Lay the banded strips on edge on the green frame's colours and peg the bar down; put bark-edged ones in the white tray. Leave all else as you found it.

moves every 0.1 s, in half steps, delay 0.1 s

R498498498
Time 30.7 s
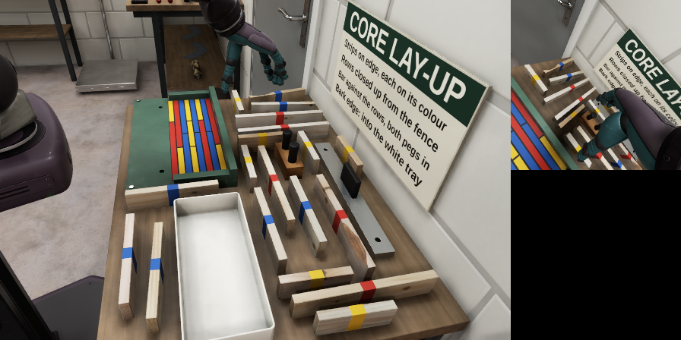C539 R499582424500600500583500556096t515488623i521606624m504606625r487607622l472604602e414481370

Rm500498500
Ri498500500m500481499r500489501l500498501
Ri496500500m500456485r500458494l502476507
R500500498i495500500m502446462r502437467l506446496
Rm502461457r503451448l507440468
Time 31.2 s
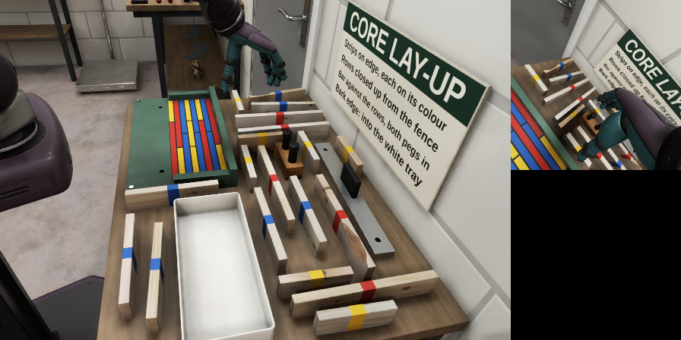C539 R499582424500600500583500556091t515488623i519605624m504582622r487588622l472597606e414481370

Ri498500500m502484470r502479458l505464455
Rl501490466
Rm500499494
Rm500500496r500500498l500502495
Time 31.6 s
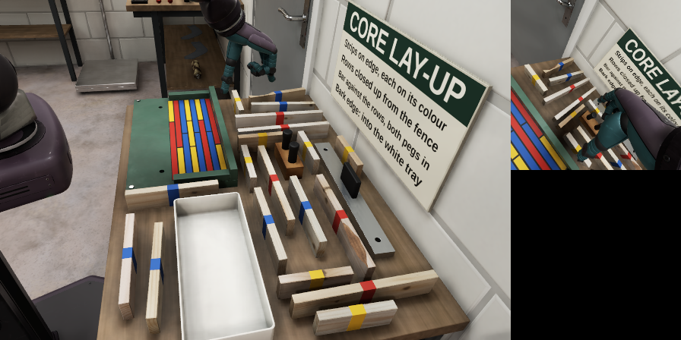C539 R499582424500600500583500556072t515488623i515605624m506544578r490539571l479538566e414481370

Rr500500498l500501497
Rr500500498l501500498
R498500498r500500498e506492501
Re512486500
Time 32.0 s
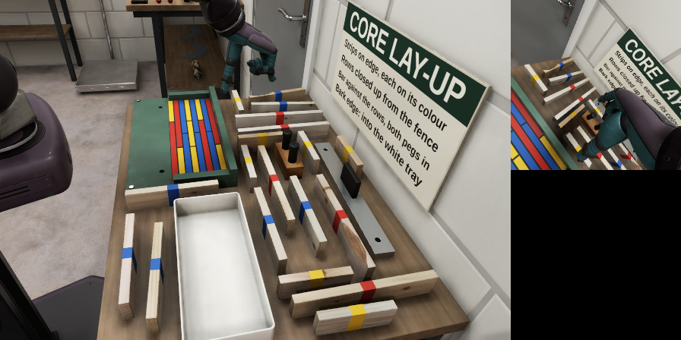C539 R499582424500600500583500556072t515488623i515606624m506544575r490539568l479539560e414481370

Re518480501
Rr500501499e520476500
Re523474502
Re527470503
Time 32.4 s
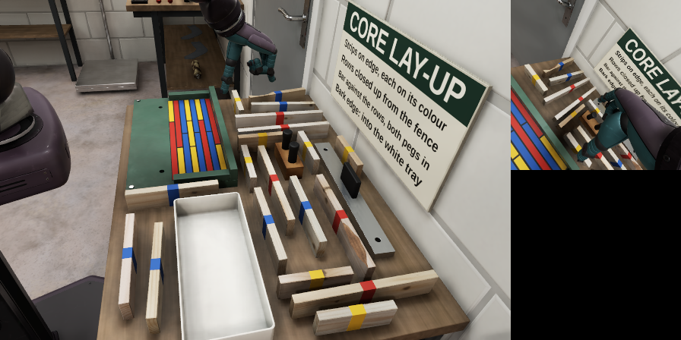C539 R499582424499600500583501556072t515488623i515606624m506544575r490540567l479539560e416479370

Re531466504
Re534462508
Re537460511
Re539460513
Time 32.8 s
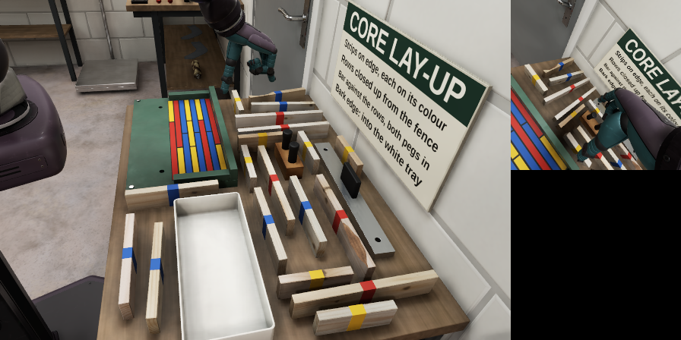C539 R499582424499600500583501556072t515488623i515606624m506544575r490540567l479539560e421473370

Re540460515
Re540460517
Re541460521
Re541460523
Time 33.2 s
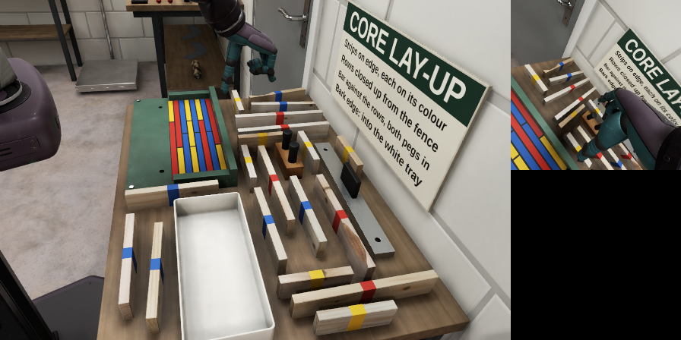C539 R499582424499600500583501556072t515488623i515606624m506544575r490540567l479539560e427467372

Re543462522
R500498498e543464522
Re543466522
Re543468522
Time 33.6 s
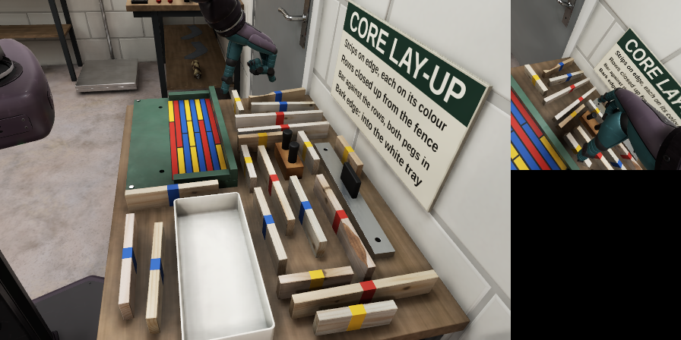C539 R499582424499600500583501556072t515488623i515606624m506544575r490540567l479539560e434460375

Re541470523
Re541472523
Re539476521
Re534478518
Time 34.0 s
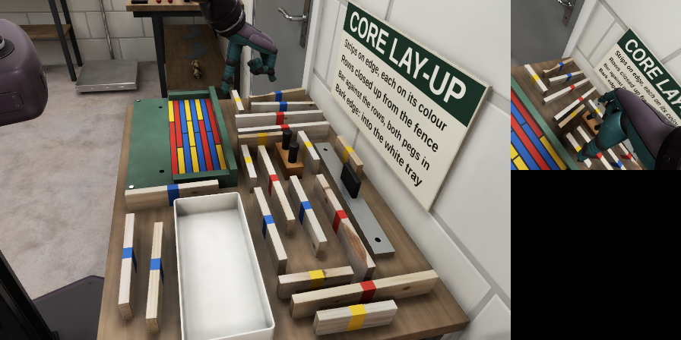C539 R499582424499600500583501556072t515488623i515606624m506544575r490540567l479539560e441455379

Re529482515
Re523486512
R498496500e518488509
Re514492508
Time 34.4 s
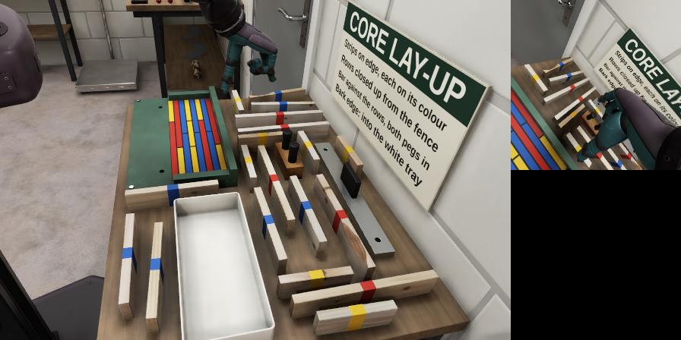C539 R499583424499600500583501556072t515488623i515606624m506544575r490540567l479539560e446452381

R500496498
hold
hold
hold
B499500497
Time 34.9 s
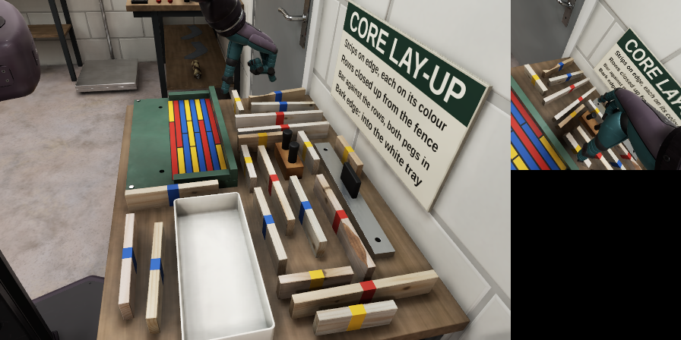C539 R499582424499600500583501556072t515488623i515606624m506544575r490540567l479539560e448451382

B495501487
B490503471
B484505454
B479506440
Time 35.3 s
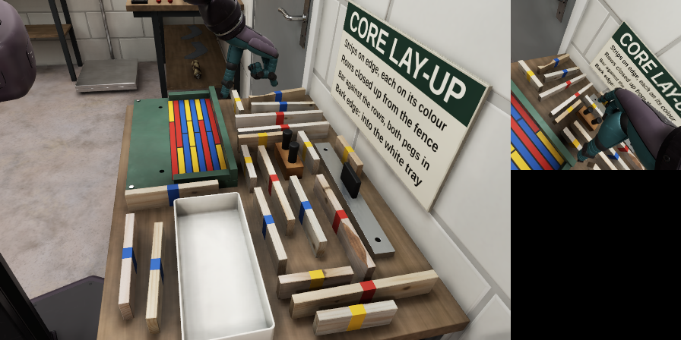C539 R500582417499600500586501551072t515488623i515606624m506544575r490540567l479539560e446451379

B476507433
B475508431
B476508434
B480506442
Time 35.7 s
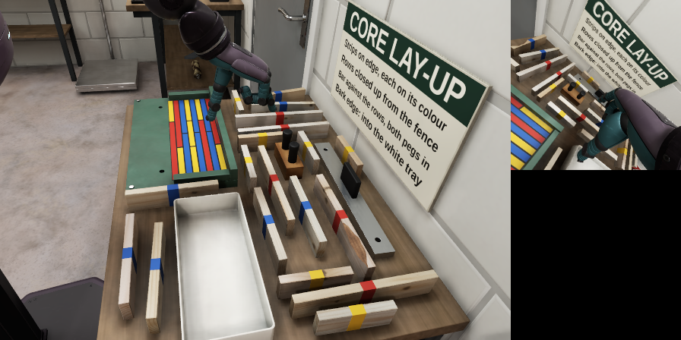C539 R496582390499600500594501534072t515488623i515606624m506544575r490540567l479539560e437451364

B485505454
B490503471
B496501488
hold
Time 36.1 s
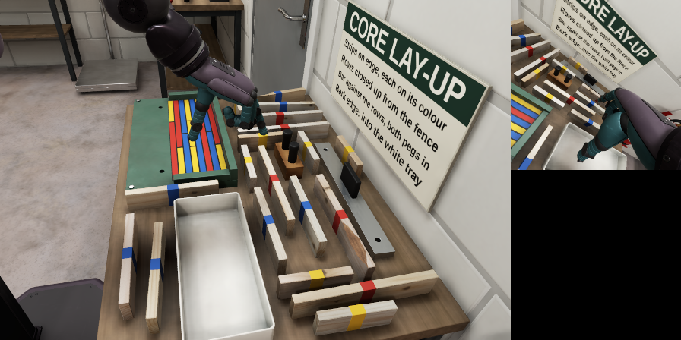C539 R492582375499600500597500522072t515488623i515606624m506544575r490540567l479539560e429451354

hold
hold
hold
R498500500t500501500i500499500
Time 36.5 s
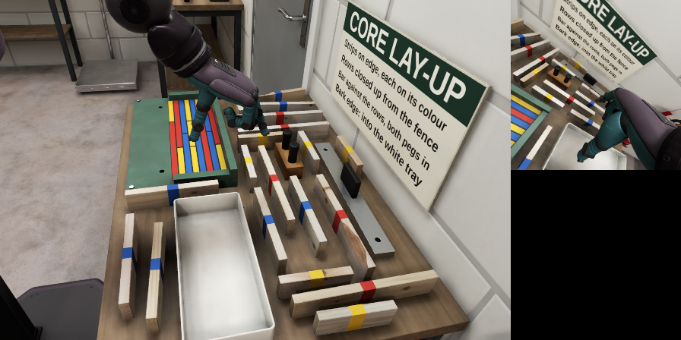C539 R492582375499600500597501523072t515488623i515606624m506544575r490540567l479539560e429451354

R505508507t500512502i500489502
R515518513t500514501i500487501
R522526518500500498500t500514501i500485501
R524530520t500511500i500488500
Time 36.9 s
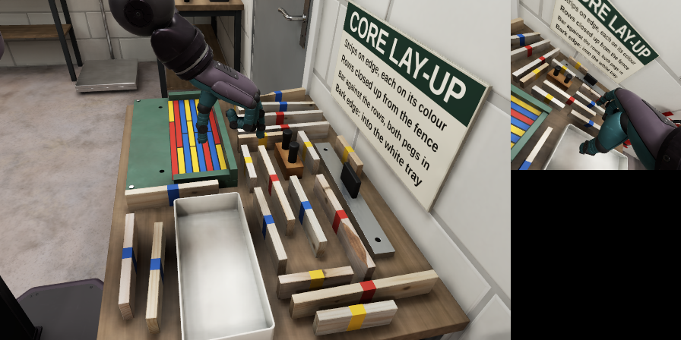C539 R494584376499600500597501523053t515500625i515593625m506544575r490540567l479539560e431452355

R523534522t500512500i500488500
R525534522502500498500t500513500i500489500
R525534522t500511500i500488500
R525532522t500509500i500488500
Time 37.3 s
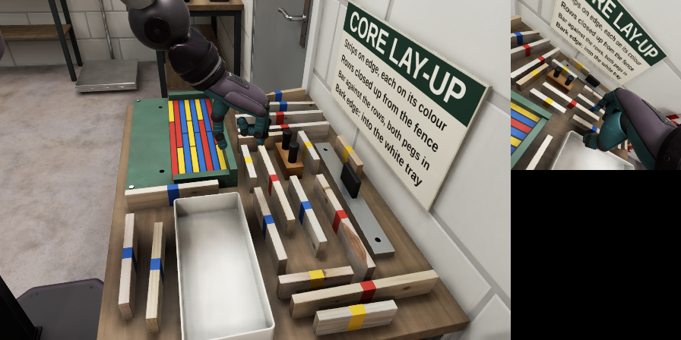C539 R498590380500600500597500523031t515515625i515578626m506544575r490540567l479539560e436457359

R525532522500500498500t500509500i500488500
R525534522t500510500i500495500
R525534522500500498500t500500499i500498499
R525534522t501508498i501489498m500500498r500500498l500500499
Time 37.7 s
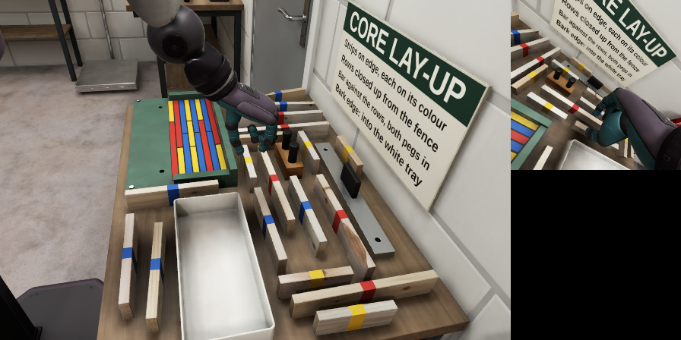C539 R502595383501600500597499523014t515526625i516566626m506544574r490540567l479539560e442462362

R525532522502500498500t500503500i500498500m500499500r500500499l500501500
R525532522t501510498i501493498m500500499r500500499l500500499
R524532520501500496500t499500501i499504501m500500501r500500501l500500501
R524534520
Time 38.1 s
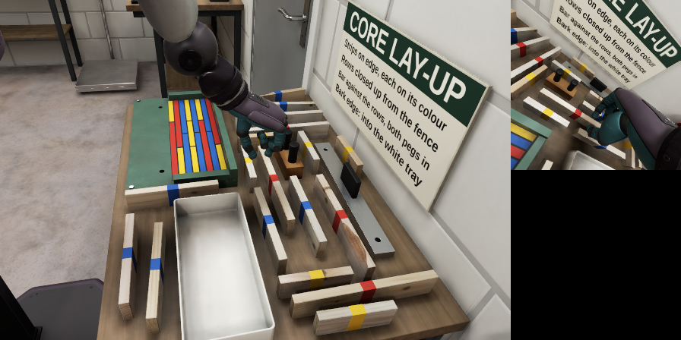C539 R506601387502600501597498523004t516533623i516559624m506543573r490540566l479539559e447467365

R525534522t499497501
R525534522
R523534522500498498500
R520532519
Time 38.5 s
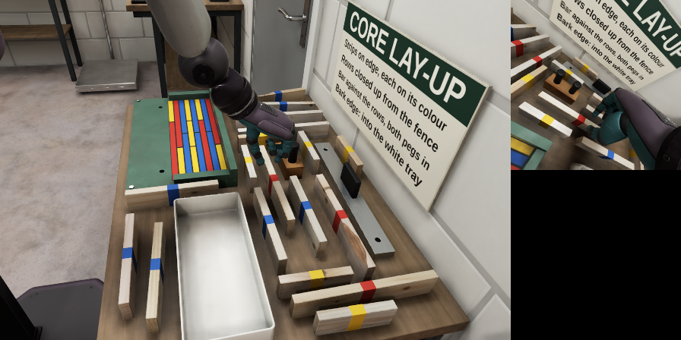C539 R511607391503600501597497523009t515530624i515564626m506544574r490540567l479539560e451473368

R514522511
hold
R502502502
hold
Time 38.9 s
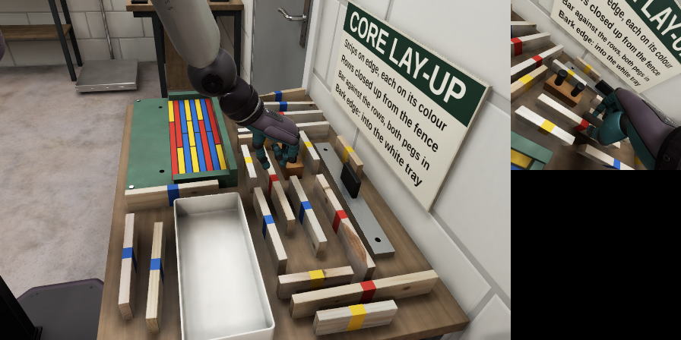C539 R513610393503600501597496524009t515530624i515564626m506544574r490540567l479539560e454478371

hold
R500522500
R500544500
R500562500500502500500
R500562500t500505500i500495500
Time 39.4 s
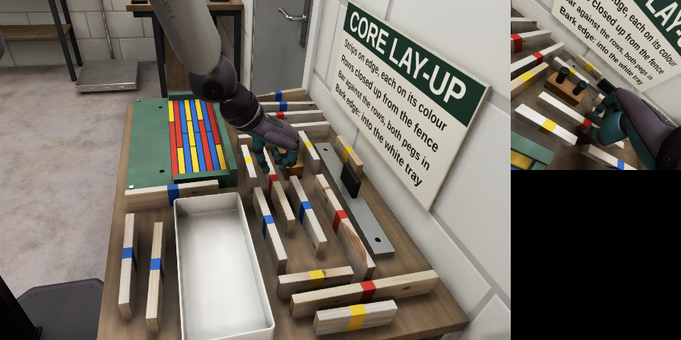C539 R513614393503600501597497524009t515530624i515564626m506544574r490540567l479539560e455480371

R500544500
R500524500t500505500i501494500
Rt500501499i500497499
R500502498t501505498i501494498m500500499r500500498l500500498
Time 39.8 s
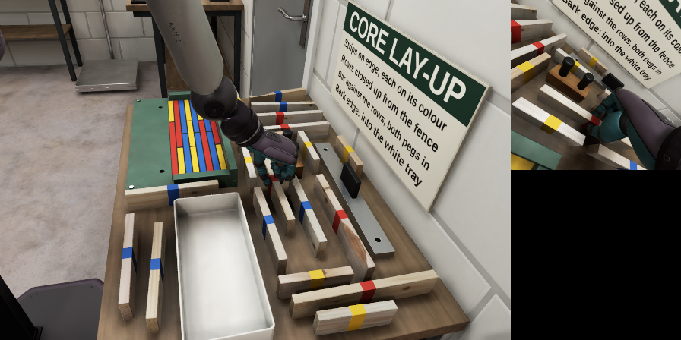C539 R514622393503600501597496523004t515533625i516560626m506543574r490540567l479539560e458487372

Rt501508497i501492497m500500497r500500497l501500497
Rr500500497
Rm500500497r500500497l501501497
Rm500500497r500500497
R498482500m500500497r500500497l500500498
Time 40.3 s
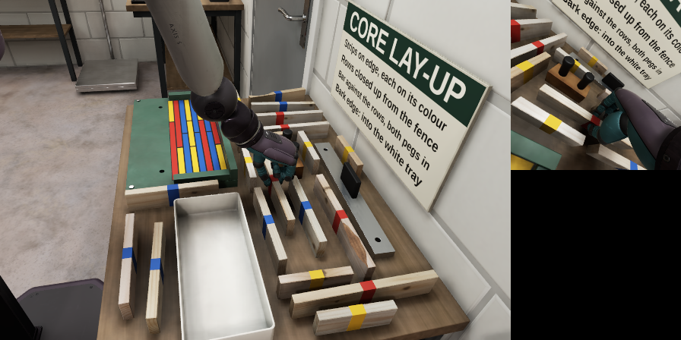C539 R514622393504600501597496523003t515533624i516559625m506544571r490540563l479539557e458488372

R498452500m500500497r500500497l500500498
R490422512
R474404534m500500497r500501498l500501498
R453414562
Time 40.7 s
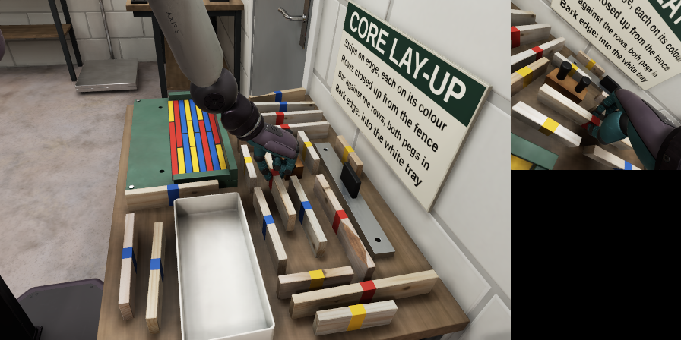C539 R514616393504600501597496523003t515533624i516559625m506544568r490540560l479540554e456483372

R436440590m500500497r500501498l500501498
R425468606
R419488616
R417494618500500500500m500501499r499502499
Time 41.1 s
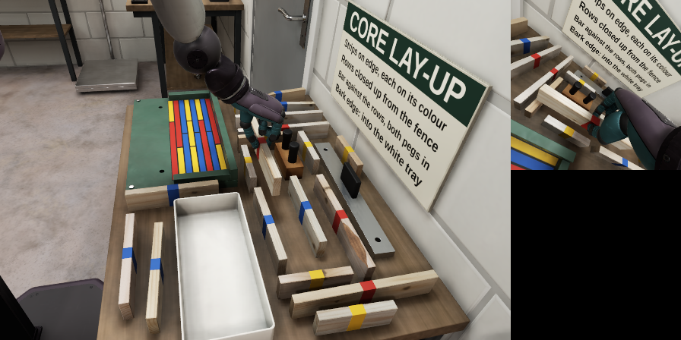C539 R505605406504600501597496523003t515533624i516559625m506544565r490541557l478541552e448472385

R415498618
R415498618
R417498618
R415498618
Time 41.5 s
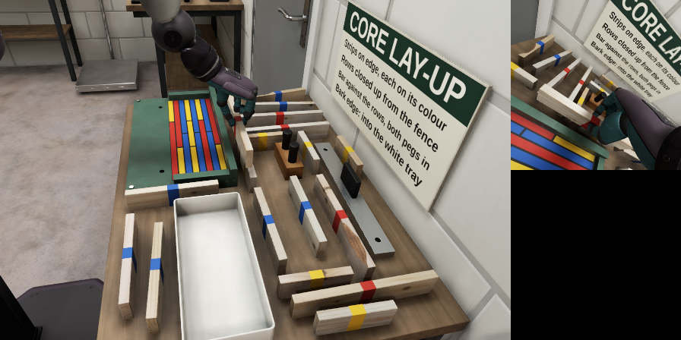C539 R492605425504600501597496523004t515533624i516559625m506545564r490542557l478541552e440470404

R417498616e418502603
R415502616e413508598
R417508616e410518595
R431528595e429534585
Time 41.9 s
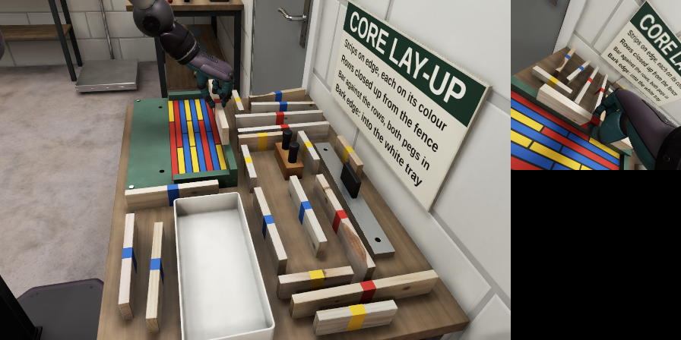C539 R479605445504600501597496523004t515533624i516559625m506545564r490543557l478541552e427470422

R455552562
R479560527
R493542507
R498520500502500500500
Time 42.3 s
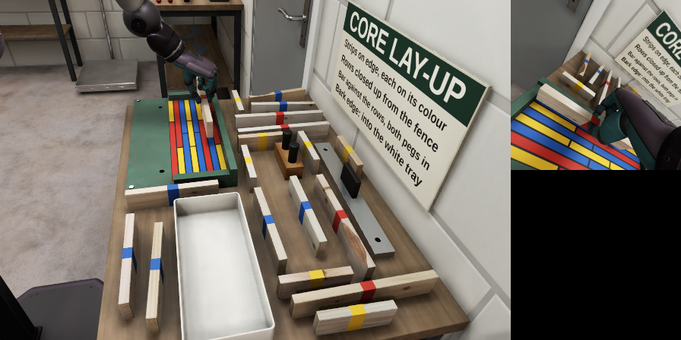C539 R470612457504600500597496523004t515533624i516559625m506545564r490543557l478541551e419477433

hold
hold
hold
hold
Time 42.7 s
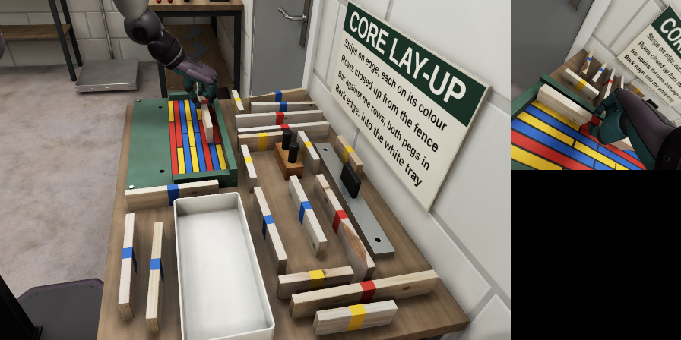C539 R470614457504600501597496523004t515533624i516559625m506545564r490543557l478541551e421479434

hold
R497496496
hold
hold
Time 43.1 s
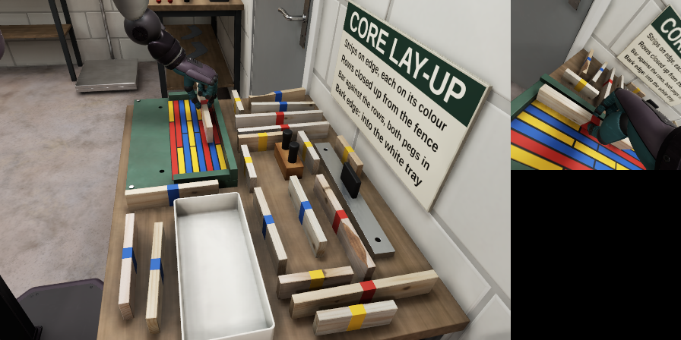C539 R470614457504600501597496523004t515533624i516559625m506545564r490543557l478541551e421479434

hold
R500502500
R501508504498502498500
R501512506
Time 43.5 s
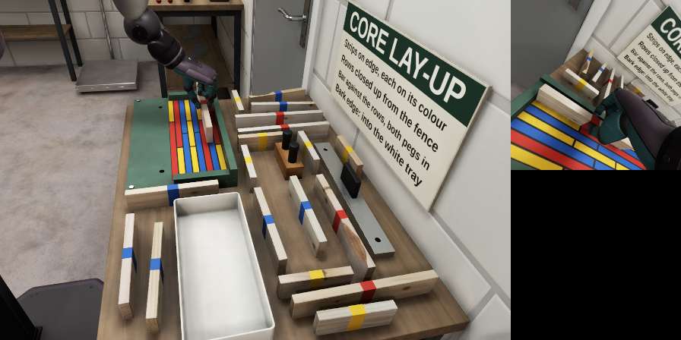C539 R470614457504600501597496523004t515533624i516559625m506545564r490543557l478541551e421479434

R501512506t501506499i501495499
Rt500502500i500498500
R500504498t500499500i500501500
R497500496502500491500t500497500i500503500
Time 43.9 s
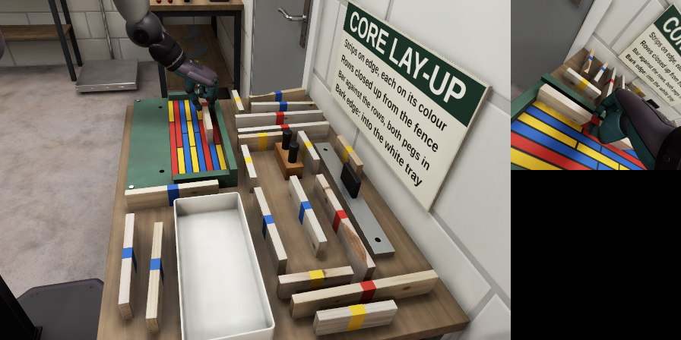C539 R470616459504600500597496522004t515533624i516560626m506545564r490543557l478541551e419481436

R495496497504500481500t500501499i500499499
R489490496506500470500t500499500i500500499
R487486496509500464500t500495500i499506500m500500502r500499502l500499502
R483484495510500459500t500489500i499511500m500499506
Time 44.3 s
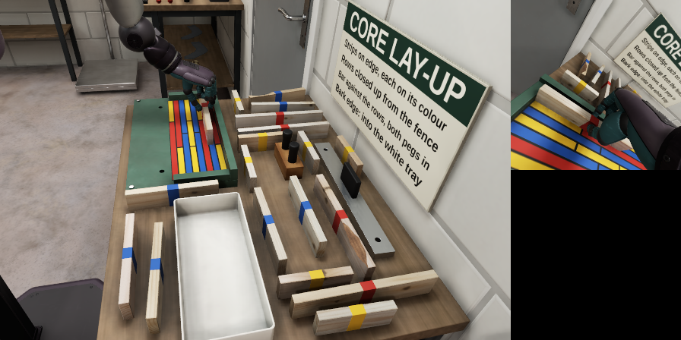C539 R470616458515599502597485521007t515531624i516561625m506545564r490542557l478541552e419483437

R485484495510498457500t500494500i499507500m500499506r500498506l501499505
R489492496510498457500t500494500i500507500m500501504l500500504
R496502499510498457500t500495500i500505500m500500502r500500503l500500502
R502510500510500457500t500494500i500506500m500500502r500500502l500500502
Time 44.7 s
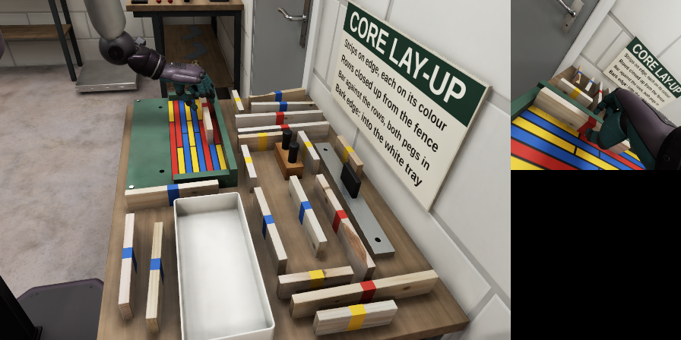C539 R469614458537593508590462521021t515522624i515572625m507545570r490540563l478540557e415488442

R504514499510500457500t500495500i500505500m500499504r500500502
R506516499510500457500t500496500i500504500r500500502
R506516501510498459500r500500502l501500501
R511512502509500472500
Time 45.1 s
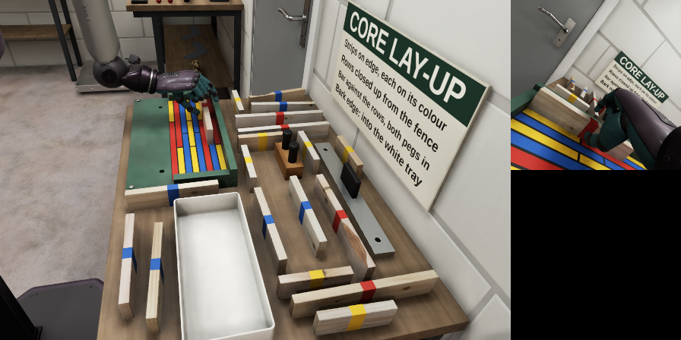C539 R471616459558581512579441518030t515516624i515578625m507544574r490540565l478540558e411501448

R515508505
R522504508503500493500l500499501
R526502507
R520500506
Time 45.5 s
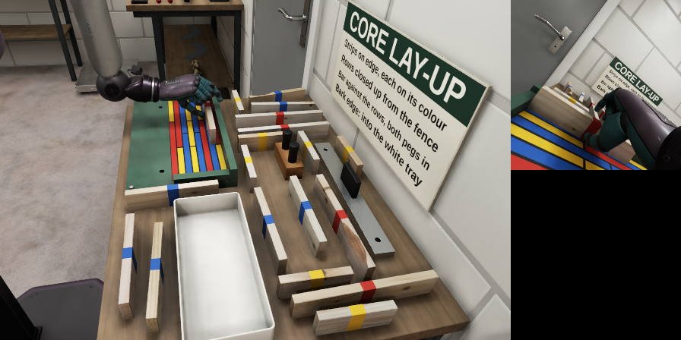C539 R474617460565574515573433516031t515515624i515578625m507544574r490540566l479539559e410510450

hold
hold
hold
R487470494499500504500i500494500
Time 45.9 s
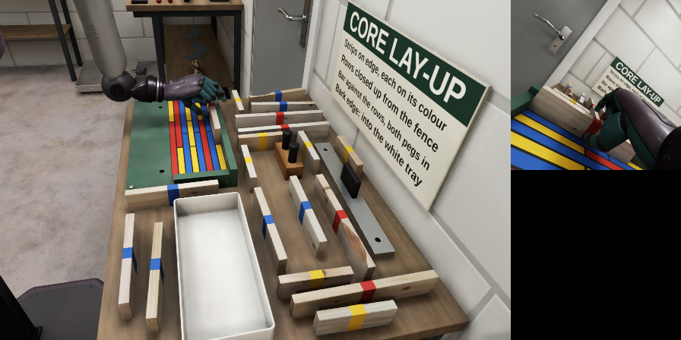C539 R476617461565574515572433517031t515515624i515578625m507544574r490540566l478539560e411511450

R480442490498500509500i500488500
R492416477498500513500i500488500
R517412462498500513500t501507500i501498500m500500499r500500499l501500499
R561434449496500513500t500505500i500497500m499500500r501500500l501500500
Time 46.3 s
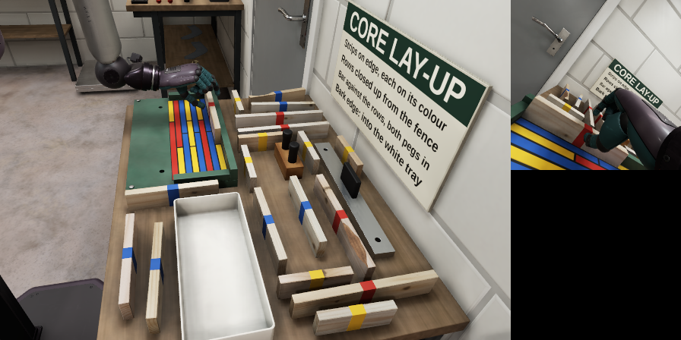C539 R474609459562577514575437517025t515515624i515567625m507544574r490540566l478539560e410502449

R595466443496500513500t500511500r500500501
R619494442496500513500t500502500i500496499r500500501
R627506443498500513500t500506499i501491498m500500497r500500497l500501498
R629510442496500513500t500504500i499500500m501500500r500500499l500501500
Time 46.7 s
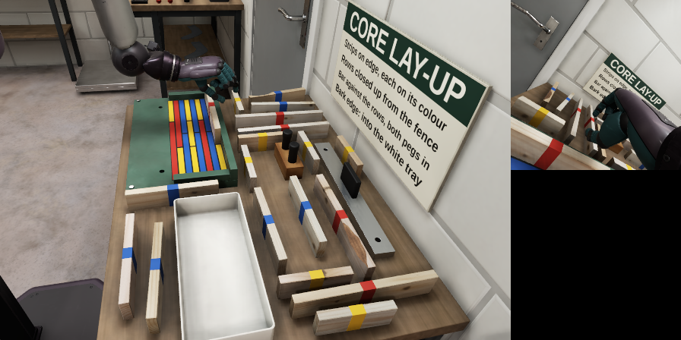C539 R489603451556582513580443518015t515524624i515564625m506544574r490540566l479539559e418491442

R631510442496500513500i499502501m500500501r500500501l500500501
R631512442496500513500t500500501m500500502e571514447
R631512442498500513500t500502499i501496499m499500500r499500500l500499500
R631512442498500513500t500501500i500501500m500500501r499500500
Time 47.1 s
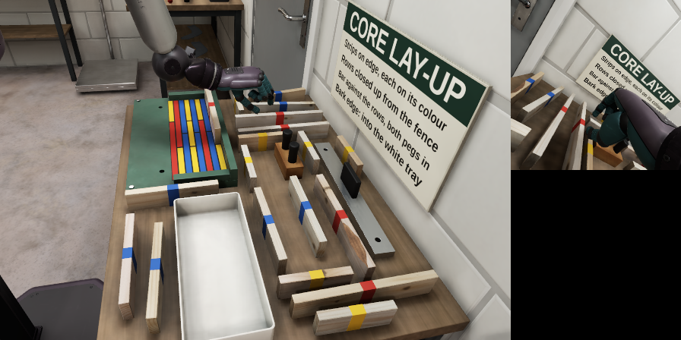C539 R510606442550586511584449520012t515527624i515565625m506543574r490540566l479539560e430493434

R629512442498500513500i500501500r500500499
R631512442496500513500r501500500
R631510442496500513500
R631512442496500513500
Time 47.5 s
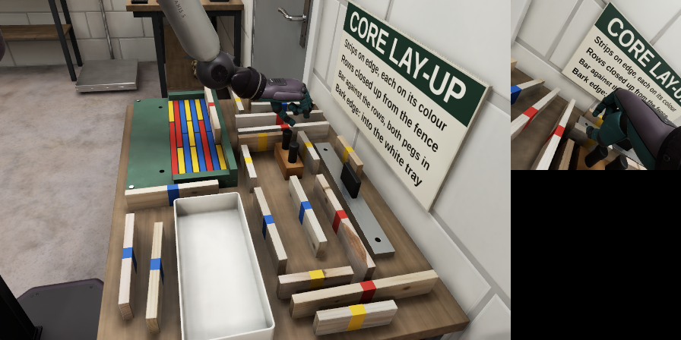C539 R531609433543590510587456520011t515528624i515565625m506543575r490540566l479539559e442496423

R628512445498500513500
R618512449498500513500
R603510454498502513500
R569506466
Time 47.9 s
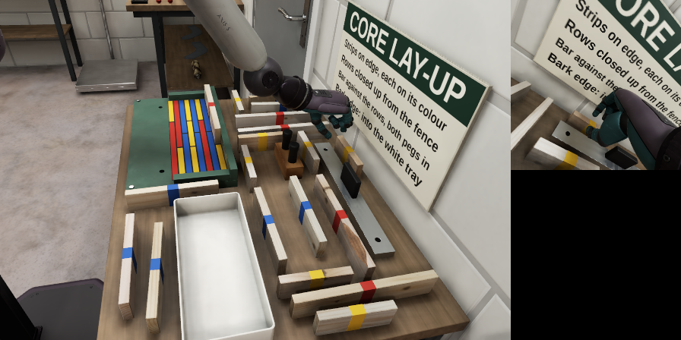C539 R552611425536593509591463521011t515528624i515565625m506543575r491540566l479539559e453503410

R537502481
hold
hold
hold
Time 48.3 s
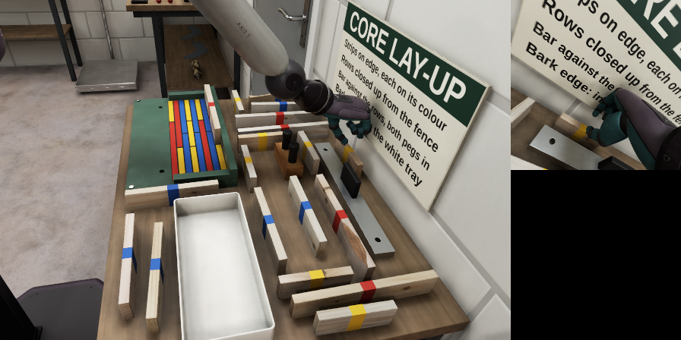C539 R558612422533594508592466520011t515528624i515565625m506543575r491540566l479539559e457507402

hold
R498522498500498500500
R496544499498496500500
R496562499
R498562498t500505500i500496500
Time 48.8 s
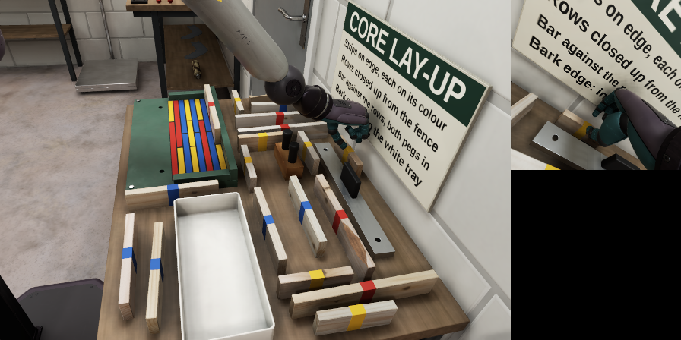C539 R558616422533594507591466522011t515528624i515565625m506543575r491540566l479539559e457510402

R500544498
R500524498t500505500i500495500
R500508498t500504500i501495500
Rt500502499i501497499m500500499
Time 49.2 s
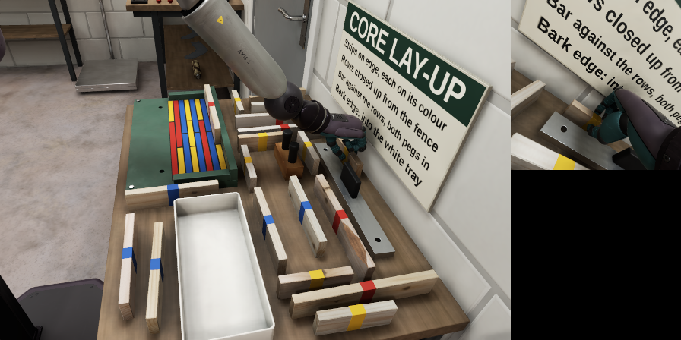C539 R558623422533594507591466522005t515532625i515561626m506543575r491540566l479539559e458518402

Rt500507498i501493498m500500497r499501498l500501498
Ri501493497r500500497l501500497
Rt501508498i501492498m500500497r500500497l501501497
Rm500500497r500500497l501501497
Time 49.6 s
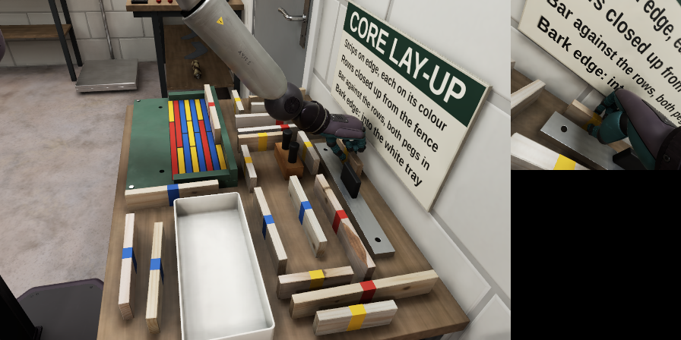C539 R558623422533594507591466522004t515533624i516560625m506544572r490540563l479539557e458518402

R498482498m500500497r500500497
R498454498m500500497r500500497l500500498
R496418499
R489386498m500500497r500501497l500501498
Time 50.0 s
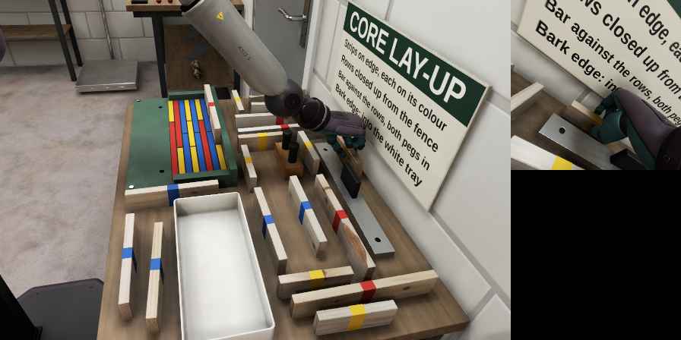C539 R558620422533594507591466522004t515533624i516559625m506544568r490540560l479540554e458516402

R469378496
R438388494502502500500m500500497
R407412492m500500497r499501499l500501499
R382440490
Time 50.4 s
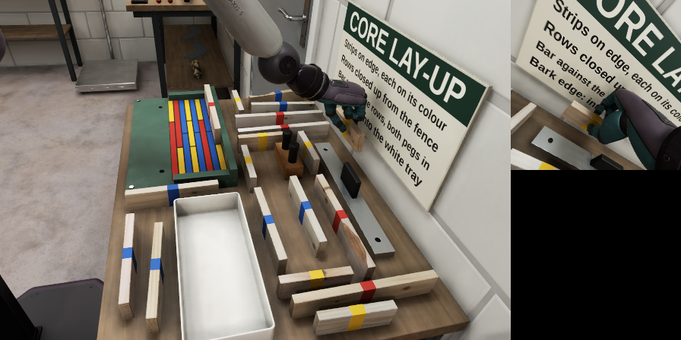C539 R553602421534594508591465522004t515533624i516559625m506544565r490541558l479541552e455498402

R369462487e446414535
R363480486
R358490485
R358494485
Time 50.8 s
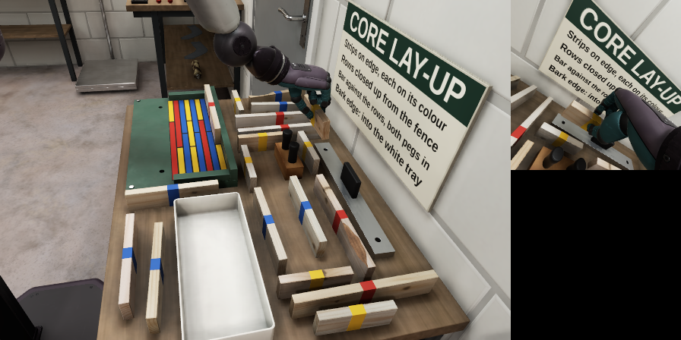C539 R532595420534594508591465521004t515533624i516559625m507544564r490542557l478542552e446482407

R358496485
R359496487
R358496485
R359496487
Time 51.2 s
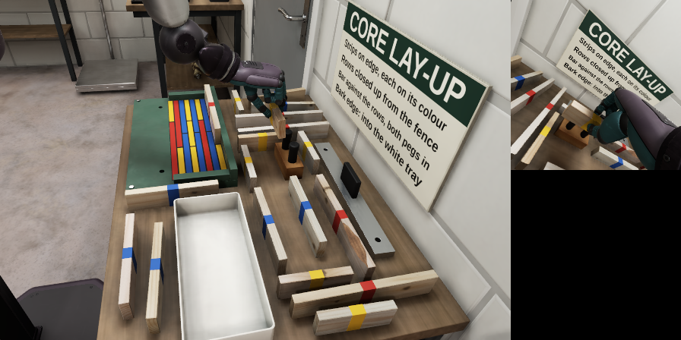C539 R510595418534594508591465521004t515533624i516559625m507544564r490542557l478542552e439474412

R361504486
R363518488e475506538
R382546488e495542546
R415582490e520584551
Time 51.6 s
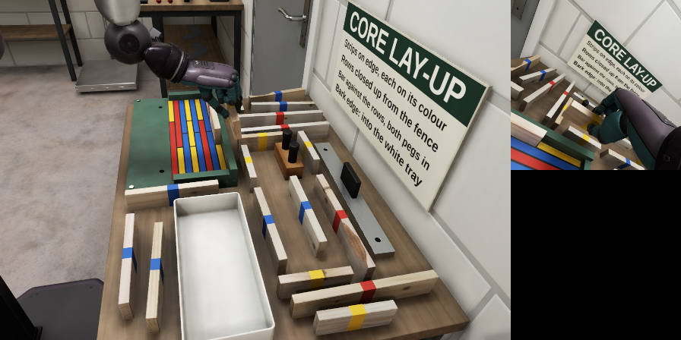C539 R490595416534594508591465521004t515533624i516559625m507544564r490542557l478542552e433471416

R450602493e535610546
R476606494
R491582496
R495550495
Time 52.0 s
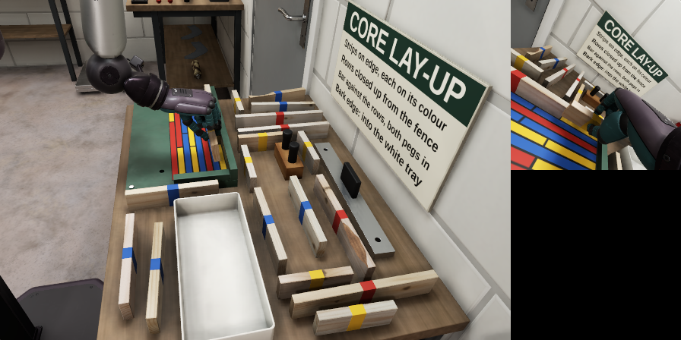C539 R479611415534594508591466521004t515533624i516559625m507544564r490542557l478542552e437486424

hold
hold
hold
hold
R506502497498502513500
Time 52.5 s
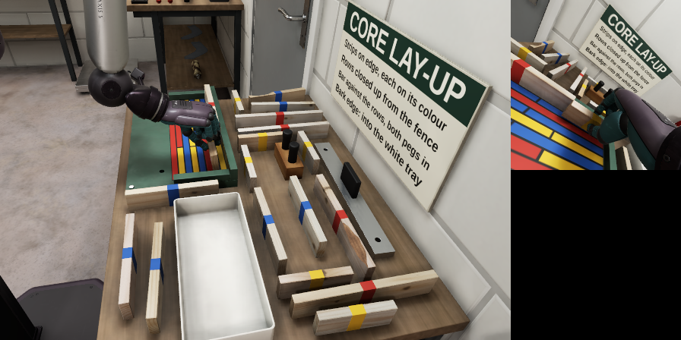C539 R478616415534594508591466521004t515533624i516559625m507544564r490542557l478542552e439492425

R511506494496502523500
R513508491496502523500
R506508491t501506498i500495498m500501500
R503506495t500502500i500498500m500501500
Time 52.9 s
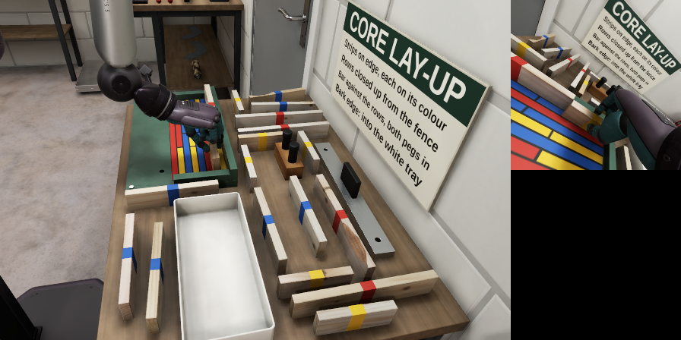C539 R480617415524597506595475521004t515533624i516559625m507544564r490542557l478542552e440489422

R499504496500500500500t500499500i500501500m500499500
R497500496500500492500t500497500i500503500m500499500
R495496495503500483500t500500499i500500499
R491492498505500475500t500498500i500501500
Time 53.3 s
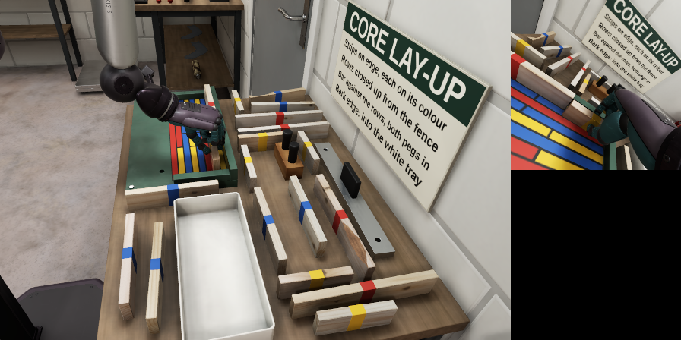C539 R480618414525597506594475521007t515531624i516562626m507544564r490542557l478542552e440489422

R489490496508500468500t500494500i500506500m500500501r500500501l500500501
R487486496508500466500t500491500i500509500m500500505r500498503l500500503
R489484496509500464500t500496500i500506500m500500504r501497504l501498505
R495490497509500464500t500494500i500507500m500500506r500499505l500499503
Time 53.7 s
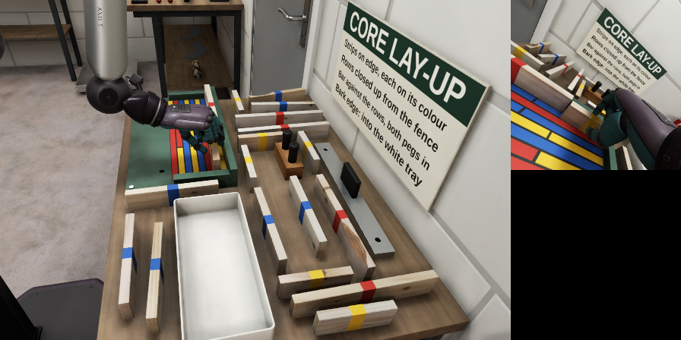C539 R479616414541591509589458519016t515525624i516568625m507544567r490540559l478542554e440496425

R502502500509500462500t500495500i500506500m500500506r500500504
R506510501509500462500t500494500i499506500r500501503l500500502
R508514500507500464500t500495500i499505500r500500502
R514514499505500475500t500495500i500504500m500500501r500500502
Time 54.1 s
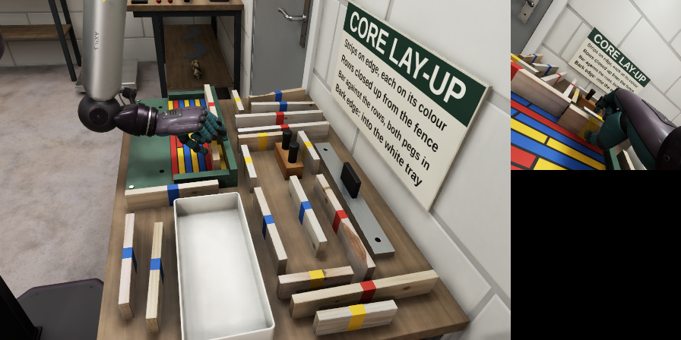C539 R480616415558580513578440517026t515519624i515575625m507544573r490540564l478540557e441508428

R522512498l500500501
R529506501i500501500
R529502503l500499501
R521500504
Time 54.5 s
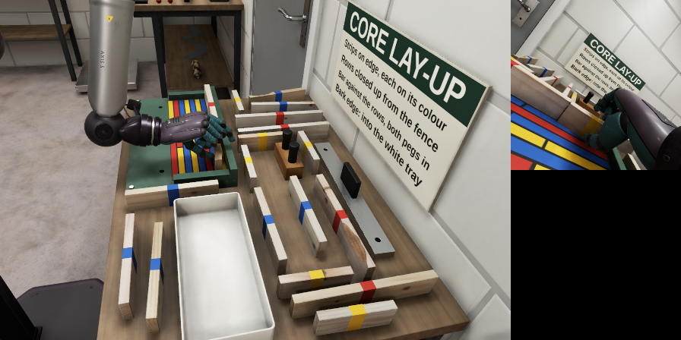C539 R484618415565575515573433516031t515515624i515578625m507543574r490540566l478540558e441516428

hold
Rl501500501
hold
hold
R489468496500506510500i500488500
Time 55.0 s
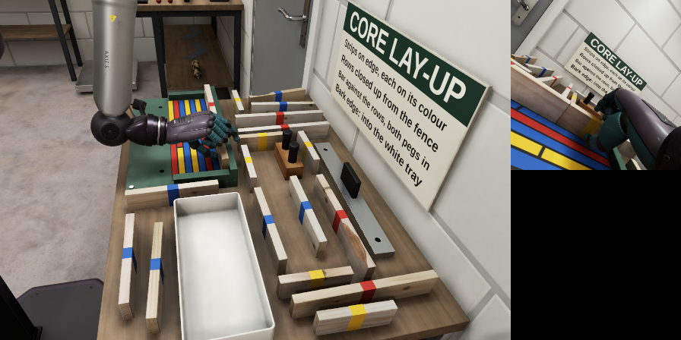C539 R486618415565575515573433516032t515514624i515578625m507543574r490540566l479539560e442515428

R482436489498512521500
R488410472496516531500t500503500i500498500e482346479
R509410449495516536500t500510500i500498499m500500499r500501499l500500499
R547440428495516538500t500504500i500496500m499500501r500501500l500499500
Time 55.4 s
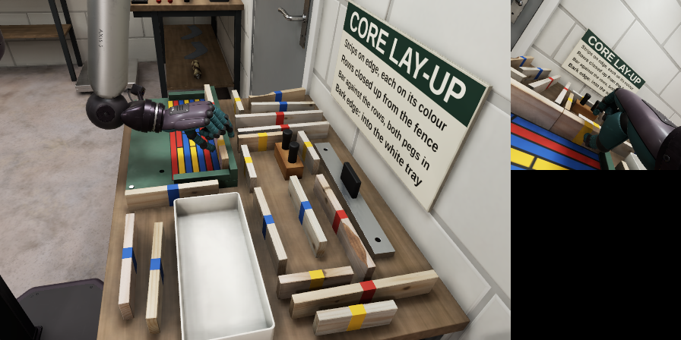C539 R485610414559580511579440513026t515515624i515569626m507543574r490540566l479539560e441502427

R583476415495516540500t500507500i500498500
R606504406496516542500t500503499i500496499m499500500l500500499
R616516404496512542500t500503500i500498500m500501500l500501500
R616518402497504535500t500503500
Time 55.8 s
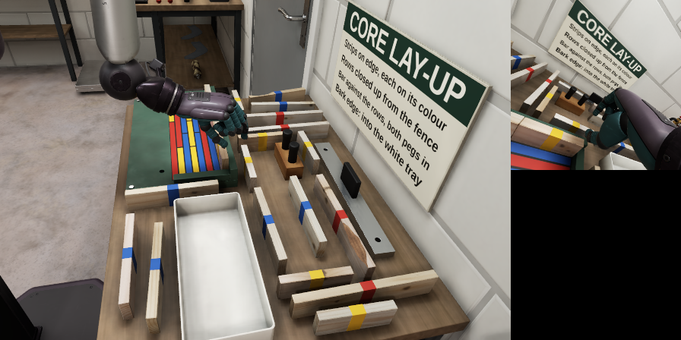C539 R495605402541591504591459507017t515523624i515567625m506543574r490541566l479539559e443484415

R616518402497496527500m500500501l500500501
R615518400497488517500t500504500r500499500
R611520401498482509500i500496499m500499500l500499500
R599520410498478502500i499500500
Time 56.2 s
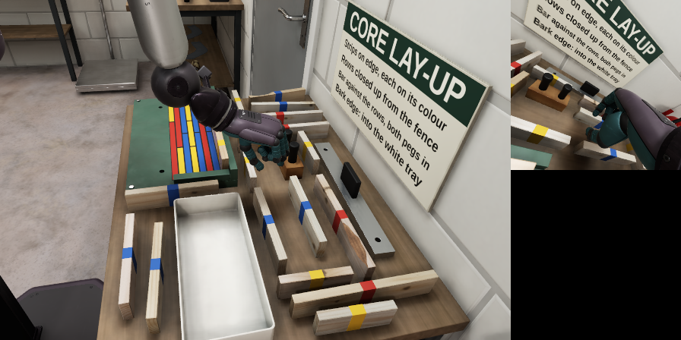C539 R513608387524597503597475507013t515526624i515566625m506544574r490541566l478539560e451482397

R581518423500476498500t500502499i500497499m500500499
R551512449t499500500i500502500m500501500
R526506475502490498500
Rt500499501
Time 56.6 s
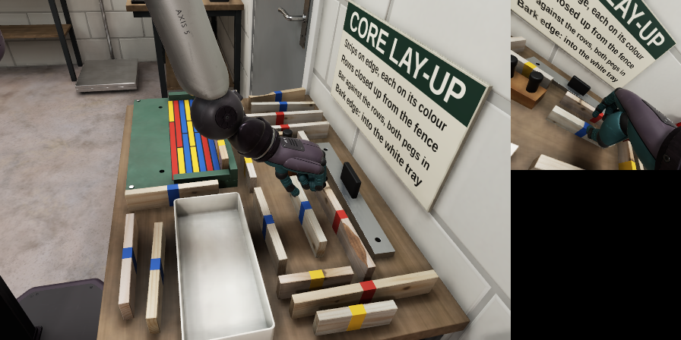C539 R528612374523597505595476519010t515529624i515564625m506543574r490540566l478539560e457487379

hold
hold
hold
hold
hold
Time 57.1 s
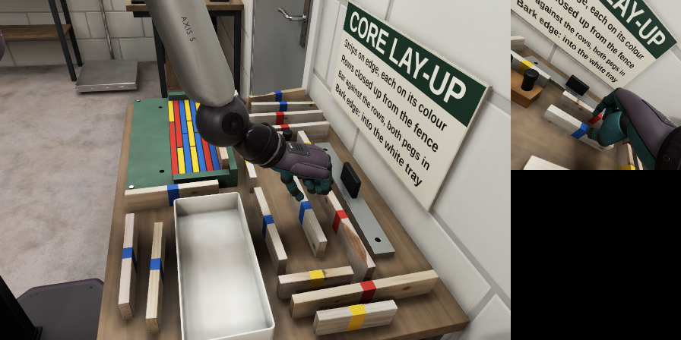C539 R529612373523597506595476520012t515528624i515566625m506544574r490540566l478539560e458488377

R496498501
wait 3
R498520500498498500500
R498542498
R498560498498498498500
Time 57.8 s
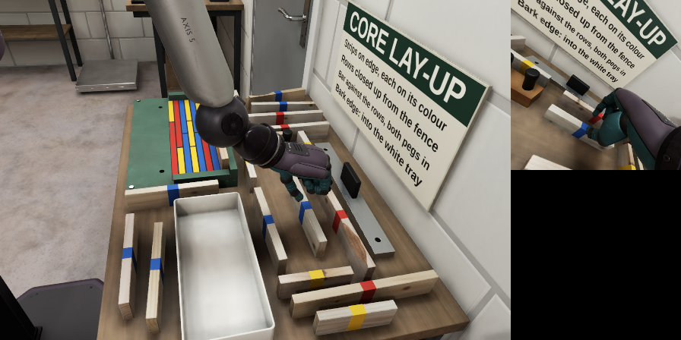C539 R528613373523597505595476521012t515528624i515566625m506544574r490540566l478539560e458488377

R500560498500498498500t500506500i500497500
R498544498
R498526498t500506500i500496500
Rt500505500i500496500
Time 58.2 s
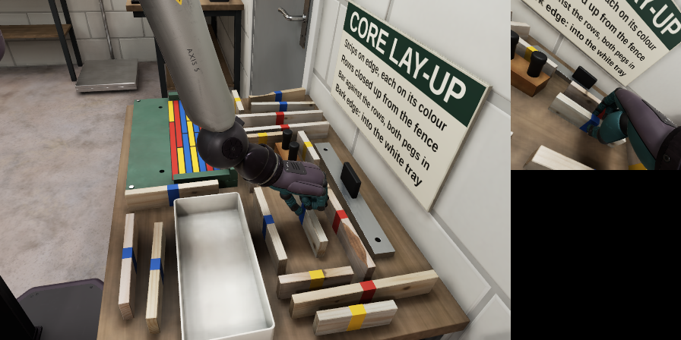C539 R528622373524597505595476522006t515533625i516563625m506544574r490540566l478539560e461497377

Rt500500499i500496500
Rt500503499i500498499
Rt501507498i501494498m500500498r500501498l501501498
Rt501509498i501494498m500500497r500500497
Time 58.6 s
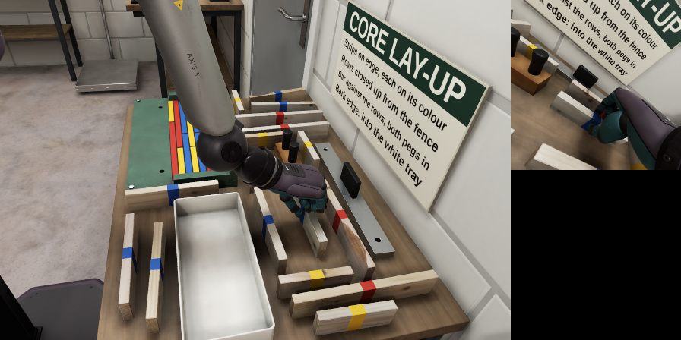C539 R528623373524597505594476522004t515534624i515561625m506544574r490540566l478539560e461498377

Rm500500497r500500497l501501497
R498482500i501493498m500500497r500500497
R498452500t500507498m500500497r500500497l500500498
R487426517m500500497r500500497l500500498
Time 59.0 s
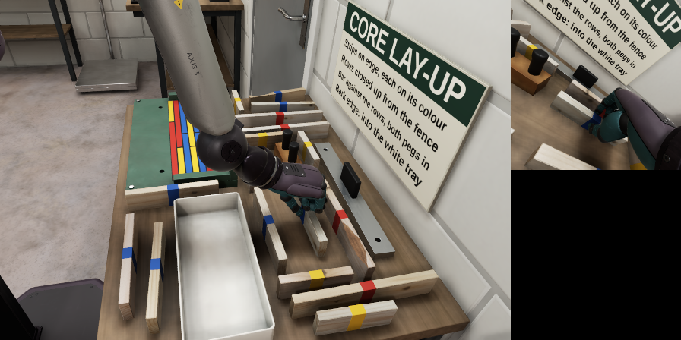C539 R528622373524597505594476522003t515535624i516561625m506544570r490540562l479540556e461498377

R466416545e468418543
R441428577m500500497r500501497l500501498e461424571
R426448600
R415468610
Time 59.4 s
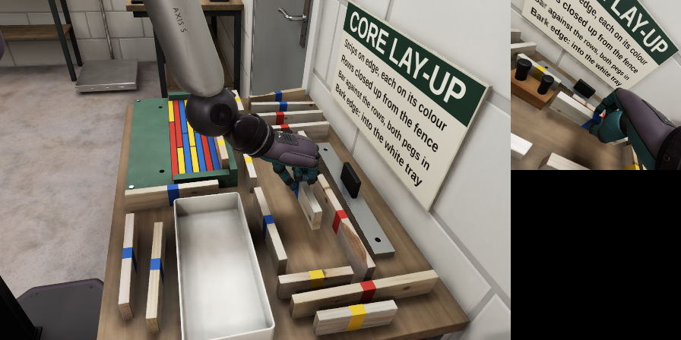C539 R523610381524597505594475522003t515535624i516561625m506544567r490541559l479540554e457486382

R412480615t501507498m500500497r499501499l500501498
R410484615
R413484617
R413484617r500501499
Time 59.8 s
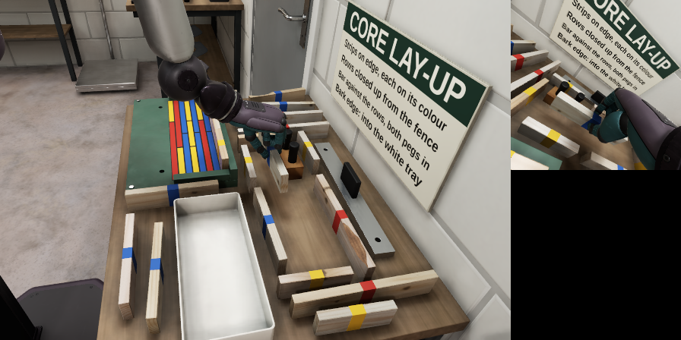C539 R509606400524597505594476522003t515535624i516561625m506545564r490542557l478542552e449480398

R413484617e430480601
R411484617
R410484615
R410484615
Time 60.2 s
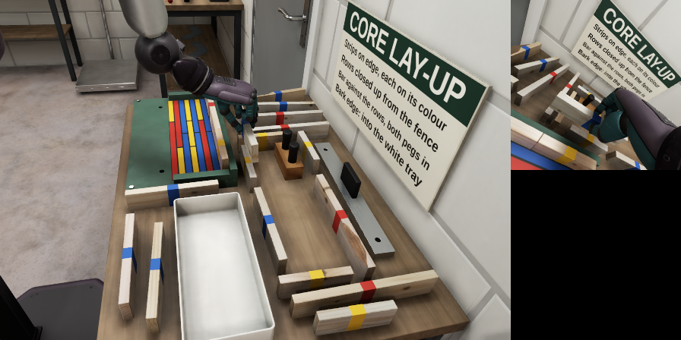C539 R495604419524597505594475522003t515535624i516561625m506544563r490542557l478542551e439476414

R412484615
R412482615
R412484615
R410486615
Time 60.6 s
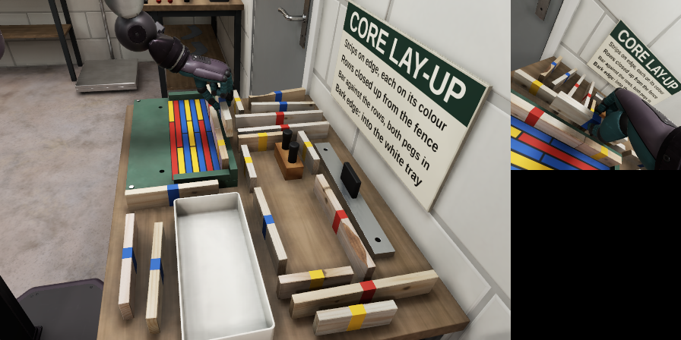C539 R481601438524597505594476522003t515535624i516561625m506544563r490542557l478542551e424473427

R411488617500502500500
R417506608
R428538593e424544562
R447570565e458570557
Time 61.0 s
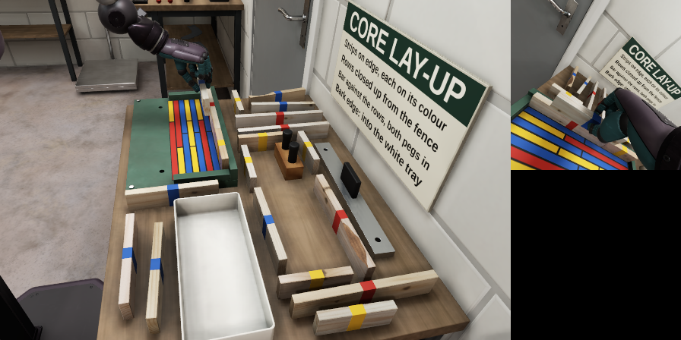C539 R468601457524597505595476522003t515535624i516561625m506544563r490542557l478542551e407472437

R470588536e489584549
R486578513e508572533
R496548501e510546518
Re504522509
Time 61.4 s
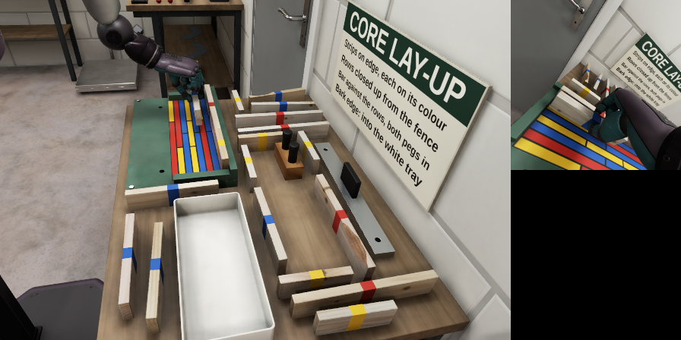C539 R463614463524597504595476521003t515535624i516561625m506544563r490542557l478542551e403484445

R500504498
hold
hold
hold
hold
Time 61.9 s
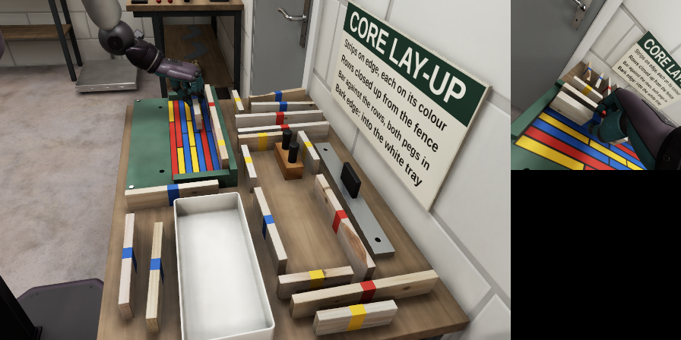C539 R463615463524597505595476521003t515535624i516561625m506544563r490542557l478542551e403487447

hold
R499496496
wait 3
R498506500500500508500
R497512505500500512500
R499514506500500512500
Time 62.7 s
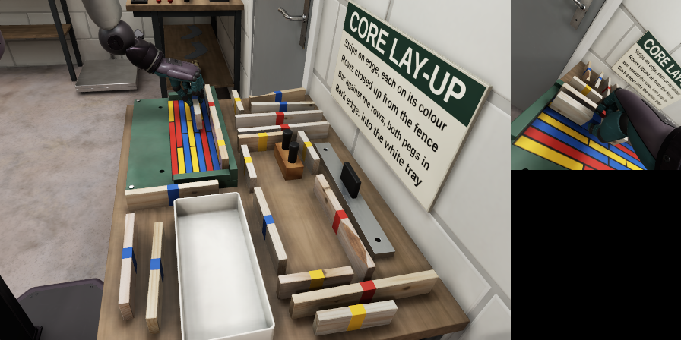C539 R463615463523597505595476521003t515535624i516561625m506544563r490542557l478542551e404486446

R499512506t501505499i501495499
Rt500502500i500498500
R498504500t500499500i500501500
R498498498502500491500t500497500i500503500
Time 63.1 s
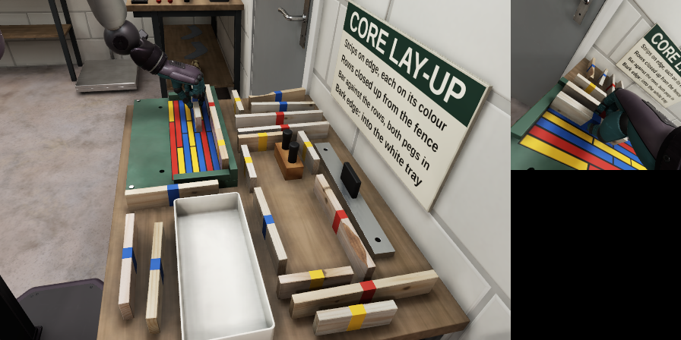C539 R463618464518598505596482521004t515534625i516561625m506544563r490542557l478542551e406487446

R495496497505500483500t500501500i500499500
R491492496507500472500t500499500i500501500
R489490494507500464500t500493500i500505500m500500502r500499502l500499501
R487484496508498460500t500490500i500509500m500499507r500497504l501497503
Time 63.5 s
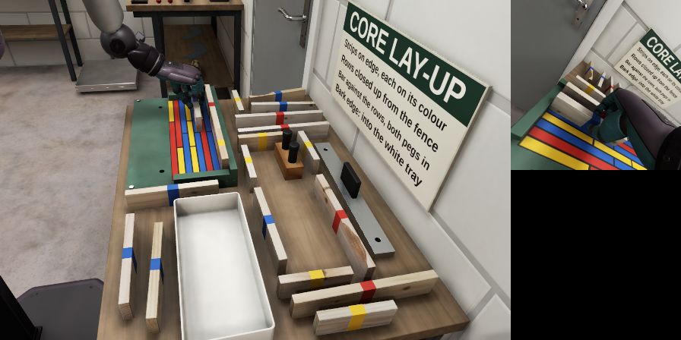C539 R462617464525597506594474521006t515533625i516563626m506544563r490542557l478542551e404489447

R491482496508500460500t500495500i499505500r500499506l501498505
R498490498508500460500t500493500i499505500m500500506r500500505l500500504
R504502499508500460500m500500504r500500502l500499503
R506510501508500460500t500493500i500505500m500500502r500500502l500500502
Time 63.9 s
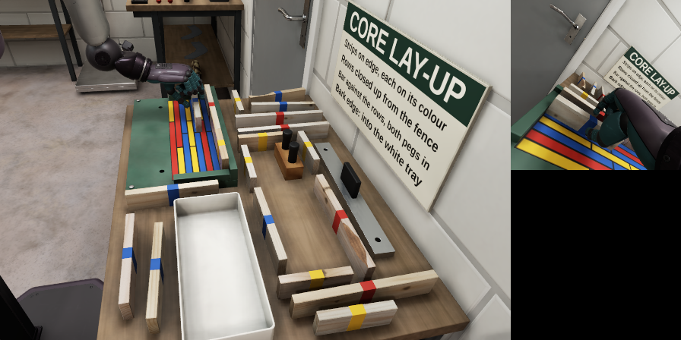C539 R462615464545589511586454519018t515525625i515571626m506543570r490541562l479539556e397496452

R508514500508500460500m500500502r500500502
R519514504506500470500t500494500i500505500r500500502l501500502
R530512508r500500502
R537506511
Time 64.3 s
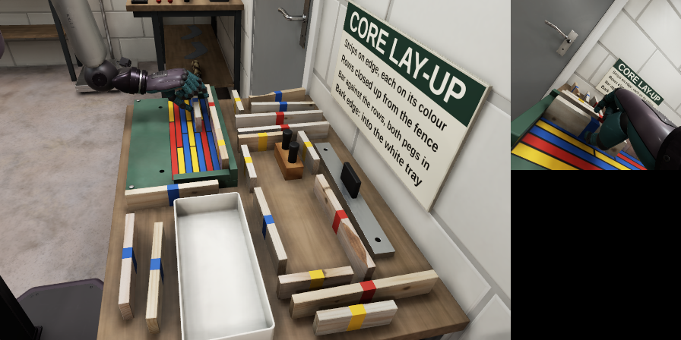C539 R464617465563576514574435517028t515517625i515576626m506543573r490540565l479539558e392510455

R534502510e514510497
R524500506e508504498
Re502502500
hold
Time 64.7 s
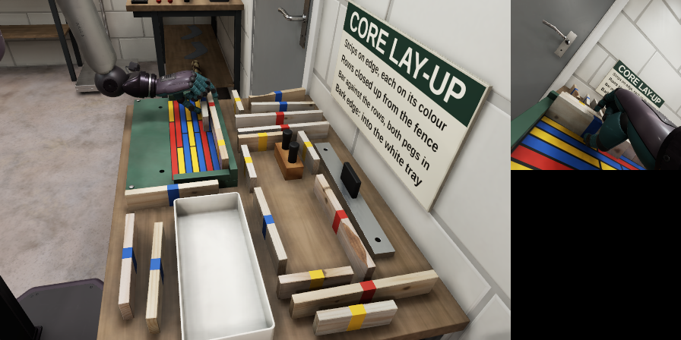C539 R470618467565575515573433517031t515514625i515578626m506543574r490540566l479539559e395513455

hold
Rt500501500
hold
R493484497499502506500t500502500i500488500
R482454493497506517500t500501500
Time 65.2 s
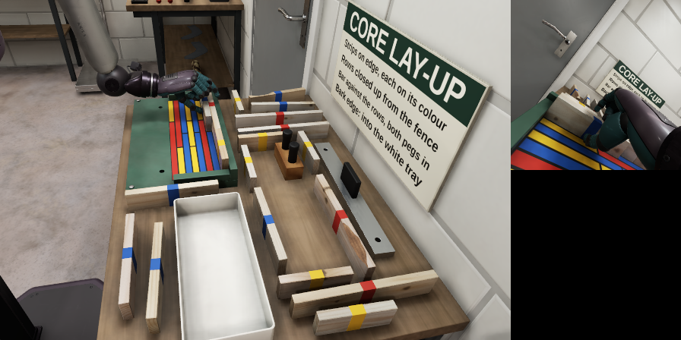C539 R471618467565575515573433517032t515514625i515578626m506543574r490540566l479539559e395513455

R483432473497508529500t500503500i500497500
R493422440495510536500t501510499i501497499m500500499r500500499l500500499
R514438406495512538500t500505500i500496500m500500501r500499500l500501500
R536462383493512538500t500507500i500498500r500500501
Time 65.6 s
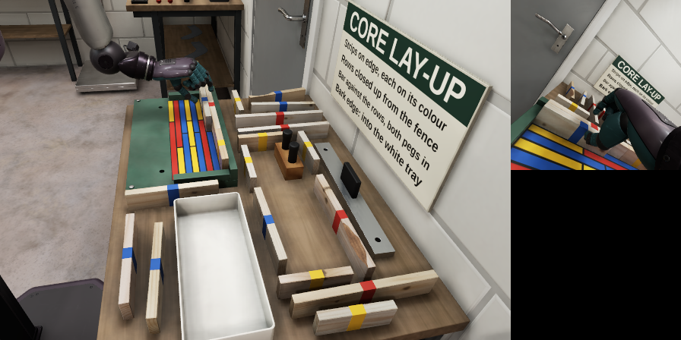C539 R468608462554584510582445515021t515520624i515568625m506543573r490540566l479539559e396498452

R552486370493512538500t500503499i500495499m499500500r500500499
R559498364493512538500t500504500i500498500m499500500r500501500
R561504364495510538500t500504500l500499500
R563504363497508537500r500500501
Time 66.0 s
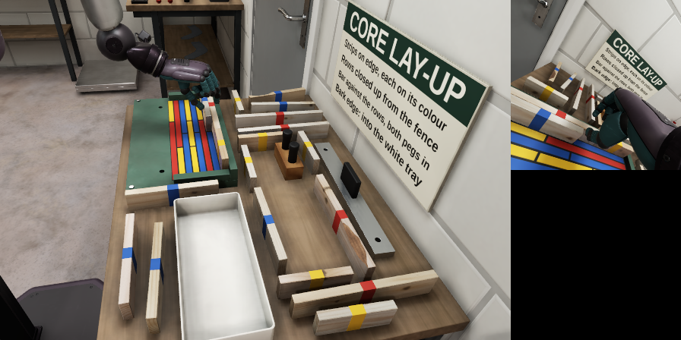C539 R476606442535594504593465510014t515525624i515565625m506543574r490540566l479540559e409484443

R563504362497506535500i500497499
R563504362497506535500t500502500i499500500
R561506362498504531500i500501500
R561504364499500525500
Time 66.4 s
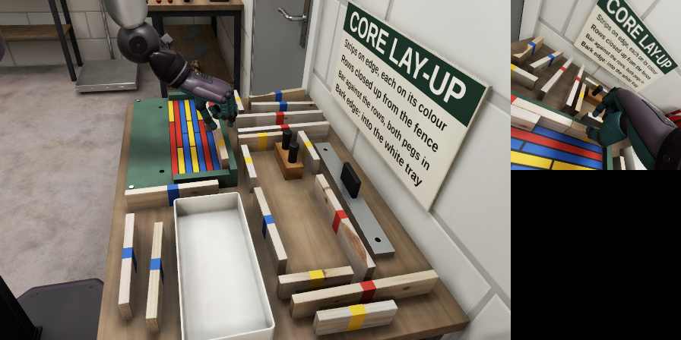C539 R486607420516599501598484507011t515528624i515564625m506543574r490540566l479539559e427477427

R561506364498496521500
R561504364499494516500
R559506362499492515500
R559506362500488508500
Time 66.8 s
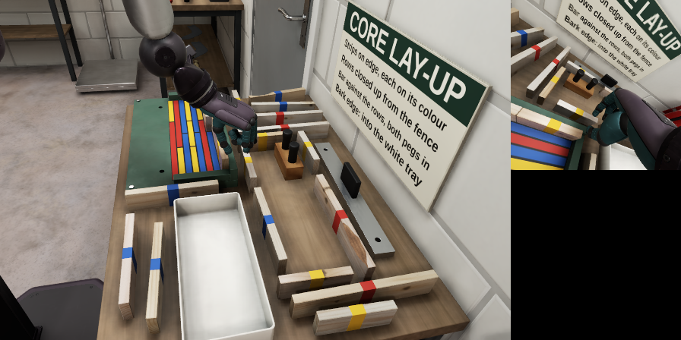C539 R495609398504600500600496509011t515529624i516565625m506543574r490540566l479539559e442473405

R557506363501486504500e548508338
R557506363500484500500e537516334
R552506370501482496500e524520341
R547508383501482496500e513524349
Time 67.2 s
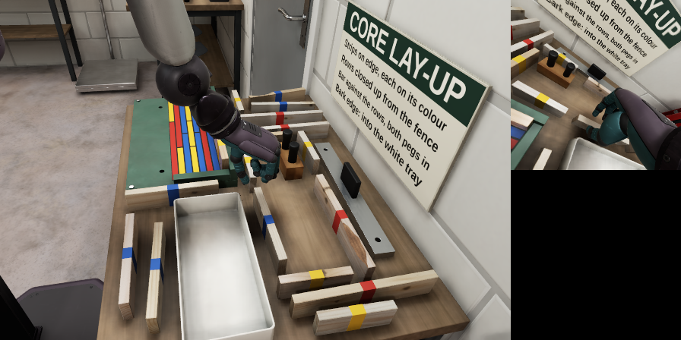C539 R504610379501600501599499515011t515529624i516565625m506543574r490540566l479539559e451474379

R534506412501486496500e503520381
R518504448
hold
R501500494500498498500
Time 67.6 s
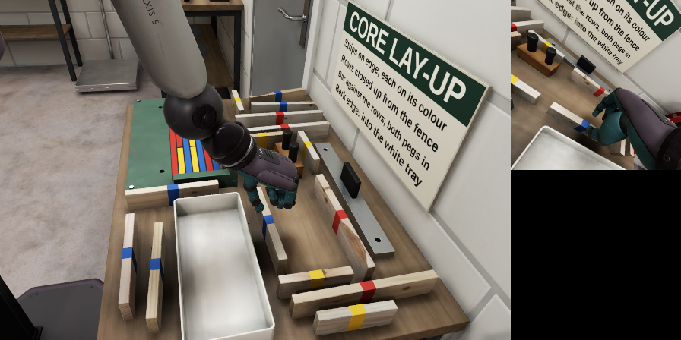C539 R510611363503600501597497524011t515529624i516565625m506543574r490540566l479539559e452477358

hold
hold
R498520502
R499540504
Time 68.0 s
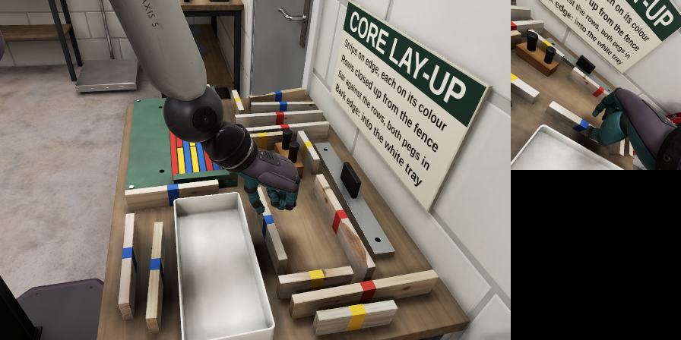C539 R511611363503600501597496524011t515529624i516565625m506543574r490540566l479539559e452478357

R497558505
R498560502t500505500i500495500
R498544502
R498526500500498498500t500505500i500495500
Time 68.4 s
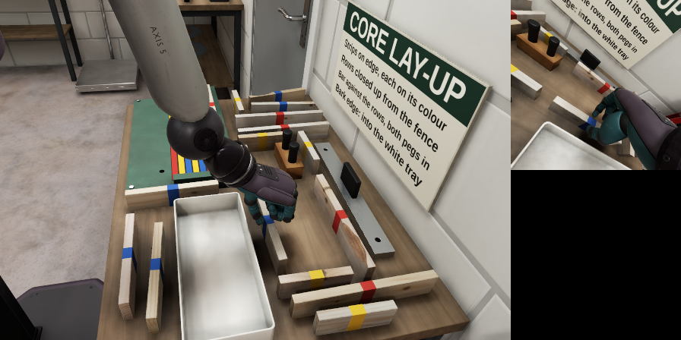C539 R511620363503600501597496524007t515531624i516563626m506543574r490540566l479539559e456484358

Rt499505500i500495500
Rt500501499i500498499
Rt500505498i501494498m501500499r500500498l500501499
Rt501507497i501492497m501500497r500500497l501500497
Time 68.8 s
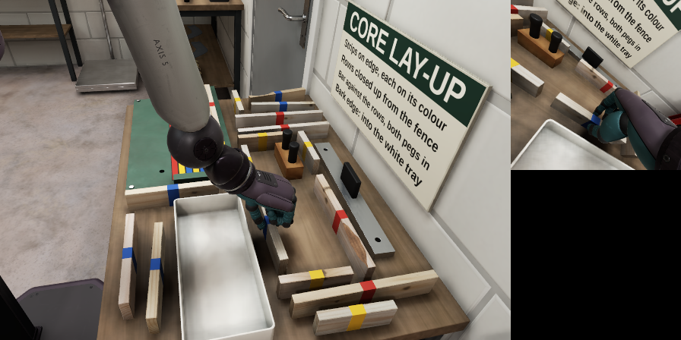C539 R511622363504600501597496525004t515533624i516560626m506543574r490540566l479539559e457487359

Rt501508498r500500497l501500497
Rm500500497r500500497l501501497
Rm500500497r500500497l501500497
R498498500m500500497r500500497l500500498
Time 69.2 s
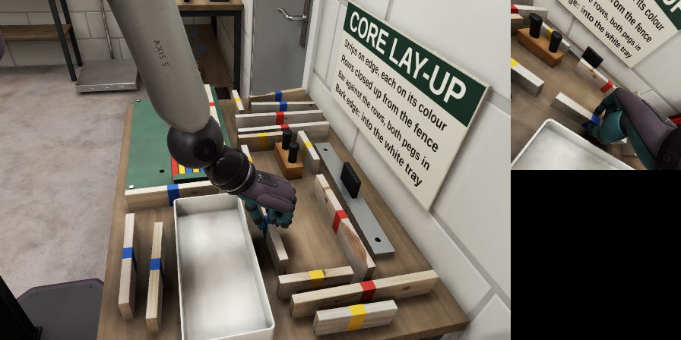C539 R511622363504600501597496525003t515534624i516559625m507544571r490540562l479540556e457487359

Rm500500497r500500497l500500498
R498498502
Rm500500497r500501498l500501498
hold
hold
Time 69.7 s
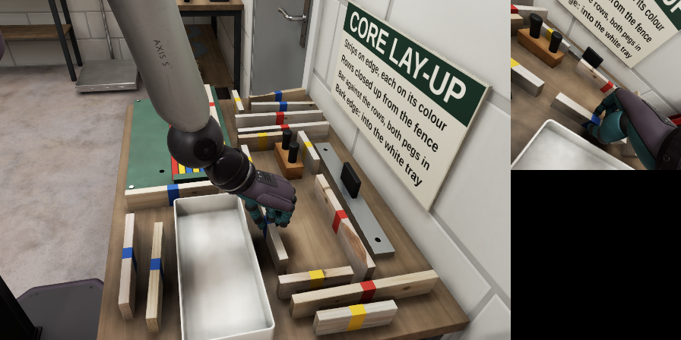C539 R511622363504600501597496525003t515534624i516559625m507544567r490540559l479540553e457487359

R498468500m500501498r499501499l500501499
R496436501500502500500
R488400512
R477388527r500501499
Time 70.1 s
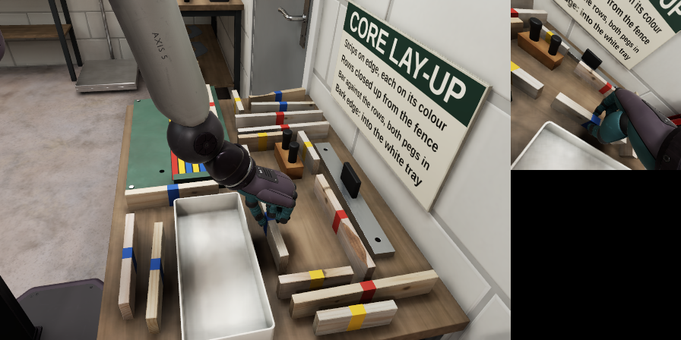C539 R511618364504600501597496525003t515534624i516559625m507545564r490542557l478541552e456484359

R458402557
R441428585
R427460606
R420482615500502500500
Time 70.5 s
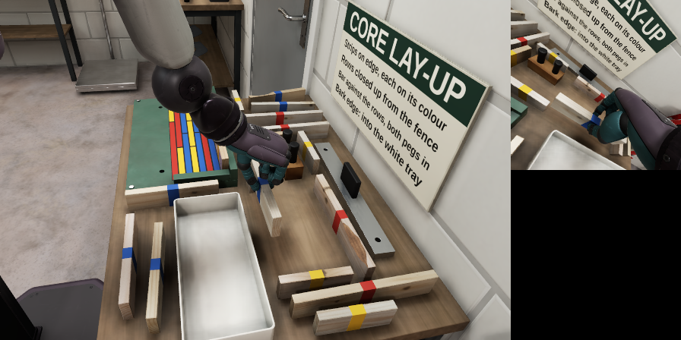C539 R506603371504600501597496524003t515534624i516559625m507545564r490542557l478541551e448469365

R417494618e471482634
R417500616e467490633
R419500616e460494628
R419502616
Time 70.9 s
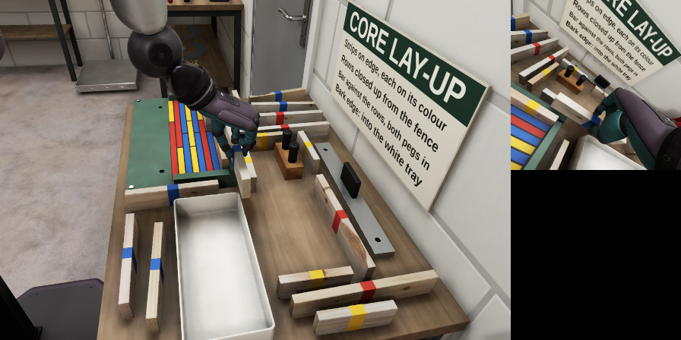C539 R493601390504600501597496523003t515534624i516559625m507545564r490542557l478541551e443465385

R417502616500502502500
R419506616
R423524607
R432546593
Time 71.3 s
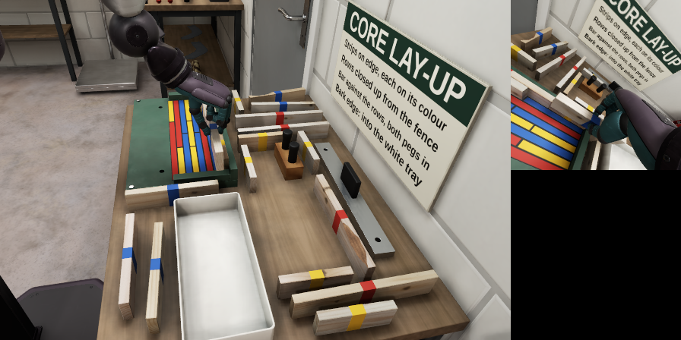C539 R480601409504600501597496523003t515534624i516559625m507545564r490542557l478541551e435464404

R455568562
R476576533
R492558510
R496534499
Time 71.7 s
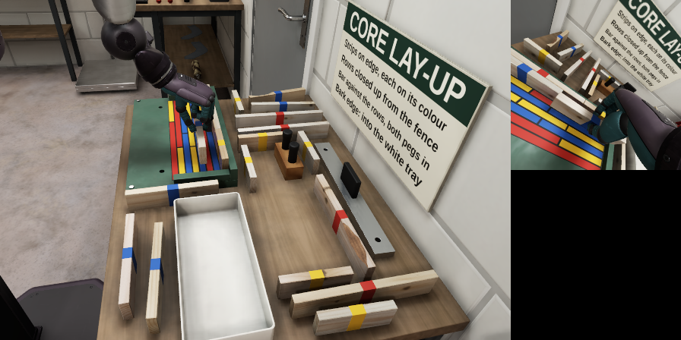C539 R471610421503600501597497522003t515534624i516559625m507545564r490542557l478541551e432473419

hold
hold
hold
R500498498
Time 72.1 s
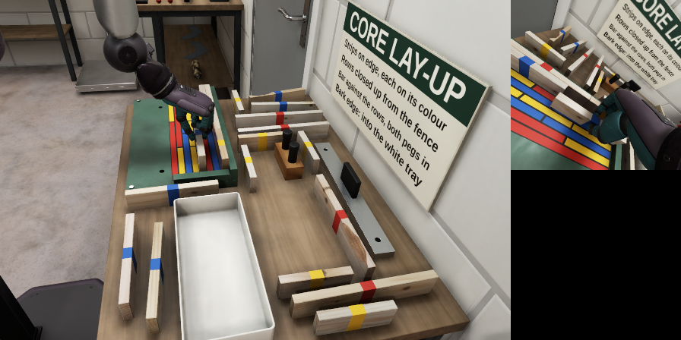C539 R471615421503600501597497522003t515534624i516559625m507545564r490542557l478541551e434477420

hold
hold
R501498496
hold
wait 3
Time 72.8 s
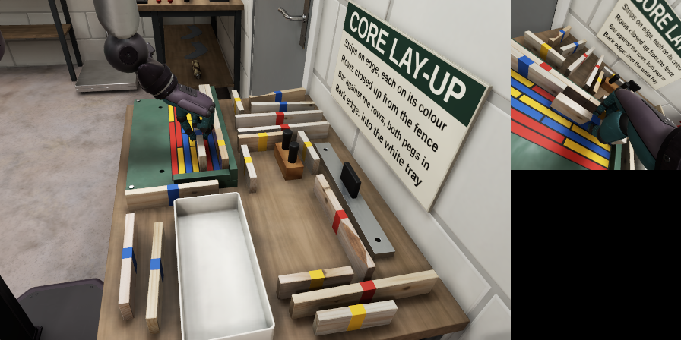C539 R471615421503600501597497522003t515534624i516559625m507545564r490542557l478541551e434477420

R501504494
R502508491
R504512491498500500500
R505510493t500505499i501495499
R503508495t500502500i500498500
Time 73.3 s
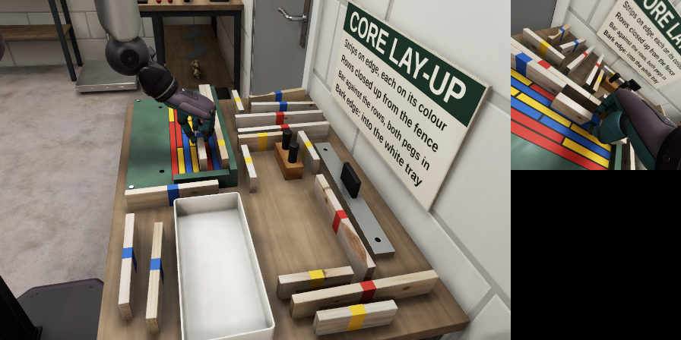C539 R472616420503600501597497522003t515534624i516559625m507545564r490542557l478541551e435478420

Rt500499500i500501500
R497500496502500491500t500497500i499503500
R493496495506500480500t500501500i500499500
R489492496508500470500t500499500i500501500
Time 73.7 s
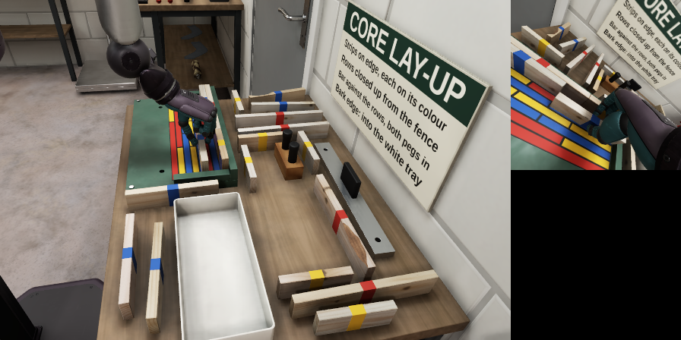C539 R472617420505600501597495522007t515532624i515562626m507545564r490542557l478541551e436479420

R487488496509500462500t500495500i500505500m500500501
R485484495510500459500t500491500i500509500m500499505r500499504l500499504e485554550
R485482495510500457500t500496500i500504500l500499503e485562550
R491490496510500457500t500493500i500507500m499501504
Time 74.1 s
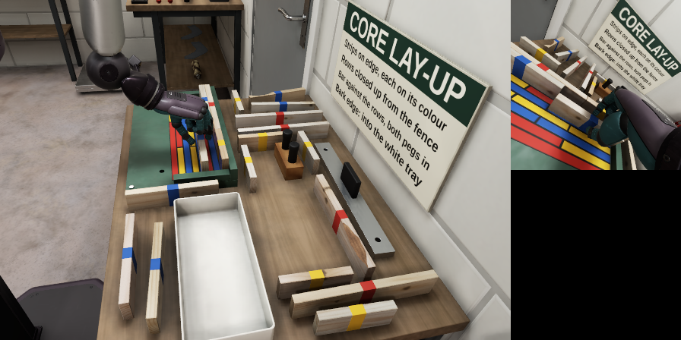C539 R471615420525597506594475522015t515526625i515568626m507544567r490542559l478541553e435486426

R498500498510502455500t500496500i500504500m499501504r500500502l501498503
R504510499510502455500t500493500i500507500r500500502
R506516501510500455500t500496500i500503500r500500502l501499503
R506518499510500457500t500494500i500506500m500500502r500500502
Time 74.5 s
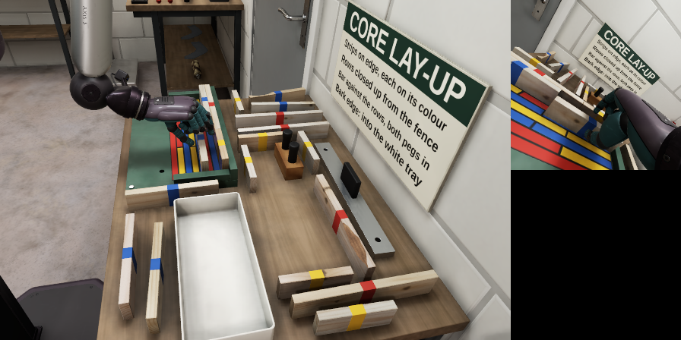C539 R472615420547587510585451519025t515520625i516574626m506545572r490541562l479538557e434498433

R506518499510500459500r500500502l500500502
R516514501508500470500r500500502
R531508502m500499501
R540504505r500499501l500501501
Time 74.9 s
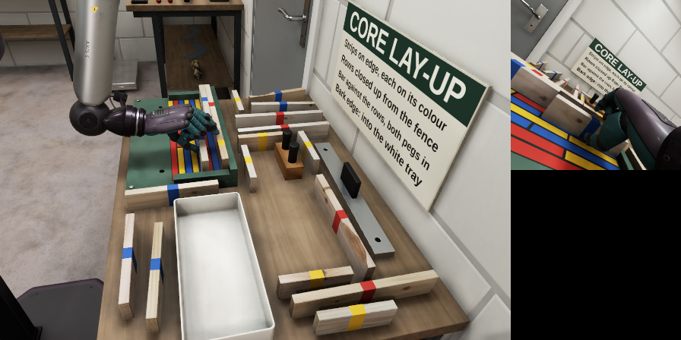C539 R475617421564575514574434516031t515515625i516579626m506545573r490541565l479538559e433515436

R538500505r500499501
R525500505
R515498501
hold
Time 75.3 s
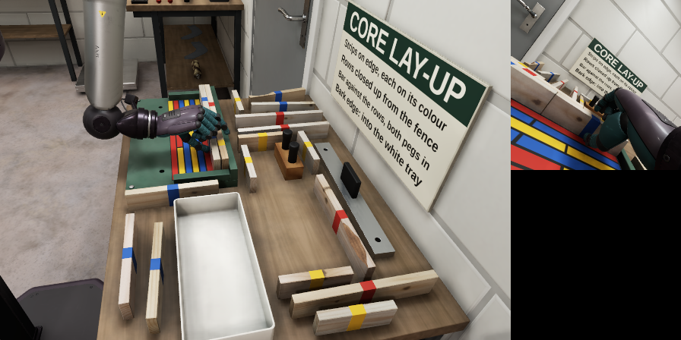C539 R480618422565574515573433516031t515515625i516579626m506544574r490540566l478539560e435516435

hold
hold
R489470496498506513500i500494500
R485440495497512525500i500488500
R492408491495516536500i500487500
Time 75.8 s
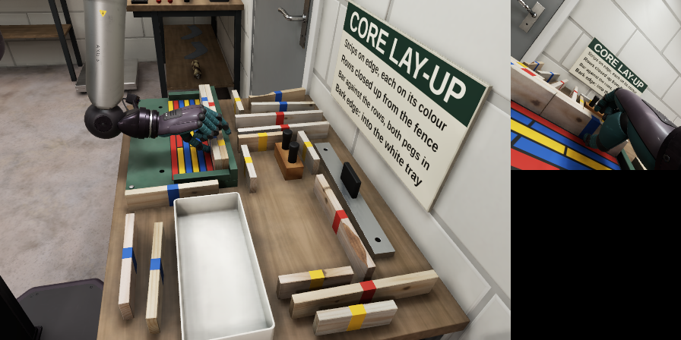C539 R481617422565575514573434516031t515514625i516578626m506544574r490540566l478539560e435514435

R514400489493516540500t500507499i500497499l500500499
R555424491494516542500t500505500i500497500l501500500
R595458494494516544500t500512500
R620484497495514546500t500502500i500496499
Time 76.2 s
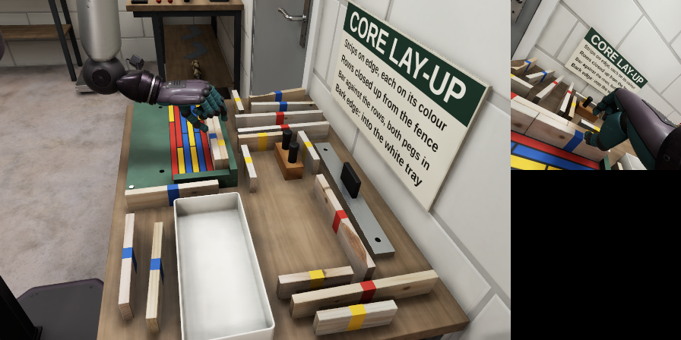C539 R482603421549587507586451510022t515519624i516568625m506544574r490540566l479539559e433486428

R630494499497510545500t500507499i500491498m500500497r500500497l500500498
R630496499496504542500t500501500i500499500m500500501r500500501l499500500
R634498498497500537500t500505499i500497499m501500500r500500499l500500499
R636500498497494529500t499503501i499504501m500500502r500500501l500500501
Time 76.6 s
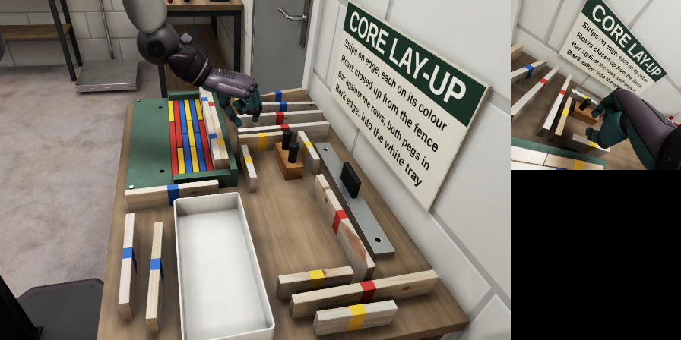C539 R501602421526596502596474505012t515526624i516561625m506543572r490540565l479539559e436475417

R638502498498490521500t500502500i500499500
R636508496498486511500i500503501r500500501
R628514498500482502500i500502500
R595536496502480498500
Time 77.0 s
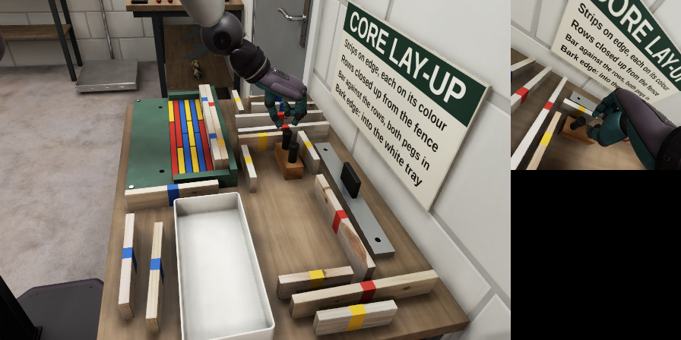C539 R523603421512599501599487510010t515528624i516563625m506543574r490540566l478539559e444480409

R556554497501480496500
R522548496
R504530499
hold
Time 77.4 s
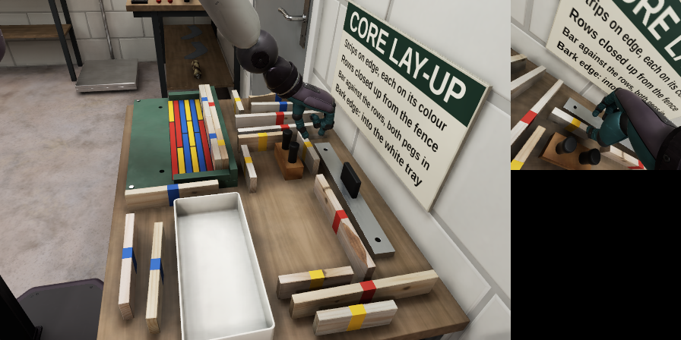C539 R536610420513599502597487520011t515528624i516565625m506544574r490540566l478539559e453490399

hold
hold
hold
hold
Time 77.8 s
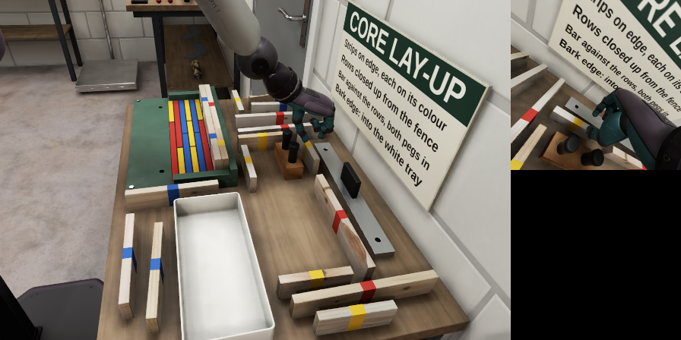C539 R536611421514599502597486521011t515528624i516565625m506544574r490540566l478539559e454491398

hold
R496498499
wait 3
R500520498502498500500
R500542500502496500500
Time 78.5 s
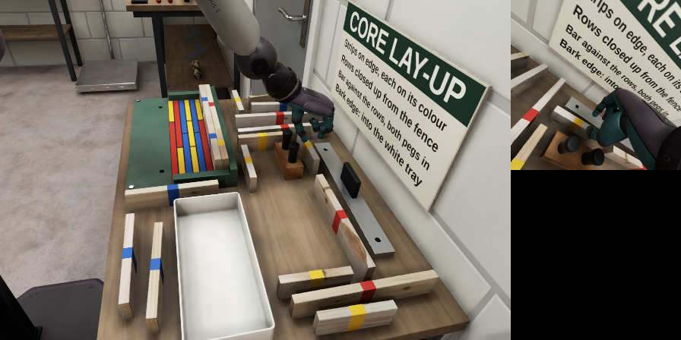C539 R536611421514599502597486521011t515528624i516565625m506544574r490540566l478539559e454491398

R500560498
R500560500t500504500i500496500
R500546498
R498526498t500504500i500496500
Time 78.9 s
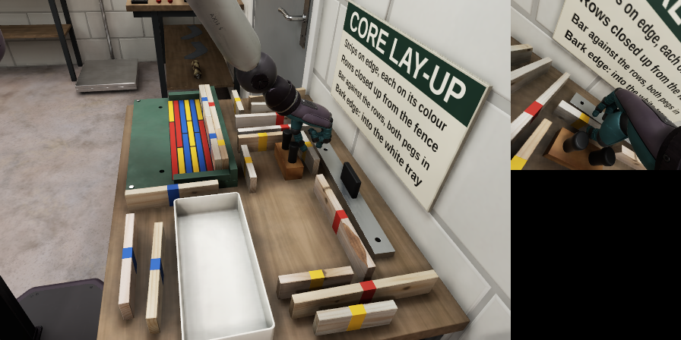C539 R536618421514599503596486523011t515528624i516565625m506544574r490540566l478539559e457497397

Rt500503500i500495500
Rt499503500
Rt499500500i500499500
Rt501504499i501495498m500500498r500500499l500500499
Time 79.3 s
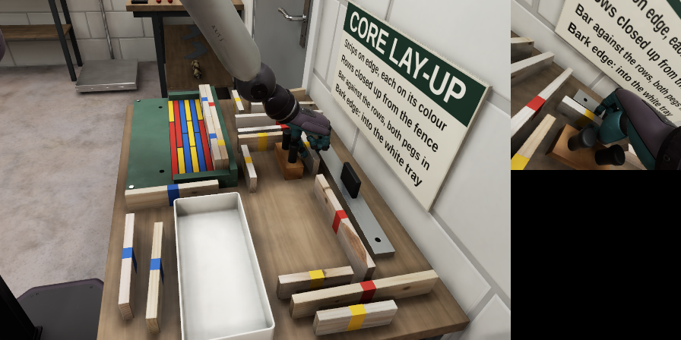C539 R536623421514599503596486523004t515532624i515560626m506543574r490540566l478539559e458500397

Rt501507498i501492497m500500497r500500497l501500497
Ri501493498m500500497
R500480498t501509498i501493498m500500497r500500497l501501497
R500448498m500500497r500500497
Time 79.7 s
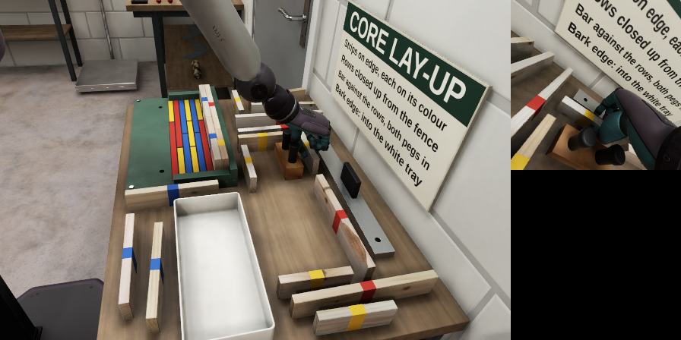C539 R536623421514599503596486523003t515533624i516559625m506544572r490540563l479539557e458500397

R498408498m500500497r500500497l500500498
R494378499m500500497r500500497l500500498
R479366508
R456372523m500500497r500501498l500501498
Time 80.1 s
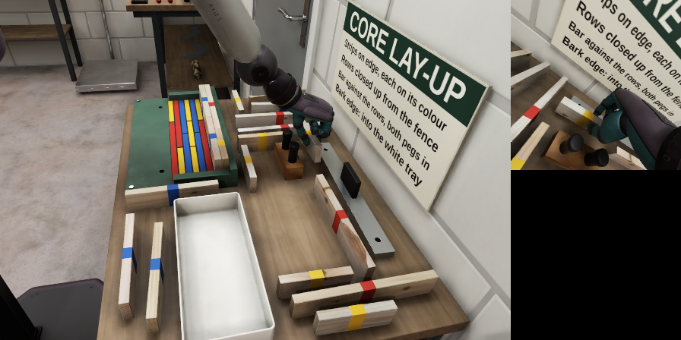C539 R536612421514599504596486523003t515533624i516559625m506544568r490540560l479540554e455491396

R424398539500500502500
R397430557m500500497r500501498l500501498
R380464564
R373490569
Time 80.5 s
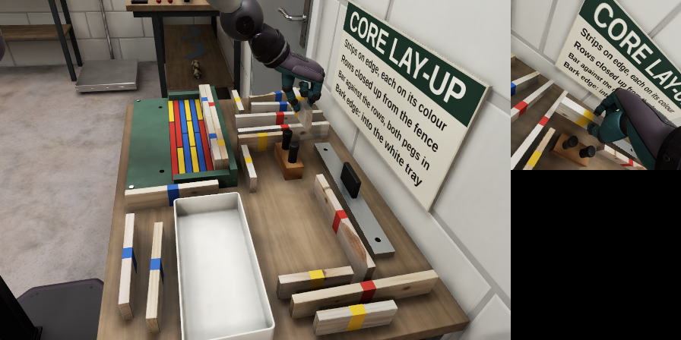C539 R526594426514599504596486523003t515533624i516559625m506544565r490541558l478541552e444474401

R371508570m500501499r499502499
R371516570
R369520570
R371520570
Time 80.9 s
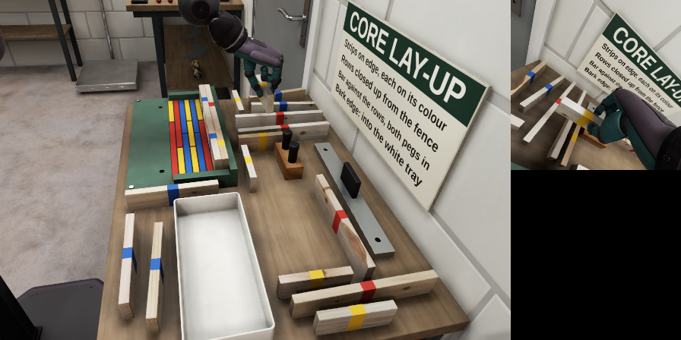C539 R506594438513599504596486523004t515533624i516559625m506545564r490542556l478541551e432469415

R369520570
R371520570
R371522568
R369522570
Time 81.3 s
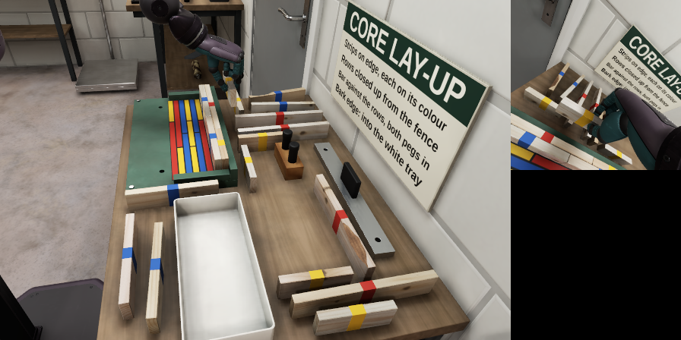C539 R485597450513599504596486523004t515533624i516559625m506545563r490543556l478541551e417469429

R374532567
R384548563500502500500e398546571
R409568546e429562563
R446584527
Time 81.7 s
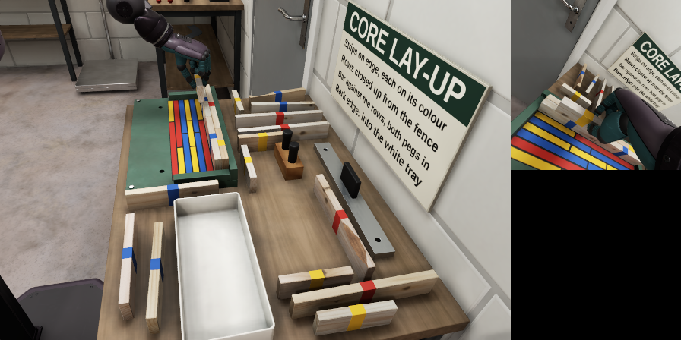C539 R465602461513599503596486522004t515533624i516559625m506545563r490543556l478541551e401473440

R476576511
R494550501
hold
hold
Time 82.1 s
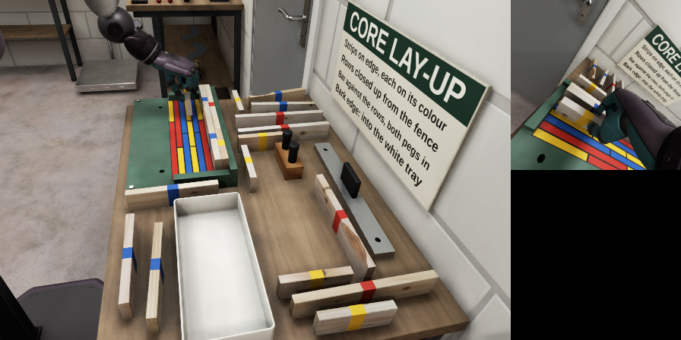C539 R458614465513599503597486522004t515533624i516559625m506545563r490543556l478541551e397483447

hold
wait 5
R499496496
hold
hold
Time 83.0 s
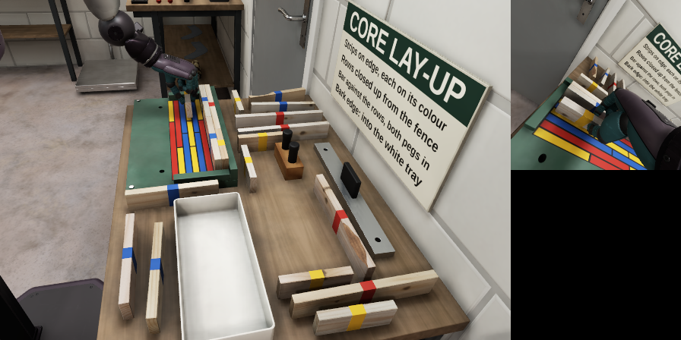C539 R458615465513599503597486522004t515533624i516559625m506545563r490543556l478541551e398484447

hold
R498506502503498507500
R499512506506498511500
R501514506508498511500
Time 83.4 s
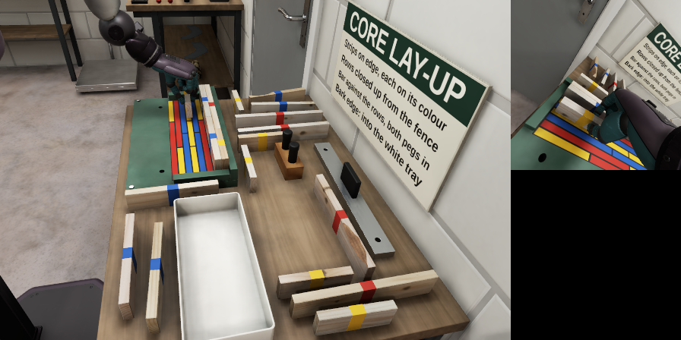C539 R458615465512599504597488522004t515533624i516559625m506545563r490543556l478541551e398484447

R501512504505498507500t501506498i501495498
R500508502t500502500i500498500
R498504500502500500500t500499500i500501500
R496500499502500489500t500497500i500503500
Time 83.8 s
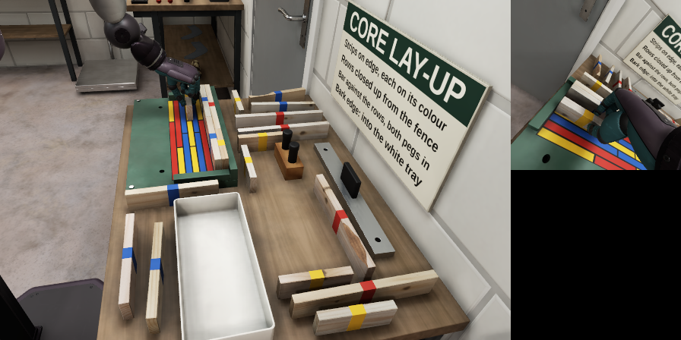C539 R458618466508599507597491523005t515533625i516560626m506545563r490543556l478541551e404484445

R494496499504500479500t500500499i500500499
R488492502504500467500t500499500i499501500
R485488507506502458500t500494500i499506500m500500501r500500501l500500501
R482486512507502454500t500491500i500509500m500499505r500499502
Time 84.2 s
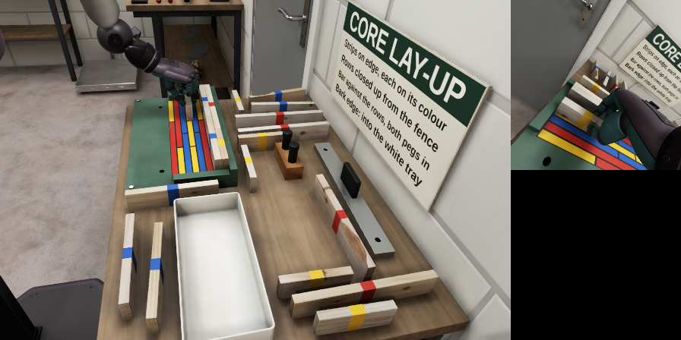C539 R458617467519598509595479522007t515531624i515562625m506545563r490543556l478541551e401487447

R484484513507502452500t500495500i500505500m500500504r500498506l501498505
R491492514507502452500t500494500i500507500m500499506r500499504l500499504e425576535
R497502515507502452500t500495500i500506500m500501504l500499502e433588531
R500512512507502452500t500494500i500507500m500500502r500500502l500500502
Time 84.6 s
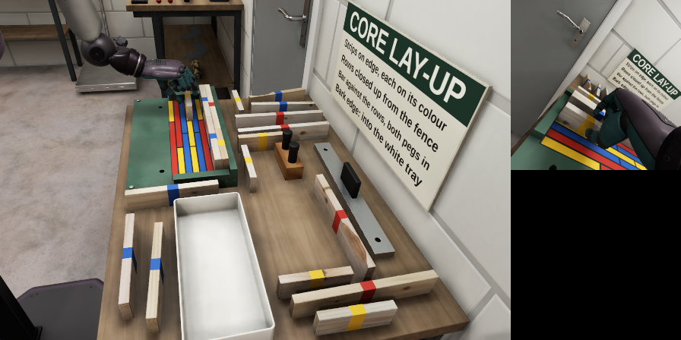C539 R457615469544589512587454520020t515522624i515571625m507544570r490541561l478540556e389495453

R502516508507502454500t500495500m500499504
R509514504506502466500t500495500i500504500r500500502
R517508505r500500502l500500502
R525504505502500491500i500502500r500500502
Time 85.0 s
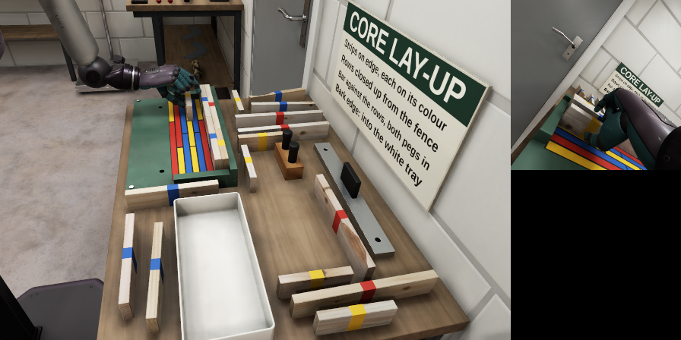C539 R458617471563576514574435517029t515516624i515577625m507543574r490541564l478540557e381510457

R528504507l501500501
R530504508r500499501
R528500509500500500500l501499501
R522498506
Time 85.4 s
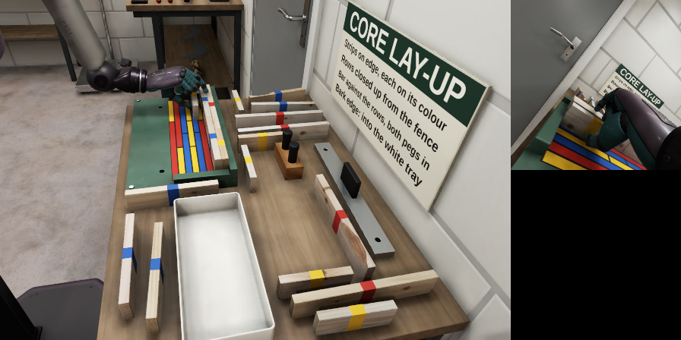C539 R462618472565574514573433517031t515515624i515578625m507543574r490541565l479540559e383514457

R513498502
hold
hold
hold
R491474498492492510500i500488500
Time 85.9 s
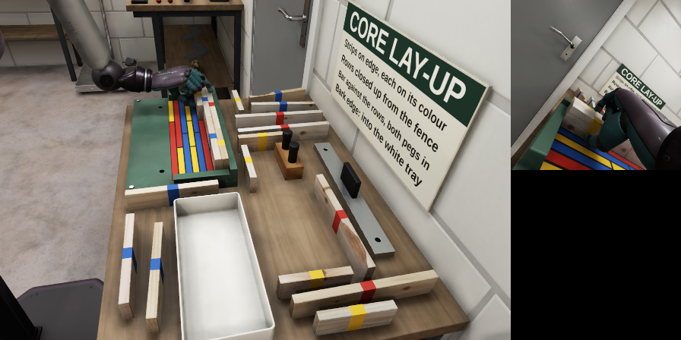C539 R465618474565575514573433517032t515514624i515579625m507543574r490540566l479539560e385514457

R486450492481484518500
R497426482472478526500t500501500i500492500
R520422468469476528500t500509499i500498499m500500499l500500499
R557442458469476530500t500505500i500497500m499500500l500501500
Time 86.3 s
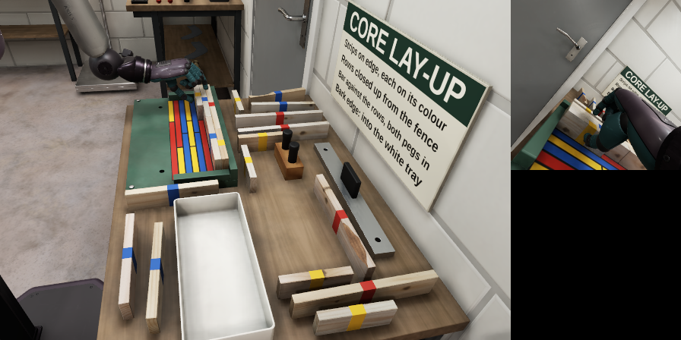C539 R464612473558580512576441527026t515515624i515568625m507543574r490540566l479539560e385504456

R587468453469476528500t500512500l500501500
R593488453470472524500t500502500i500497500
R588496459469468520500t500503500i500499500l500499500
R577498465471466518500i500499500
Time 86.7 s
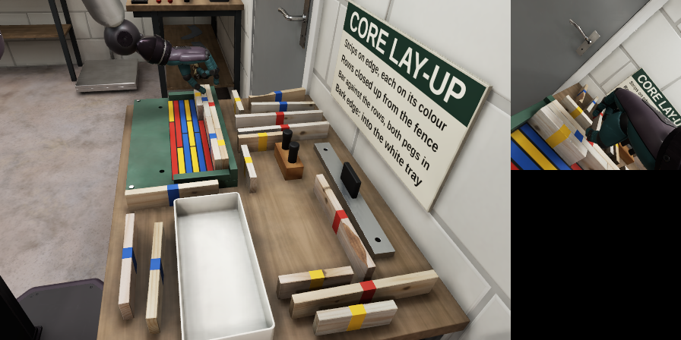C539 R474606467544590504579460546014t515525624i515565625m506543574r490540566l479540559e396489450

R571500468471464518500t500505499i500495499m501500499r500500499l500500499
R570500470472462516500t500504500i499500500m500501500r500500501l501500500
R569500468474460513500i500498500r500501500
R567498469478458510500i500503501m500500501r500500501
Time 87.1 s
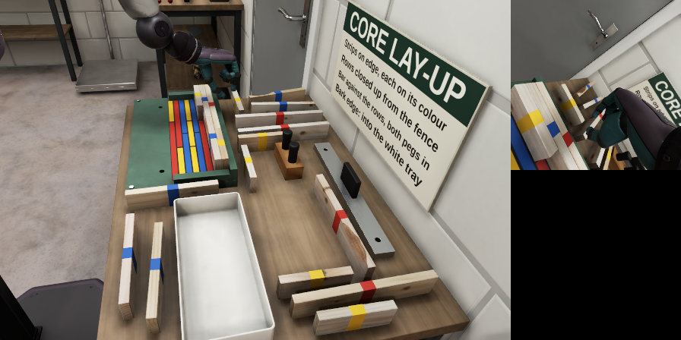C539 R486606461534594497571477567010t515528624i515563625m506543573r490540565l479539559e413484441

R563498469481456508500
R562498472485454505500
R560500472487452505500
R560502472487452505500
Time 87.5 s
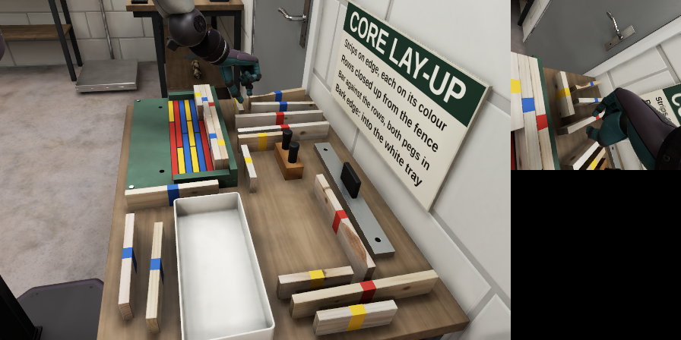C539 R497606457530595493554489584011t515528624i516565626m506543574r490540566l479539560e430480427

R559500470487452505500
R559498470491456504500e593522358
R557494471496462501500e567528393
R555496471500464500500e539532448
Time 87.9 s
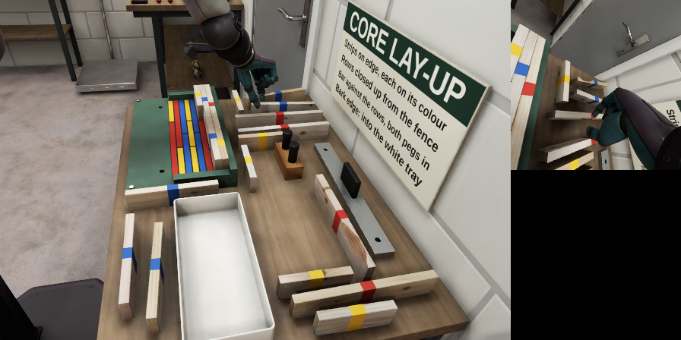C539 R507607453529595494530497595011t515528624i516565626m506543574r490540566l479539560e447481405

R557498471500460502500
R559504468499454504500
R561508468499452506500
R551514468499450506500
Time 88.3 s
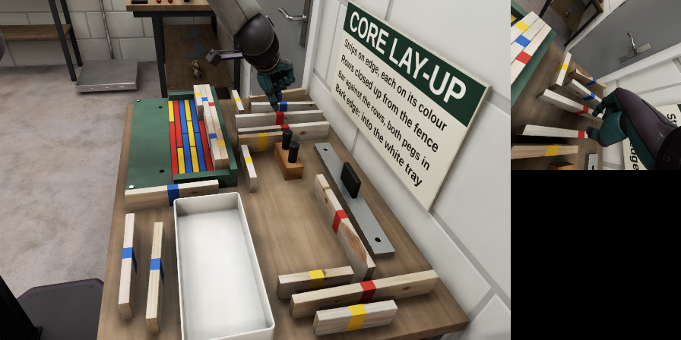C539 R517606449530595501509496600011t515528624i516565626m506543574r490540566l479539560e452487399

R534522475499450506500
R515526485499454504500
R505522493500468502500
R499512496
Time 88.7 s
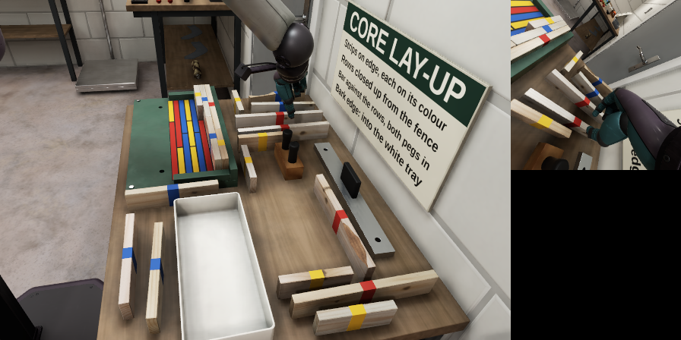C539 R524610445525596508482497598011t515528624i516565626m506543574r490540566l479539560e456499399

hold
R498498498500498500500
hold
hold
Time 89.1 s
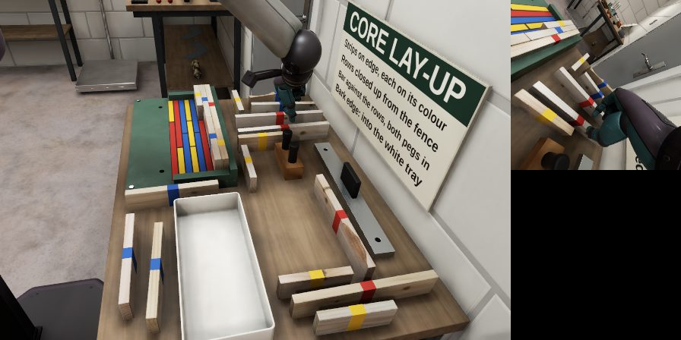C539 R524611445524596510475497597011t515528624i516565626m506543574r490540566l479539560e457503399

R498502498
R498518498
R500540498502500500500
R500556500
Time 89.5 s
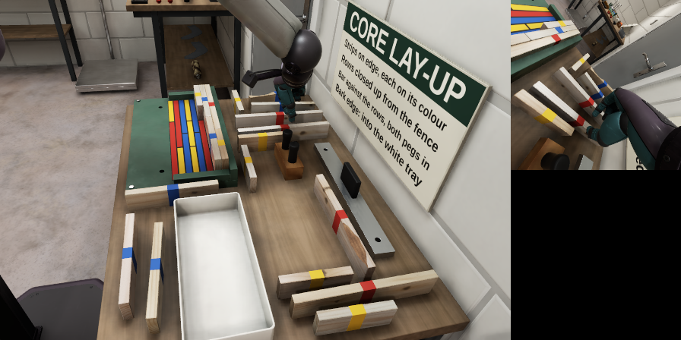C539 R524612445524597510474497597011t515528624i516565626m506543574r490540566l479539560e457504399

R500558498t500505500i500493499
R498542498
R498524498i500494500
Ri500499500
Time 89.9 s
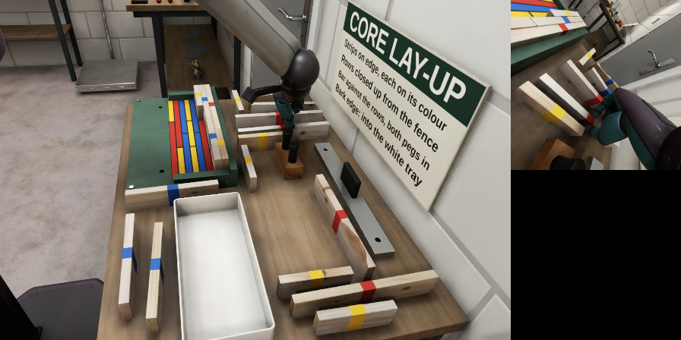C539 R524621445524597510474496597005t515532624i516560625m506543574r490540566l479539560e459511399

Rt500503499i500497499m500500499r500500499
Rt501508498i501493497m500500497r500500497l500500498
Rt501507498
Rt501508498i501493498m500500497r500500497l501500497
Rm500500497r500500497
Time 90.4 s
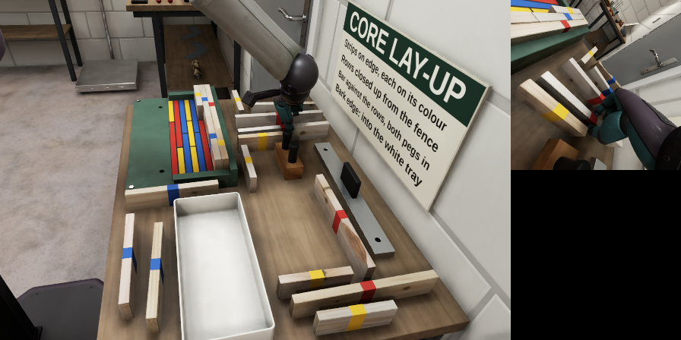C539 R524622445524596510474496597003t515533624i516559625m506544572r490540564l479539558e459513399

R497480496m500500497r500500497l501500497
R497450496m500500497r500500497
R495412497e491426496
R487382494m500500497r500501498l500501498
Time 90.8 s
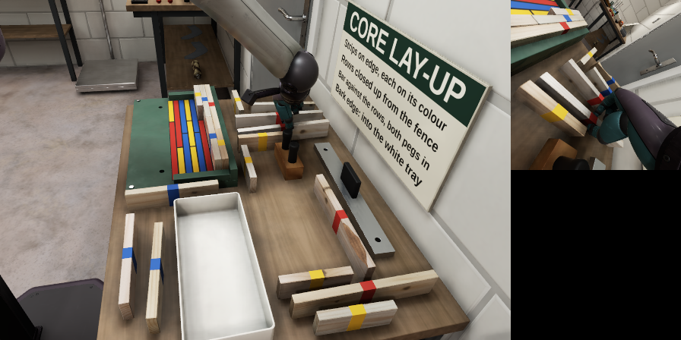C539 R524620445524596510475496597003t515533624i516559625m506544569r490539561l479539555e459510399

R474380491500508500500
R459400486500520502500m500500497r500501498
R448432484500532502500m500501498l500501499
R443456480500542502500
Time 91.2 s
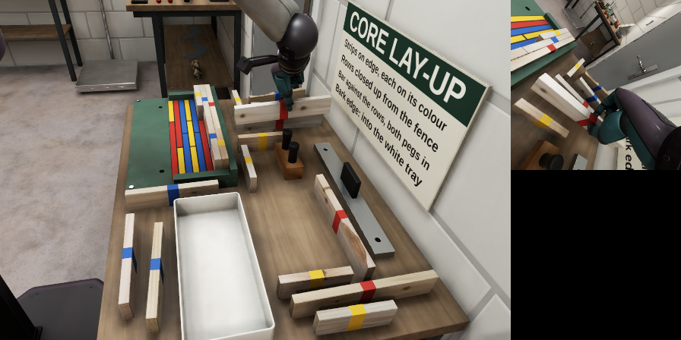C539 R521602444525596509478496597003t515533624i516559625m507544565r491540558l479540553e455492398

R441472481500548500500m500501499r499501499l500501499
R439482479500550500500
R439490479500550500500
R439494479500550500500r500502499
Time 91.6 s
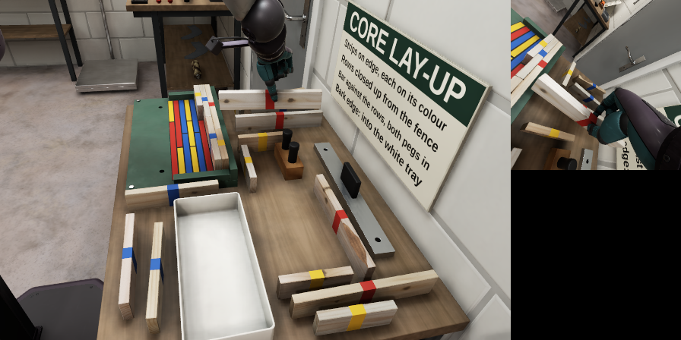C539 R512597441526596504503496600004t515533624i516559625m507545564r490541557l479541552e449478396

R439498479500550502500
R437500478498548502500
R437502480498548502500
R437502480498548500500
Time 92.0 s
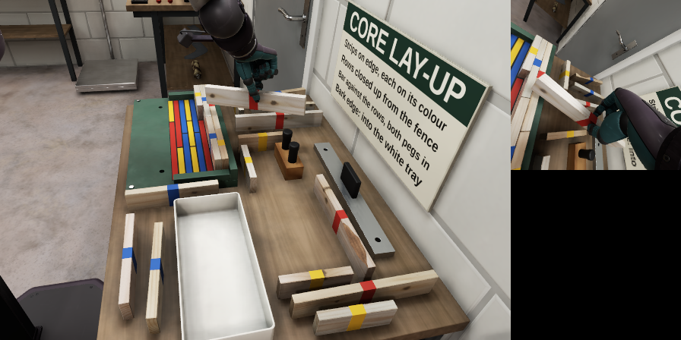C539 R503596438526597497530495595004t515533624i516559625m507545564r490543556l478541552e445470393

R439500479500550500500
R443498478500552498500
R442498477500552498500
R443498478500552498500
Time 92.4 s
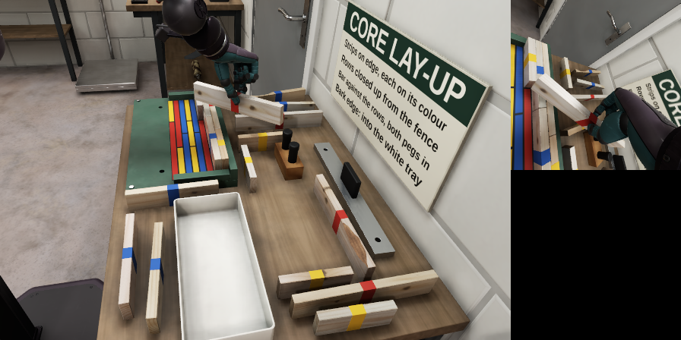C539 R492597435523597489554496584004t515533624i516559625m507545564r490543556l478541552e435466407

R443498478500552500500
R443500478500552500500
R443502478500552500500
R441504479500552500500
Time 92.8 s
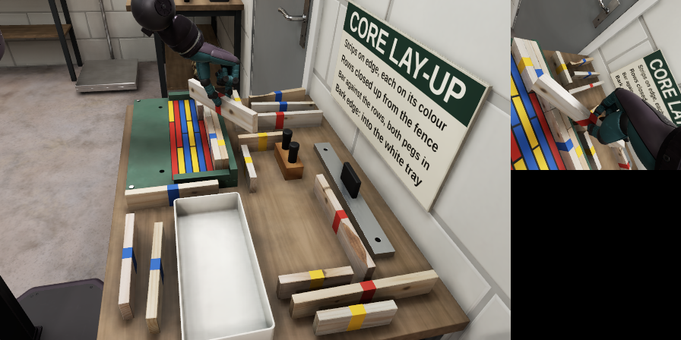C539 R483597432519597483576496565004t515533624i516559625m507545564r490543556l478541552e421465422

R441506479500550500500
R441510479500550500500
R445526480500546500500
R452548483500538498500
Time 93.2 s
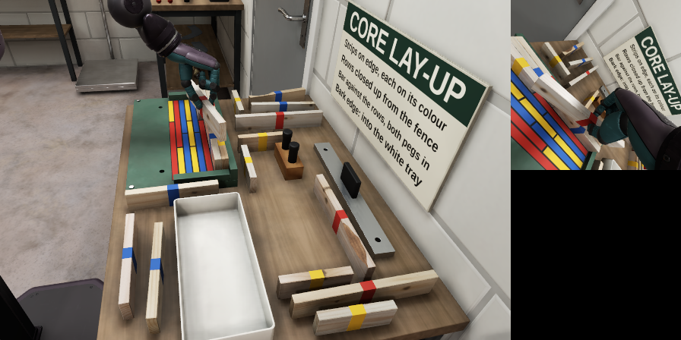C539 R473598428513597478591497541004t515533624i516559625m507545564r490543556l478541552e407468434

R460572485500528498500
R476586490
R489580494
R495552497500502500500
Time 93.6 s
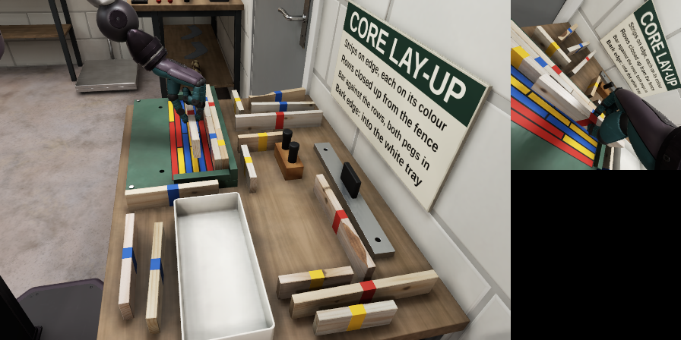C539 R467608426510597476597496524004t515533624i516559625m507545564r490543556l478541552e398480445

hold
R498506498
hold
hold
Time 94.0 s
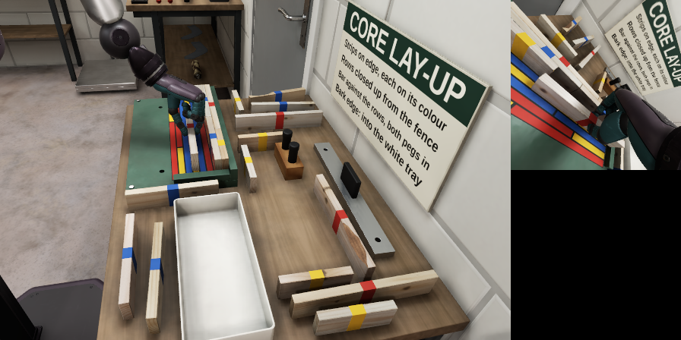C539 R466615426510597476597496523004t515533624i516559625m507545564r490543556l478541552e400486448

R504504491505500503500
R508508486509500504500
R509510484511500504500
R506510489t501505499i501494499
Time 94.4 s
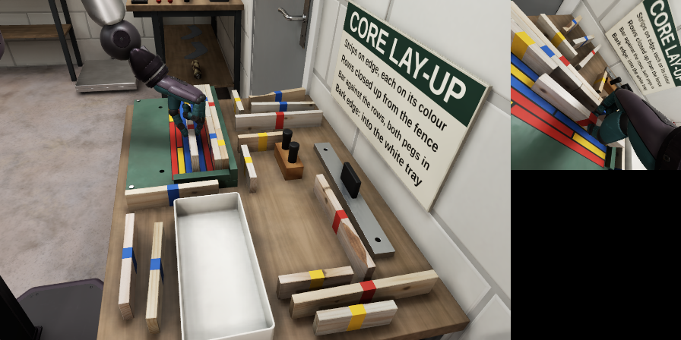C539 R467615425509597477597497523004t515533624i516559625m507545564r490543556l478541552e403486446

Rt500502500i500498500
R499504496502500498500t500499500i500501500
R497500496504500491500t500497500i500503500
R495496497511498482500t500501499i500499499
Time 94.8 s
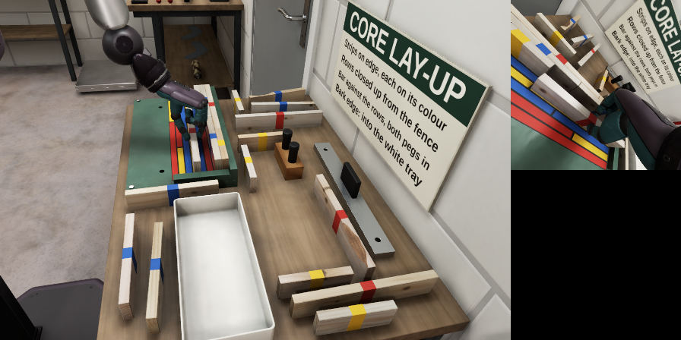C539 R468617424508598481597497523005t516532625i516559626m507545564r490543556l478541552e409485444

R489492498515498473500t499500500i500501500
R485488499520496466500t499495500i499506500m500499503r500499502l500499502
R484484499521496461500t499490500i499512500m500499505r500497504
R484484499521494461500t500496500i499506500m500501504r500498506l500498505e468560533
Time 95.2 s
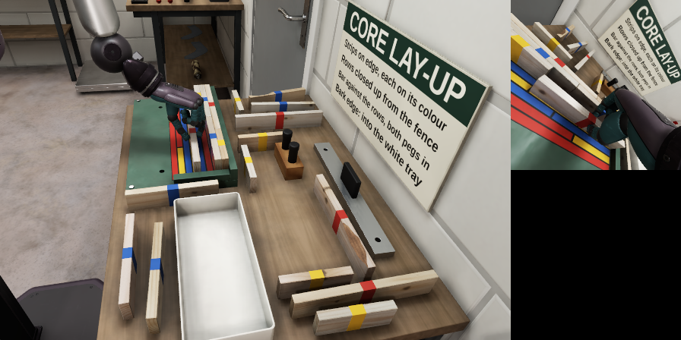C539 R467616425520597487596483523008t515530624i516562625m507545564r490542557l478541552e407489446

R488492502521494461500t501494500i500507500m500501504r500500504l500499503
R494500503523494461500i500505500m500500502r500500502l500500503
R501510504523496459500t500494500i500506500m499500502r500500502l501500502
R505514503523496459500t500495500m499499504r500500502
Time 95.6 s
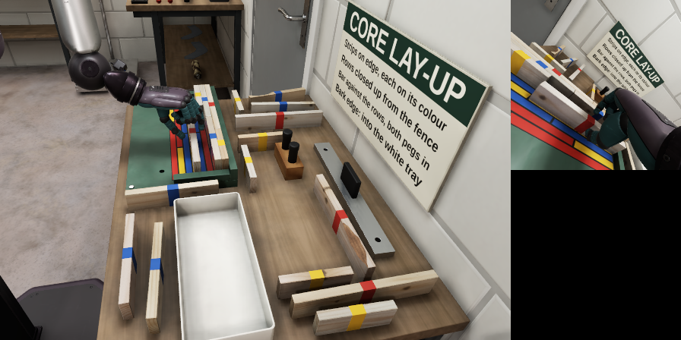C539 R466614426541591500589460523022t515522624i515572625m507545570r490541562l478539556e403500451

R506516501523496459500t500494500i500505500m500499504r500500502l500500502
R508516498521496461500t500496500m500500502r500500502l500500502
R512512498515496473500i500502500m500500501
R516508499
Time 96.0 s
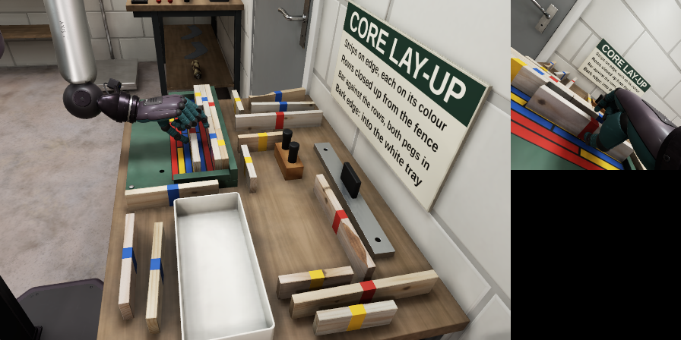C539 R468616427560579511577439518031t515516624i515578626m506544574r490540565l478539559e401517454

R522504500
R526502499
R529502503
R531500504
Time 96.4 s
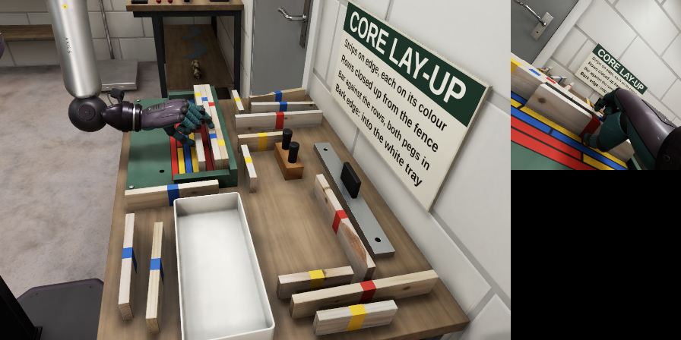C539 R471618427565575515573433517032t515515624i515579626m506544574r490540566l478539560e402523453

R523498504
hold
hold
hold
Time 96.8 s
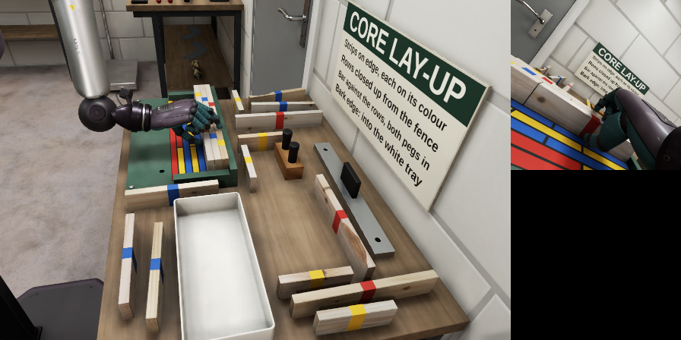C539 R476618428565575515573434517032t515514624i515579626m506544574r490540566l478539560e404522453

R489470496493500507500t500501500i500494500
R481442498487502517500i500488500e476406505
R486414511482502524500i500491500
R499408527479502527500t500508499i500497499m500500499r500500499l500500499
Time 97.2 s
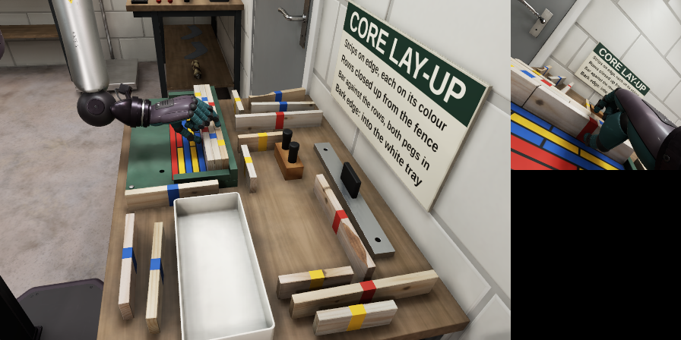C539 R475614428562577513575436518029t515515624i515573626m506544574r490540566l478539560e403517453

R535434552479500529500t500505500i500496500m500499500r500500501l501500500
R567468571477498527500t500511500r500500501
R585496579476488525500t500502500i500495499r500499500
R587508579476478523500t500503500i500499500
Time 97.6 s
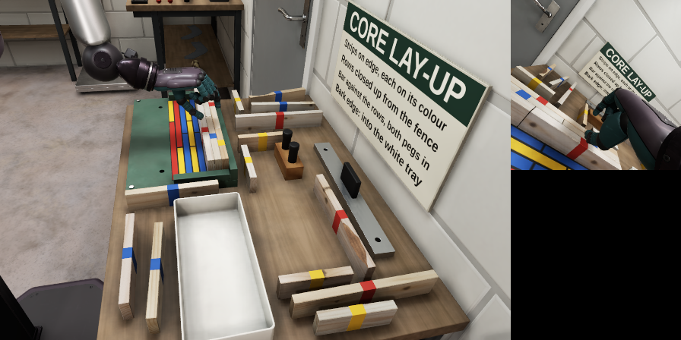C539 R478604434550587503584451525018t515522624i515567626m506543574r490540566l479539560e401494450

R582510574476470523500t500504500m500501500
R578510568476466521500t500504500
R571508560479460516500t500501500i500498500r500501500
R561506551483456509500t500504499i500493498m500500499r500501499l500500499
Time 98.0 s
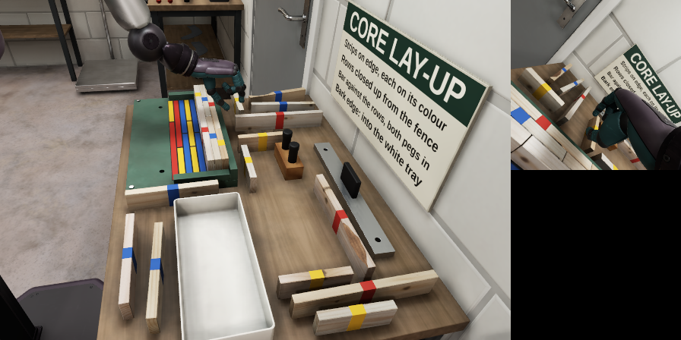C539 R491606447538592496584467542013t515527624i515566626m506544574r490540566l479539560e409489445

R553506543489454506500t500501500i499500500m500500501r500500501l499500500
R546506540491452504500i500502500m500500501r500500501
R546506540493452503500
R544506540493452503500i500501500l501500500
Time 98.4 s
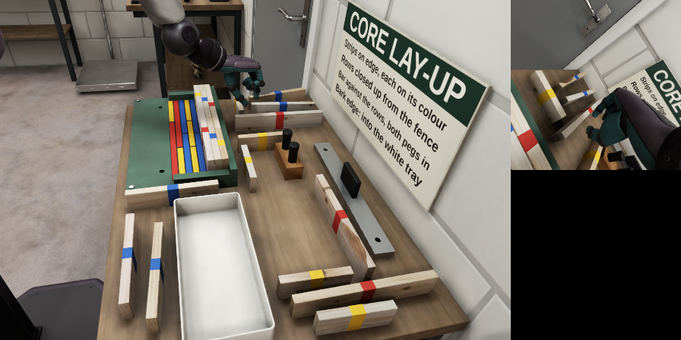C539 R501608455534594497573476564011t515528624i515564625m506544574r490540566l478539559e422488438

R544506538494452501500e579512436
R544506536496452501500e578516432
R541506533498452500500e579522426
R539504531500450500500e577528424
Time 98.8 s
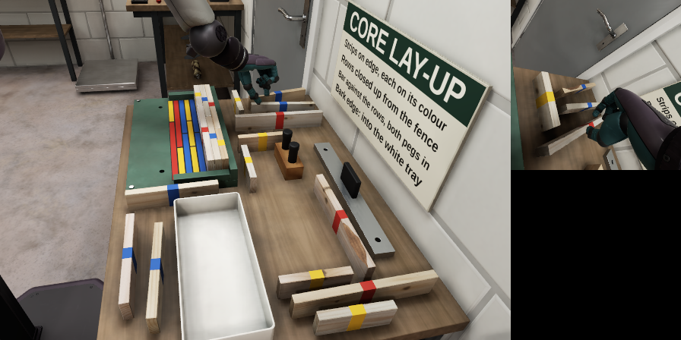C539 R508609462533594502553480582012t515528624i515565625m506544575r490540566l479539560e434489428

R538504529502450500500e570536429
R538504529504450501500
R536504528504452501500
R536506526504452501500
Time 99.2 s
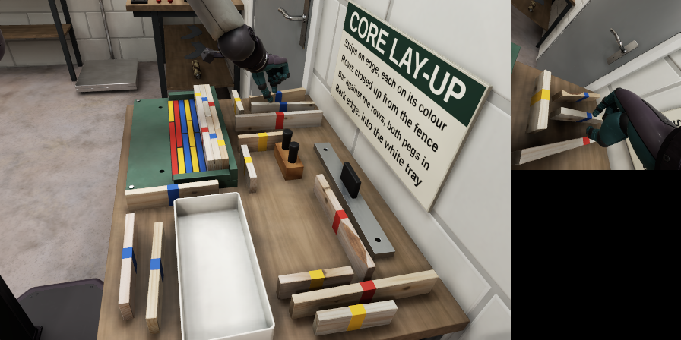C539 R515610468532594511529479594012t515528624i515565625m506544575r490540566l479539560e446494417

R531506523504450499500
R528506519502450500500
R521506514502450500500
R514506511502454500500
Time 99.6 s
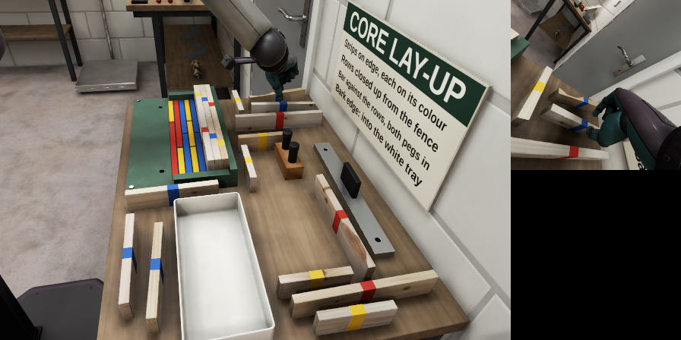C539 R521611473527594521503477597012t515528624i515565625m506544575r490540566l479539560e451505414

R507504505502466500500
hold
hold
hold
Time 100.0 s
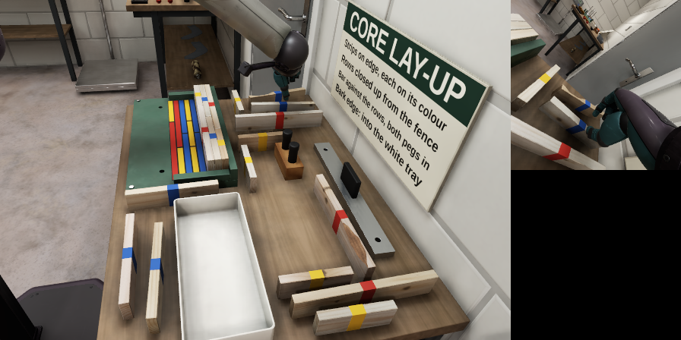C539 R523612475522594527482477596012t515528624i515565625m506544575r490540566l479539560e453515412

R498498498500500500500
hold
hold
R498520498
R498540500
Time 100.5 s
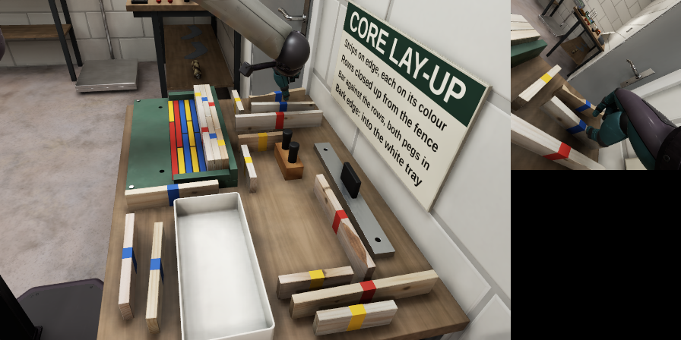C539 R523612475522594527481477595012t515528624i515565625m506544575r490540566l479539560e453516412

R498558498500500502500
R500560498t500504500i500496500
R500544498
Rt500504500i500495500
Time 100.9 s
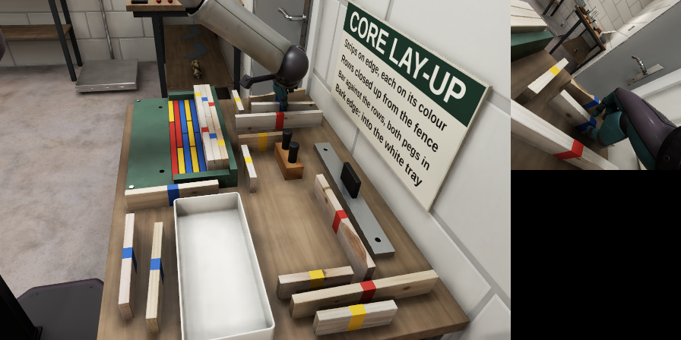C539 R523621475521594527482477595009t515530624i515563625m506544574r490540566l479539560e453524412

R498508498t500504500i501495500
Ri501495500
R497500496t500501499i500498499
Rt501505498i501494497m500500498r500500498l500500498
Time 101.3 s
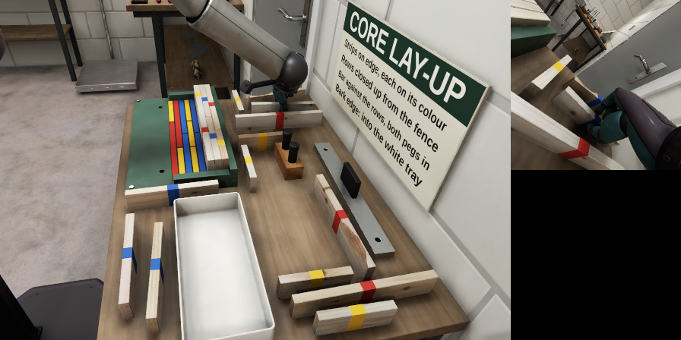C539 R523623476521594527482477595004t515532624i516560626m506544575r490540566l479539560e453528411

Rt501507498i501493497m500500497r500500497
Rm500500497r500500497l500500497
R498482498500508500500m500500497r500500497
R498454498500524500500m500500497r500500497l501501498
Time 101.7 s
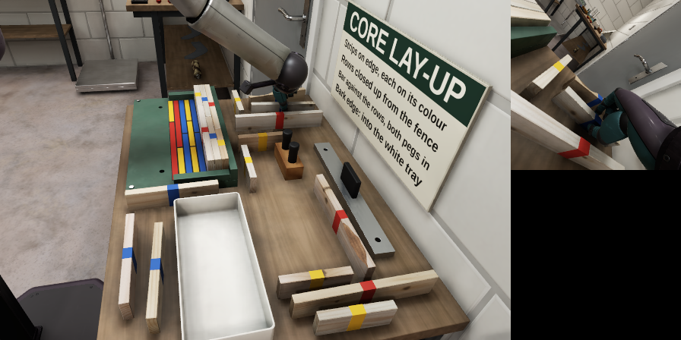C539 R523623475521594527482477595004t515533624i516559625m506544572r490540563l479539557e453528411

R487422498502540498500m500500497r500500497l501501498
R468398494500548498500
R437398490500550500500m500500497r500500497l500500498
R409414483500550500500
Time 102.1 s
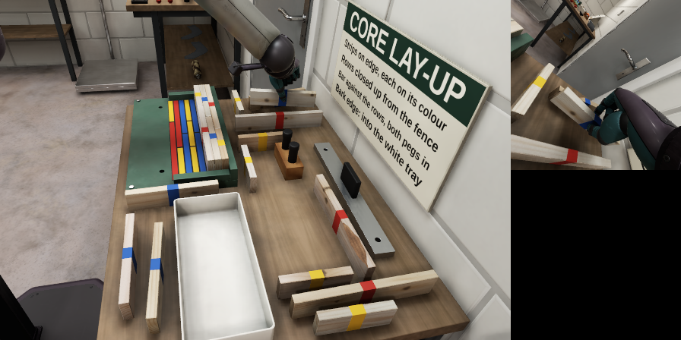C539 R521611475527594523502476597004t515533624i516559625m506544568r491540560l479540554e452510414

R384438478498550502500m500500497r499501498l500500498
R373458474498548502500
R370466472496548503500m500501497l500501499
R370468470498550500500r500501499
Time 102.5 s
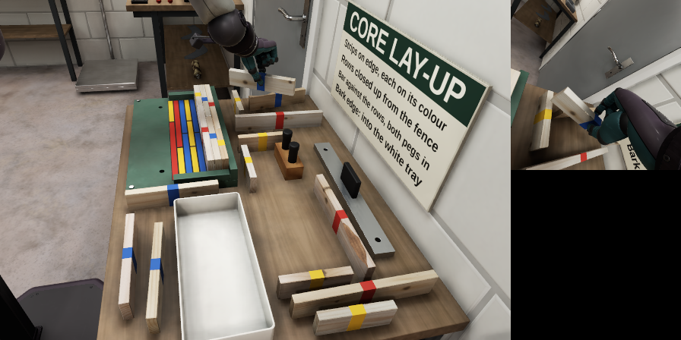C539 R504601472532594515528476593004t515533624i516559625m507544565r490541558l479540552e443485415

R370466470498552500500e355436595
R370466468498554498500
R370466468498554498500r500502499
R370468470500554498500
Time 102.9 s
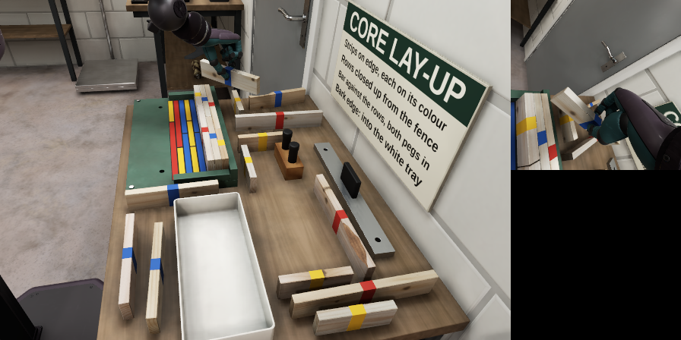C539 R483596468534594504553477582004t515533624i516559625m507545563r490542557l478541552e422473428

R370480470500554498500
R377506473500554498500
R392538478500554498500
R426578486500554498500
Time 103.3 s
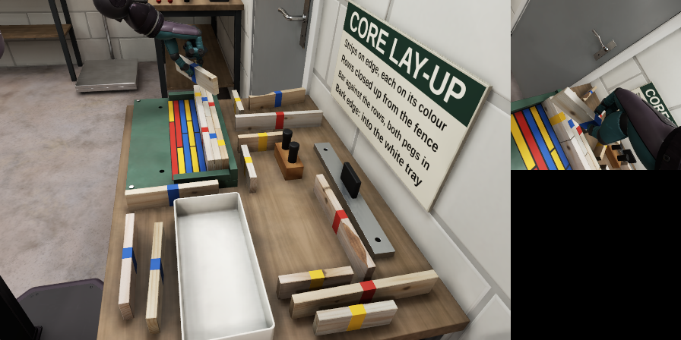C539 R462594463534594494575477563004t515533624i516559625m507545563r490543557l478541552e394469440

R462604493500554498500
R486610501500552498500e418636561
R496594503500548500500e475604539
R498560500502534500500e504558520
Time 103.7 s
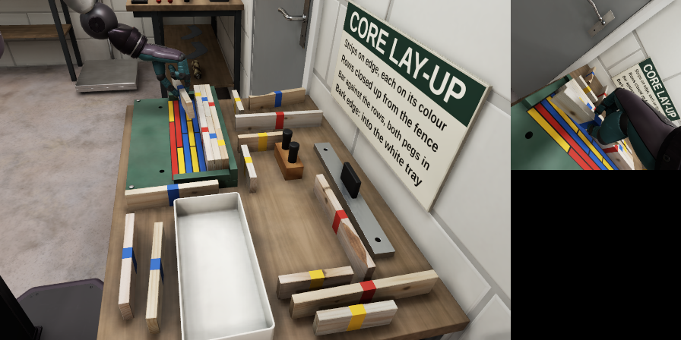C539 R455610462531594484589477538004t515533624i516559625m507545563r490543557l478541552e374487451

hold
hold
R497500496500502500500
hold
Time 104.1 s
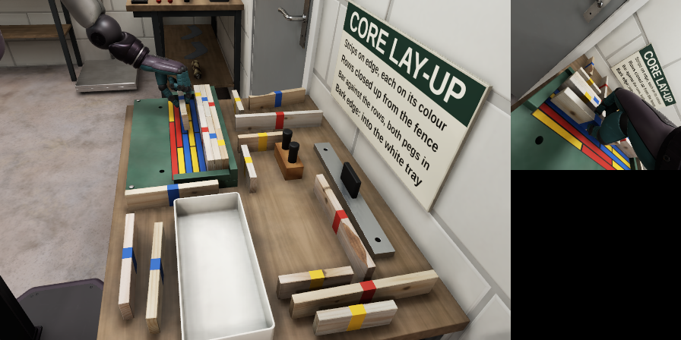C539 R455615462529594481593477528004t515533624i516559625m507545563r490543557l478541552e374494454

R500498498
hold
hold
R502504500500502508500t502507498i501495499
R503510504499504518500
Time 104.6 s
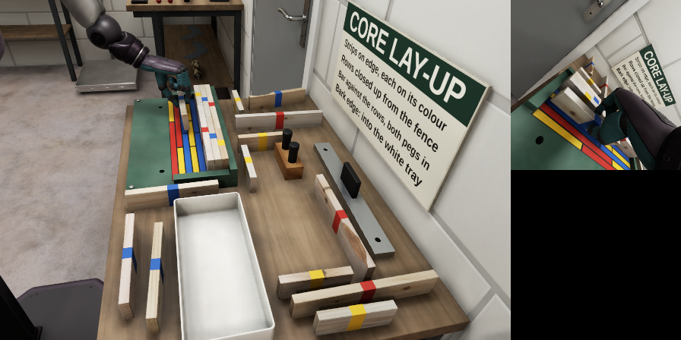C539 R455615462529594480593477528004t515533624i516559625m507545563r490543557l478541552e375494454

R505512507500506520500
R503512506
R501508504t500503499i500497499
Rt500499500i500501500
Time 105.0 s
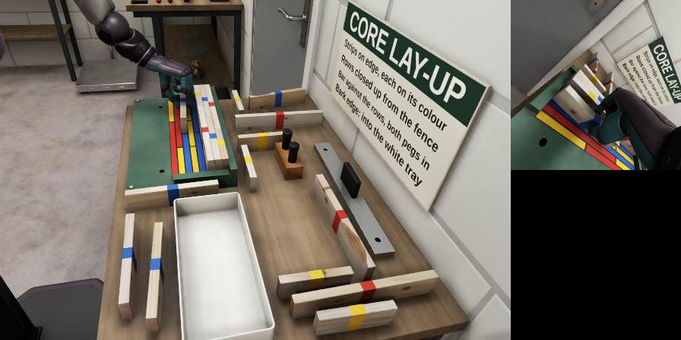C539 R455617463520596480596485525004t516533624i516559625m507545563r490543557l478541552e381492453

R498502498503498493500t500497500i500503500
R497498496509498486500t499500500i500500499
R493494493517496474500t500498500i500501500
R488488492522496467500t500498500i500503500e405558512
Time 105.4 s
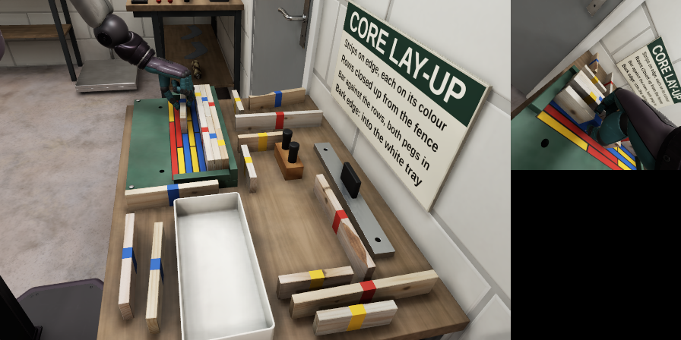C539 R455618463524595482595481526007t516531624i516561625m507545563r490543557l478541552e380493453

R486484492527494462500t500492500i500509500m500500503r500498503l500498502
R487482494527494462500t499498500i499504500m500499506r500499503l501498503
R493488495529494462500t499493500i499508500m500500506r500497504l500499505
R501496496529494460500t499497500i499504500m500500506r500499505
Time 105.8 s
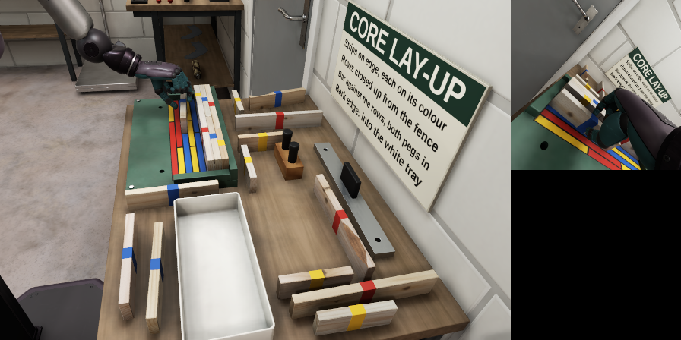C539 R454616463543590496588460524015t515526624i516567625m507544568r490542559l479539554e365503455

R506508497529494460500t500492500i500508500m500500502l500500503
R507514497529494460500t500497500i500502500m500500502r500501503
R510514500523494469500t500493500i500506500m500499503r500500502l500500502
R516510501r500500502
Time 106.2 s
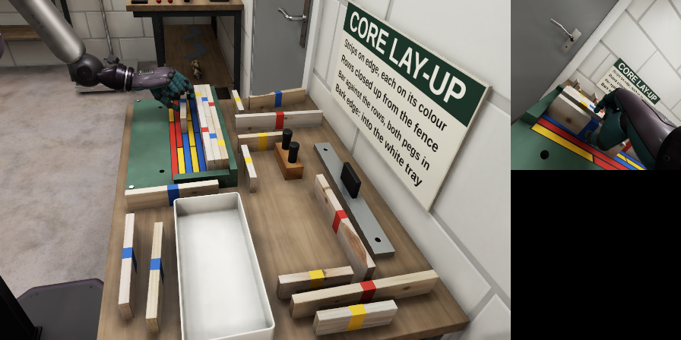C539 R456616463561578511576438519025t515520624i515574625m507545572r490541564l478539558e358516455

R523506504l501500501
R528504507
R530504508e517512503
R532502508e517510503
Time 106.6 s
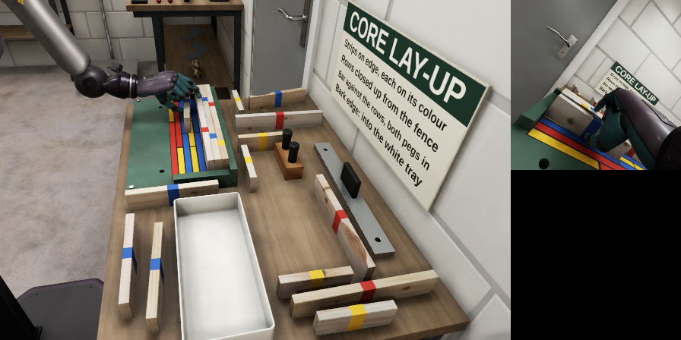C539 R460618464565574515572433517031t515515624i515578625m507544574r490541566l479539559e359524456

R526500507
hold
hold
hold
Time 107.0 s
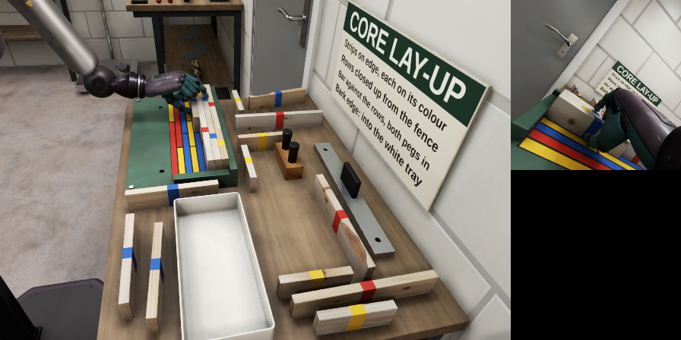C539 R463618465565575515573433517032t515514624i515579625m507544574r490541566l479539559e362525456

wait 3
R500498500
Rt501501501
hold
hold
R495484497505514505500i500498500
R490470492508528511500i500488500
R488462470511540516500t500501499
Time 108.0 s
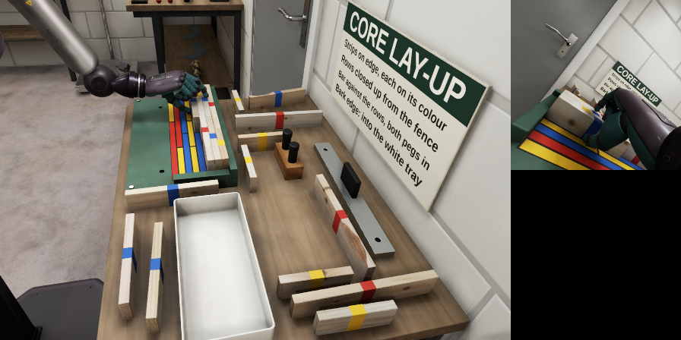C539 R463617465565575514573434516032t515514625i515578625m507544574r490541566l479539559e362524456

R487466445512542520500i500489500
R493476422512544520500t500507499i500499499e532424498
R499484411512544520500t500505500i500497500e538436497
R502492406512544520500t500512500
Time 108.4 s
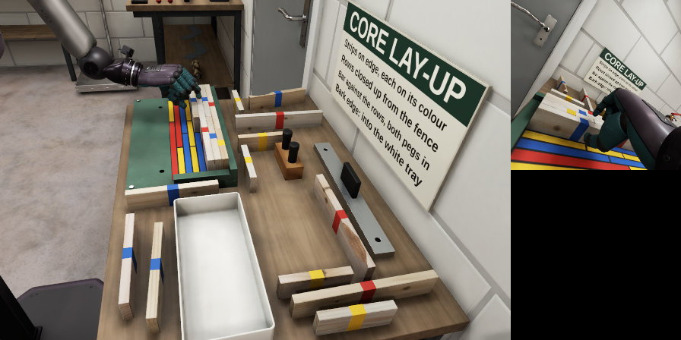C539 R462612459560580505580441494023t515516624i515566625m507544574r490541566l479539559e366510456

R503496402510544520500t500501500i500501500
R505496401510544520500t500505499i501495499m500500499r500500499l500500499
R505496401512544520500t500504500i500499500m499500500r500500501l500499500
R505496401512544518500t500504501r500500501e567454487
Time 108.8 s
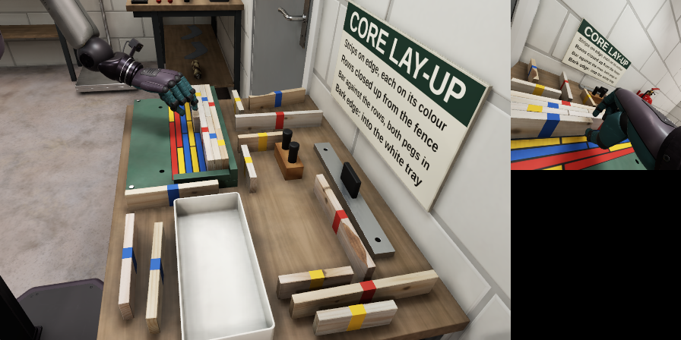C539 R462611443551586497582451471016t515523624i516564625m507544574r490541565l479539559e375501456

R505496401512544518500t500503501m500500501l500500501e570456484
R503498402512544520500t500501500i500499500e573456480
R505496401512544520500t500506498i500494498m500500498r500500498l500501498e583454474
R505498401512544520500t499501500i499500501m499500500r500499500l500500499e588456469
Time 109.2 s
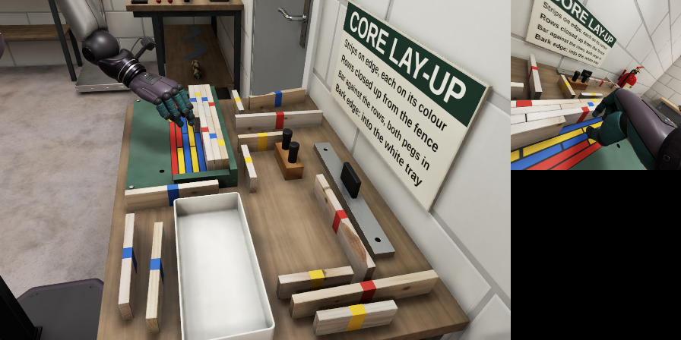C539 R462611427540591492577462448011t515528625i516564625m506544574r490541566l479539560e386494453

R505496401512544520500i499502501m500500501e592456462
R505498399512544520500t500499501m500500501r500500501l500500501e594458457
R505496399512544520500i500501500
R505498399512544520500
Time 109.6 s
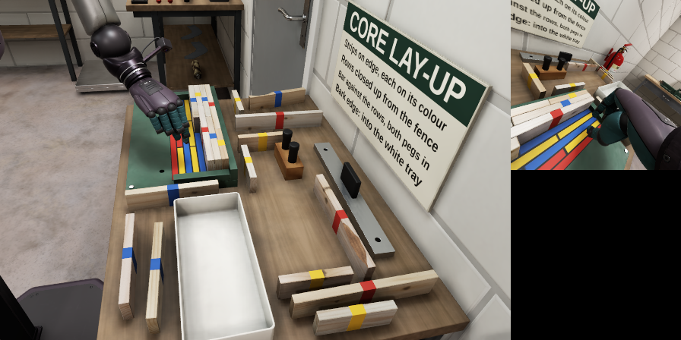C539 R463611412527596490565474428009t515529625i515563626m506543574r490540566l479539559e400487448

R505496399512544518500
R505498399512544518500
R503498402512544520500
R503498410512544520500
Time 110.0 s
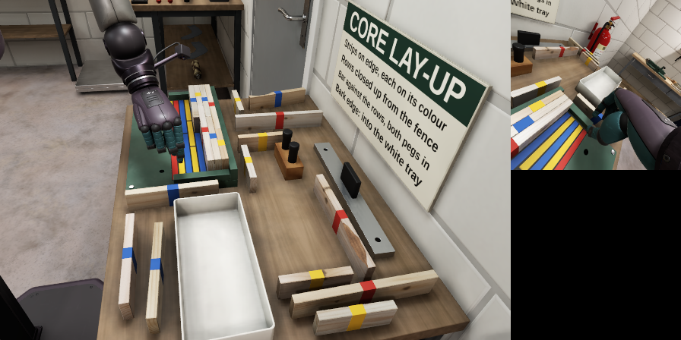C539 R463611396514599491547486413009t515530625i515564626m506543574r490540566l478539559e417481437

R504500426512542520500e590470399
R503500451509530513500e561482427
Re531492459
hold
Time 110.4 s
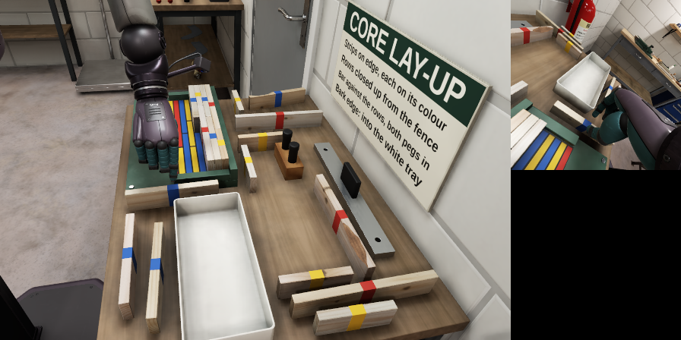C539 R464611383502600496527495404009t515530625i515564626m506543574r490540566l478539559e432476422

R497500496500502502500
hold
hold
R500498498
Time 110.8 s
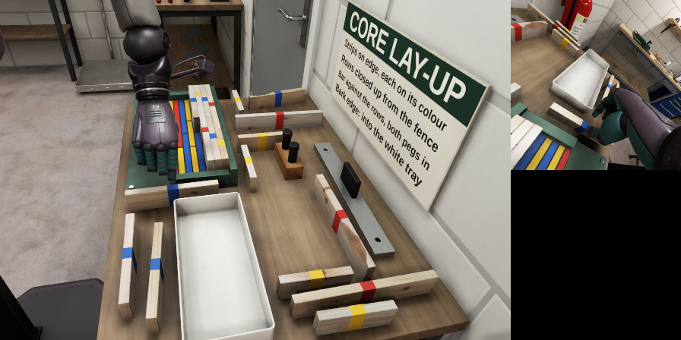C539 R464611383501600497524496403009t515530625i515564626m506543574r490540566l478539559e433475420

hold
R498510498
R497530496498498498500
R495550497
R498560498e513564534
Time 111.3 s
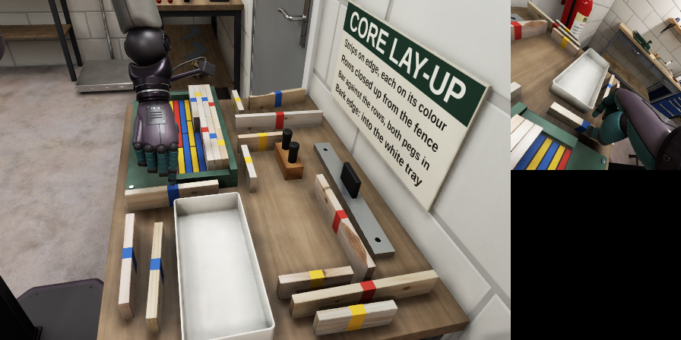C539 R464613383501600496524496403009t515530625i515564626m506543574r490540566l478539559e434477420

R498552500t500506500i501494500e511556526
R498534498e507536517
R498516498t500506500i501494500e503518507
Rt500503499i500497499e501506504
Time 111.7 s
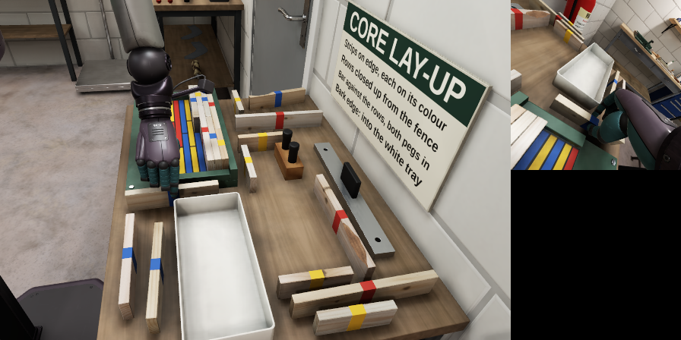C539 R463621383501600495525495403004t515533625i516560626m506543574r490540566l478539559e436486425

Rt501507497i501493497m500500498r500500498l501500499
Rt501509497i501491497m500500497r500500497l501500497
Rm500500497
Rm500500497r500500497l500500497
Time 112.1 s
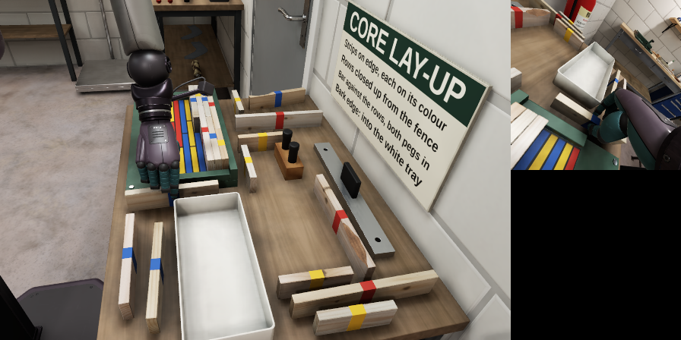C539 R463622383501600495525495403003t515534624i516559626m506544572r490540565l479539558e436486425

Rm500500497r500500497
Rm500500497r500500497l500500498
Rm500500497r500500497l500501498
R498500498
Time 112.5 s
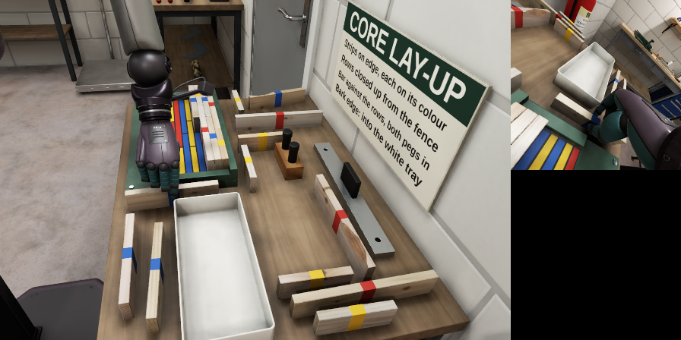C539 R463622383501600495525495403003t515534624i516559626m506544569r491540561l479539555e436486425

Rm500500497r499501498l500501498
hold
hold
R497466496m500501498r500501498l500501499
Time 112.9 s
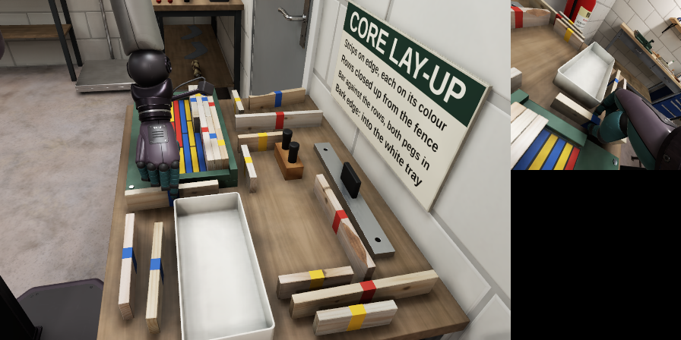C539 R463622383501600495525495403003t515534624i516559626m506544565r490541558l478541553e436486425

R498434498
R498400509500498500500e468402461
R498392521500492500500e456396460
R498412531500480500500e449416477
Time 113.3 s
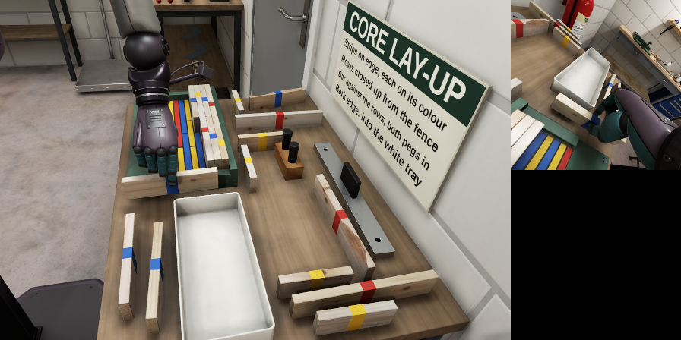C539 R463612384501600495525495403003t515534624i516559626m506545564r490542557l478542552e433478422

R498440533500466500500e447446500
R498466533500454502500e449470520
R500476533500450500500
R500482533502448500500
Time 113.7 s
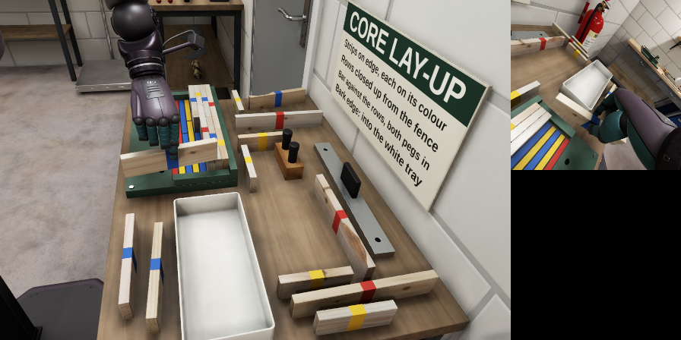C539 R463602389502600496543495410003t515534624i516559626m506545564r490542557l478542552e425467420

R499486535502450500500
R499490535500448500500
R499492537500448500500
R499492537500448500500
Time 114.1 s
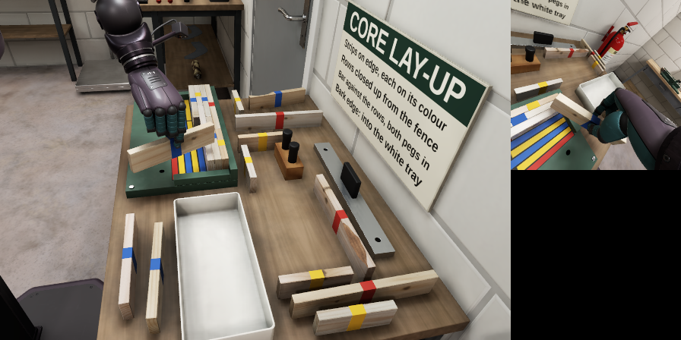C539 R464600395503600497567496426003t515534624i516559626m506545564r490542557l478542552e417466426

R499494537500450500500
R499494535500450500500
R499496537500450500500
R499496537502448500500
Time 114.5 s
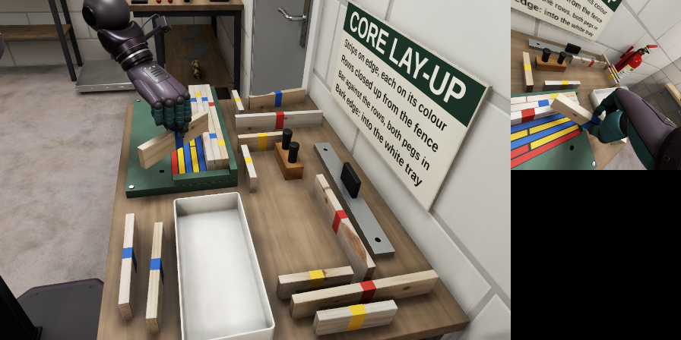C539 R464599401503600497585496448003t515534624i516559626m506545564r490542557l478542552e409467432

R499498539502448500500
R500496541502446500500
R500498541500448500500
R499500539500448500500
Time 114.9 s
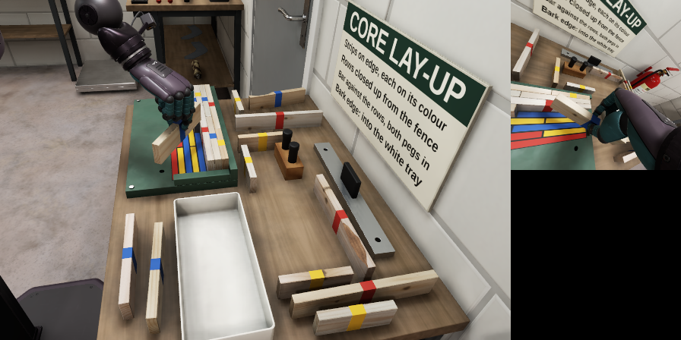C539 R464599408504600499597496474003t515534624i516559626m506545564r490542557l478542552e414464426

R499502539500448500500
R499506537502448500500
R499512535502450502500
R499532535502456502500
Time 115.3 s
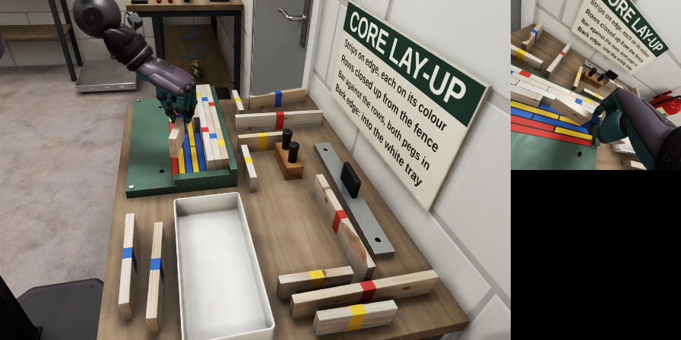C539 R464599414504600499600496503003t515534624i516559626m506545564r490542557l478542552e420462421

R498554533502466500500
R498576523500478500500
R498584511
R498564502
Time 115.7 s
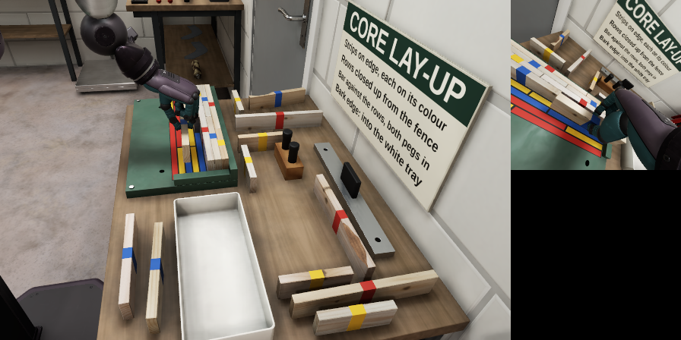C539 R464608419503600500598497521003t515534624i516559626m506545564r490542557l478542552e428469420

hold
hold
hold
hold
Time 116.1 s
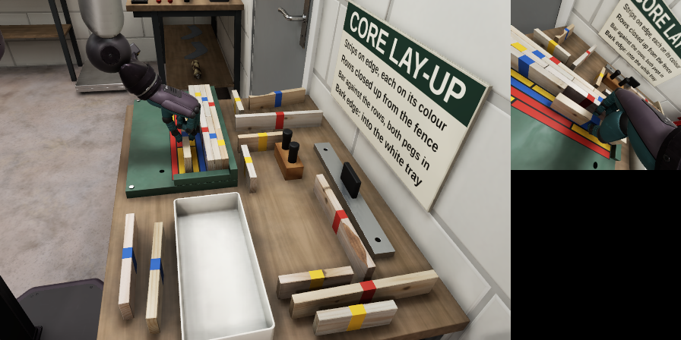C539 R464615420503600500597497522003t515534624i516559626m506545564r490542557l478542552e432477422

R503504493504500497500
R504508491
R506510489503498495500
R504510491t500507498i501493498r500501500
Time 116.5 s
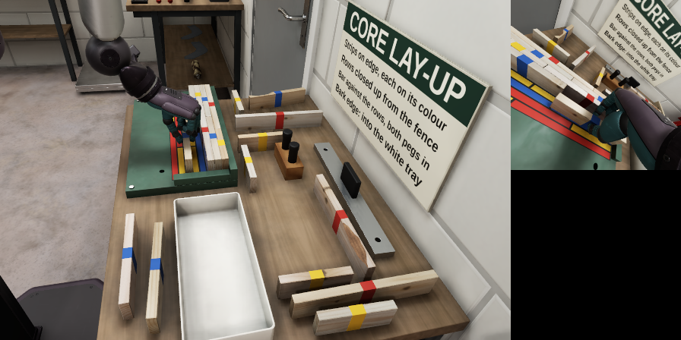C539 R464616419504600502597496522003t515534624i516559626m506545564r490542557l478542552e434478422

Rt500502499i500498499
R499504496502500498500t500499500i500501500r500499500
R497500496504502489500t500497500i500503500r500499500
R493498497506502478500t500499500i500501500
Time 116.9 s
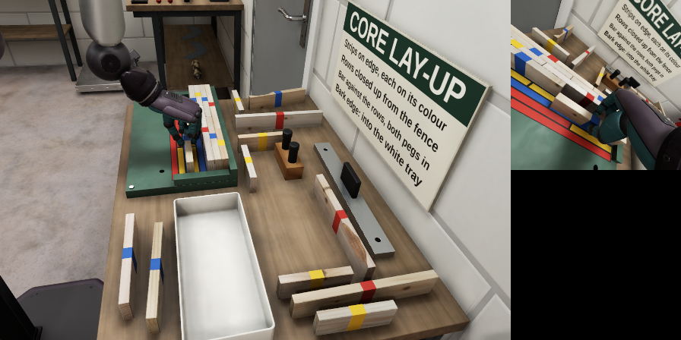C539 R465617419506600502597494523005t515532625i516561626m506545564r490541557l478542552e435480422

R489494496508500466500t500498500i500503500
R487490496510500457500t500495500i499506500m500500502r500500502l500499501
R487486494511500451500t500492500i499509500m500499506l500500503
R489486494511500449500t500496500i499504500m500500505r500499505l501498505
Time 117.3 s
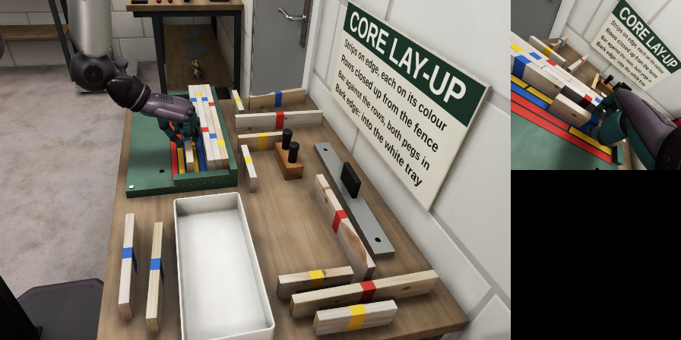C539 R464616418524597507594475522012t515528625i515566626m506545565r490541558l478541552e435487427

R493496497511500449500t500493500i500506500m500500502l500499503
R500506498511500449500t500496500m500499504
R504514499512500449500t500493500i500506500r500500502l500500502
R506518499511500451500t500496500m500499504r500500502
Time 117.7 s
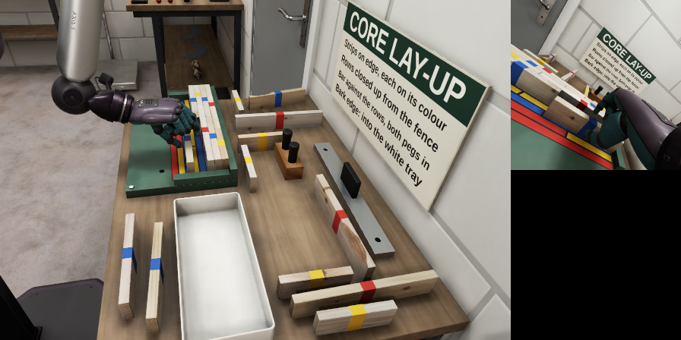C539 R465615418550586512584449519022t515521625i515573626m506544571r490540562l478540556e433503434

R510514500509500464500t500494500i500505500m500500503r500500502
R516510499r500500502l501500501
R522506500r500500502e498518502
R526506499l500500501
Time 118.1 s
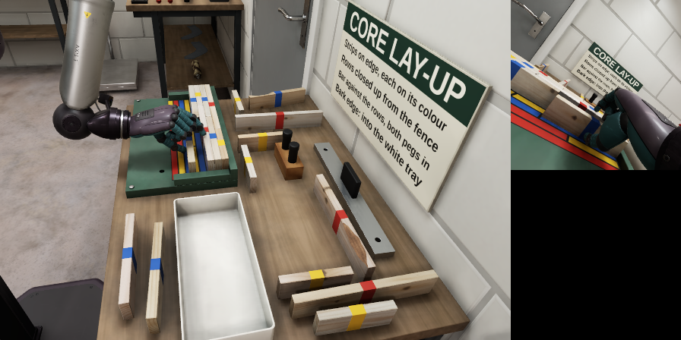C539 R468617419565574515573433517031t515515625i515578626m506543574r490540565l479540558e433519437

R529504504l500499501
R532500506
R524498506
hold
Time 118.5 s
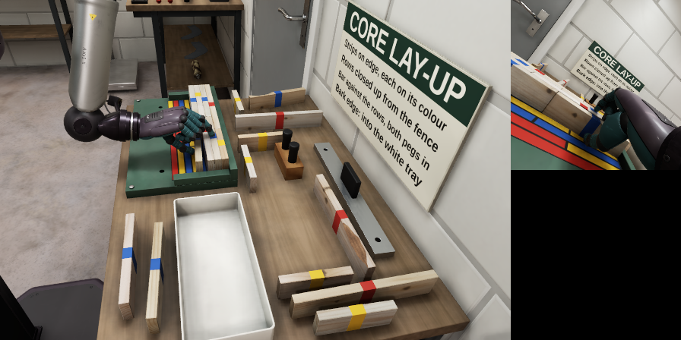C539 R473618420565574516572433516031t515514625i515578626m506543574r490540566l479539559e433519437

hold
hold
R489468496494490509500i500493500
R482438493487482519500t500502500i500497500
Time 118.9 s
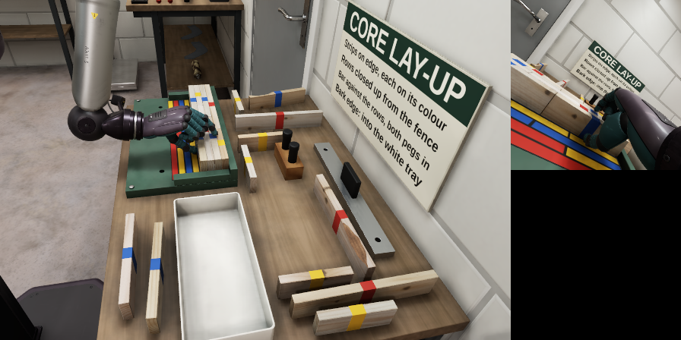C539 R473618420565574516572433517032t515514625i515578626m506543574r490540566l479539559e433518436

R496414499483474528500t500508499i500494499m500500498r500500499l500500499
R516414507481470530500t501511499i501492499m500500497r500500497l501500497
R544442516481466528500t500504500i500495500m500500501r500500501l500500501
R559474519481462526500t500503500i500496500m500500502r500500501
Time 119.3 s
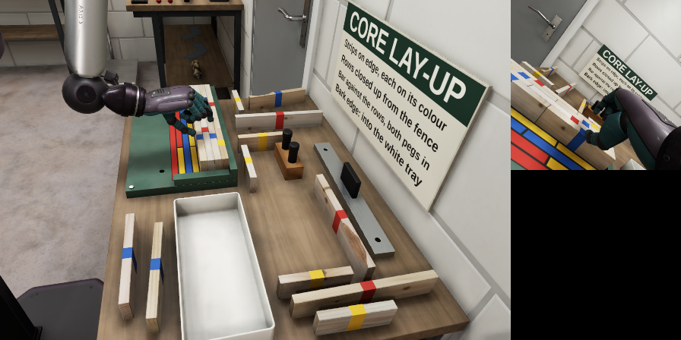C539 R473606421551584517577446533019t515522624i516569625m506543572r490540564l479539558e431501436

R565500518482460522500t499502500i499498500l500500502
R562508516483456520500t500503500
R556510514485454515500t500503500
R551508512486452513500t501500500i500499500
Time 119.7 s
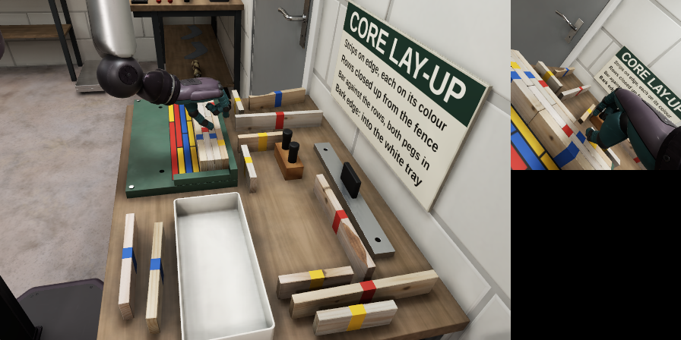C539 R483606425536591518573460555015t515525624i515567625m506543574r490540566l479539560e432489431

R547508511490452510500t501504499i501494499m500500498r500500499l500500499e530508474
R543508512493450507500t500501500i500499500m500501500r500501500e534518473
R541508510495450507500t500505499i501496499m500500499r500500499l500500498e534524475
R541508510495448507500t500499500i499500500m500500501r500500501l501500500
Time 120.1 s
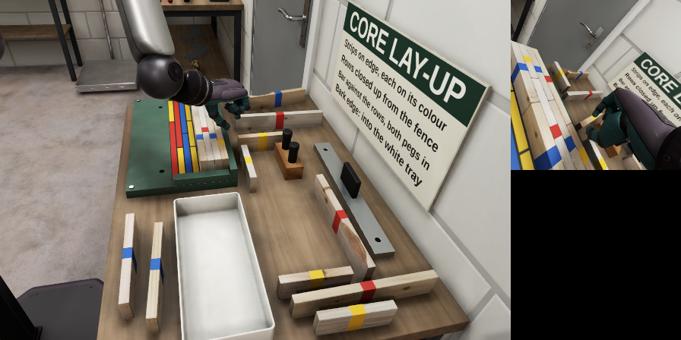C539 R491607427526594521557467575012t516527624i516564625m507544574r490540565l478539559e437490426

R540508508497448507500t500503500i500496499m500500499r500500499l501500499
R541508510497448505500t500499500i500501500m500500501r500500501l500500501
R543508510501450504500t500504499i501497499m500500499r500500499l500501499
R543510510503450504500t499499501i499504501m500500501r500500501l500500501
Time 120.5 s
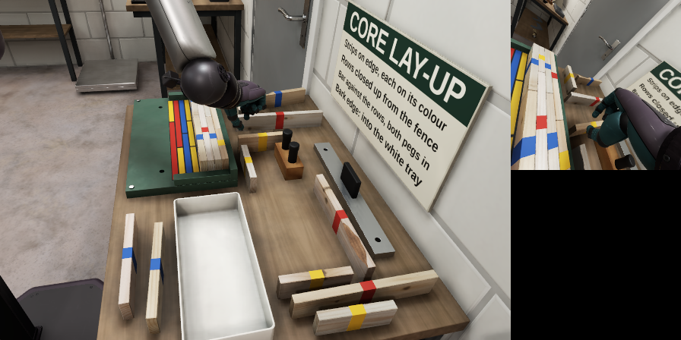C539 R497609429516595525534471589009t516529623i516563624m507543574r490540565l479539559e443495422

R543510510505450505500i499504501
R541508510505448505500
R536508509505448505500t500499500
R532506506505448505500
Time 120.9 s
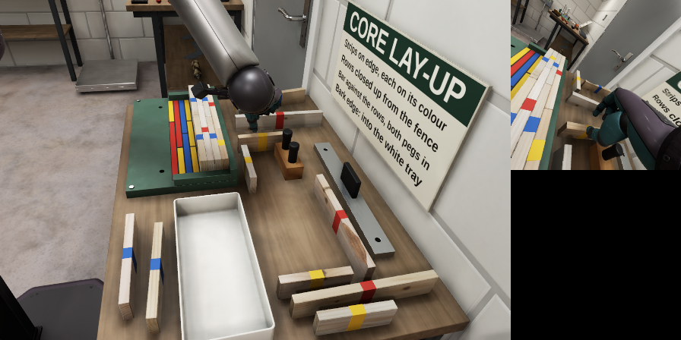C539 R504611432505595530509469595012t515528624i515566625m507544574r490540566l479539559e449503416

R525508503505450505500
R519506502507452505500
R511506502505466503500
R504502499
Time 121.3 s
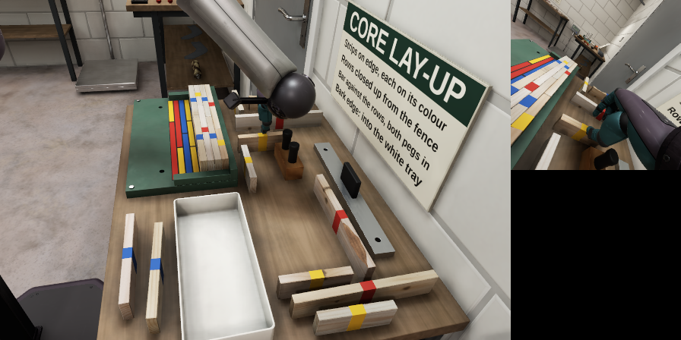C539 R508612433494594533483466593012t515528624i515566625m507544574r490540566l479539559e454515409

hold
hold
hold
R498520500
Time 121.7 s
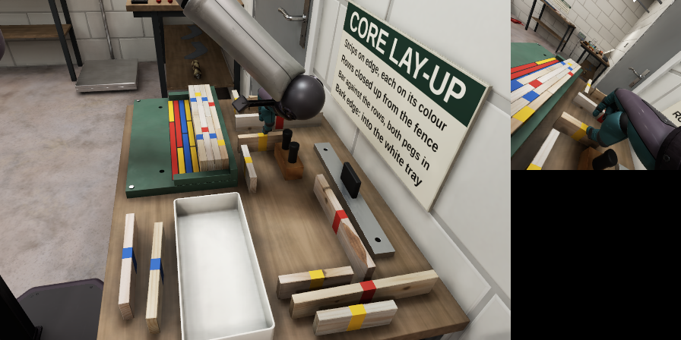C539 R508612433491594533479466591012t515528624i515566625m507544574r490540566l479539559e456518407

R498540500502498498500
R498558500
R498560498t500505500i500496500
R498544498500500500500
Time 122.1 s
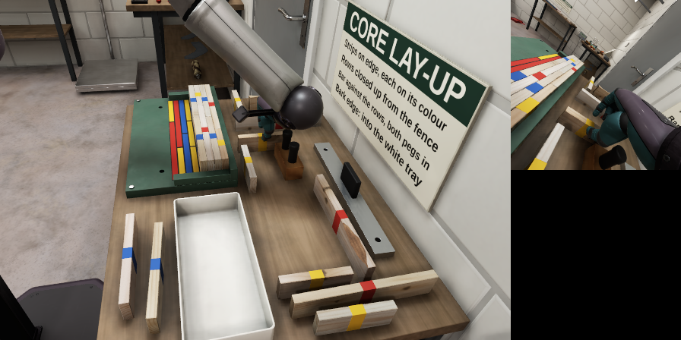C539 R508619433492594534478465591012t515528624i515566625m507544574r490540566l479539559e456522406

R498526498i500496500
Rt500504500i500496500
Ri501495500
Rt500501500i500498500
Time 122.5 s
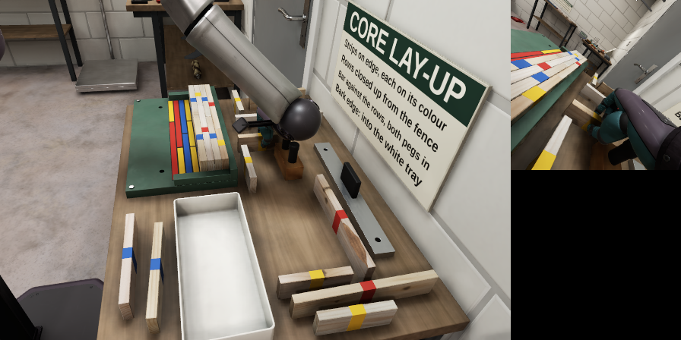C539 R508623433492594533478465591005t515533624i515562626m507544574r490540566l479539559e456527404

Rt501505498i501494498m500500498r500500498l500500499
Rt501507498i501493497m500500497r500500497l501500497
Rt501509498i502491498m500500497
R498484498500508500500i501493498m500500497r500500497l501501497
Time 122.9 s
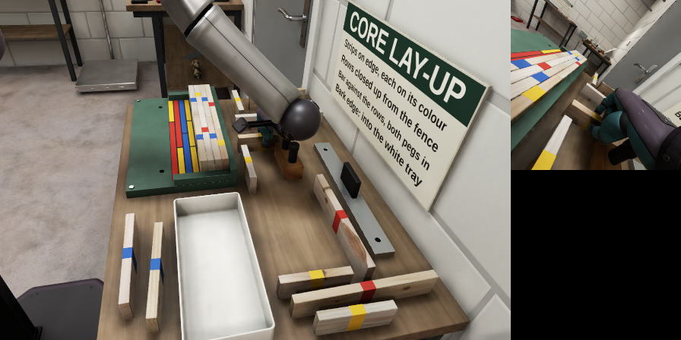C539 R508623433492594533478466591004t515533624i516560625m507544572r490540564l479539557e456527404

R498462498500524500500m500500497r500500497
R494432501500538500500m500500497l500500498
R488406502500548500500i501493498m500500497r500500497l500500498e471382552
R472396512500550500500
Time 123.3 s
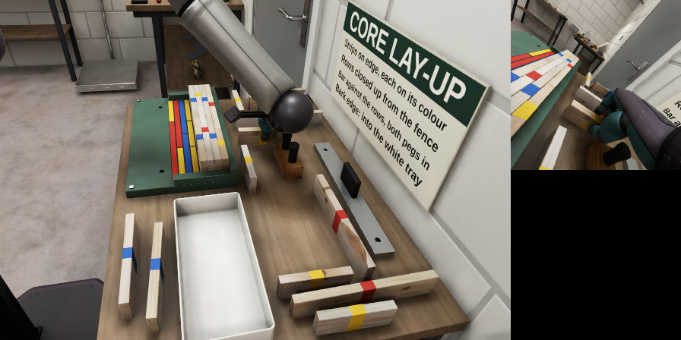C539 R508617434496594534490466593003t515533625i516560625m507544568r491540561l479539555e456520407

R450402524500552500500m500500497r499501498l500501498
R426420539500550500500
R408444548500550500500
R397464557500550500500m500501498r500501499l500501499
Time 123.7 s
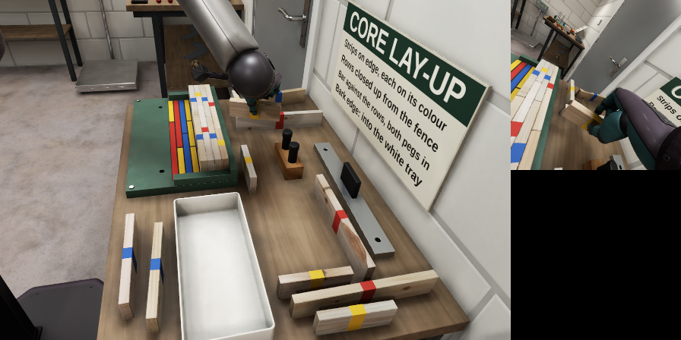C539 R501602438506594534517465592003t515533625i516560625m507544565r490541558l479540552e447498417

R391476558500552500500e406420561
R389482560500552500500
R389486558500552502500r500501499
R389486558500550502500
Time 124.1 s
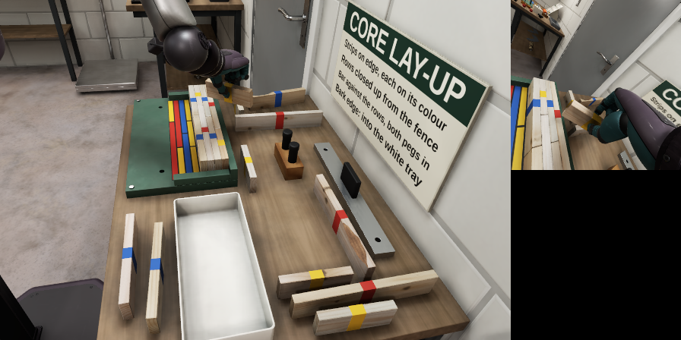C539 R485598448516594531542465583004t515533625i516560625m507545564r490542557l478541552e432484427

R391486558500550502500e378456556
R391486560498550500500
R391490560498552500500
R393502559500552500500
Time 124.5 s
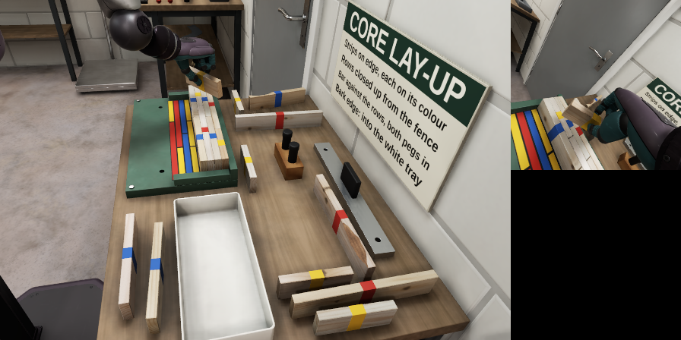C539 R468596458524594525564466569004t515533625i516560625m507545564r490542557l478541552e414476436

R399522556500552500500
R417552545500552500500
R445582529500552500500
R472596514500552500500
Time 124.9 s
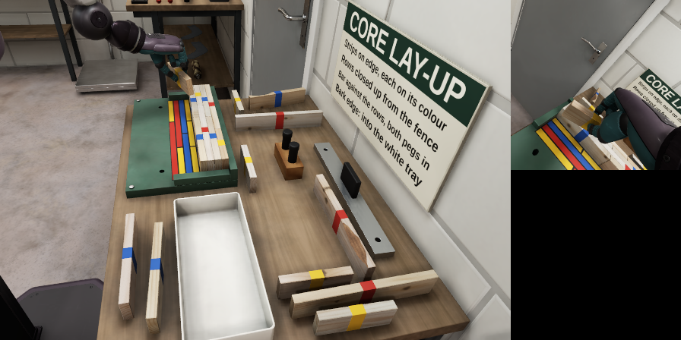C539 R452600467529594517581466548004t515533625i516560625m507545564r490542557l478541552e390477445

R489592504500552500500
R496570501500544500500
R496540499
R498516498500514500500e481524508
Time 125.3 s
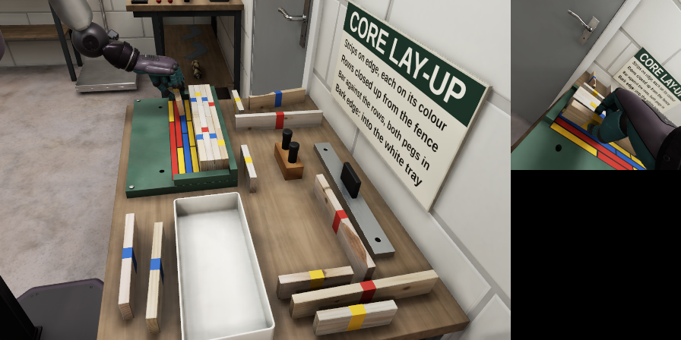C539 R450614468533594509591466525004t515533625i516560625m507545564r490542557l478541552e379492453

hold
hold
hold
R502502502498502511500
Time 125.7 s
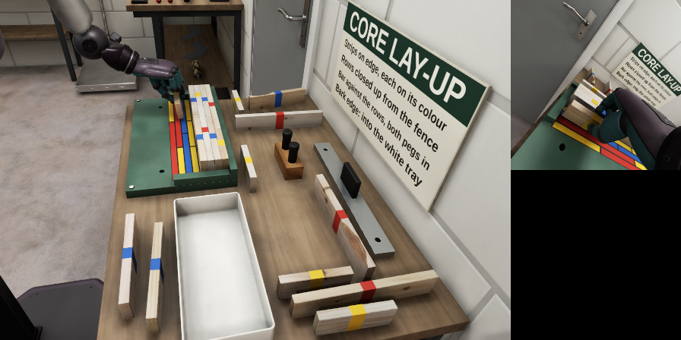C539 R450616468533594507592466521004t515533625i516560625m507545564r490542557l478541552e377494454

R503508504496502521500
R505510505496502521500
R503510504497500515500t501506498i501495498
R500506502t500502499i500498499
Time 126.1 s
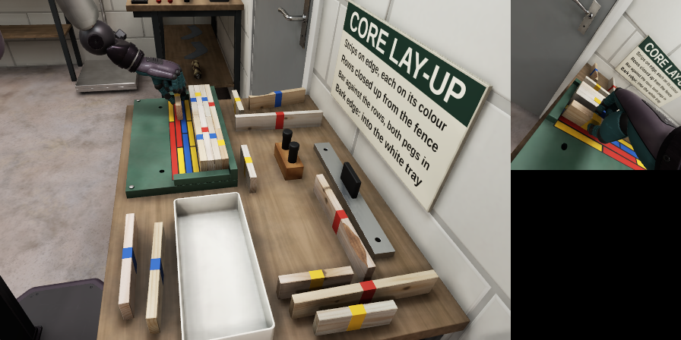C539 R450617469525597505595475521004t515533625i516560625m507545564r490542557l478541552e380492453

R498504500500500502500t500499500i500501500
R498500498502500491500t500497500i500503500
R495496497505500483500t500499500i500502500
R491492496507500474500t500497500i499503500
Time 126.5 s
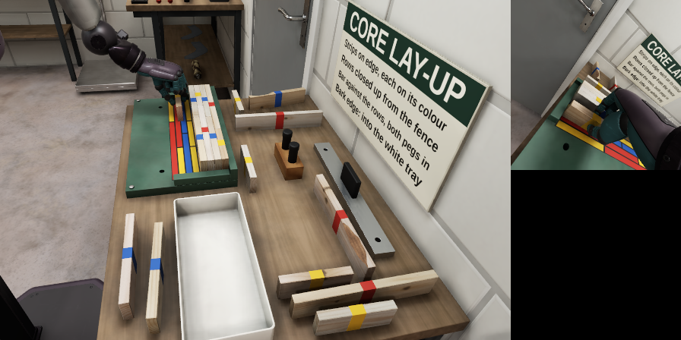C539 R450618469525597505594475521007t515531624i516562625m507545564r490542557l478541552e381492453

R489488494508500468500t500494500i499506500m500500502r500499502l500499501
R489484494507500464500t500492500i499508500r500497503
R491482496507500462500t500495500i500505500m500497505r500499506l500498505
R495490497509500462500t500494500i500505500m499500506r500500505
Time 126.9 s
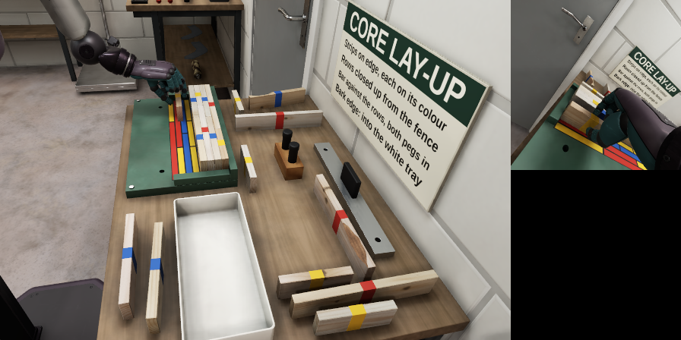C539 R450616469541591509589458520017t515525624i515569625m507545565r490540559l478540553e375498455

R502500500509500464500t500495500i500505500m499500506r500500503
R506510501509500464500t500494500i500506500m500500502r500500502l501500502e465586509
R511514502508500466500t500495500i500504500m500500502r500500502e469586506
R519514504505500475500t500495500i500504500m500500502r500500502l501500502e487568505
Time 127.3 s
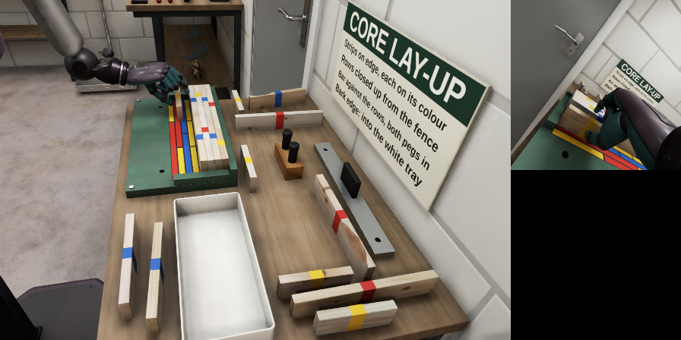C539 R451616469559580513578440517026t515519624i515575625m506544571r490540564l479539557e368508456

R532510508503500485500m500500503l500500502e505550503
R539506511r500500501e523524504
R537504511e525514503
R526500507e517508505
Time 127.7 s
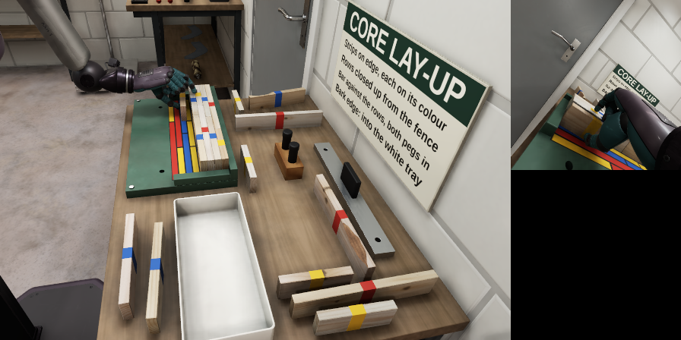C539 R456618471565574514572433516031t515515624i515578625m506543574r490540566l479539559e367517457

Re506504501
hold
hold
R500498498
Rt501502500
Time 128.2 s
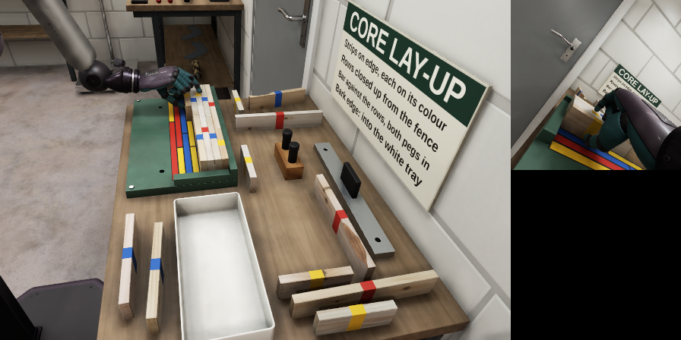C539 R458618472565574514572433516032t515514624i515578625m506543574r490540566l479539560e369518457

R493482497502498508500t500501500i500488500
R485454495503496524500
R495428493505494538500t500501500i500492500
R520414496507494548500t501509499i501498499m500500499r500500499l500500499
R561432500506494552500t500505500i500497500m499500500r499500500l501500500
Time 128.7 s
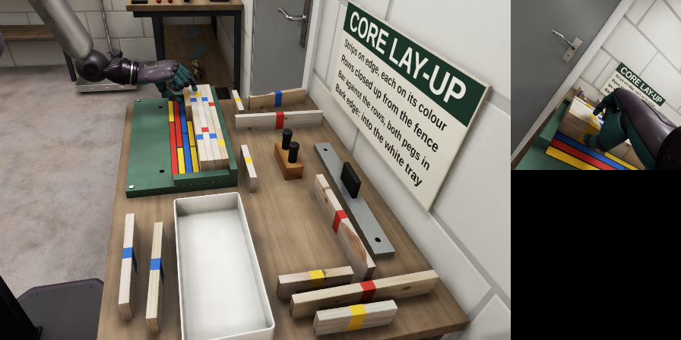C539 R457612472558580517578440517026t515514624i515568625m506543574r490540566l479539560e369508456

R600466509506494554500t500512500m500500501r500500501
R629500514506494552500t500502500i500497500m500500499r499500500
R642520517506494552500t500503500i500499500m500501500r501500500
R640526518506494552500i500499500m500501500r500500499
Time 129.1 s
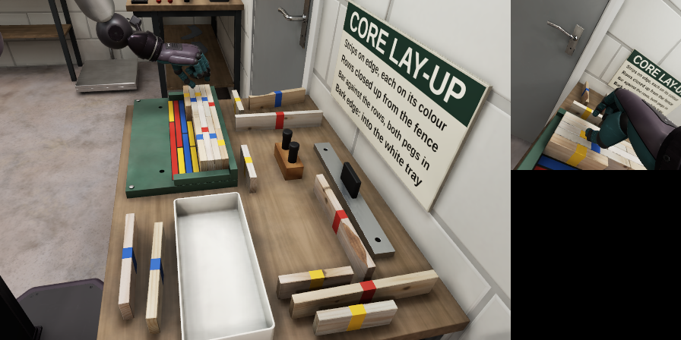C539 R468606474532592521592465518015t515524624i515565625m506543574r490540566l479539559e389489451

R627526514508492551500t500506499i500495499m500500499r500500499l500500499
R598518510506494542500t500504500i499500500m500500501r499500500l499500500
R560506505505496526500t500503500i500498500m500499500l499500500
Ri500503501m500500501r500500501l500500501
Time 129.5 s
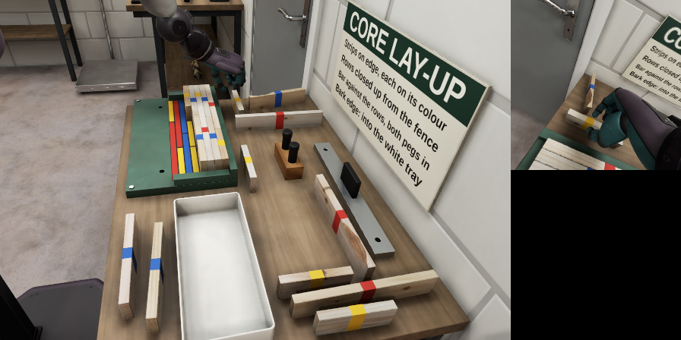C539 R488611476504597525598491520010t515528624i515562625m506544573r490540565l479539559e421486438

R504498501i500502500
Rl501500500
hold
R500504498
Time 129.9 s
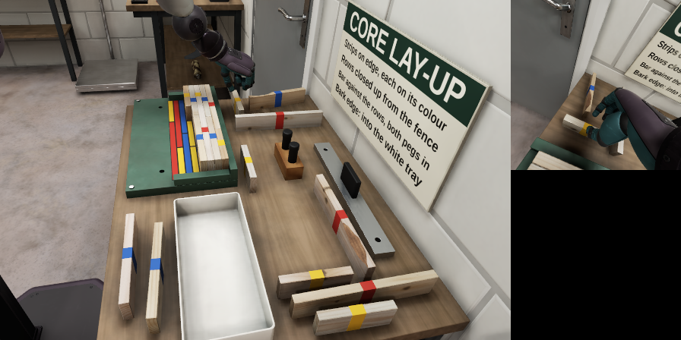C539 R491611477499597526598496521011t515528624i515565625m506544574r490540566l478539560e426486434

R497522496502498502500
R497542496
R497558496
R498560498t500504500i500496500
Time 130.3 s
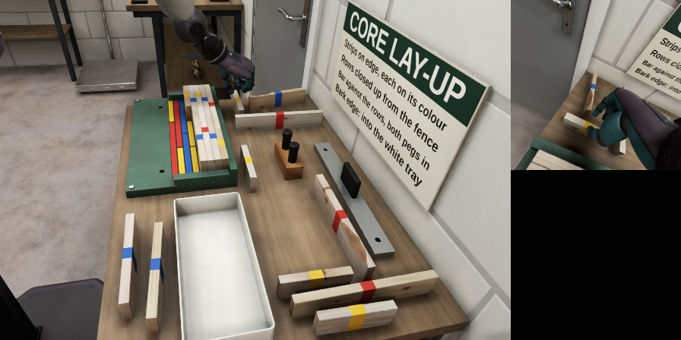C539 R491614477498597526598496521011t515528624i515565625m506544574r490540566l479539560e428488433

R498544498
R498524498t500504500i500496500
Rt500504500i501496500
Rt500504500i501496500
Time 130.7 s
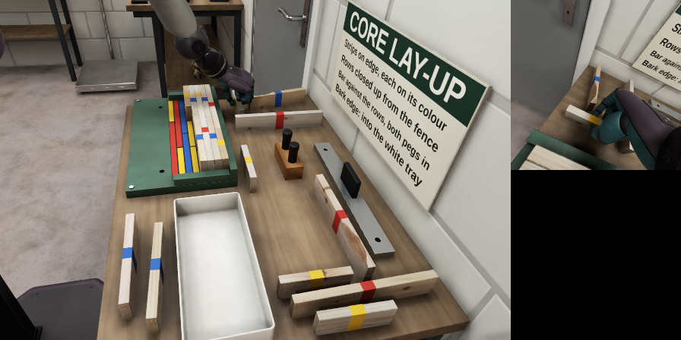C539 R491622477498596526598496522006t515532624i515561625m506544574r490540566l479539560e431495434

Rt500501500i500499500
Rt500504498i500495498m500500498r500500498l500500499
Rt500507497i501492497m500500497r500500497l501500497
Rm500500497r500500497
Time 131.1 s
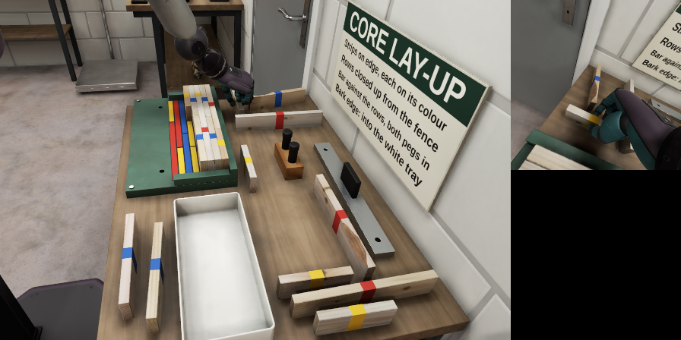C539 R491622477498596526598496522004t515533624i516560625m506544573r490540565l479539559e431495435

R499482496t501508498m500500497r500500497l501501497
R499454496m500500497r500500497
R492422489m500500497r500500497l500500498
R479398474m500500497r500500497l500500498
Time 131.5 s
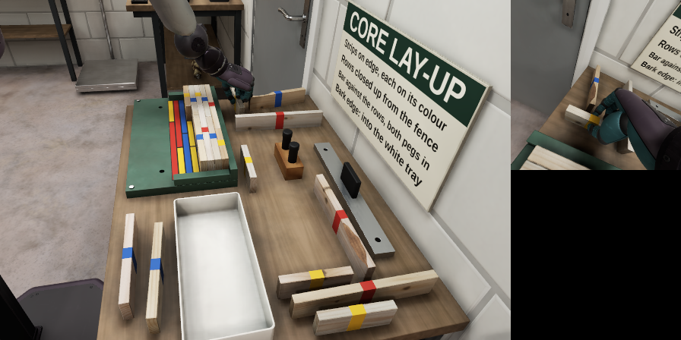C539 R491619477498596526598496522003t515534624i516559625m506544569r490540561l479540555e430494434

R456400451
R435416427m500500497r500501498l500501498
R421438409
R413454399m500500497r500501498
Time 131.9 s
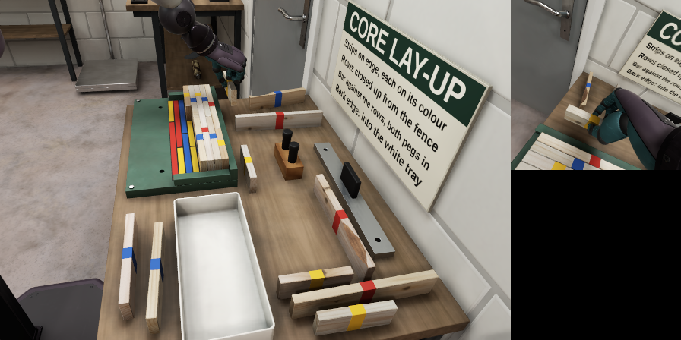C539 R484604469498596527598496521003t515534624i516559625m507544566r490540559l478540553e426478429

R409462397500500502500r500501499l500501499
R406466396e478440458
R406474396r500501499e480452461
R406486394e488468470
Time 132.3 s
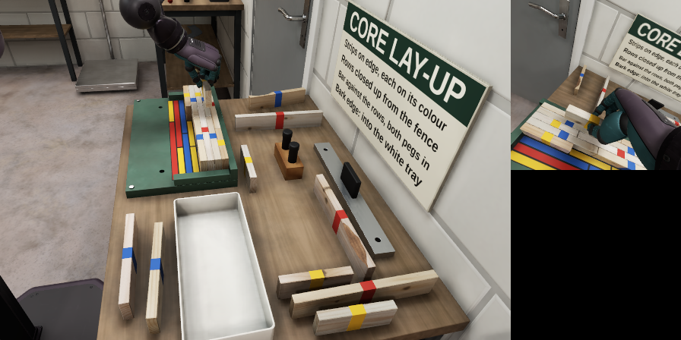C539 R470598453498596527598496521003t515534624i516559625m507544564r490541557l478541552e424466421

R419518408e512502489
R440562432498500500500e540550517
R463594458e556588538
R482602479e555602542
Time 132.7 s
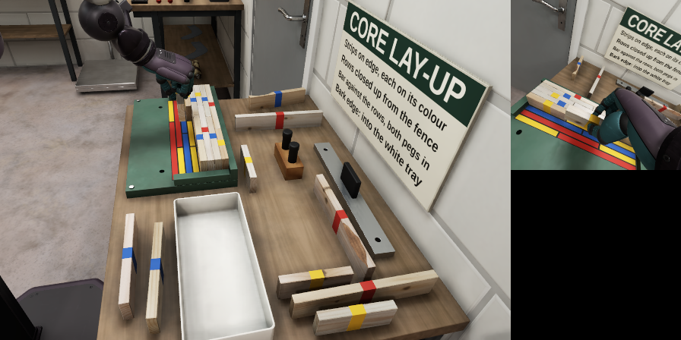C539 R458602439498596526598496521003t515534624i516559625m507544564r490542557l478541552e424465419

R492582489e541586533
R495548495e522554520
R497520496e508524509
hold
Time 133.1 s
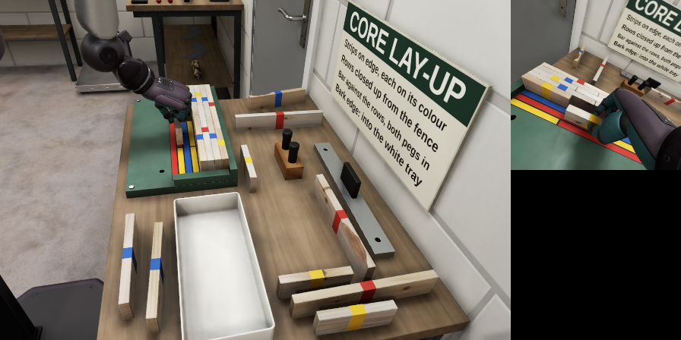C539 R456614438498597526598497521003t515534624i516559625m507544564r490542557l478541552e432479424

hold
hold
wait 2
R499504504502502500500
R500510508
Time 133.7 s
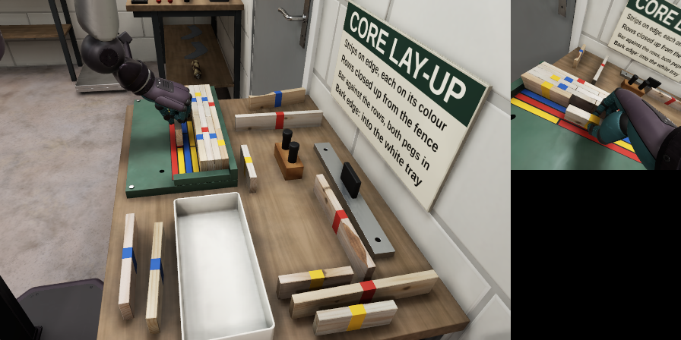C539 R456615438498597526598497521003t515534624i516559625m507544564r490542557l478541552e432480425

R500512510
R499512506500502500500t501506499i500495499
Rt500502500i500498500
R498504498t500499500i500501500
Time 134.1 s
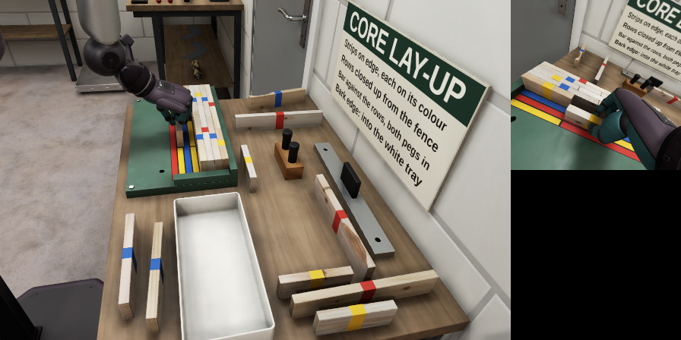C539 R456617439498596526598497520003t515534624i516560625m507544564r490542557l478541552e432481426

R498500498500502490500t500497500i500503500
R496496499498502480500t500501499i500499499
R489492498496504468500t500499500i500500499
R485486499494504460500t500494500i500506500m500499503r500499502l500499502
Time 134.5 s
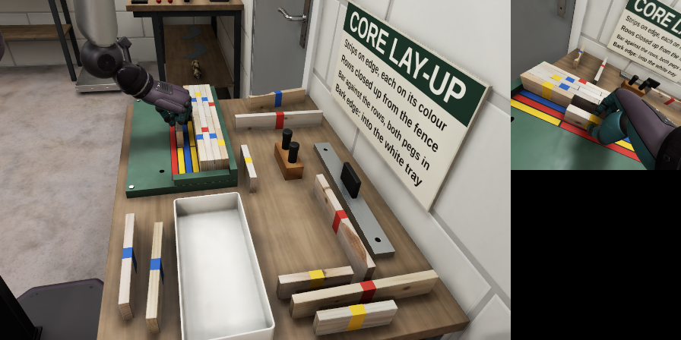C539 R456617439504596526598491519005t515532624i516561625m507544564r490542557l478541552e431483428

R485482497493504454500t500490500i500511500m500499505r500499504l501498503
R485482497493504454500t500494500i499507500m500500504l501498504
R491490498493506454500t500494500i500506500m500500506l501498503
R496500499495506454500t500494500i500506500m500500506r500499505l501499503
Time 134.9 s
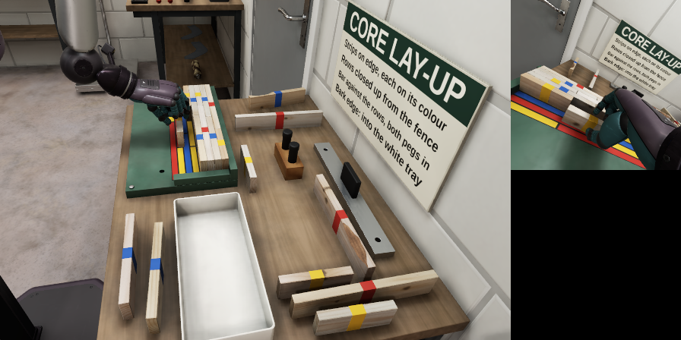C539 R455615439527594522593469518018t515524624i515570625m507544568r490541561l479539555e422489439

R502510502495506452500t500494500l500500502
R505514503495506452500t500494500i500505500r500500504l500500502
R505516503493504452500i500504500
R505516503494504456500t500497500l500500501e455590533
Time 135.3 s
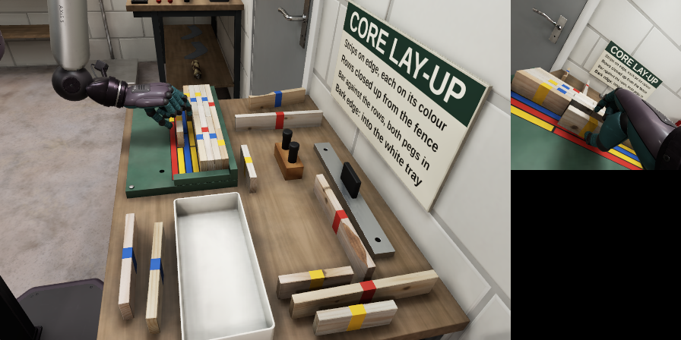C539 R457616440551584518583446516028t515517624i515577625m507543574r490540565l479539558e414502447

R511512502496504468500l500501501
R517508505
R523504504
R525502505500500498500
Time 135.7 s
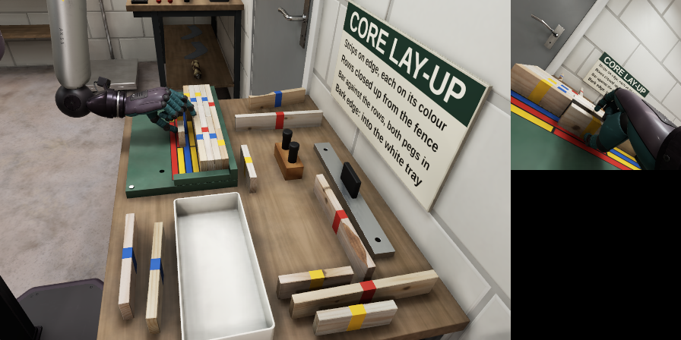C539 R459617440565575515573433516031t515515624i515579625m507543574r490540566l479539559e409514451

R528500509
R529498511
R520498510
R511498506
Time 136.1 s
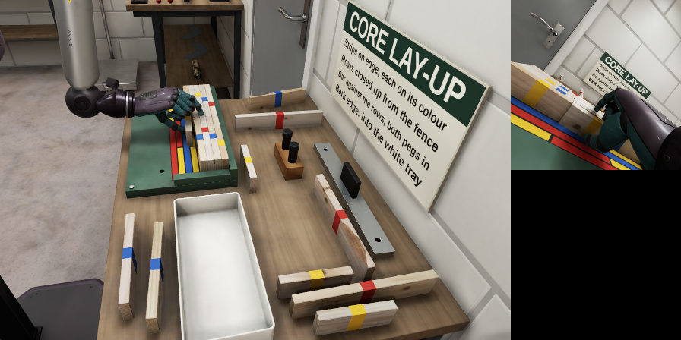C539 R464618442565574515572433517031t515515624i515579625m507543574r490540566l479539559e410514450

hold
R500498498
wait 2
R491472494500494510500i499489500
R486446489500490520500
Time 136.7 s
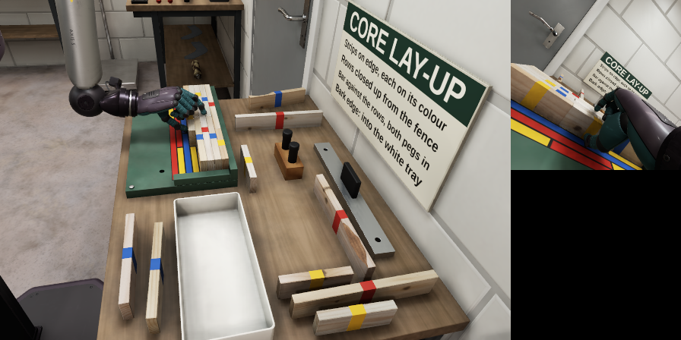C539 R465618443565574515573433517032t515514624i515579625m507543574r490540566l479539559e411513450

R498426468502484530500i500489500
R520426447500484533500t501506500i501499500
R550446431501484536500t500511499i501496499m500500497r500500497l500500498
R569472427499486539500t500510500i500497500m499500500r499500500l500499500
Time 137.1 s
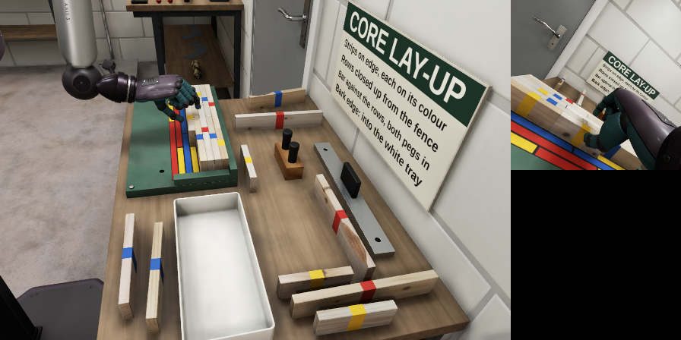C539 R464609440554582519579443522024t515516624i515567625m507543574r490540566l479539559e414499446

R578492428498488541500t500499500i499500500r500500501l500500501
R577500432498488543500t500502500i500496499m500500501r499500500l501500500
R575500437499490545500t500503500i500499500m500500501r500500501l500500501
R573500437499494545500
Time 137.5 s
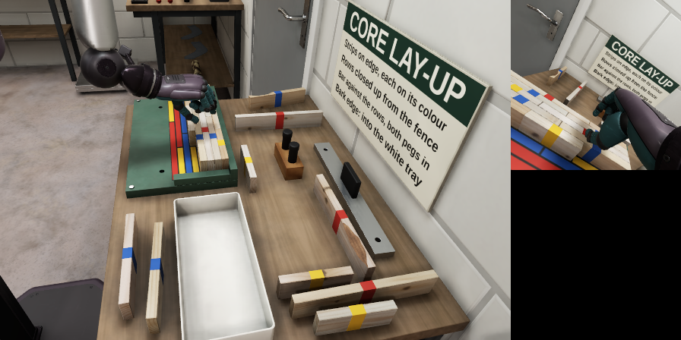C539 R474606430535591522587459527017t515522624i515566625m506543573r490540566l478539559e426487434

R575500437497496545500t500504501e567446391
R577502436497498545500t500503500e565454384
R586504428497502545500i500497500r500500499l501500499e568464367
R591508423499506545500t500506498i501492498m500500498r500500497l501500497e572478345
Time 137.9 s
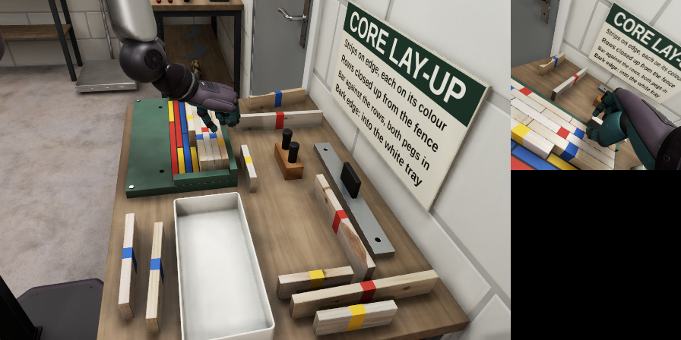C539 R486607419507597522594486531011t515528624i515565625m506543574r490540566l478539560e438478416

R580520431499510545500t500502500i500499500m500501500r500500499l501500500e570496344
R561530445498510541500t500505499i500497499m500501499r500500499l500500499
R536526466497508527500t500498501i500502501m500500501r500500501l500500501
Ri499503501m500500501r500500501
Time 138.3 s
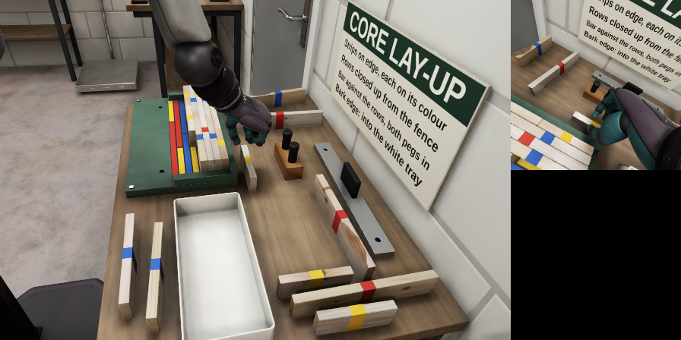C539 R498610409483596522596511527006t515532623i516561624m506544573r490540565l479539559e449476393

R505504495499502504500
hold
hold
hold
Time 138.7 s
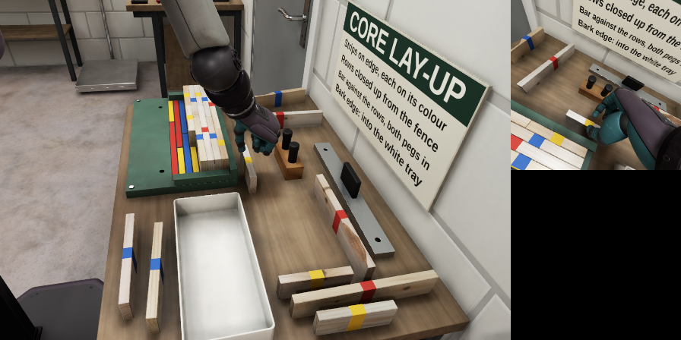C539 R501612407478595521595517524009t515530624i515564625m506544574r490540566l479539559e452478386

R498498498
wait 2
R496518499
R496540499
R496556499
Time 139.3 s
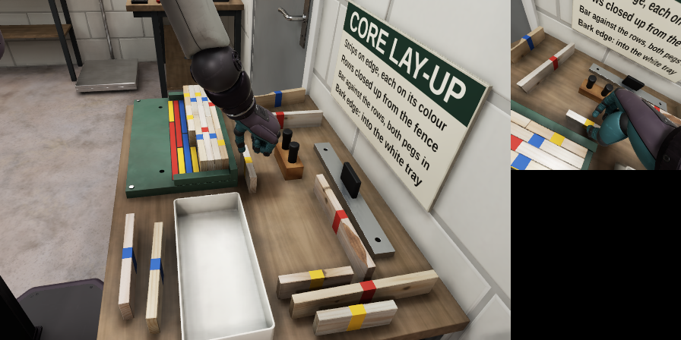C539 R501613407478595521595517525009t515530624i515564625m506544574r490540566l479539559e452478386

R498558498t500505500i501495500
R498542498
Ri501494500
R498508498t500501499i500498499
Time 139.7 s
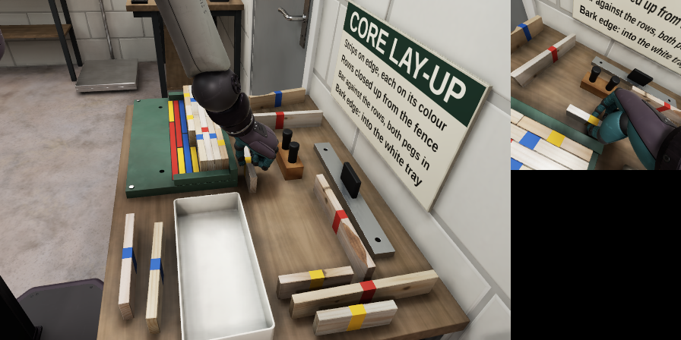C539 R501622407477595521595517525005t515533625i516561626m506544574r490540566l479539559e455485388

Rt500506498i500494498m500500499r500500499l500500499
Rt501508497i501492497m500500497r500500497l501500497
Ri501493498
Rt500507498m500500497r500500497l501501497
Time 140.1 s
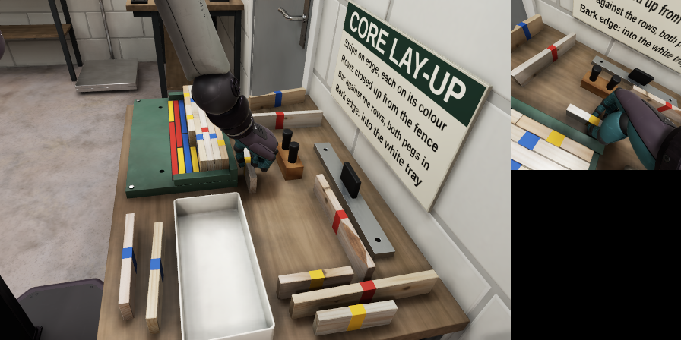C539 R500622407478595521595517525003t515533624i516559625m506544572r490540564l479539557e455486389

Rm500500497r500500497
R498484498502498500500m500500497l500500498
R498456498m500500497r500500497l500500498
R492422500
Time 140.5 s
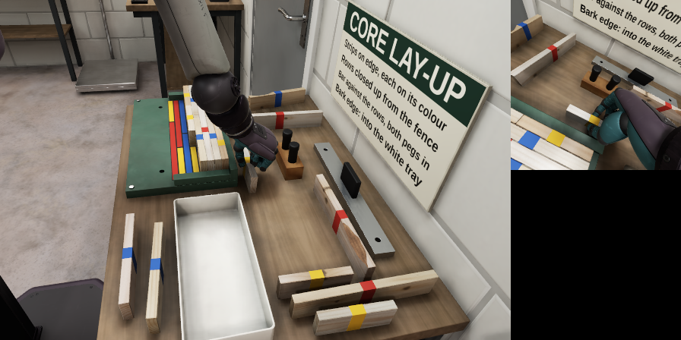C539 R500621407478595521595517525003t515533624i516560625m506544569r490540561l479540555e455486389

R480396500m500500497r500501498l500501498
R456392502
R425406504m500500497r500501499
R396432510
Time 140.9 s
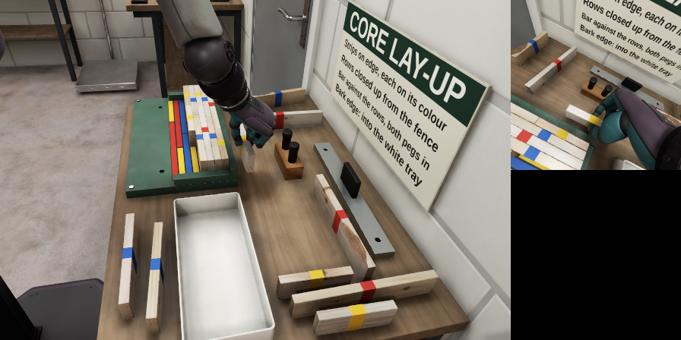C539 R497606407478595522595516525003t515533624i516560625m506544566r490541558l479540552e450474385

R376458512500498500500t501507499m500501498r499501499l500501499e439442551
R368480513e444460566
R364494512e451476573
R378518509r500501499e472504575
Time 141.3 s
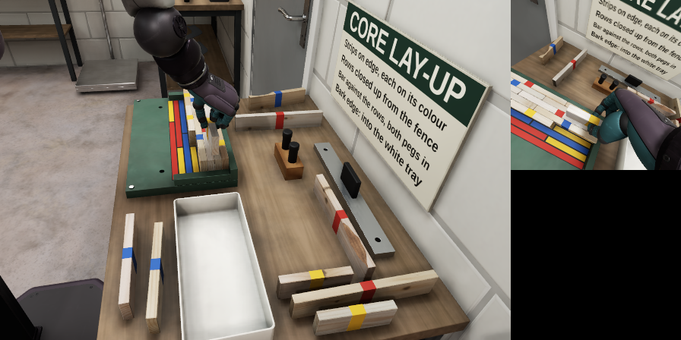C539 R478599409478595522595516526004t515534624i516560625m507545563r490542557l478541552e439462392

R400550507e501542577
R431578503e526576572
R464588501500498500500e540592559
R483574497
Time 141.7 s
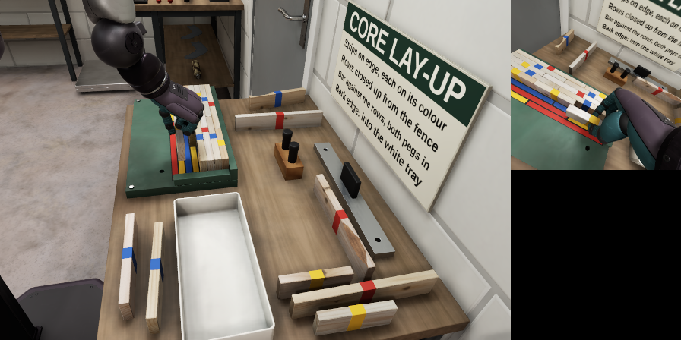C539 R462607411478595521595517526004t515534624i516560625m507545563r490542557l478541551e437467404

R493544497
hold
R500504498
hold
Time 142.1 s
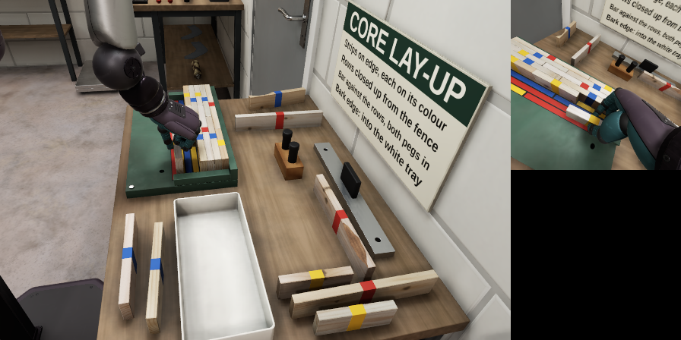C539 R461615411478595521595516527004t515534624i516560625m507545563r490542557l478541551e442476409

R500500498
R500500498
R501504496504504497500
R507510493506506497500
R506512491506506497500
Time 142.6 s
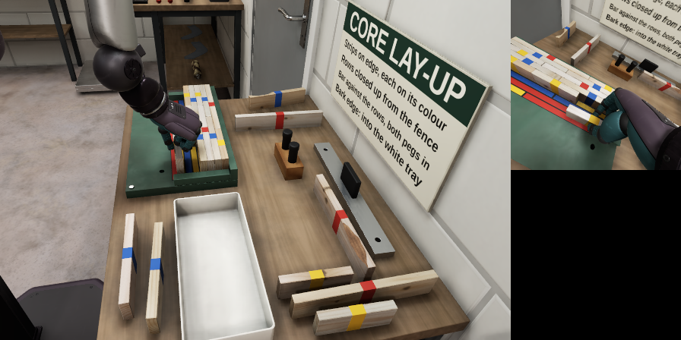C539 R461615411478595522595516526004t515534624i516560625m507545563r490542557l478541551e442477409

R507512493504504497500t501505498i501495498
Rt500502500i500498500
R499504496t500499500i500501500
R497498496500502490500t500497500i500503500
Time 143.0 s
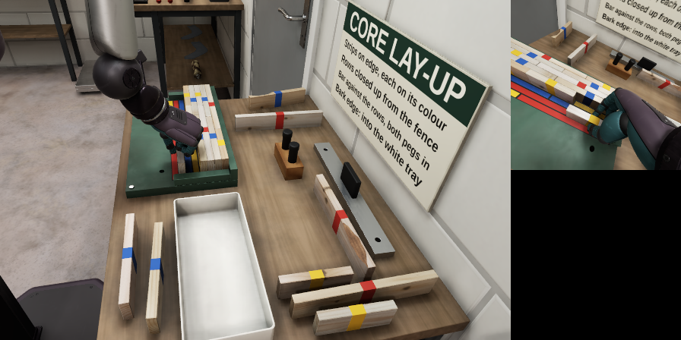C539 R462617410480595525596514524005t515533624i516561626m507545563r490542557l478541551e444480409

R493496497498502478500t500500499i500500499
R489490498497504466500t500498500i500502500
R485486499496506458500t500494500i499506500m500498503r500499502l500499501
R485480497497506454500t500493500i499508500m500499503r500497504l501497503
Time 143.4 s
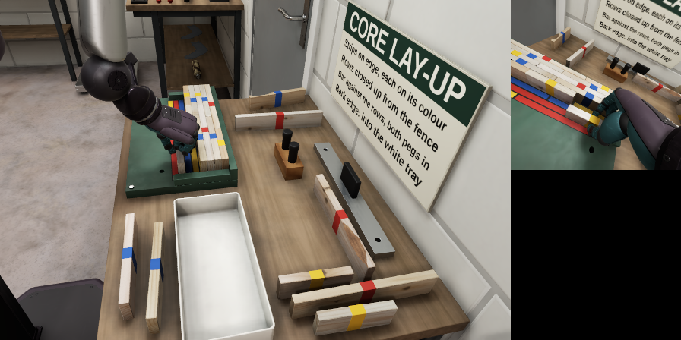C539 R462617410492597524597503523008t515531624i516563625m507545563r490542557l478541551e443483414

R485480495495506452500m500499507r500499506l501498505
R487486494494506450500t500495500i500505500m500500505e474572568
R489494496494506450500t500494500i500505500r500499503l500500503e478588563
R494504499496506450500m500500502r500500502e483598558
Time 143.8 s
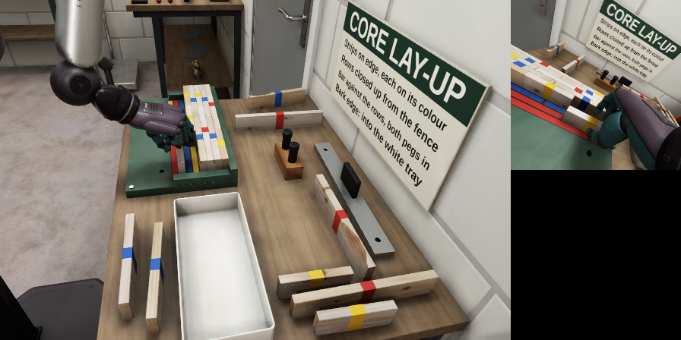C539 R461614410518596521595478520019t515523624i515571625m507544570r490541563l479539556e439491424

R500510500496506450500t500495500i500504500m500500502r500500502l500500502
R504514501497506452500i500503500m500500504r500500502
R503516504497506452500t500495500i500504500r500500502l500500502
R503518504497506452500i500503500
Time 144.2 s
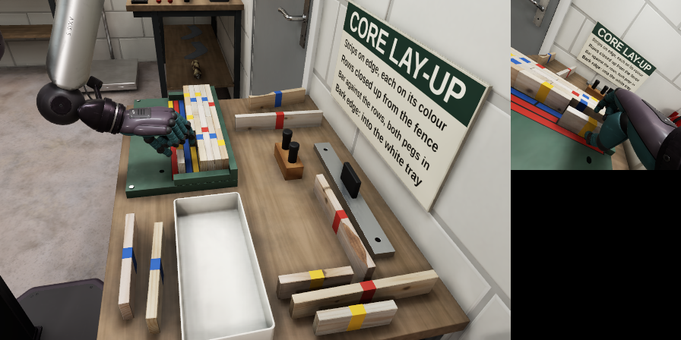C539 R462615410544588518586453518027t515518624i515576625m507543573r490540565l478539559e436507433

R503518504497506454500
R511514502497504466500
R518508501
R527504501
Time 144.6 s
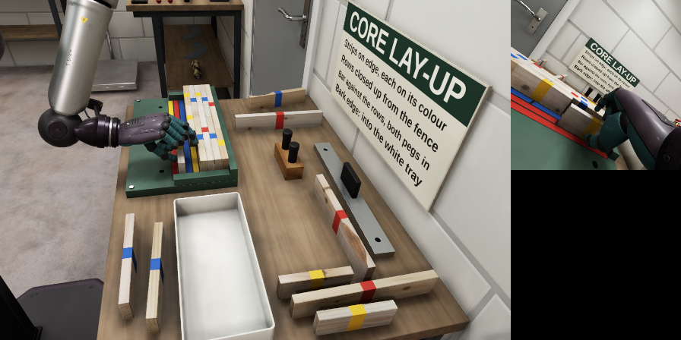C539 R464617411564576515574435517031t515515624i515578625m507544575r490540566l478539560e434522436

R529502501
R531500504
R532500506
R524498506
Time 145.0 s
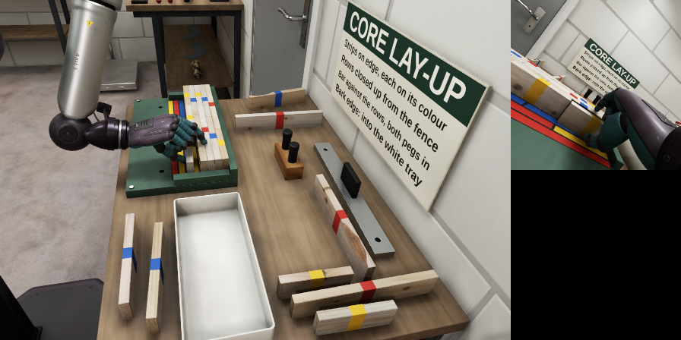C539 R469618411565575515573433517031t515515624i515578625m507544575r490540566l478539560e435523435

R515498501
R504498499
hold
hold
R488478490500502502500t500501500i500488500
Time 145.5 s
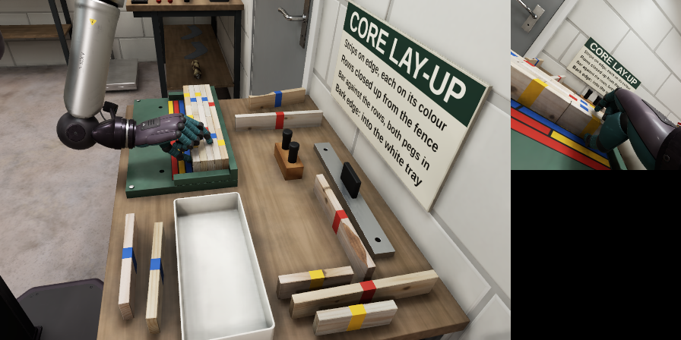C539 R472618412565575515573433517032t515514624i515578625m507544575r490540566l478539560e435521435

R480456479499504506500
R476450458498508519500t500503500i500495500
R476456437496512531500t501510500i501498499m500500499r500500499l501500499
R481468422494516542500t500505500i500497500m499500500r500500499l501500500e515404471
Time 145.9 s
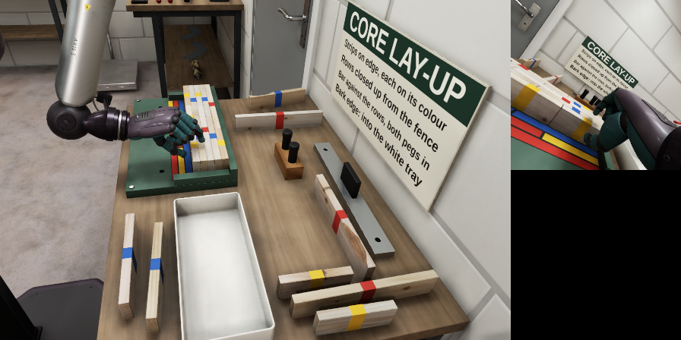C539 R469612408561578513577438515025t515516624i515569625m507544575r490540566l478539560e436516434

R481476414493518546500t500507500i500499500r500500501
R481478402493516546500t500502500i500496500m500500499r500500499l500500499
R478476388495514546500t500503500i500498500m501500500r500500501l500500501
R476474374495512546500t500504500l500500501
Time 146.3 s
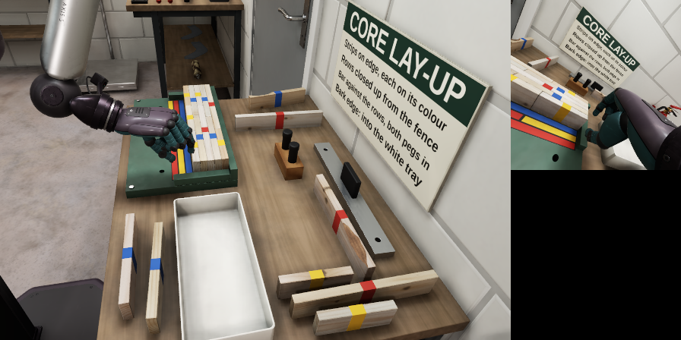C539 R466609396543590506589456510017t515523624i515567625m506543574r490540566l479539559e439501429

R474474365496510544500m500500501r500500501l500500501
R471474359495504538500t499500500
R468474355497496529500t500503499i500495499m499500499r500500498l500500499e553476396
R466476356498488519500t500502500i499500500m499500500r500500499
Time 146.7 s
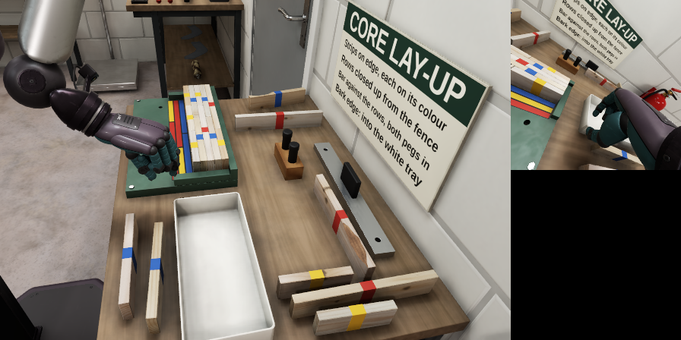C539 R461605373519598501598481506013t515526624i515565625m507543574r490540567l479539560e445489415

R464478358498482511500t500504500i500497500m500500499
R465492362499478504500t501507499i501494499m500500497r500500497l501501498
R467512374500476500500t500500501i500502500m500500501r500500501l500500501
R474542409502482498500t500498501l500500501e550596392
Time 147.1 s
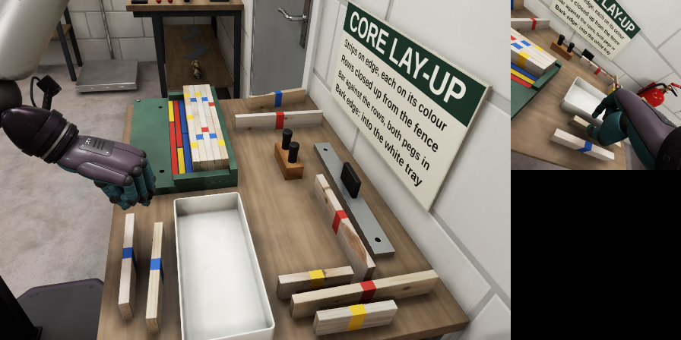C539 R455602350513599501598487516005t516532623i516560625m506543572r490540564l479539558e455492396

R482564450i499505501m500500502r500500502
R491556483
hold
hold
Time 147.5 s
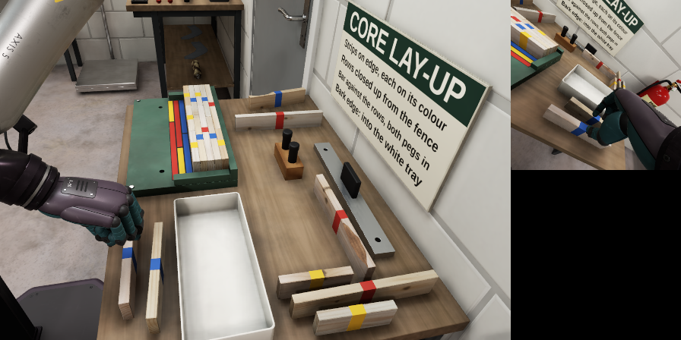C539 R453611341513599503597486522010t515529625i515565626m506543575r490540566l478539560e462506382

hold
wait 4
R500500502
hold
hold
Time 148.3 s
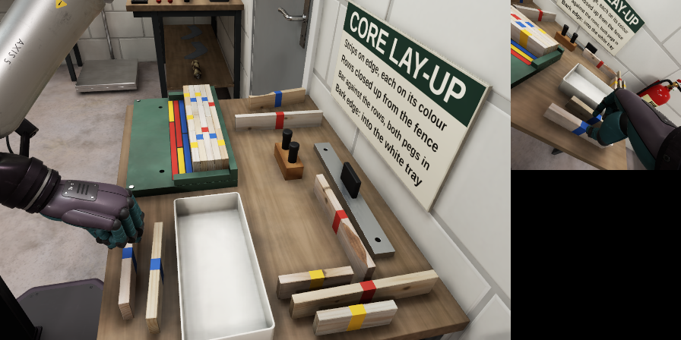C539 R453611342513599503597486522010t515529625i515565626m506543575r490540566l478539560e462507381

hold
R498498498
hold
R498502498500498500500
R496520499
R495540497
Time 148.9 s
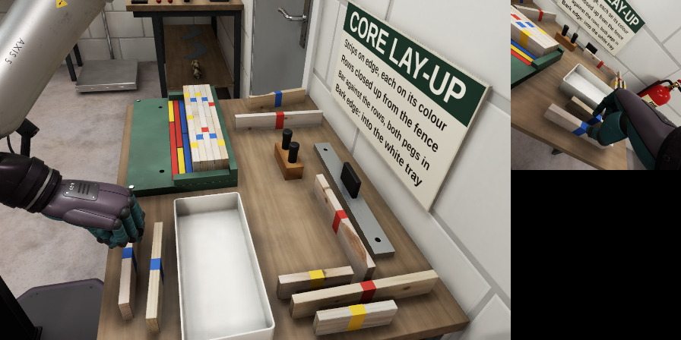C539 R453612342513599503597486522010t515529625i515565626m506543575r490540566l478539560e462507381

R495556497
R498558498t500507500i501494500
R498544498
R498526500t500507500i501494500
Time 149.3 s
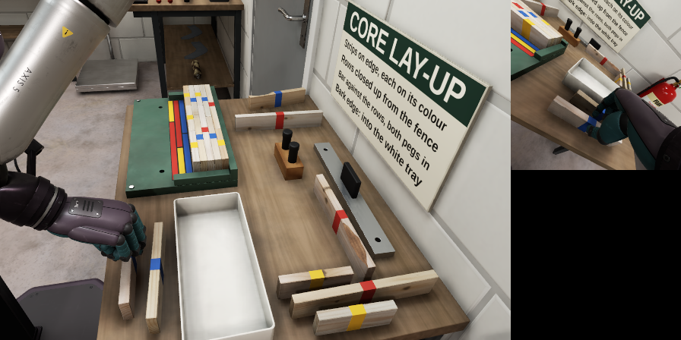C539 R453620341513599503596486522006t515532625i516562626m506543574r490540566l478539560e463514379

Rt500502499i500498499
Rt500506498i500494498m500500499r500500499l500500499
Rt501509497i501491497m500500497r500500497l501500497
hold
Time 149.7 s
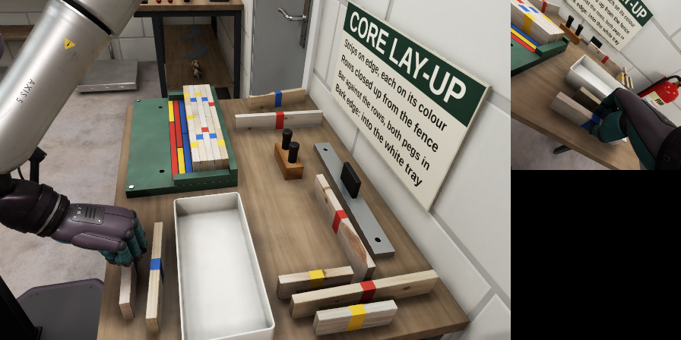C539 R453622342513599503596486522003t515534625i515561626m506543574r490540566l478539559e464516378

Rm500500497r500500497l501501497
Rm500500497r500500497
R498482498m500500497r500500497l500500498e500488510
R498452498m500500497r500500497l500500498e498462519
R499414504e490432531
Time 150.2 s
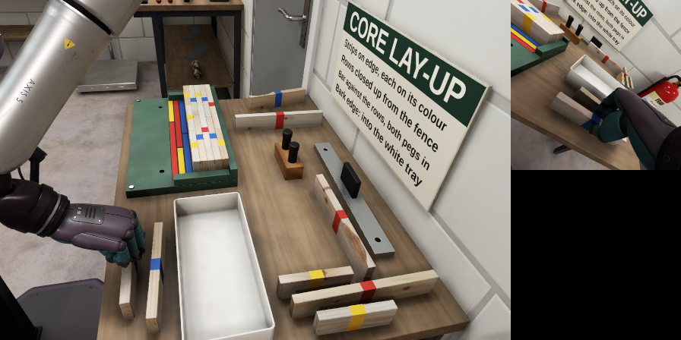C539 R453622342513599503597486522002t515535624i516560626m506544569r490540561l479540555e464516378

R496386513m500500497r500501498l500501498e482400542
R495380538e469386563
R494398573m500500497r500501498l500501498e456386588
R494428605e444398609
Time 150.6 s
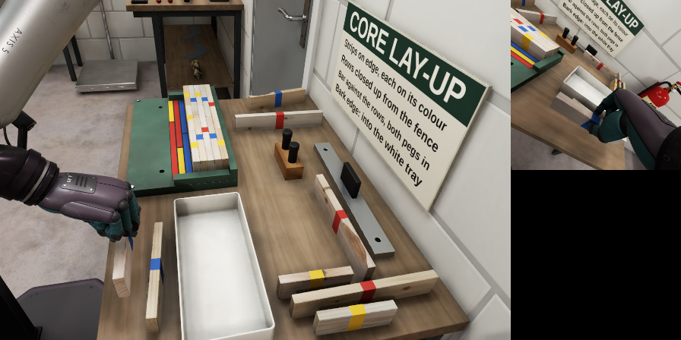C539 R453606343513599503596486522002t515535624i516560625m506544566r490541558l479541553e461503384

R492460628e433416619
R492484640m500501499r499501499e425434618
R491500644e417444618
R491508644e410448613
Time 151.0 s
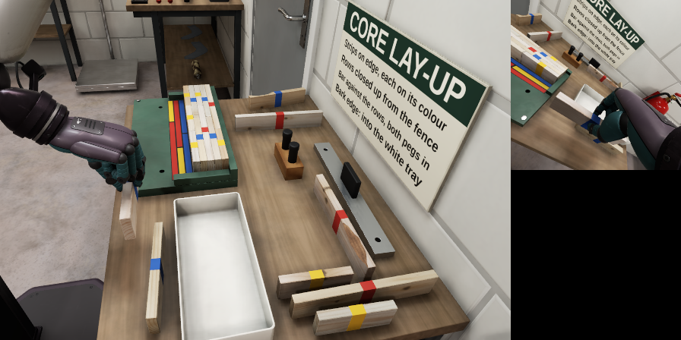C539 R452598362514599503596486522003t515535624i516560625m507544564r490541557l478541552e452488402

R489510643e402450605
R489512643e396452595
R489512643e392454584
R491512644e390456572
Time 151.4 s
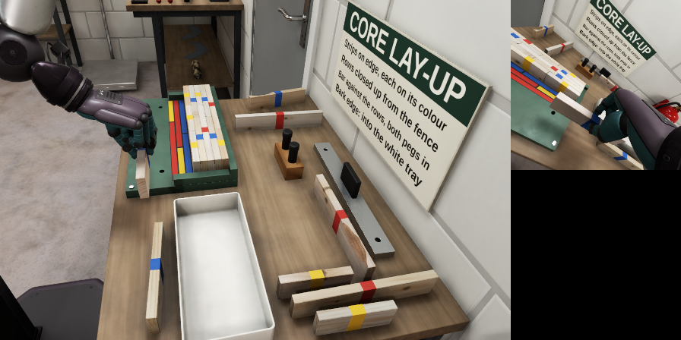C539 R451599385513599503596486522003t515535624i516560625m507545564r490542557l478541551e437480420

R491510644e390460562
R491510644e392464553
R491510642e395472547
R491510642e400482542
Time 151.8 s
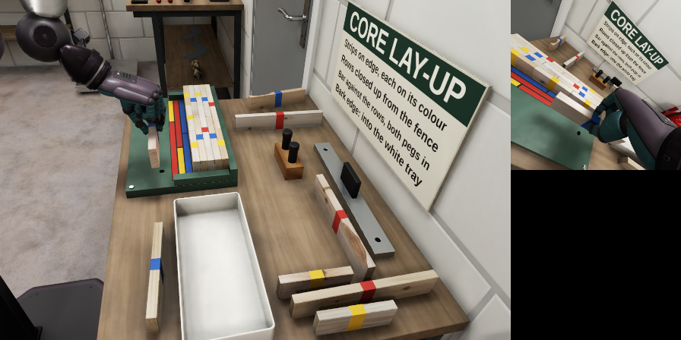C539 R450601409514599503596486523003t515535624i516560625m507545564r490542557l478541551e419473431

R491510644e404490539
R491510644e407498536
R489510645e409506536
R489514643e413518537
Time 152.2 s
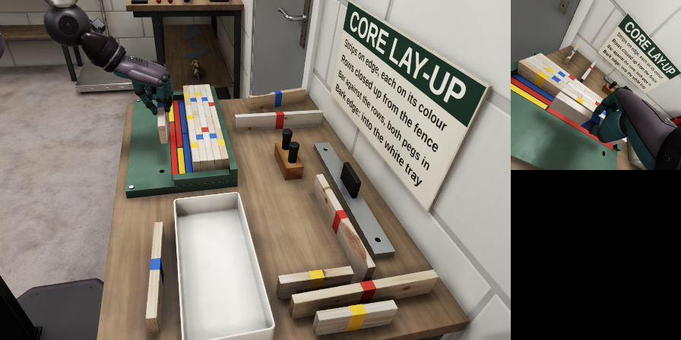C539 R449603432514599503596486522003t515535624i516560625m507545564r490542557l478541551e403471438

R491520640502500500500e417532543
R492538616
R494558574
R496562533
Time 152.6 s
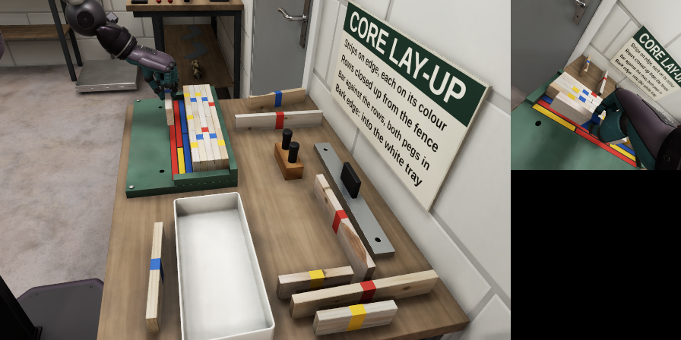C539 R448607455513599503596486522003t515535624i516560625m507545564r490542557l478541551e390475444

R500544508
hold
hold
hold
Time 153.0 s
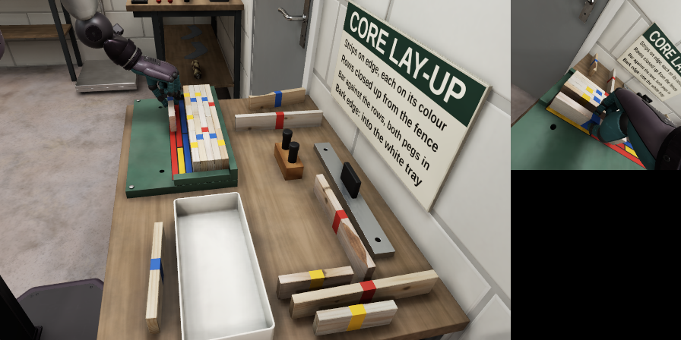C539 R448615460513599503596486522003t515535624i516560625m507545564r490542557l478541551e390483448

hold
hold
hold
R499496496
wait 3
R500504500498500502500
R501510504499500504500
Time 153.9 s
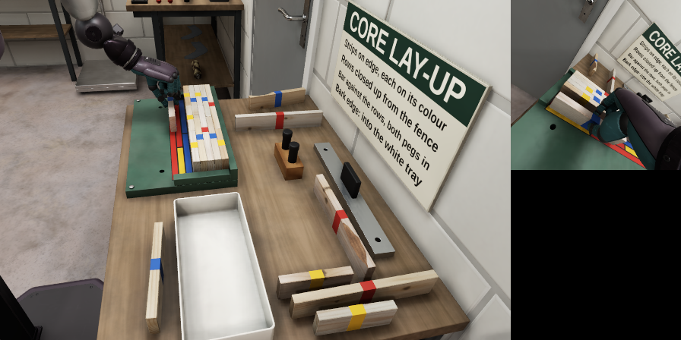C539 R448615460514599503596486522003t515535624i516560625m507545564r490542557l478541551e390483448

R501512506
R501510504t500506498i501493498r500501500
R500508502t500502499i500498499
R498504500500500498500t500499500i500501500r500499500
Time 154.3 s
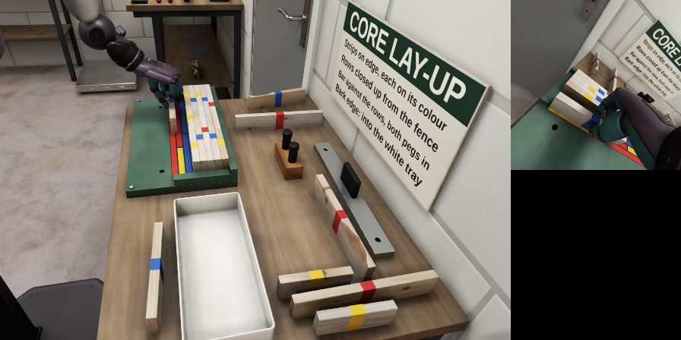C539 R448617461512599503597488522003t515535624i516560626m507545564r490542557l478541551e391484449

R498500498502500489500t500497500i499504500r500499500
R493496497504500479500t500499500i500501500
R489492496508500468500t500497500i500502500
R487490496509500462500t500494500i500505500m500498503r500500503l500499503
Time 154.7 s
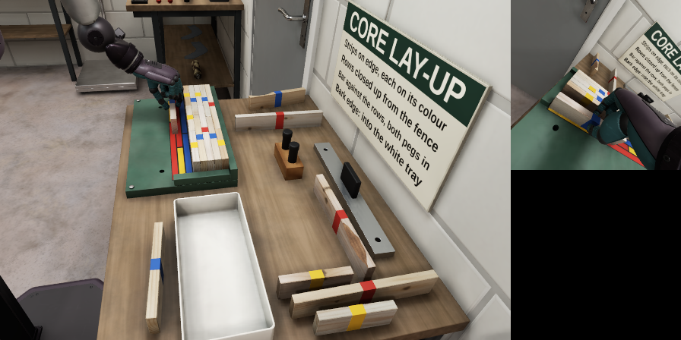C539 R448617461516599503596484522007t515532624i515563625m507545564r490541557l478541551e389486450

R487486496510500457500t500491500i499508500m500498504r500499504
R491486496510500455500t500495500i499504500m500498505l501498504
R497494496512500455500t500494500i500506500m500500507r500499505l501499505
R502504500512500455500
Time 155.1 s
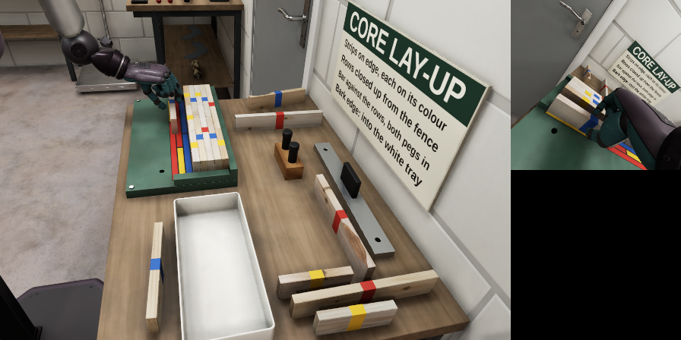C539 R447616461534594507591465521016t515525624i515569626m507543567r490541560l478540554e379494454

R506512499512500455500t500494500i500506500r500501503e446606517
R506516501510500457500t500495500m500501502r500500502l500500501e456602513
R511514502506500468500t500494500i500505500l500500501e473580507
R517508503e493548503
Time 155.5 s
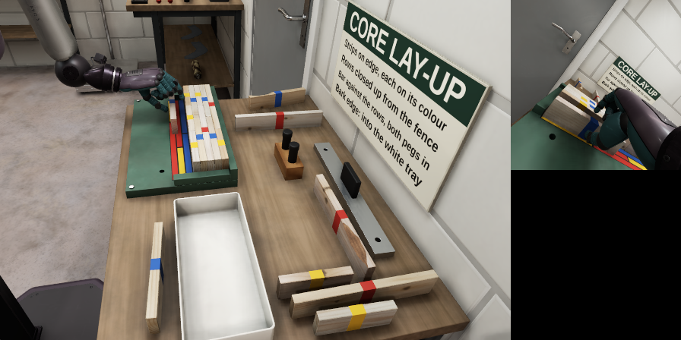C539 R449616461559580513578440518026t515519624i515576626m507543573r490540565l479539559e371509457

R521506504i500502500e509522502
R525504505502500498500e513512502
R528504509
R530502508
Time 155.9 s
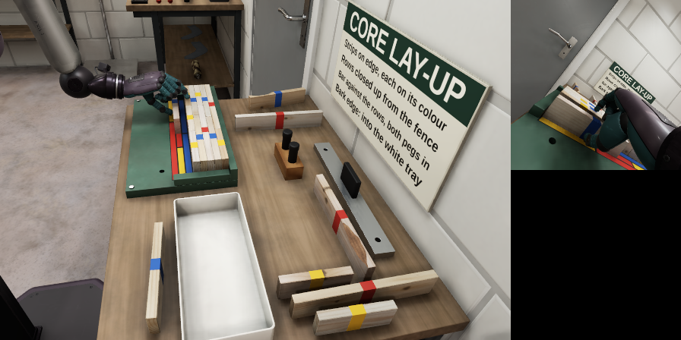C539 R452617462565575514573433517031t515515624i515579626m507544574r490540566l478539559e370515457

R522498508
hold
hold
hold
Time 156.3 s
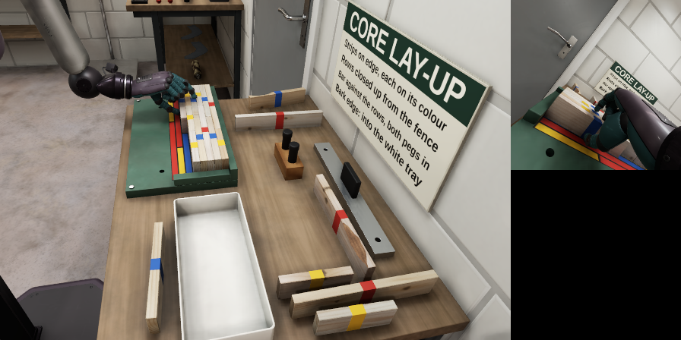C539 R456618464565575515573433517032t515514624i515579626m507544574r490540566l478539559e373516457

hold
R489472496490490502500i500488500
R480442494481480506500
R488414500473470507500t500502500i500494500
R510408510471466510500t501510499i501497499m500500499r500500499l500500499
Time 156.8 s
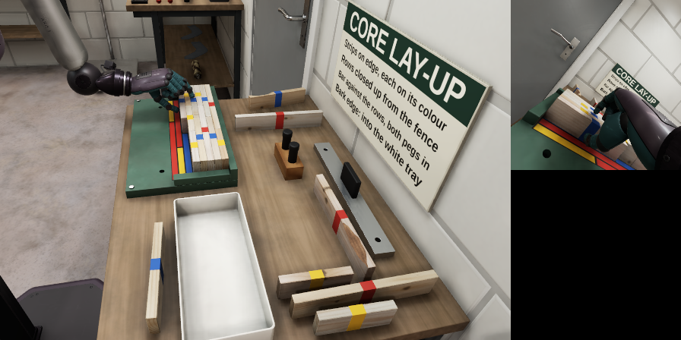C539 R455615464564576514572435523027t515514624i515570626m507544574r490540566l478539559e371512457

R554436526469466510500t500505500i500497500m499500500r500500501l501500500
R588470536469466508500t500508500i500499500r500500501e560462493
R601496537469464506500t500502500i500495499r500501500e573492498
R592504535470462504500t500503500i500498500e575502498
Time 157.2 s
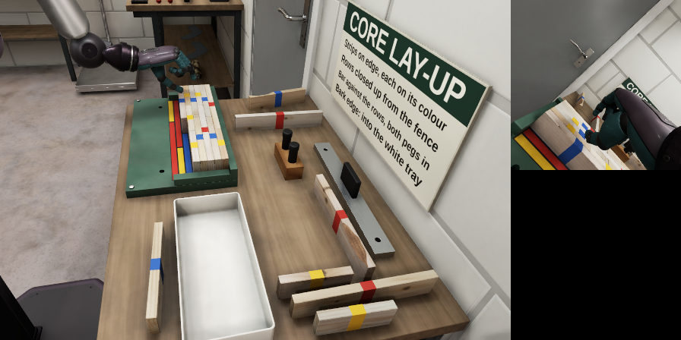C539 R460603467557581512569444546019t515521624i515567626m506544574r490540566l479539559e375498455

R581506531472462501500t500504500
R573506529472462501500t500504500
R570508527472460501500t500501500i500498500
R570506527472460501500t500505499i500494498m500500499r500500499l500500499
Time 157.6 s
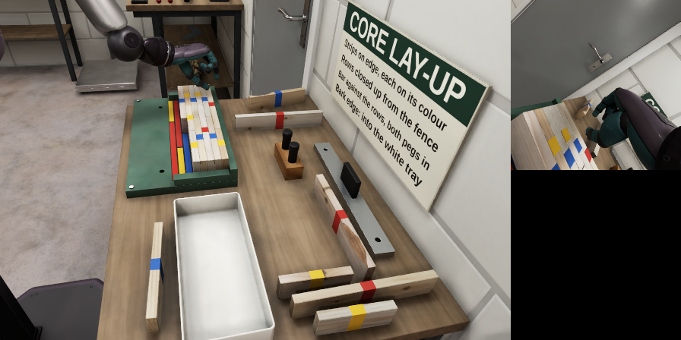C539 R475605473553584510558455568013t515526624i515565626m506543574r490541566l479539559e387499454

R568506526473458499500t500502500i499500500m500500501r500499501l499500500
R568506526475458499500m500500501
R566506524477456498500r500500501l500500501
R564506524479456498500i500501500
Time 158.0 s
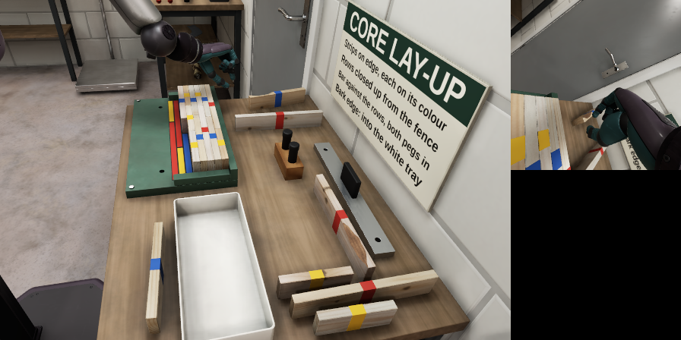C539 R486606478551586509540468586010t515529624i515564625m506543574r490540566l478539559e400498451

R564506524479456498500
R564506524479456498500e576520471
R566506524481456498500
R568508524483454497500
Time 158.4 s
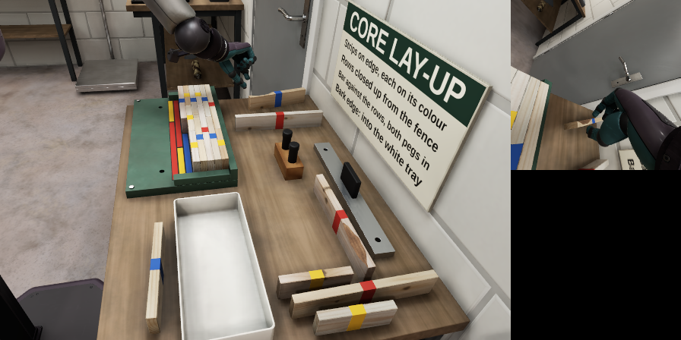C539 R495608482550586510521477595011t515528624i515565625m506543575r490540566l478539560e414499447

R570508525485454497500
R570508525485452499500
R570506523487452498500
R565506520487452498500
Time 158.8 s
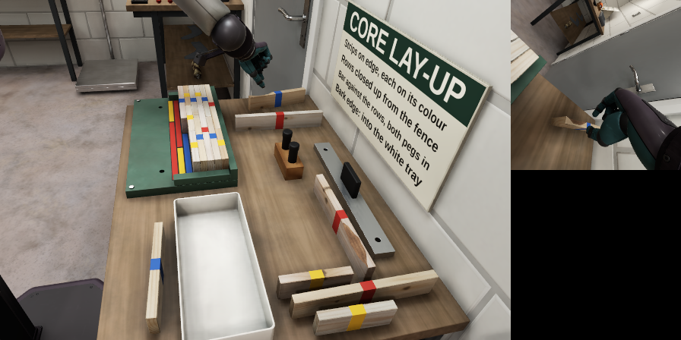C539 R508609487548587515492487599011t515528624i515565625m506544575r490540566l478539560e426506441

R554508516487452498500
R541508510487456498500
R522506506490468500500
hold
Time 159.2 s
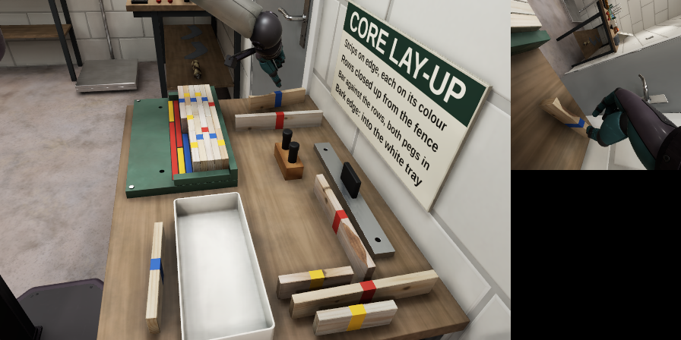C539 R518611491543588521466494594011t515528624i515565625m506544575r490540566l478539560e436518434

hold
hold
hold
hold
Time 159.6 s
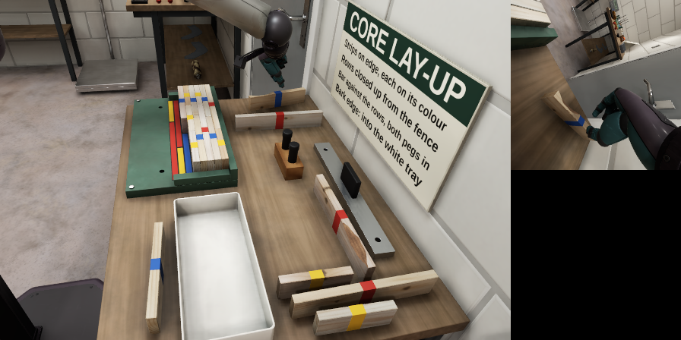C539 R519612491541588521459497591011t515528624i515565625m506544575r490540566l478539560e439522431

R500518500
R500538500502498498500
R500556500
R500558498t500505500i500495500
R500542498
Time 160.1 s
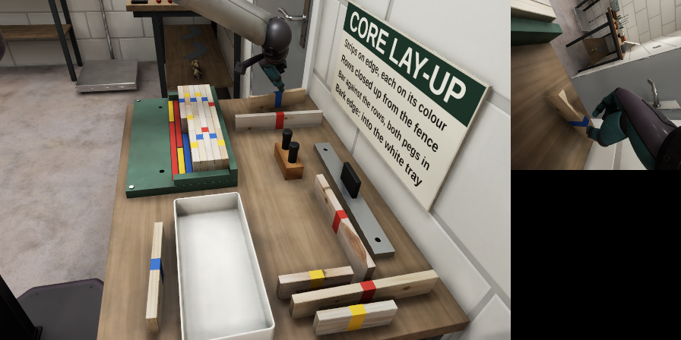C539 R519616492542588522459497591011t515528624i515565625m506544575r490540566l478539560e440527430

R498524498t500505500i501495500
Rt500504500i501495500
Rt500502499i500497499
Rt501506498i501493497m500500497r500500498l500500498
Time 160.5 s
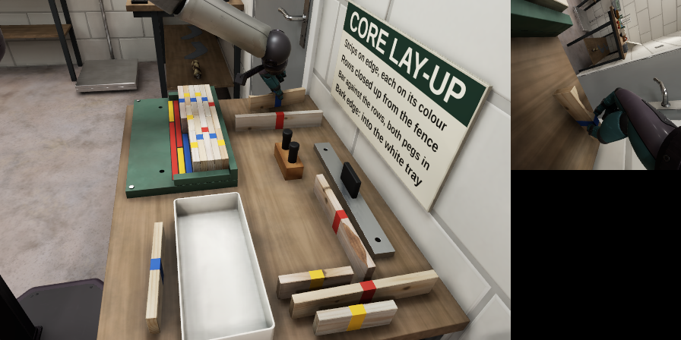C539 R519622492542588522459497591004t515533625i516560626m506544575r490540566l478539560e441532428

Rt501507497i501492497r500500497l501500497
Rt501508498m500500497r500500497
Rm500500497r500500497l501501497
Rm500500497r500500497
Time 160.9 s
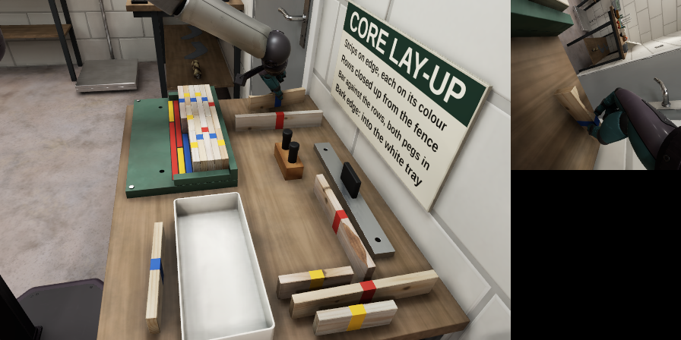C539 R519622492542588522459497591003t515533624i516559625m506544572r490540563l479539557e441532428

Rm500500497r500500497l500500498
Rm500500497r500500497l500500498
R495496497
Rm500500497r500501498l500501498
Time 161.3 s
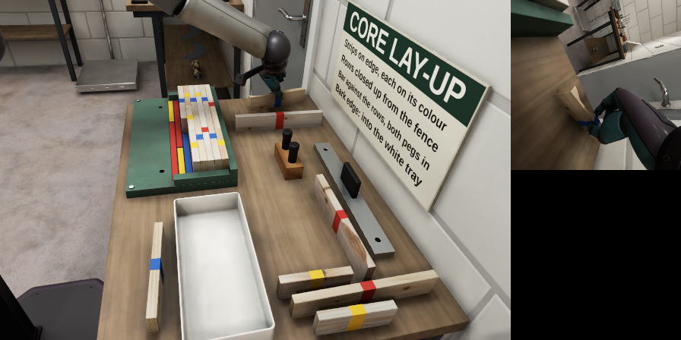C539 R519622492542588522459497591003t515533624i516559625m506544568r490540560l479540554e441532428

hold
Rm500500497r500501498
hold
hold
R500464498500514500500m500501499r499501499l500501499
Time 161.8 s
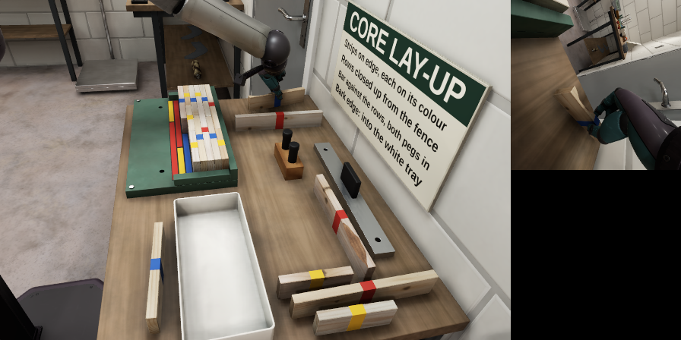C539 R519622492542588522459497591003t515533624i516559625m506544564r491541557l479541552e441532428

R498428498500526500500
R495386493500536500500
R489370476500540502500
R486382440500542502500
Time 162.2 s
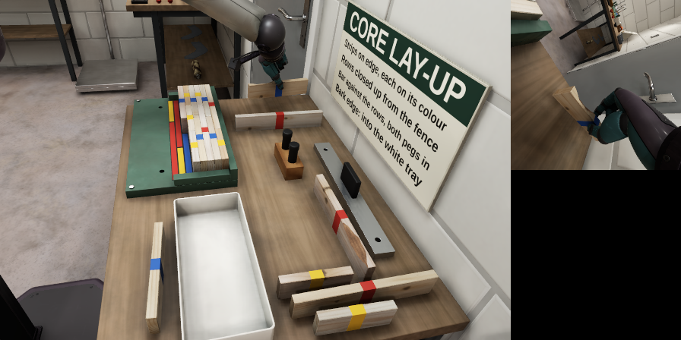C539 R519611491545588517471497596004t515533624i516559625m506545563r490542557l478542551e437521433

R481406404500542500500
R476442376500542500500e451394511
R473468361500542500500e460416504
R471488353500542500500e469438500
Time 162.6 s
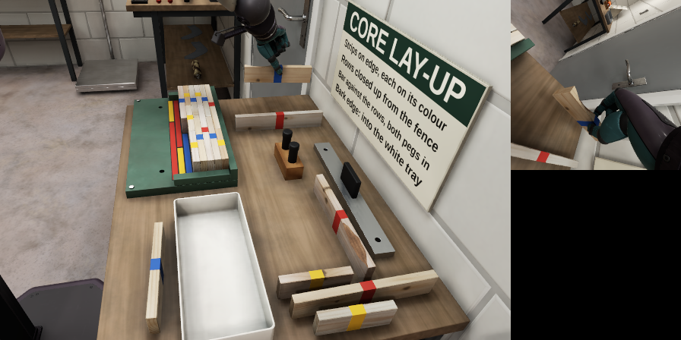C539 R517596477547588506494496600004t515533624i516559625m506545563r490542557l478542551e428499438

R473498350498542500500e479452496
R471502351498542500500e483462495
R473502350498542500500e489472496
R473502350500542500500e493478495
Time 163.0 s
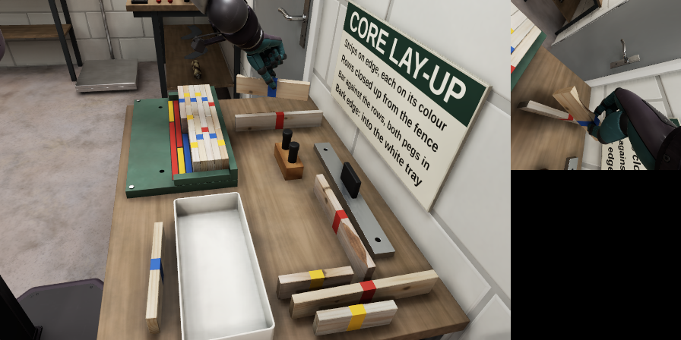C539 R512596453547588495518496598004t515533624i516559625m506545563r490542557l478542551e424490438

R473502350500542500500e499486494
R473502350500542500500e503490493
R475502350500542500500e509496492
R475502350500542500500e513500491
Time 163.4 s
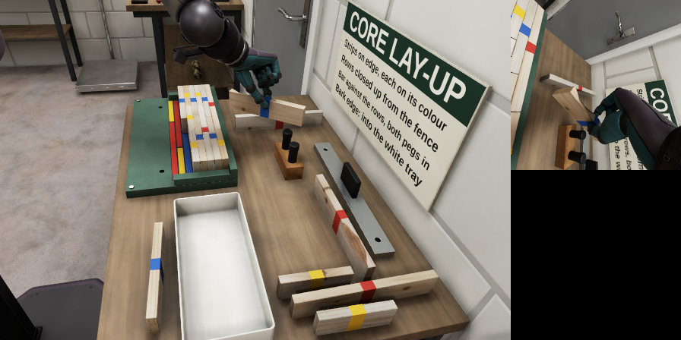C539 R508597428545588484540496591004t515533624i516559625m506545563r490542557l478542551e423487437

R475504352500542502500e518504488
R475502352498542502500
R473502352498542500500
R473502350500542500500
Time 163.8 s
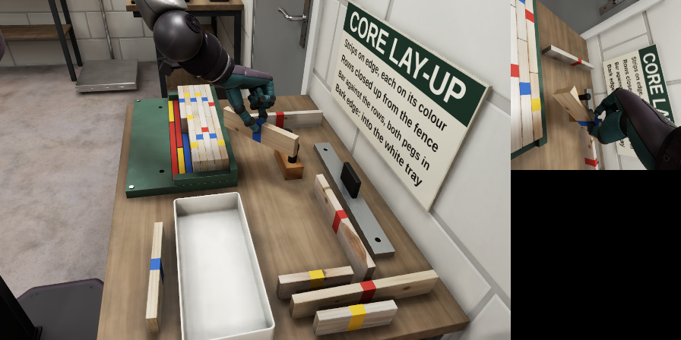C539 R504597404539588474560496580004t515533624i516559625m506545563r490542557l478542551e425487435

R473502350500540500500e540514474
R475502350500542500500
R475502350500542500500
R475504350500542500500t502508498r500501500
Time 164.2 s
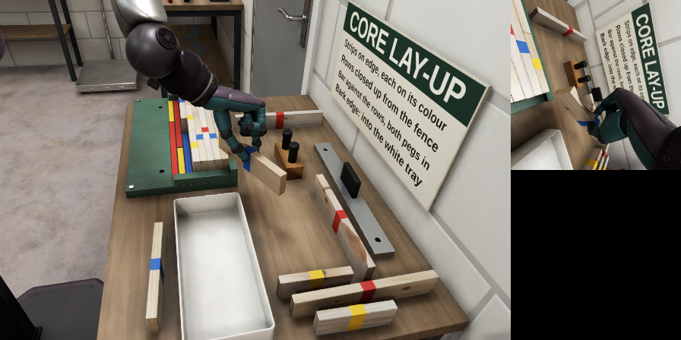C539 R500598380532588466577496564004t515533624i516559625m506545563r490542557l478542551e432488430

R475504350500542500500e554520453
R475506350500542500500e555524449
R477512358498540500500e553530449
R483534391498540500500e542542465
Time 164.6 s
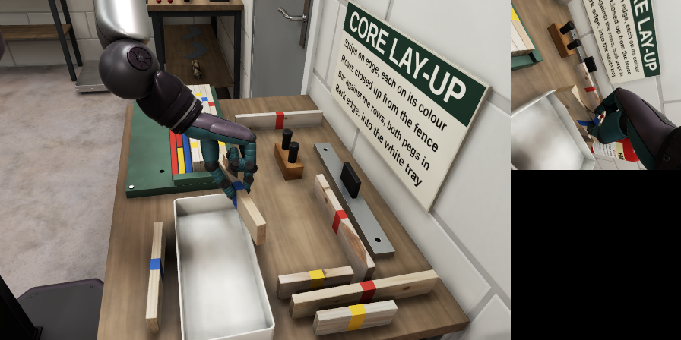C539 R496599356524588460590496544004t516534624i516559625m506545563r490543557l478542551e440491423

R491554431500538500500e528554488
R494550469500528500500
R496530489
hold
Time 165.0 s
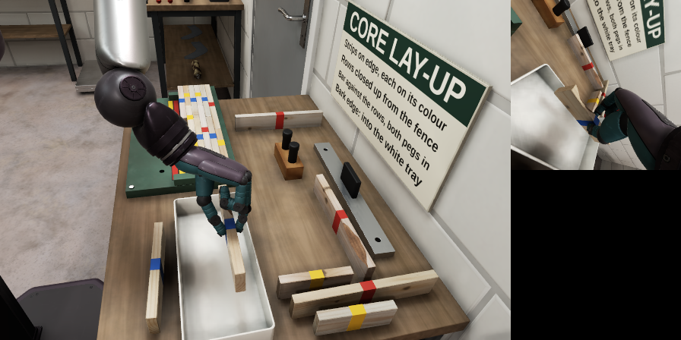C539 R494606344515588456597496526004t516534624i516559625m506545563r490543557l478542551e446499419

R498502498500502500500
hold
hold
R472502491499498504500
R446510484497494507500
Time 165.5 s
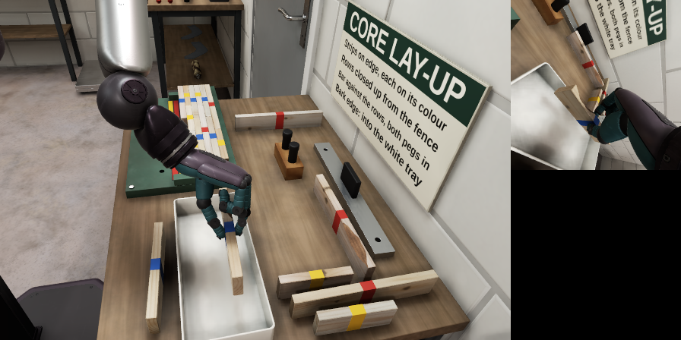C539 R494607344514588455597496524004t516534624i516559625m506545563r490543557l478542551e446500419

R433536480497494507500
R442562483497494505500
R463576489
R480570494t500506499i501495499e510574500
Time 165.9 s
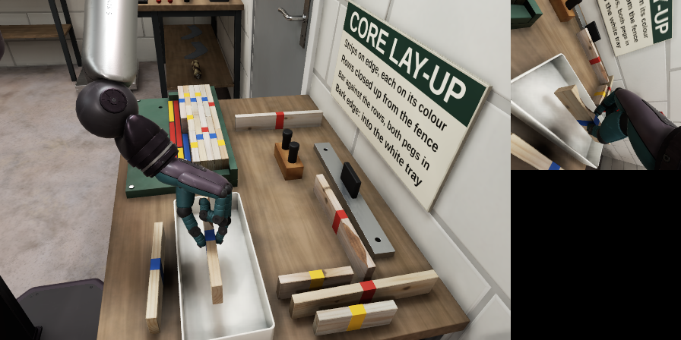C539 R485611342513588455596500527004t516534624i516559625m506545563r490543557l478542551e448505419

R493548497t500502500i500498500e506550499
R498526498t500499500i500501500e502530500
Rt500497500i499503500e500514500
Rt500497499
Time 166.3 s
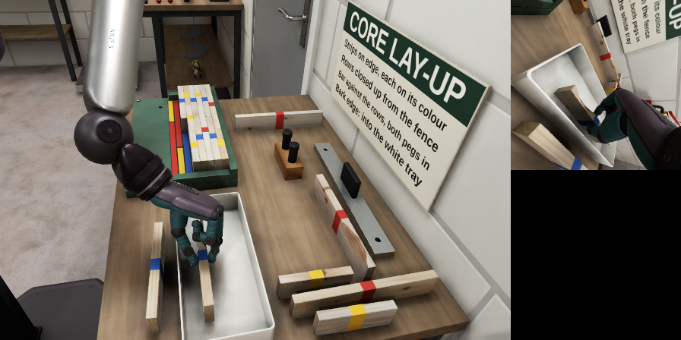C539 R483621341513588454596501528005t516533625i516560626m506545563r490543557l478542551e449514419

hold
Rt500499500i500502500m500500502r500498502l500499502
Rm500497504r500497504l500499503
Rm500499504r500498507l500499504
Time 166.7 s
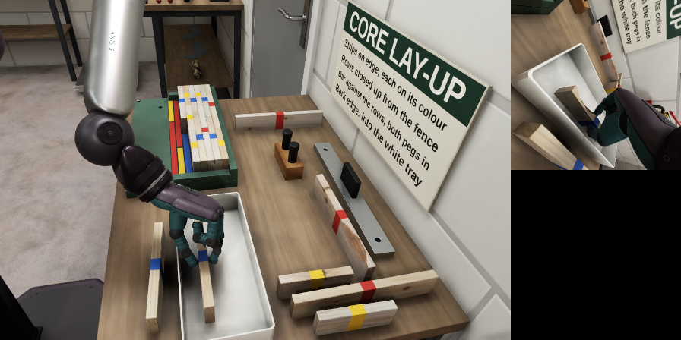C539 R483621341513588454596501528009t516530624i515563626m506545564r490542557l478541552e449515419

Rm500499507l500500503
R498500498l501499505
Rm500500505r500500502l501498503
R498502500r500500502l501499503
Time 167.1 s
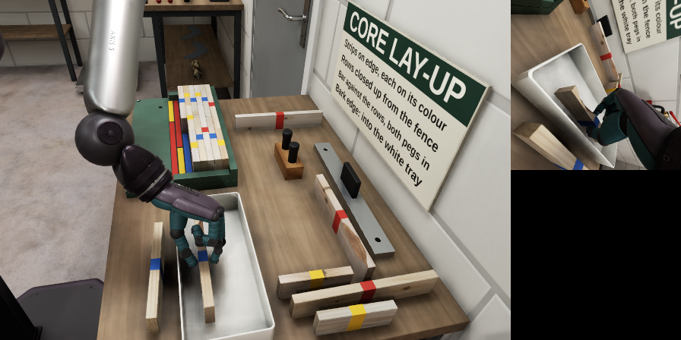C539 R483621341513588454596501528009t516530624i515564626m506543570r490540564l478541556e449515419

hold
R500500500m500500501
Rt499500500
hold
hold
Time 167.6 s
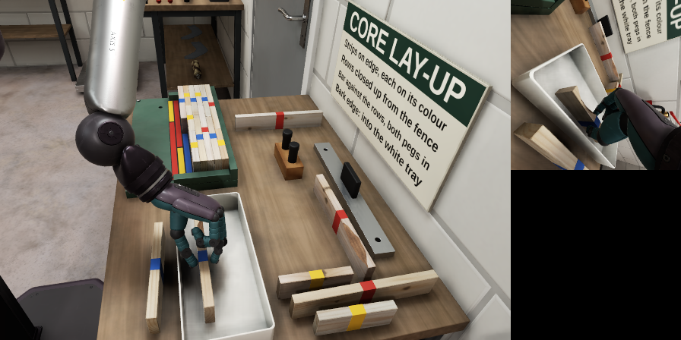C539 R483621341513588454596501528009t515530624i515564626m506543574r490540566l479539560e449515419

R499480496514502499500
R495458493528504499500
R477440486540506498500
R453438479546508497500
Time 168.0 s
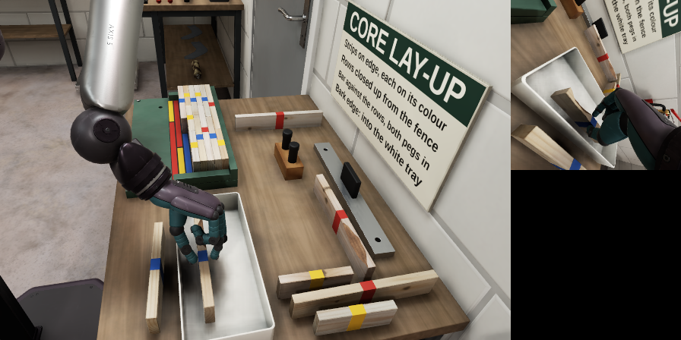C539 R483618341513591461596498526009t515530624i515564626m506543574r490540566l479539560e451511416

R428454473547508499500e540448388
R413474470546508497500e542480380
R415490472546506497500e540510382
R428500477544506498500e534520383
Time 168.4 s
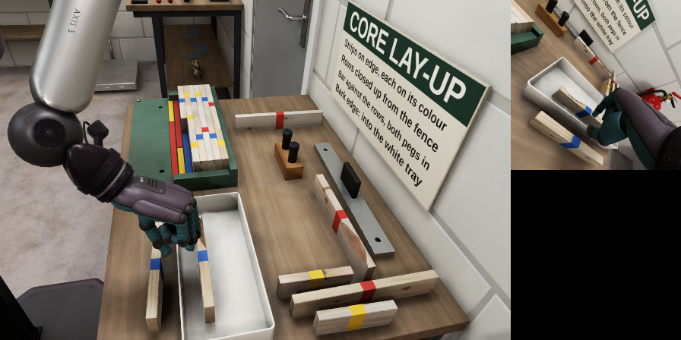C539 R473611338513598485597491521009t515530624i515564626m506543574r490540566l479539560e457501399

R452502485534504497500e524518414
hold
R489500498508502500500
hold
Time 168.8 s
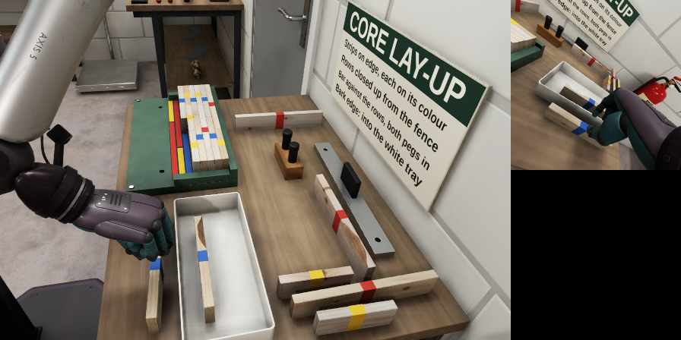C539 R465611336514599502598486516009t515530624i515564626m506543574r490540566l479539560e462504384

hold
hold
R498520498
R498542498
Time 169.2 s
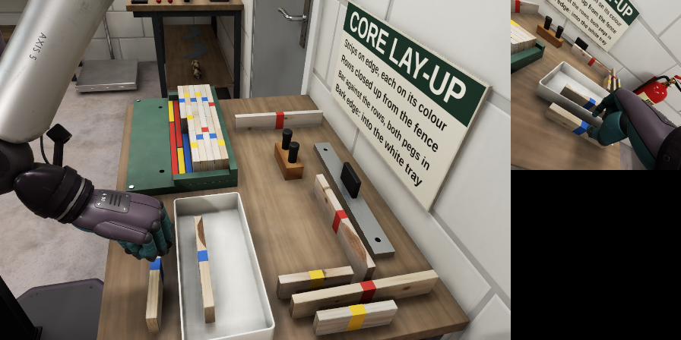C539 R465611337513599503598487516009t515530624i515564626m506543574r490540566l479539560e462504383

R498560498
R500560498t500505500i500494500
R500544500
R500526500t500505500i501493500
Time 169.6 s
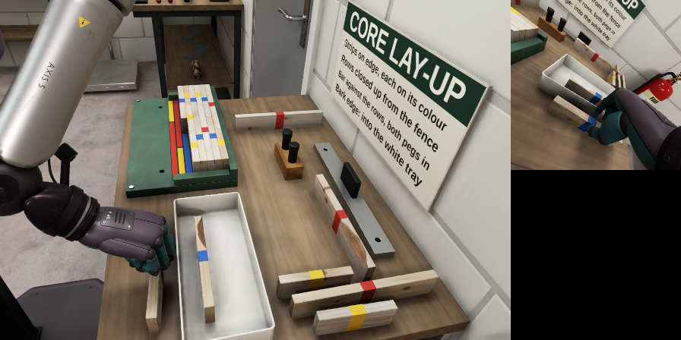C539 R465620336513599503598487516005t515532624i515561626m506543574r490540566l479539560e463510381

Rt500501500i500496499
Rt501505498i501493497m500500499r500500499l500500499
Rt501509497i501491496m500500497r500500497l500500497
Ri501492497
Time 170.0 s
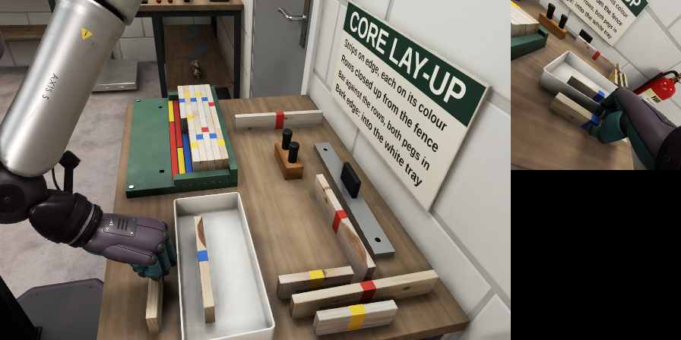C539 R465622337513599503598487516003t515533624i516559625m506543574r490540565l479539559e463513380

Ri501492498m500500497r500500497l501500497
Rm500500497r500500497
R498482500m500500497l501501498
R496450503500498498500m500500497r500500497l500500498e496462519
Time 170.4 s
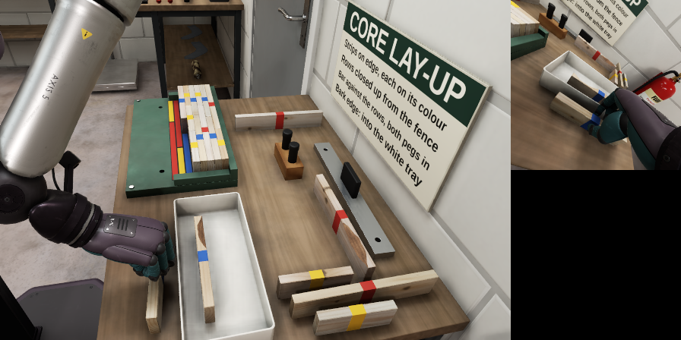C539 R465622337513599503598487516003t515533624i516559626m506543569r490540561l479539556e463513380

R496426523e488436541
R493416560500496498500m500500497r500501497l500500498e475420570
R489430600e463416595
R484452629e452424611
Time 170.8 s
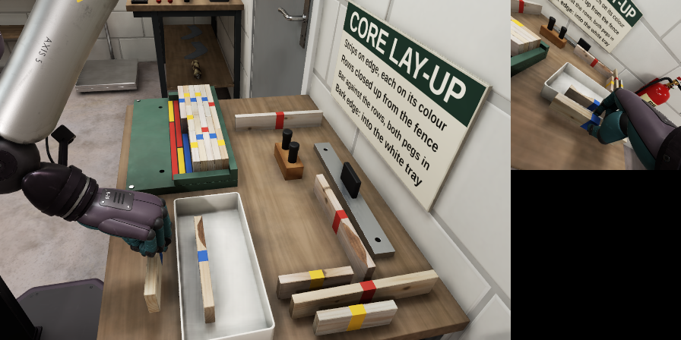C539 R465612342514599502598486517003t515533624i516559626m507544566r490540558l479540553e462505385

R483470644500498500500m500501498r500501499l500501499e443432615
R482482648e435438615
R482484648500496500500e424438613
R480486649r499502499l500501499e413438609
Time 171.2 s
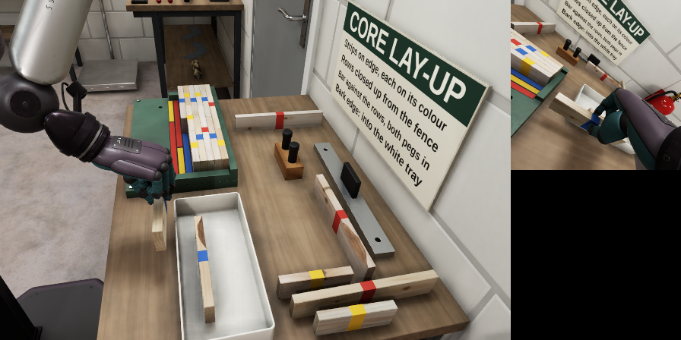C539 R463607364514599502597486518004t515533624i516559626m507545564r490541557l478541552e453493403

R480486649e404436602
R482484648502496500500e396436594
R482484648
R484484650
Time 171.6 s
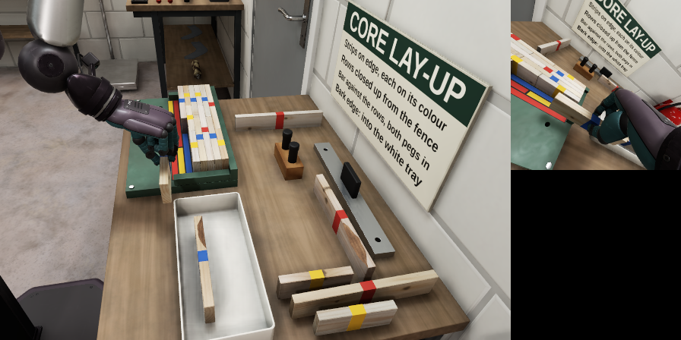C539 R460604389514599502597486520004t515533624i516559626m507545564r490543556l478542551e438483420

R483496646500498500500
R482516638500498500500
R484542609500496500500e436526561
R491568567e476566556
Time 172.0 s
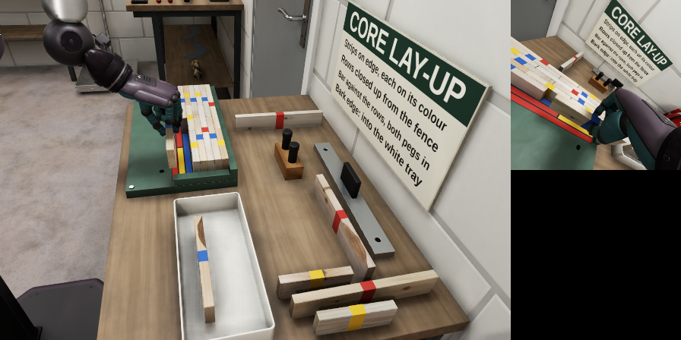C539 R458604410514599502597486521004t515533624i516559626m507545564r489543556l478542551e421475431

R495570527
R497548507
R498522498
hold
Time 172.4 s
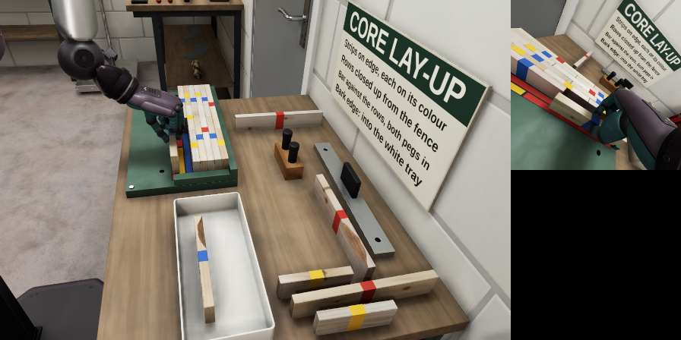C539 R457615418514599503596486522004t515533624i516559626m507545564r489543556l478542551e418485439

hold
hold
R502504491501500504500
R506510487501502506500
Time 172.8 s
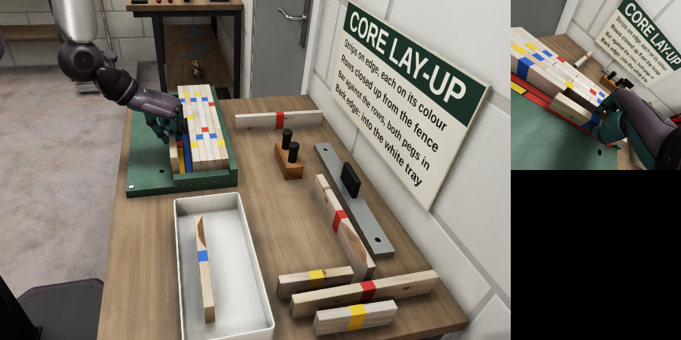C539 R457615418514599503596486522004t515533624i516559626m507545564r489543556l478542551e419486439

R507512484
R506512489t501507498i501494498
Rt500502499i500498499
R500504498t500499500i500501500
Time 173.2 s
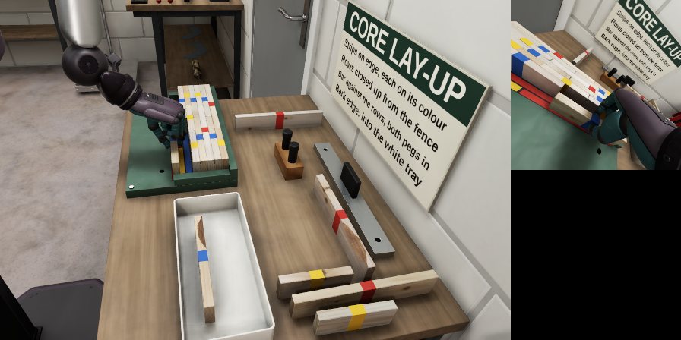C539 R458617417512599503597488521004t515533624i516559626m507545564r489543556l478542551e422487438

R497500496502500491500t500497500i500503500
R495498497504500481500t500499500i500501500
R489494496508500468500t500497500i500503500
R487490496508500460500t500494500i499507500m500499503r500499502l500499501
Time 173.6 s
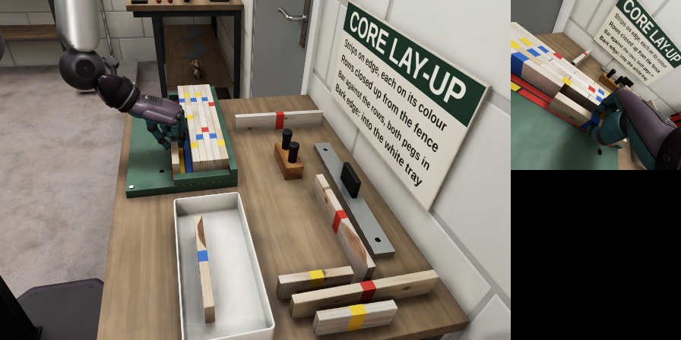C539 R458617416517598504596482521007t515530624i516561626m507545564r489543556l478542551e422490439

R485486497510500455500t500493500i499510500m500498504r500500504l500500503
R489484496509500453500t500497500i499505500m500498505r500499504l500499503
R493492497509498453500t500495500i500506500m500500506l501497504
R500504498509498453500r501497504l501498505e473606530
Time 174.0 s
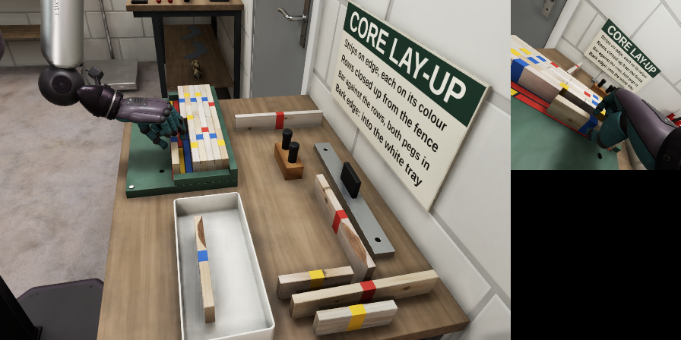C539 R457615417540591509589459520017t515524624i515569626m507542569r490542560l478541554e417502446

R502514500510498455500t500494500i500506500m499501504
R506516501510500457500r500499504
R510514500508500468500t500494500i500505500l501500501
R518510499m500500501
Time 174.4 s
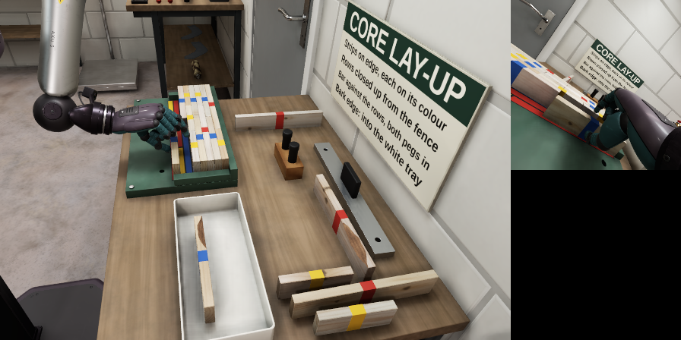C539 R459616417561578514576438518026t515518624i515576626m506543574r490540565l478539559e413519449

R524506499l500500501
R529504501
R531502504
R530500506
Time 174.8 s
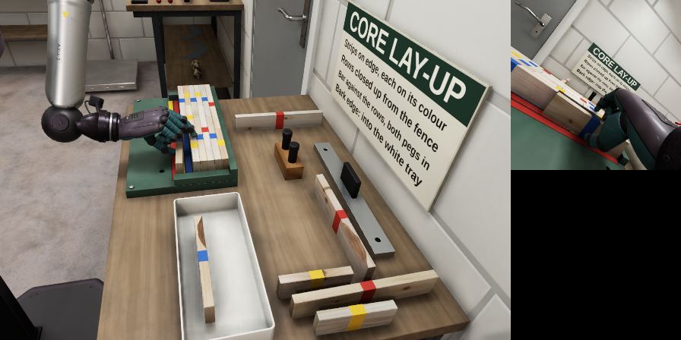C539 R463618417565574515573433517031t515515624i515579626m506543574r490540566l478539560e413525449

R523498504
R513498502
hold
hold
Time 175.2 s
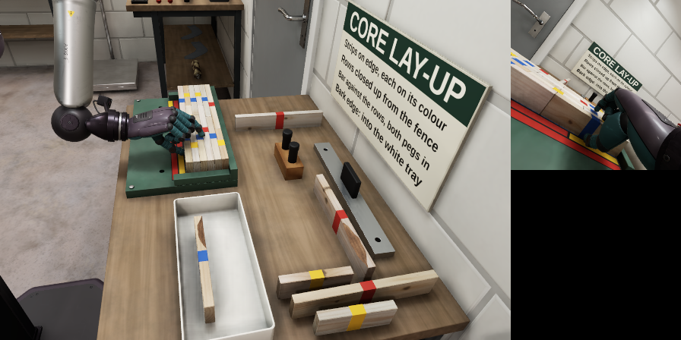C539 R466618418565575515573433517032t515514624i515579626m506543574r490540566l478539560e415524448

hold
R487470496503514504500i500487500
R478442490503528506500e494412501
R484416470506540509500t500504500i500497499e504374491
R502412449506544511500t501511499i501497498m500500499r500501499l501500499
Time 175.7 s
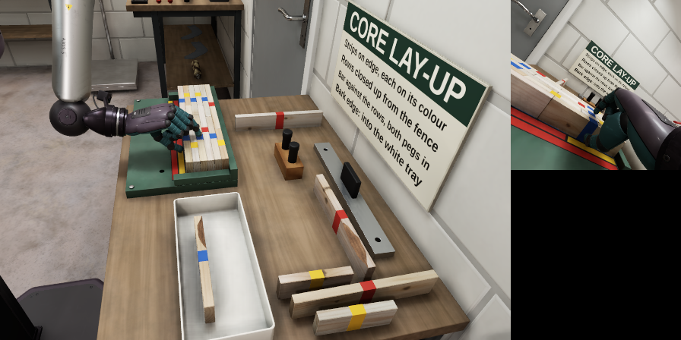C539 R465614418565575512574434512027t515514624i515569626m506543574r490540566l478539560e415518448

R538434423506546511500t500505500i500497500m500501500r500500501l501500500
R570464409506546511500t500510500i499497500m500500501r500500501
R593490401506548511500t500503501i500498501m500500501
R603504401508546511500t500504500i500499500
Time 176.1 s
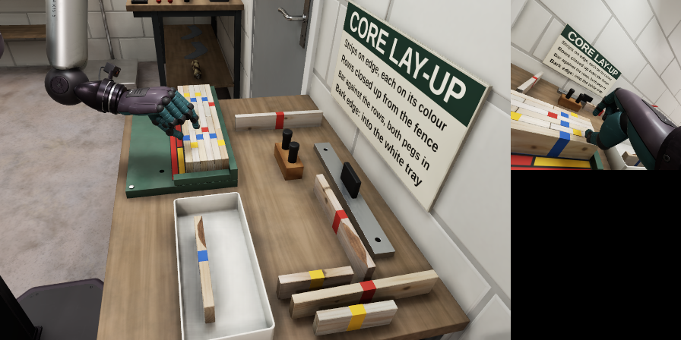C539 R469603408561579498578439491018t515522624i515566625m506544574r490540566l479539560e420500443

R603508399508546511500i500499500
R603508399506546509500t500506499i500494499m500500498r500500498l500500499
R603508399506546509500t500502500i500498500m500500499r500500499l500500499
R605508398506546511500t500505499i500495499m500500498r500500499l500500499
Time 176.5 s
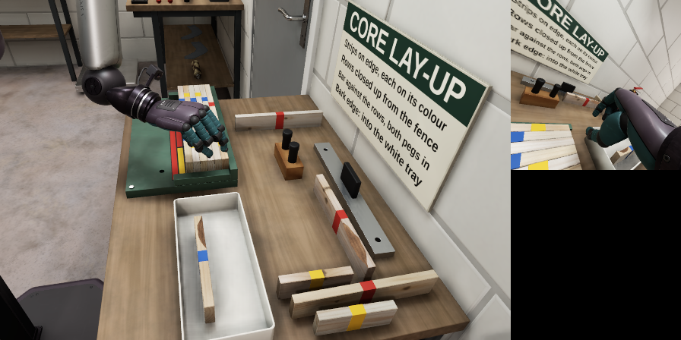C539 R486605391555583487577444468012t515527624i515564625m506543574r490540566l479539560e433495432

R605510398508546511500t500499500i500503500m500500501r500500501l500500501
R607510398506546511500l500500501
R605510398506546511500t500498501
R605508398506546511500
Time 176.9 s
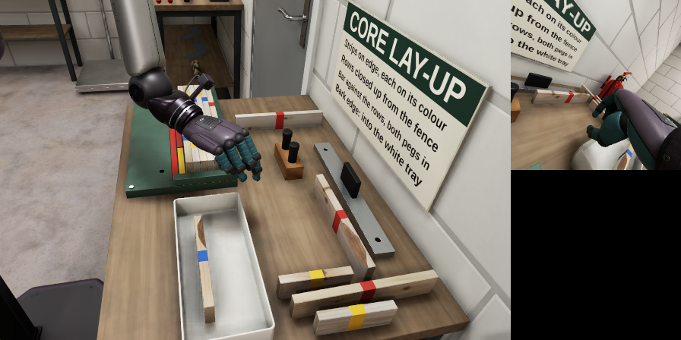C539 R500606377546586478570449449009t515530624i516563625m506543573r490540565l479539559e443492421

R605508400508546511500
R605508400508546511500
R607510398508544511500
R607510398506544511500
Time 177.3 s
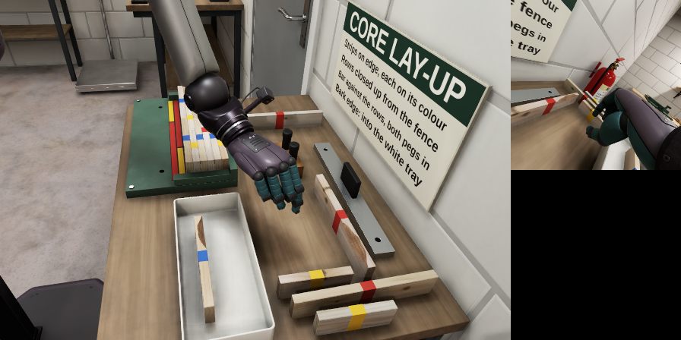C539 R520608359532590470555456429011t515528625i516565625m506543574r490540566l479539560e451495408

R606510396506544511500
R603510401506546511500
R592512409508544511500
R582512419508542509500
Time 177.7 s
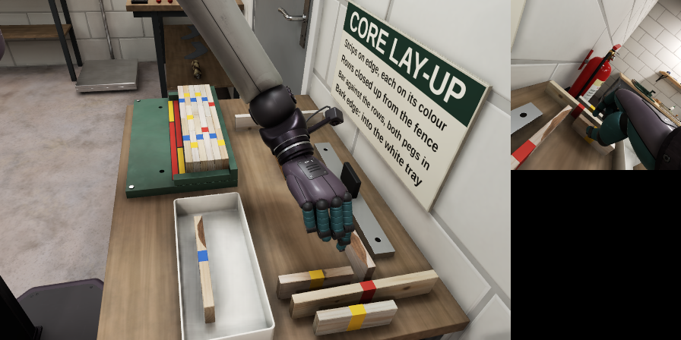C539 R537610342519592466538461416011t515528625i516565625m506543574r490540566l479539560e461503388

R556508440505532507500
R530502466
hold
R502496498
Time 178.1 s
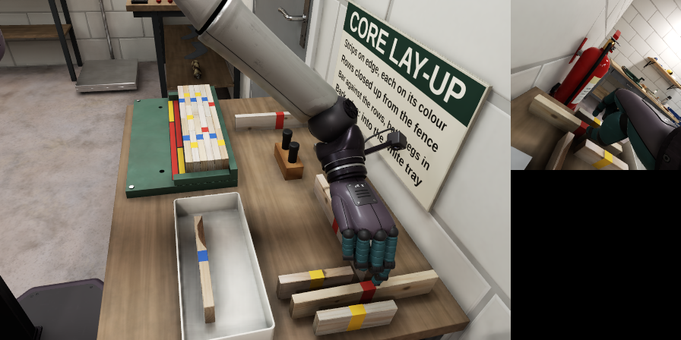C539 R547613331508594467522466409011t515528625i516565625m506543574r490540566l479539560e464519374

hold
hold
R500520500
R500542500500498498500
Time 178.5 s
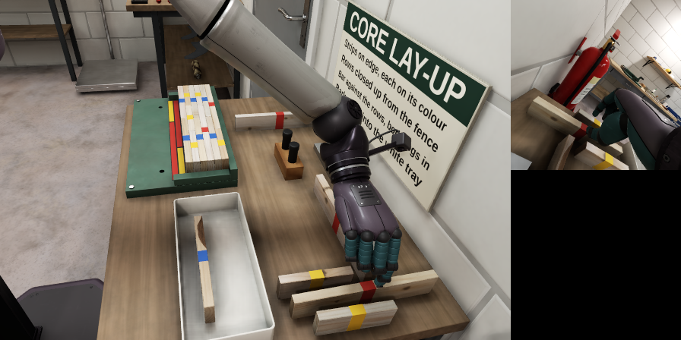C539 R548612331507594467521466408011t515528625i516565625m506543574r490540566l479539560e464520374

R498560500
R498560500t500506500i500497501
R498542498
R498524498t500506500i500495500
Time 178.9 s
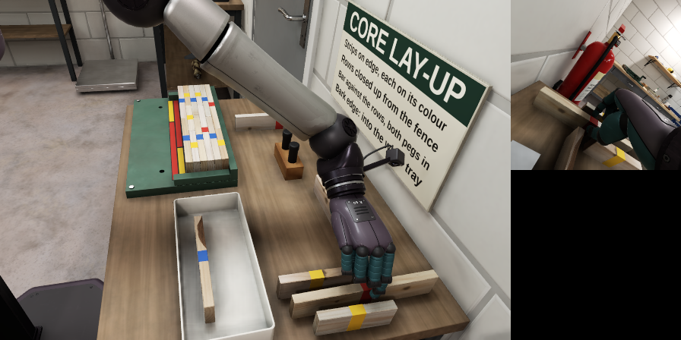C539 R548621331508594466522465409008t515531625i516564626m506543574r490540566l479539560e463528373

Rt500505500i500493500
Rt500502499i500496499
Rt500506498i501492498m500500498r500500499l500500499
Rt501509497i502491496m500500497r500500497l501500497
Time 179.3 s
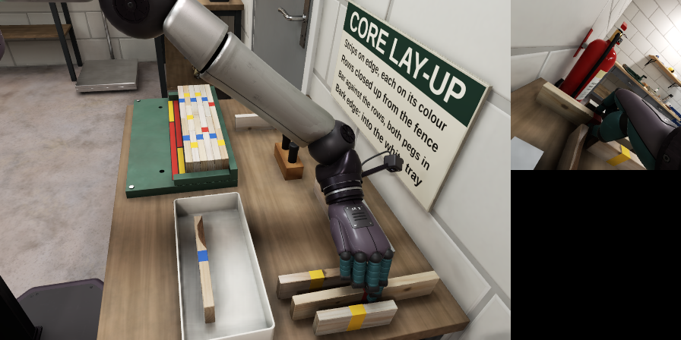C539 R548623331508594466522465409004t515534625i515561626m506543574r490540566l479539560e463532373

Rm500500497
Ri501491497m500500497r500500497l501501497
R498482498500494500500m500500497r500500497l501500497
R498452498500484500500m500500497r500500497l500500498e507422513
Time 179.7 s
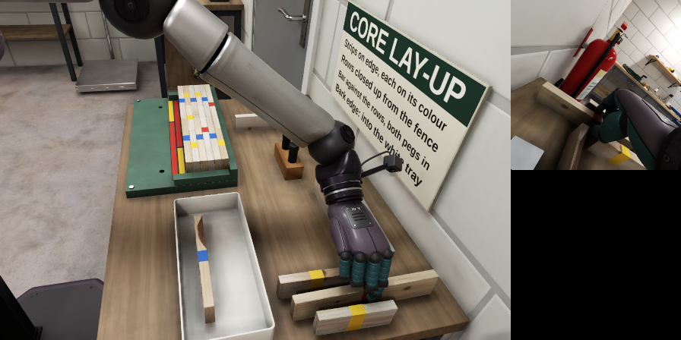C539 R548623331508594467522465409003t515534624i516561625m506544570r490540562l479540556e463532373

R493416503500476500500m500500497r500500497l500500498
R483388516500470500500
R460388536500468500500m500500497r500501498l500501498
R437408565500468500500
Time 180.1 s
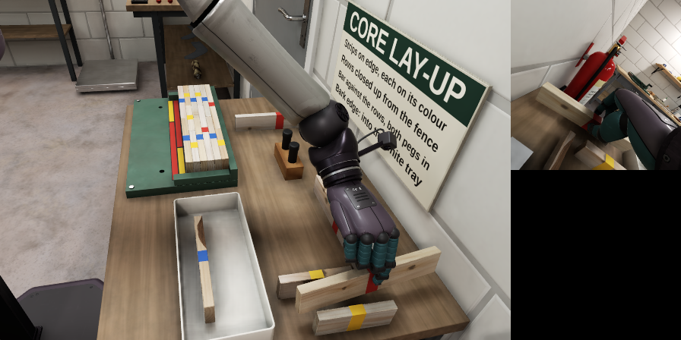C539 R547611332513594468534465412003t515534625i516560625m506544567r490540559l479540554e464515376

R419438587500468502500e459378583
R407464599500468502500m500501498r500501499l500501499
R402480605500468502500
R401488607500468500500
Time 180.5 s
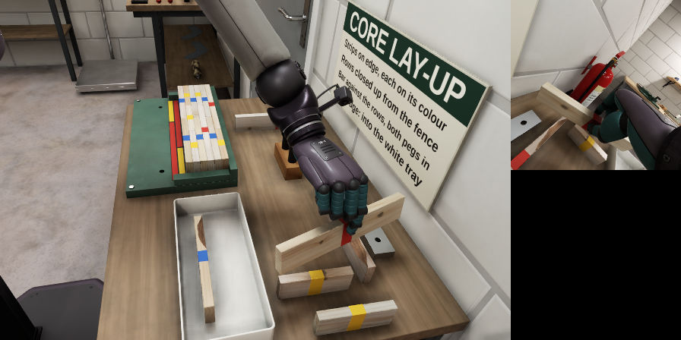C539 R536601346518594471549465420003t515534625i516560625m506545564r490541558l478541552e458492388

R401492607500468500500t500509497r499501499
R403492608500468500500
R404492606500468502500
R405492608500468502500
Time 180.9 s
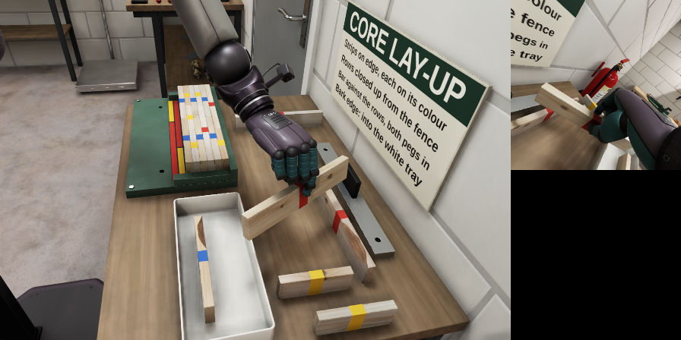C539 R520599364524594474563465431004t515534624i516560625m507545564r490542557l478541552e449483403

R404492606500468502500
R402494606500468500500
R404494606500468500500
R405492608502468500500
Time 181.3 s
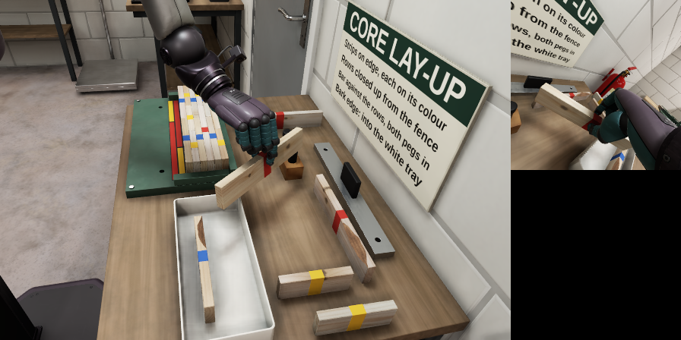C539 R505598382527594479575466443004t515534624i516560625m507545564r490542557l478541552e440477413

R405492608502468502500
R404492606502468500500e440478546
R404492606500468500500
R404492606500468500500
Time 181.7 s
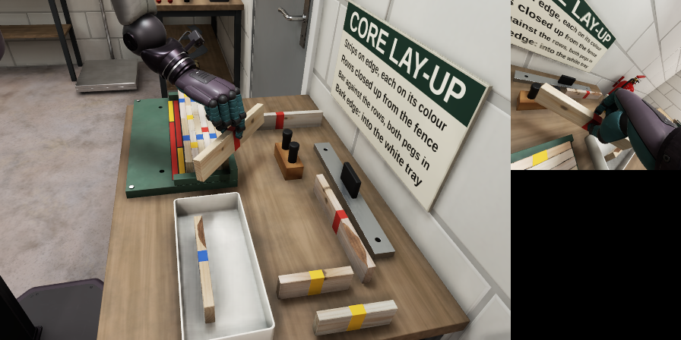C539 R490597400530594485584466457004t515534624i516560625m507545564r490542557l478541552e431472420

R407492608500466500500
R406494606500466500500
R406492606500468500500
R404492606500468502500
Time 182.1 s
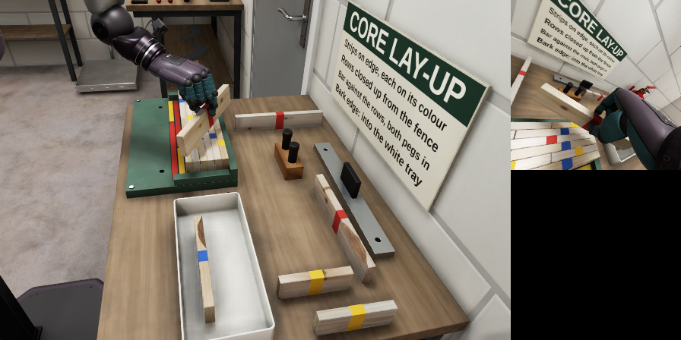C539 R475596418533594490590466474004t515534624i516560625m507545564r490542557l478541552e421470427

R404492606500468502500
R404494606500466500500
R406500606500468500500
R408512603500468500500
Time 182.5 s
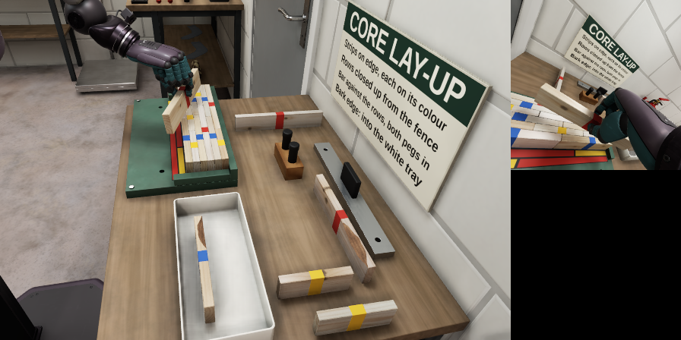C539 R460595436534594496594466490004t515534624i516560625m507545564r490542557l478541552e411468432

R419540589500468500500
R442576566502466500500
R463602538502466502500
R483606518502466502500
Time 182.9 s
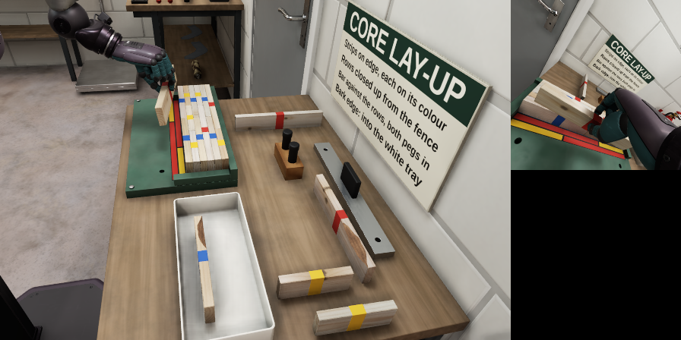C539 R448602450534594502594466508003t515534624i516560625m507545564r490542557l478541552e405473439

R493586503500472502500
Rt501510497i501492498r500501500
R497522496
hold
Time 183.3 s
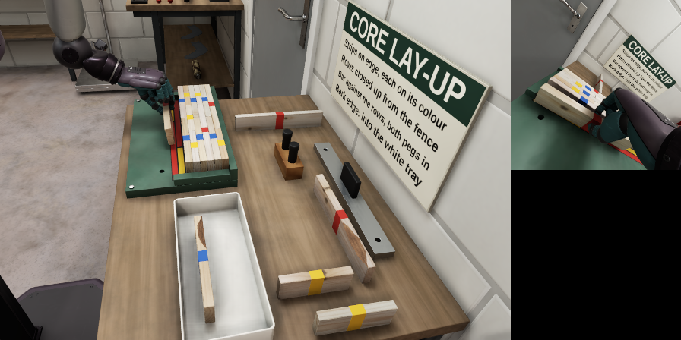C539 R446615452533594507592467520003t515534624i516560625m507545564r490542557l478541552e407488446

hold
hold
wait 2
R500496498
hold
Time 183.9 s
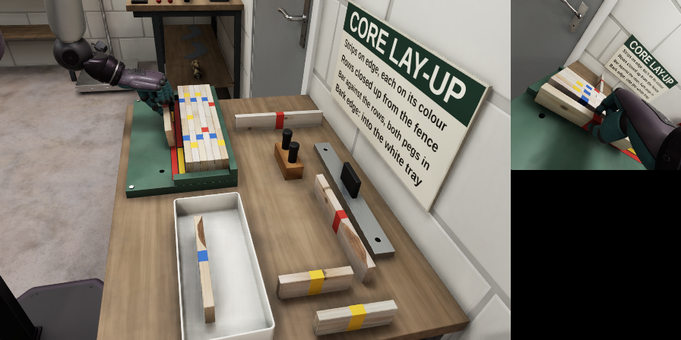C539 R446616452533594507592467521003t515534624i515560626m507545564r490543557l478541552e407489446

hold
hold
R500502502498502511500
R501506506496506521500
R502508508496506521500
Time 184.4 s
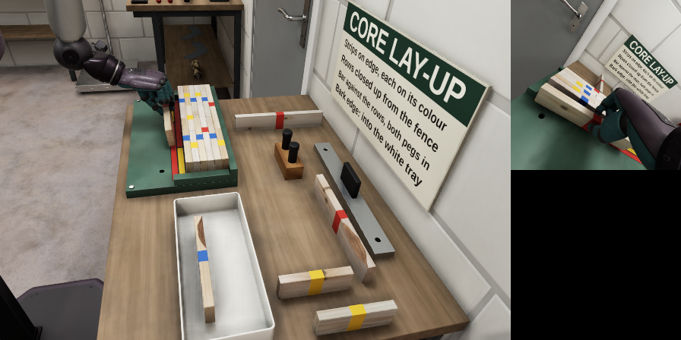C539 R446616452532595507592468521003t515534624i515560626m507545564r490543557l478541552e407489446

R501508504499504515500t501507498i501494498
R498506502t500502499i500498499
R498504500500500500500t500499500i500501500
R498500498502498491500t500497500i500503500
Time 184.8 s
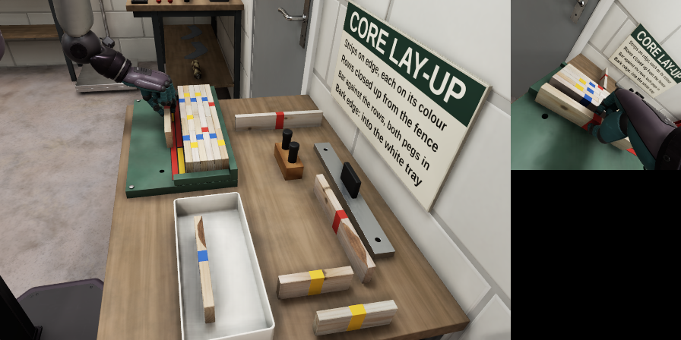C539 R446618453523597505595477519004t515534624i515560625m507545564r490543557l478541552e410486443

R495496497503498483500t500499500i500501500
R493492495505498475500t500497500i499503500
R489488496508498468500t500494500i499506500m500500501r500500501l500500501e454542535
R489486494507498464500t500492500i499508500m500501503r500500503l500500503
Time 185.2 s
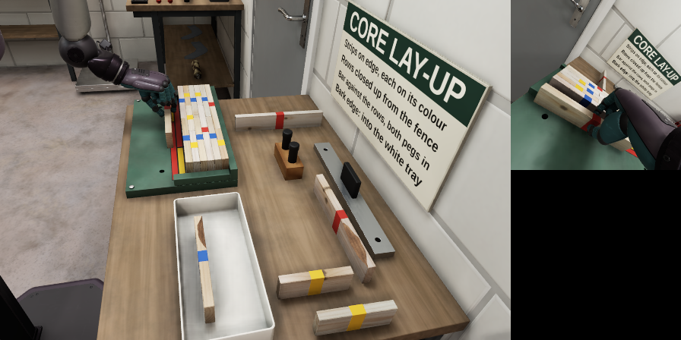C539 R446617453529595506593470519008t515531624i515563626m507545564r490543557l478541552e408489446

R491484496509498462500t500495500i500504500m500499507r500500504l500500503
R497492496509498462500t500494500i500505500m500499504r500498505l501498505
R504500497509498462500i500504500m500498505r500499503l500499503
R506510499507498462500t500494500i500506500m500499504r500500502
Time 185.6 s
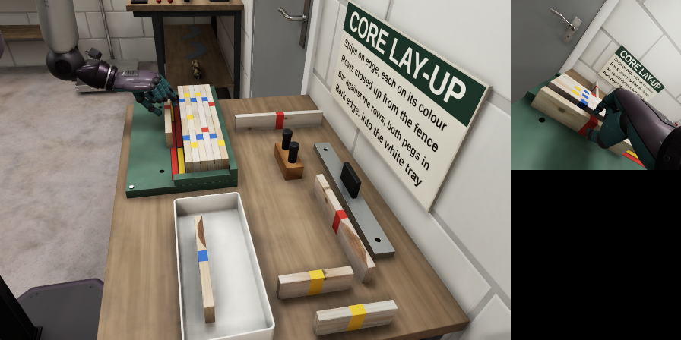C539 R446615453548587511585451519019t514524624i515570626m507544569r490542561l478541556e400497451

R508514500507498464500r500500502l500500502
R517514505505500475500t500494500i500505500m500501502l501500501
R530512508l501500501
R537506511t501497500r500499501l501499501
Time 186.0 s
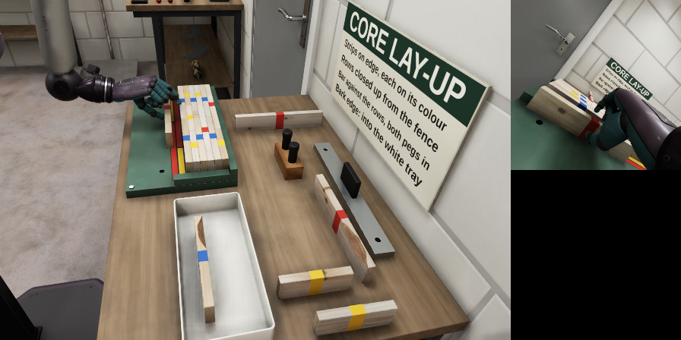C539 R448617453564576514574435517028t514517624i515577626m507543573r490541564l478540558e396510455

R535502512
R524500508r500499501
hold
R504498499
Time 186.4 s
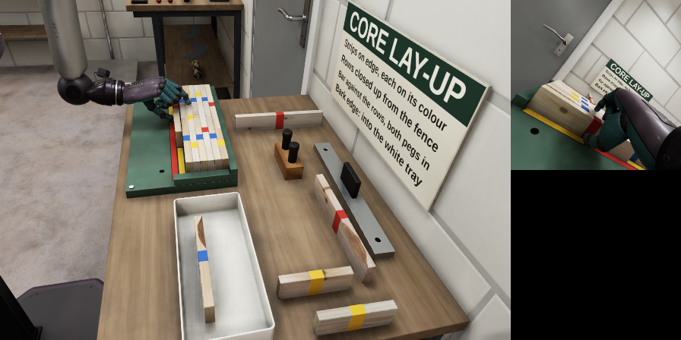C539 R454618455565574514572433516032t515514624i515579626m507544574r490540565l479539559e398512454

Rt500501500
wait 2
R489472494499494504500t500501500i500487500
R479442488498488509500
R486416468496484511500t500503500i500497499
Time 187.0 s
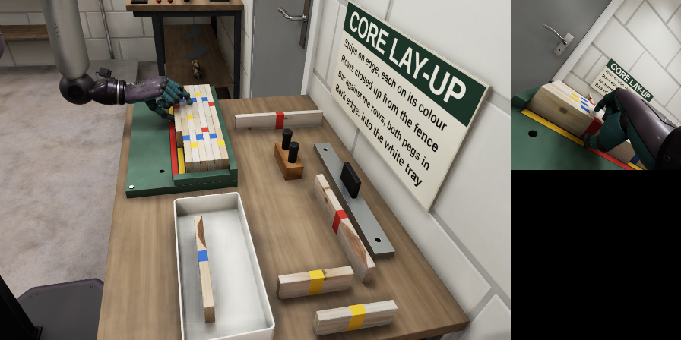C539 R454617455565575515573433517031t515514624i515576626m507544574r490540566l479539559e398511454

R504410448496484513500t500510499i501496498m500500499r500500499l500500499
R541432427496484513500t500504500i500497500m500500501r500500501l500501500
R573460413496484513500t500511500i500497500r500500501l500500501
R594488404494484513500t500504501i500498501l500500501
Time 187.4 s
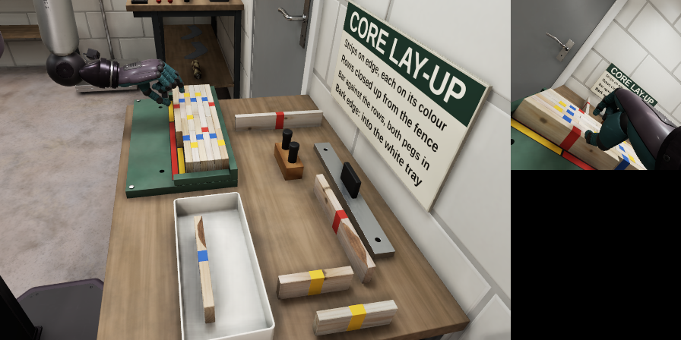C539 R454604449558579519575439525020t515521624i515567625m507544574r490540565l479539559e399496451

R603500401495484515500t500504500
R605506400493486516500i500499500e592512462
R605508400493488518500t500506499i500494499m500500498r500500498l500500499e595510453
R606508404491490518500t500503500i499500500m499500500r500500499e590506448
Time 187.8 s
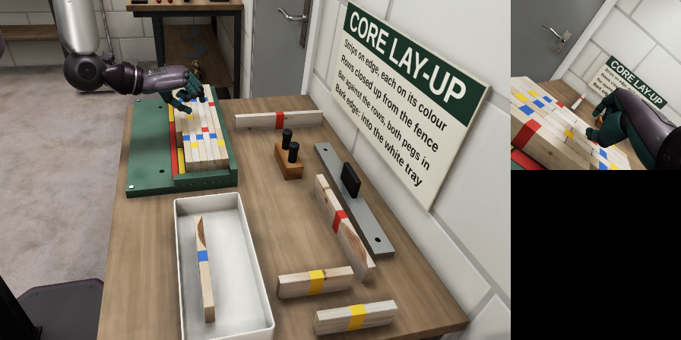C539 R470603434550584521577446533014t515526624i515565626m507544575r490540566l478539560e414495446

R606506404492490520500t500503499i500497499m500500499e590502440
R608506404490492520500t500499500i500503500m500500501r500500501l501500500
R607506402490492520500
R608506404490496520500
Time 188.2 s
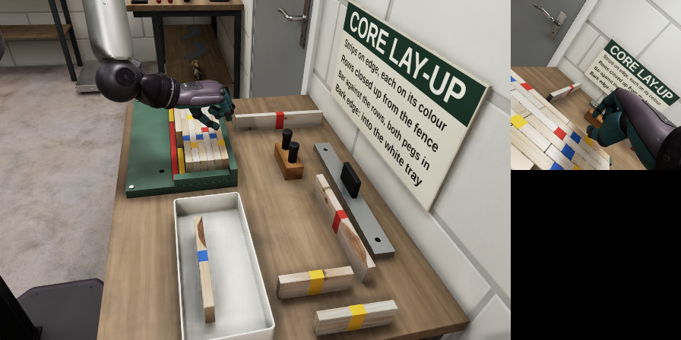C539 R487605419539590520580456540009t515529624i515562625m507544574r490540565l478539559e428496437

R608506404491502518500e569504434
R608506404491506518500
R606508404489508518500
R606508406490508520500
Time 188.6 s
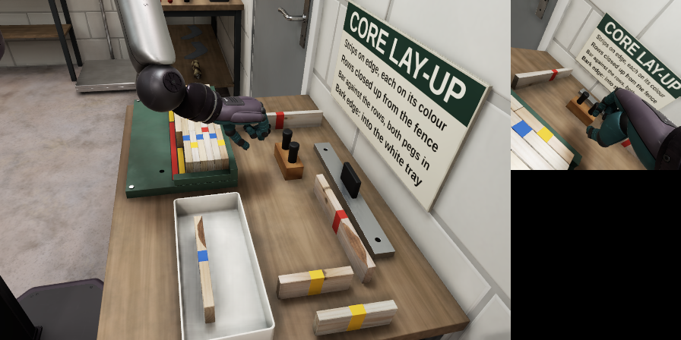C539 R504607404529594515584467543011t515528624i515565625m506544575r490540566l479539559e440496425

R608508406490510520500e553510427
R608506406491514518500e549514427
R608506404493518518500e547520426
R606506404493520518500e546526422
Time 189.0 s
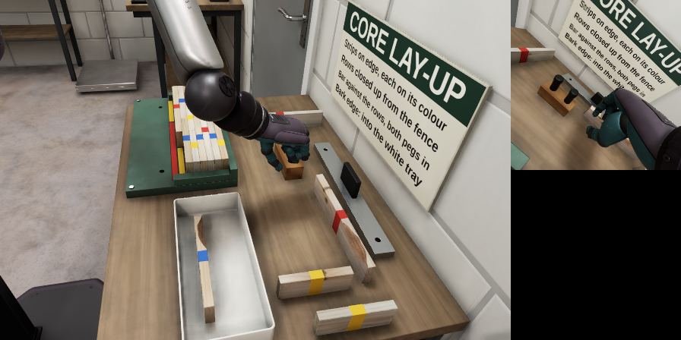C539 R521609389519598509590480540011t515528624i515565625m506544575r490540566l479539559e449497413

R604506406493522518500e544530420
R595508414493522518500e537538430
R582506429493522516500
R552506453496516511500
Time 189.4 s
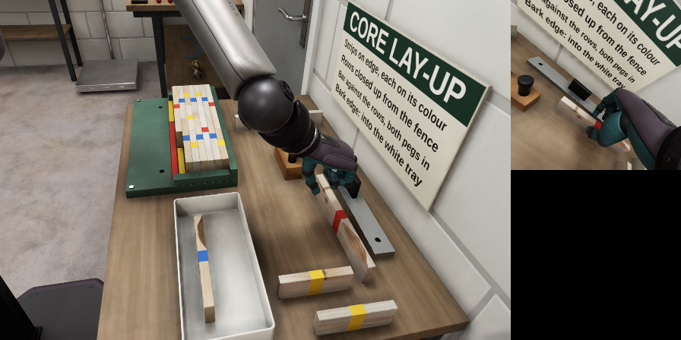C539 R538610374509600504595491529011t515528624i515565625m506544575r490540566l479539559e457502400

R528502476
hold
hold
hold
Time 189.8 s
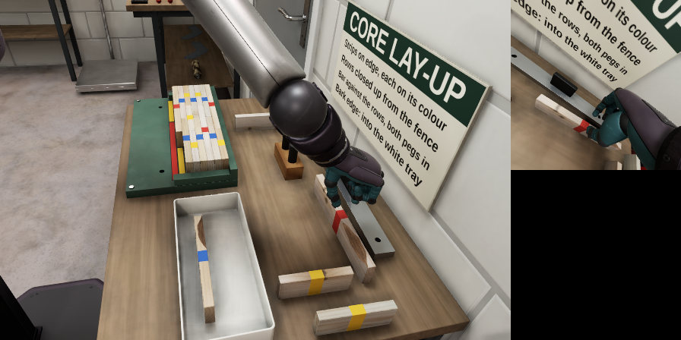C539 R545611368504600501597496523011t515528624i515565625m506544575r490540566l479539559e459506396

R498498498
hold
hold
R496498501
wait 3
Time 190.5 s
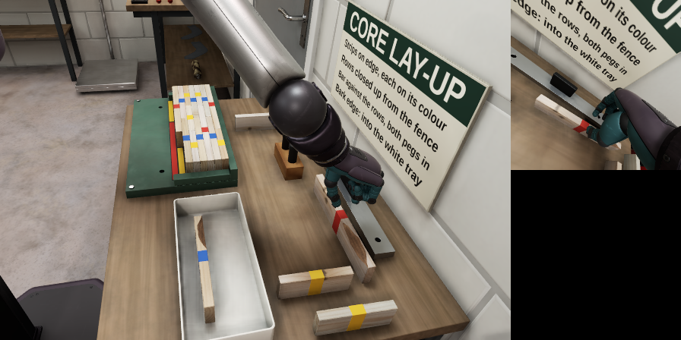C539 R545611368504600501597496523011t515528624i515565625m506544575r490540566l479539559e459505396

hold
R498520500498500500500
R498542500
R498562500
R498562498t500504500i500496500
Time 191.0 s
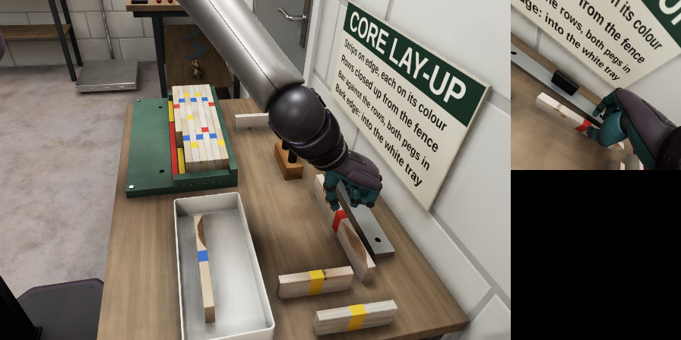C539 R545615368504600501597496523011t515528624i515565625m507544575r490540566l479539559e459507396

R498546498500500500500
Rt500504500i500496500
Rt500503500i501496500
Rt500503500i501496500
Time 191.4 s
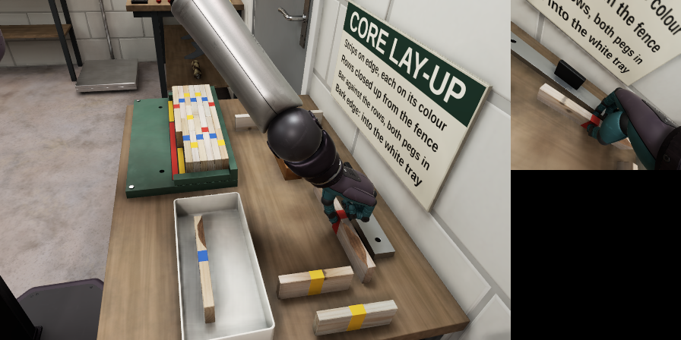C539 R545622368504600501597496523005t515532624i515561625m506544575r490540566l479539559e460513394

Rt500499500i500499500
Rt500504499i500495498m500500498r500500499l500500499
Rt501507498i501493497m500500497r500500497l500500497
Ri501494498m500500497
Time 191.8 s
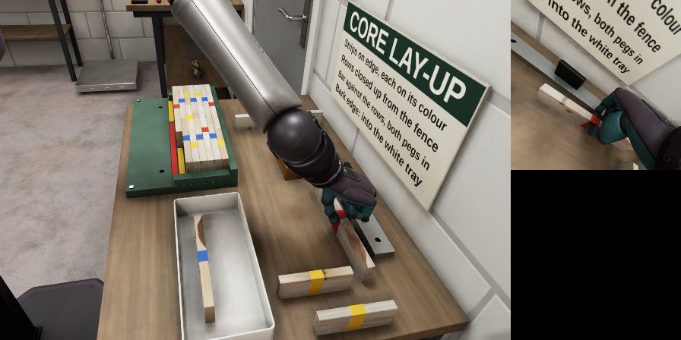C539 R545622368504600501597496523004t515532624i516559625m507544573r490540565l479539559e460513394

R498484498t501508498i501494498m500500497r500500497l501500497
R498454498m500500497r500500497
R487424494m500500497r500500497l501501498
R464404484m500500497r500500497l500500498
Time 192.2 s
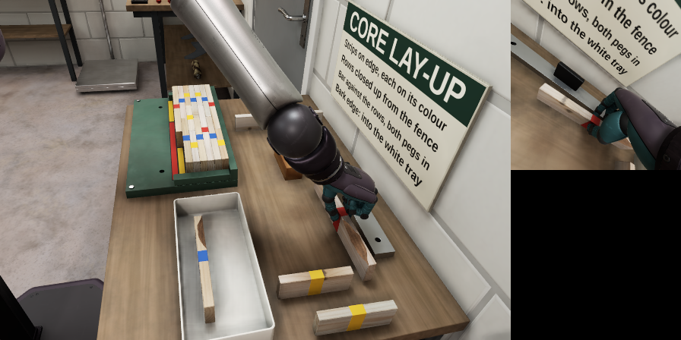C539 R545619368504600501597496523003t515533624i516559625m507544570r490540561l479539555e460512394

R435410468e477412519
R405434453m500500497r500501498l500501498e478424514
R385460445e482442510
R376480440m500500497
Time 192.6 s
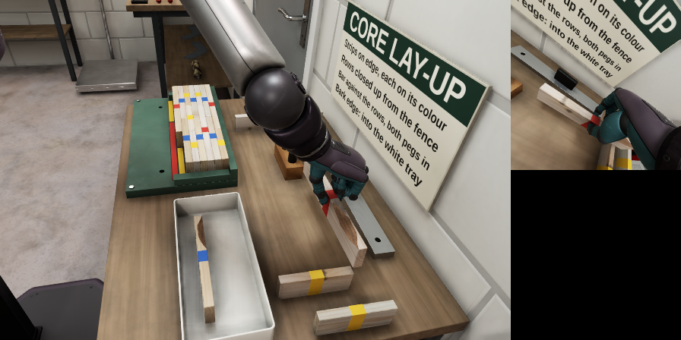C539 R534606363504600500597496523003t515533624i516559625m507544566r490540559l479540553e457498397

R372488437r499501499l500501499
R372490437
R369492436e497476484
R372492437r500501499e501484482
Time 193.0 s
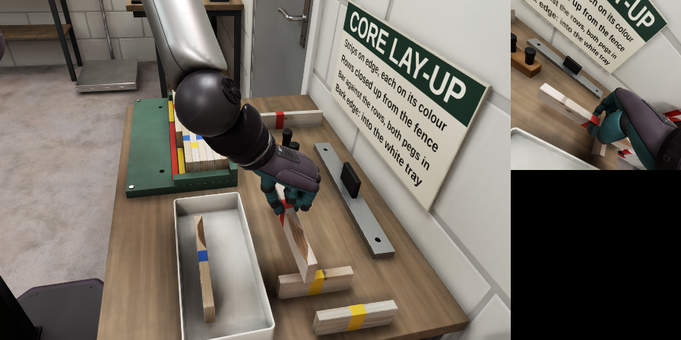C539 R514603353504600500597496523003t515533624i516559625m507544564r490541557l478541552e455491397

R385502443e506498478
R410518456e512514477
R441526471
R468522484
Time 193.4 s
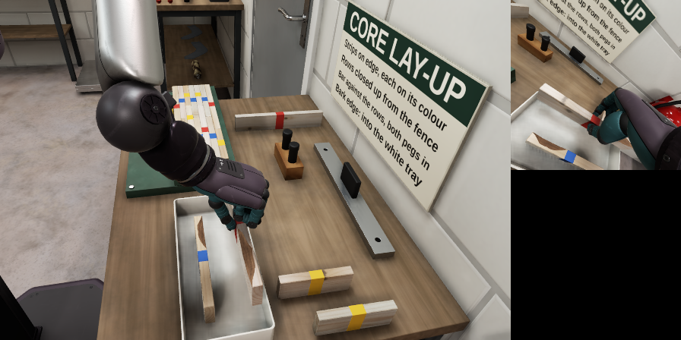C539 R497605345504600500597496523003t515533624i516559625m507544564r490542557l478541552e455490394

R487510494
hold
hold
hold
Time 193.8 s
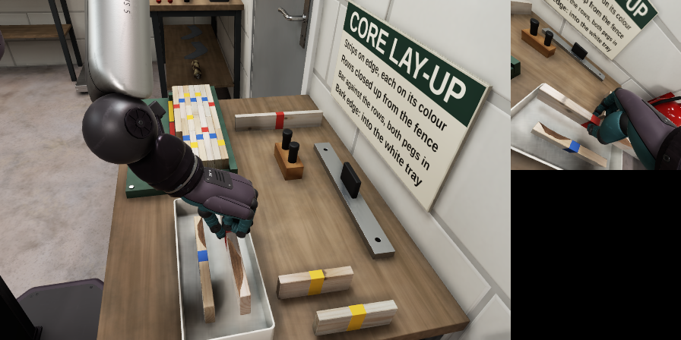C539 R494607343504600501597496523003t515533624i516559625m507544564r490542557l478541552e457492392

hold
hold
hold
R500500500
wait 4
R497528496498502502500
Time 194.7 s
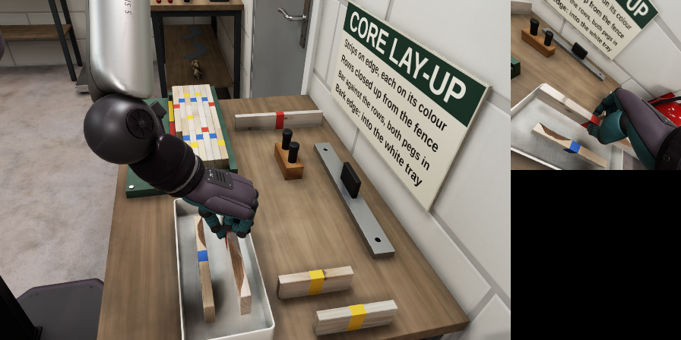C539 R494607344503600501597496523003t515533624i516559625m507544564r490542557l478541552e457492392

R495558497499502506500
R495580497
R497578496t501505499i501495499r500501500e519566492
R498554498t500502500i500498500r500501500
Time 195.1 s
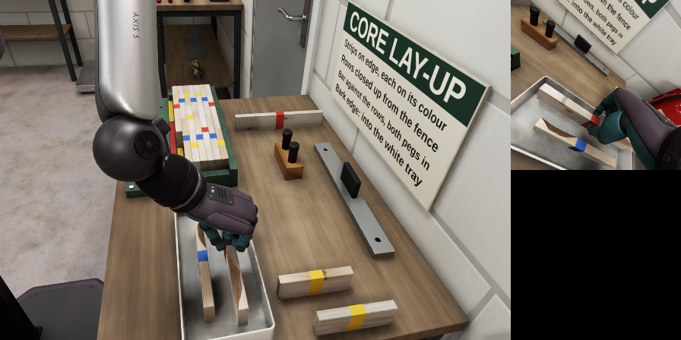C539 R494616343501600500598499522003t515533624i516559625m507544564r490542557l478541552e458497391

Rt500499500i500501500r500499500
R498510500t500497500i500502500r500499500
hold
hold
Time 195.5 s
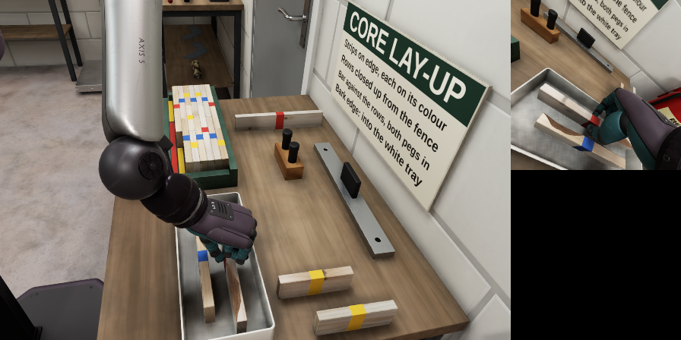C539 R494621343501600500598499522007t515531624i516561625m507544564r490541557l478541552e460503391

Ri499502500m500500502r500500502l500499501
Rm500497504r500499506l501497503
Rt500499500m500499507l500498505
R498492498501506494500t500498500i500502500m500501505r500500503l500500504
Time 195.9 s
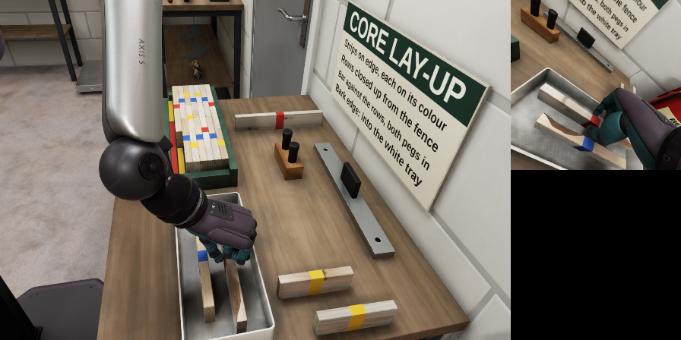C539 R494621343501600500598499522008t515530624i515563625m507542567r490541561l479539554e460504391

R496480499503516483500m500500503r500500502l500500503
R495464497507526472500m499500502r500500502
R497450496508534466500m499500502r500500502l500500502
R508446490509536464500m500500502r500500502
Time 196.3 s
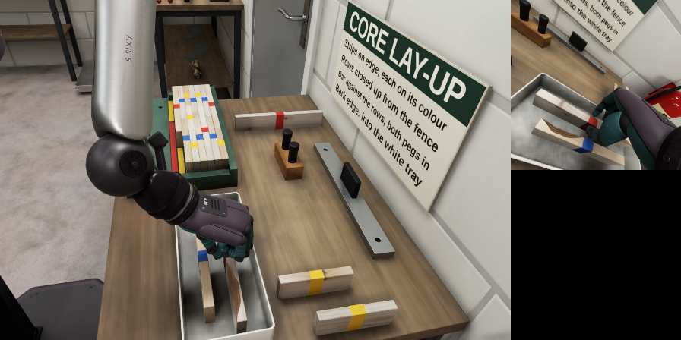C539 R494618343510599502599490513010t515528624i515565625m506543572r490541564l478539558e460502391

R525454483509536464500m500500502l501500502
R542466474509536464500m500501502l501500501e503506493
R555480469509536462500m500501501
R557490469507538464500
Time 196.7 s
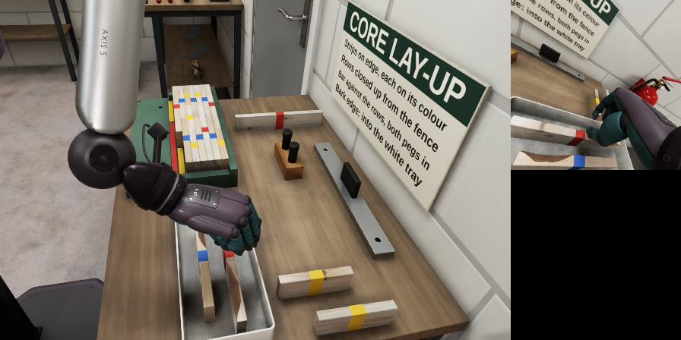C539 R499611341530595503595470492011t515528624i515565625m506543574r490541566l479539560e459499390

R552496472506542468500
R546498475505544473500
R541498478506546476500
R541496480506546476500
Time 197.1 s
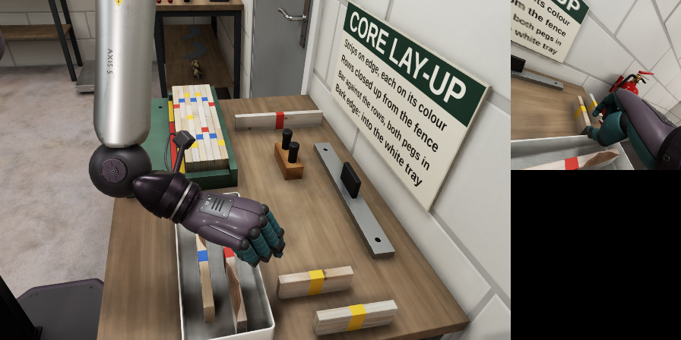C539 R509610336547588497584455470011t515528624i515565625m506544574r490541566l479539560e460503390

R541498480506546476500
R543498479508548480500
R545496479511548484500
R549494478516548489500
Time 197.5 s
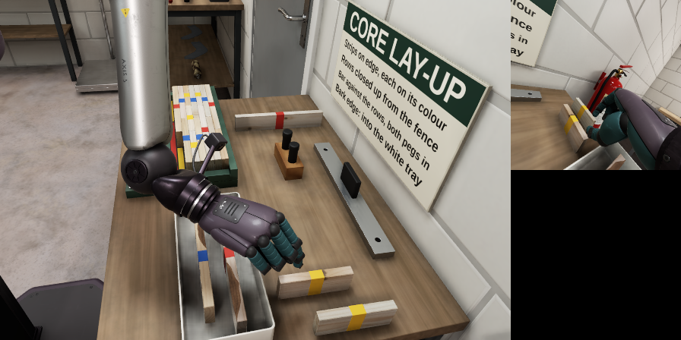C539 R516609332555582487567447448011t515528624i515565625m506544574r490541566l479539560e460505391

R550494476517548493500
R552494476519548494500e497494507
R552494474522548496500
R556494473526546497500
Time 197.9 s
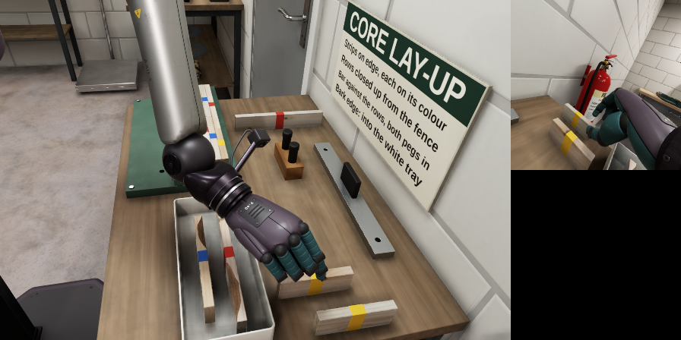C539 R525609328554581480548450428011t515528624i515565625m506544574r490541566l479539560e460504392

R561494468533540500500
R567496465537536501500
R568498462541532500500
R557506469543532500500
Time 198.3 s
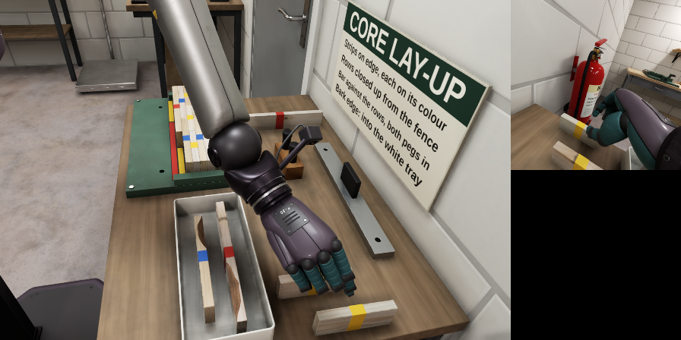C539 R535608323550585482529464411011t515528624i515565625m506544574r490541566l479539560e460503388

R535518479543530500500
R516522489535526501500
R503516495523516502500
hold
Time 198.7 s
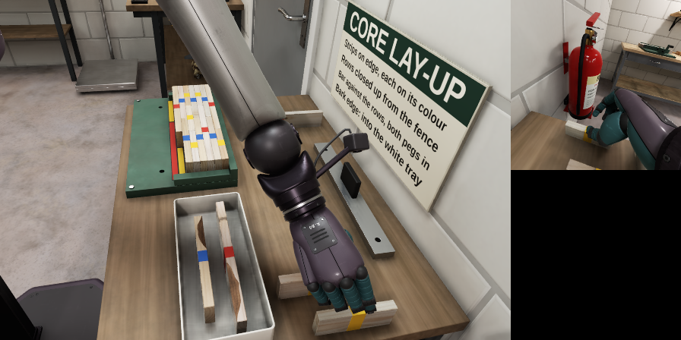C539 R541611320548587493514485402011t515528624i515565625m506544574r490541566l479539560e462501377

hold
hold
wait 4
R496498499
hold
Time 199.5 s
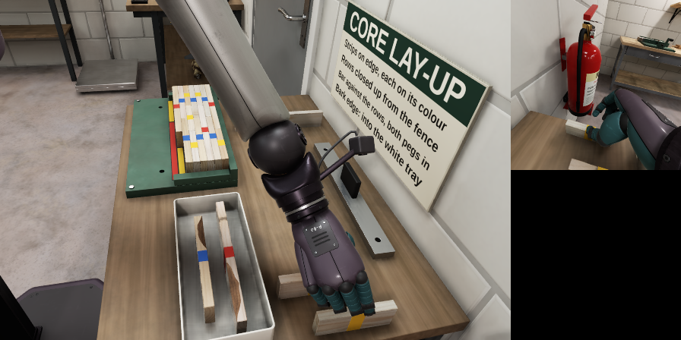C539 R541612320547588495512488401011t515528624i515565625m506544574r490541566l479539560e462501374

hold
hold
R498522502500500498500
R499542504
R499562504500498498500
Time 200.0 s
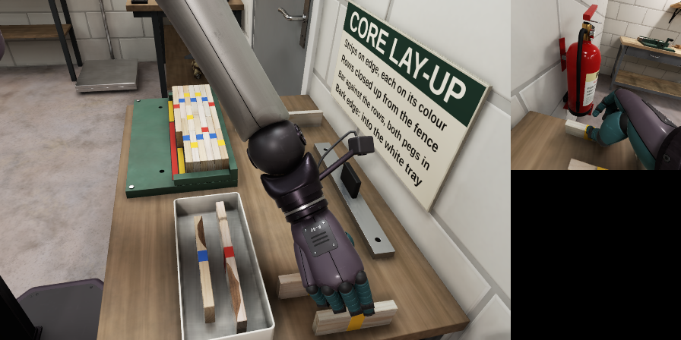C539 R541612320548588495512488401011t515528624i515565625m506544574r490541566l479539560e462501374

R498560502t500505500i500495500
R498546500
Ri500495500
R498508498t500504500i501495500
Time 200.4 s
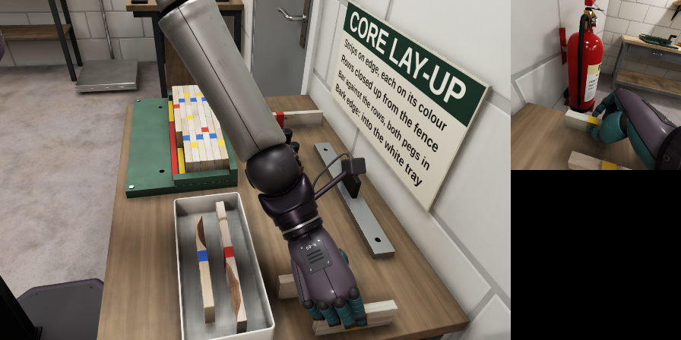C539 R541621321548587495513488402007t515531624i515563626m506544574r490541566l479539560e463510374

Rt500501499i501497499
Rt500505498i501494498m500500498r500500499l500500499
Rt500508497i501493497m500500497r500500497l500500497
Rt500508498m500500497
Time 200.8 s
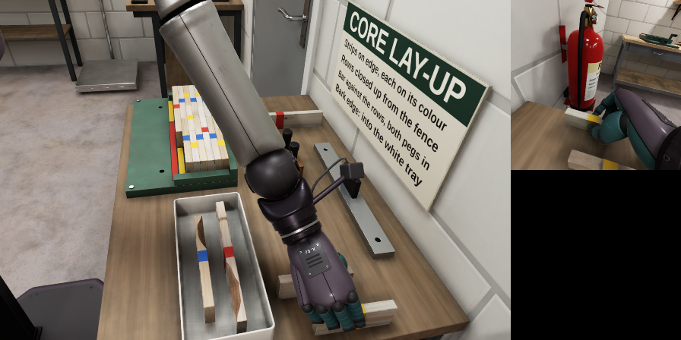C539 R541623321548587495513488402004t515533624i516559625m506544574r490541566l479539559e464511374

Rm500500497r500500497l501500497
R498482500m500500497r500500497
R498452500m500500497l501501498
R489422508500496500500t501507498m500500497r500500497l500500498e488432523
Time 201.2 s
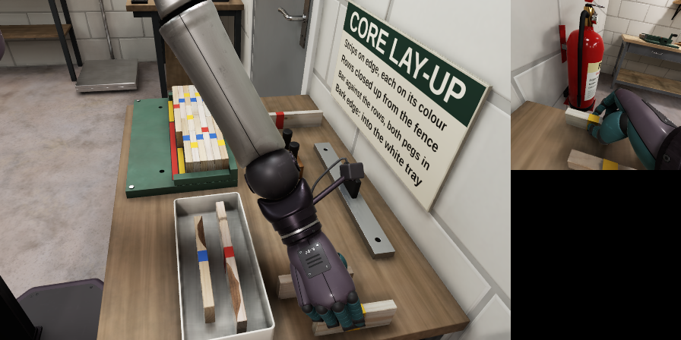C539 R541623321548587495513488402003t515533624i516559625m507544570r490540562l479539556e463511374

R472404526500490500500e481412547
R455412541500482500500m500500497r500501497l500500498e474412564
R443438552500474500500e474420544
R437464555500470500500e476424494
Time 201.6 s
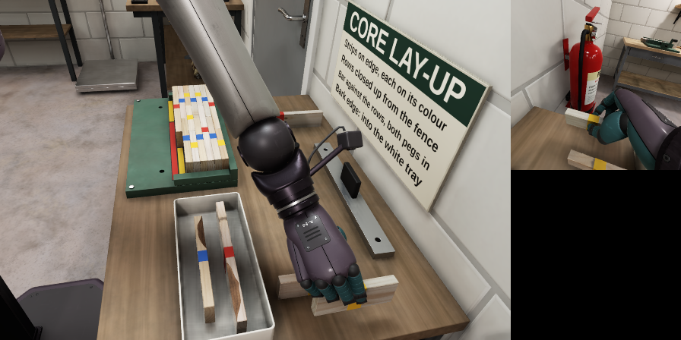C539 R538609324549587497517488402003t515533624i516559625m507544566r490541559l479539553e461498380

R431482562500464500500m500501498r499501499l500501499e478424451
R425488574500456500500
R419490585502450500500
R416490592502448500500
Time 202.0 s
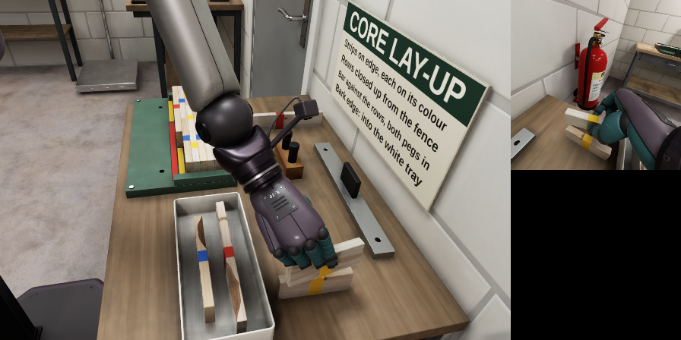C539 R527605333548588506535487407004t515533624i516559625m507545564r490542557l479541552e457486377

R414490592502448500500
R414490592502448500500
R413490588502448500500
R413492588500448500500
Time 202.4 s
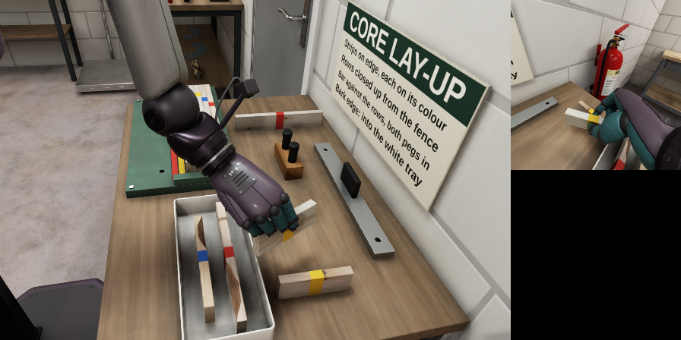C539 R513603349544587519559487420004t515533624i516559625m507545564r490542557l478541552e453478369

R413492588500450500500
R413492588500450500500
R415492588502450500500
R415492586502450500500
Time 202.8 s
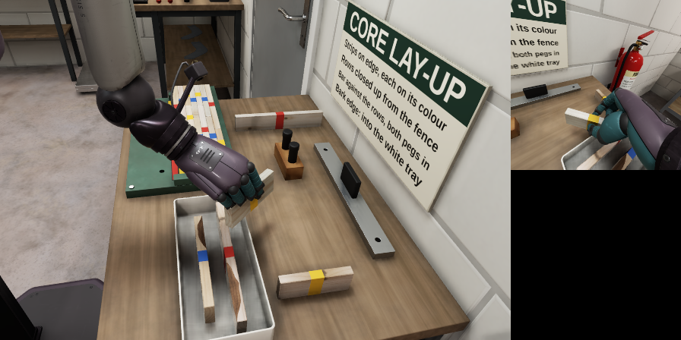C539 R499602363537588531579487440004t515533624i516559625m507545564r490542557l478541552e451474366

R415492586502450500500
R413492586500450500500
R413492588500450500500
R413492588500450500500
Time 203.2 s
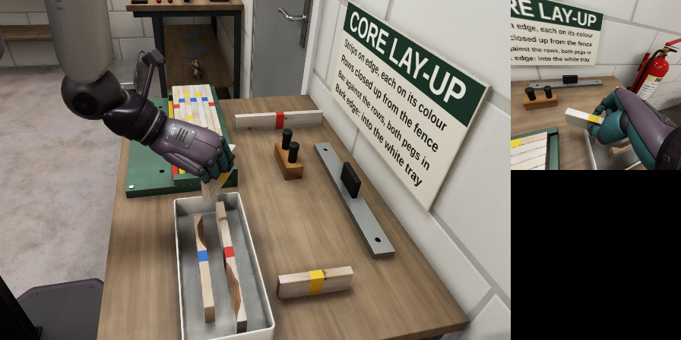C539 R485601378528587540592487464004t515533624i516559625m507545564r490542557l478541552e451473365

R415492588500450500500
R415492588502450502500
R416494590502450502500t502507498r500501499l500501500
R415498588502450502500
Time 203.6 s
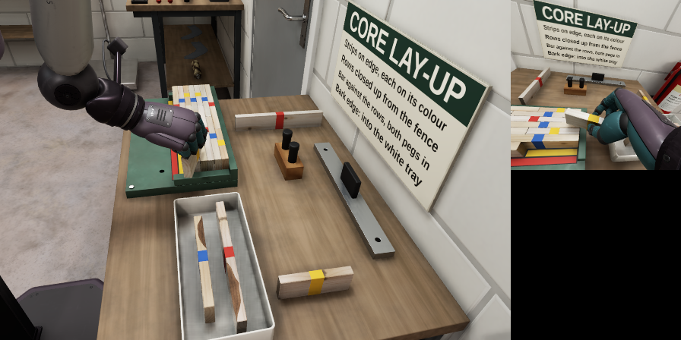C539 R471600393515588546599487491004t515533624i516559625m507545564r490542557l478541552e451473369

R424522580500456500500e519536543
R435554566500464500500
R456580545500478500500
R476590523500488500500
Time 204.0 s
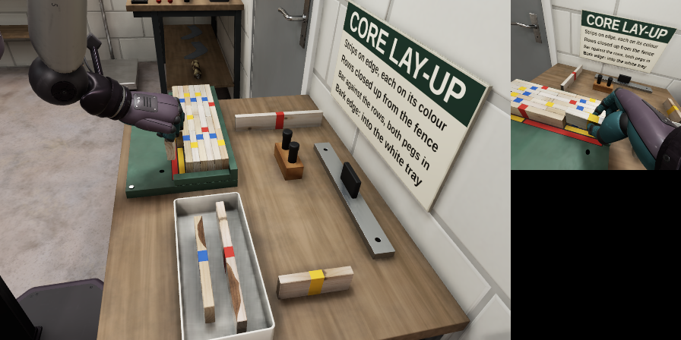C539 R458602406503588548598488516004t516533624i516559625m507545564r490543556l478542552e453478375

R487570509
R494542501
hold
hold
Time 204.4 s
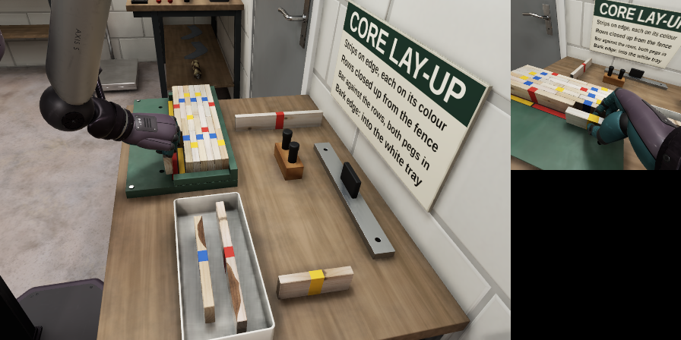C539 R455615409500587548597488521004t516533624i516559625m507545564r490543556l478542552e459492377

R500500498
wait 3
R500498498
hold
hold
R503504493499494504500
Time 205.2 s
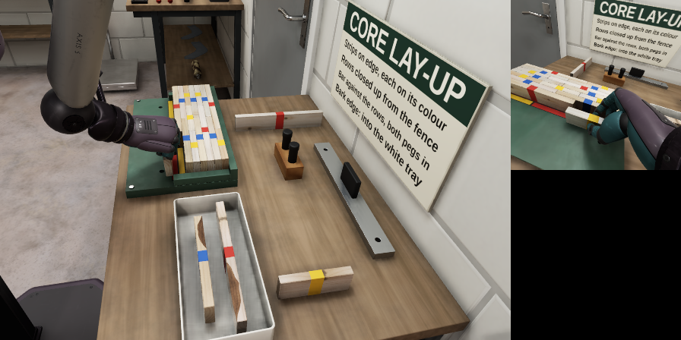C539 R455615409500588548597488521004t516533624i516559625m507545564r490543556l478542552e460493377

R504508491497488507500
R506510489497488507500
R504510491499492504500t500506499i500495499
Rt500502500i500498500
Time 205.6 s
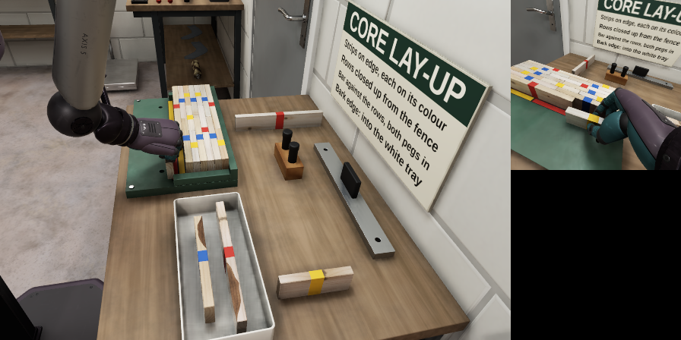C539 R456617408495588547596491526004t516533624i516559625m507545564r490543556l478542552e459492376

R500506498500500498500t500499500i500501500
R498500498496504491500t500497500i500503500
R494496499492506479500t500501499i501499499
R488490500488510470500t500499500i500501500
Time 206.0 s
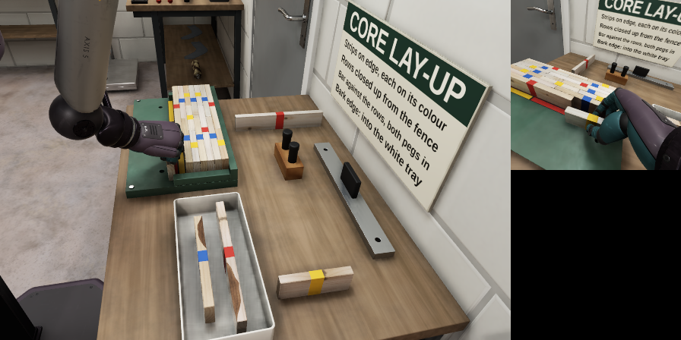C539 R456617408497589546596489526007t516531624i516561625m507545563r490543556l478542552e460493376

R484486501486512460500t499494500i499506500m500500502r500498502l500499502
R484482501483514456500t499491500i499510500m500499507r500499504l501498503
R485482499483516454500t499495500i499506500r500499503l500499502
R490488500481516455500t500494500i500506500m499501504r500499506l501498503
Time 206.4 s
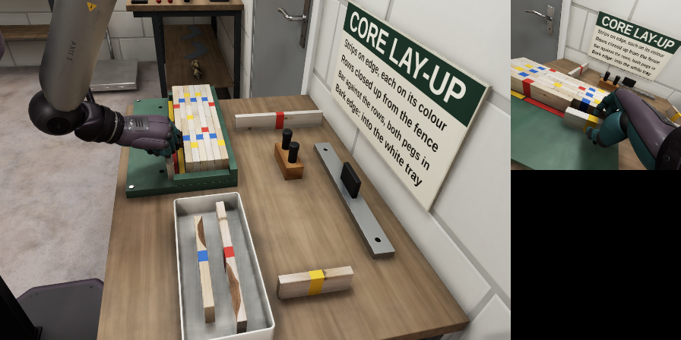C539 R455615408519590539593471521016t516525624i515568625m507544568r490541559l478540554e461499382

R494500501481516453500t500494500i500505500m500500502l501498503
R499508504481516453500t500494500i500506500m500500502r500500504
R503514506483516454500t500495500i500505500m500500502r500500502l500500502
R503512506487512464500t500495500i500505500m500499503r500500502
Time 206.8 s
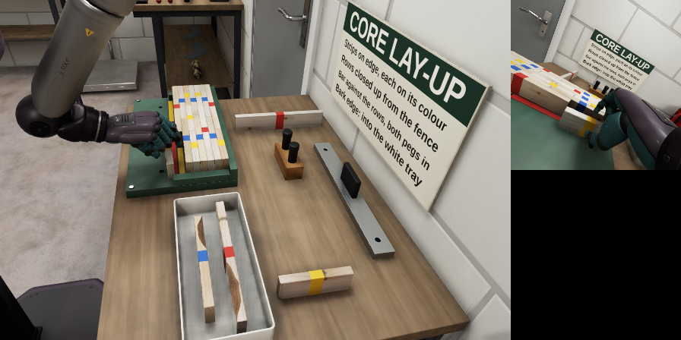C539 R456615408545585527585450518026t515519624i515575625m506544572r490540564l479538557e462513388

R503510504491510473500e494556530
R500506502492506481500l501501501e485536548
R500506502495506485500e474522578
R496512501493504487500l500500501e442518642
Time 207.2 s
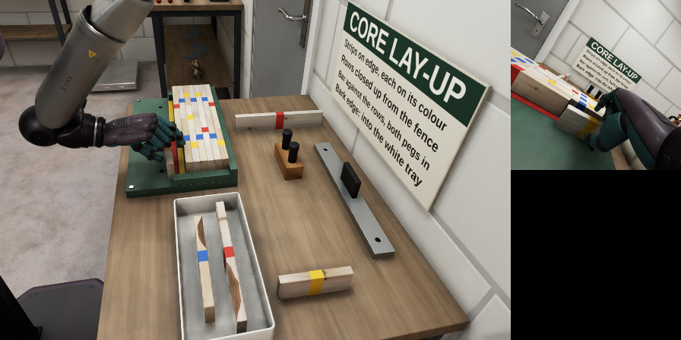C539 R457616408558579519577439517031t515515624i515579625m506543574r490540566l479539559e461524393

R500508502493504487500l500500501e401512692
R513502506495504487500e403500672
R530496506e433490605
R540496507e471482540
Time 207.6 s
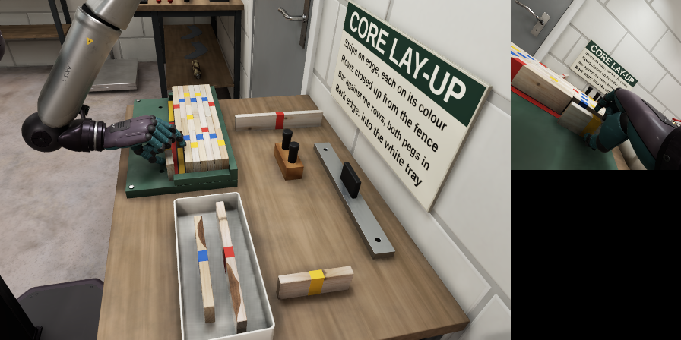C539 R458618409564575516573434517031t515515624i515579625m506543574r490540566l479539560e449527418

R542498506e492476512
R531498504
hold
hold
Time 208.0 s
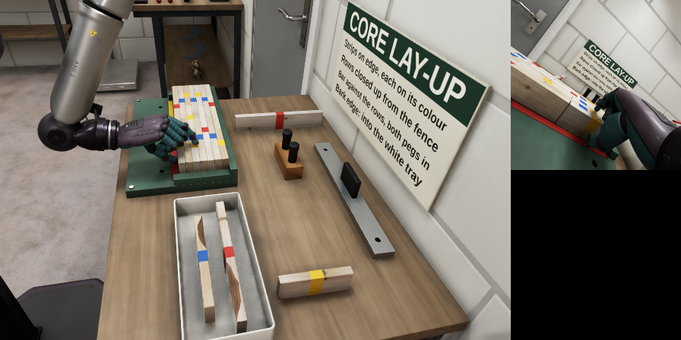C539 R464618410565574515573433517032t515514624i515579625m506543574r490540566l479539560e446523423

hold
R487470496503506506500i500497500
R478442490506512509500i500488500
R482414469509516515500
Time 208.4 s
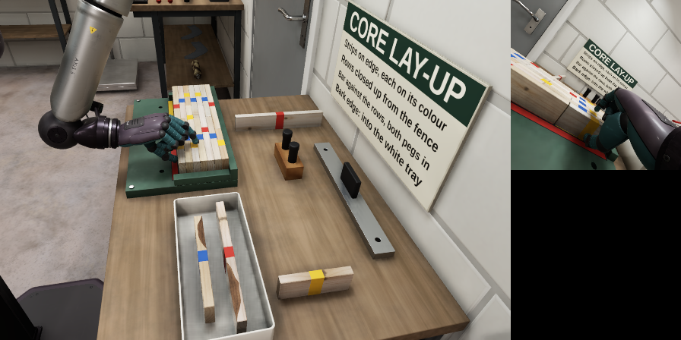C539 R464616410564575514574434515031t515514624i515577625m506543574r490540566l479539560e446522423

R500410445509518517500t500502500i500498500
R535434420509518517500t500509499i500498499m500500499r500500498l500500499
R565466406509518517500t500504500i500496500m499500500r500500499l501500500
R584492398509522517500t500511500i500496500r500500501
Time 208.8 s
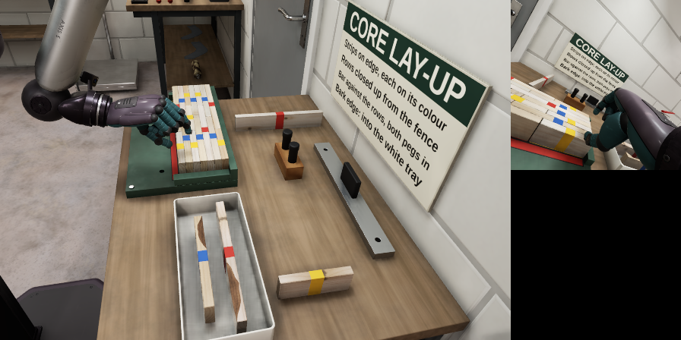C539 R465603402559580512580441505022t515519624i515569625m507543574r490540565l479539559e449506418

R590504399510526518500i500497501m500500501r500500501l500500501
R589506403508532521500t500503500i500497499m500501500l500500499
R588506408508538523500t500502500i500499500l499500500
R585506412509542525500i500497499l500500499
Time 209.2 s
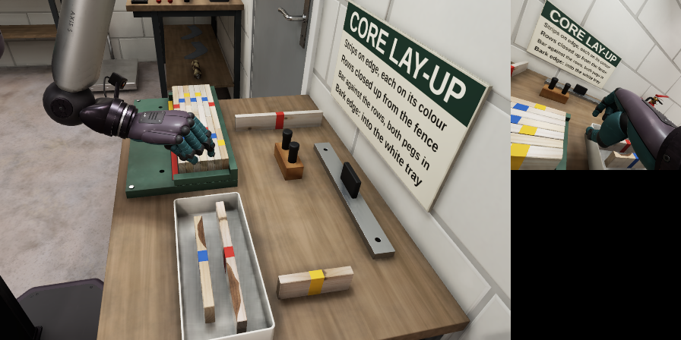C539 R479604386551585508586450489013t515526624i516564625m506544574r490540566l479539559e453495405

R583506415509544525500t500506499i500493499m500500498r500500497l500500498
R578506418508544523500t500501500i499500500m500500501r500500499l501500500
R573506423508544521500t500504499i500497499m500500499r500500499l501500500
R568506428506546521500t500499501i500504501m500500501r500500502l500500502
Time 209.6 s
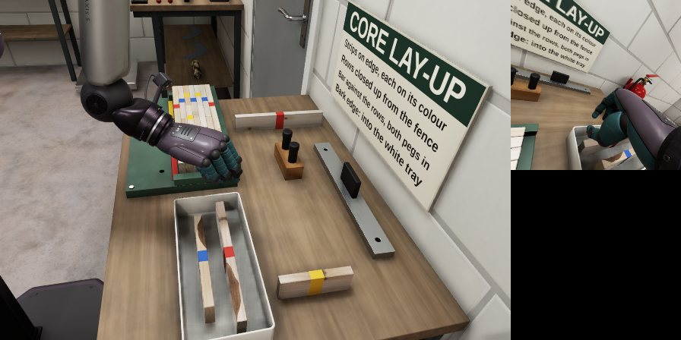C539 R493606372541591502586462466008t515529624i515562625m506544573r490540565l479539558e453485394

R566506432506546519500m500500501l500500501
R565506434506546519500i499504501r500500501
R563506435506546519500
R563506435508546519500
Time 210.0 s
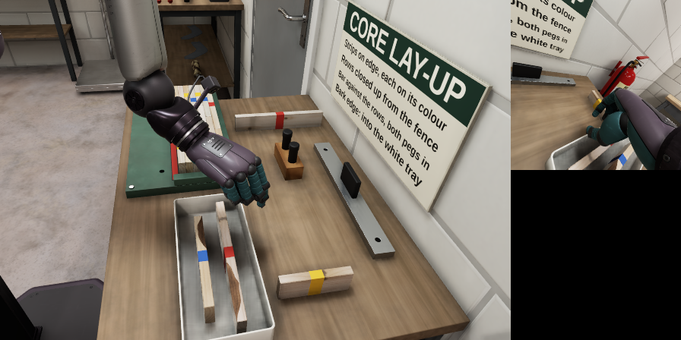C539 R503607361530595496578473444011t515529625i515565625m506544574r490540566l479539560e453480390

R561506437507546517500
R556504444507542515500
R552504451507540513500e502540544
R550502456506538511500e512530498
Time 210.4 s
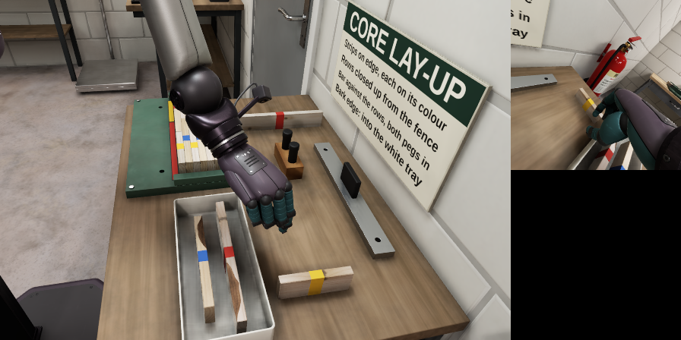C539 R513609350519598493564482425011t515529625i515565625m506544574r490540566l479539560e453482393

R552506451506540511500e524514426
R552506443506544511500e533512375
R551508439509546515500e534522361
R548508442509548517500
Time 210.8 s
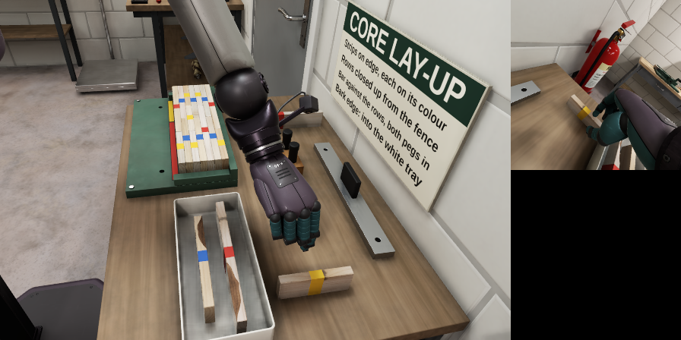C539 R522610342512599492546488412011t515529625i515565625m506544574r490540566l479539560e456486387

R540508454509548517500
R528506466509542515500
R515504481506528509500
hold
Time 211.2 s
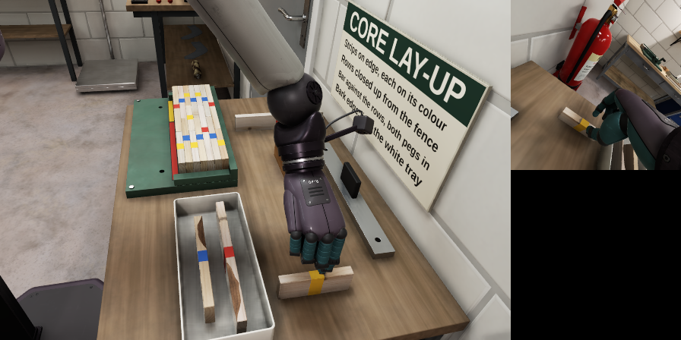C539 R528611335502600495523495403011t515529625i515565625m506544574r490540566l479539560e460492369

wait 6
R498498500
hold
hold
R498520502
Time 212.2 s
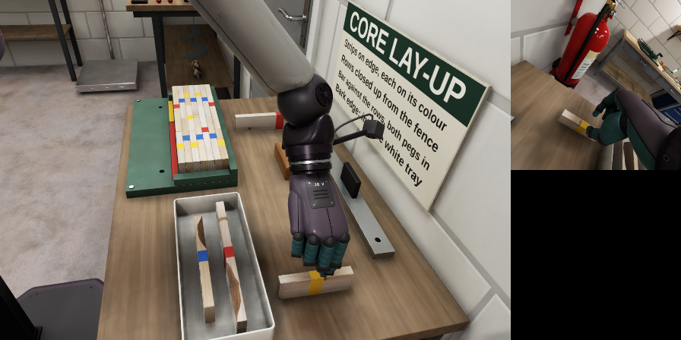C539 R529611335501600496520496402011t515529625i515565625m506544574r490540566l479539560e460494367

R498542502
R498560502
R498560500t500506500i501495500
R498544500
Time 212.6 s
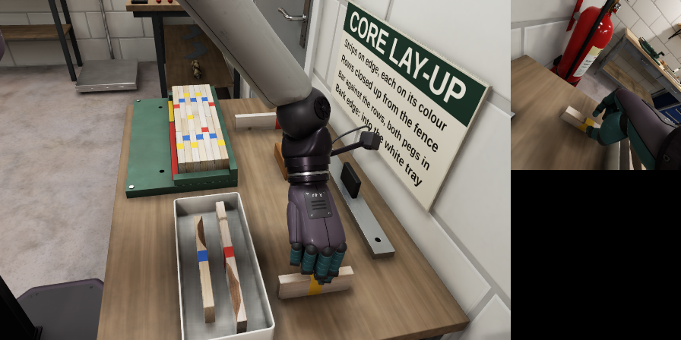C539 R529618335501600496520496402011t515529625i515565625m506544574r490540566l479539560e461499367

Rt500506500i501495500
Ri500495500
Rt500504499i500496499m500500499
Rt501508497i501492497m500500497r500500497l500500498
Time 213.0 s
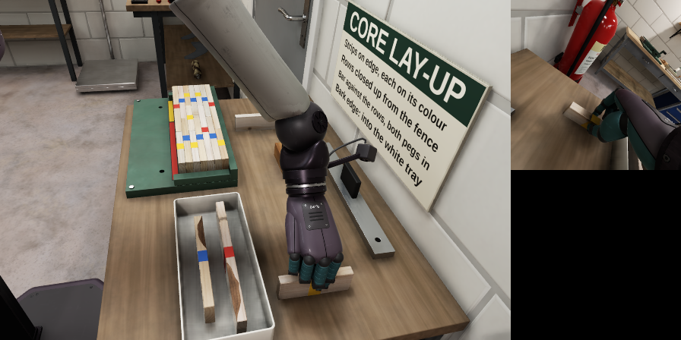C539 R529622335501600496520496402004t515533625i516560626m506544574r490540566l479539560e463503367

Rl501500497
Rt500510497i501491497m500500497r500500497
Rm500500497r500500497l501501497
R498482498500494500500m500500497r500500497
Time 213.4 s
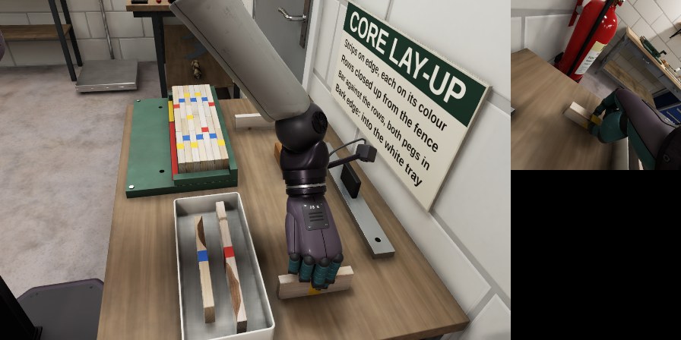C539 R529622335501600496520496402003t515534624i516560625m506544571r490540563l479539557e463504367

R498452498500482500500
R488420512500472500500t501509498m500500497r500500497l500500498e478414512
R472402534500466500500e467388529
R452410566500466500500
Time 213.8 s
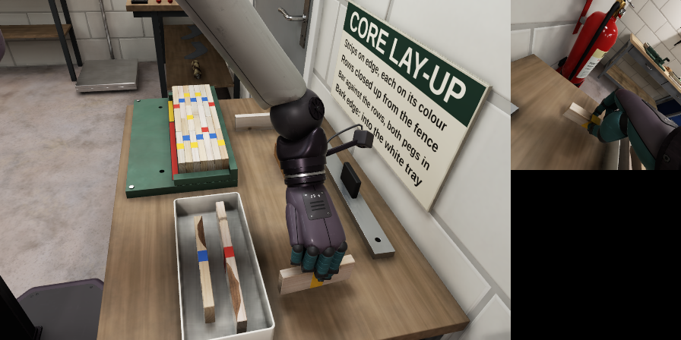C539 R528614336501600496529496404003t515534625i516560625m506544567r490540559l479540554e461497367

R434436590500466500500m500500497r500501498l500501498
R421464609500466500500
R415482616500464502500
R413490621500464502500m500500499r499502499l500501500e456452598
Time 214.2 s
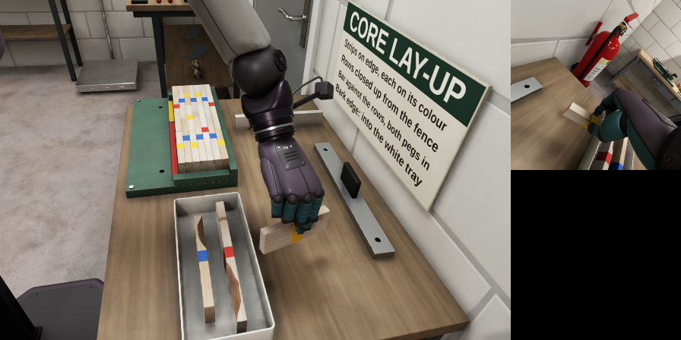C539 R518604350502600496547496412003t515534625i516560625m506545564r490541557l478541552e455480377

R413492621500464502500
R413492621500466500500
R413492621500466500500
R413492619500466500500
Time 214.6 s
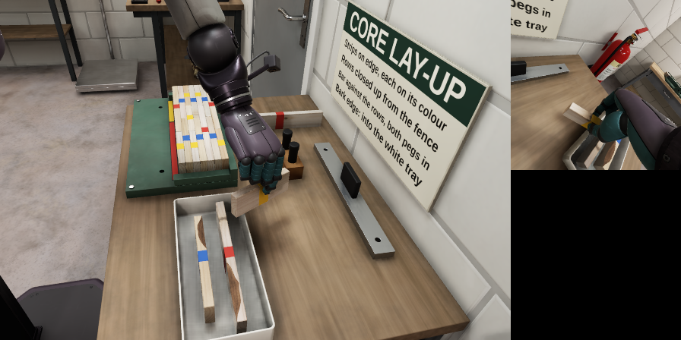C539 R505603370502600497564496423003t515534625i516560625m506545564r490542557l478542552e447473393

R413492619500464500500
R413492619500464500500
R413492619502464500500
R413494621502464502500
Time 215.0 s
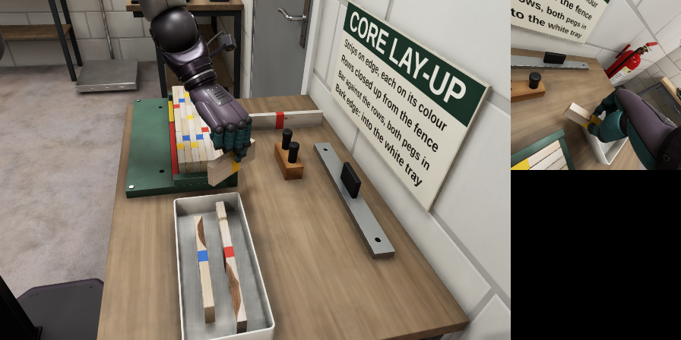C539 R491602390503600497578495437003t515534625i516560625m506545564r490542557l478542552e438468405

R413492621502464502500
R415492618500464500500
R413492619500464500500e444486549
R413492619500464500500
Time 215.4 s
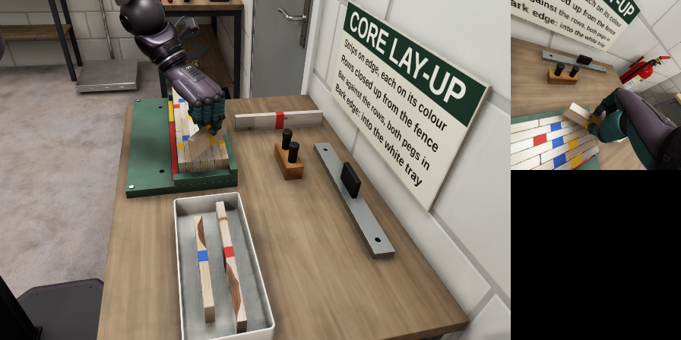C539 R477601410504600498589496454003t515534625i516560625m506545564r490542557l478542552e430465413

R415492618500466500500
R413492619500466502500
R415492618500466500500
R415492618500464500500
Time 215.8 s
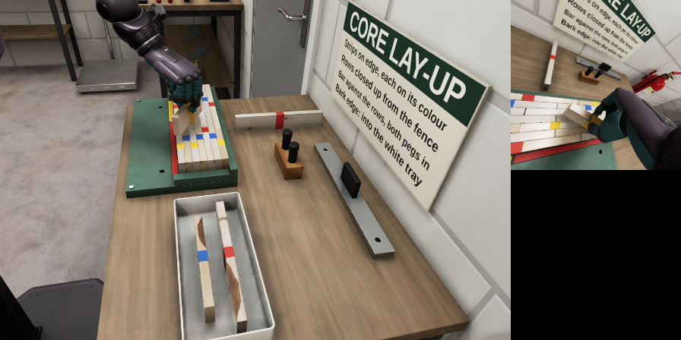C539 R463600429504600498596496472003t515534625i516560625m506545564r490542557l478542552e421463421

R415492620502464500500
R413494619502464502500t502510497
R413496619500464502500
R419514609500464500500
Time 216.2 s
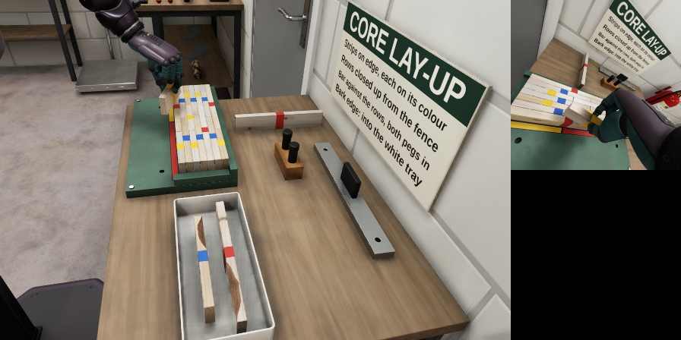C539 R450599449504600499600496492003t515534625i516560625m506545564r490542557l478542552e413463426

R431546595500464500500
R450574569500464500500
R471590538502464502500
R487578515502470500500
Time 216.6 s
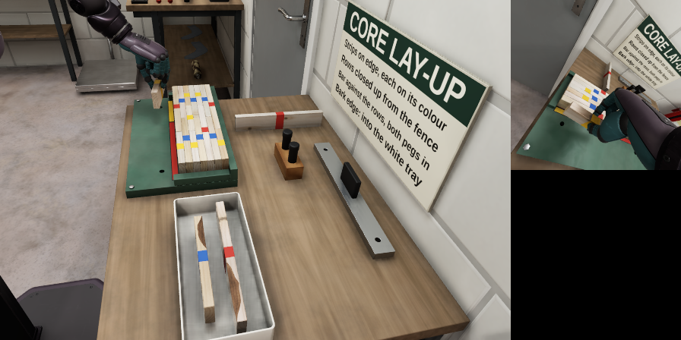C539 R439606464504600499599496512003t515535625i516560625m506545564r490542557l478542552e409469434

R494550501
hold
hold
hold
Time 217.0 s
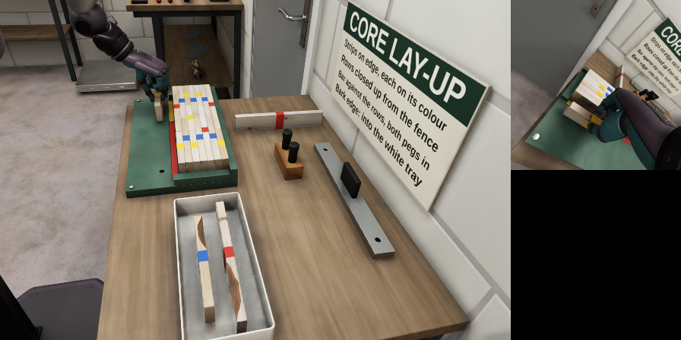C539 R438615465504600501597496522003t515535625i516560625m506545564r490542557l478542552e411477439

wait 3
R501498496
hold
hold
R499498496
hold
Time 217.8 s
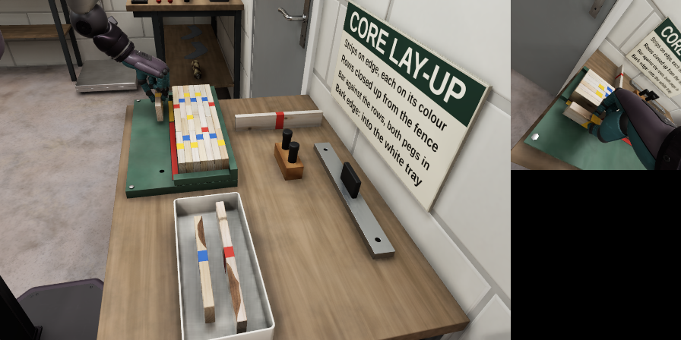C539 R438615465504600501597496522003t515535625i516560625m506545564r490542557l478542552e411477439

hold
R498502502500500502500
R500508508501500504500
R500510508
R501510506t501507498i501493498
R498508502t500502499i500498499
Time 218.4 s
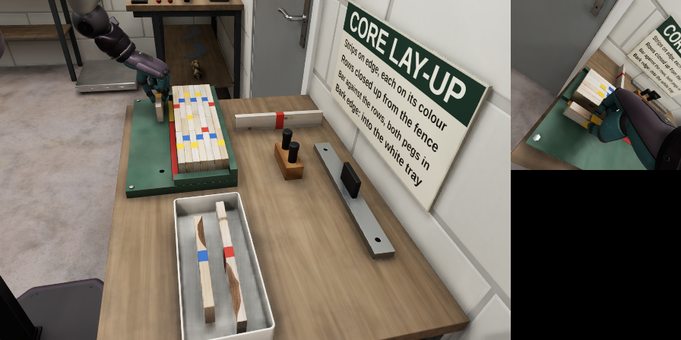C539 R438616466502600501597498522003t515535625i516560625m506545564r490542557l478542552e412478439

Rt500499500i500501500
R496500499502500491500t500497500i500503500
R493494497504500481500t500499500i500501500
R489490496506500470500t500498500i499502500
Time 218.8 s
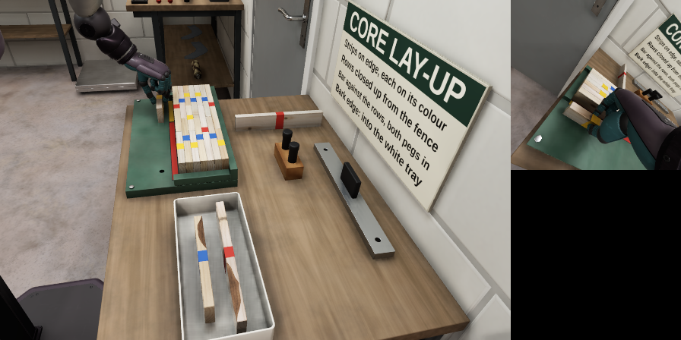C539 R439617467503600501597497522006t515533625i516562626m506545564r490542557l478542552e412479440

R487486494509500462500t500494500i499506500m500499503r500499502l500499502
R485486495510500457500t500491500i500509500m500499505r500499504
R487484494510500457500t500495500i500505500m500500504l501497504
R493492497510500457500t500493500i500505500m500498504r501497504
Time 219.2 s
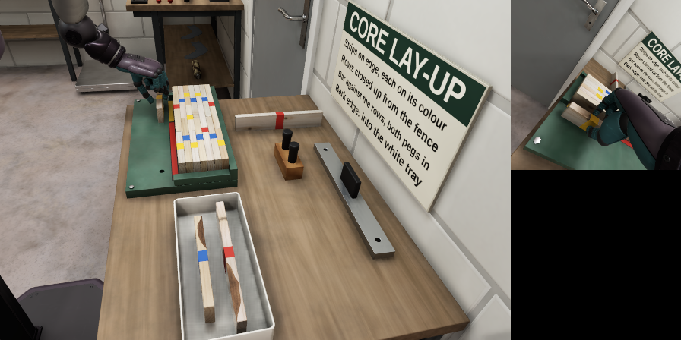C539 R438615466521598505595478522014t515527625i515568625m506544567r490541559l478541553e405483444

R500502498510500455500m500499504r500498504l500500502e439572544
R504510499510500455500t500493500i500506500r500499503l500500502
R504514501510500455500t500496500i500504500m500501504
R506516501510500455500t500495500i500505500r500501502l501500502
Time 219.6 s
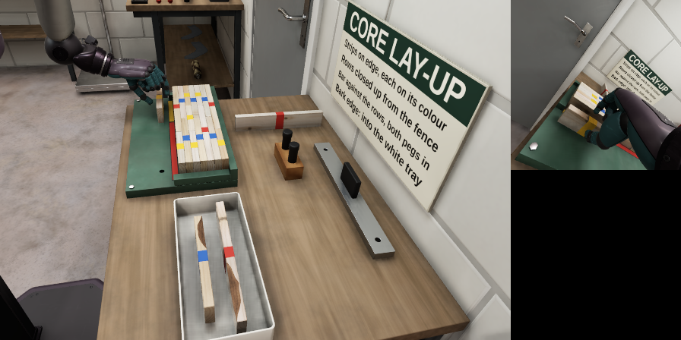C539 R438615466544589510587455520023t515520625i515574626m506542572r490539564l478539557e396493451

R508518500510500459500
R519514502506500470500l500500502
R532510506505500483500
R539504511l500500501
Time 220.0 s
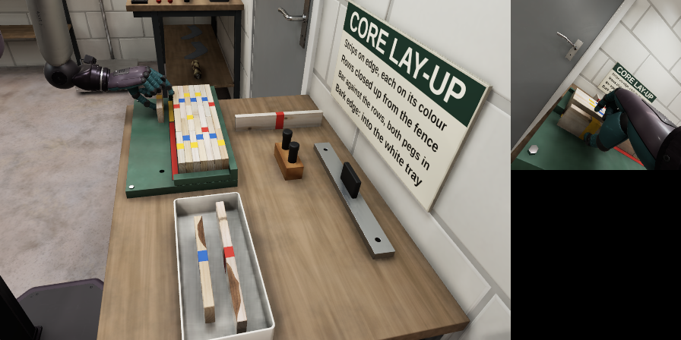C539 R440617467563577514575436517030t515515625i515578625m506543574r490540566l479539559e389508456

R537502513
R524500510
R511498506
hold
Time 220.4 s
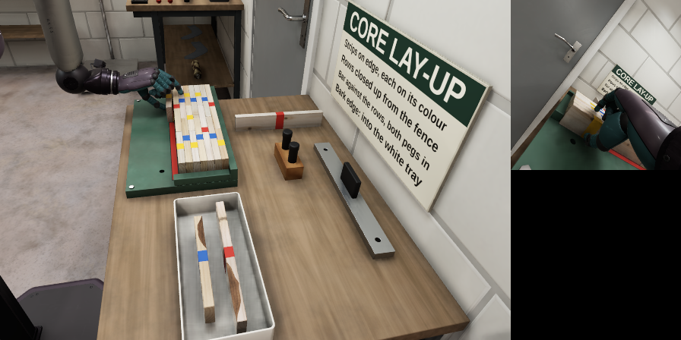C539 R446618469565574515573433517031t515515625i515578625m506543574r490540566l478539560e391510456

hold
hold
R489470494494490501500i500494500
R480442490489478504500t500502500i500498500
R491414485485470505500t501508499i501494499m500500498r500500499l501500499
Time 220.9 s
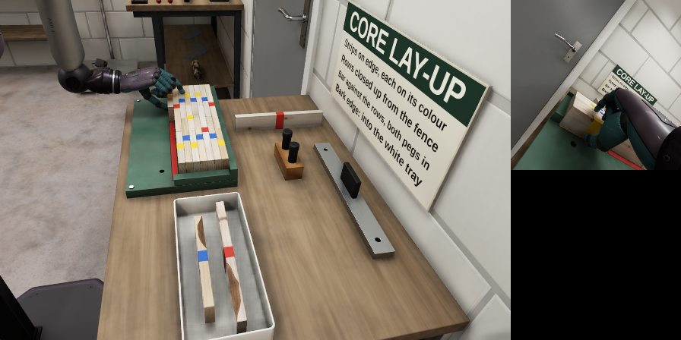C539 R447617469565575515573433518031t515514625i515577626m506543574r490540566l478539560e391509456

R517410480483466507500t501510499i501493499m500500497r500500497l501500497
R561436480483466507500t500504500i500496500m500501500r500500501l501500500
R600470479483466507500t499503500i499498500m500500502l500500501
R615498482483464505500t499502500i499498500r500500502e566494481
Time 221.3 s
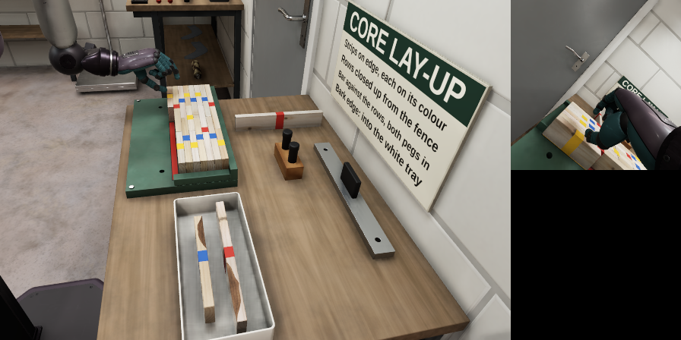C539 R448604468559578519570438536019t516523624i516570625m507543572r490540564l479539558e392494452

R611508485482460503500t500504500i500497500
R601510486482456503500t500504500i500497500
R595508486482454503500t500501500i500499500
R591510484482454503500t500505499i500494499m500500498r500500498l500500499
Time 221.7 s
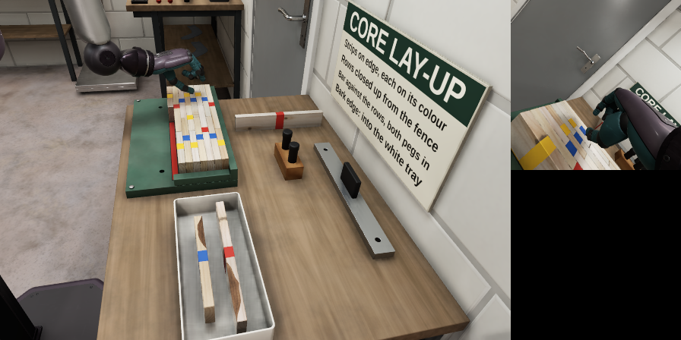C539 R466605466552582523561445556015t515526624i515568625m507543574r490540566l479539559e403493449

R589510485484454501500t500501500i500499500m500501500r500501500l501500500
R587510485484454501500t500505499i500496499m500500498r500500499l500500499
R585508488486452501500t500500501i500501500m500500501r500500501l500500501e572528470
R583508488486452501500t500504499i500496499m500500499r500500499l500500499
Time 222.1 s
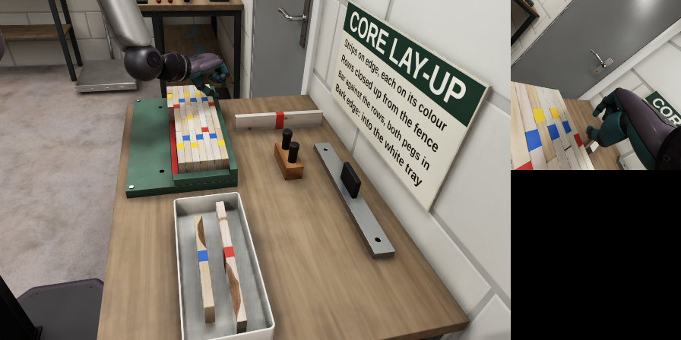C539 R481607464545585528545452575010t515529624i515565625m507543573r490540565l479539559e416496444

R581508488488452500500t500499500i500501500m500500501r500500501l500500501
R583508488488452500500t500498500i500502501
R585510486488452500500
R587508485490452500500t500498501
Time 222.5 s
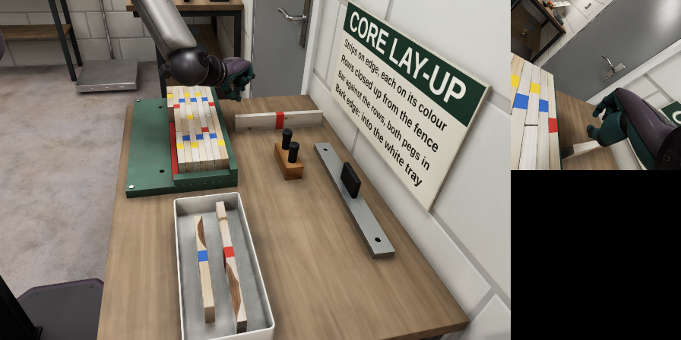C539 R494608463537587532524458588009t515530624i515565625m507543574r490540566l478539559e427501439

R587510485490452500500
R587510487492452500500e569574444
R585510488492452500500e567586438
R573510488494452499500
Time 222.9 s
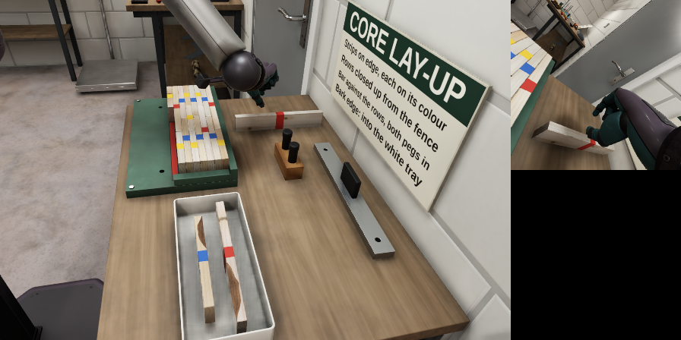C539 R509610461527589536499463593012t515528625i515566625m507543574r490540566l478539560e439510431

R557510489494454499500
R533504494496466499500
hold
R502498500
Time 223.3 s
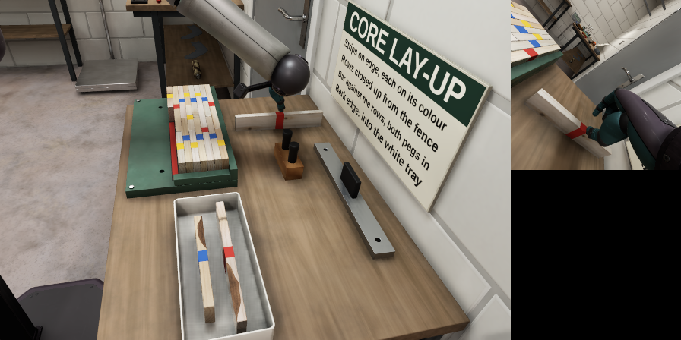C539 R519612460518591538476467591012t515528625i515566625m507543574r490540566l478539560e448523420

R500498498
hold
hold
R500520498
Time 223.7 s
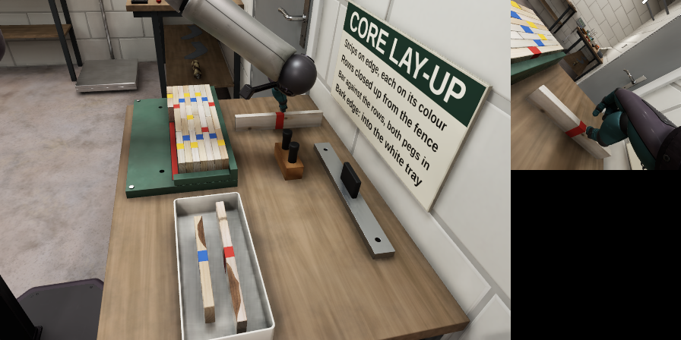C539 R519612460517591538473467590012t515528625i515566625m507543574r490540566l478539560e449525419

R500540500
R500558500
R500560498t500506500i500496500
R500544498
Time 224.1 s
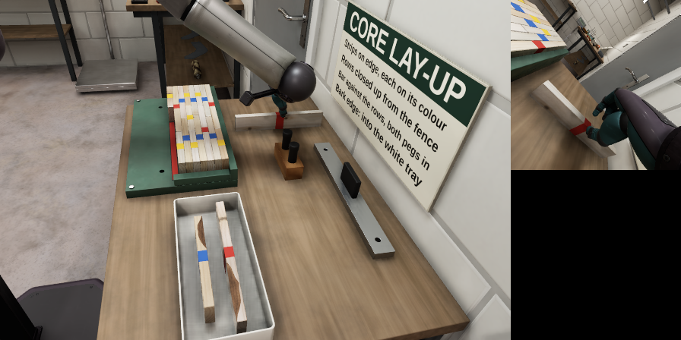C539 R520617460517591538473467590012t515528625i515566625m507543574r490540566l478539560e449529417

R498524498t500506500i500495500
Rt500505500i500495500
Rt500501499i500499499
Rt501505498i501495498m500500499r500500499l501500499
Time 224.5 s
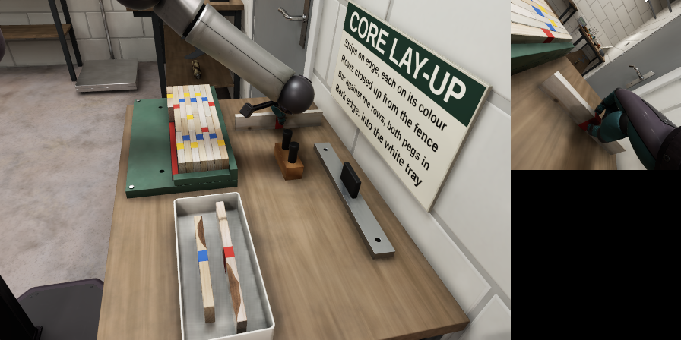C539 R520623460517591538473467590004t515533625i515562626m507543574r490540566l478539560e450534415

Rt501508497i501492497m500500497r500500497l501500497
hold
Rm500500497r500500497l501500497
Rt500506498m500500497r500500497
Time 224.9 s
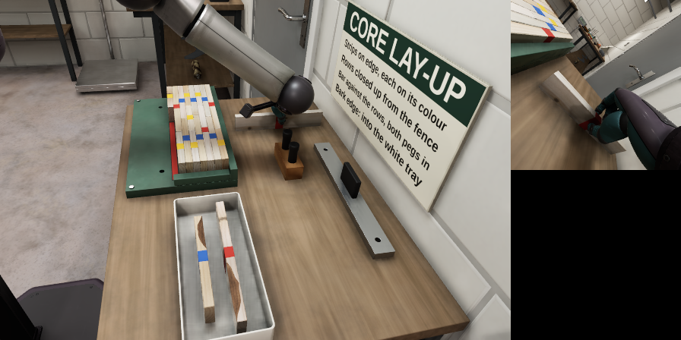C539 R520623460517591538473467590003t515534624i515561625m507543571r490540564l479539557e450534415

Rm500500497r500500497l500500498
R498498498m500500497r500500497l500500498
R496498499
Rm500500497r500501498l500501498
hold
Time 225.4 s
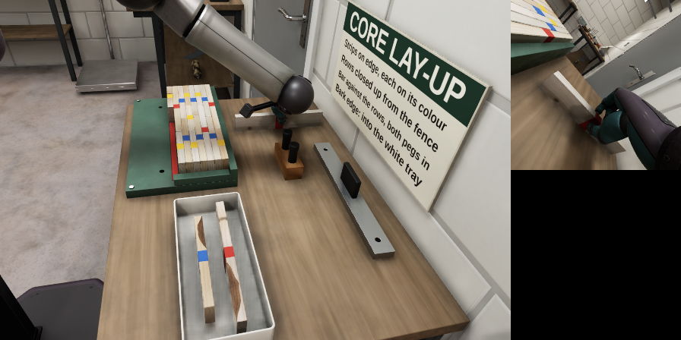C539 R520623460517591538473467590003t515534624i515561625m507544567r491540560l479539554e450534415

hold
Rm499501498r499501498l500501499
hold
Re511492486
Rt501507498r500502499
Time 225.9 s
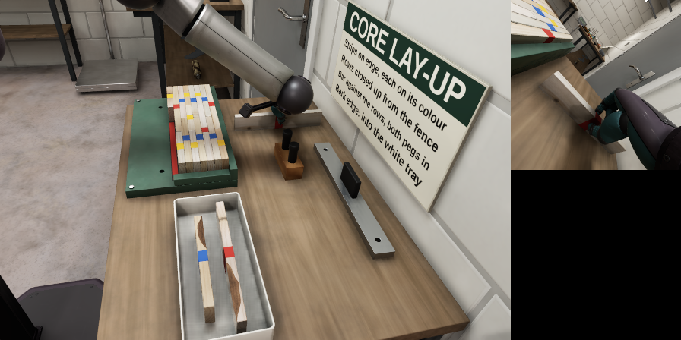C539 R519623460517591538473467590004t515534624i515561625m506545564r490541557l478541552e450534415

R499476496e515464485
R497446496e508442500
R491410494500502500500
R477386488
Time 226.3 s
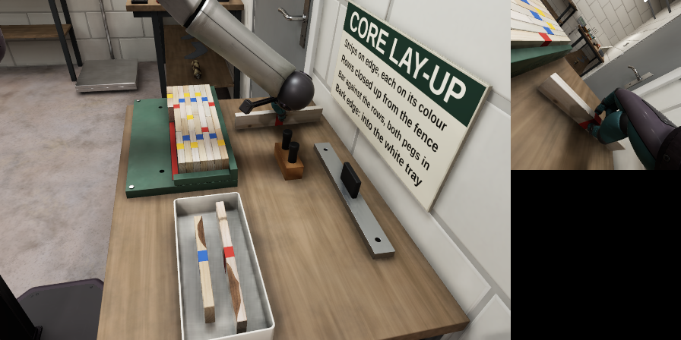C539 R520619460517591538473467590003t515534624i516561625m506545563r490543556l478541552e452529414

R462390481500514500500
R448410471500528500500
R436438465500542502500
R428458463500548502500
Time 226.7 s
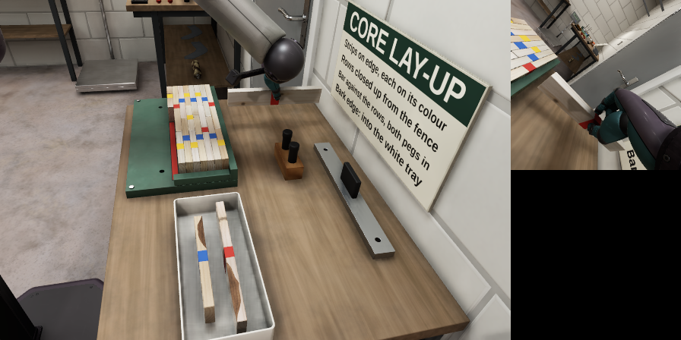C539 R514603457521591537481467593003t515534624i516560625m506545563r490543556l478541552e447509420

R421472460500550502500
R419480459500550500500
R418484457500550500500e442428528
R420486456500550500500e442438528
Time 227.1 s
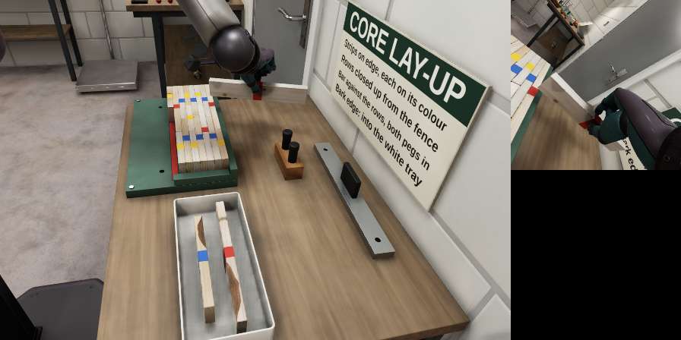C539 R503598451530590530508466594003t515534624i516560625m506545563r490543556l478541552e438492425

R420486456498552500500e440446526
R421486458500552502500e439450524
R421486458500552502500e437456524
R421486458500550500500e434462527
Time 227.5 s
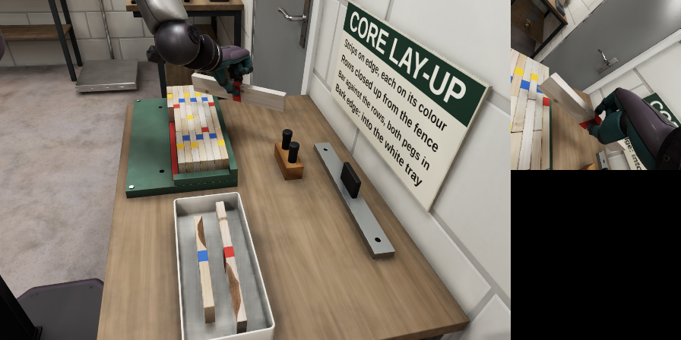C539 R490596444537591520534466588003t515534624i516560625m506545563r490543556l478541552e429482429

R423486458498550500500e430466528
R423486458498550500500
R423484458500552500500
R423486458500552500500
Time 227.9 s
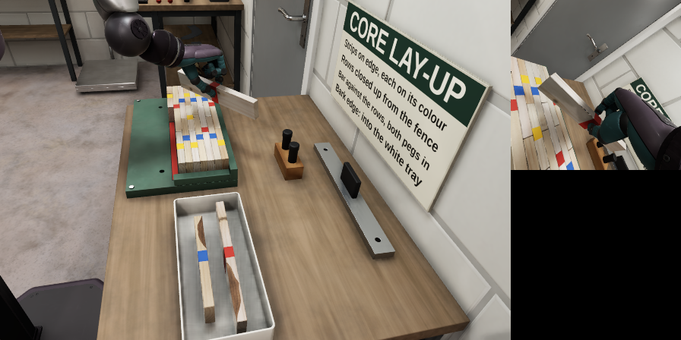C539 R478594438541591509557467575003t515534624i516560625m506545563r490543556l478541552e418476434

R423486458500552500500
R423488458500552500500
R423492458500552500500
R423496458500552500500e403494527
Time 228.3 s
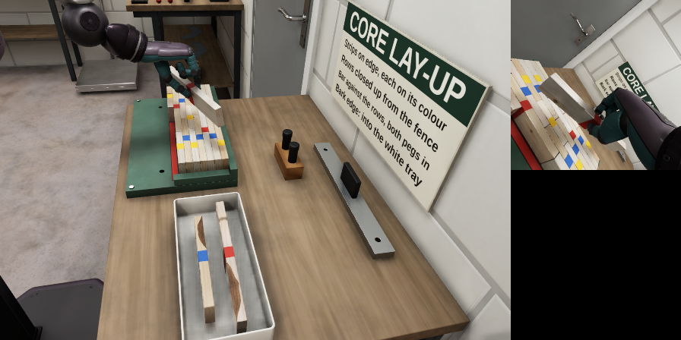C539 R466592431542591497576467555003t515534624i516560625m506545563r490543556l478541552e405472438

R425510458498550500500
R427526459498546500500
R438558465498536500500
R457594476500522500500
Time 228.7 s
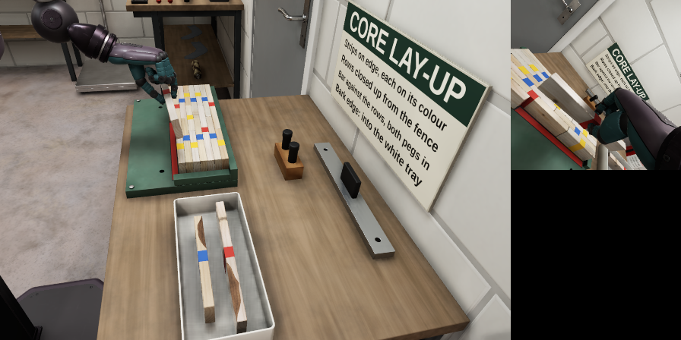C539 R453594424539591486588467533003t515534624i516560625m506545563r490543556l478541552e391472442

R477614484
R490616492
R497588494
R497550496
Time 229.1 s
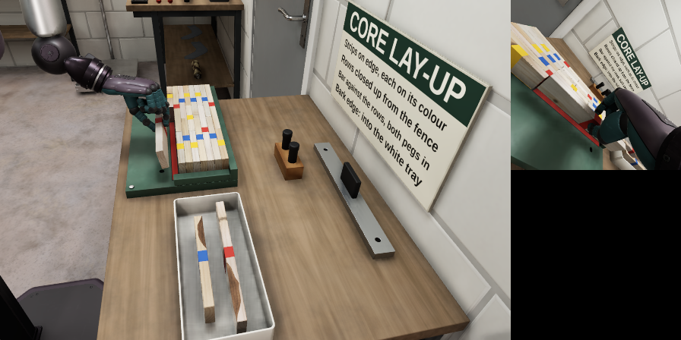C539 R449611422538591483590467527003t515534624i516560625m506545563r490543556l478541552e390490451

R498520498
hold
hold
hold
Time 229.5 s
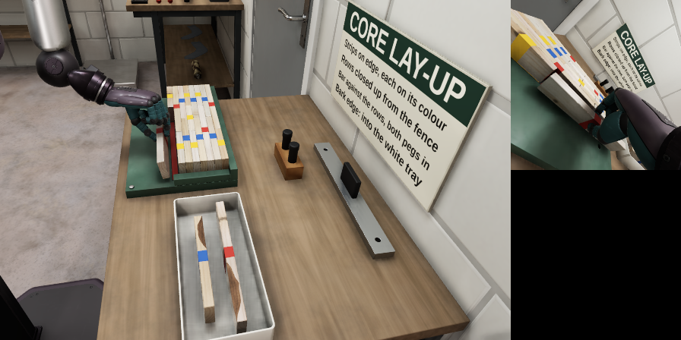C539 R449616422538591483591467527003t515534624i516560625m506545563r490543556l478541552e392497453

hold
hold
R500498498
R502498498
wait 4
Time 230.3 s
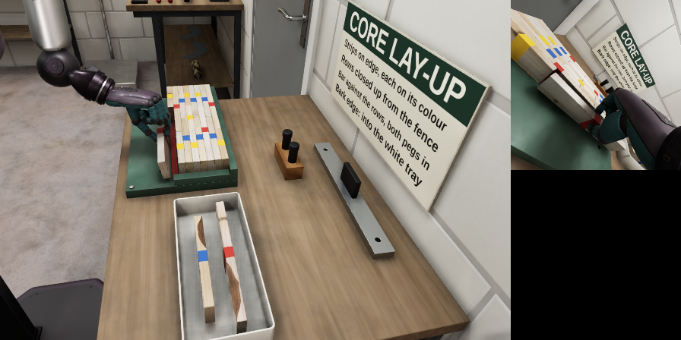C539 R449616422538591483591467527003t515534624i516560625m506545563r490543556l478541552e392497453

R498500500500502508500
R498502500497504517500e510468490
R500504502496506523500
R500504502497506525500
R500506502
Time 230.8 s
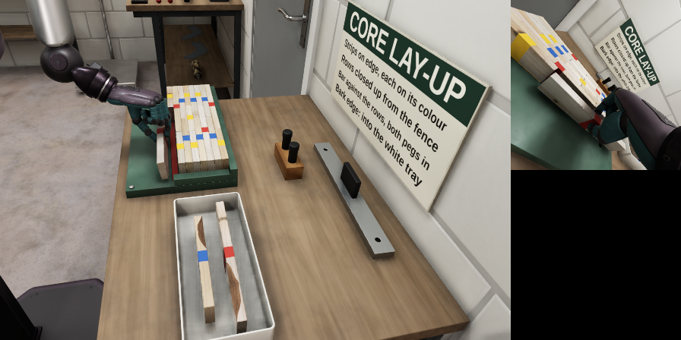C539 R449616422532593481593474526003t515534624i516560625m506545563r490543556l478541552e394494452

R500506502498504511500t501505499i501495499
R500506500t500502500i500498500
R500504500500500500500t500499500i500501500
R497500496507498493500t500498500i500503500
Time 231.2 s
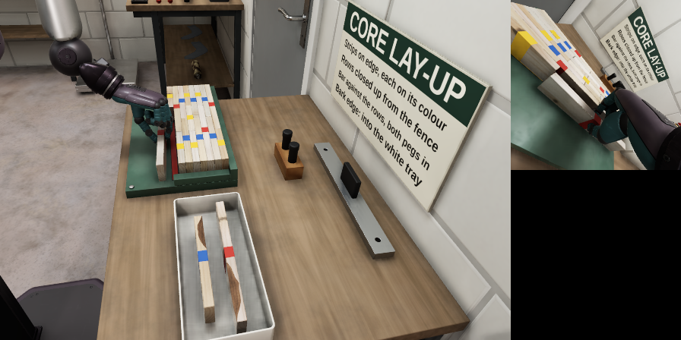C539 R449617423524595479595481524004t515534624i516561625m506545563r490543556l478541552e396490450

R495496495513496483500t500501500i500499500
R491492494519494474500t500499500i500501500
R489490494523494471500t500496500i500503500
R491492496518496476500i500504499e514542508
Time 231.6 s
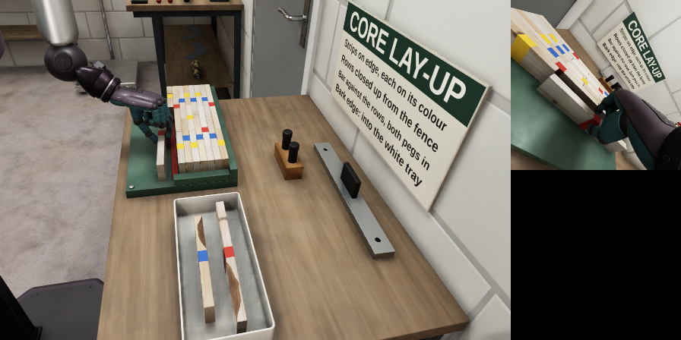C539 R449617423530594485593474524006t515533624i516563625m506545563r490543556l478541552e396494452

Re551516490
R497498496i500501500e583494476
Re595490465
Rt500498500m500499504r500498504l500499502e596488461
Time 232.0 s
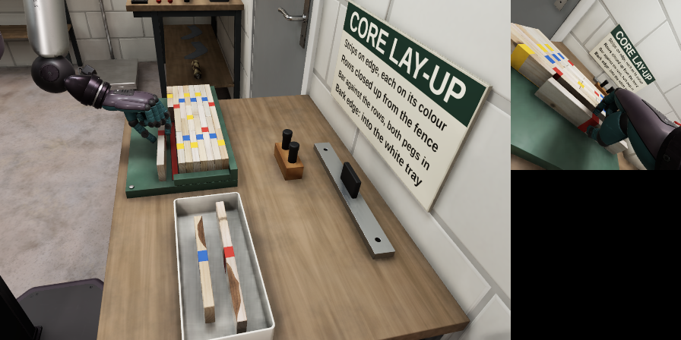C539 R448616423540591492590462523012t515529624i516566625m506545563r490543556l478541552e401499451

Ri499500500m500499507r500499504l501497503e597492455
R500494498503498495500t500495500i499504500r500497504l500499505e578504462
R499488496511496484500r500498504l500500504e544530485
R499488496519494474500t500494500i500505500m500500502l500500502
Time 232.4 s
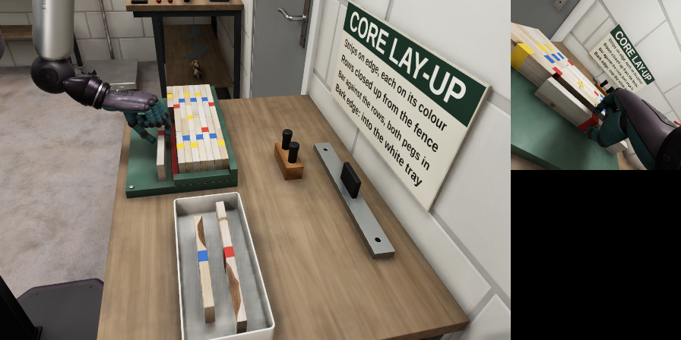C539 R448616423541591493590462523014t515526624i515568625m506543569r490541561l479539555e416498445

R499496496524492467500m500500502r500500502l501500502
R504506497528492464500t500494500i500505500m500500502r500500502
R506514497528492464500m500500502l500500502
R509516496525492469500t500495500i500505500m500500502r500500502l500500501
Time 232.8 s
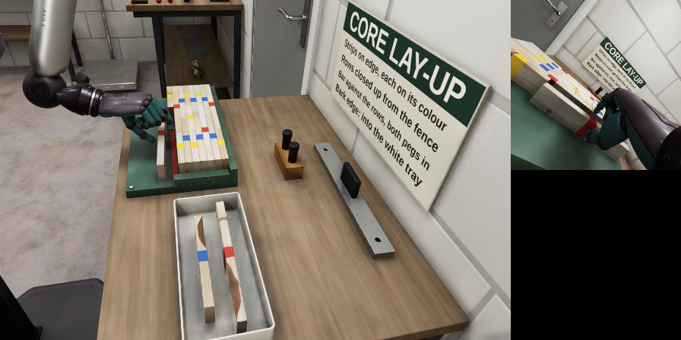C539 R449615423555584504581446521023t515520624i515573625m506543572r490540564l479539558e417509447

R514514499m500500502r500501501
R519510504r500501501
R524504510
R527502511
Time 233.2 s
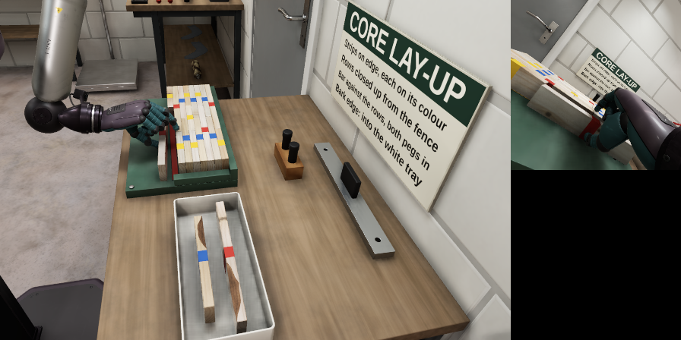C539 R452617423565575515573434517030t514515624i515578625m506543574r490540566l479539559e416522448

R527500511
R522498508
R513498504
hold
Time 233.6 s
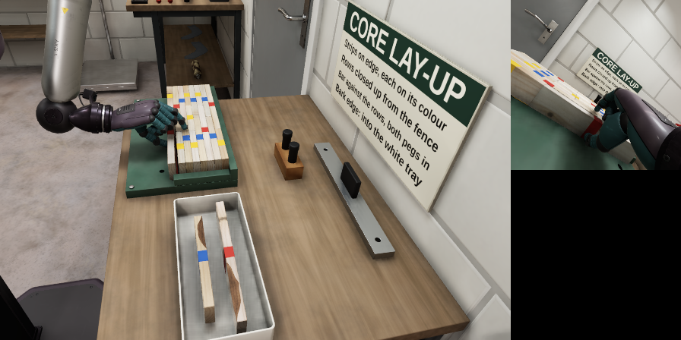C539 R456618425565575515573433517031t514515624i515578625m506543574r490540566l479539559e417520447

hold
Rt501500500
hold
R500496498
R495474495498500511500
R495444493495500525500
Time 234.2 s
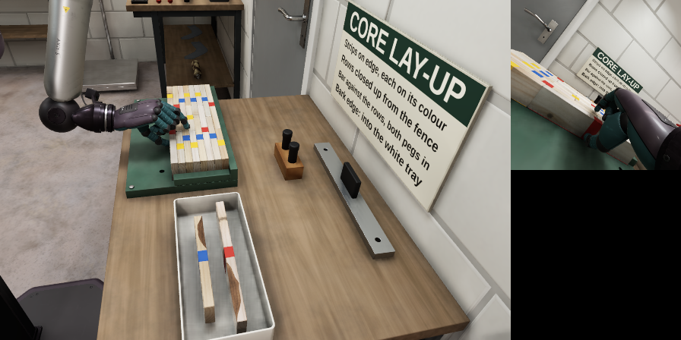C539 R457617426565575515573433517032t515514624i515578625m506543574r490540566l479539559e418520447

R509412486493500538500
R531392480492500542500
R546390475490500545500
R548402476490500543500
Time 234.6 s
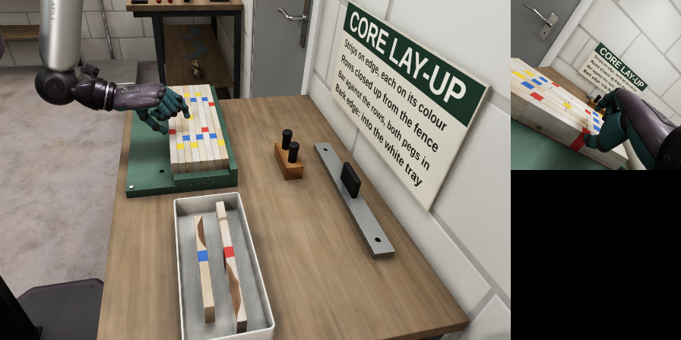C539 R458607425552585512583447519031t515514624i515578625m506543574r490540566l479539559e420498443

R533432481492500532500
R516460489
R503484493
hold
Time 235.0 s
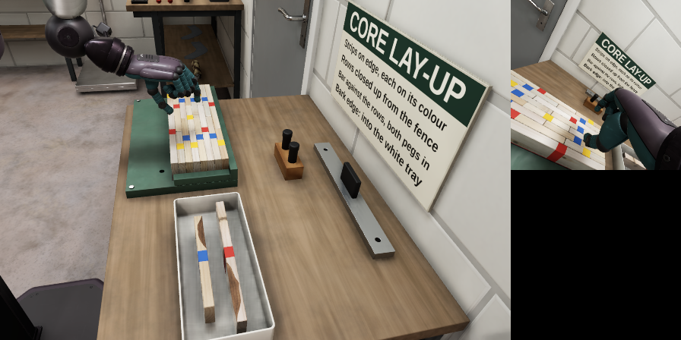C539 R464595422534594508591465521031t515514624i515578625m506543574r490540566l479539559e420471428

hold
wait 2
Ri500502500
Rt500495501i501508501m500501509
Rt500485501i504515501m499508529
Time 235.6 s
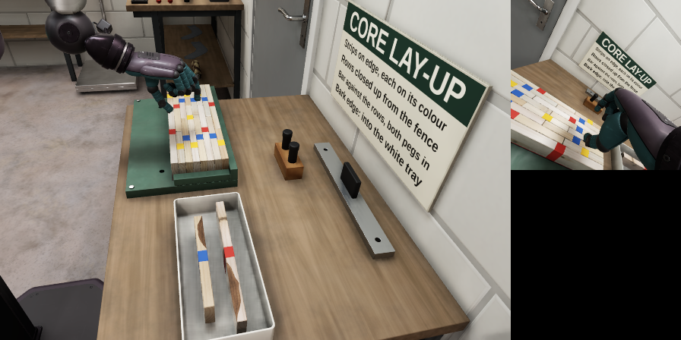C539 R464594421533594508592466521032t515514624i515579625m506543574r490540566l479539559e420470428

Rt500479500i507522500m499534546
Rt500480498i506515499m500554538
Ri505510498m501550519
Rm501530503
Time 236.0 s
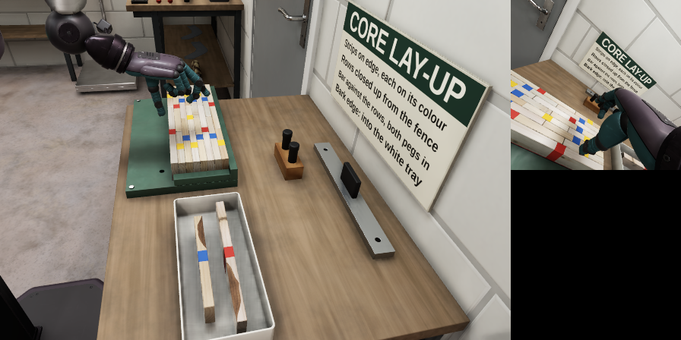C539 R464594422534594508591466521080t515493625i521602626m505575622r490540566l479539559e420470428

Rm501513499
hold
R511500494t500510501i500489501m500489500
R538504487500502502500t500511501i500488501
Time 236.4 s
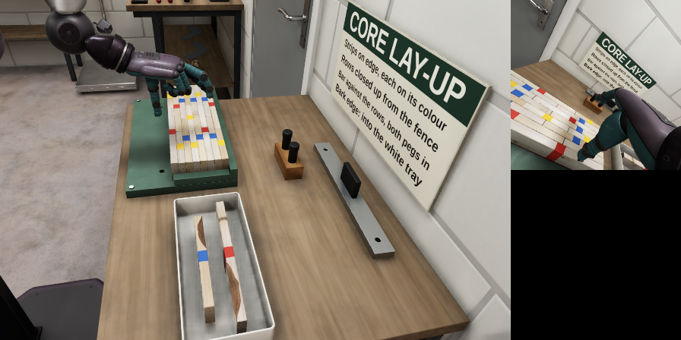C539 R464594422534594508591466521096t515488623i524605624m506606625r490540566l479539559e420470428

R569506478t500514501i500488500m500488500
R590510470499502504500t500512500i500490500m500488500
R600510468t500512500i500489500m500488500
R601512466t500512500i500489500m500488500
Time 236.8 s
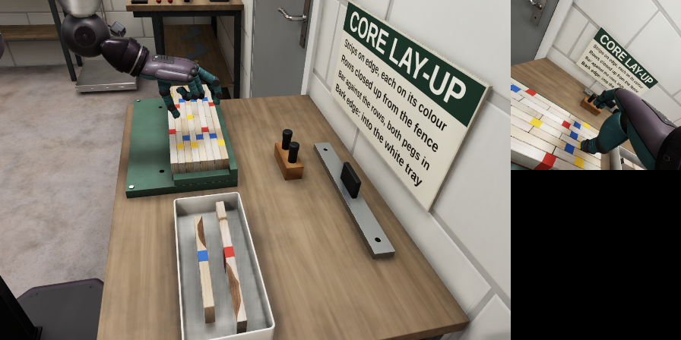C539 R472595419532594507592467520070t515504625i524589626m506590625r490540566l479539559e425470424

R601512466498500502500t500511500i500489500m500488500
R601514466t500510500i500488500m500488500
R601512466499502504500t500509500i500488500m500488500
R604512468t500509500i500494500m500495500
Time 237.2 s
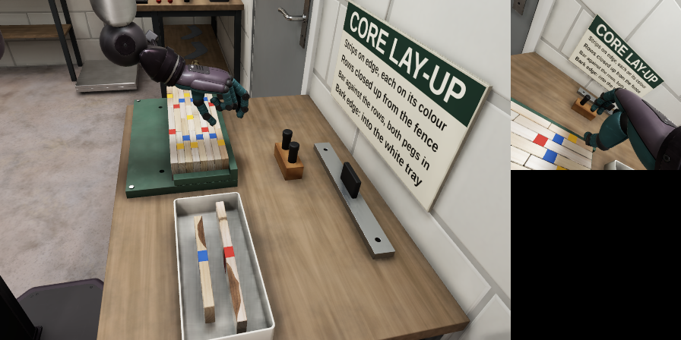C539 R489598414531595507593469521041t515518625i524574626m506574626r490540566l479539559e433472418

R602512468501502504500t500500499e544524463
R602514468t500505499i500495499m500496499r500500498l500500499
R601512466500502502500t500501500i500498500m500499500r499500500l501500500
R603512466498502502500t500506499i500497499m500498499r500500499l500500499
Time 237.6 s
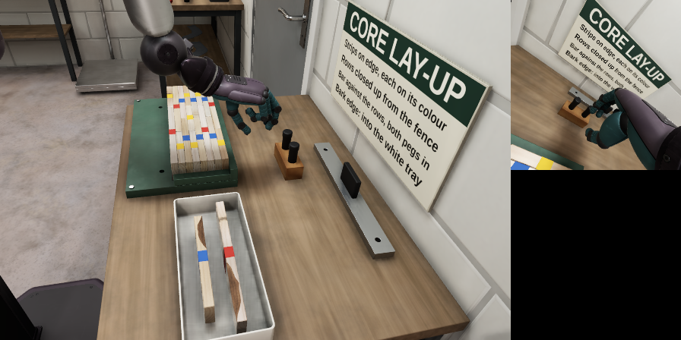C539 R506600410529596506594471520028t515524624i524567626m506567625r490540566l479539559e440476411

R603512466t500502500i500501500m500501500r500500501l500500501
R602512468498500502500t500502500i500499500m500498500l500500501
R602512468500500502500t500505499i499497499m500496499r500500498l500500498
R602512468501502504500t500499500i500501500m500500501r500500501l501500500
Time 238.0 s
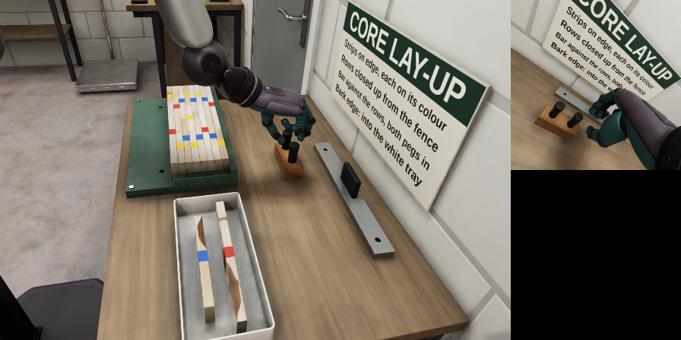C539 R523603404527596505594472519022t515528624i524565625m506566625r490540566l478539560e447481404

R604512468t500498501m500502501r500500501
R602514468l500500501
R600514468498500502500m500501500
R594514470498500502500
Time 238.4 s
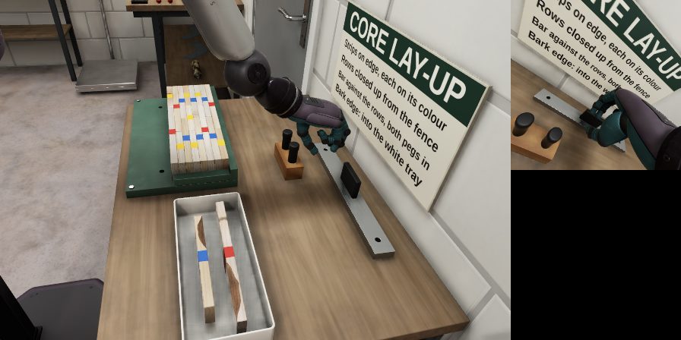C539 R540605400525597505595474519023t515528624i524566625m506566626r490540566l479539559e454487394

R577510475
R548506483500502500500
hold
R506498497
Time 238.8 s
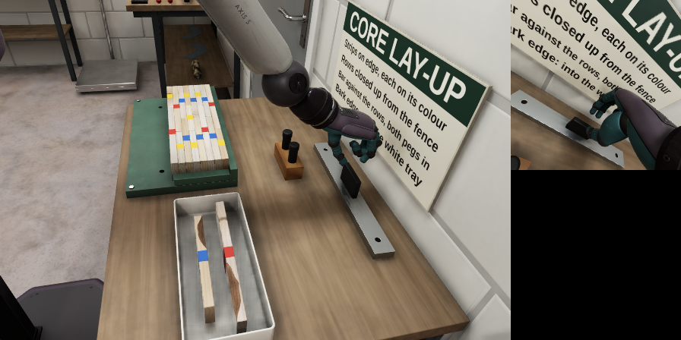C539 R553608396524597504595476519024t515527625i524566625m506566626r490540566l478539559e459495384

R500498498
hold
hold
hold
hold
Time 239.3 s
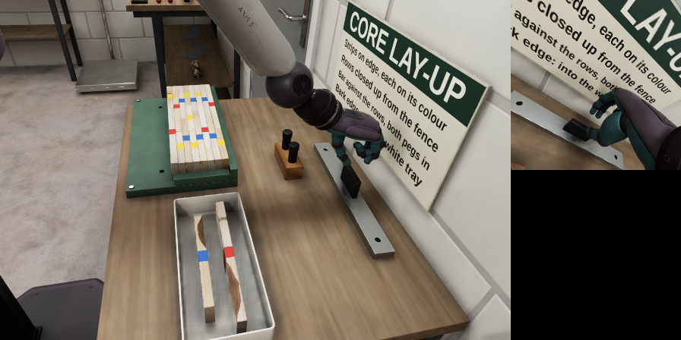C539 R554608395524597504595476518024t515527625i524566625m506566626r490540566l478539559e460496384

R496500499
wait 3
R498518500
R500540500500498502500
R500558500
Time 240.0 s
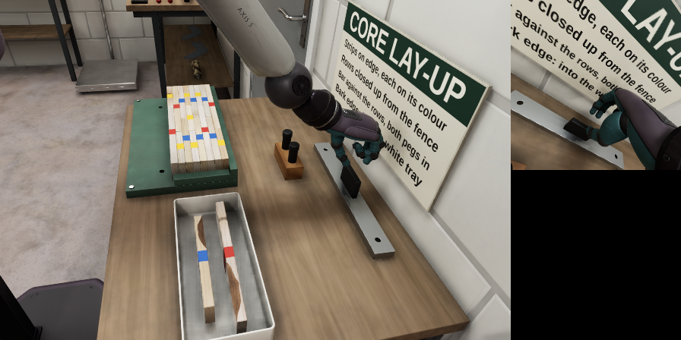C539 R554608395524597504595475518024t515527625i524566625m506566626r490540566l478539559e460496384

R500560498t500506500i500496500m500494500
R498544498
R498524500t500506500i500495500m500494500
Rt500505500i500495500m500494500
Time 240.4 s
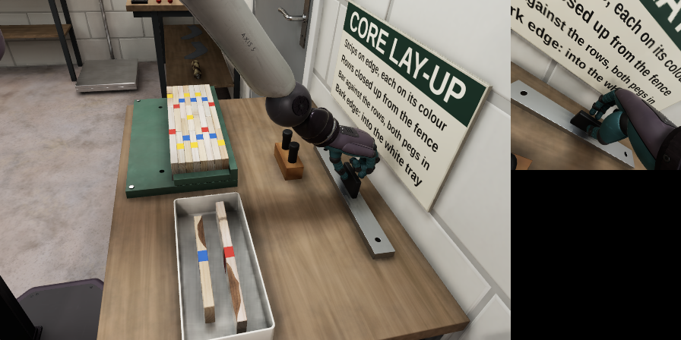C539 R554618395523597505595477519016t515532625i524563625m506562626r490540566l478539559e462504384

Rt500505500i500495500m500494500
Rt500500499i500495500m500499499
Rt500505498i500499499m500497498
R498500498t501513496i499496498m500493497r500500498l501500499
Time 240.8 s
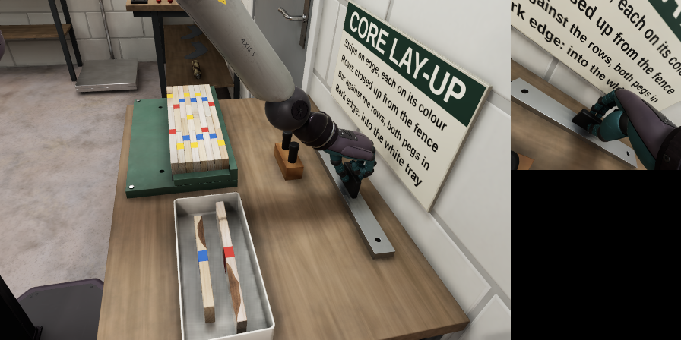C539 R554618395523597505595476519010t515534625i524558626m506558626r490540566l478539559e462505384

Rt502519494i498493497m499490496r500500497l501500497
R498480498t502521493i498492497m499489495r500500497
R498448498t502519493r500500497l501500497
R496410501r500500497
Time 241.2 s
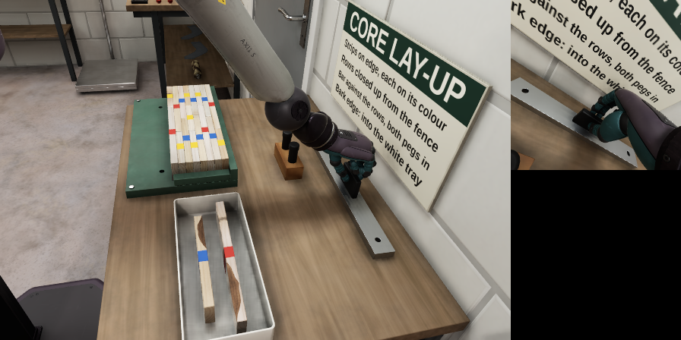C539 R554619395523597505595477519007t515536624i524558625m506558626r490540563l479539557e462505384

R487374505i499492497r500500497l500500498
R461364512r500500497l500500498
R431378524
R401406535r500501497l500501498e435392566
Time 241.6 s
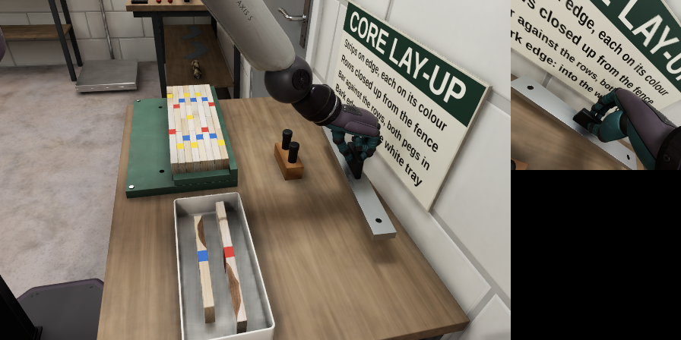C539 R552603396523597505595476519007t516535625i524558625m506557626r490540560l479539554e458490383

R378438542e432414582
R366460546
R360476547500500500500r499501499l500501499
R359482548
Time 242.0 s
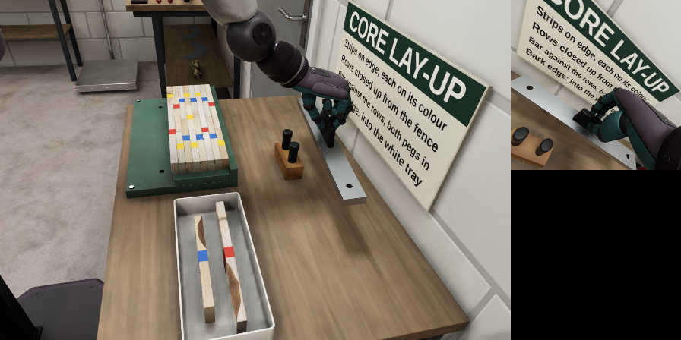C539 R535591403523597505595476519007t516535625i524558625m506557626r490541557l479540552e447474395

R359486548
R359486548r500502499l500501499
R359488548
R359488548500498500500
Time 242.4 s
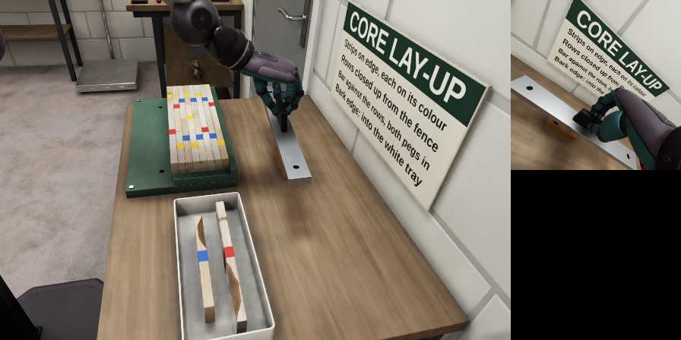C539 R512589411524597505595476519007t516535625i524558625m506557626r490542556l478541551e435467408

R359488548
R359488548
R360488547
R359488548
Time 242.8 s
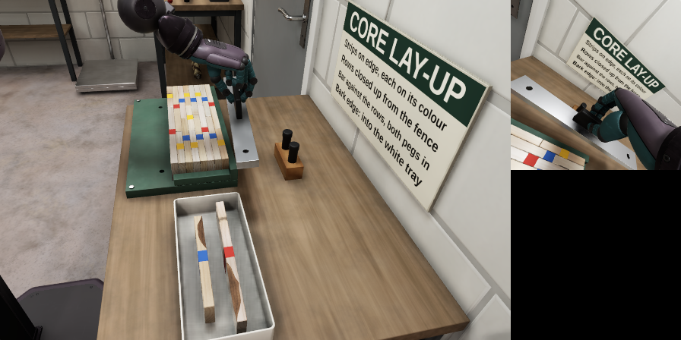C539 R490587419524597505595476520007t516535625i524558625m506557626r490543556l478542551e422462418

R359488548e391484550
R358490546
R358492546
R362506545
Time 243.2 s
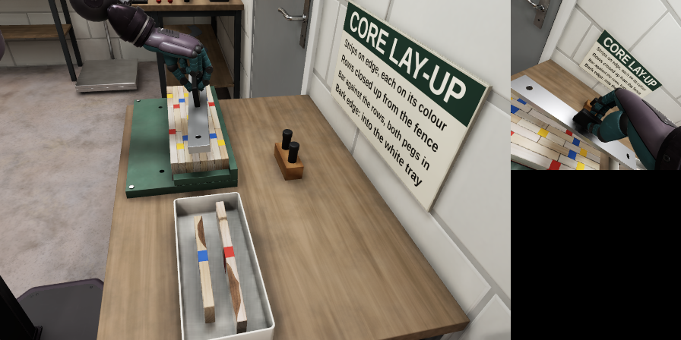C539 R467586427524597505595476520007t516535625i524558625m506557626r490543556l478542551e405459426

R370528544t500520493
R393562535
R427596522500498500500
R461616512
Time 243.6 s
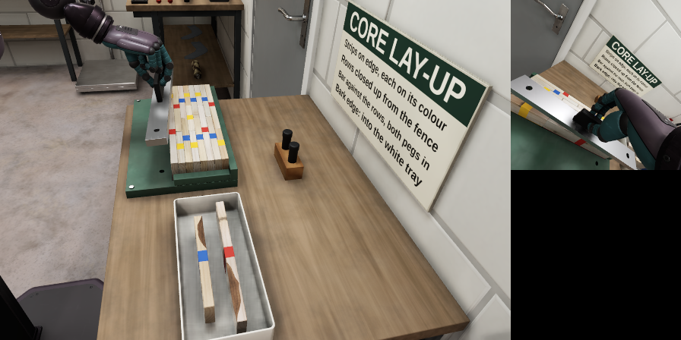C539 R446590435524597505595476520007t515535625i524558625m506557626r490543556l478542551e390461434

R484616503
R496590499
R497552496
hold
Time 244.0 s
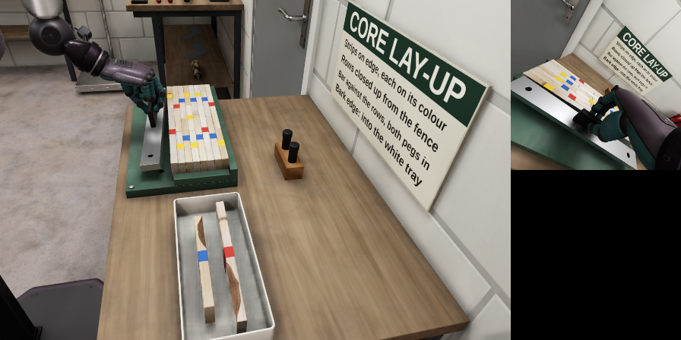C539 R442608437524597505595476521007t515535625i524558625m506557626r490543556l478542551e392481447

hold
hold
hold
hold
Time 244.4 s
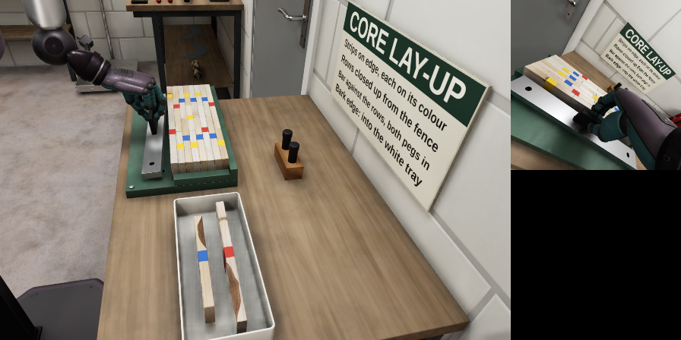C539 R441611437524597505595476521007t515535625i524558625m506557626r490543556l478542551e393484448

hold
R499494496
hold
hold
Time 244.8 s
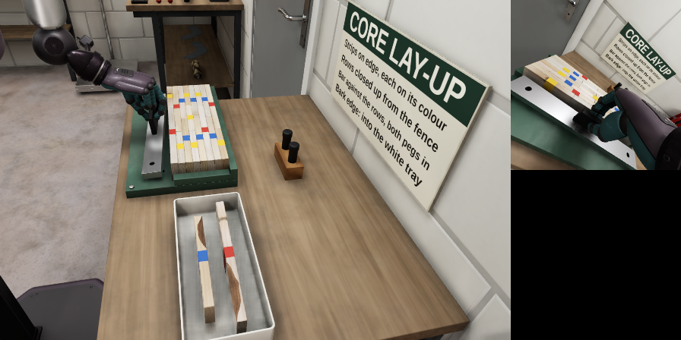C539 R441611437523597505595476521007t515535625i524558625m506557626r490543556l478542551e393484448

R500494498
hold
hold
R510498500498496511500
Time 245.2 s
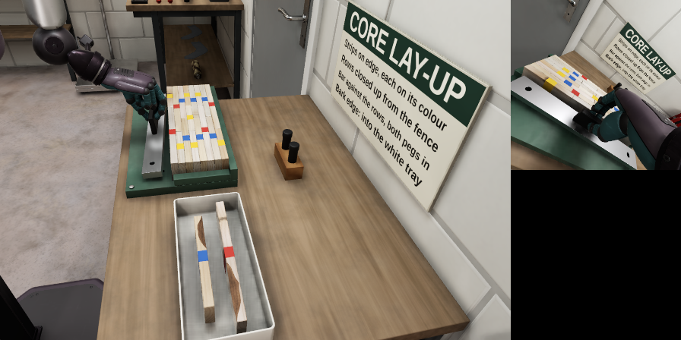C539 R442611437523597505595476521007t515535625i524558625m506557626r490543556l478542551e393484448

R521500502498490519500
R525500503498490519500
R523500502498494513500
R510502500e509498496
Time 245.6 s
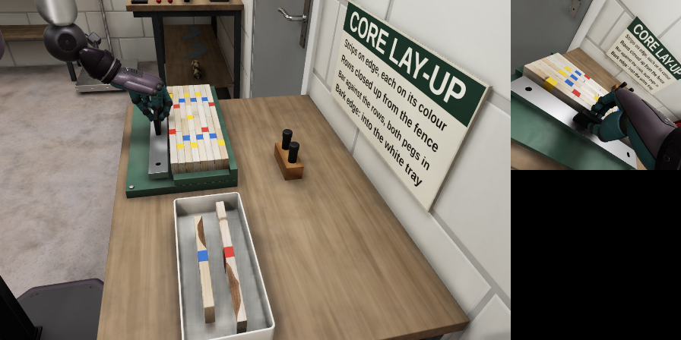C539 R444612437515599505596484525007t515535625i524558625m506557626r490543556l478542551e399481445

R504506499t501515495i499494498m500493497
R500506498t500505498i500498499m500498499
Rt500499500i500501500m500501500
R497492496t500497500i500503500m500503500
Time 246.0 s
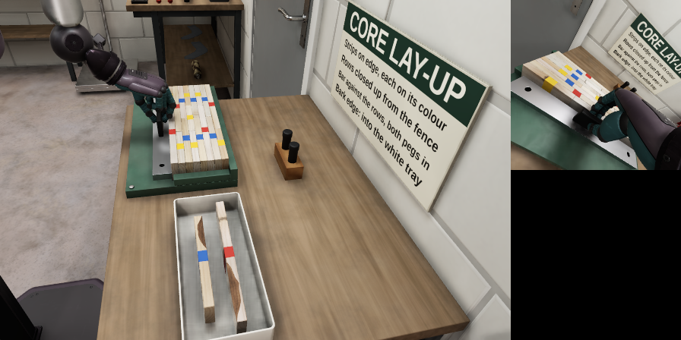C539 R445613437514599504596486525009t515534625i524558625m506558626r490543556l478542551e401482445

R497486496t500496500i500505500m500505500
Rt500494499i500507500m500507499r500498503l501498504
Rt500496499i500503500m500505499r500497504l500499503
Rt500498500m500502500r500498507l501498505
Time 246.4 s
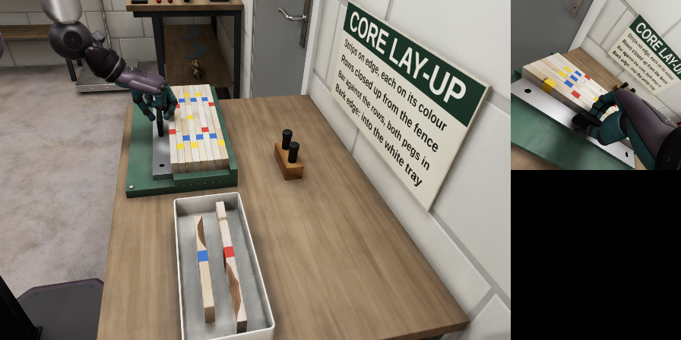C539 R445612437514599504596486525020t515529624i524565625m506564625r490542558l478541553e400480445

R498498498l500499503
Rt500501500r500499503l500500503
Rt500501500r500500502l500500502
R500482498500498500500t500495500i500506501m500505500r500500502
R503456495500492500500t500495500r500500502l501500502
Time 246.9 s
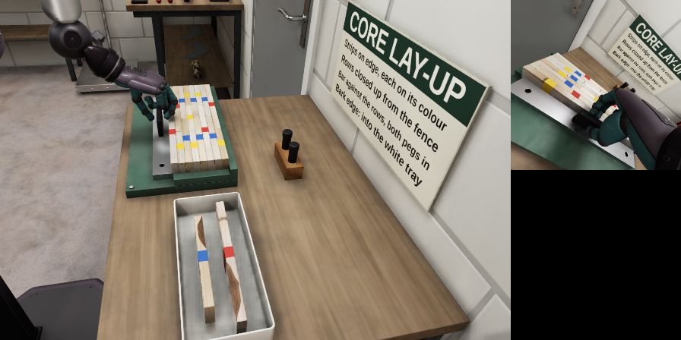C539 R445612437514599504596486525021t515529624i524564625m506565626r490540564l478540557e400480445

R527438491500488500500
R564440484500486500500
R600456479500484500500l500499501
R626474476500484500500
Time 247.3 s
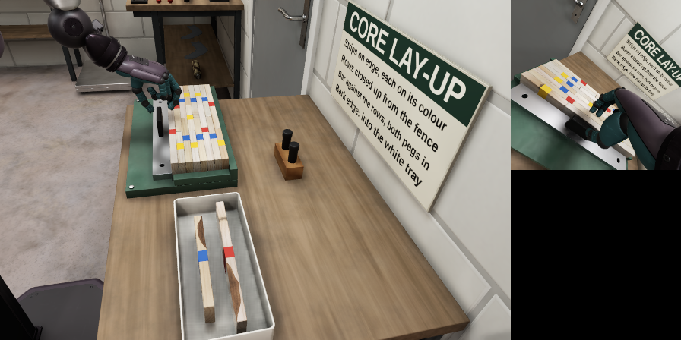C539 R449604437513599505594486530031t515524624i524570626m507570626r490540566l479540559e402472439

R637488471500484500500
R641494471500484500500
R641498469500484500500
R639498471500484500500
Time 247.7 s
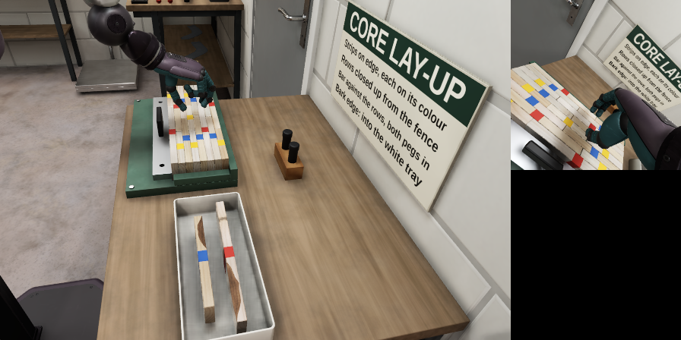C539 R470601433512599506591486539031t515524624i524570626m507570626r490540566l478539560e419469428

R639498471500484498500e587516424
R639498471500484498500e584520419
R637498471500484498500e581524413
R639498471500484500500e583528400
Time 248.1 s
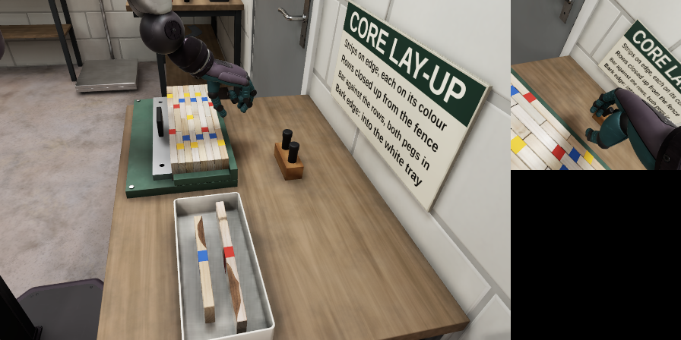C539 R493602429512599507587486547031t515524624i524570626m507570626r490540566l478539560e434471415

R631498473502484500500
R621500472500484500500
R592500478500488498500
R556500485500492498500
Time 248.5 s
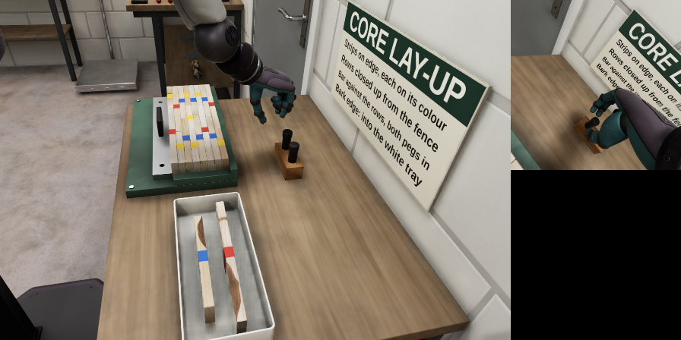C539 R514602425511599508583487555031t515524624i524570626m507570626r490540566l478539560e447476399

hold
R504498497
hold
hold
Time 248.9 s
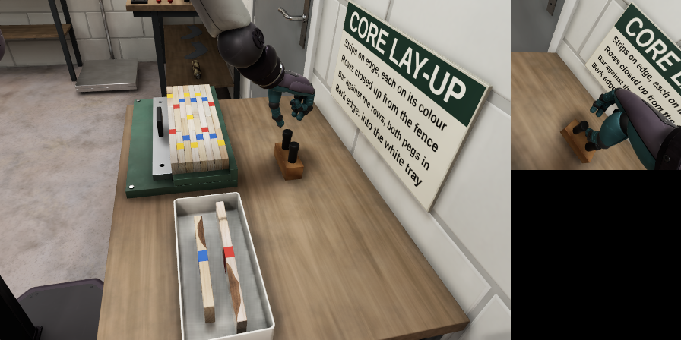C539 R522602424511599508581486557031t515524624i524570626m507570626r490540566l478539560e451479392

hold
hold
hold
R496500499
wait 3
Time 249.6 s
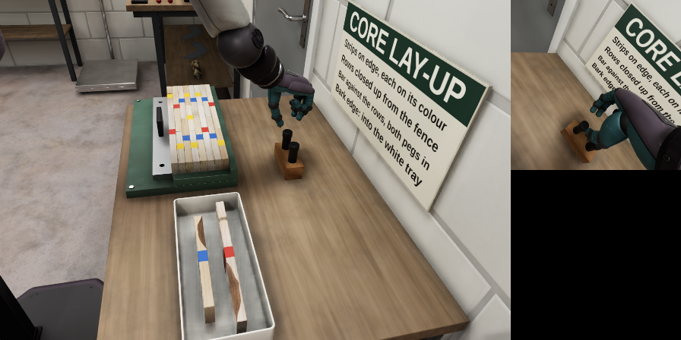C539 R521602424511599508581486557031t515524624i524570626m507570626r490540566l478539560e451479393

R502520498
R502540498
R502558498
R502558498t500505500i500493500m500494500
R500542498
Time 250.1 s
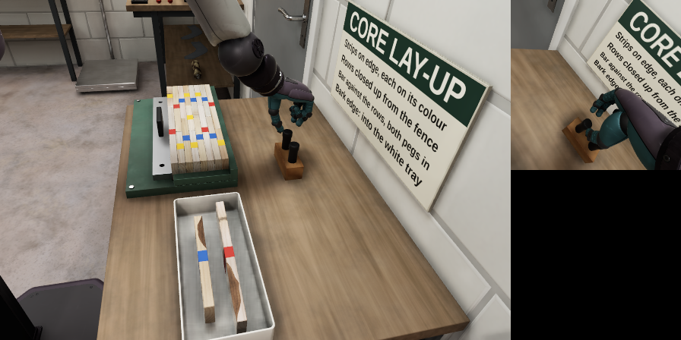C539 R522607423511599508581486557031t515524624i524570626m507570626r490540566l478539560e452483394

R498524498t500505500i500493499m500494499
R498508498t500504500i499493499m500494499
Rt500504500m500495500
Rt500499500i499500500m500496500
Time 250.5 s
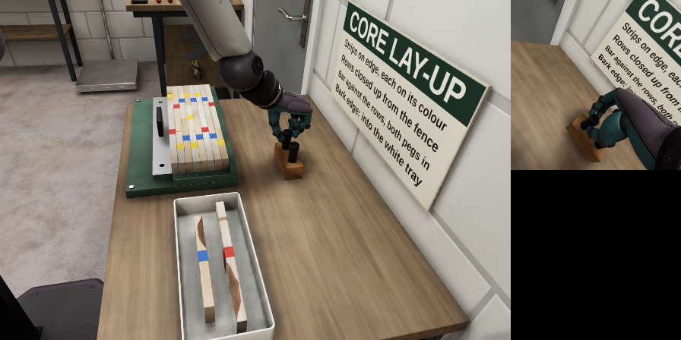C539 R522613423511599508581486557018t515529624i524562625m507562625r490540566l478539560e454488395

Rt501504499i500499500m500500499
Rt501509498i500496499m500499499r500501498l501501498
Rt501512497i499494498m499497498r500500497
R498482498t501508498i499495498r500500497l501500497
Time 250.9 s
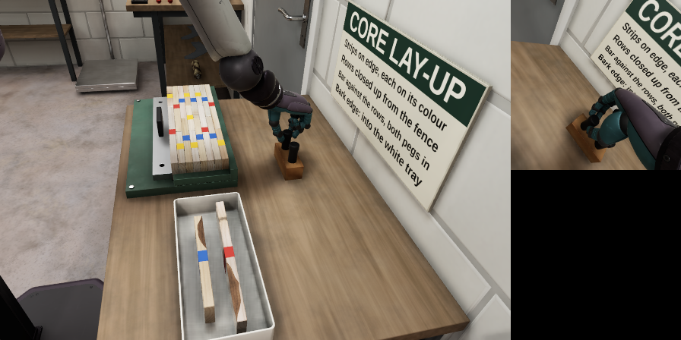C539 R522613423511599508581486557017t515529624i524562626m507561625r490540565l479539559e454488395

R498454498t501508498i499494498r500500497l500500497
R487422505m500496499r500500497
R463402517t501509498r500500497l501500498e454414503
R433406535r500500497l501501498e438410528
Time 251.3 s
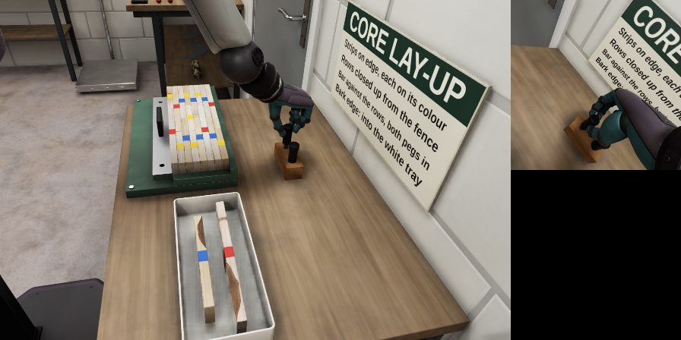C539 R522608424511599508581486557016t515530624i524561625m506560625r490540561l479540556e452483394

R406424553l500501498e427420555
R390446562t501511497i499493498m500496498r500501498l500500498e420434571
R381458568t501512497m500495498r500501498l500500498e415446578
R379464568l500501498e409452577
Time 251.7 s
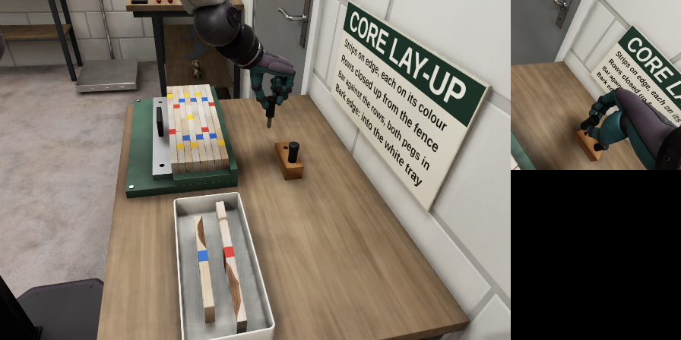C539 R509594431512599508581486557016t514530624i524561625m506560625r490540558l479540553e441469401

R376466567t502512497i498493498r499501499e406456571
R376468567e401460568
R376468567e396464561
R376468567500500502500r500502499e391466556
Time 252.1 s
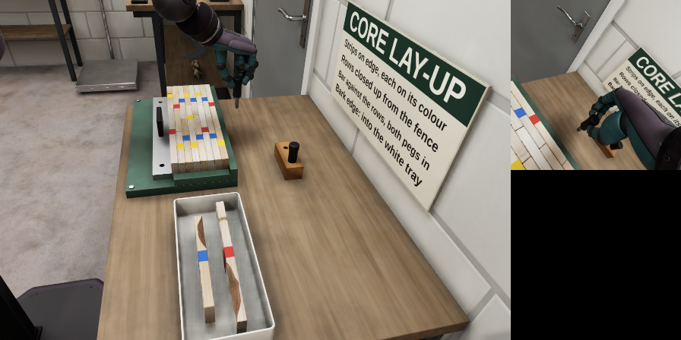C539 R490589442512599508581486557015t514530624i524561625m506560625r490541557l478541551e426462413

R376466567
R376466567
R377466569
R377468569
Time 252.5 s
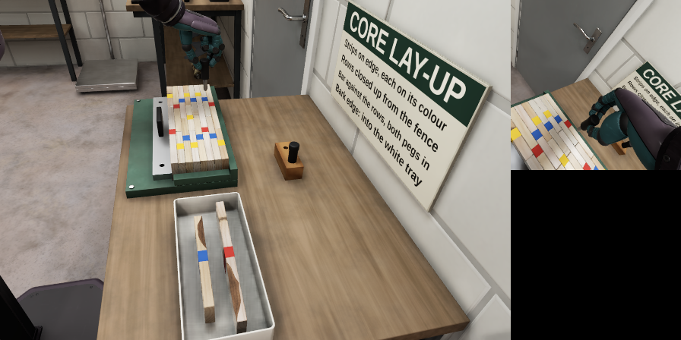C539 R470584454511599508581486557015t515530624i524561626m506560625r490543556l478541551e408456422

R377472569
R378488566
R382512566
R402550554
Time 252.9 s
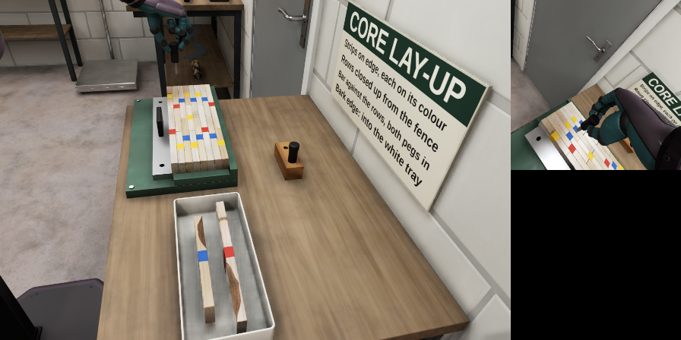C539 R450579465511599508581486557015t515530624i524561626m506560625r490543556l478541551e387454427

R435588535
R467610517
R489612504e507596576
R496588499e511578557
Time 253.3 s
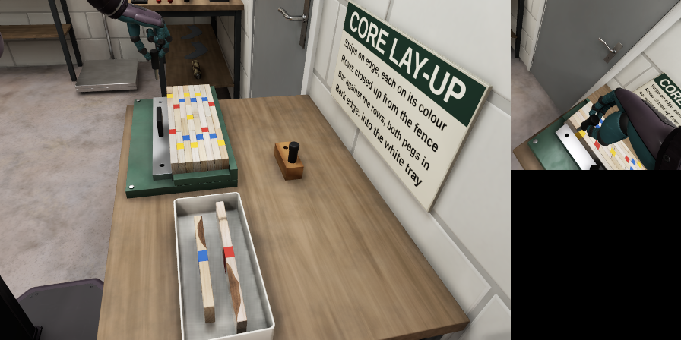C539 R438591473511599508581486558015t515530624i524561626m506560625r490543556l478541551e375464437

R498552498
hold
R500504498502500500500
hold
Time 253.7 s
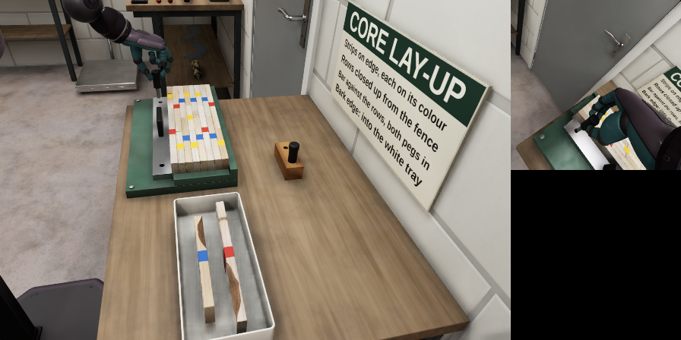C539 R437602473511599508581487557015t515530624i524561626m506560625r490543556l478541551e377473444

hold
R501506496502500500500
R501514496502500498500
R501522496
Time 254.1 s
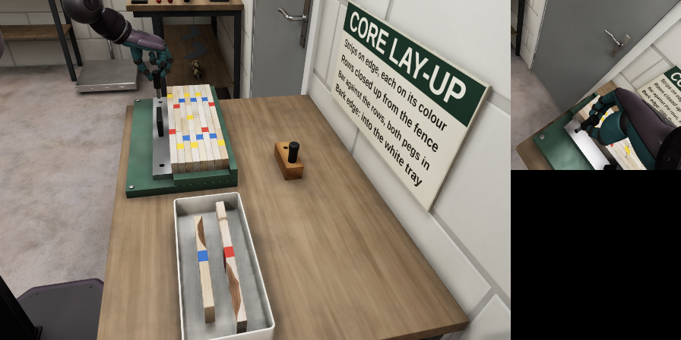C539 R437602473511599508581486557015t515530624i524561626m506560625r490543556l478541551e377474445

R500524498502500498500
R497524496
R497524496
R497526496
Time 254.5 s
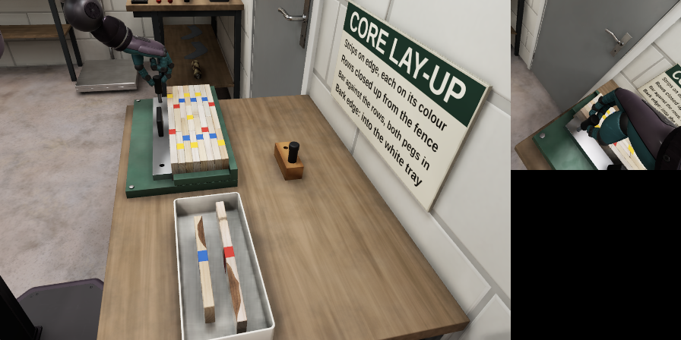C539 R437606472512599509581485557015t515530624i524561626m506560625r490543556l478541551e378478447

R497526496
R498526498
R498524498t501509498i499494499m500497499
R500516498t500503500i500498500m500499500
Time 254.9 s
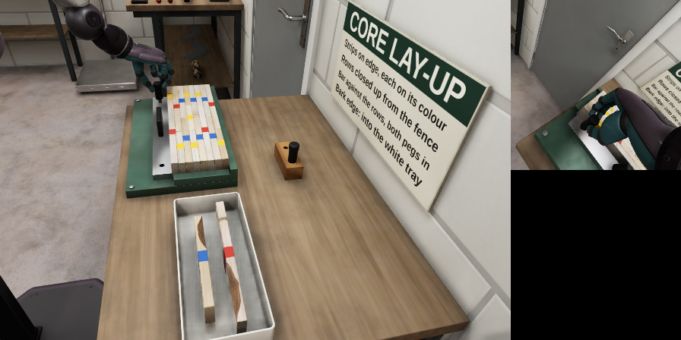C539 R437611472512599509581485557015t515530624i524561626m506560625r490543556l478541551e378482449

R499510496t500499500i500501500m500501500
Rt500497500i500503500m500503500
Rt500495499i500505499m500505499
Ri500507499m500507500r500498503l500500503
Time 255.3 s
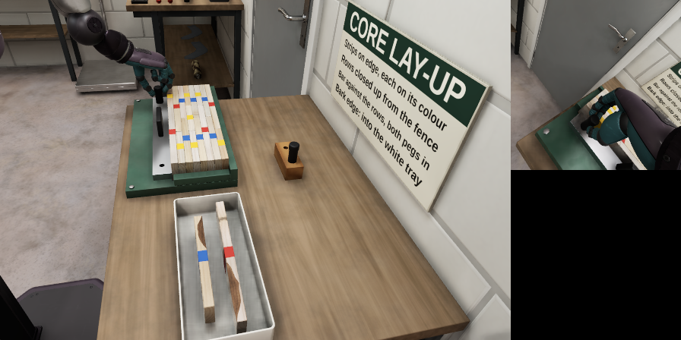C539 R437613472512599509581485557019t514528625i524563626m506562625r490543556l478541551e379484450

Rt501498500i500505500r500498506l500499503
Ri500502500r500499504l501498506
Rr500500502
Rm500502501r500500502l500500503
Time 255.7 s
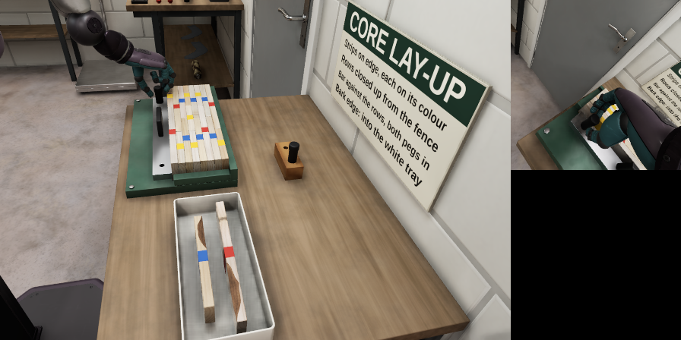C539 R437613472512599509581485557029t515525624i524569625m506567625r490541561l478540555e379484450

Rl500500502
Rm500502501r500500502
Rr500500502
Rr500500502l500500501
Rm501502501r500500502
hold
Rr500499501
hold
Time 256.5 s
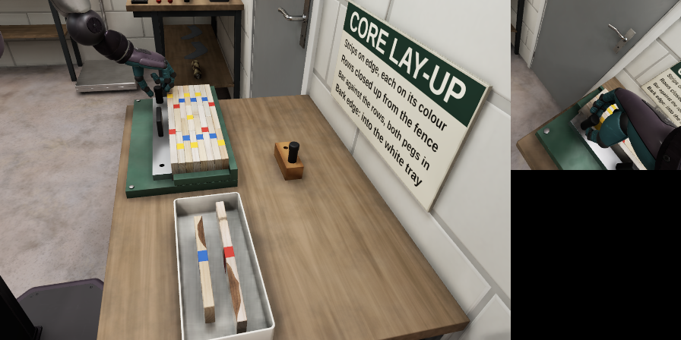C539 R437613472512599509581485557029t515525624i524569625m507569625r490541566l478539560e379484450

R505486495500502502500t500499500i500501500m500503501
R514462489500506502500
R539450472498512502500m500502500
R569456448498514502500m500499499
R598472428499514504500
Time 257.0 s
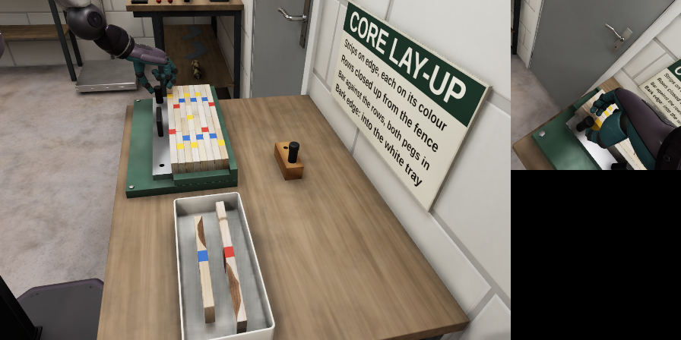C539 R439609471512599509582485555031t515524624i524569625m507571626r490540566l478539560e380480448

R614484417499514504500
R620490414499514504500
R620492414498514502500e612492460
R620492414498514502500e607494453
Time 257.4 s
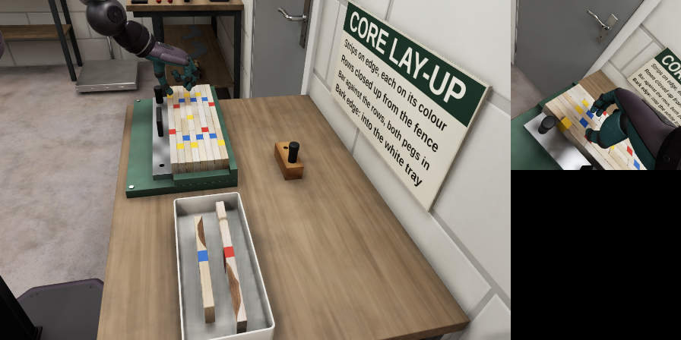C539 R456605459510599507587488548031t515524624i524570625m507570625r490540566l478539560e397475443

R620492414498514502500e604494447
R620490414499514504500e602494439
R620490414499514504500e599494434
R620492414499514504500e596498428
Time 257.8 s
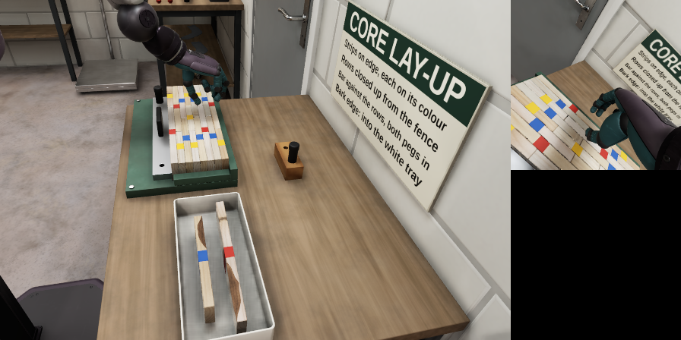C539 R476604446509599505590490542031t515524624i524570625m507570625r490540566l478539560e415474434

R617492412498514502500e591500423
R619492412496514503500
R617490412496514503500
R620490414498514502500
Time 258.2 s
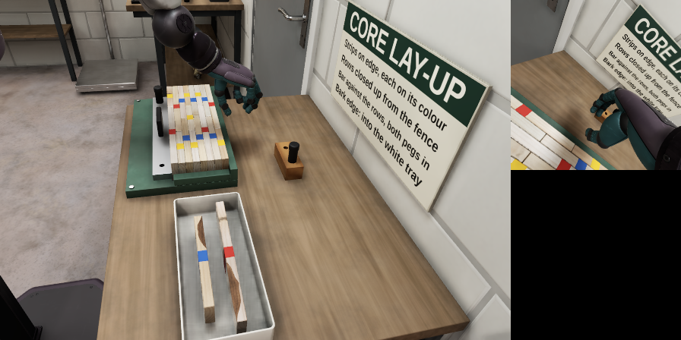C539 R495603432507600504594492534031t515524624i524570625m507570625r490540566l478539560e430474422

R620490414498514502500
R614492417498514502500
R605494423498514502500
R580496440498512502500
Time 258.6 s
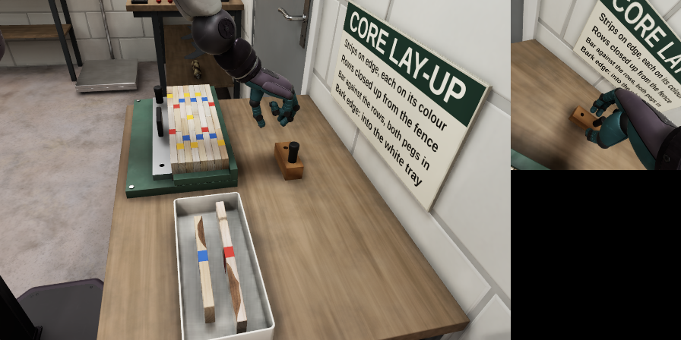C539 R514602419505600502596495527031t515524624i524570625m507570625r490540566l478539560e442475407

R547498460
R521498482
hold
hold
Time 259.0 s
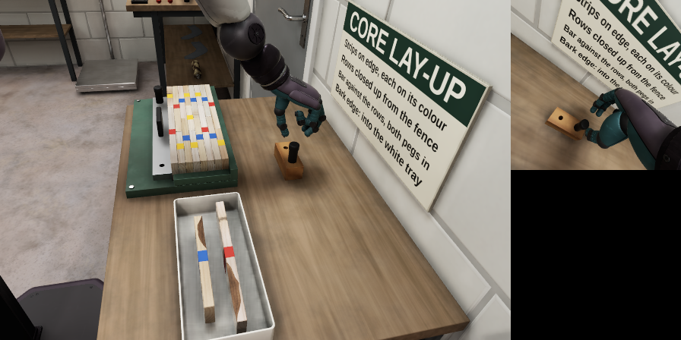C539 R525602411504600501597496522031t515524624i524570625m507570625r490540566l478539560e448477397

hold
R496518499
R494538499
R494556499
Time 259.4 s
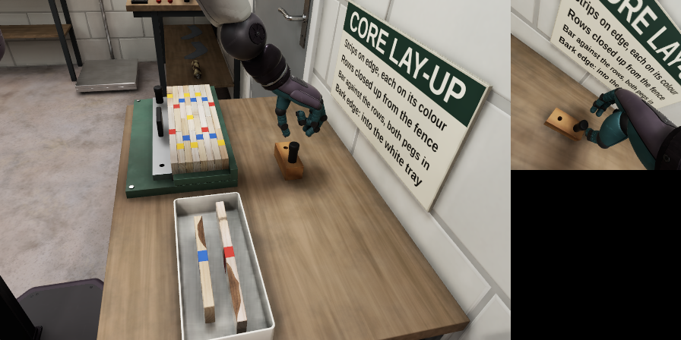C539 R525602411504600501597496522031t515524624i524570625m507570625r490540566l478539560e448478397

R496558501t500505500i500495500m499495500
R498544500
Rt500505500i500495500m500495500
Rt500505500i500495500m500495500
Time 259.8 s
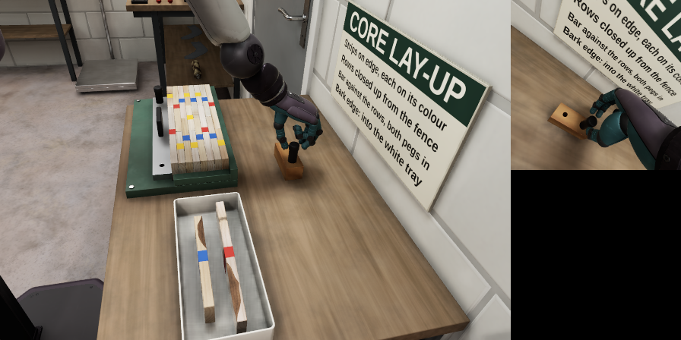C539 R524611411504600501597496522024t515527624i524566625m506567625r490540566l478539560e451485401

Rt500504500i500495500m500495500
Rt500499500i499500500m500495500
Rt500503499i499499499m500499499
Rt501509498i499497499m500498499r500500499l501500499
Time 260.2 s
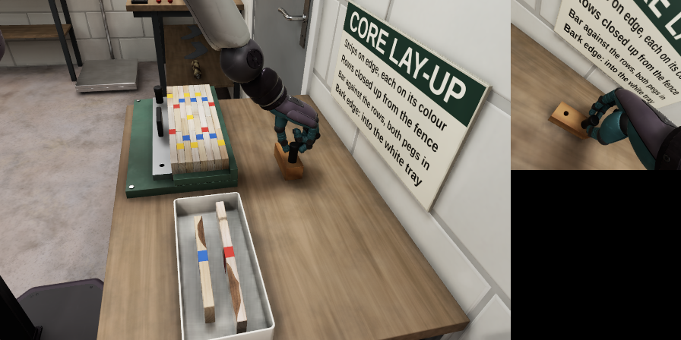C539 R525612411504600501597496522018t515529625i524562626m506562626r490540566l478539560e451486401

Rt501511497i500496499m500498498r500500497l501500497
R498484498t500509498
R498454498i499495499m500496499r500500497l501500497
R483424497m500496499r500500497
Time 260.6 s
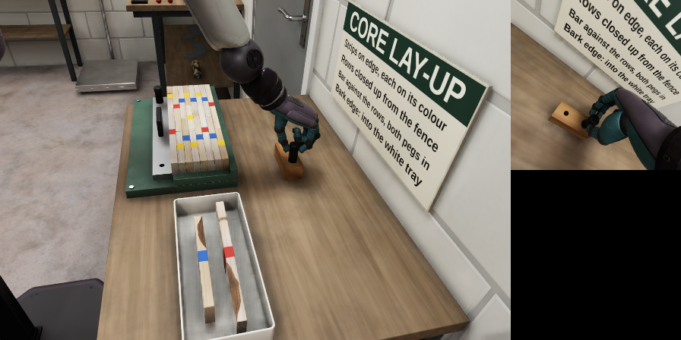C539 R524612411504600501597496522016t515531624i524563625m506562625r490540563l479539557e451486401

R458404492t501508498r500500497l500500498
R422410487r500500497l500500498
R391430484t501509497i499495498m500496498l500500498
R370452482t501510497i499494498m500495498r500501497l500501498e427428534
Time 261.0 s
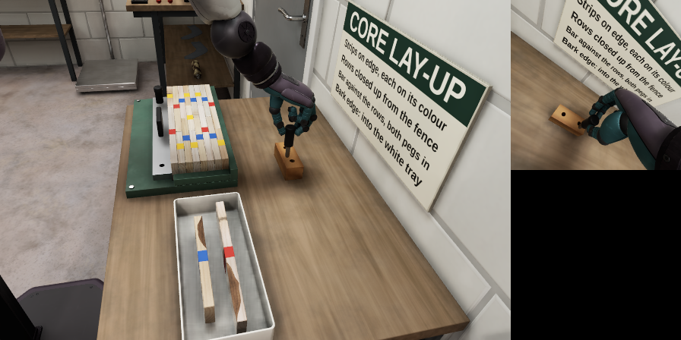C539 R519599410504600501597496522016t515531624i524562626m506562625r490540560l479539554e445473400

R362466482t501511497l500501498e426442539
R358472481500500502500t501512497e428448538
R358474481r499501499l500501499e429454532
R357476479l500501499e430456528
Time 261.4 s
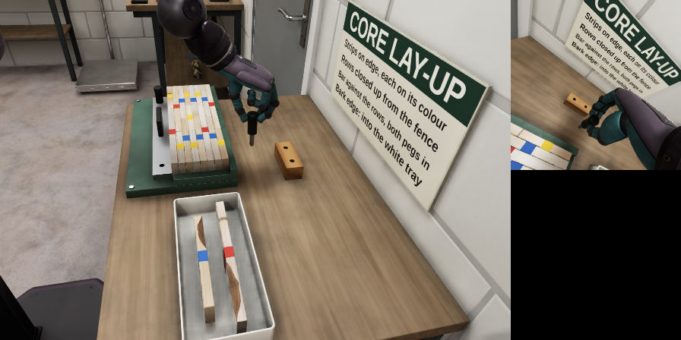C539 R498593408504600501597496522016t515531624i523562625m507562625r490541557l479540552e433462405

R357476479
R357478479i499494498r500502499
R358480481
R366500481
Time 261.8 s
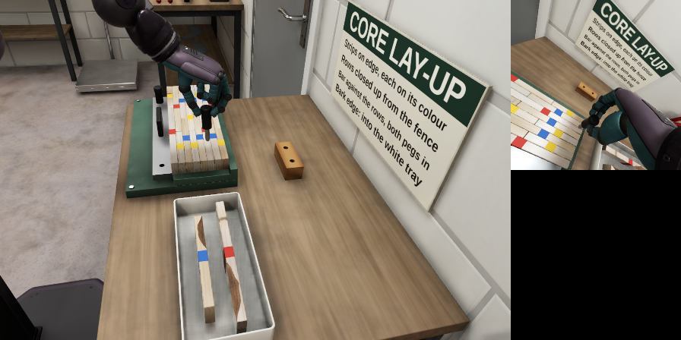C539 R475589405504600501597496522016t515531624i523562625m507562625r490542556l478541551e421455410

R385534484
R418566485
R453586491e555602575
R480576494e552594559
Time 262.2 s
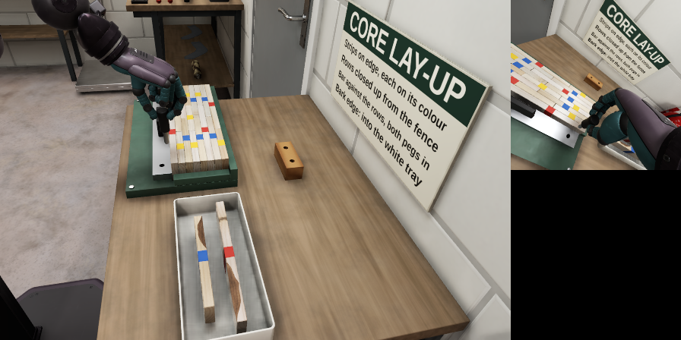C539 R456592403504600501597496522016t515531624i523562625m507562625r490543556l478541551e418458416

R493550497e534562536
Re515528513
hold
hold
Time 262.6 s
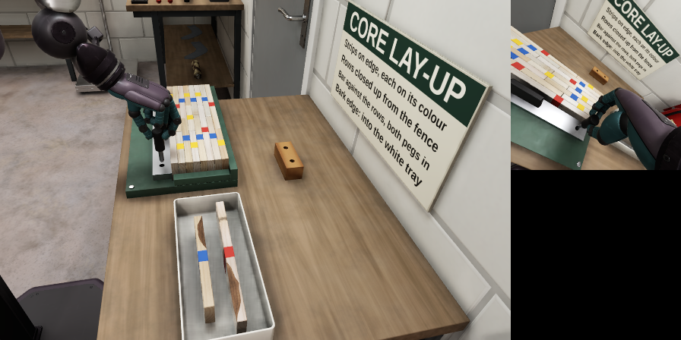C539 R454602402503600501597497522016t515531624i523562625m507562625r490543556l478541551e424470424

hold
R499504496502500502500
R499512496
R499520494
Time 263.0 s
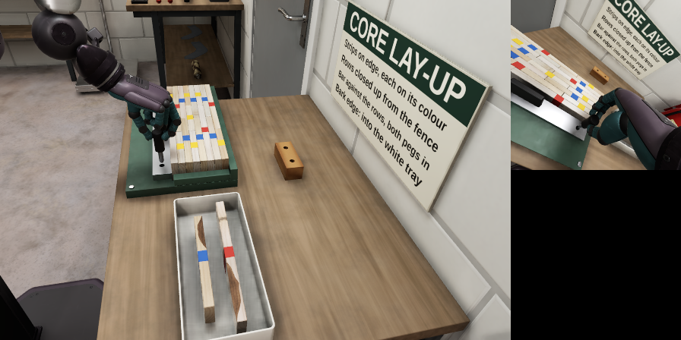C539 R453602402503600501597497522016t515531624i523562625m507562625r490543556l478541551e425470424

R499524496
R497526496
R496526499
R495526497
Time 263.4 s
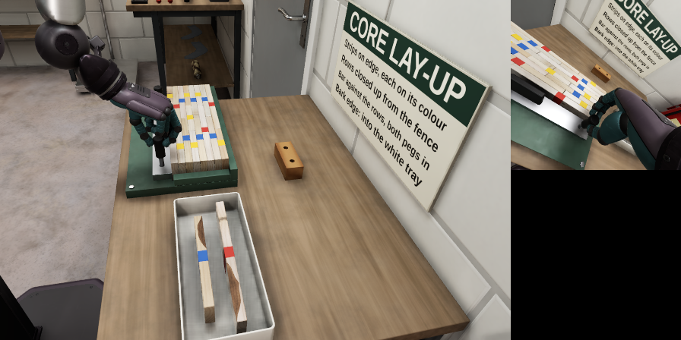C539 R453606402503600502598497522016t515531624i523562625m507562625r490543556l478541551e428474425

R495526497
R497526496
R498524498t502509498i500495499m499496499
R500518498t501503500i500498500m500499500
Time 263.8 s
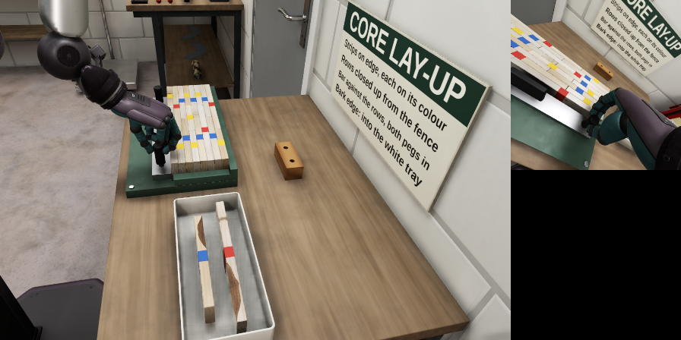C539 R453611402503600502598497522016t515531624i524562625m507562625r490543556l478541551e430480427

Rt500499500i500501500m500501500
Rt499497500i499503500m500503500
Rt500495500i499505500m500505500
Rt500495500i500505500m500505500r500498504l500500503
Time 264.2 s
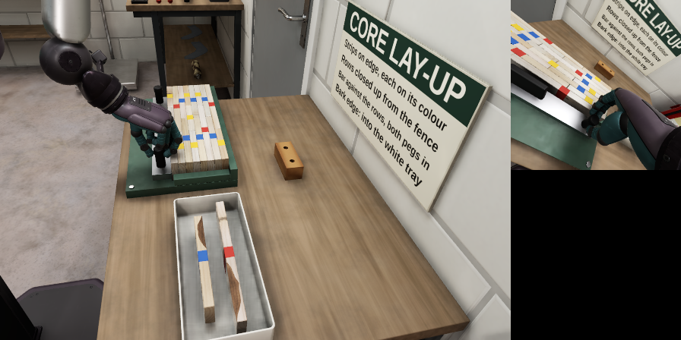C539 R453613402503600502598497522021t515529625i523565625m506564625r490543556l478541551e431482427

R498500498t500497500i500503500r500499503l500499503
Ri501503500m500503500r500498507l501498506
Rm500503500r500499505l500499503
R500484498i501503500r500500504l500500503
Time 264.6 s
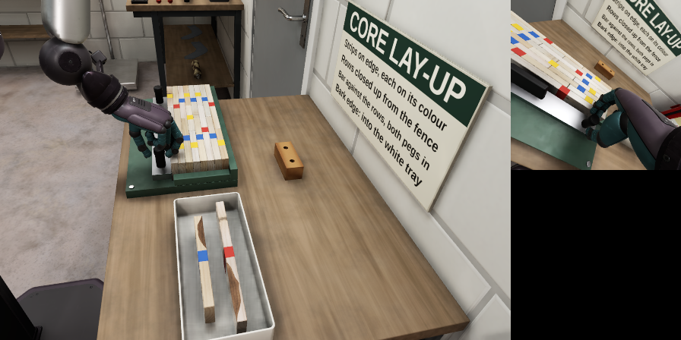C539 R453613402503600502598497522027t515525625i523567625m506567625r490541562l478540556e431482427

R500458498r500500502l500500502
R501430484t500489499i500515500m500512500r500500502e471418465
R501412455500500502500t500477499i500523500m500523500e474402440
R504414424t500471500i499530500m500528501l501500501e494406416
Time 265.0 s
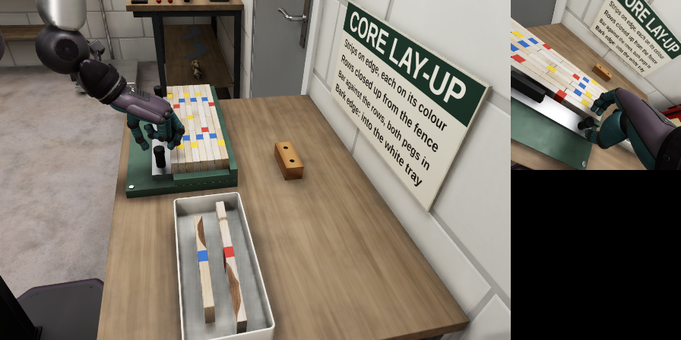C539 R453606401503600502597497522043t515519624i524577625m506576625r490541565l478540558e429476425

R506426395498500502500t500477500m500525500e515424401
R509442378t500484498e530444392
R509450370i500504499l500499501e532456390
R509454368498500502500e525460387
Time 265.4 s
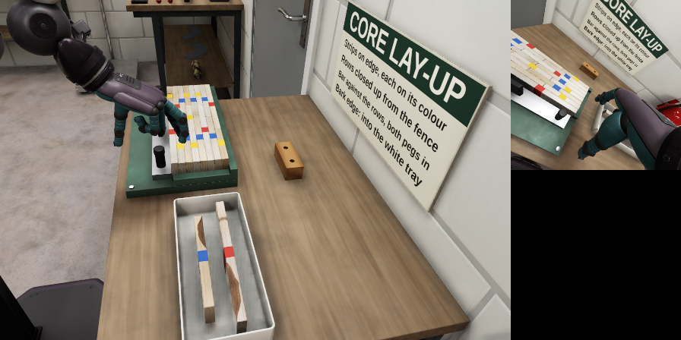C539 R455594385502600501597498522096t515490624i523603625m506605625r490541566l479540559e430463411

R509454368e515460389
R508456372e507464397
R508460382e501468410
R503468410
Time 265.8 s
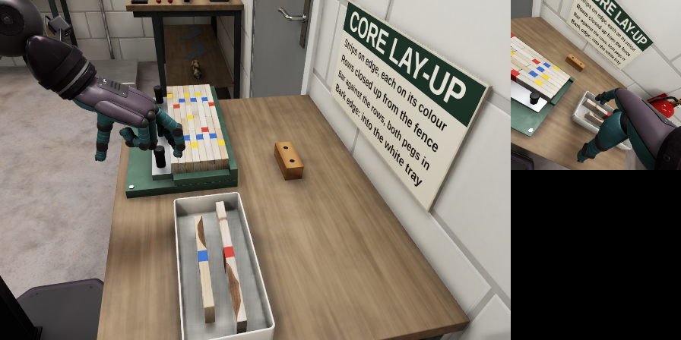C539 R457587364501600501597499522096t515488623i524605624m506606625r490541566l478539560e433457393

R502480445
hold
hold
hold
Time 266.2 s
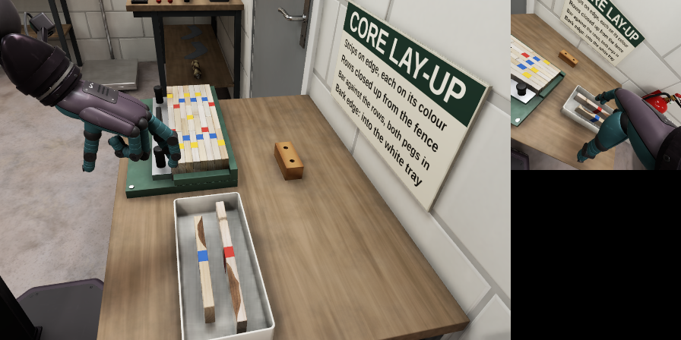C539 R457584355501600501597499522096t515487623i524605624m506606625r490541566l478539560e433454384

hold
hold
hold
hold
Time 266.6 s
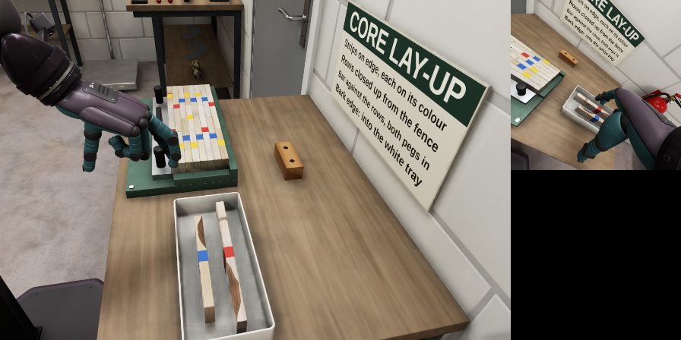C539 R457584355501600500597499522096t515487623i524605624m506606625r490541566l478539560e433454384

hold
hold
hold
hold
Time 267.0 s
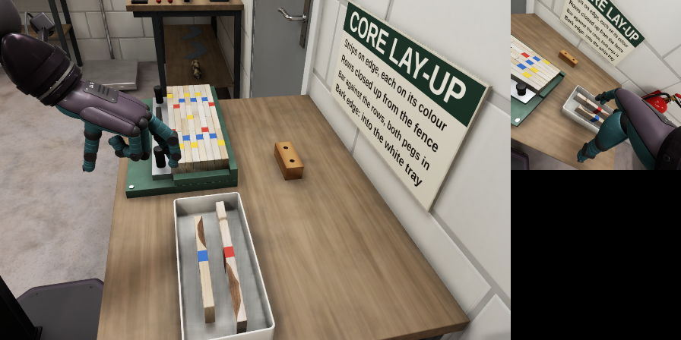C539 R457584355501600500597499522096t515487623i524605624m506606625r490541566l478539560e433454384

done
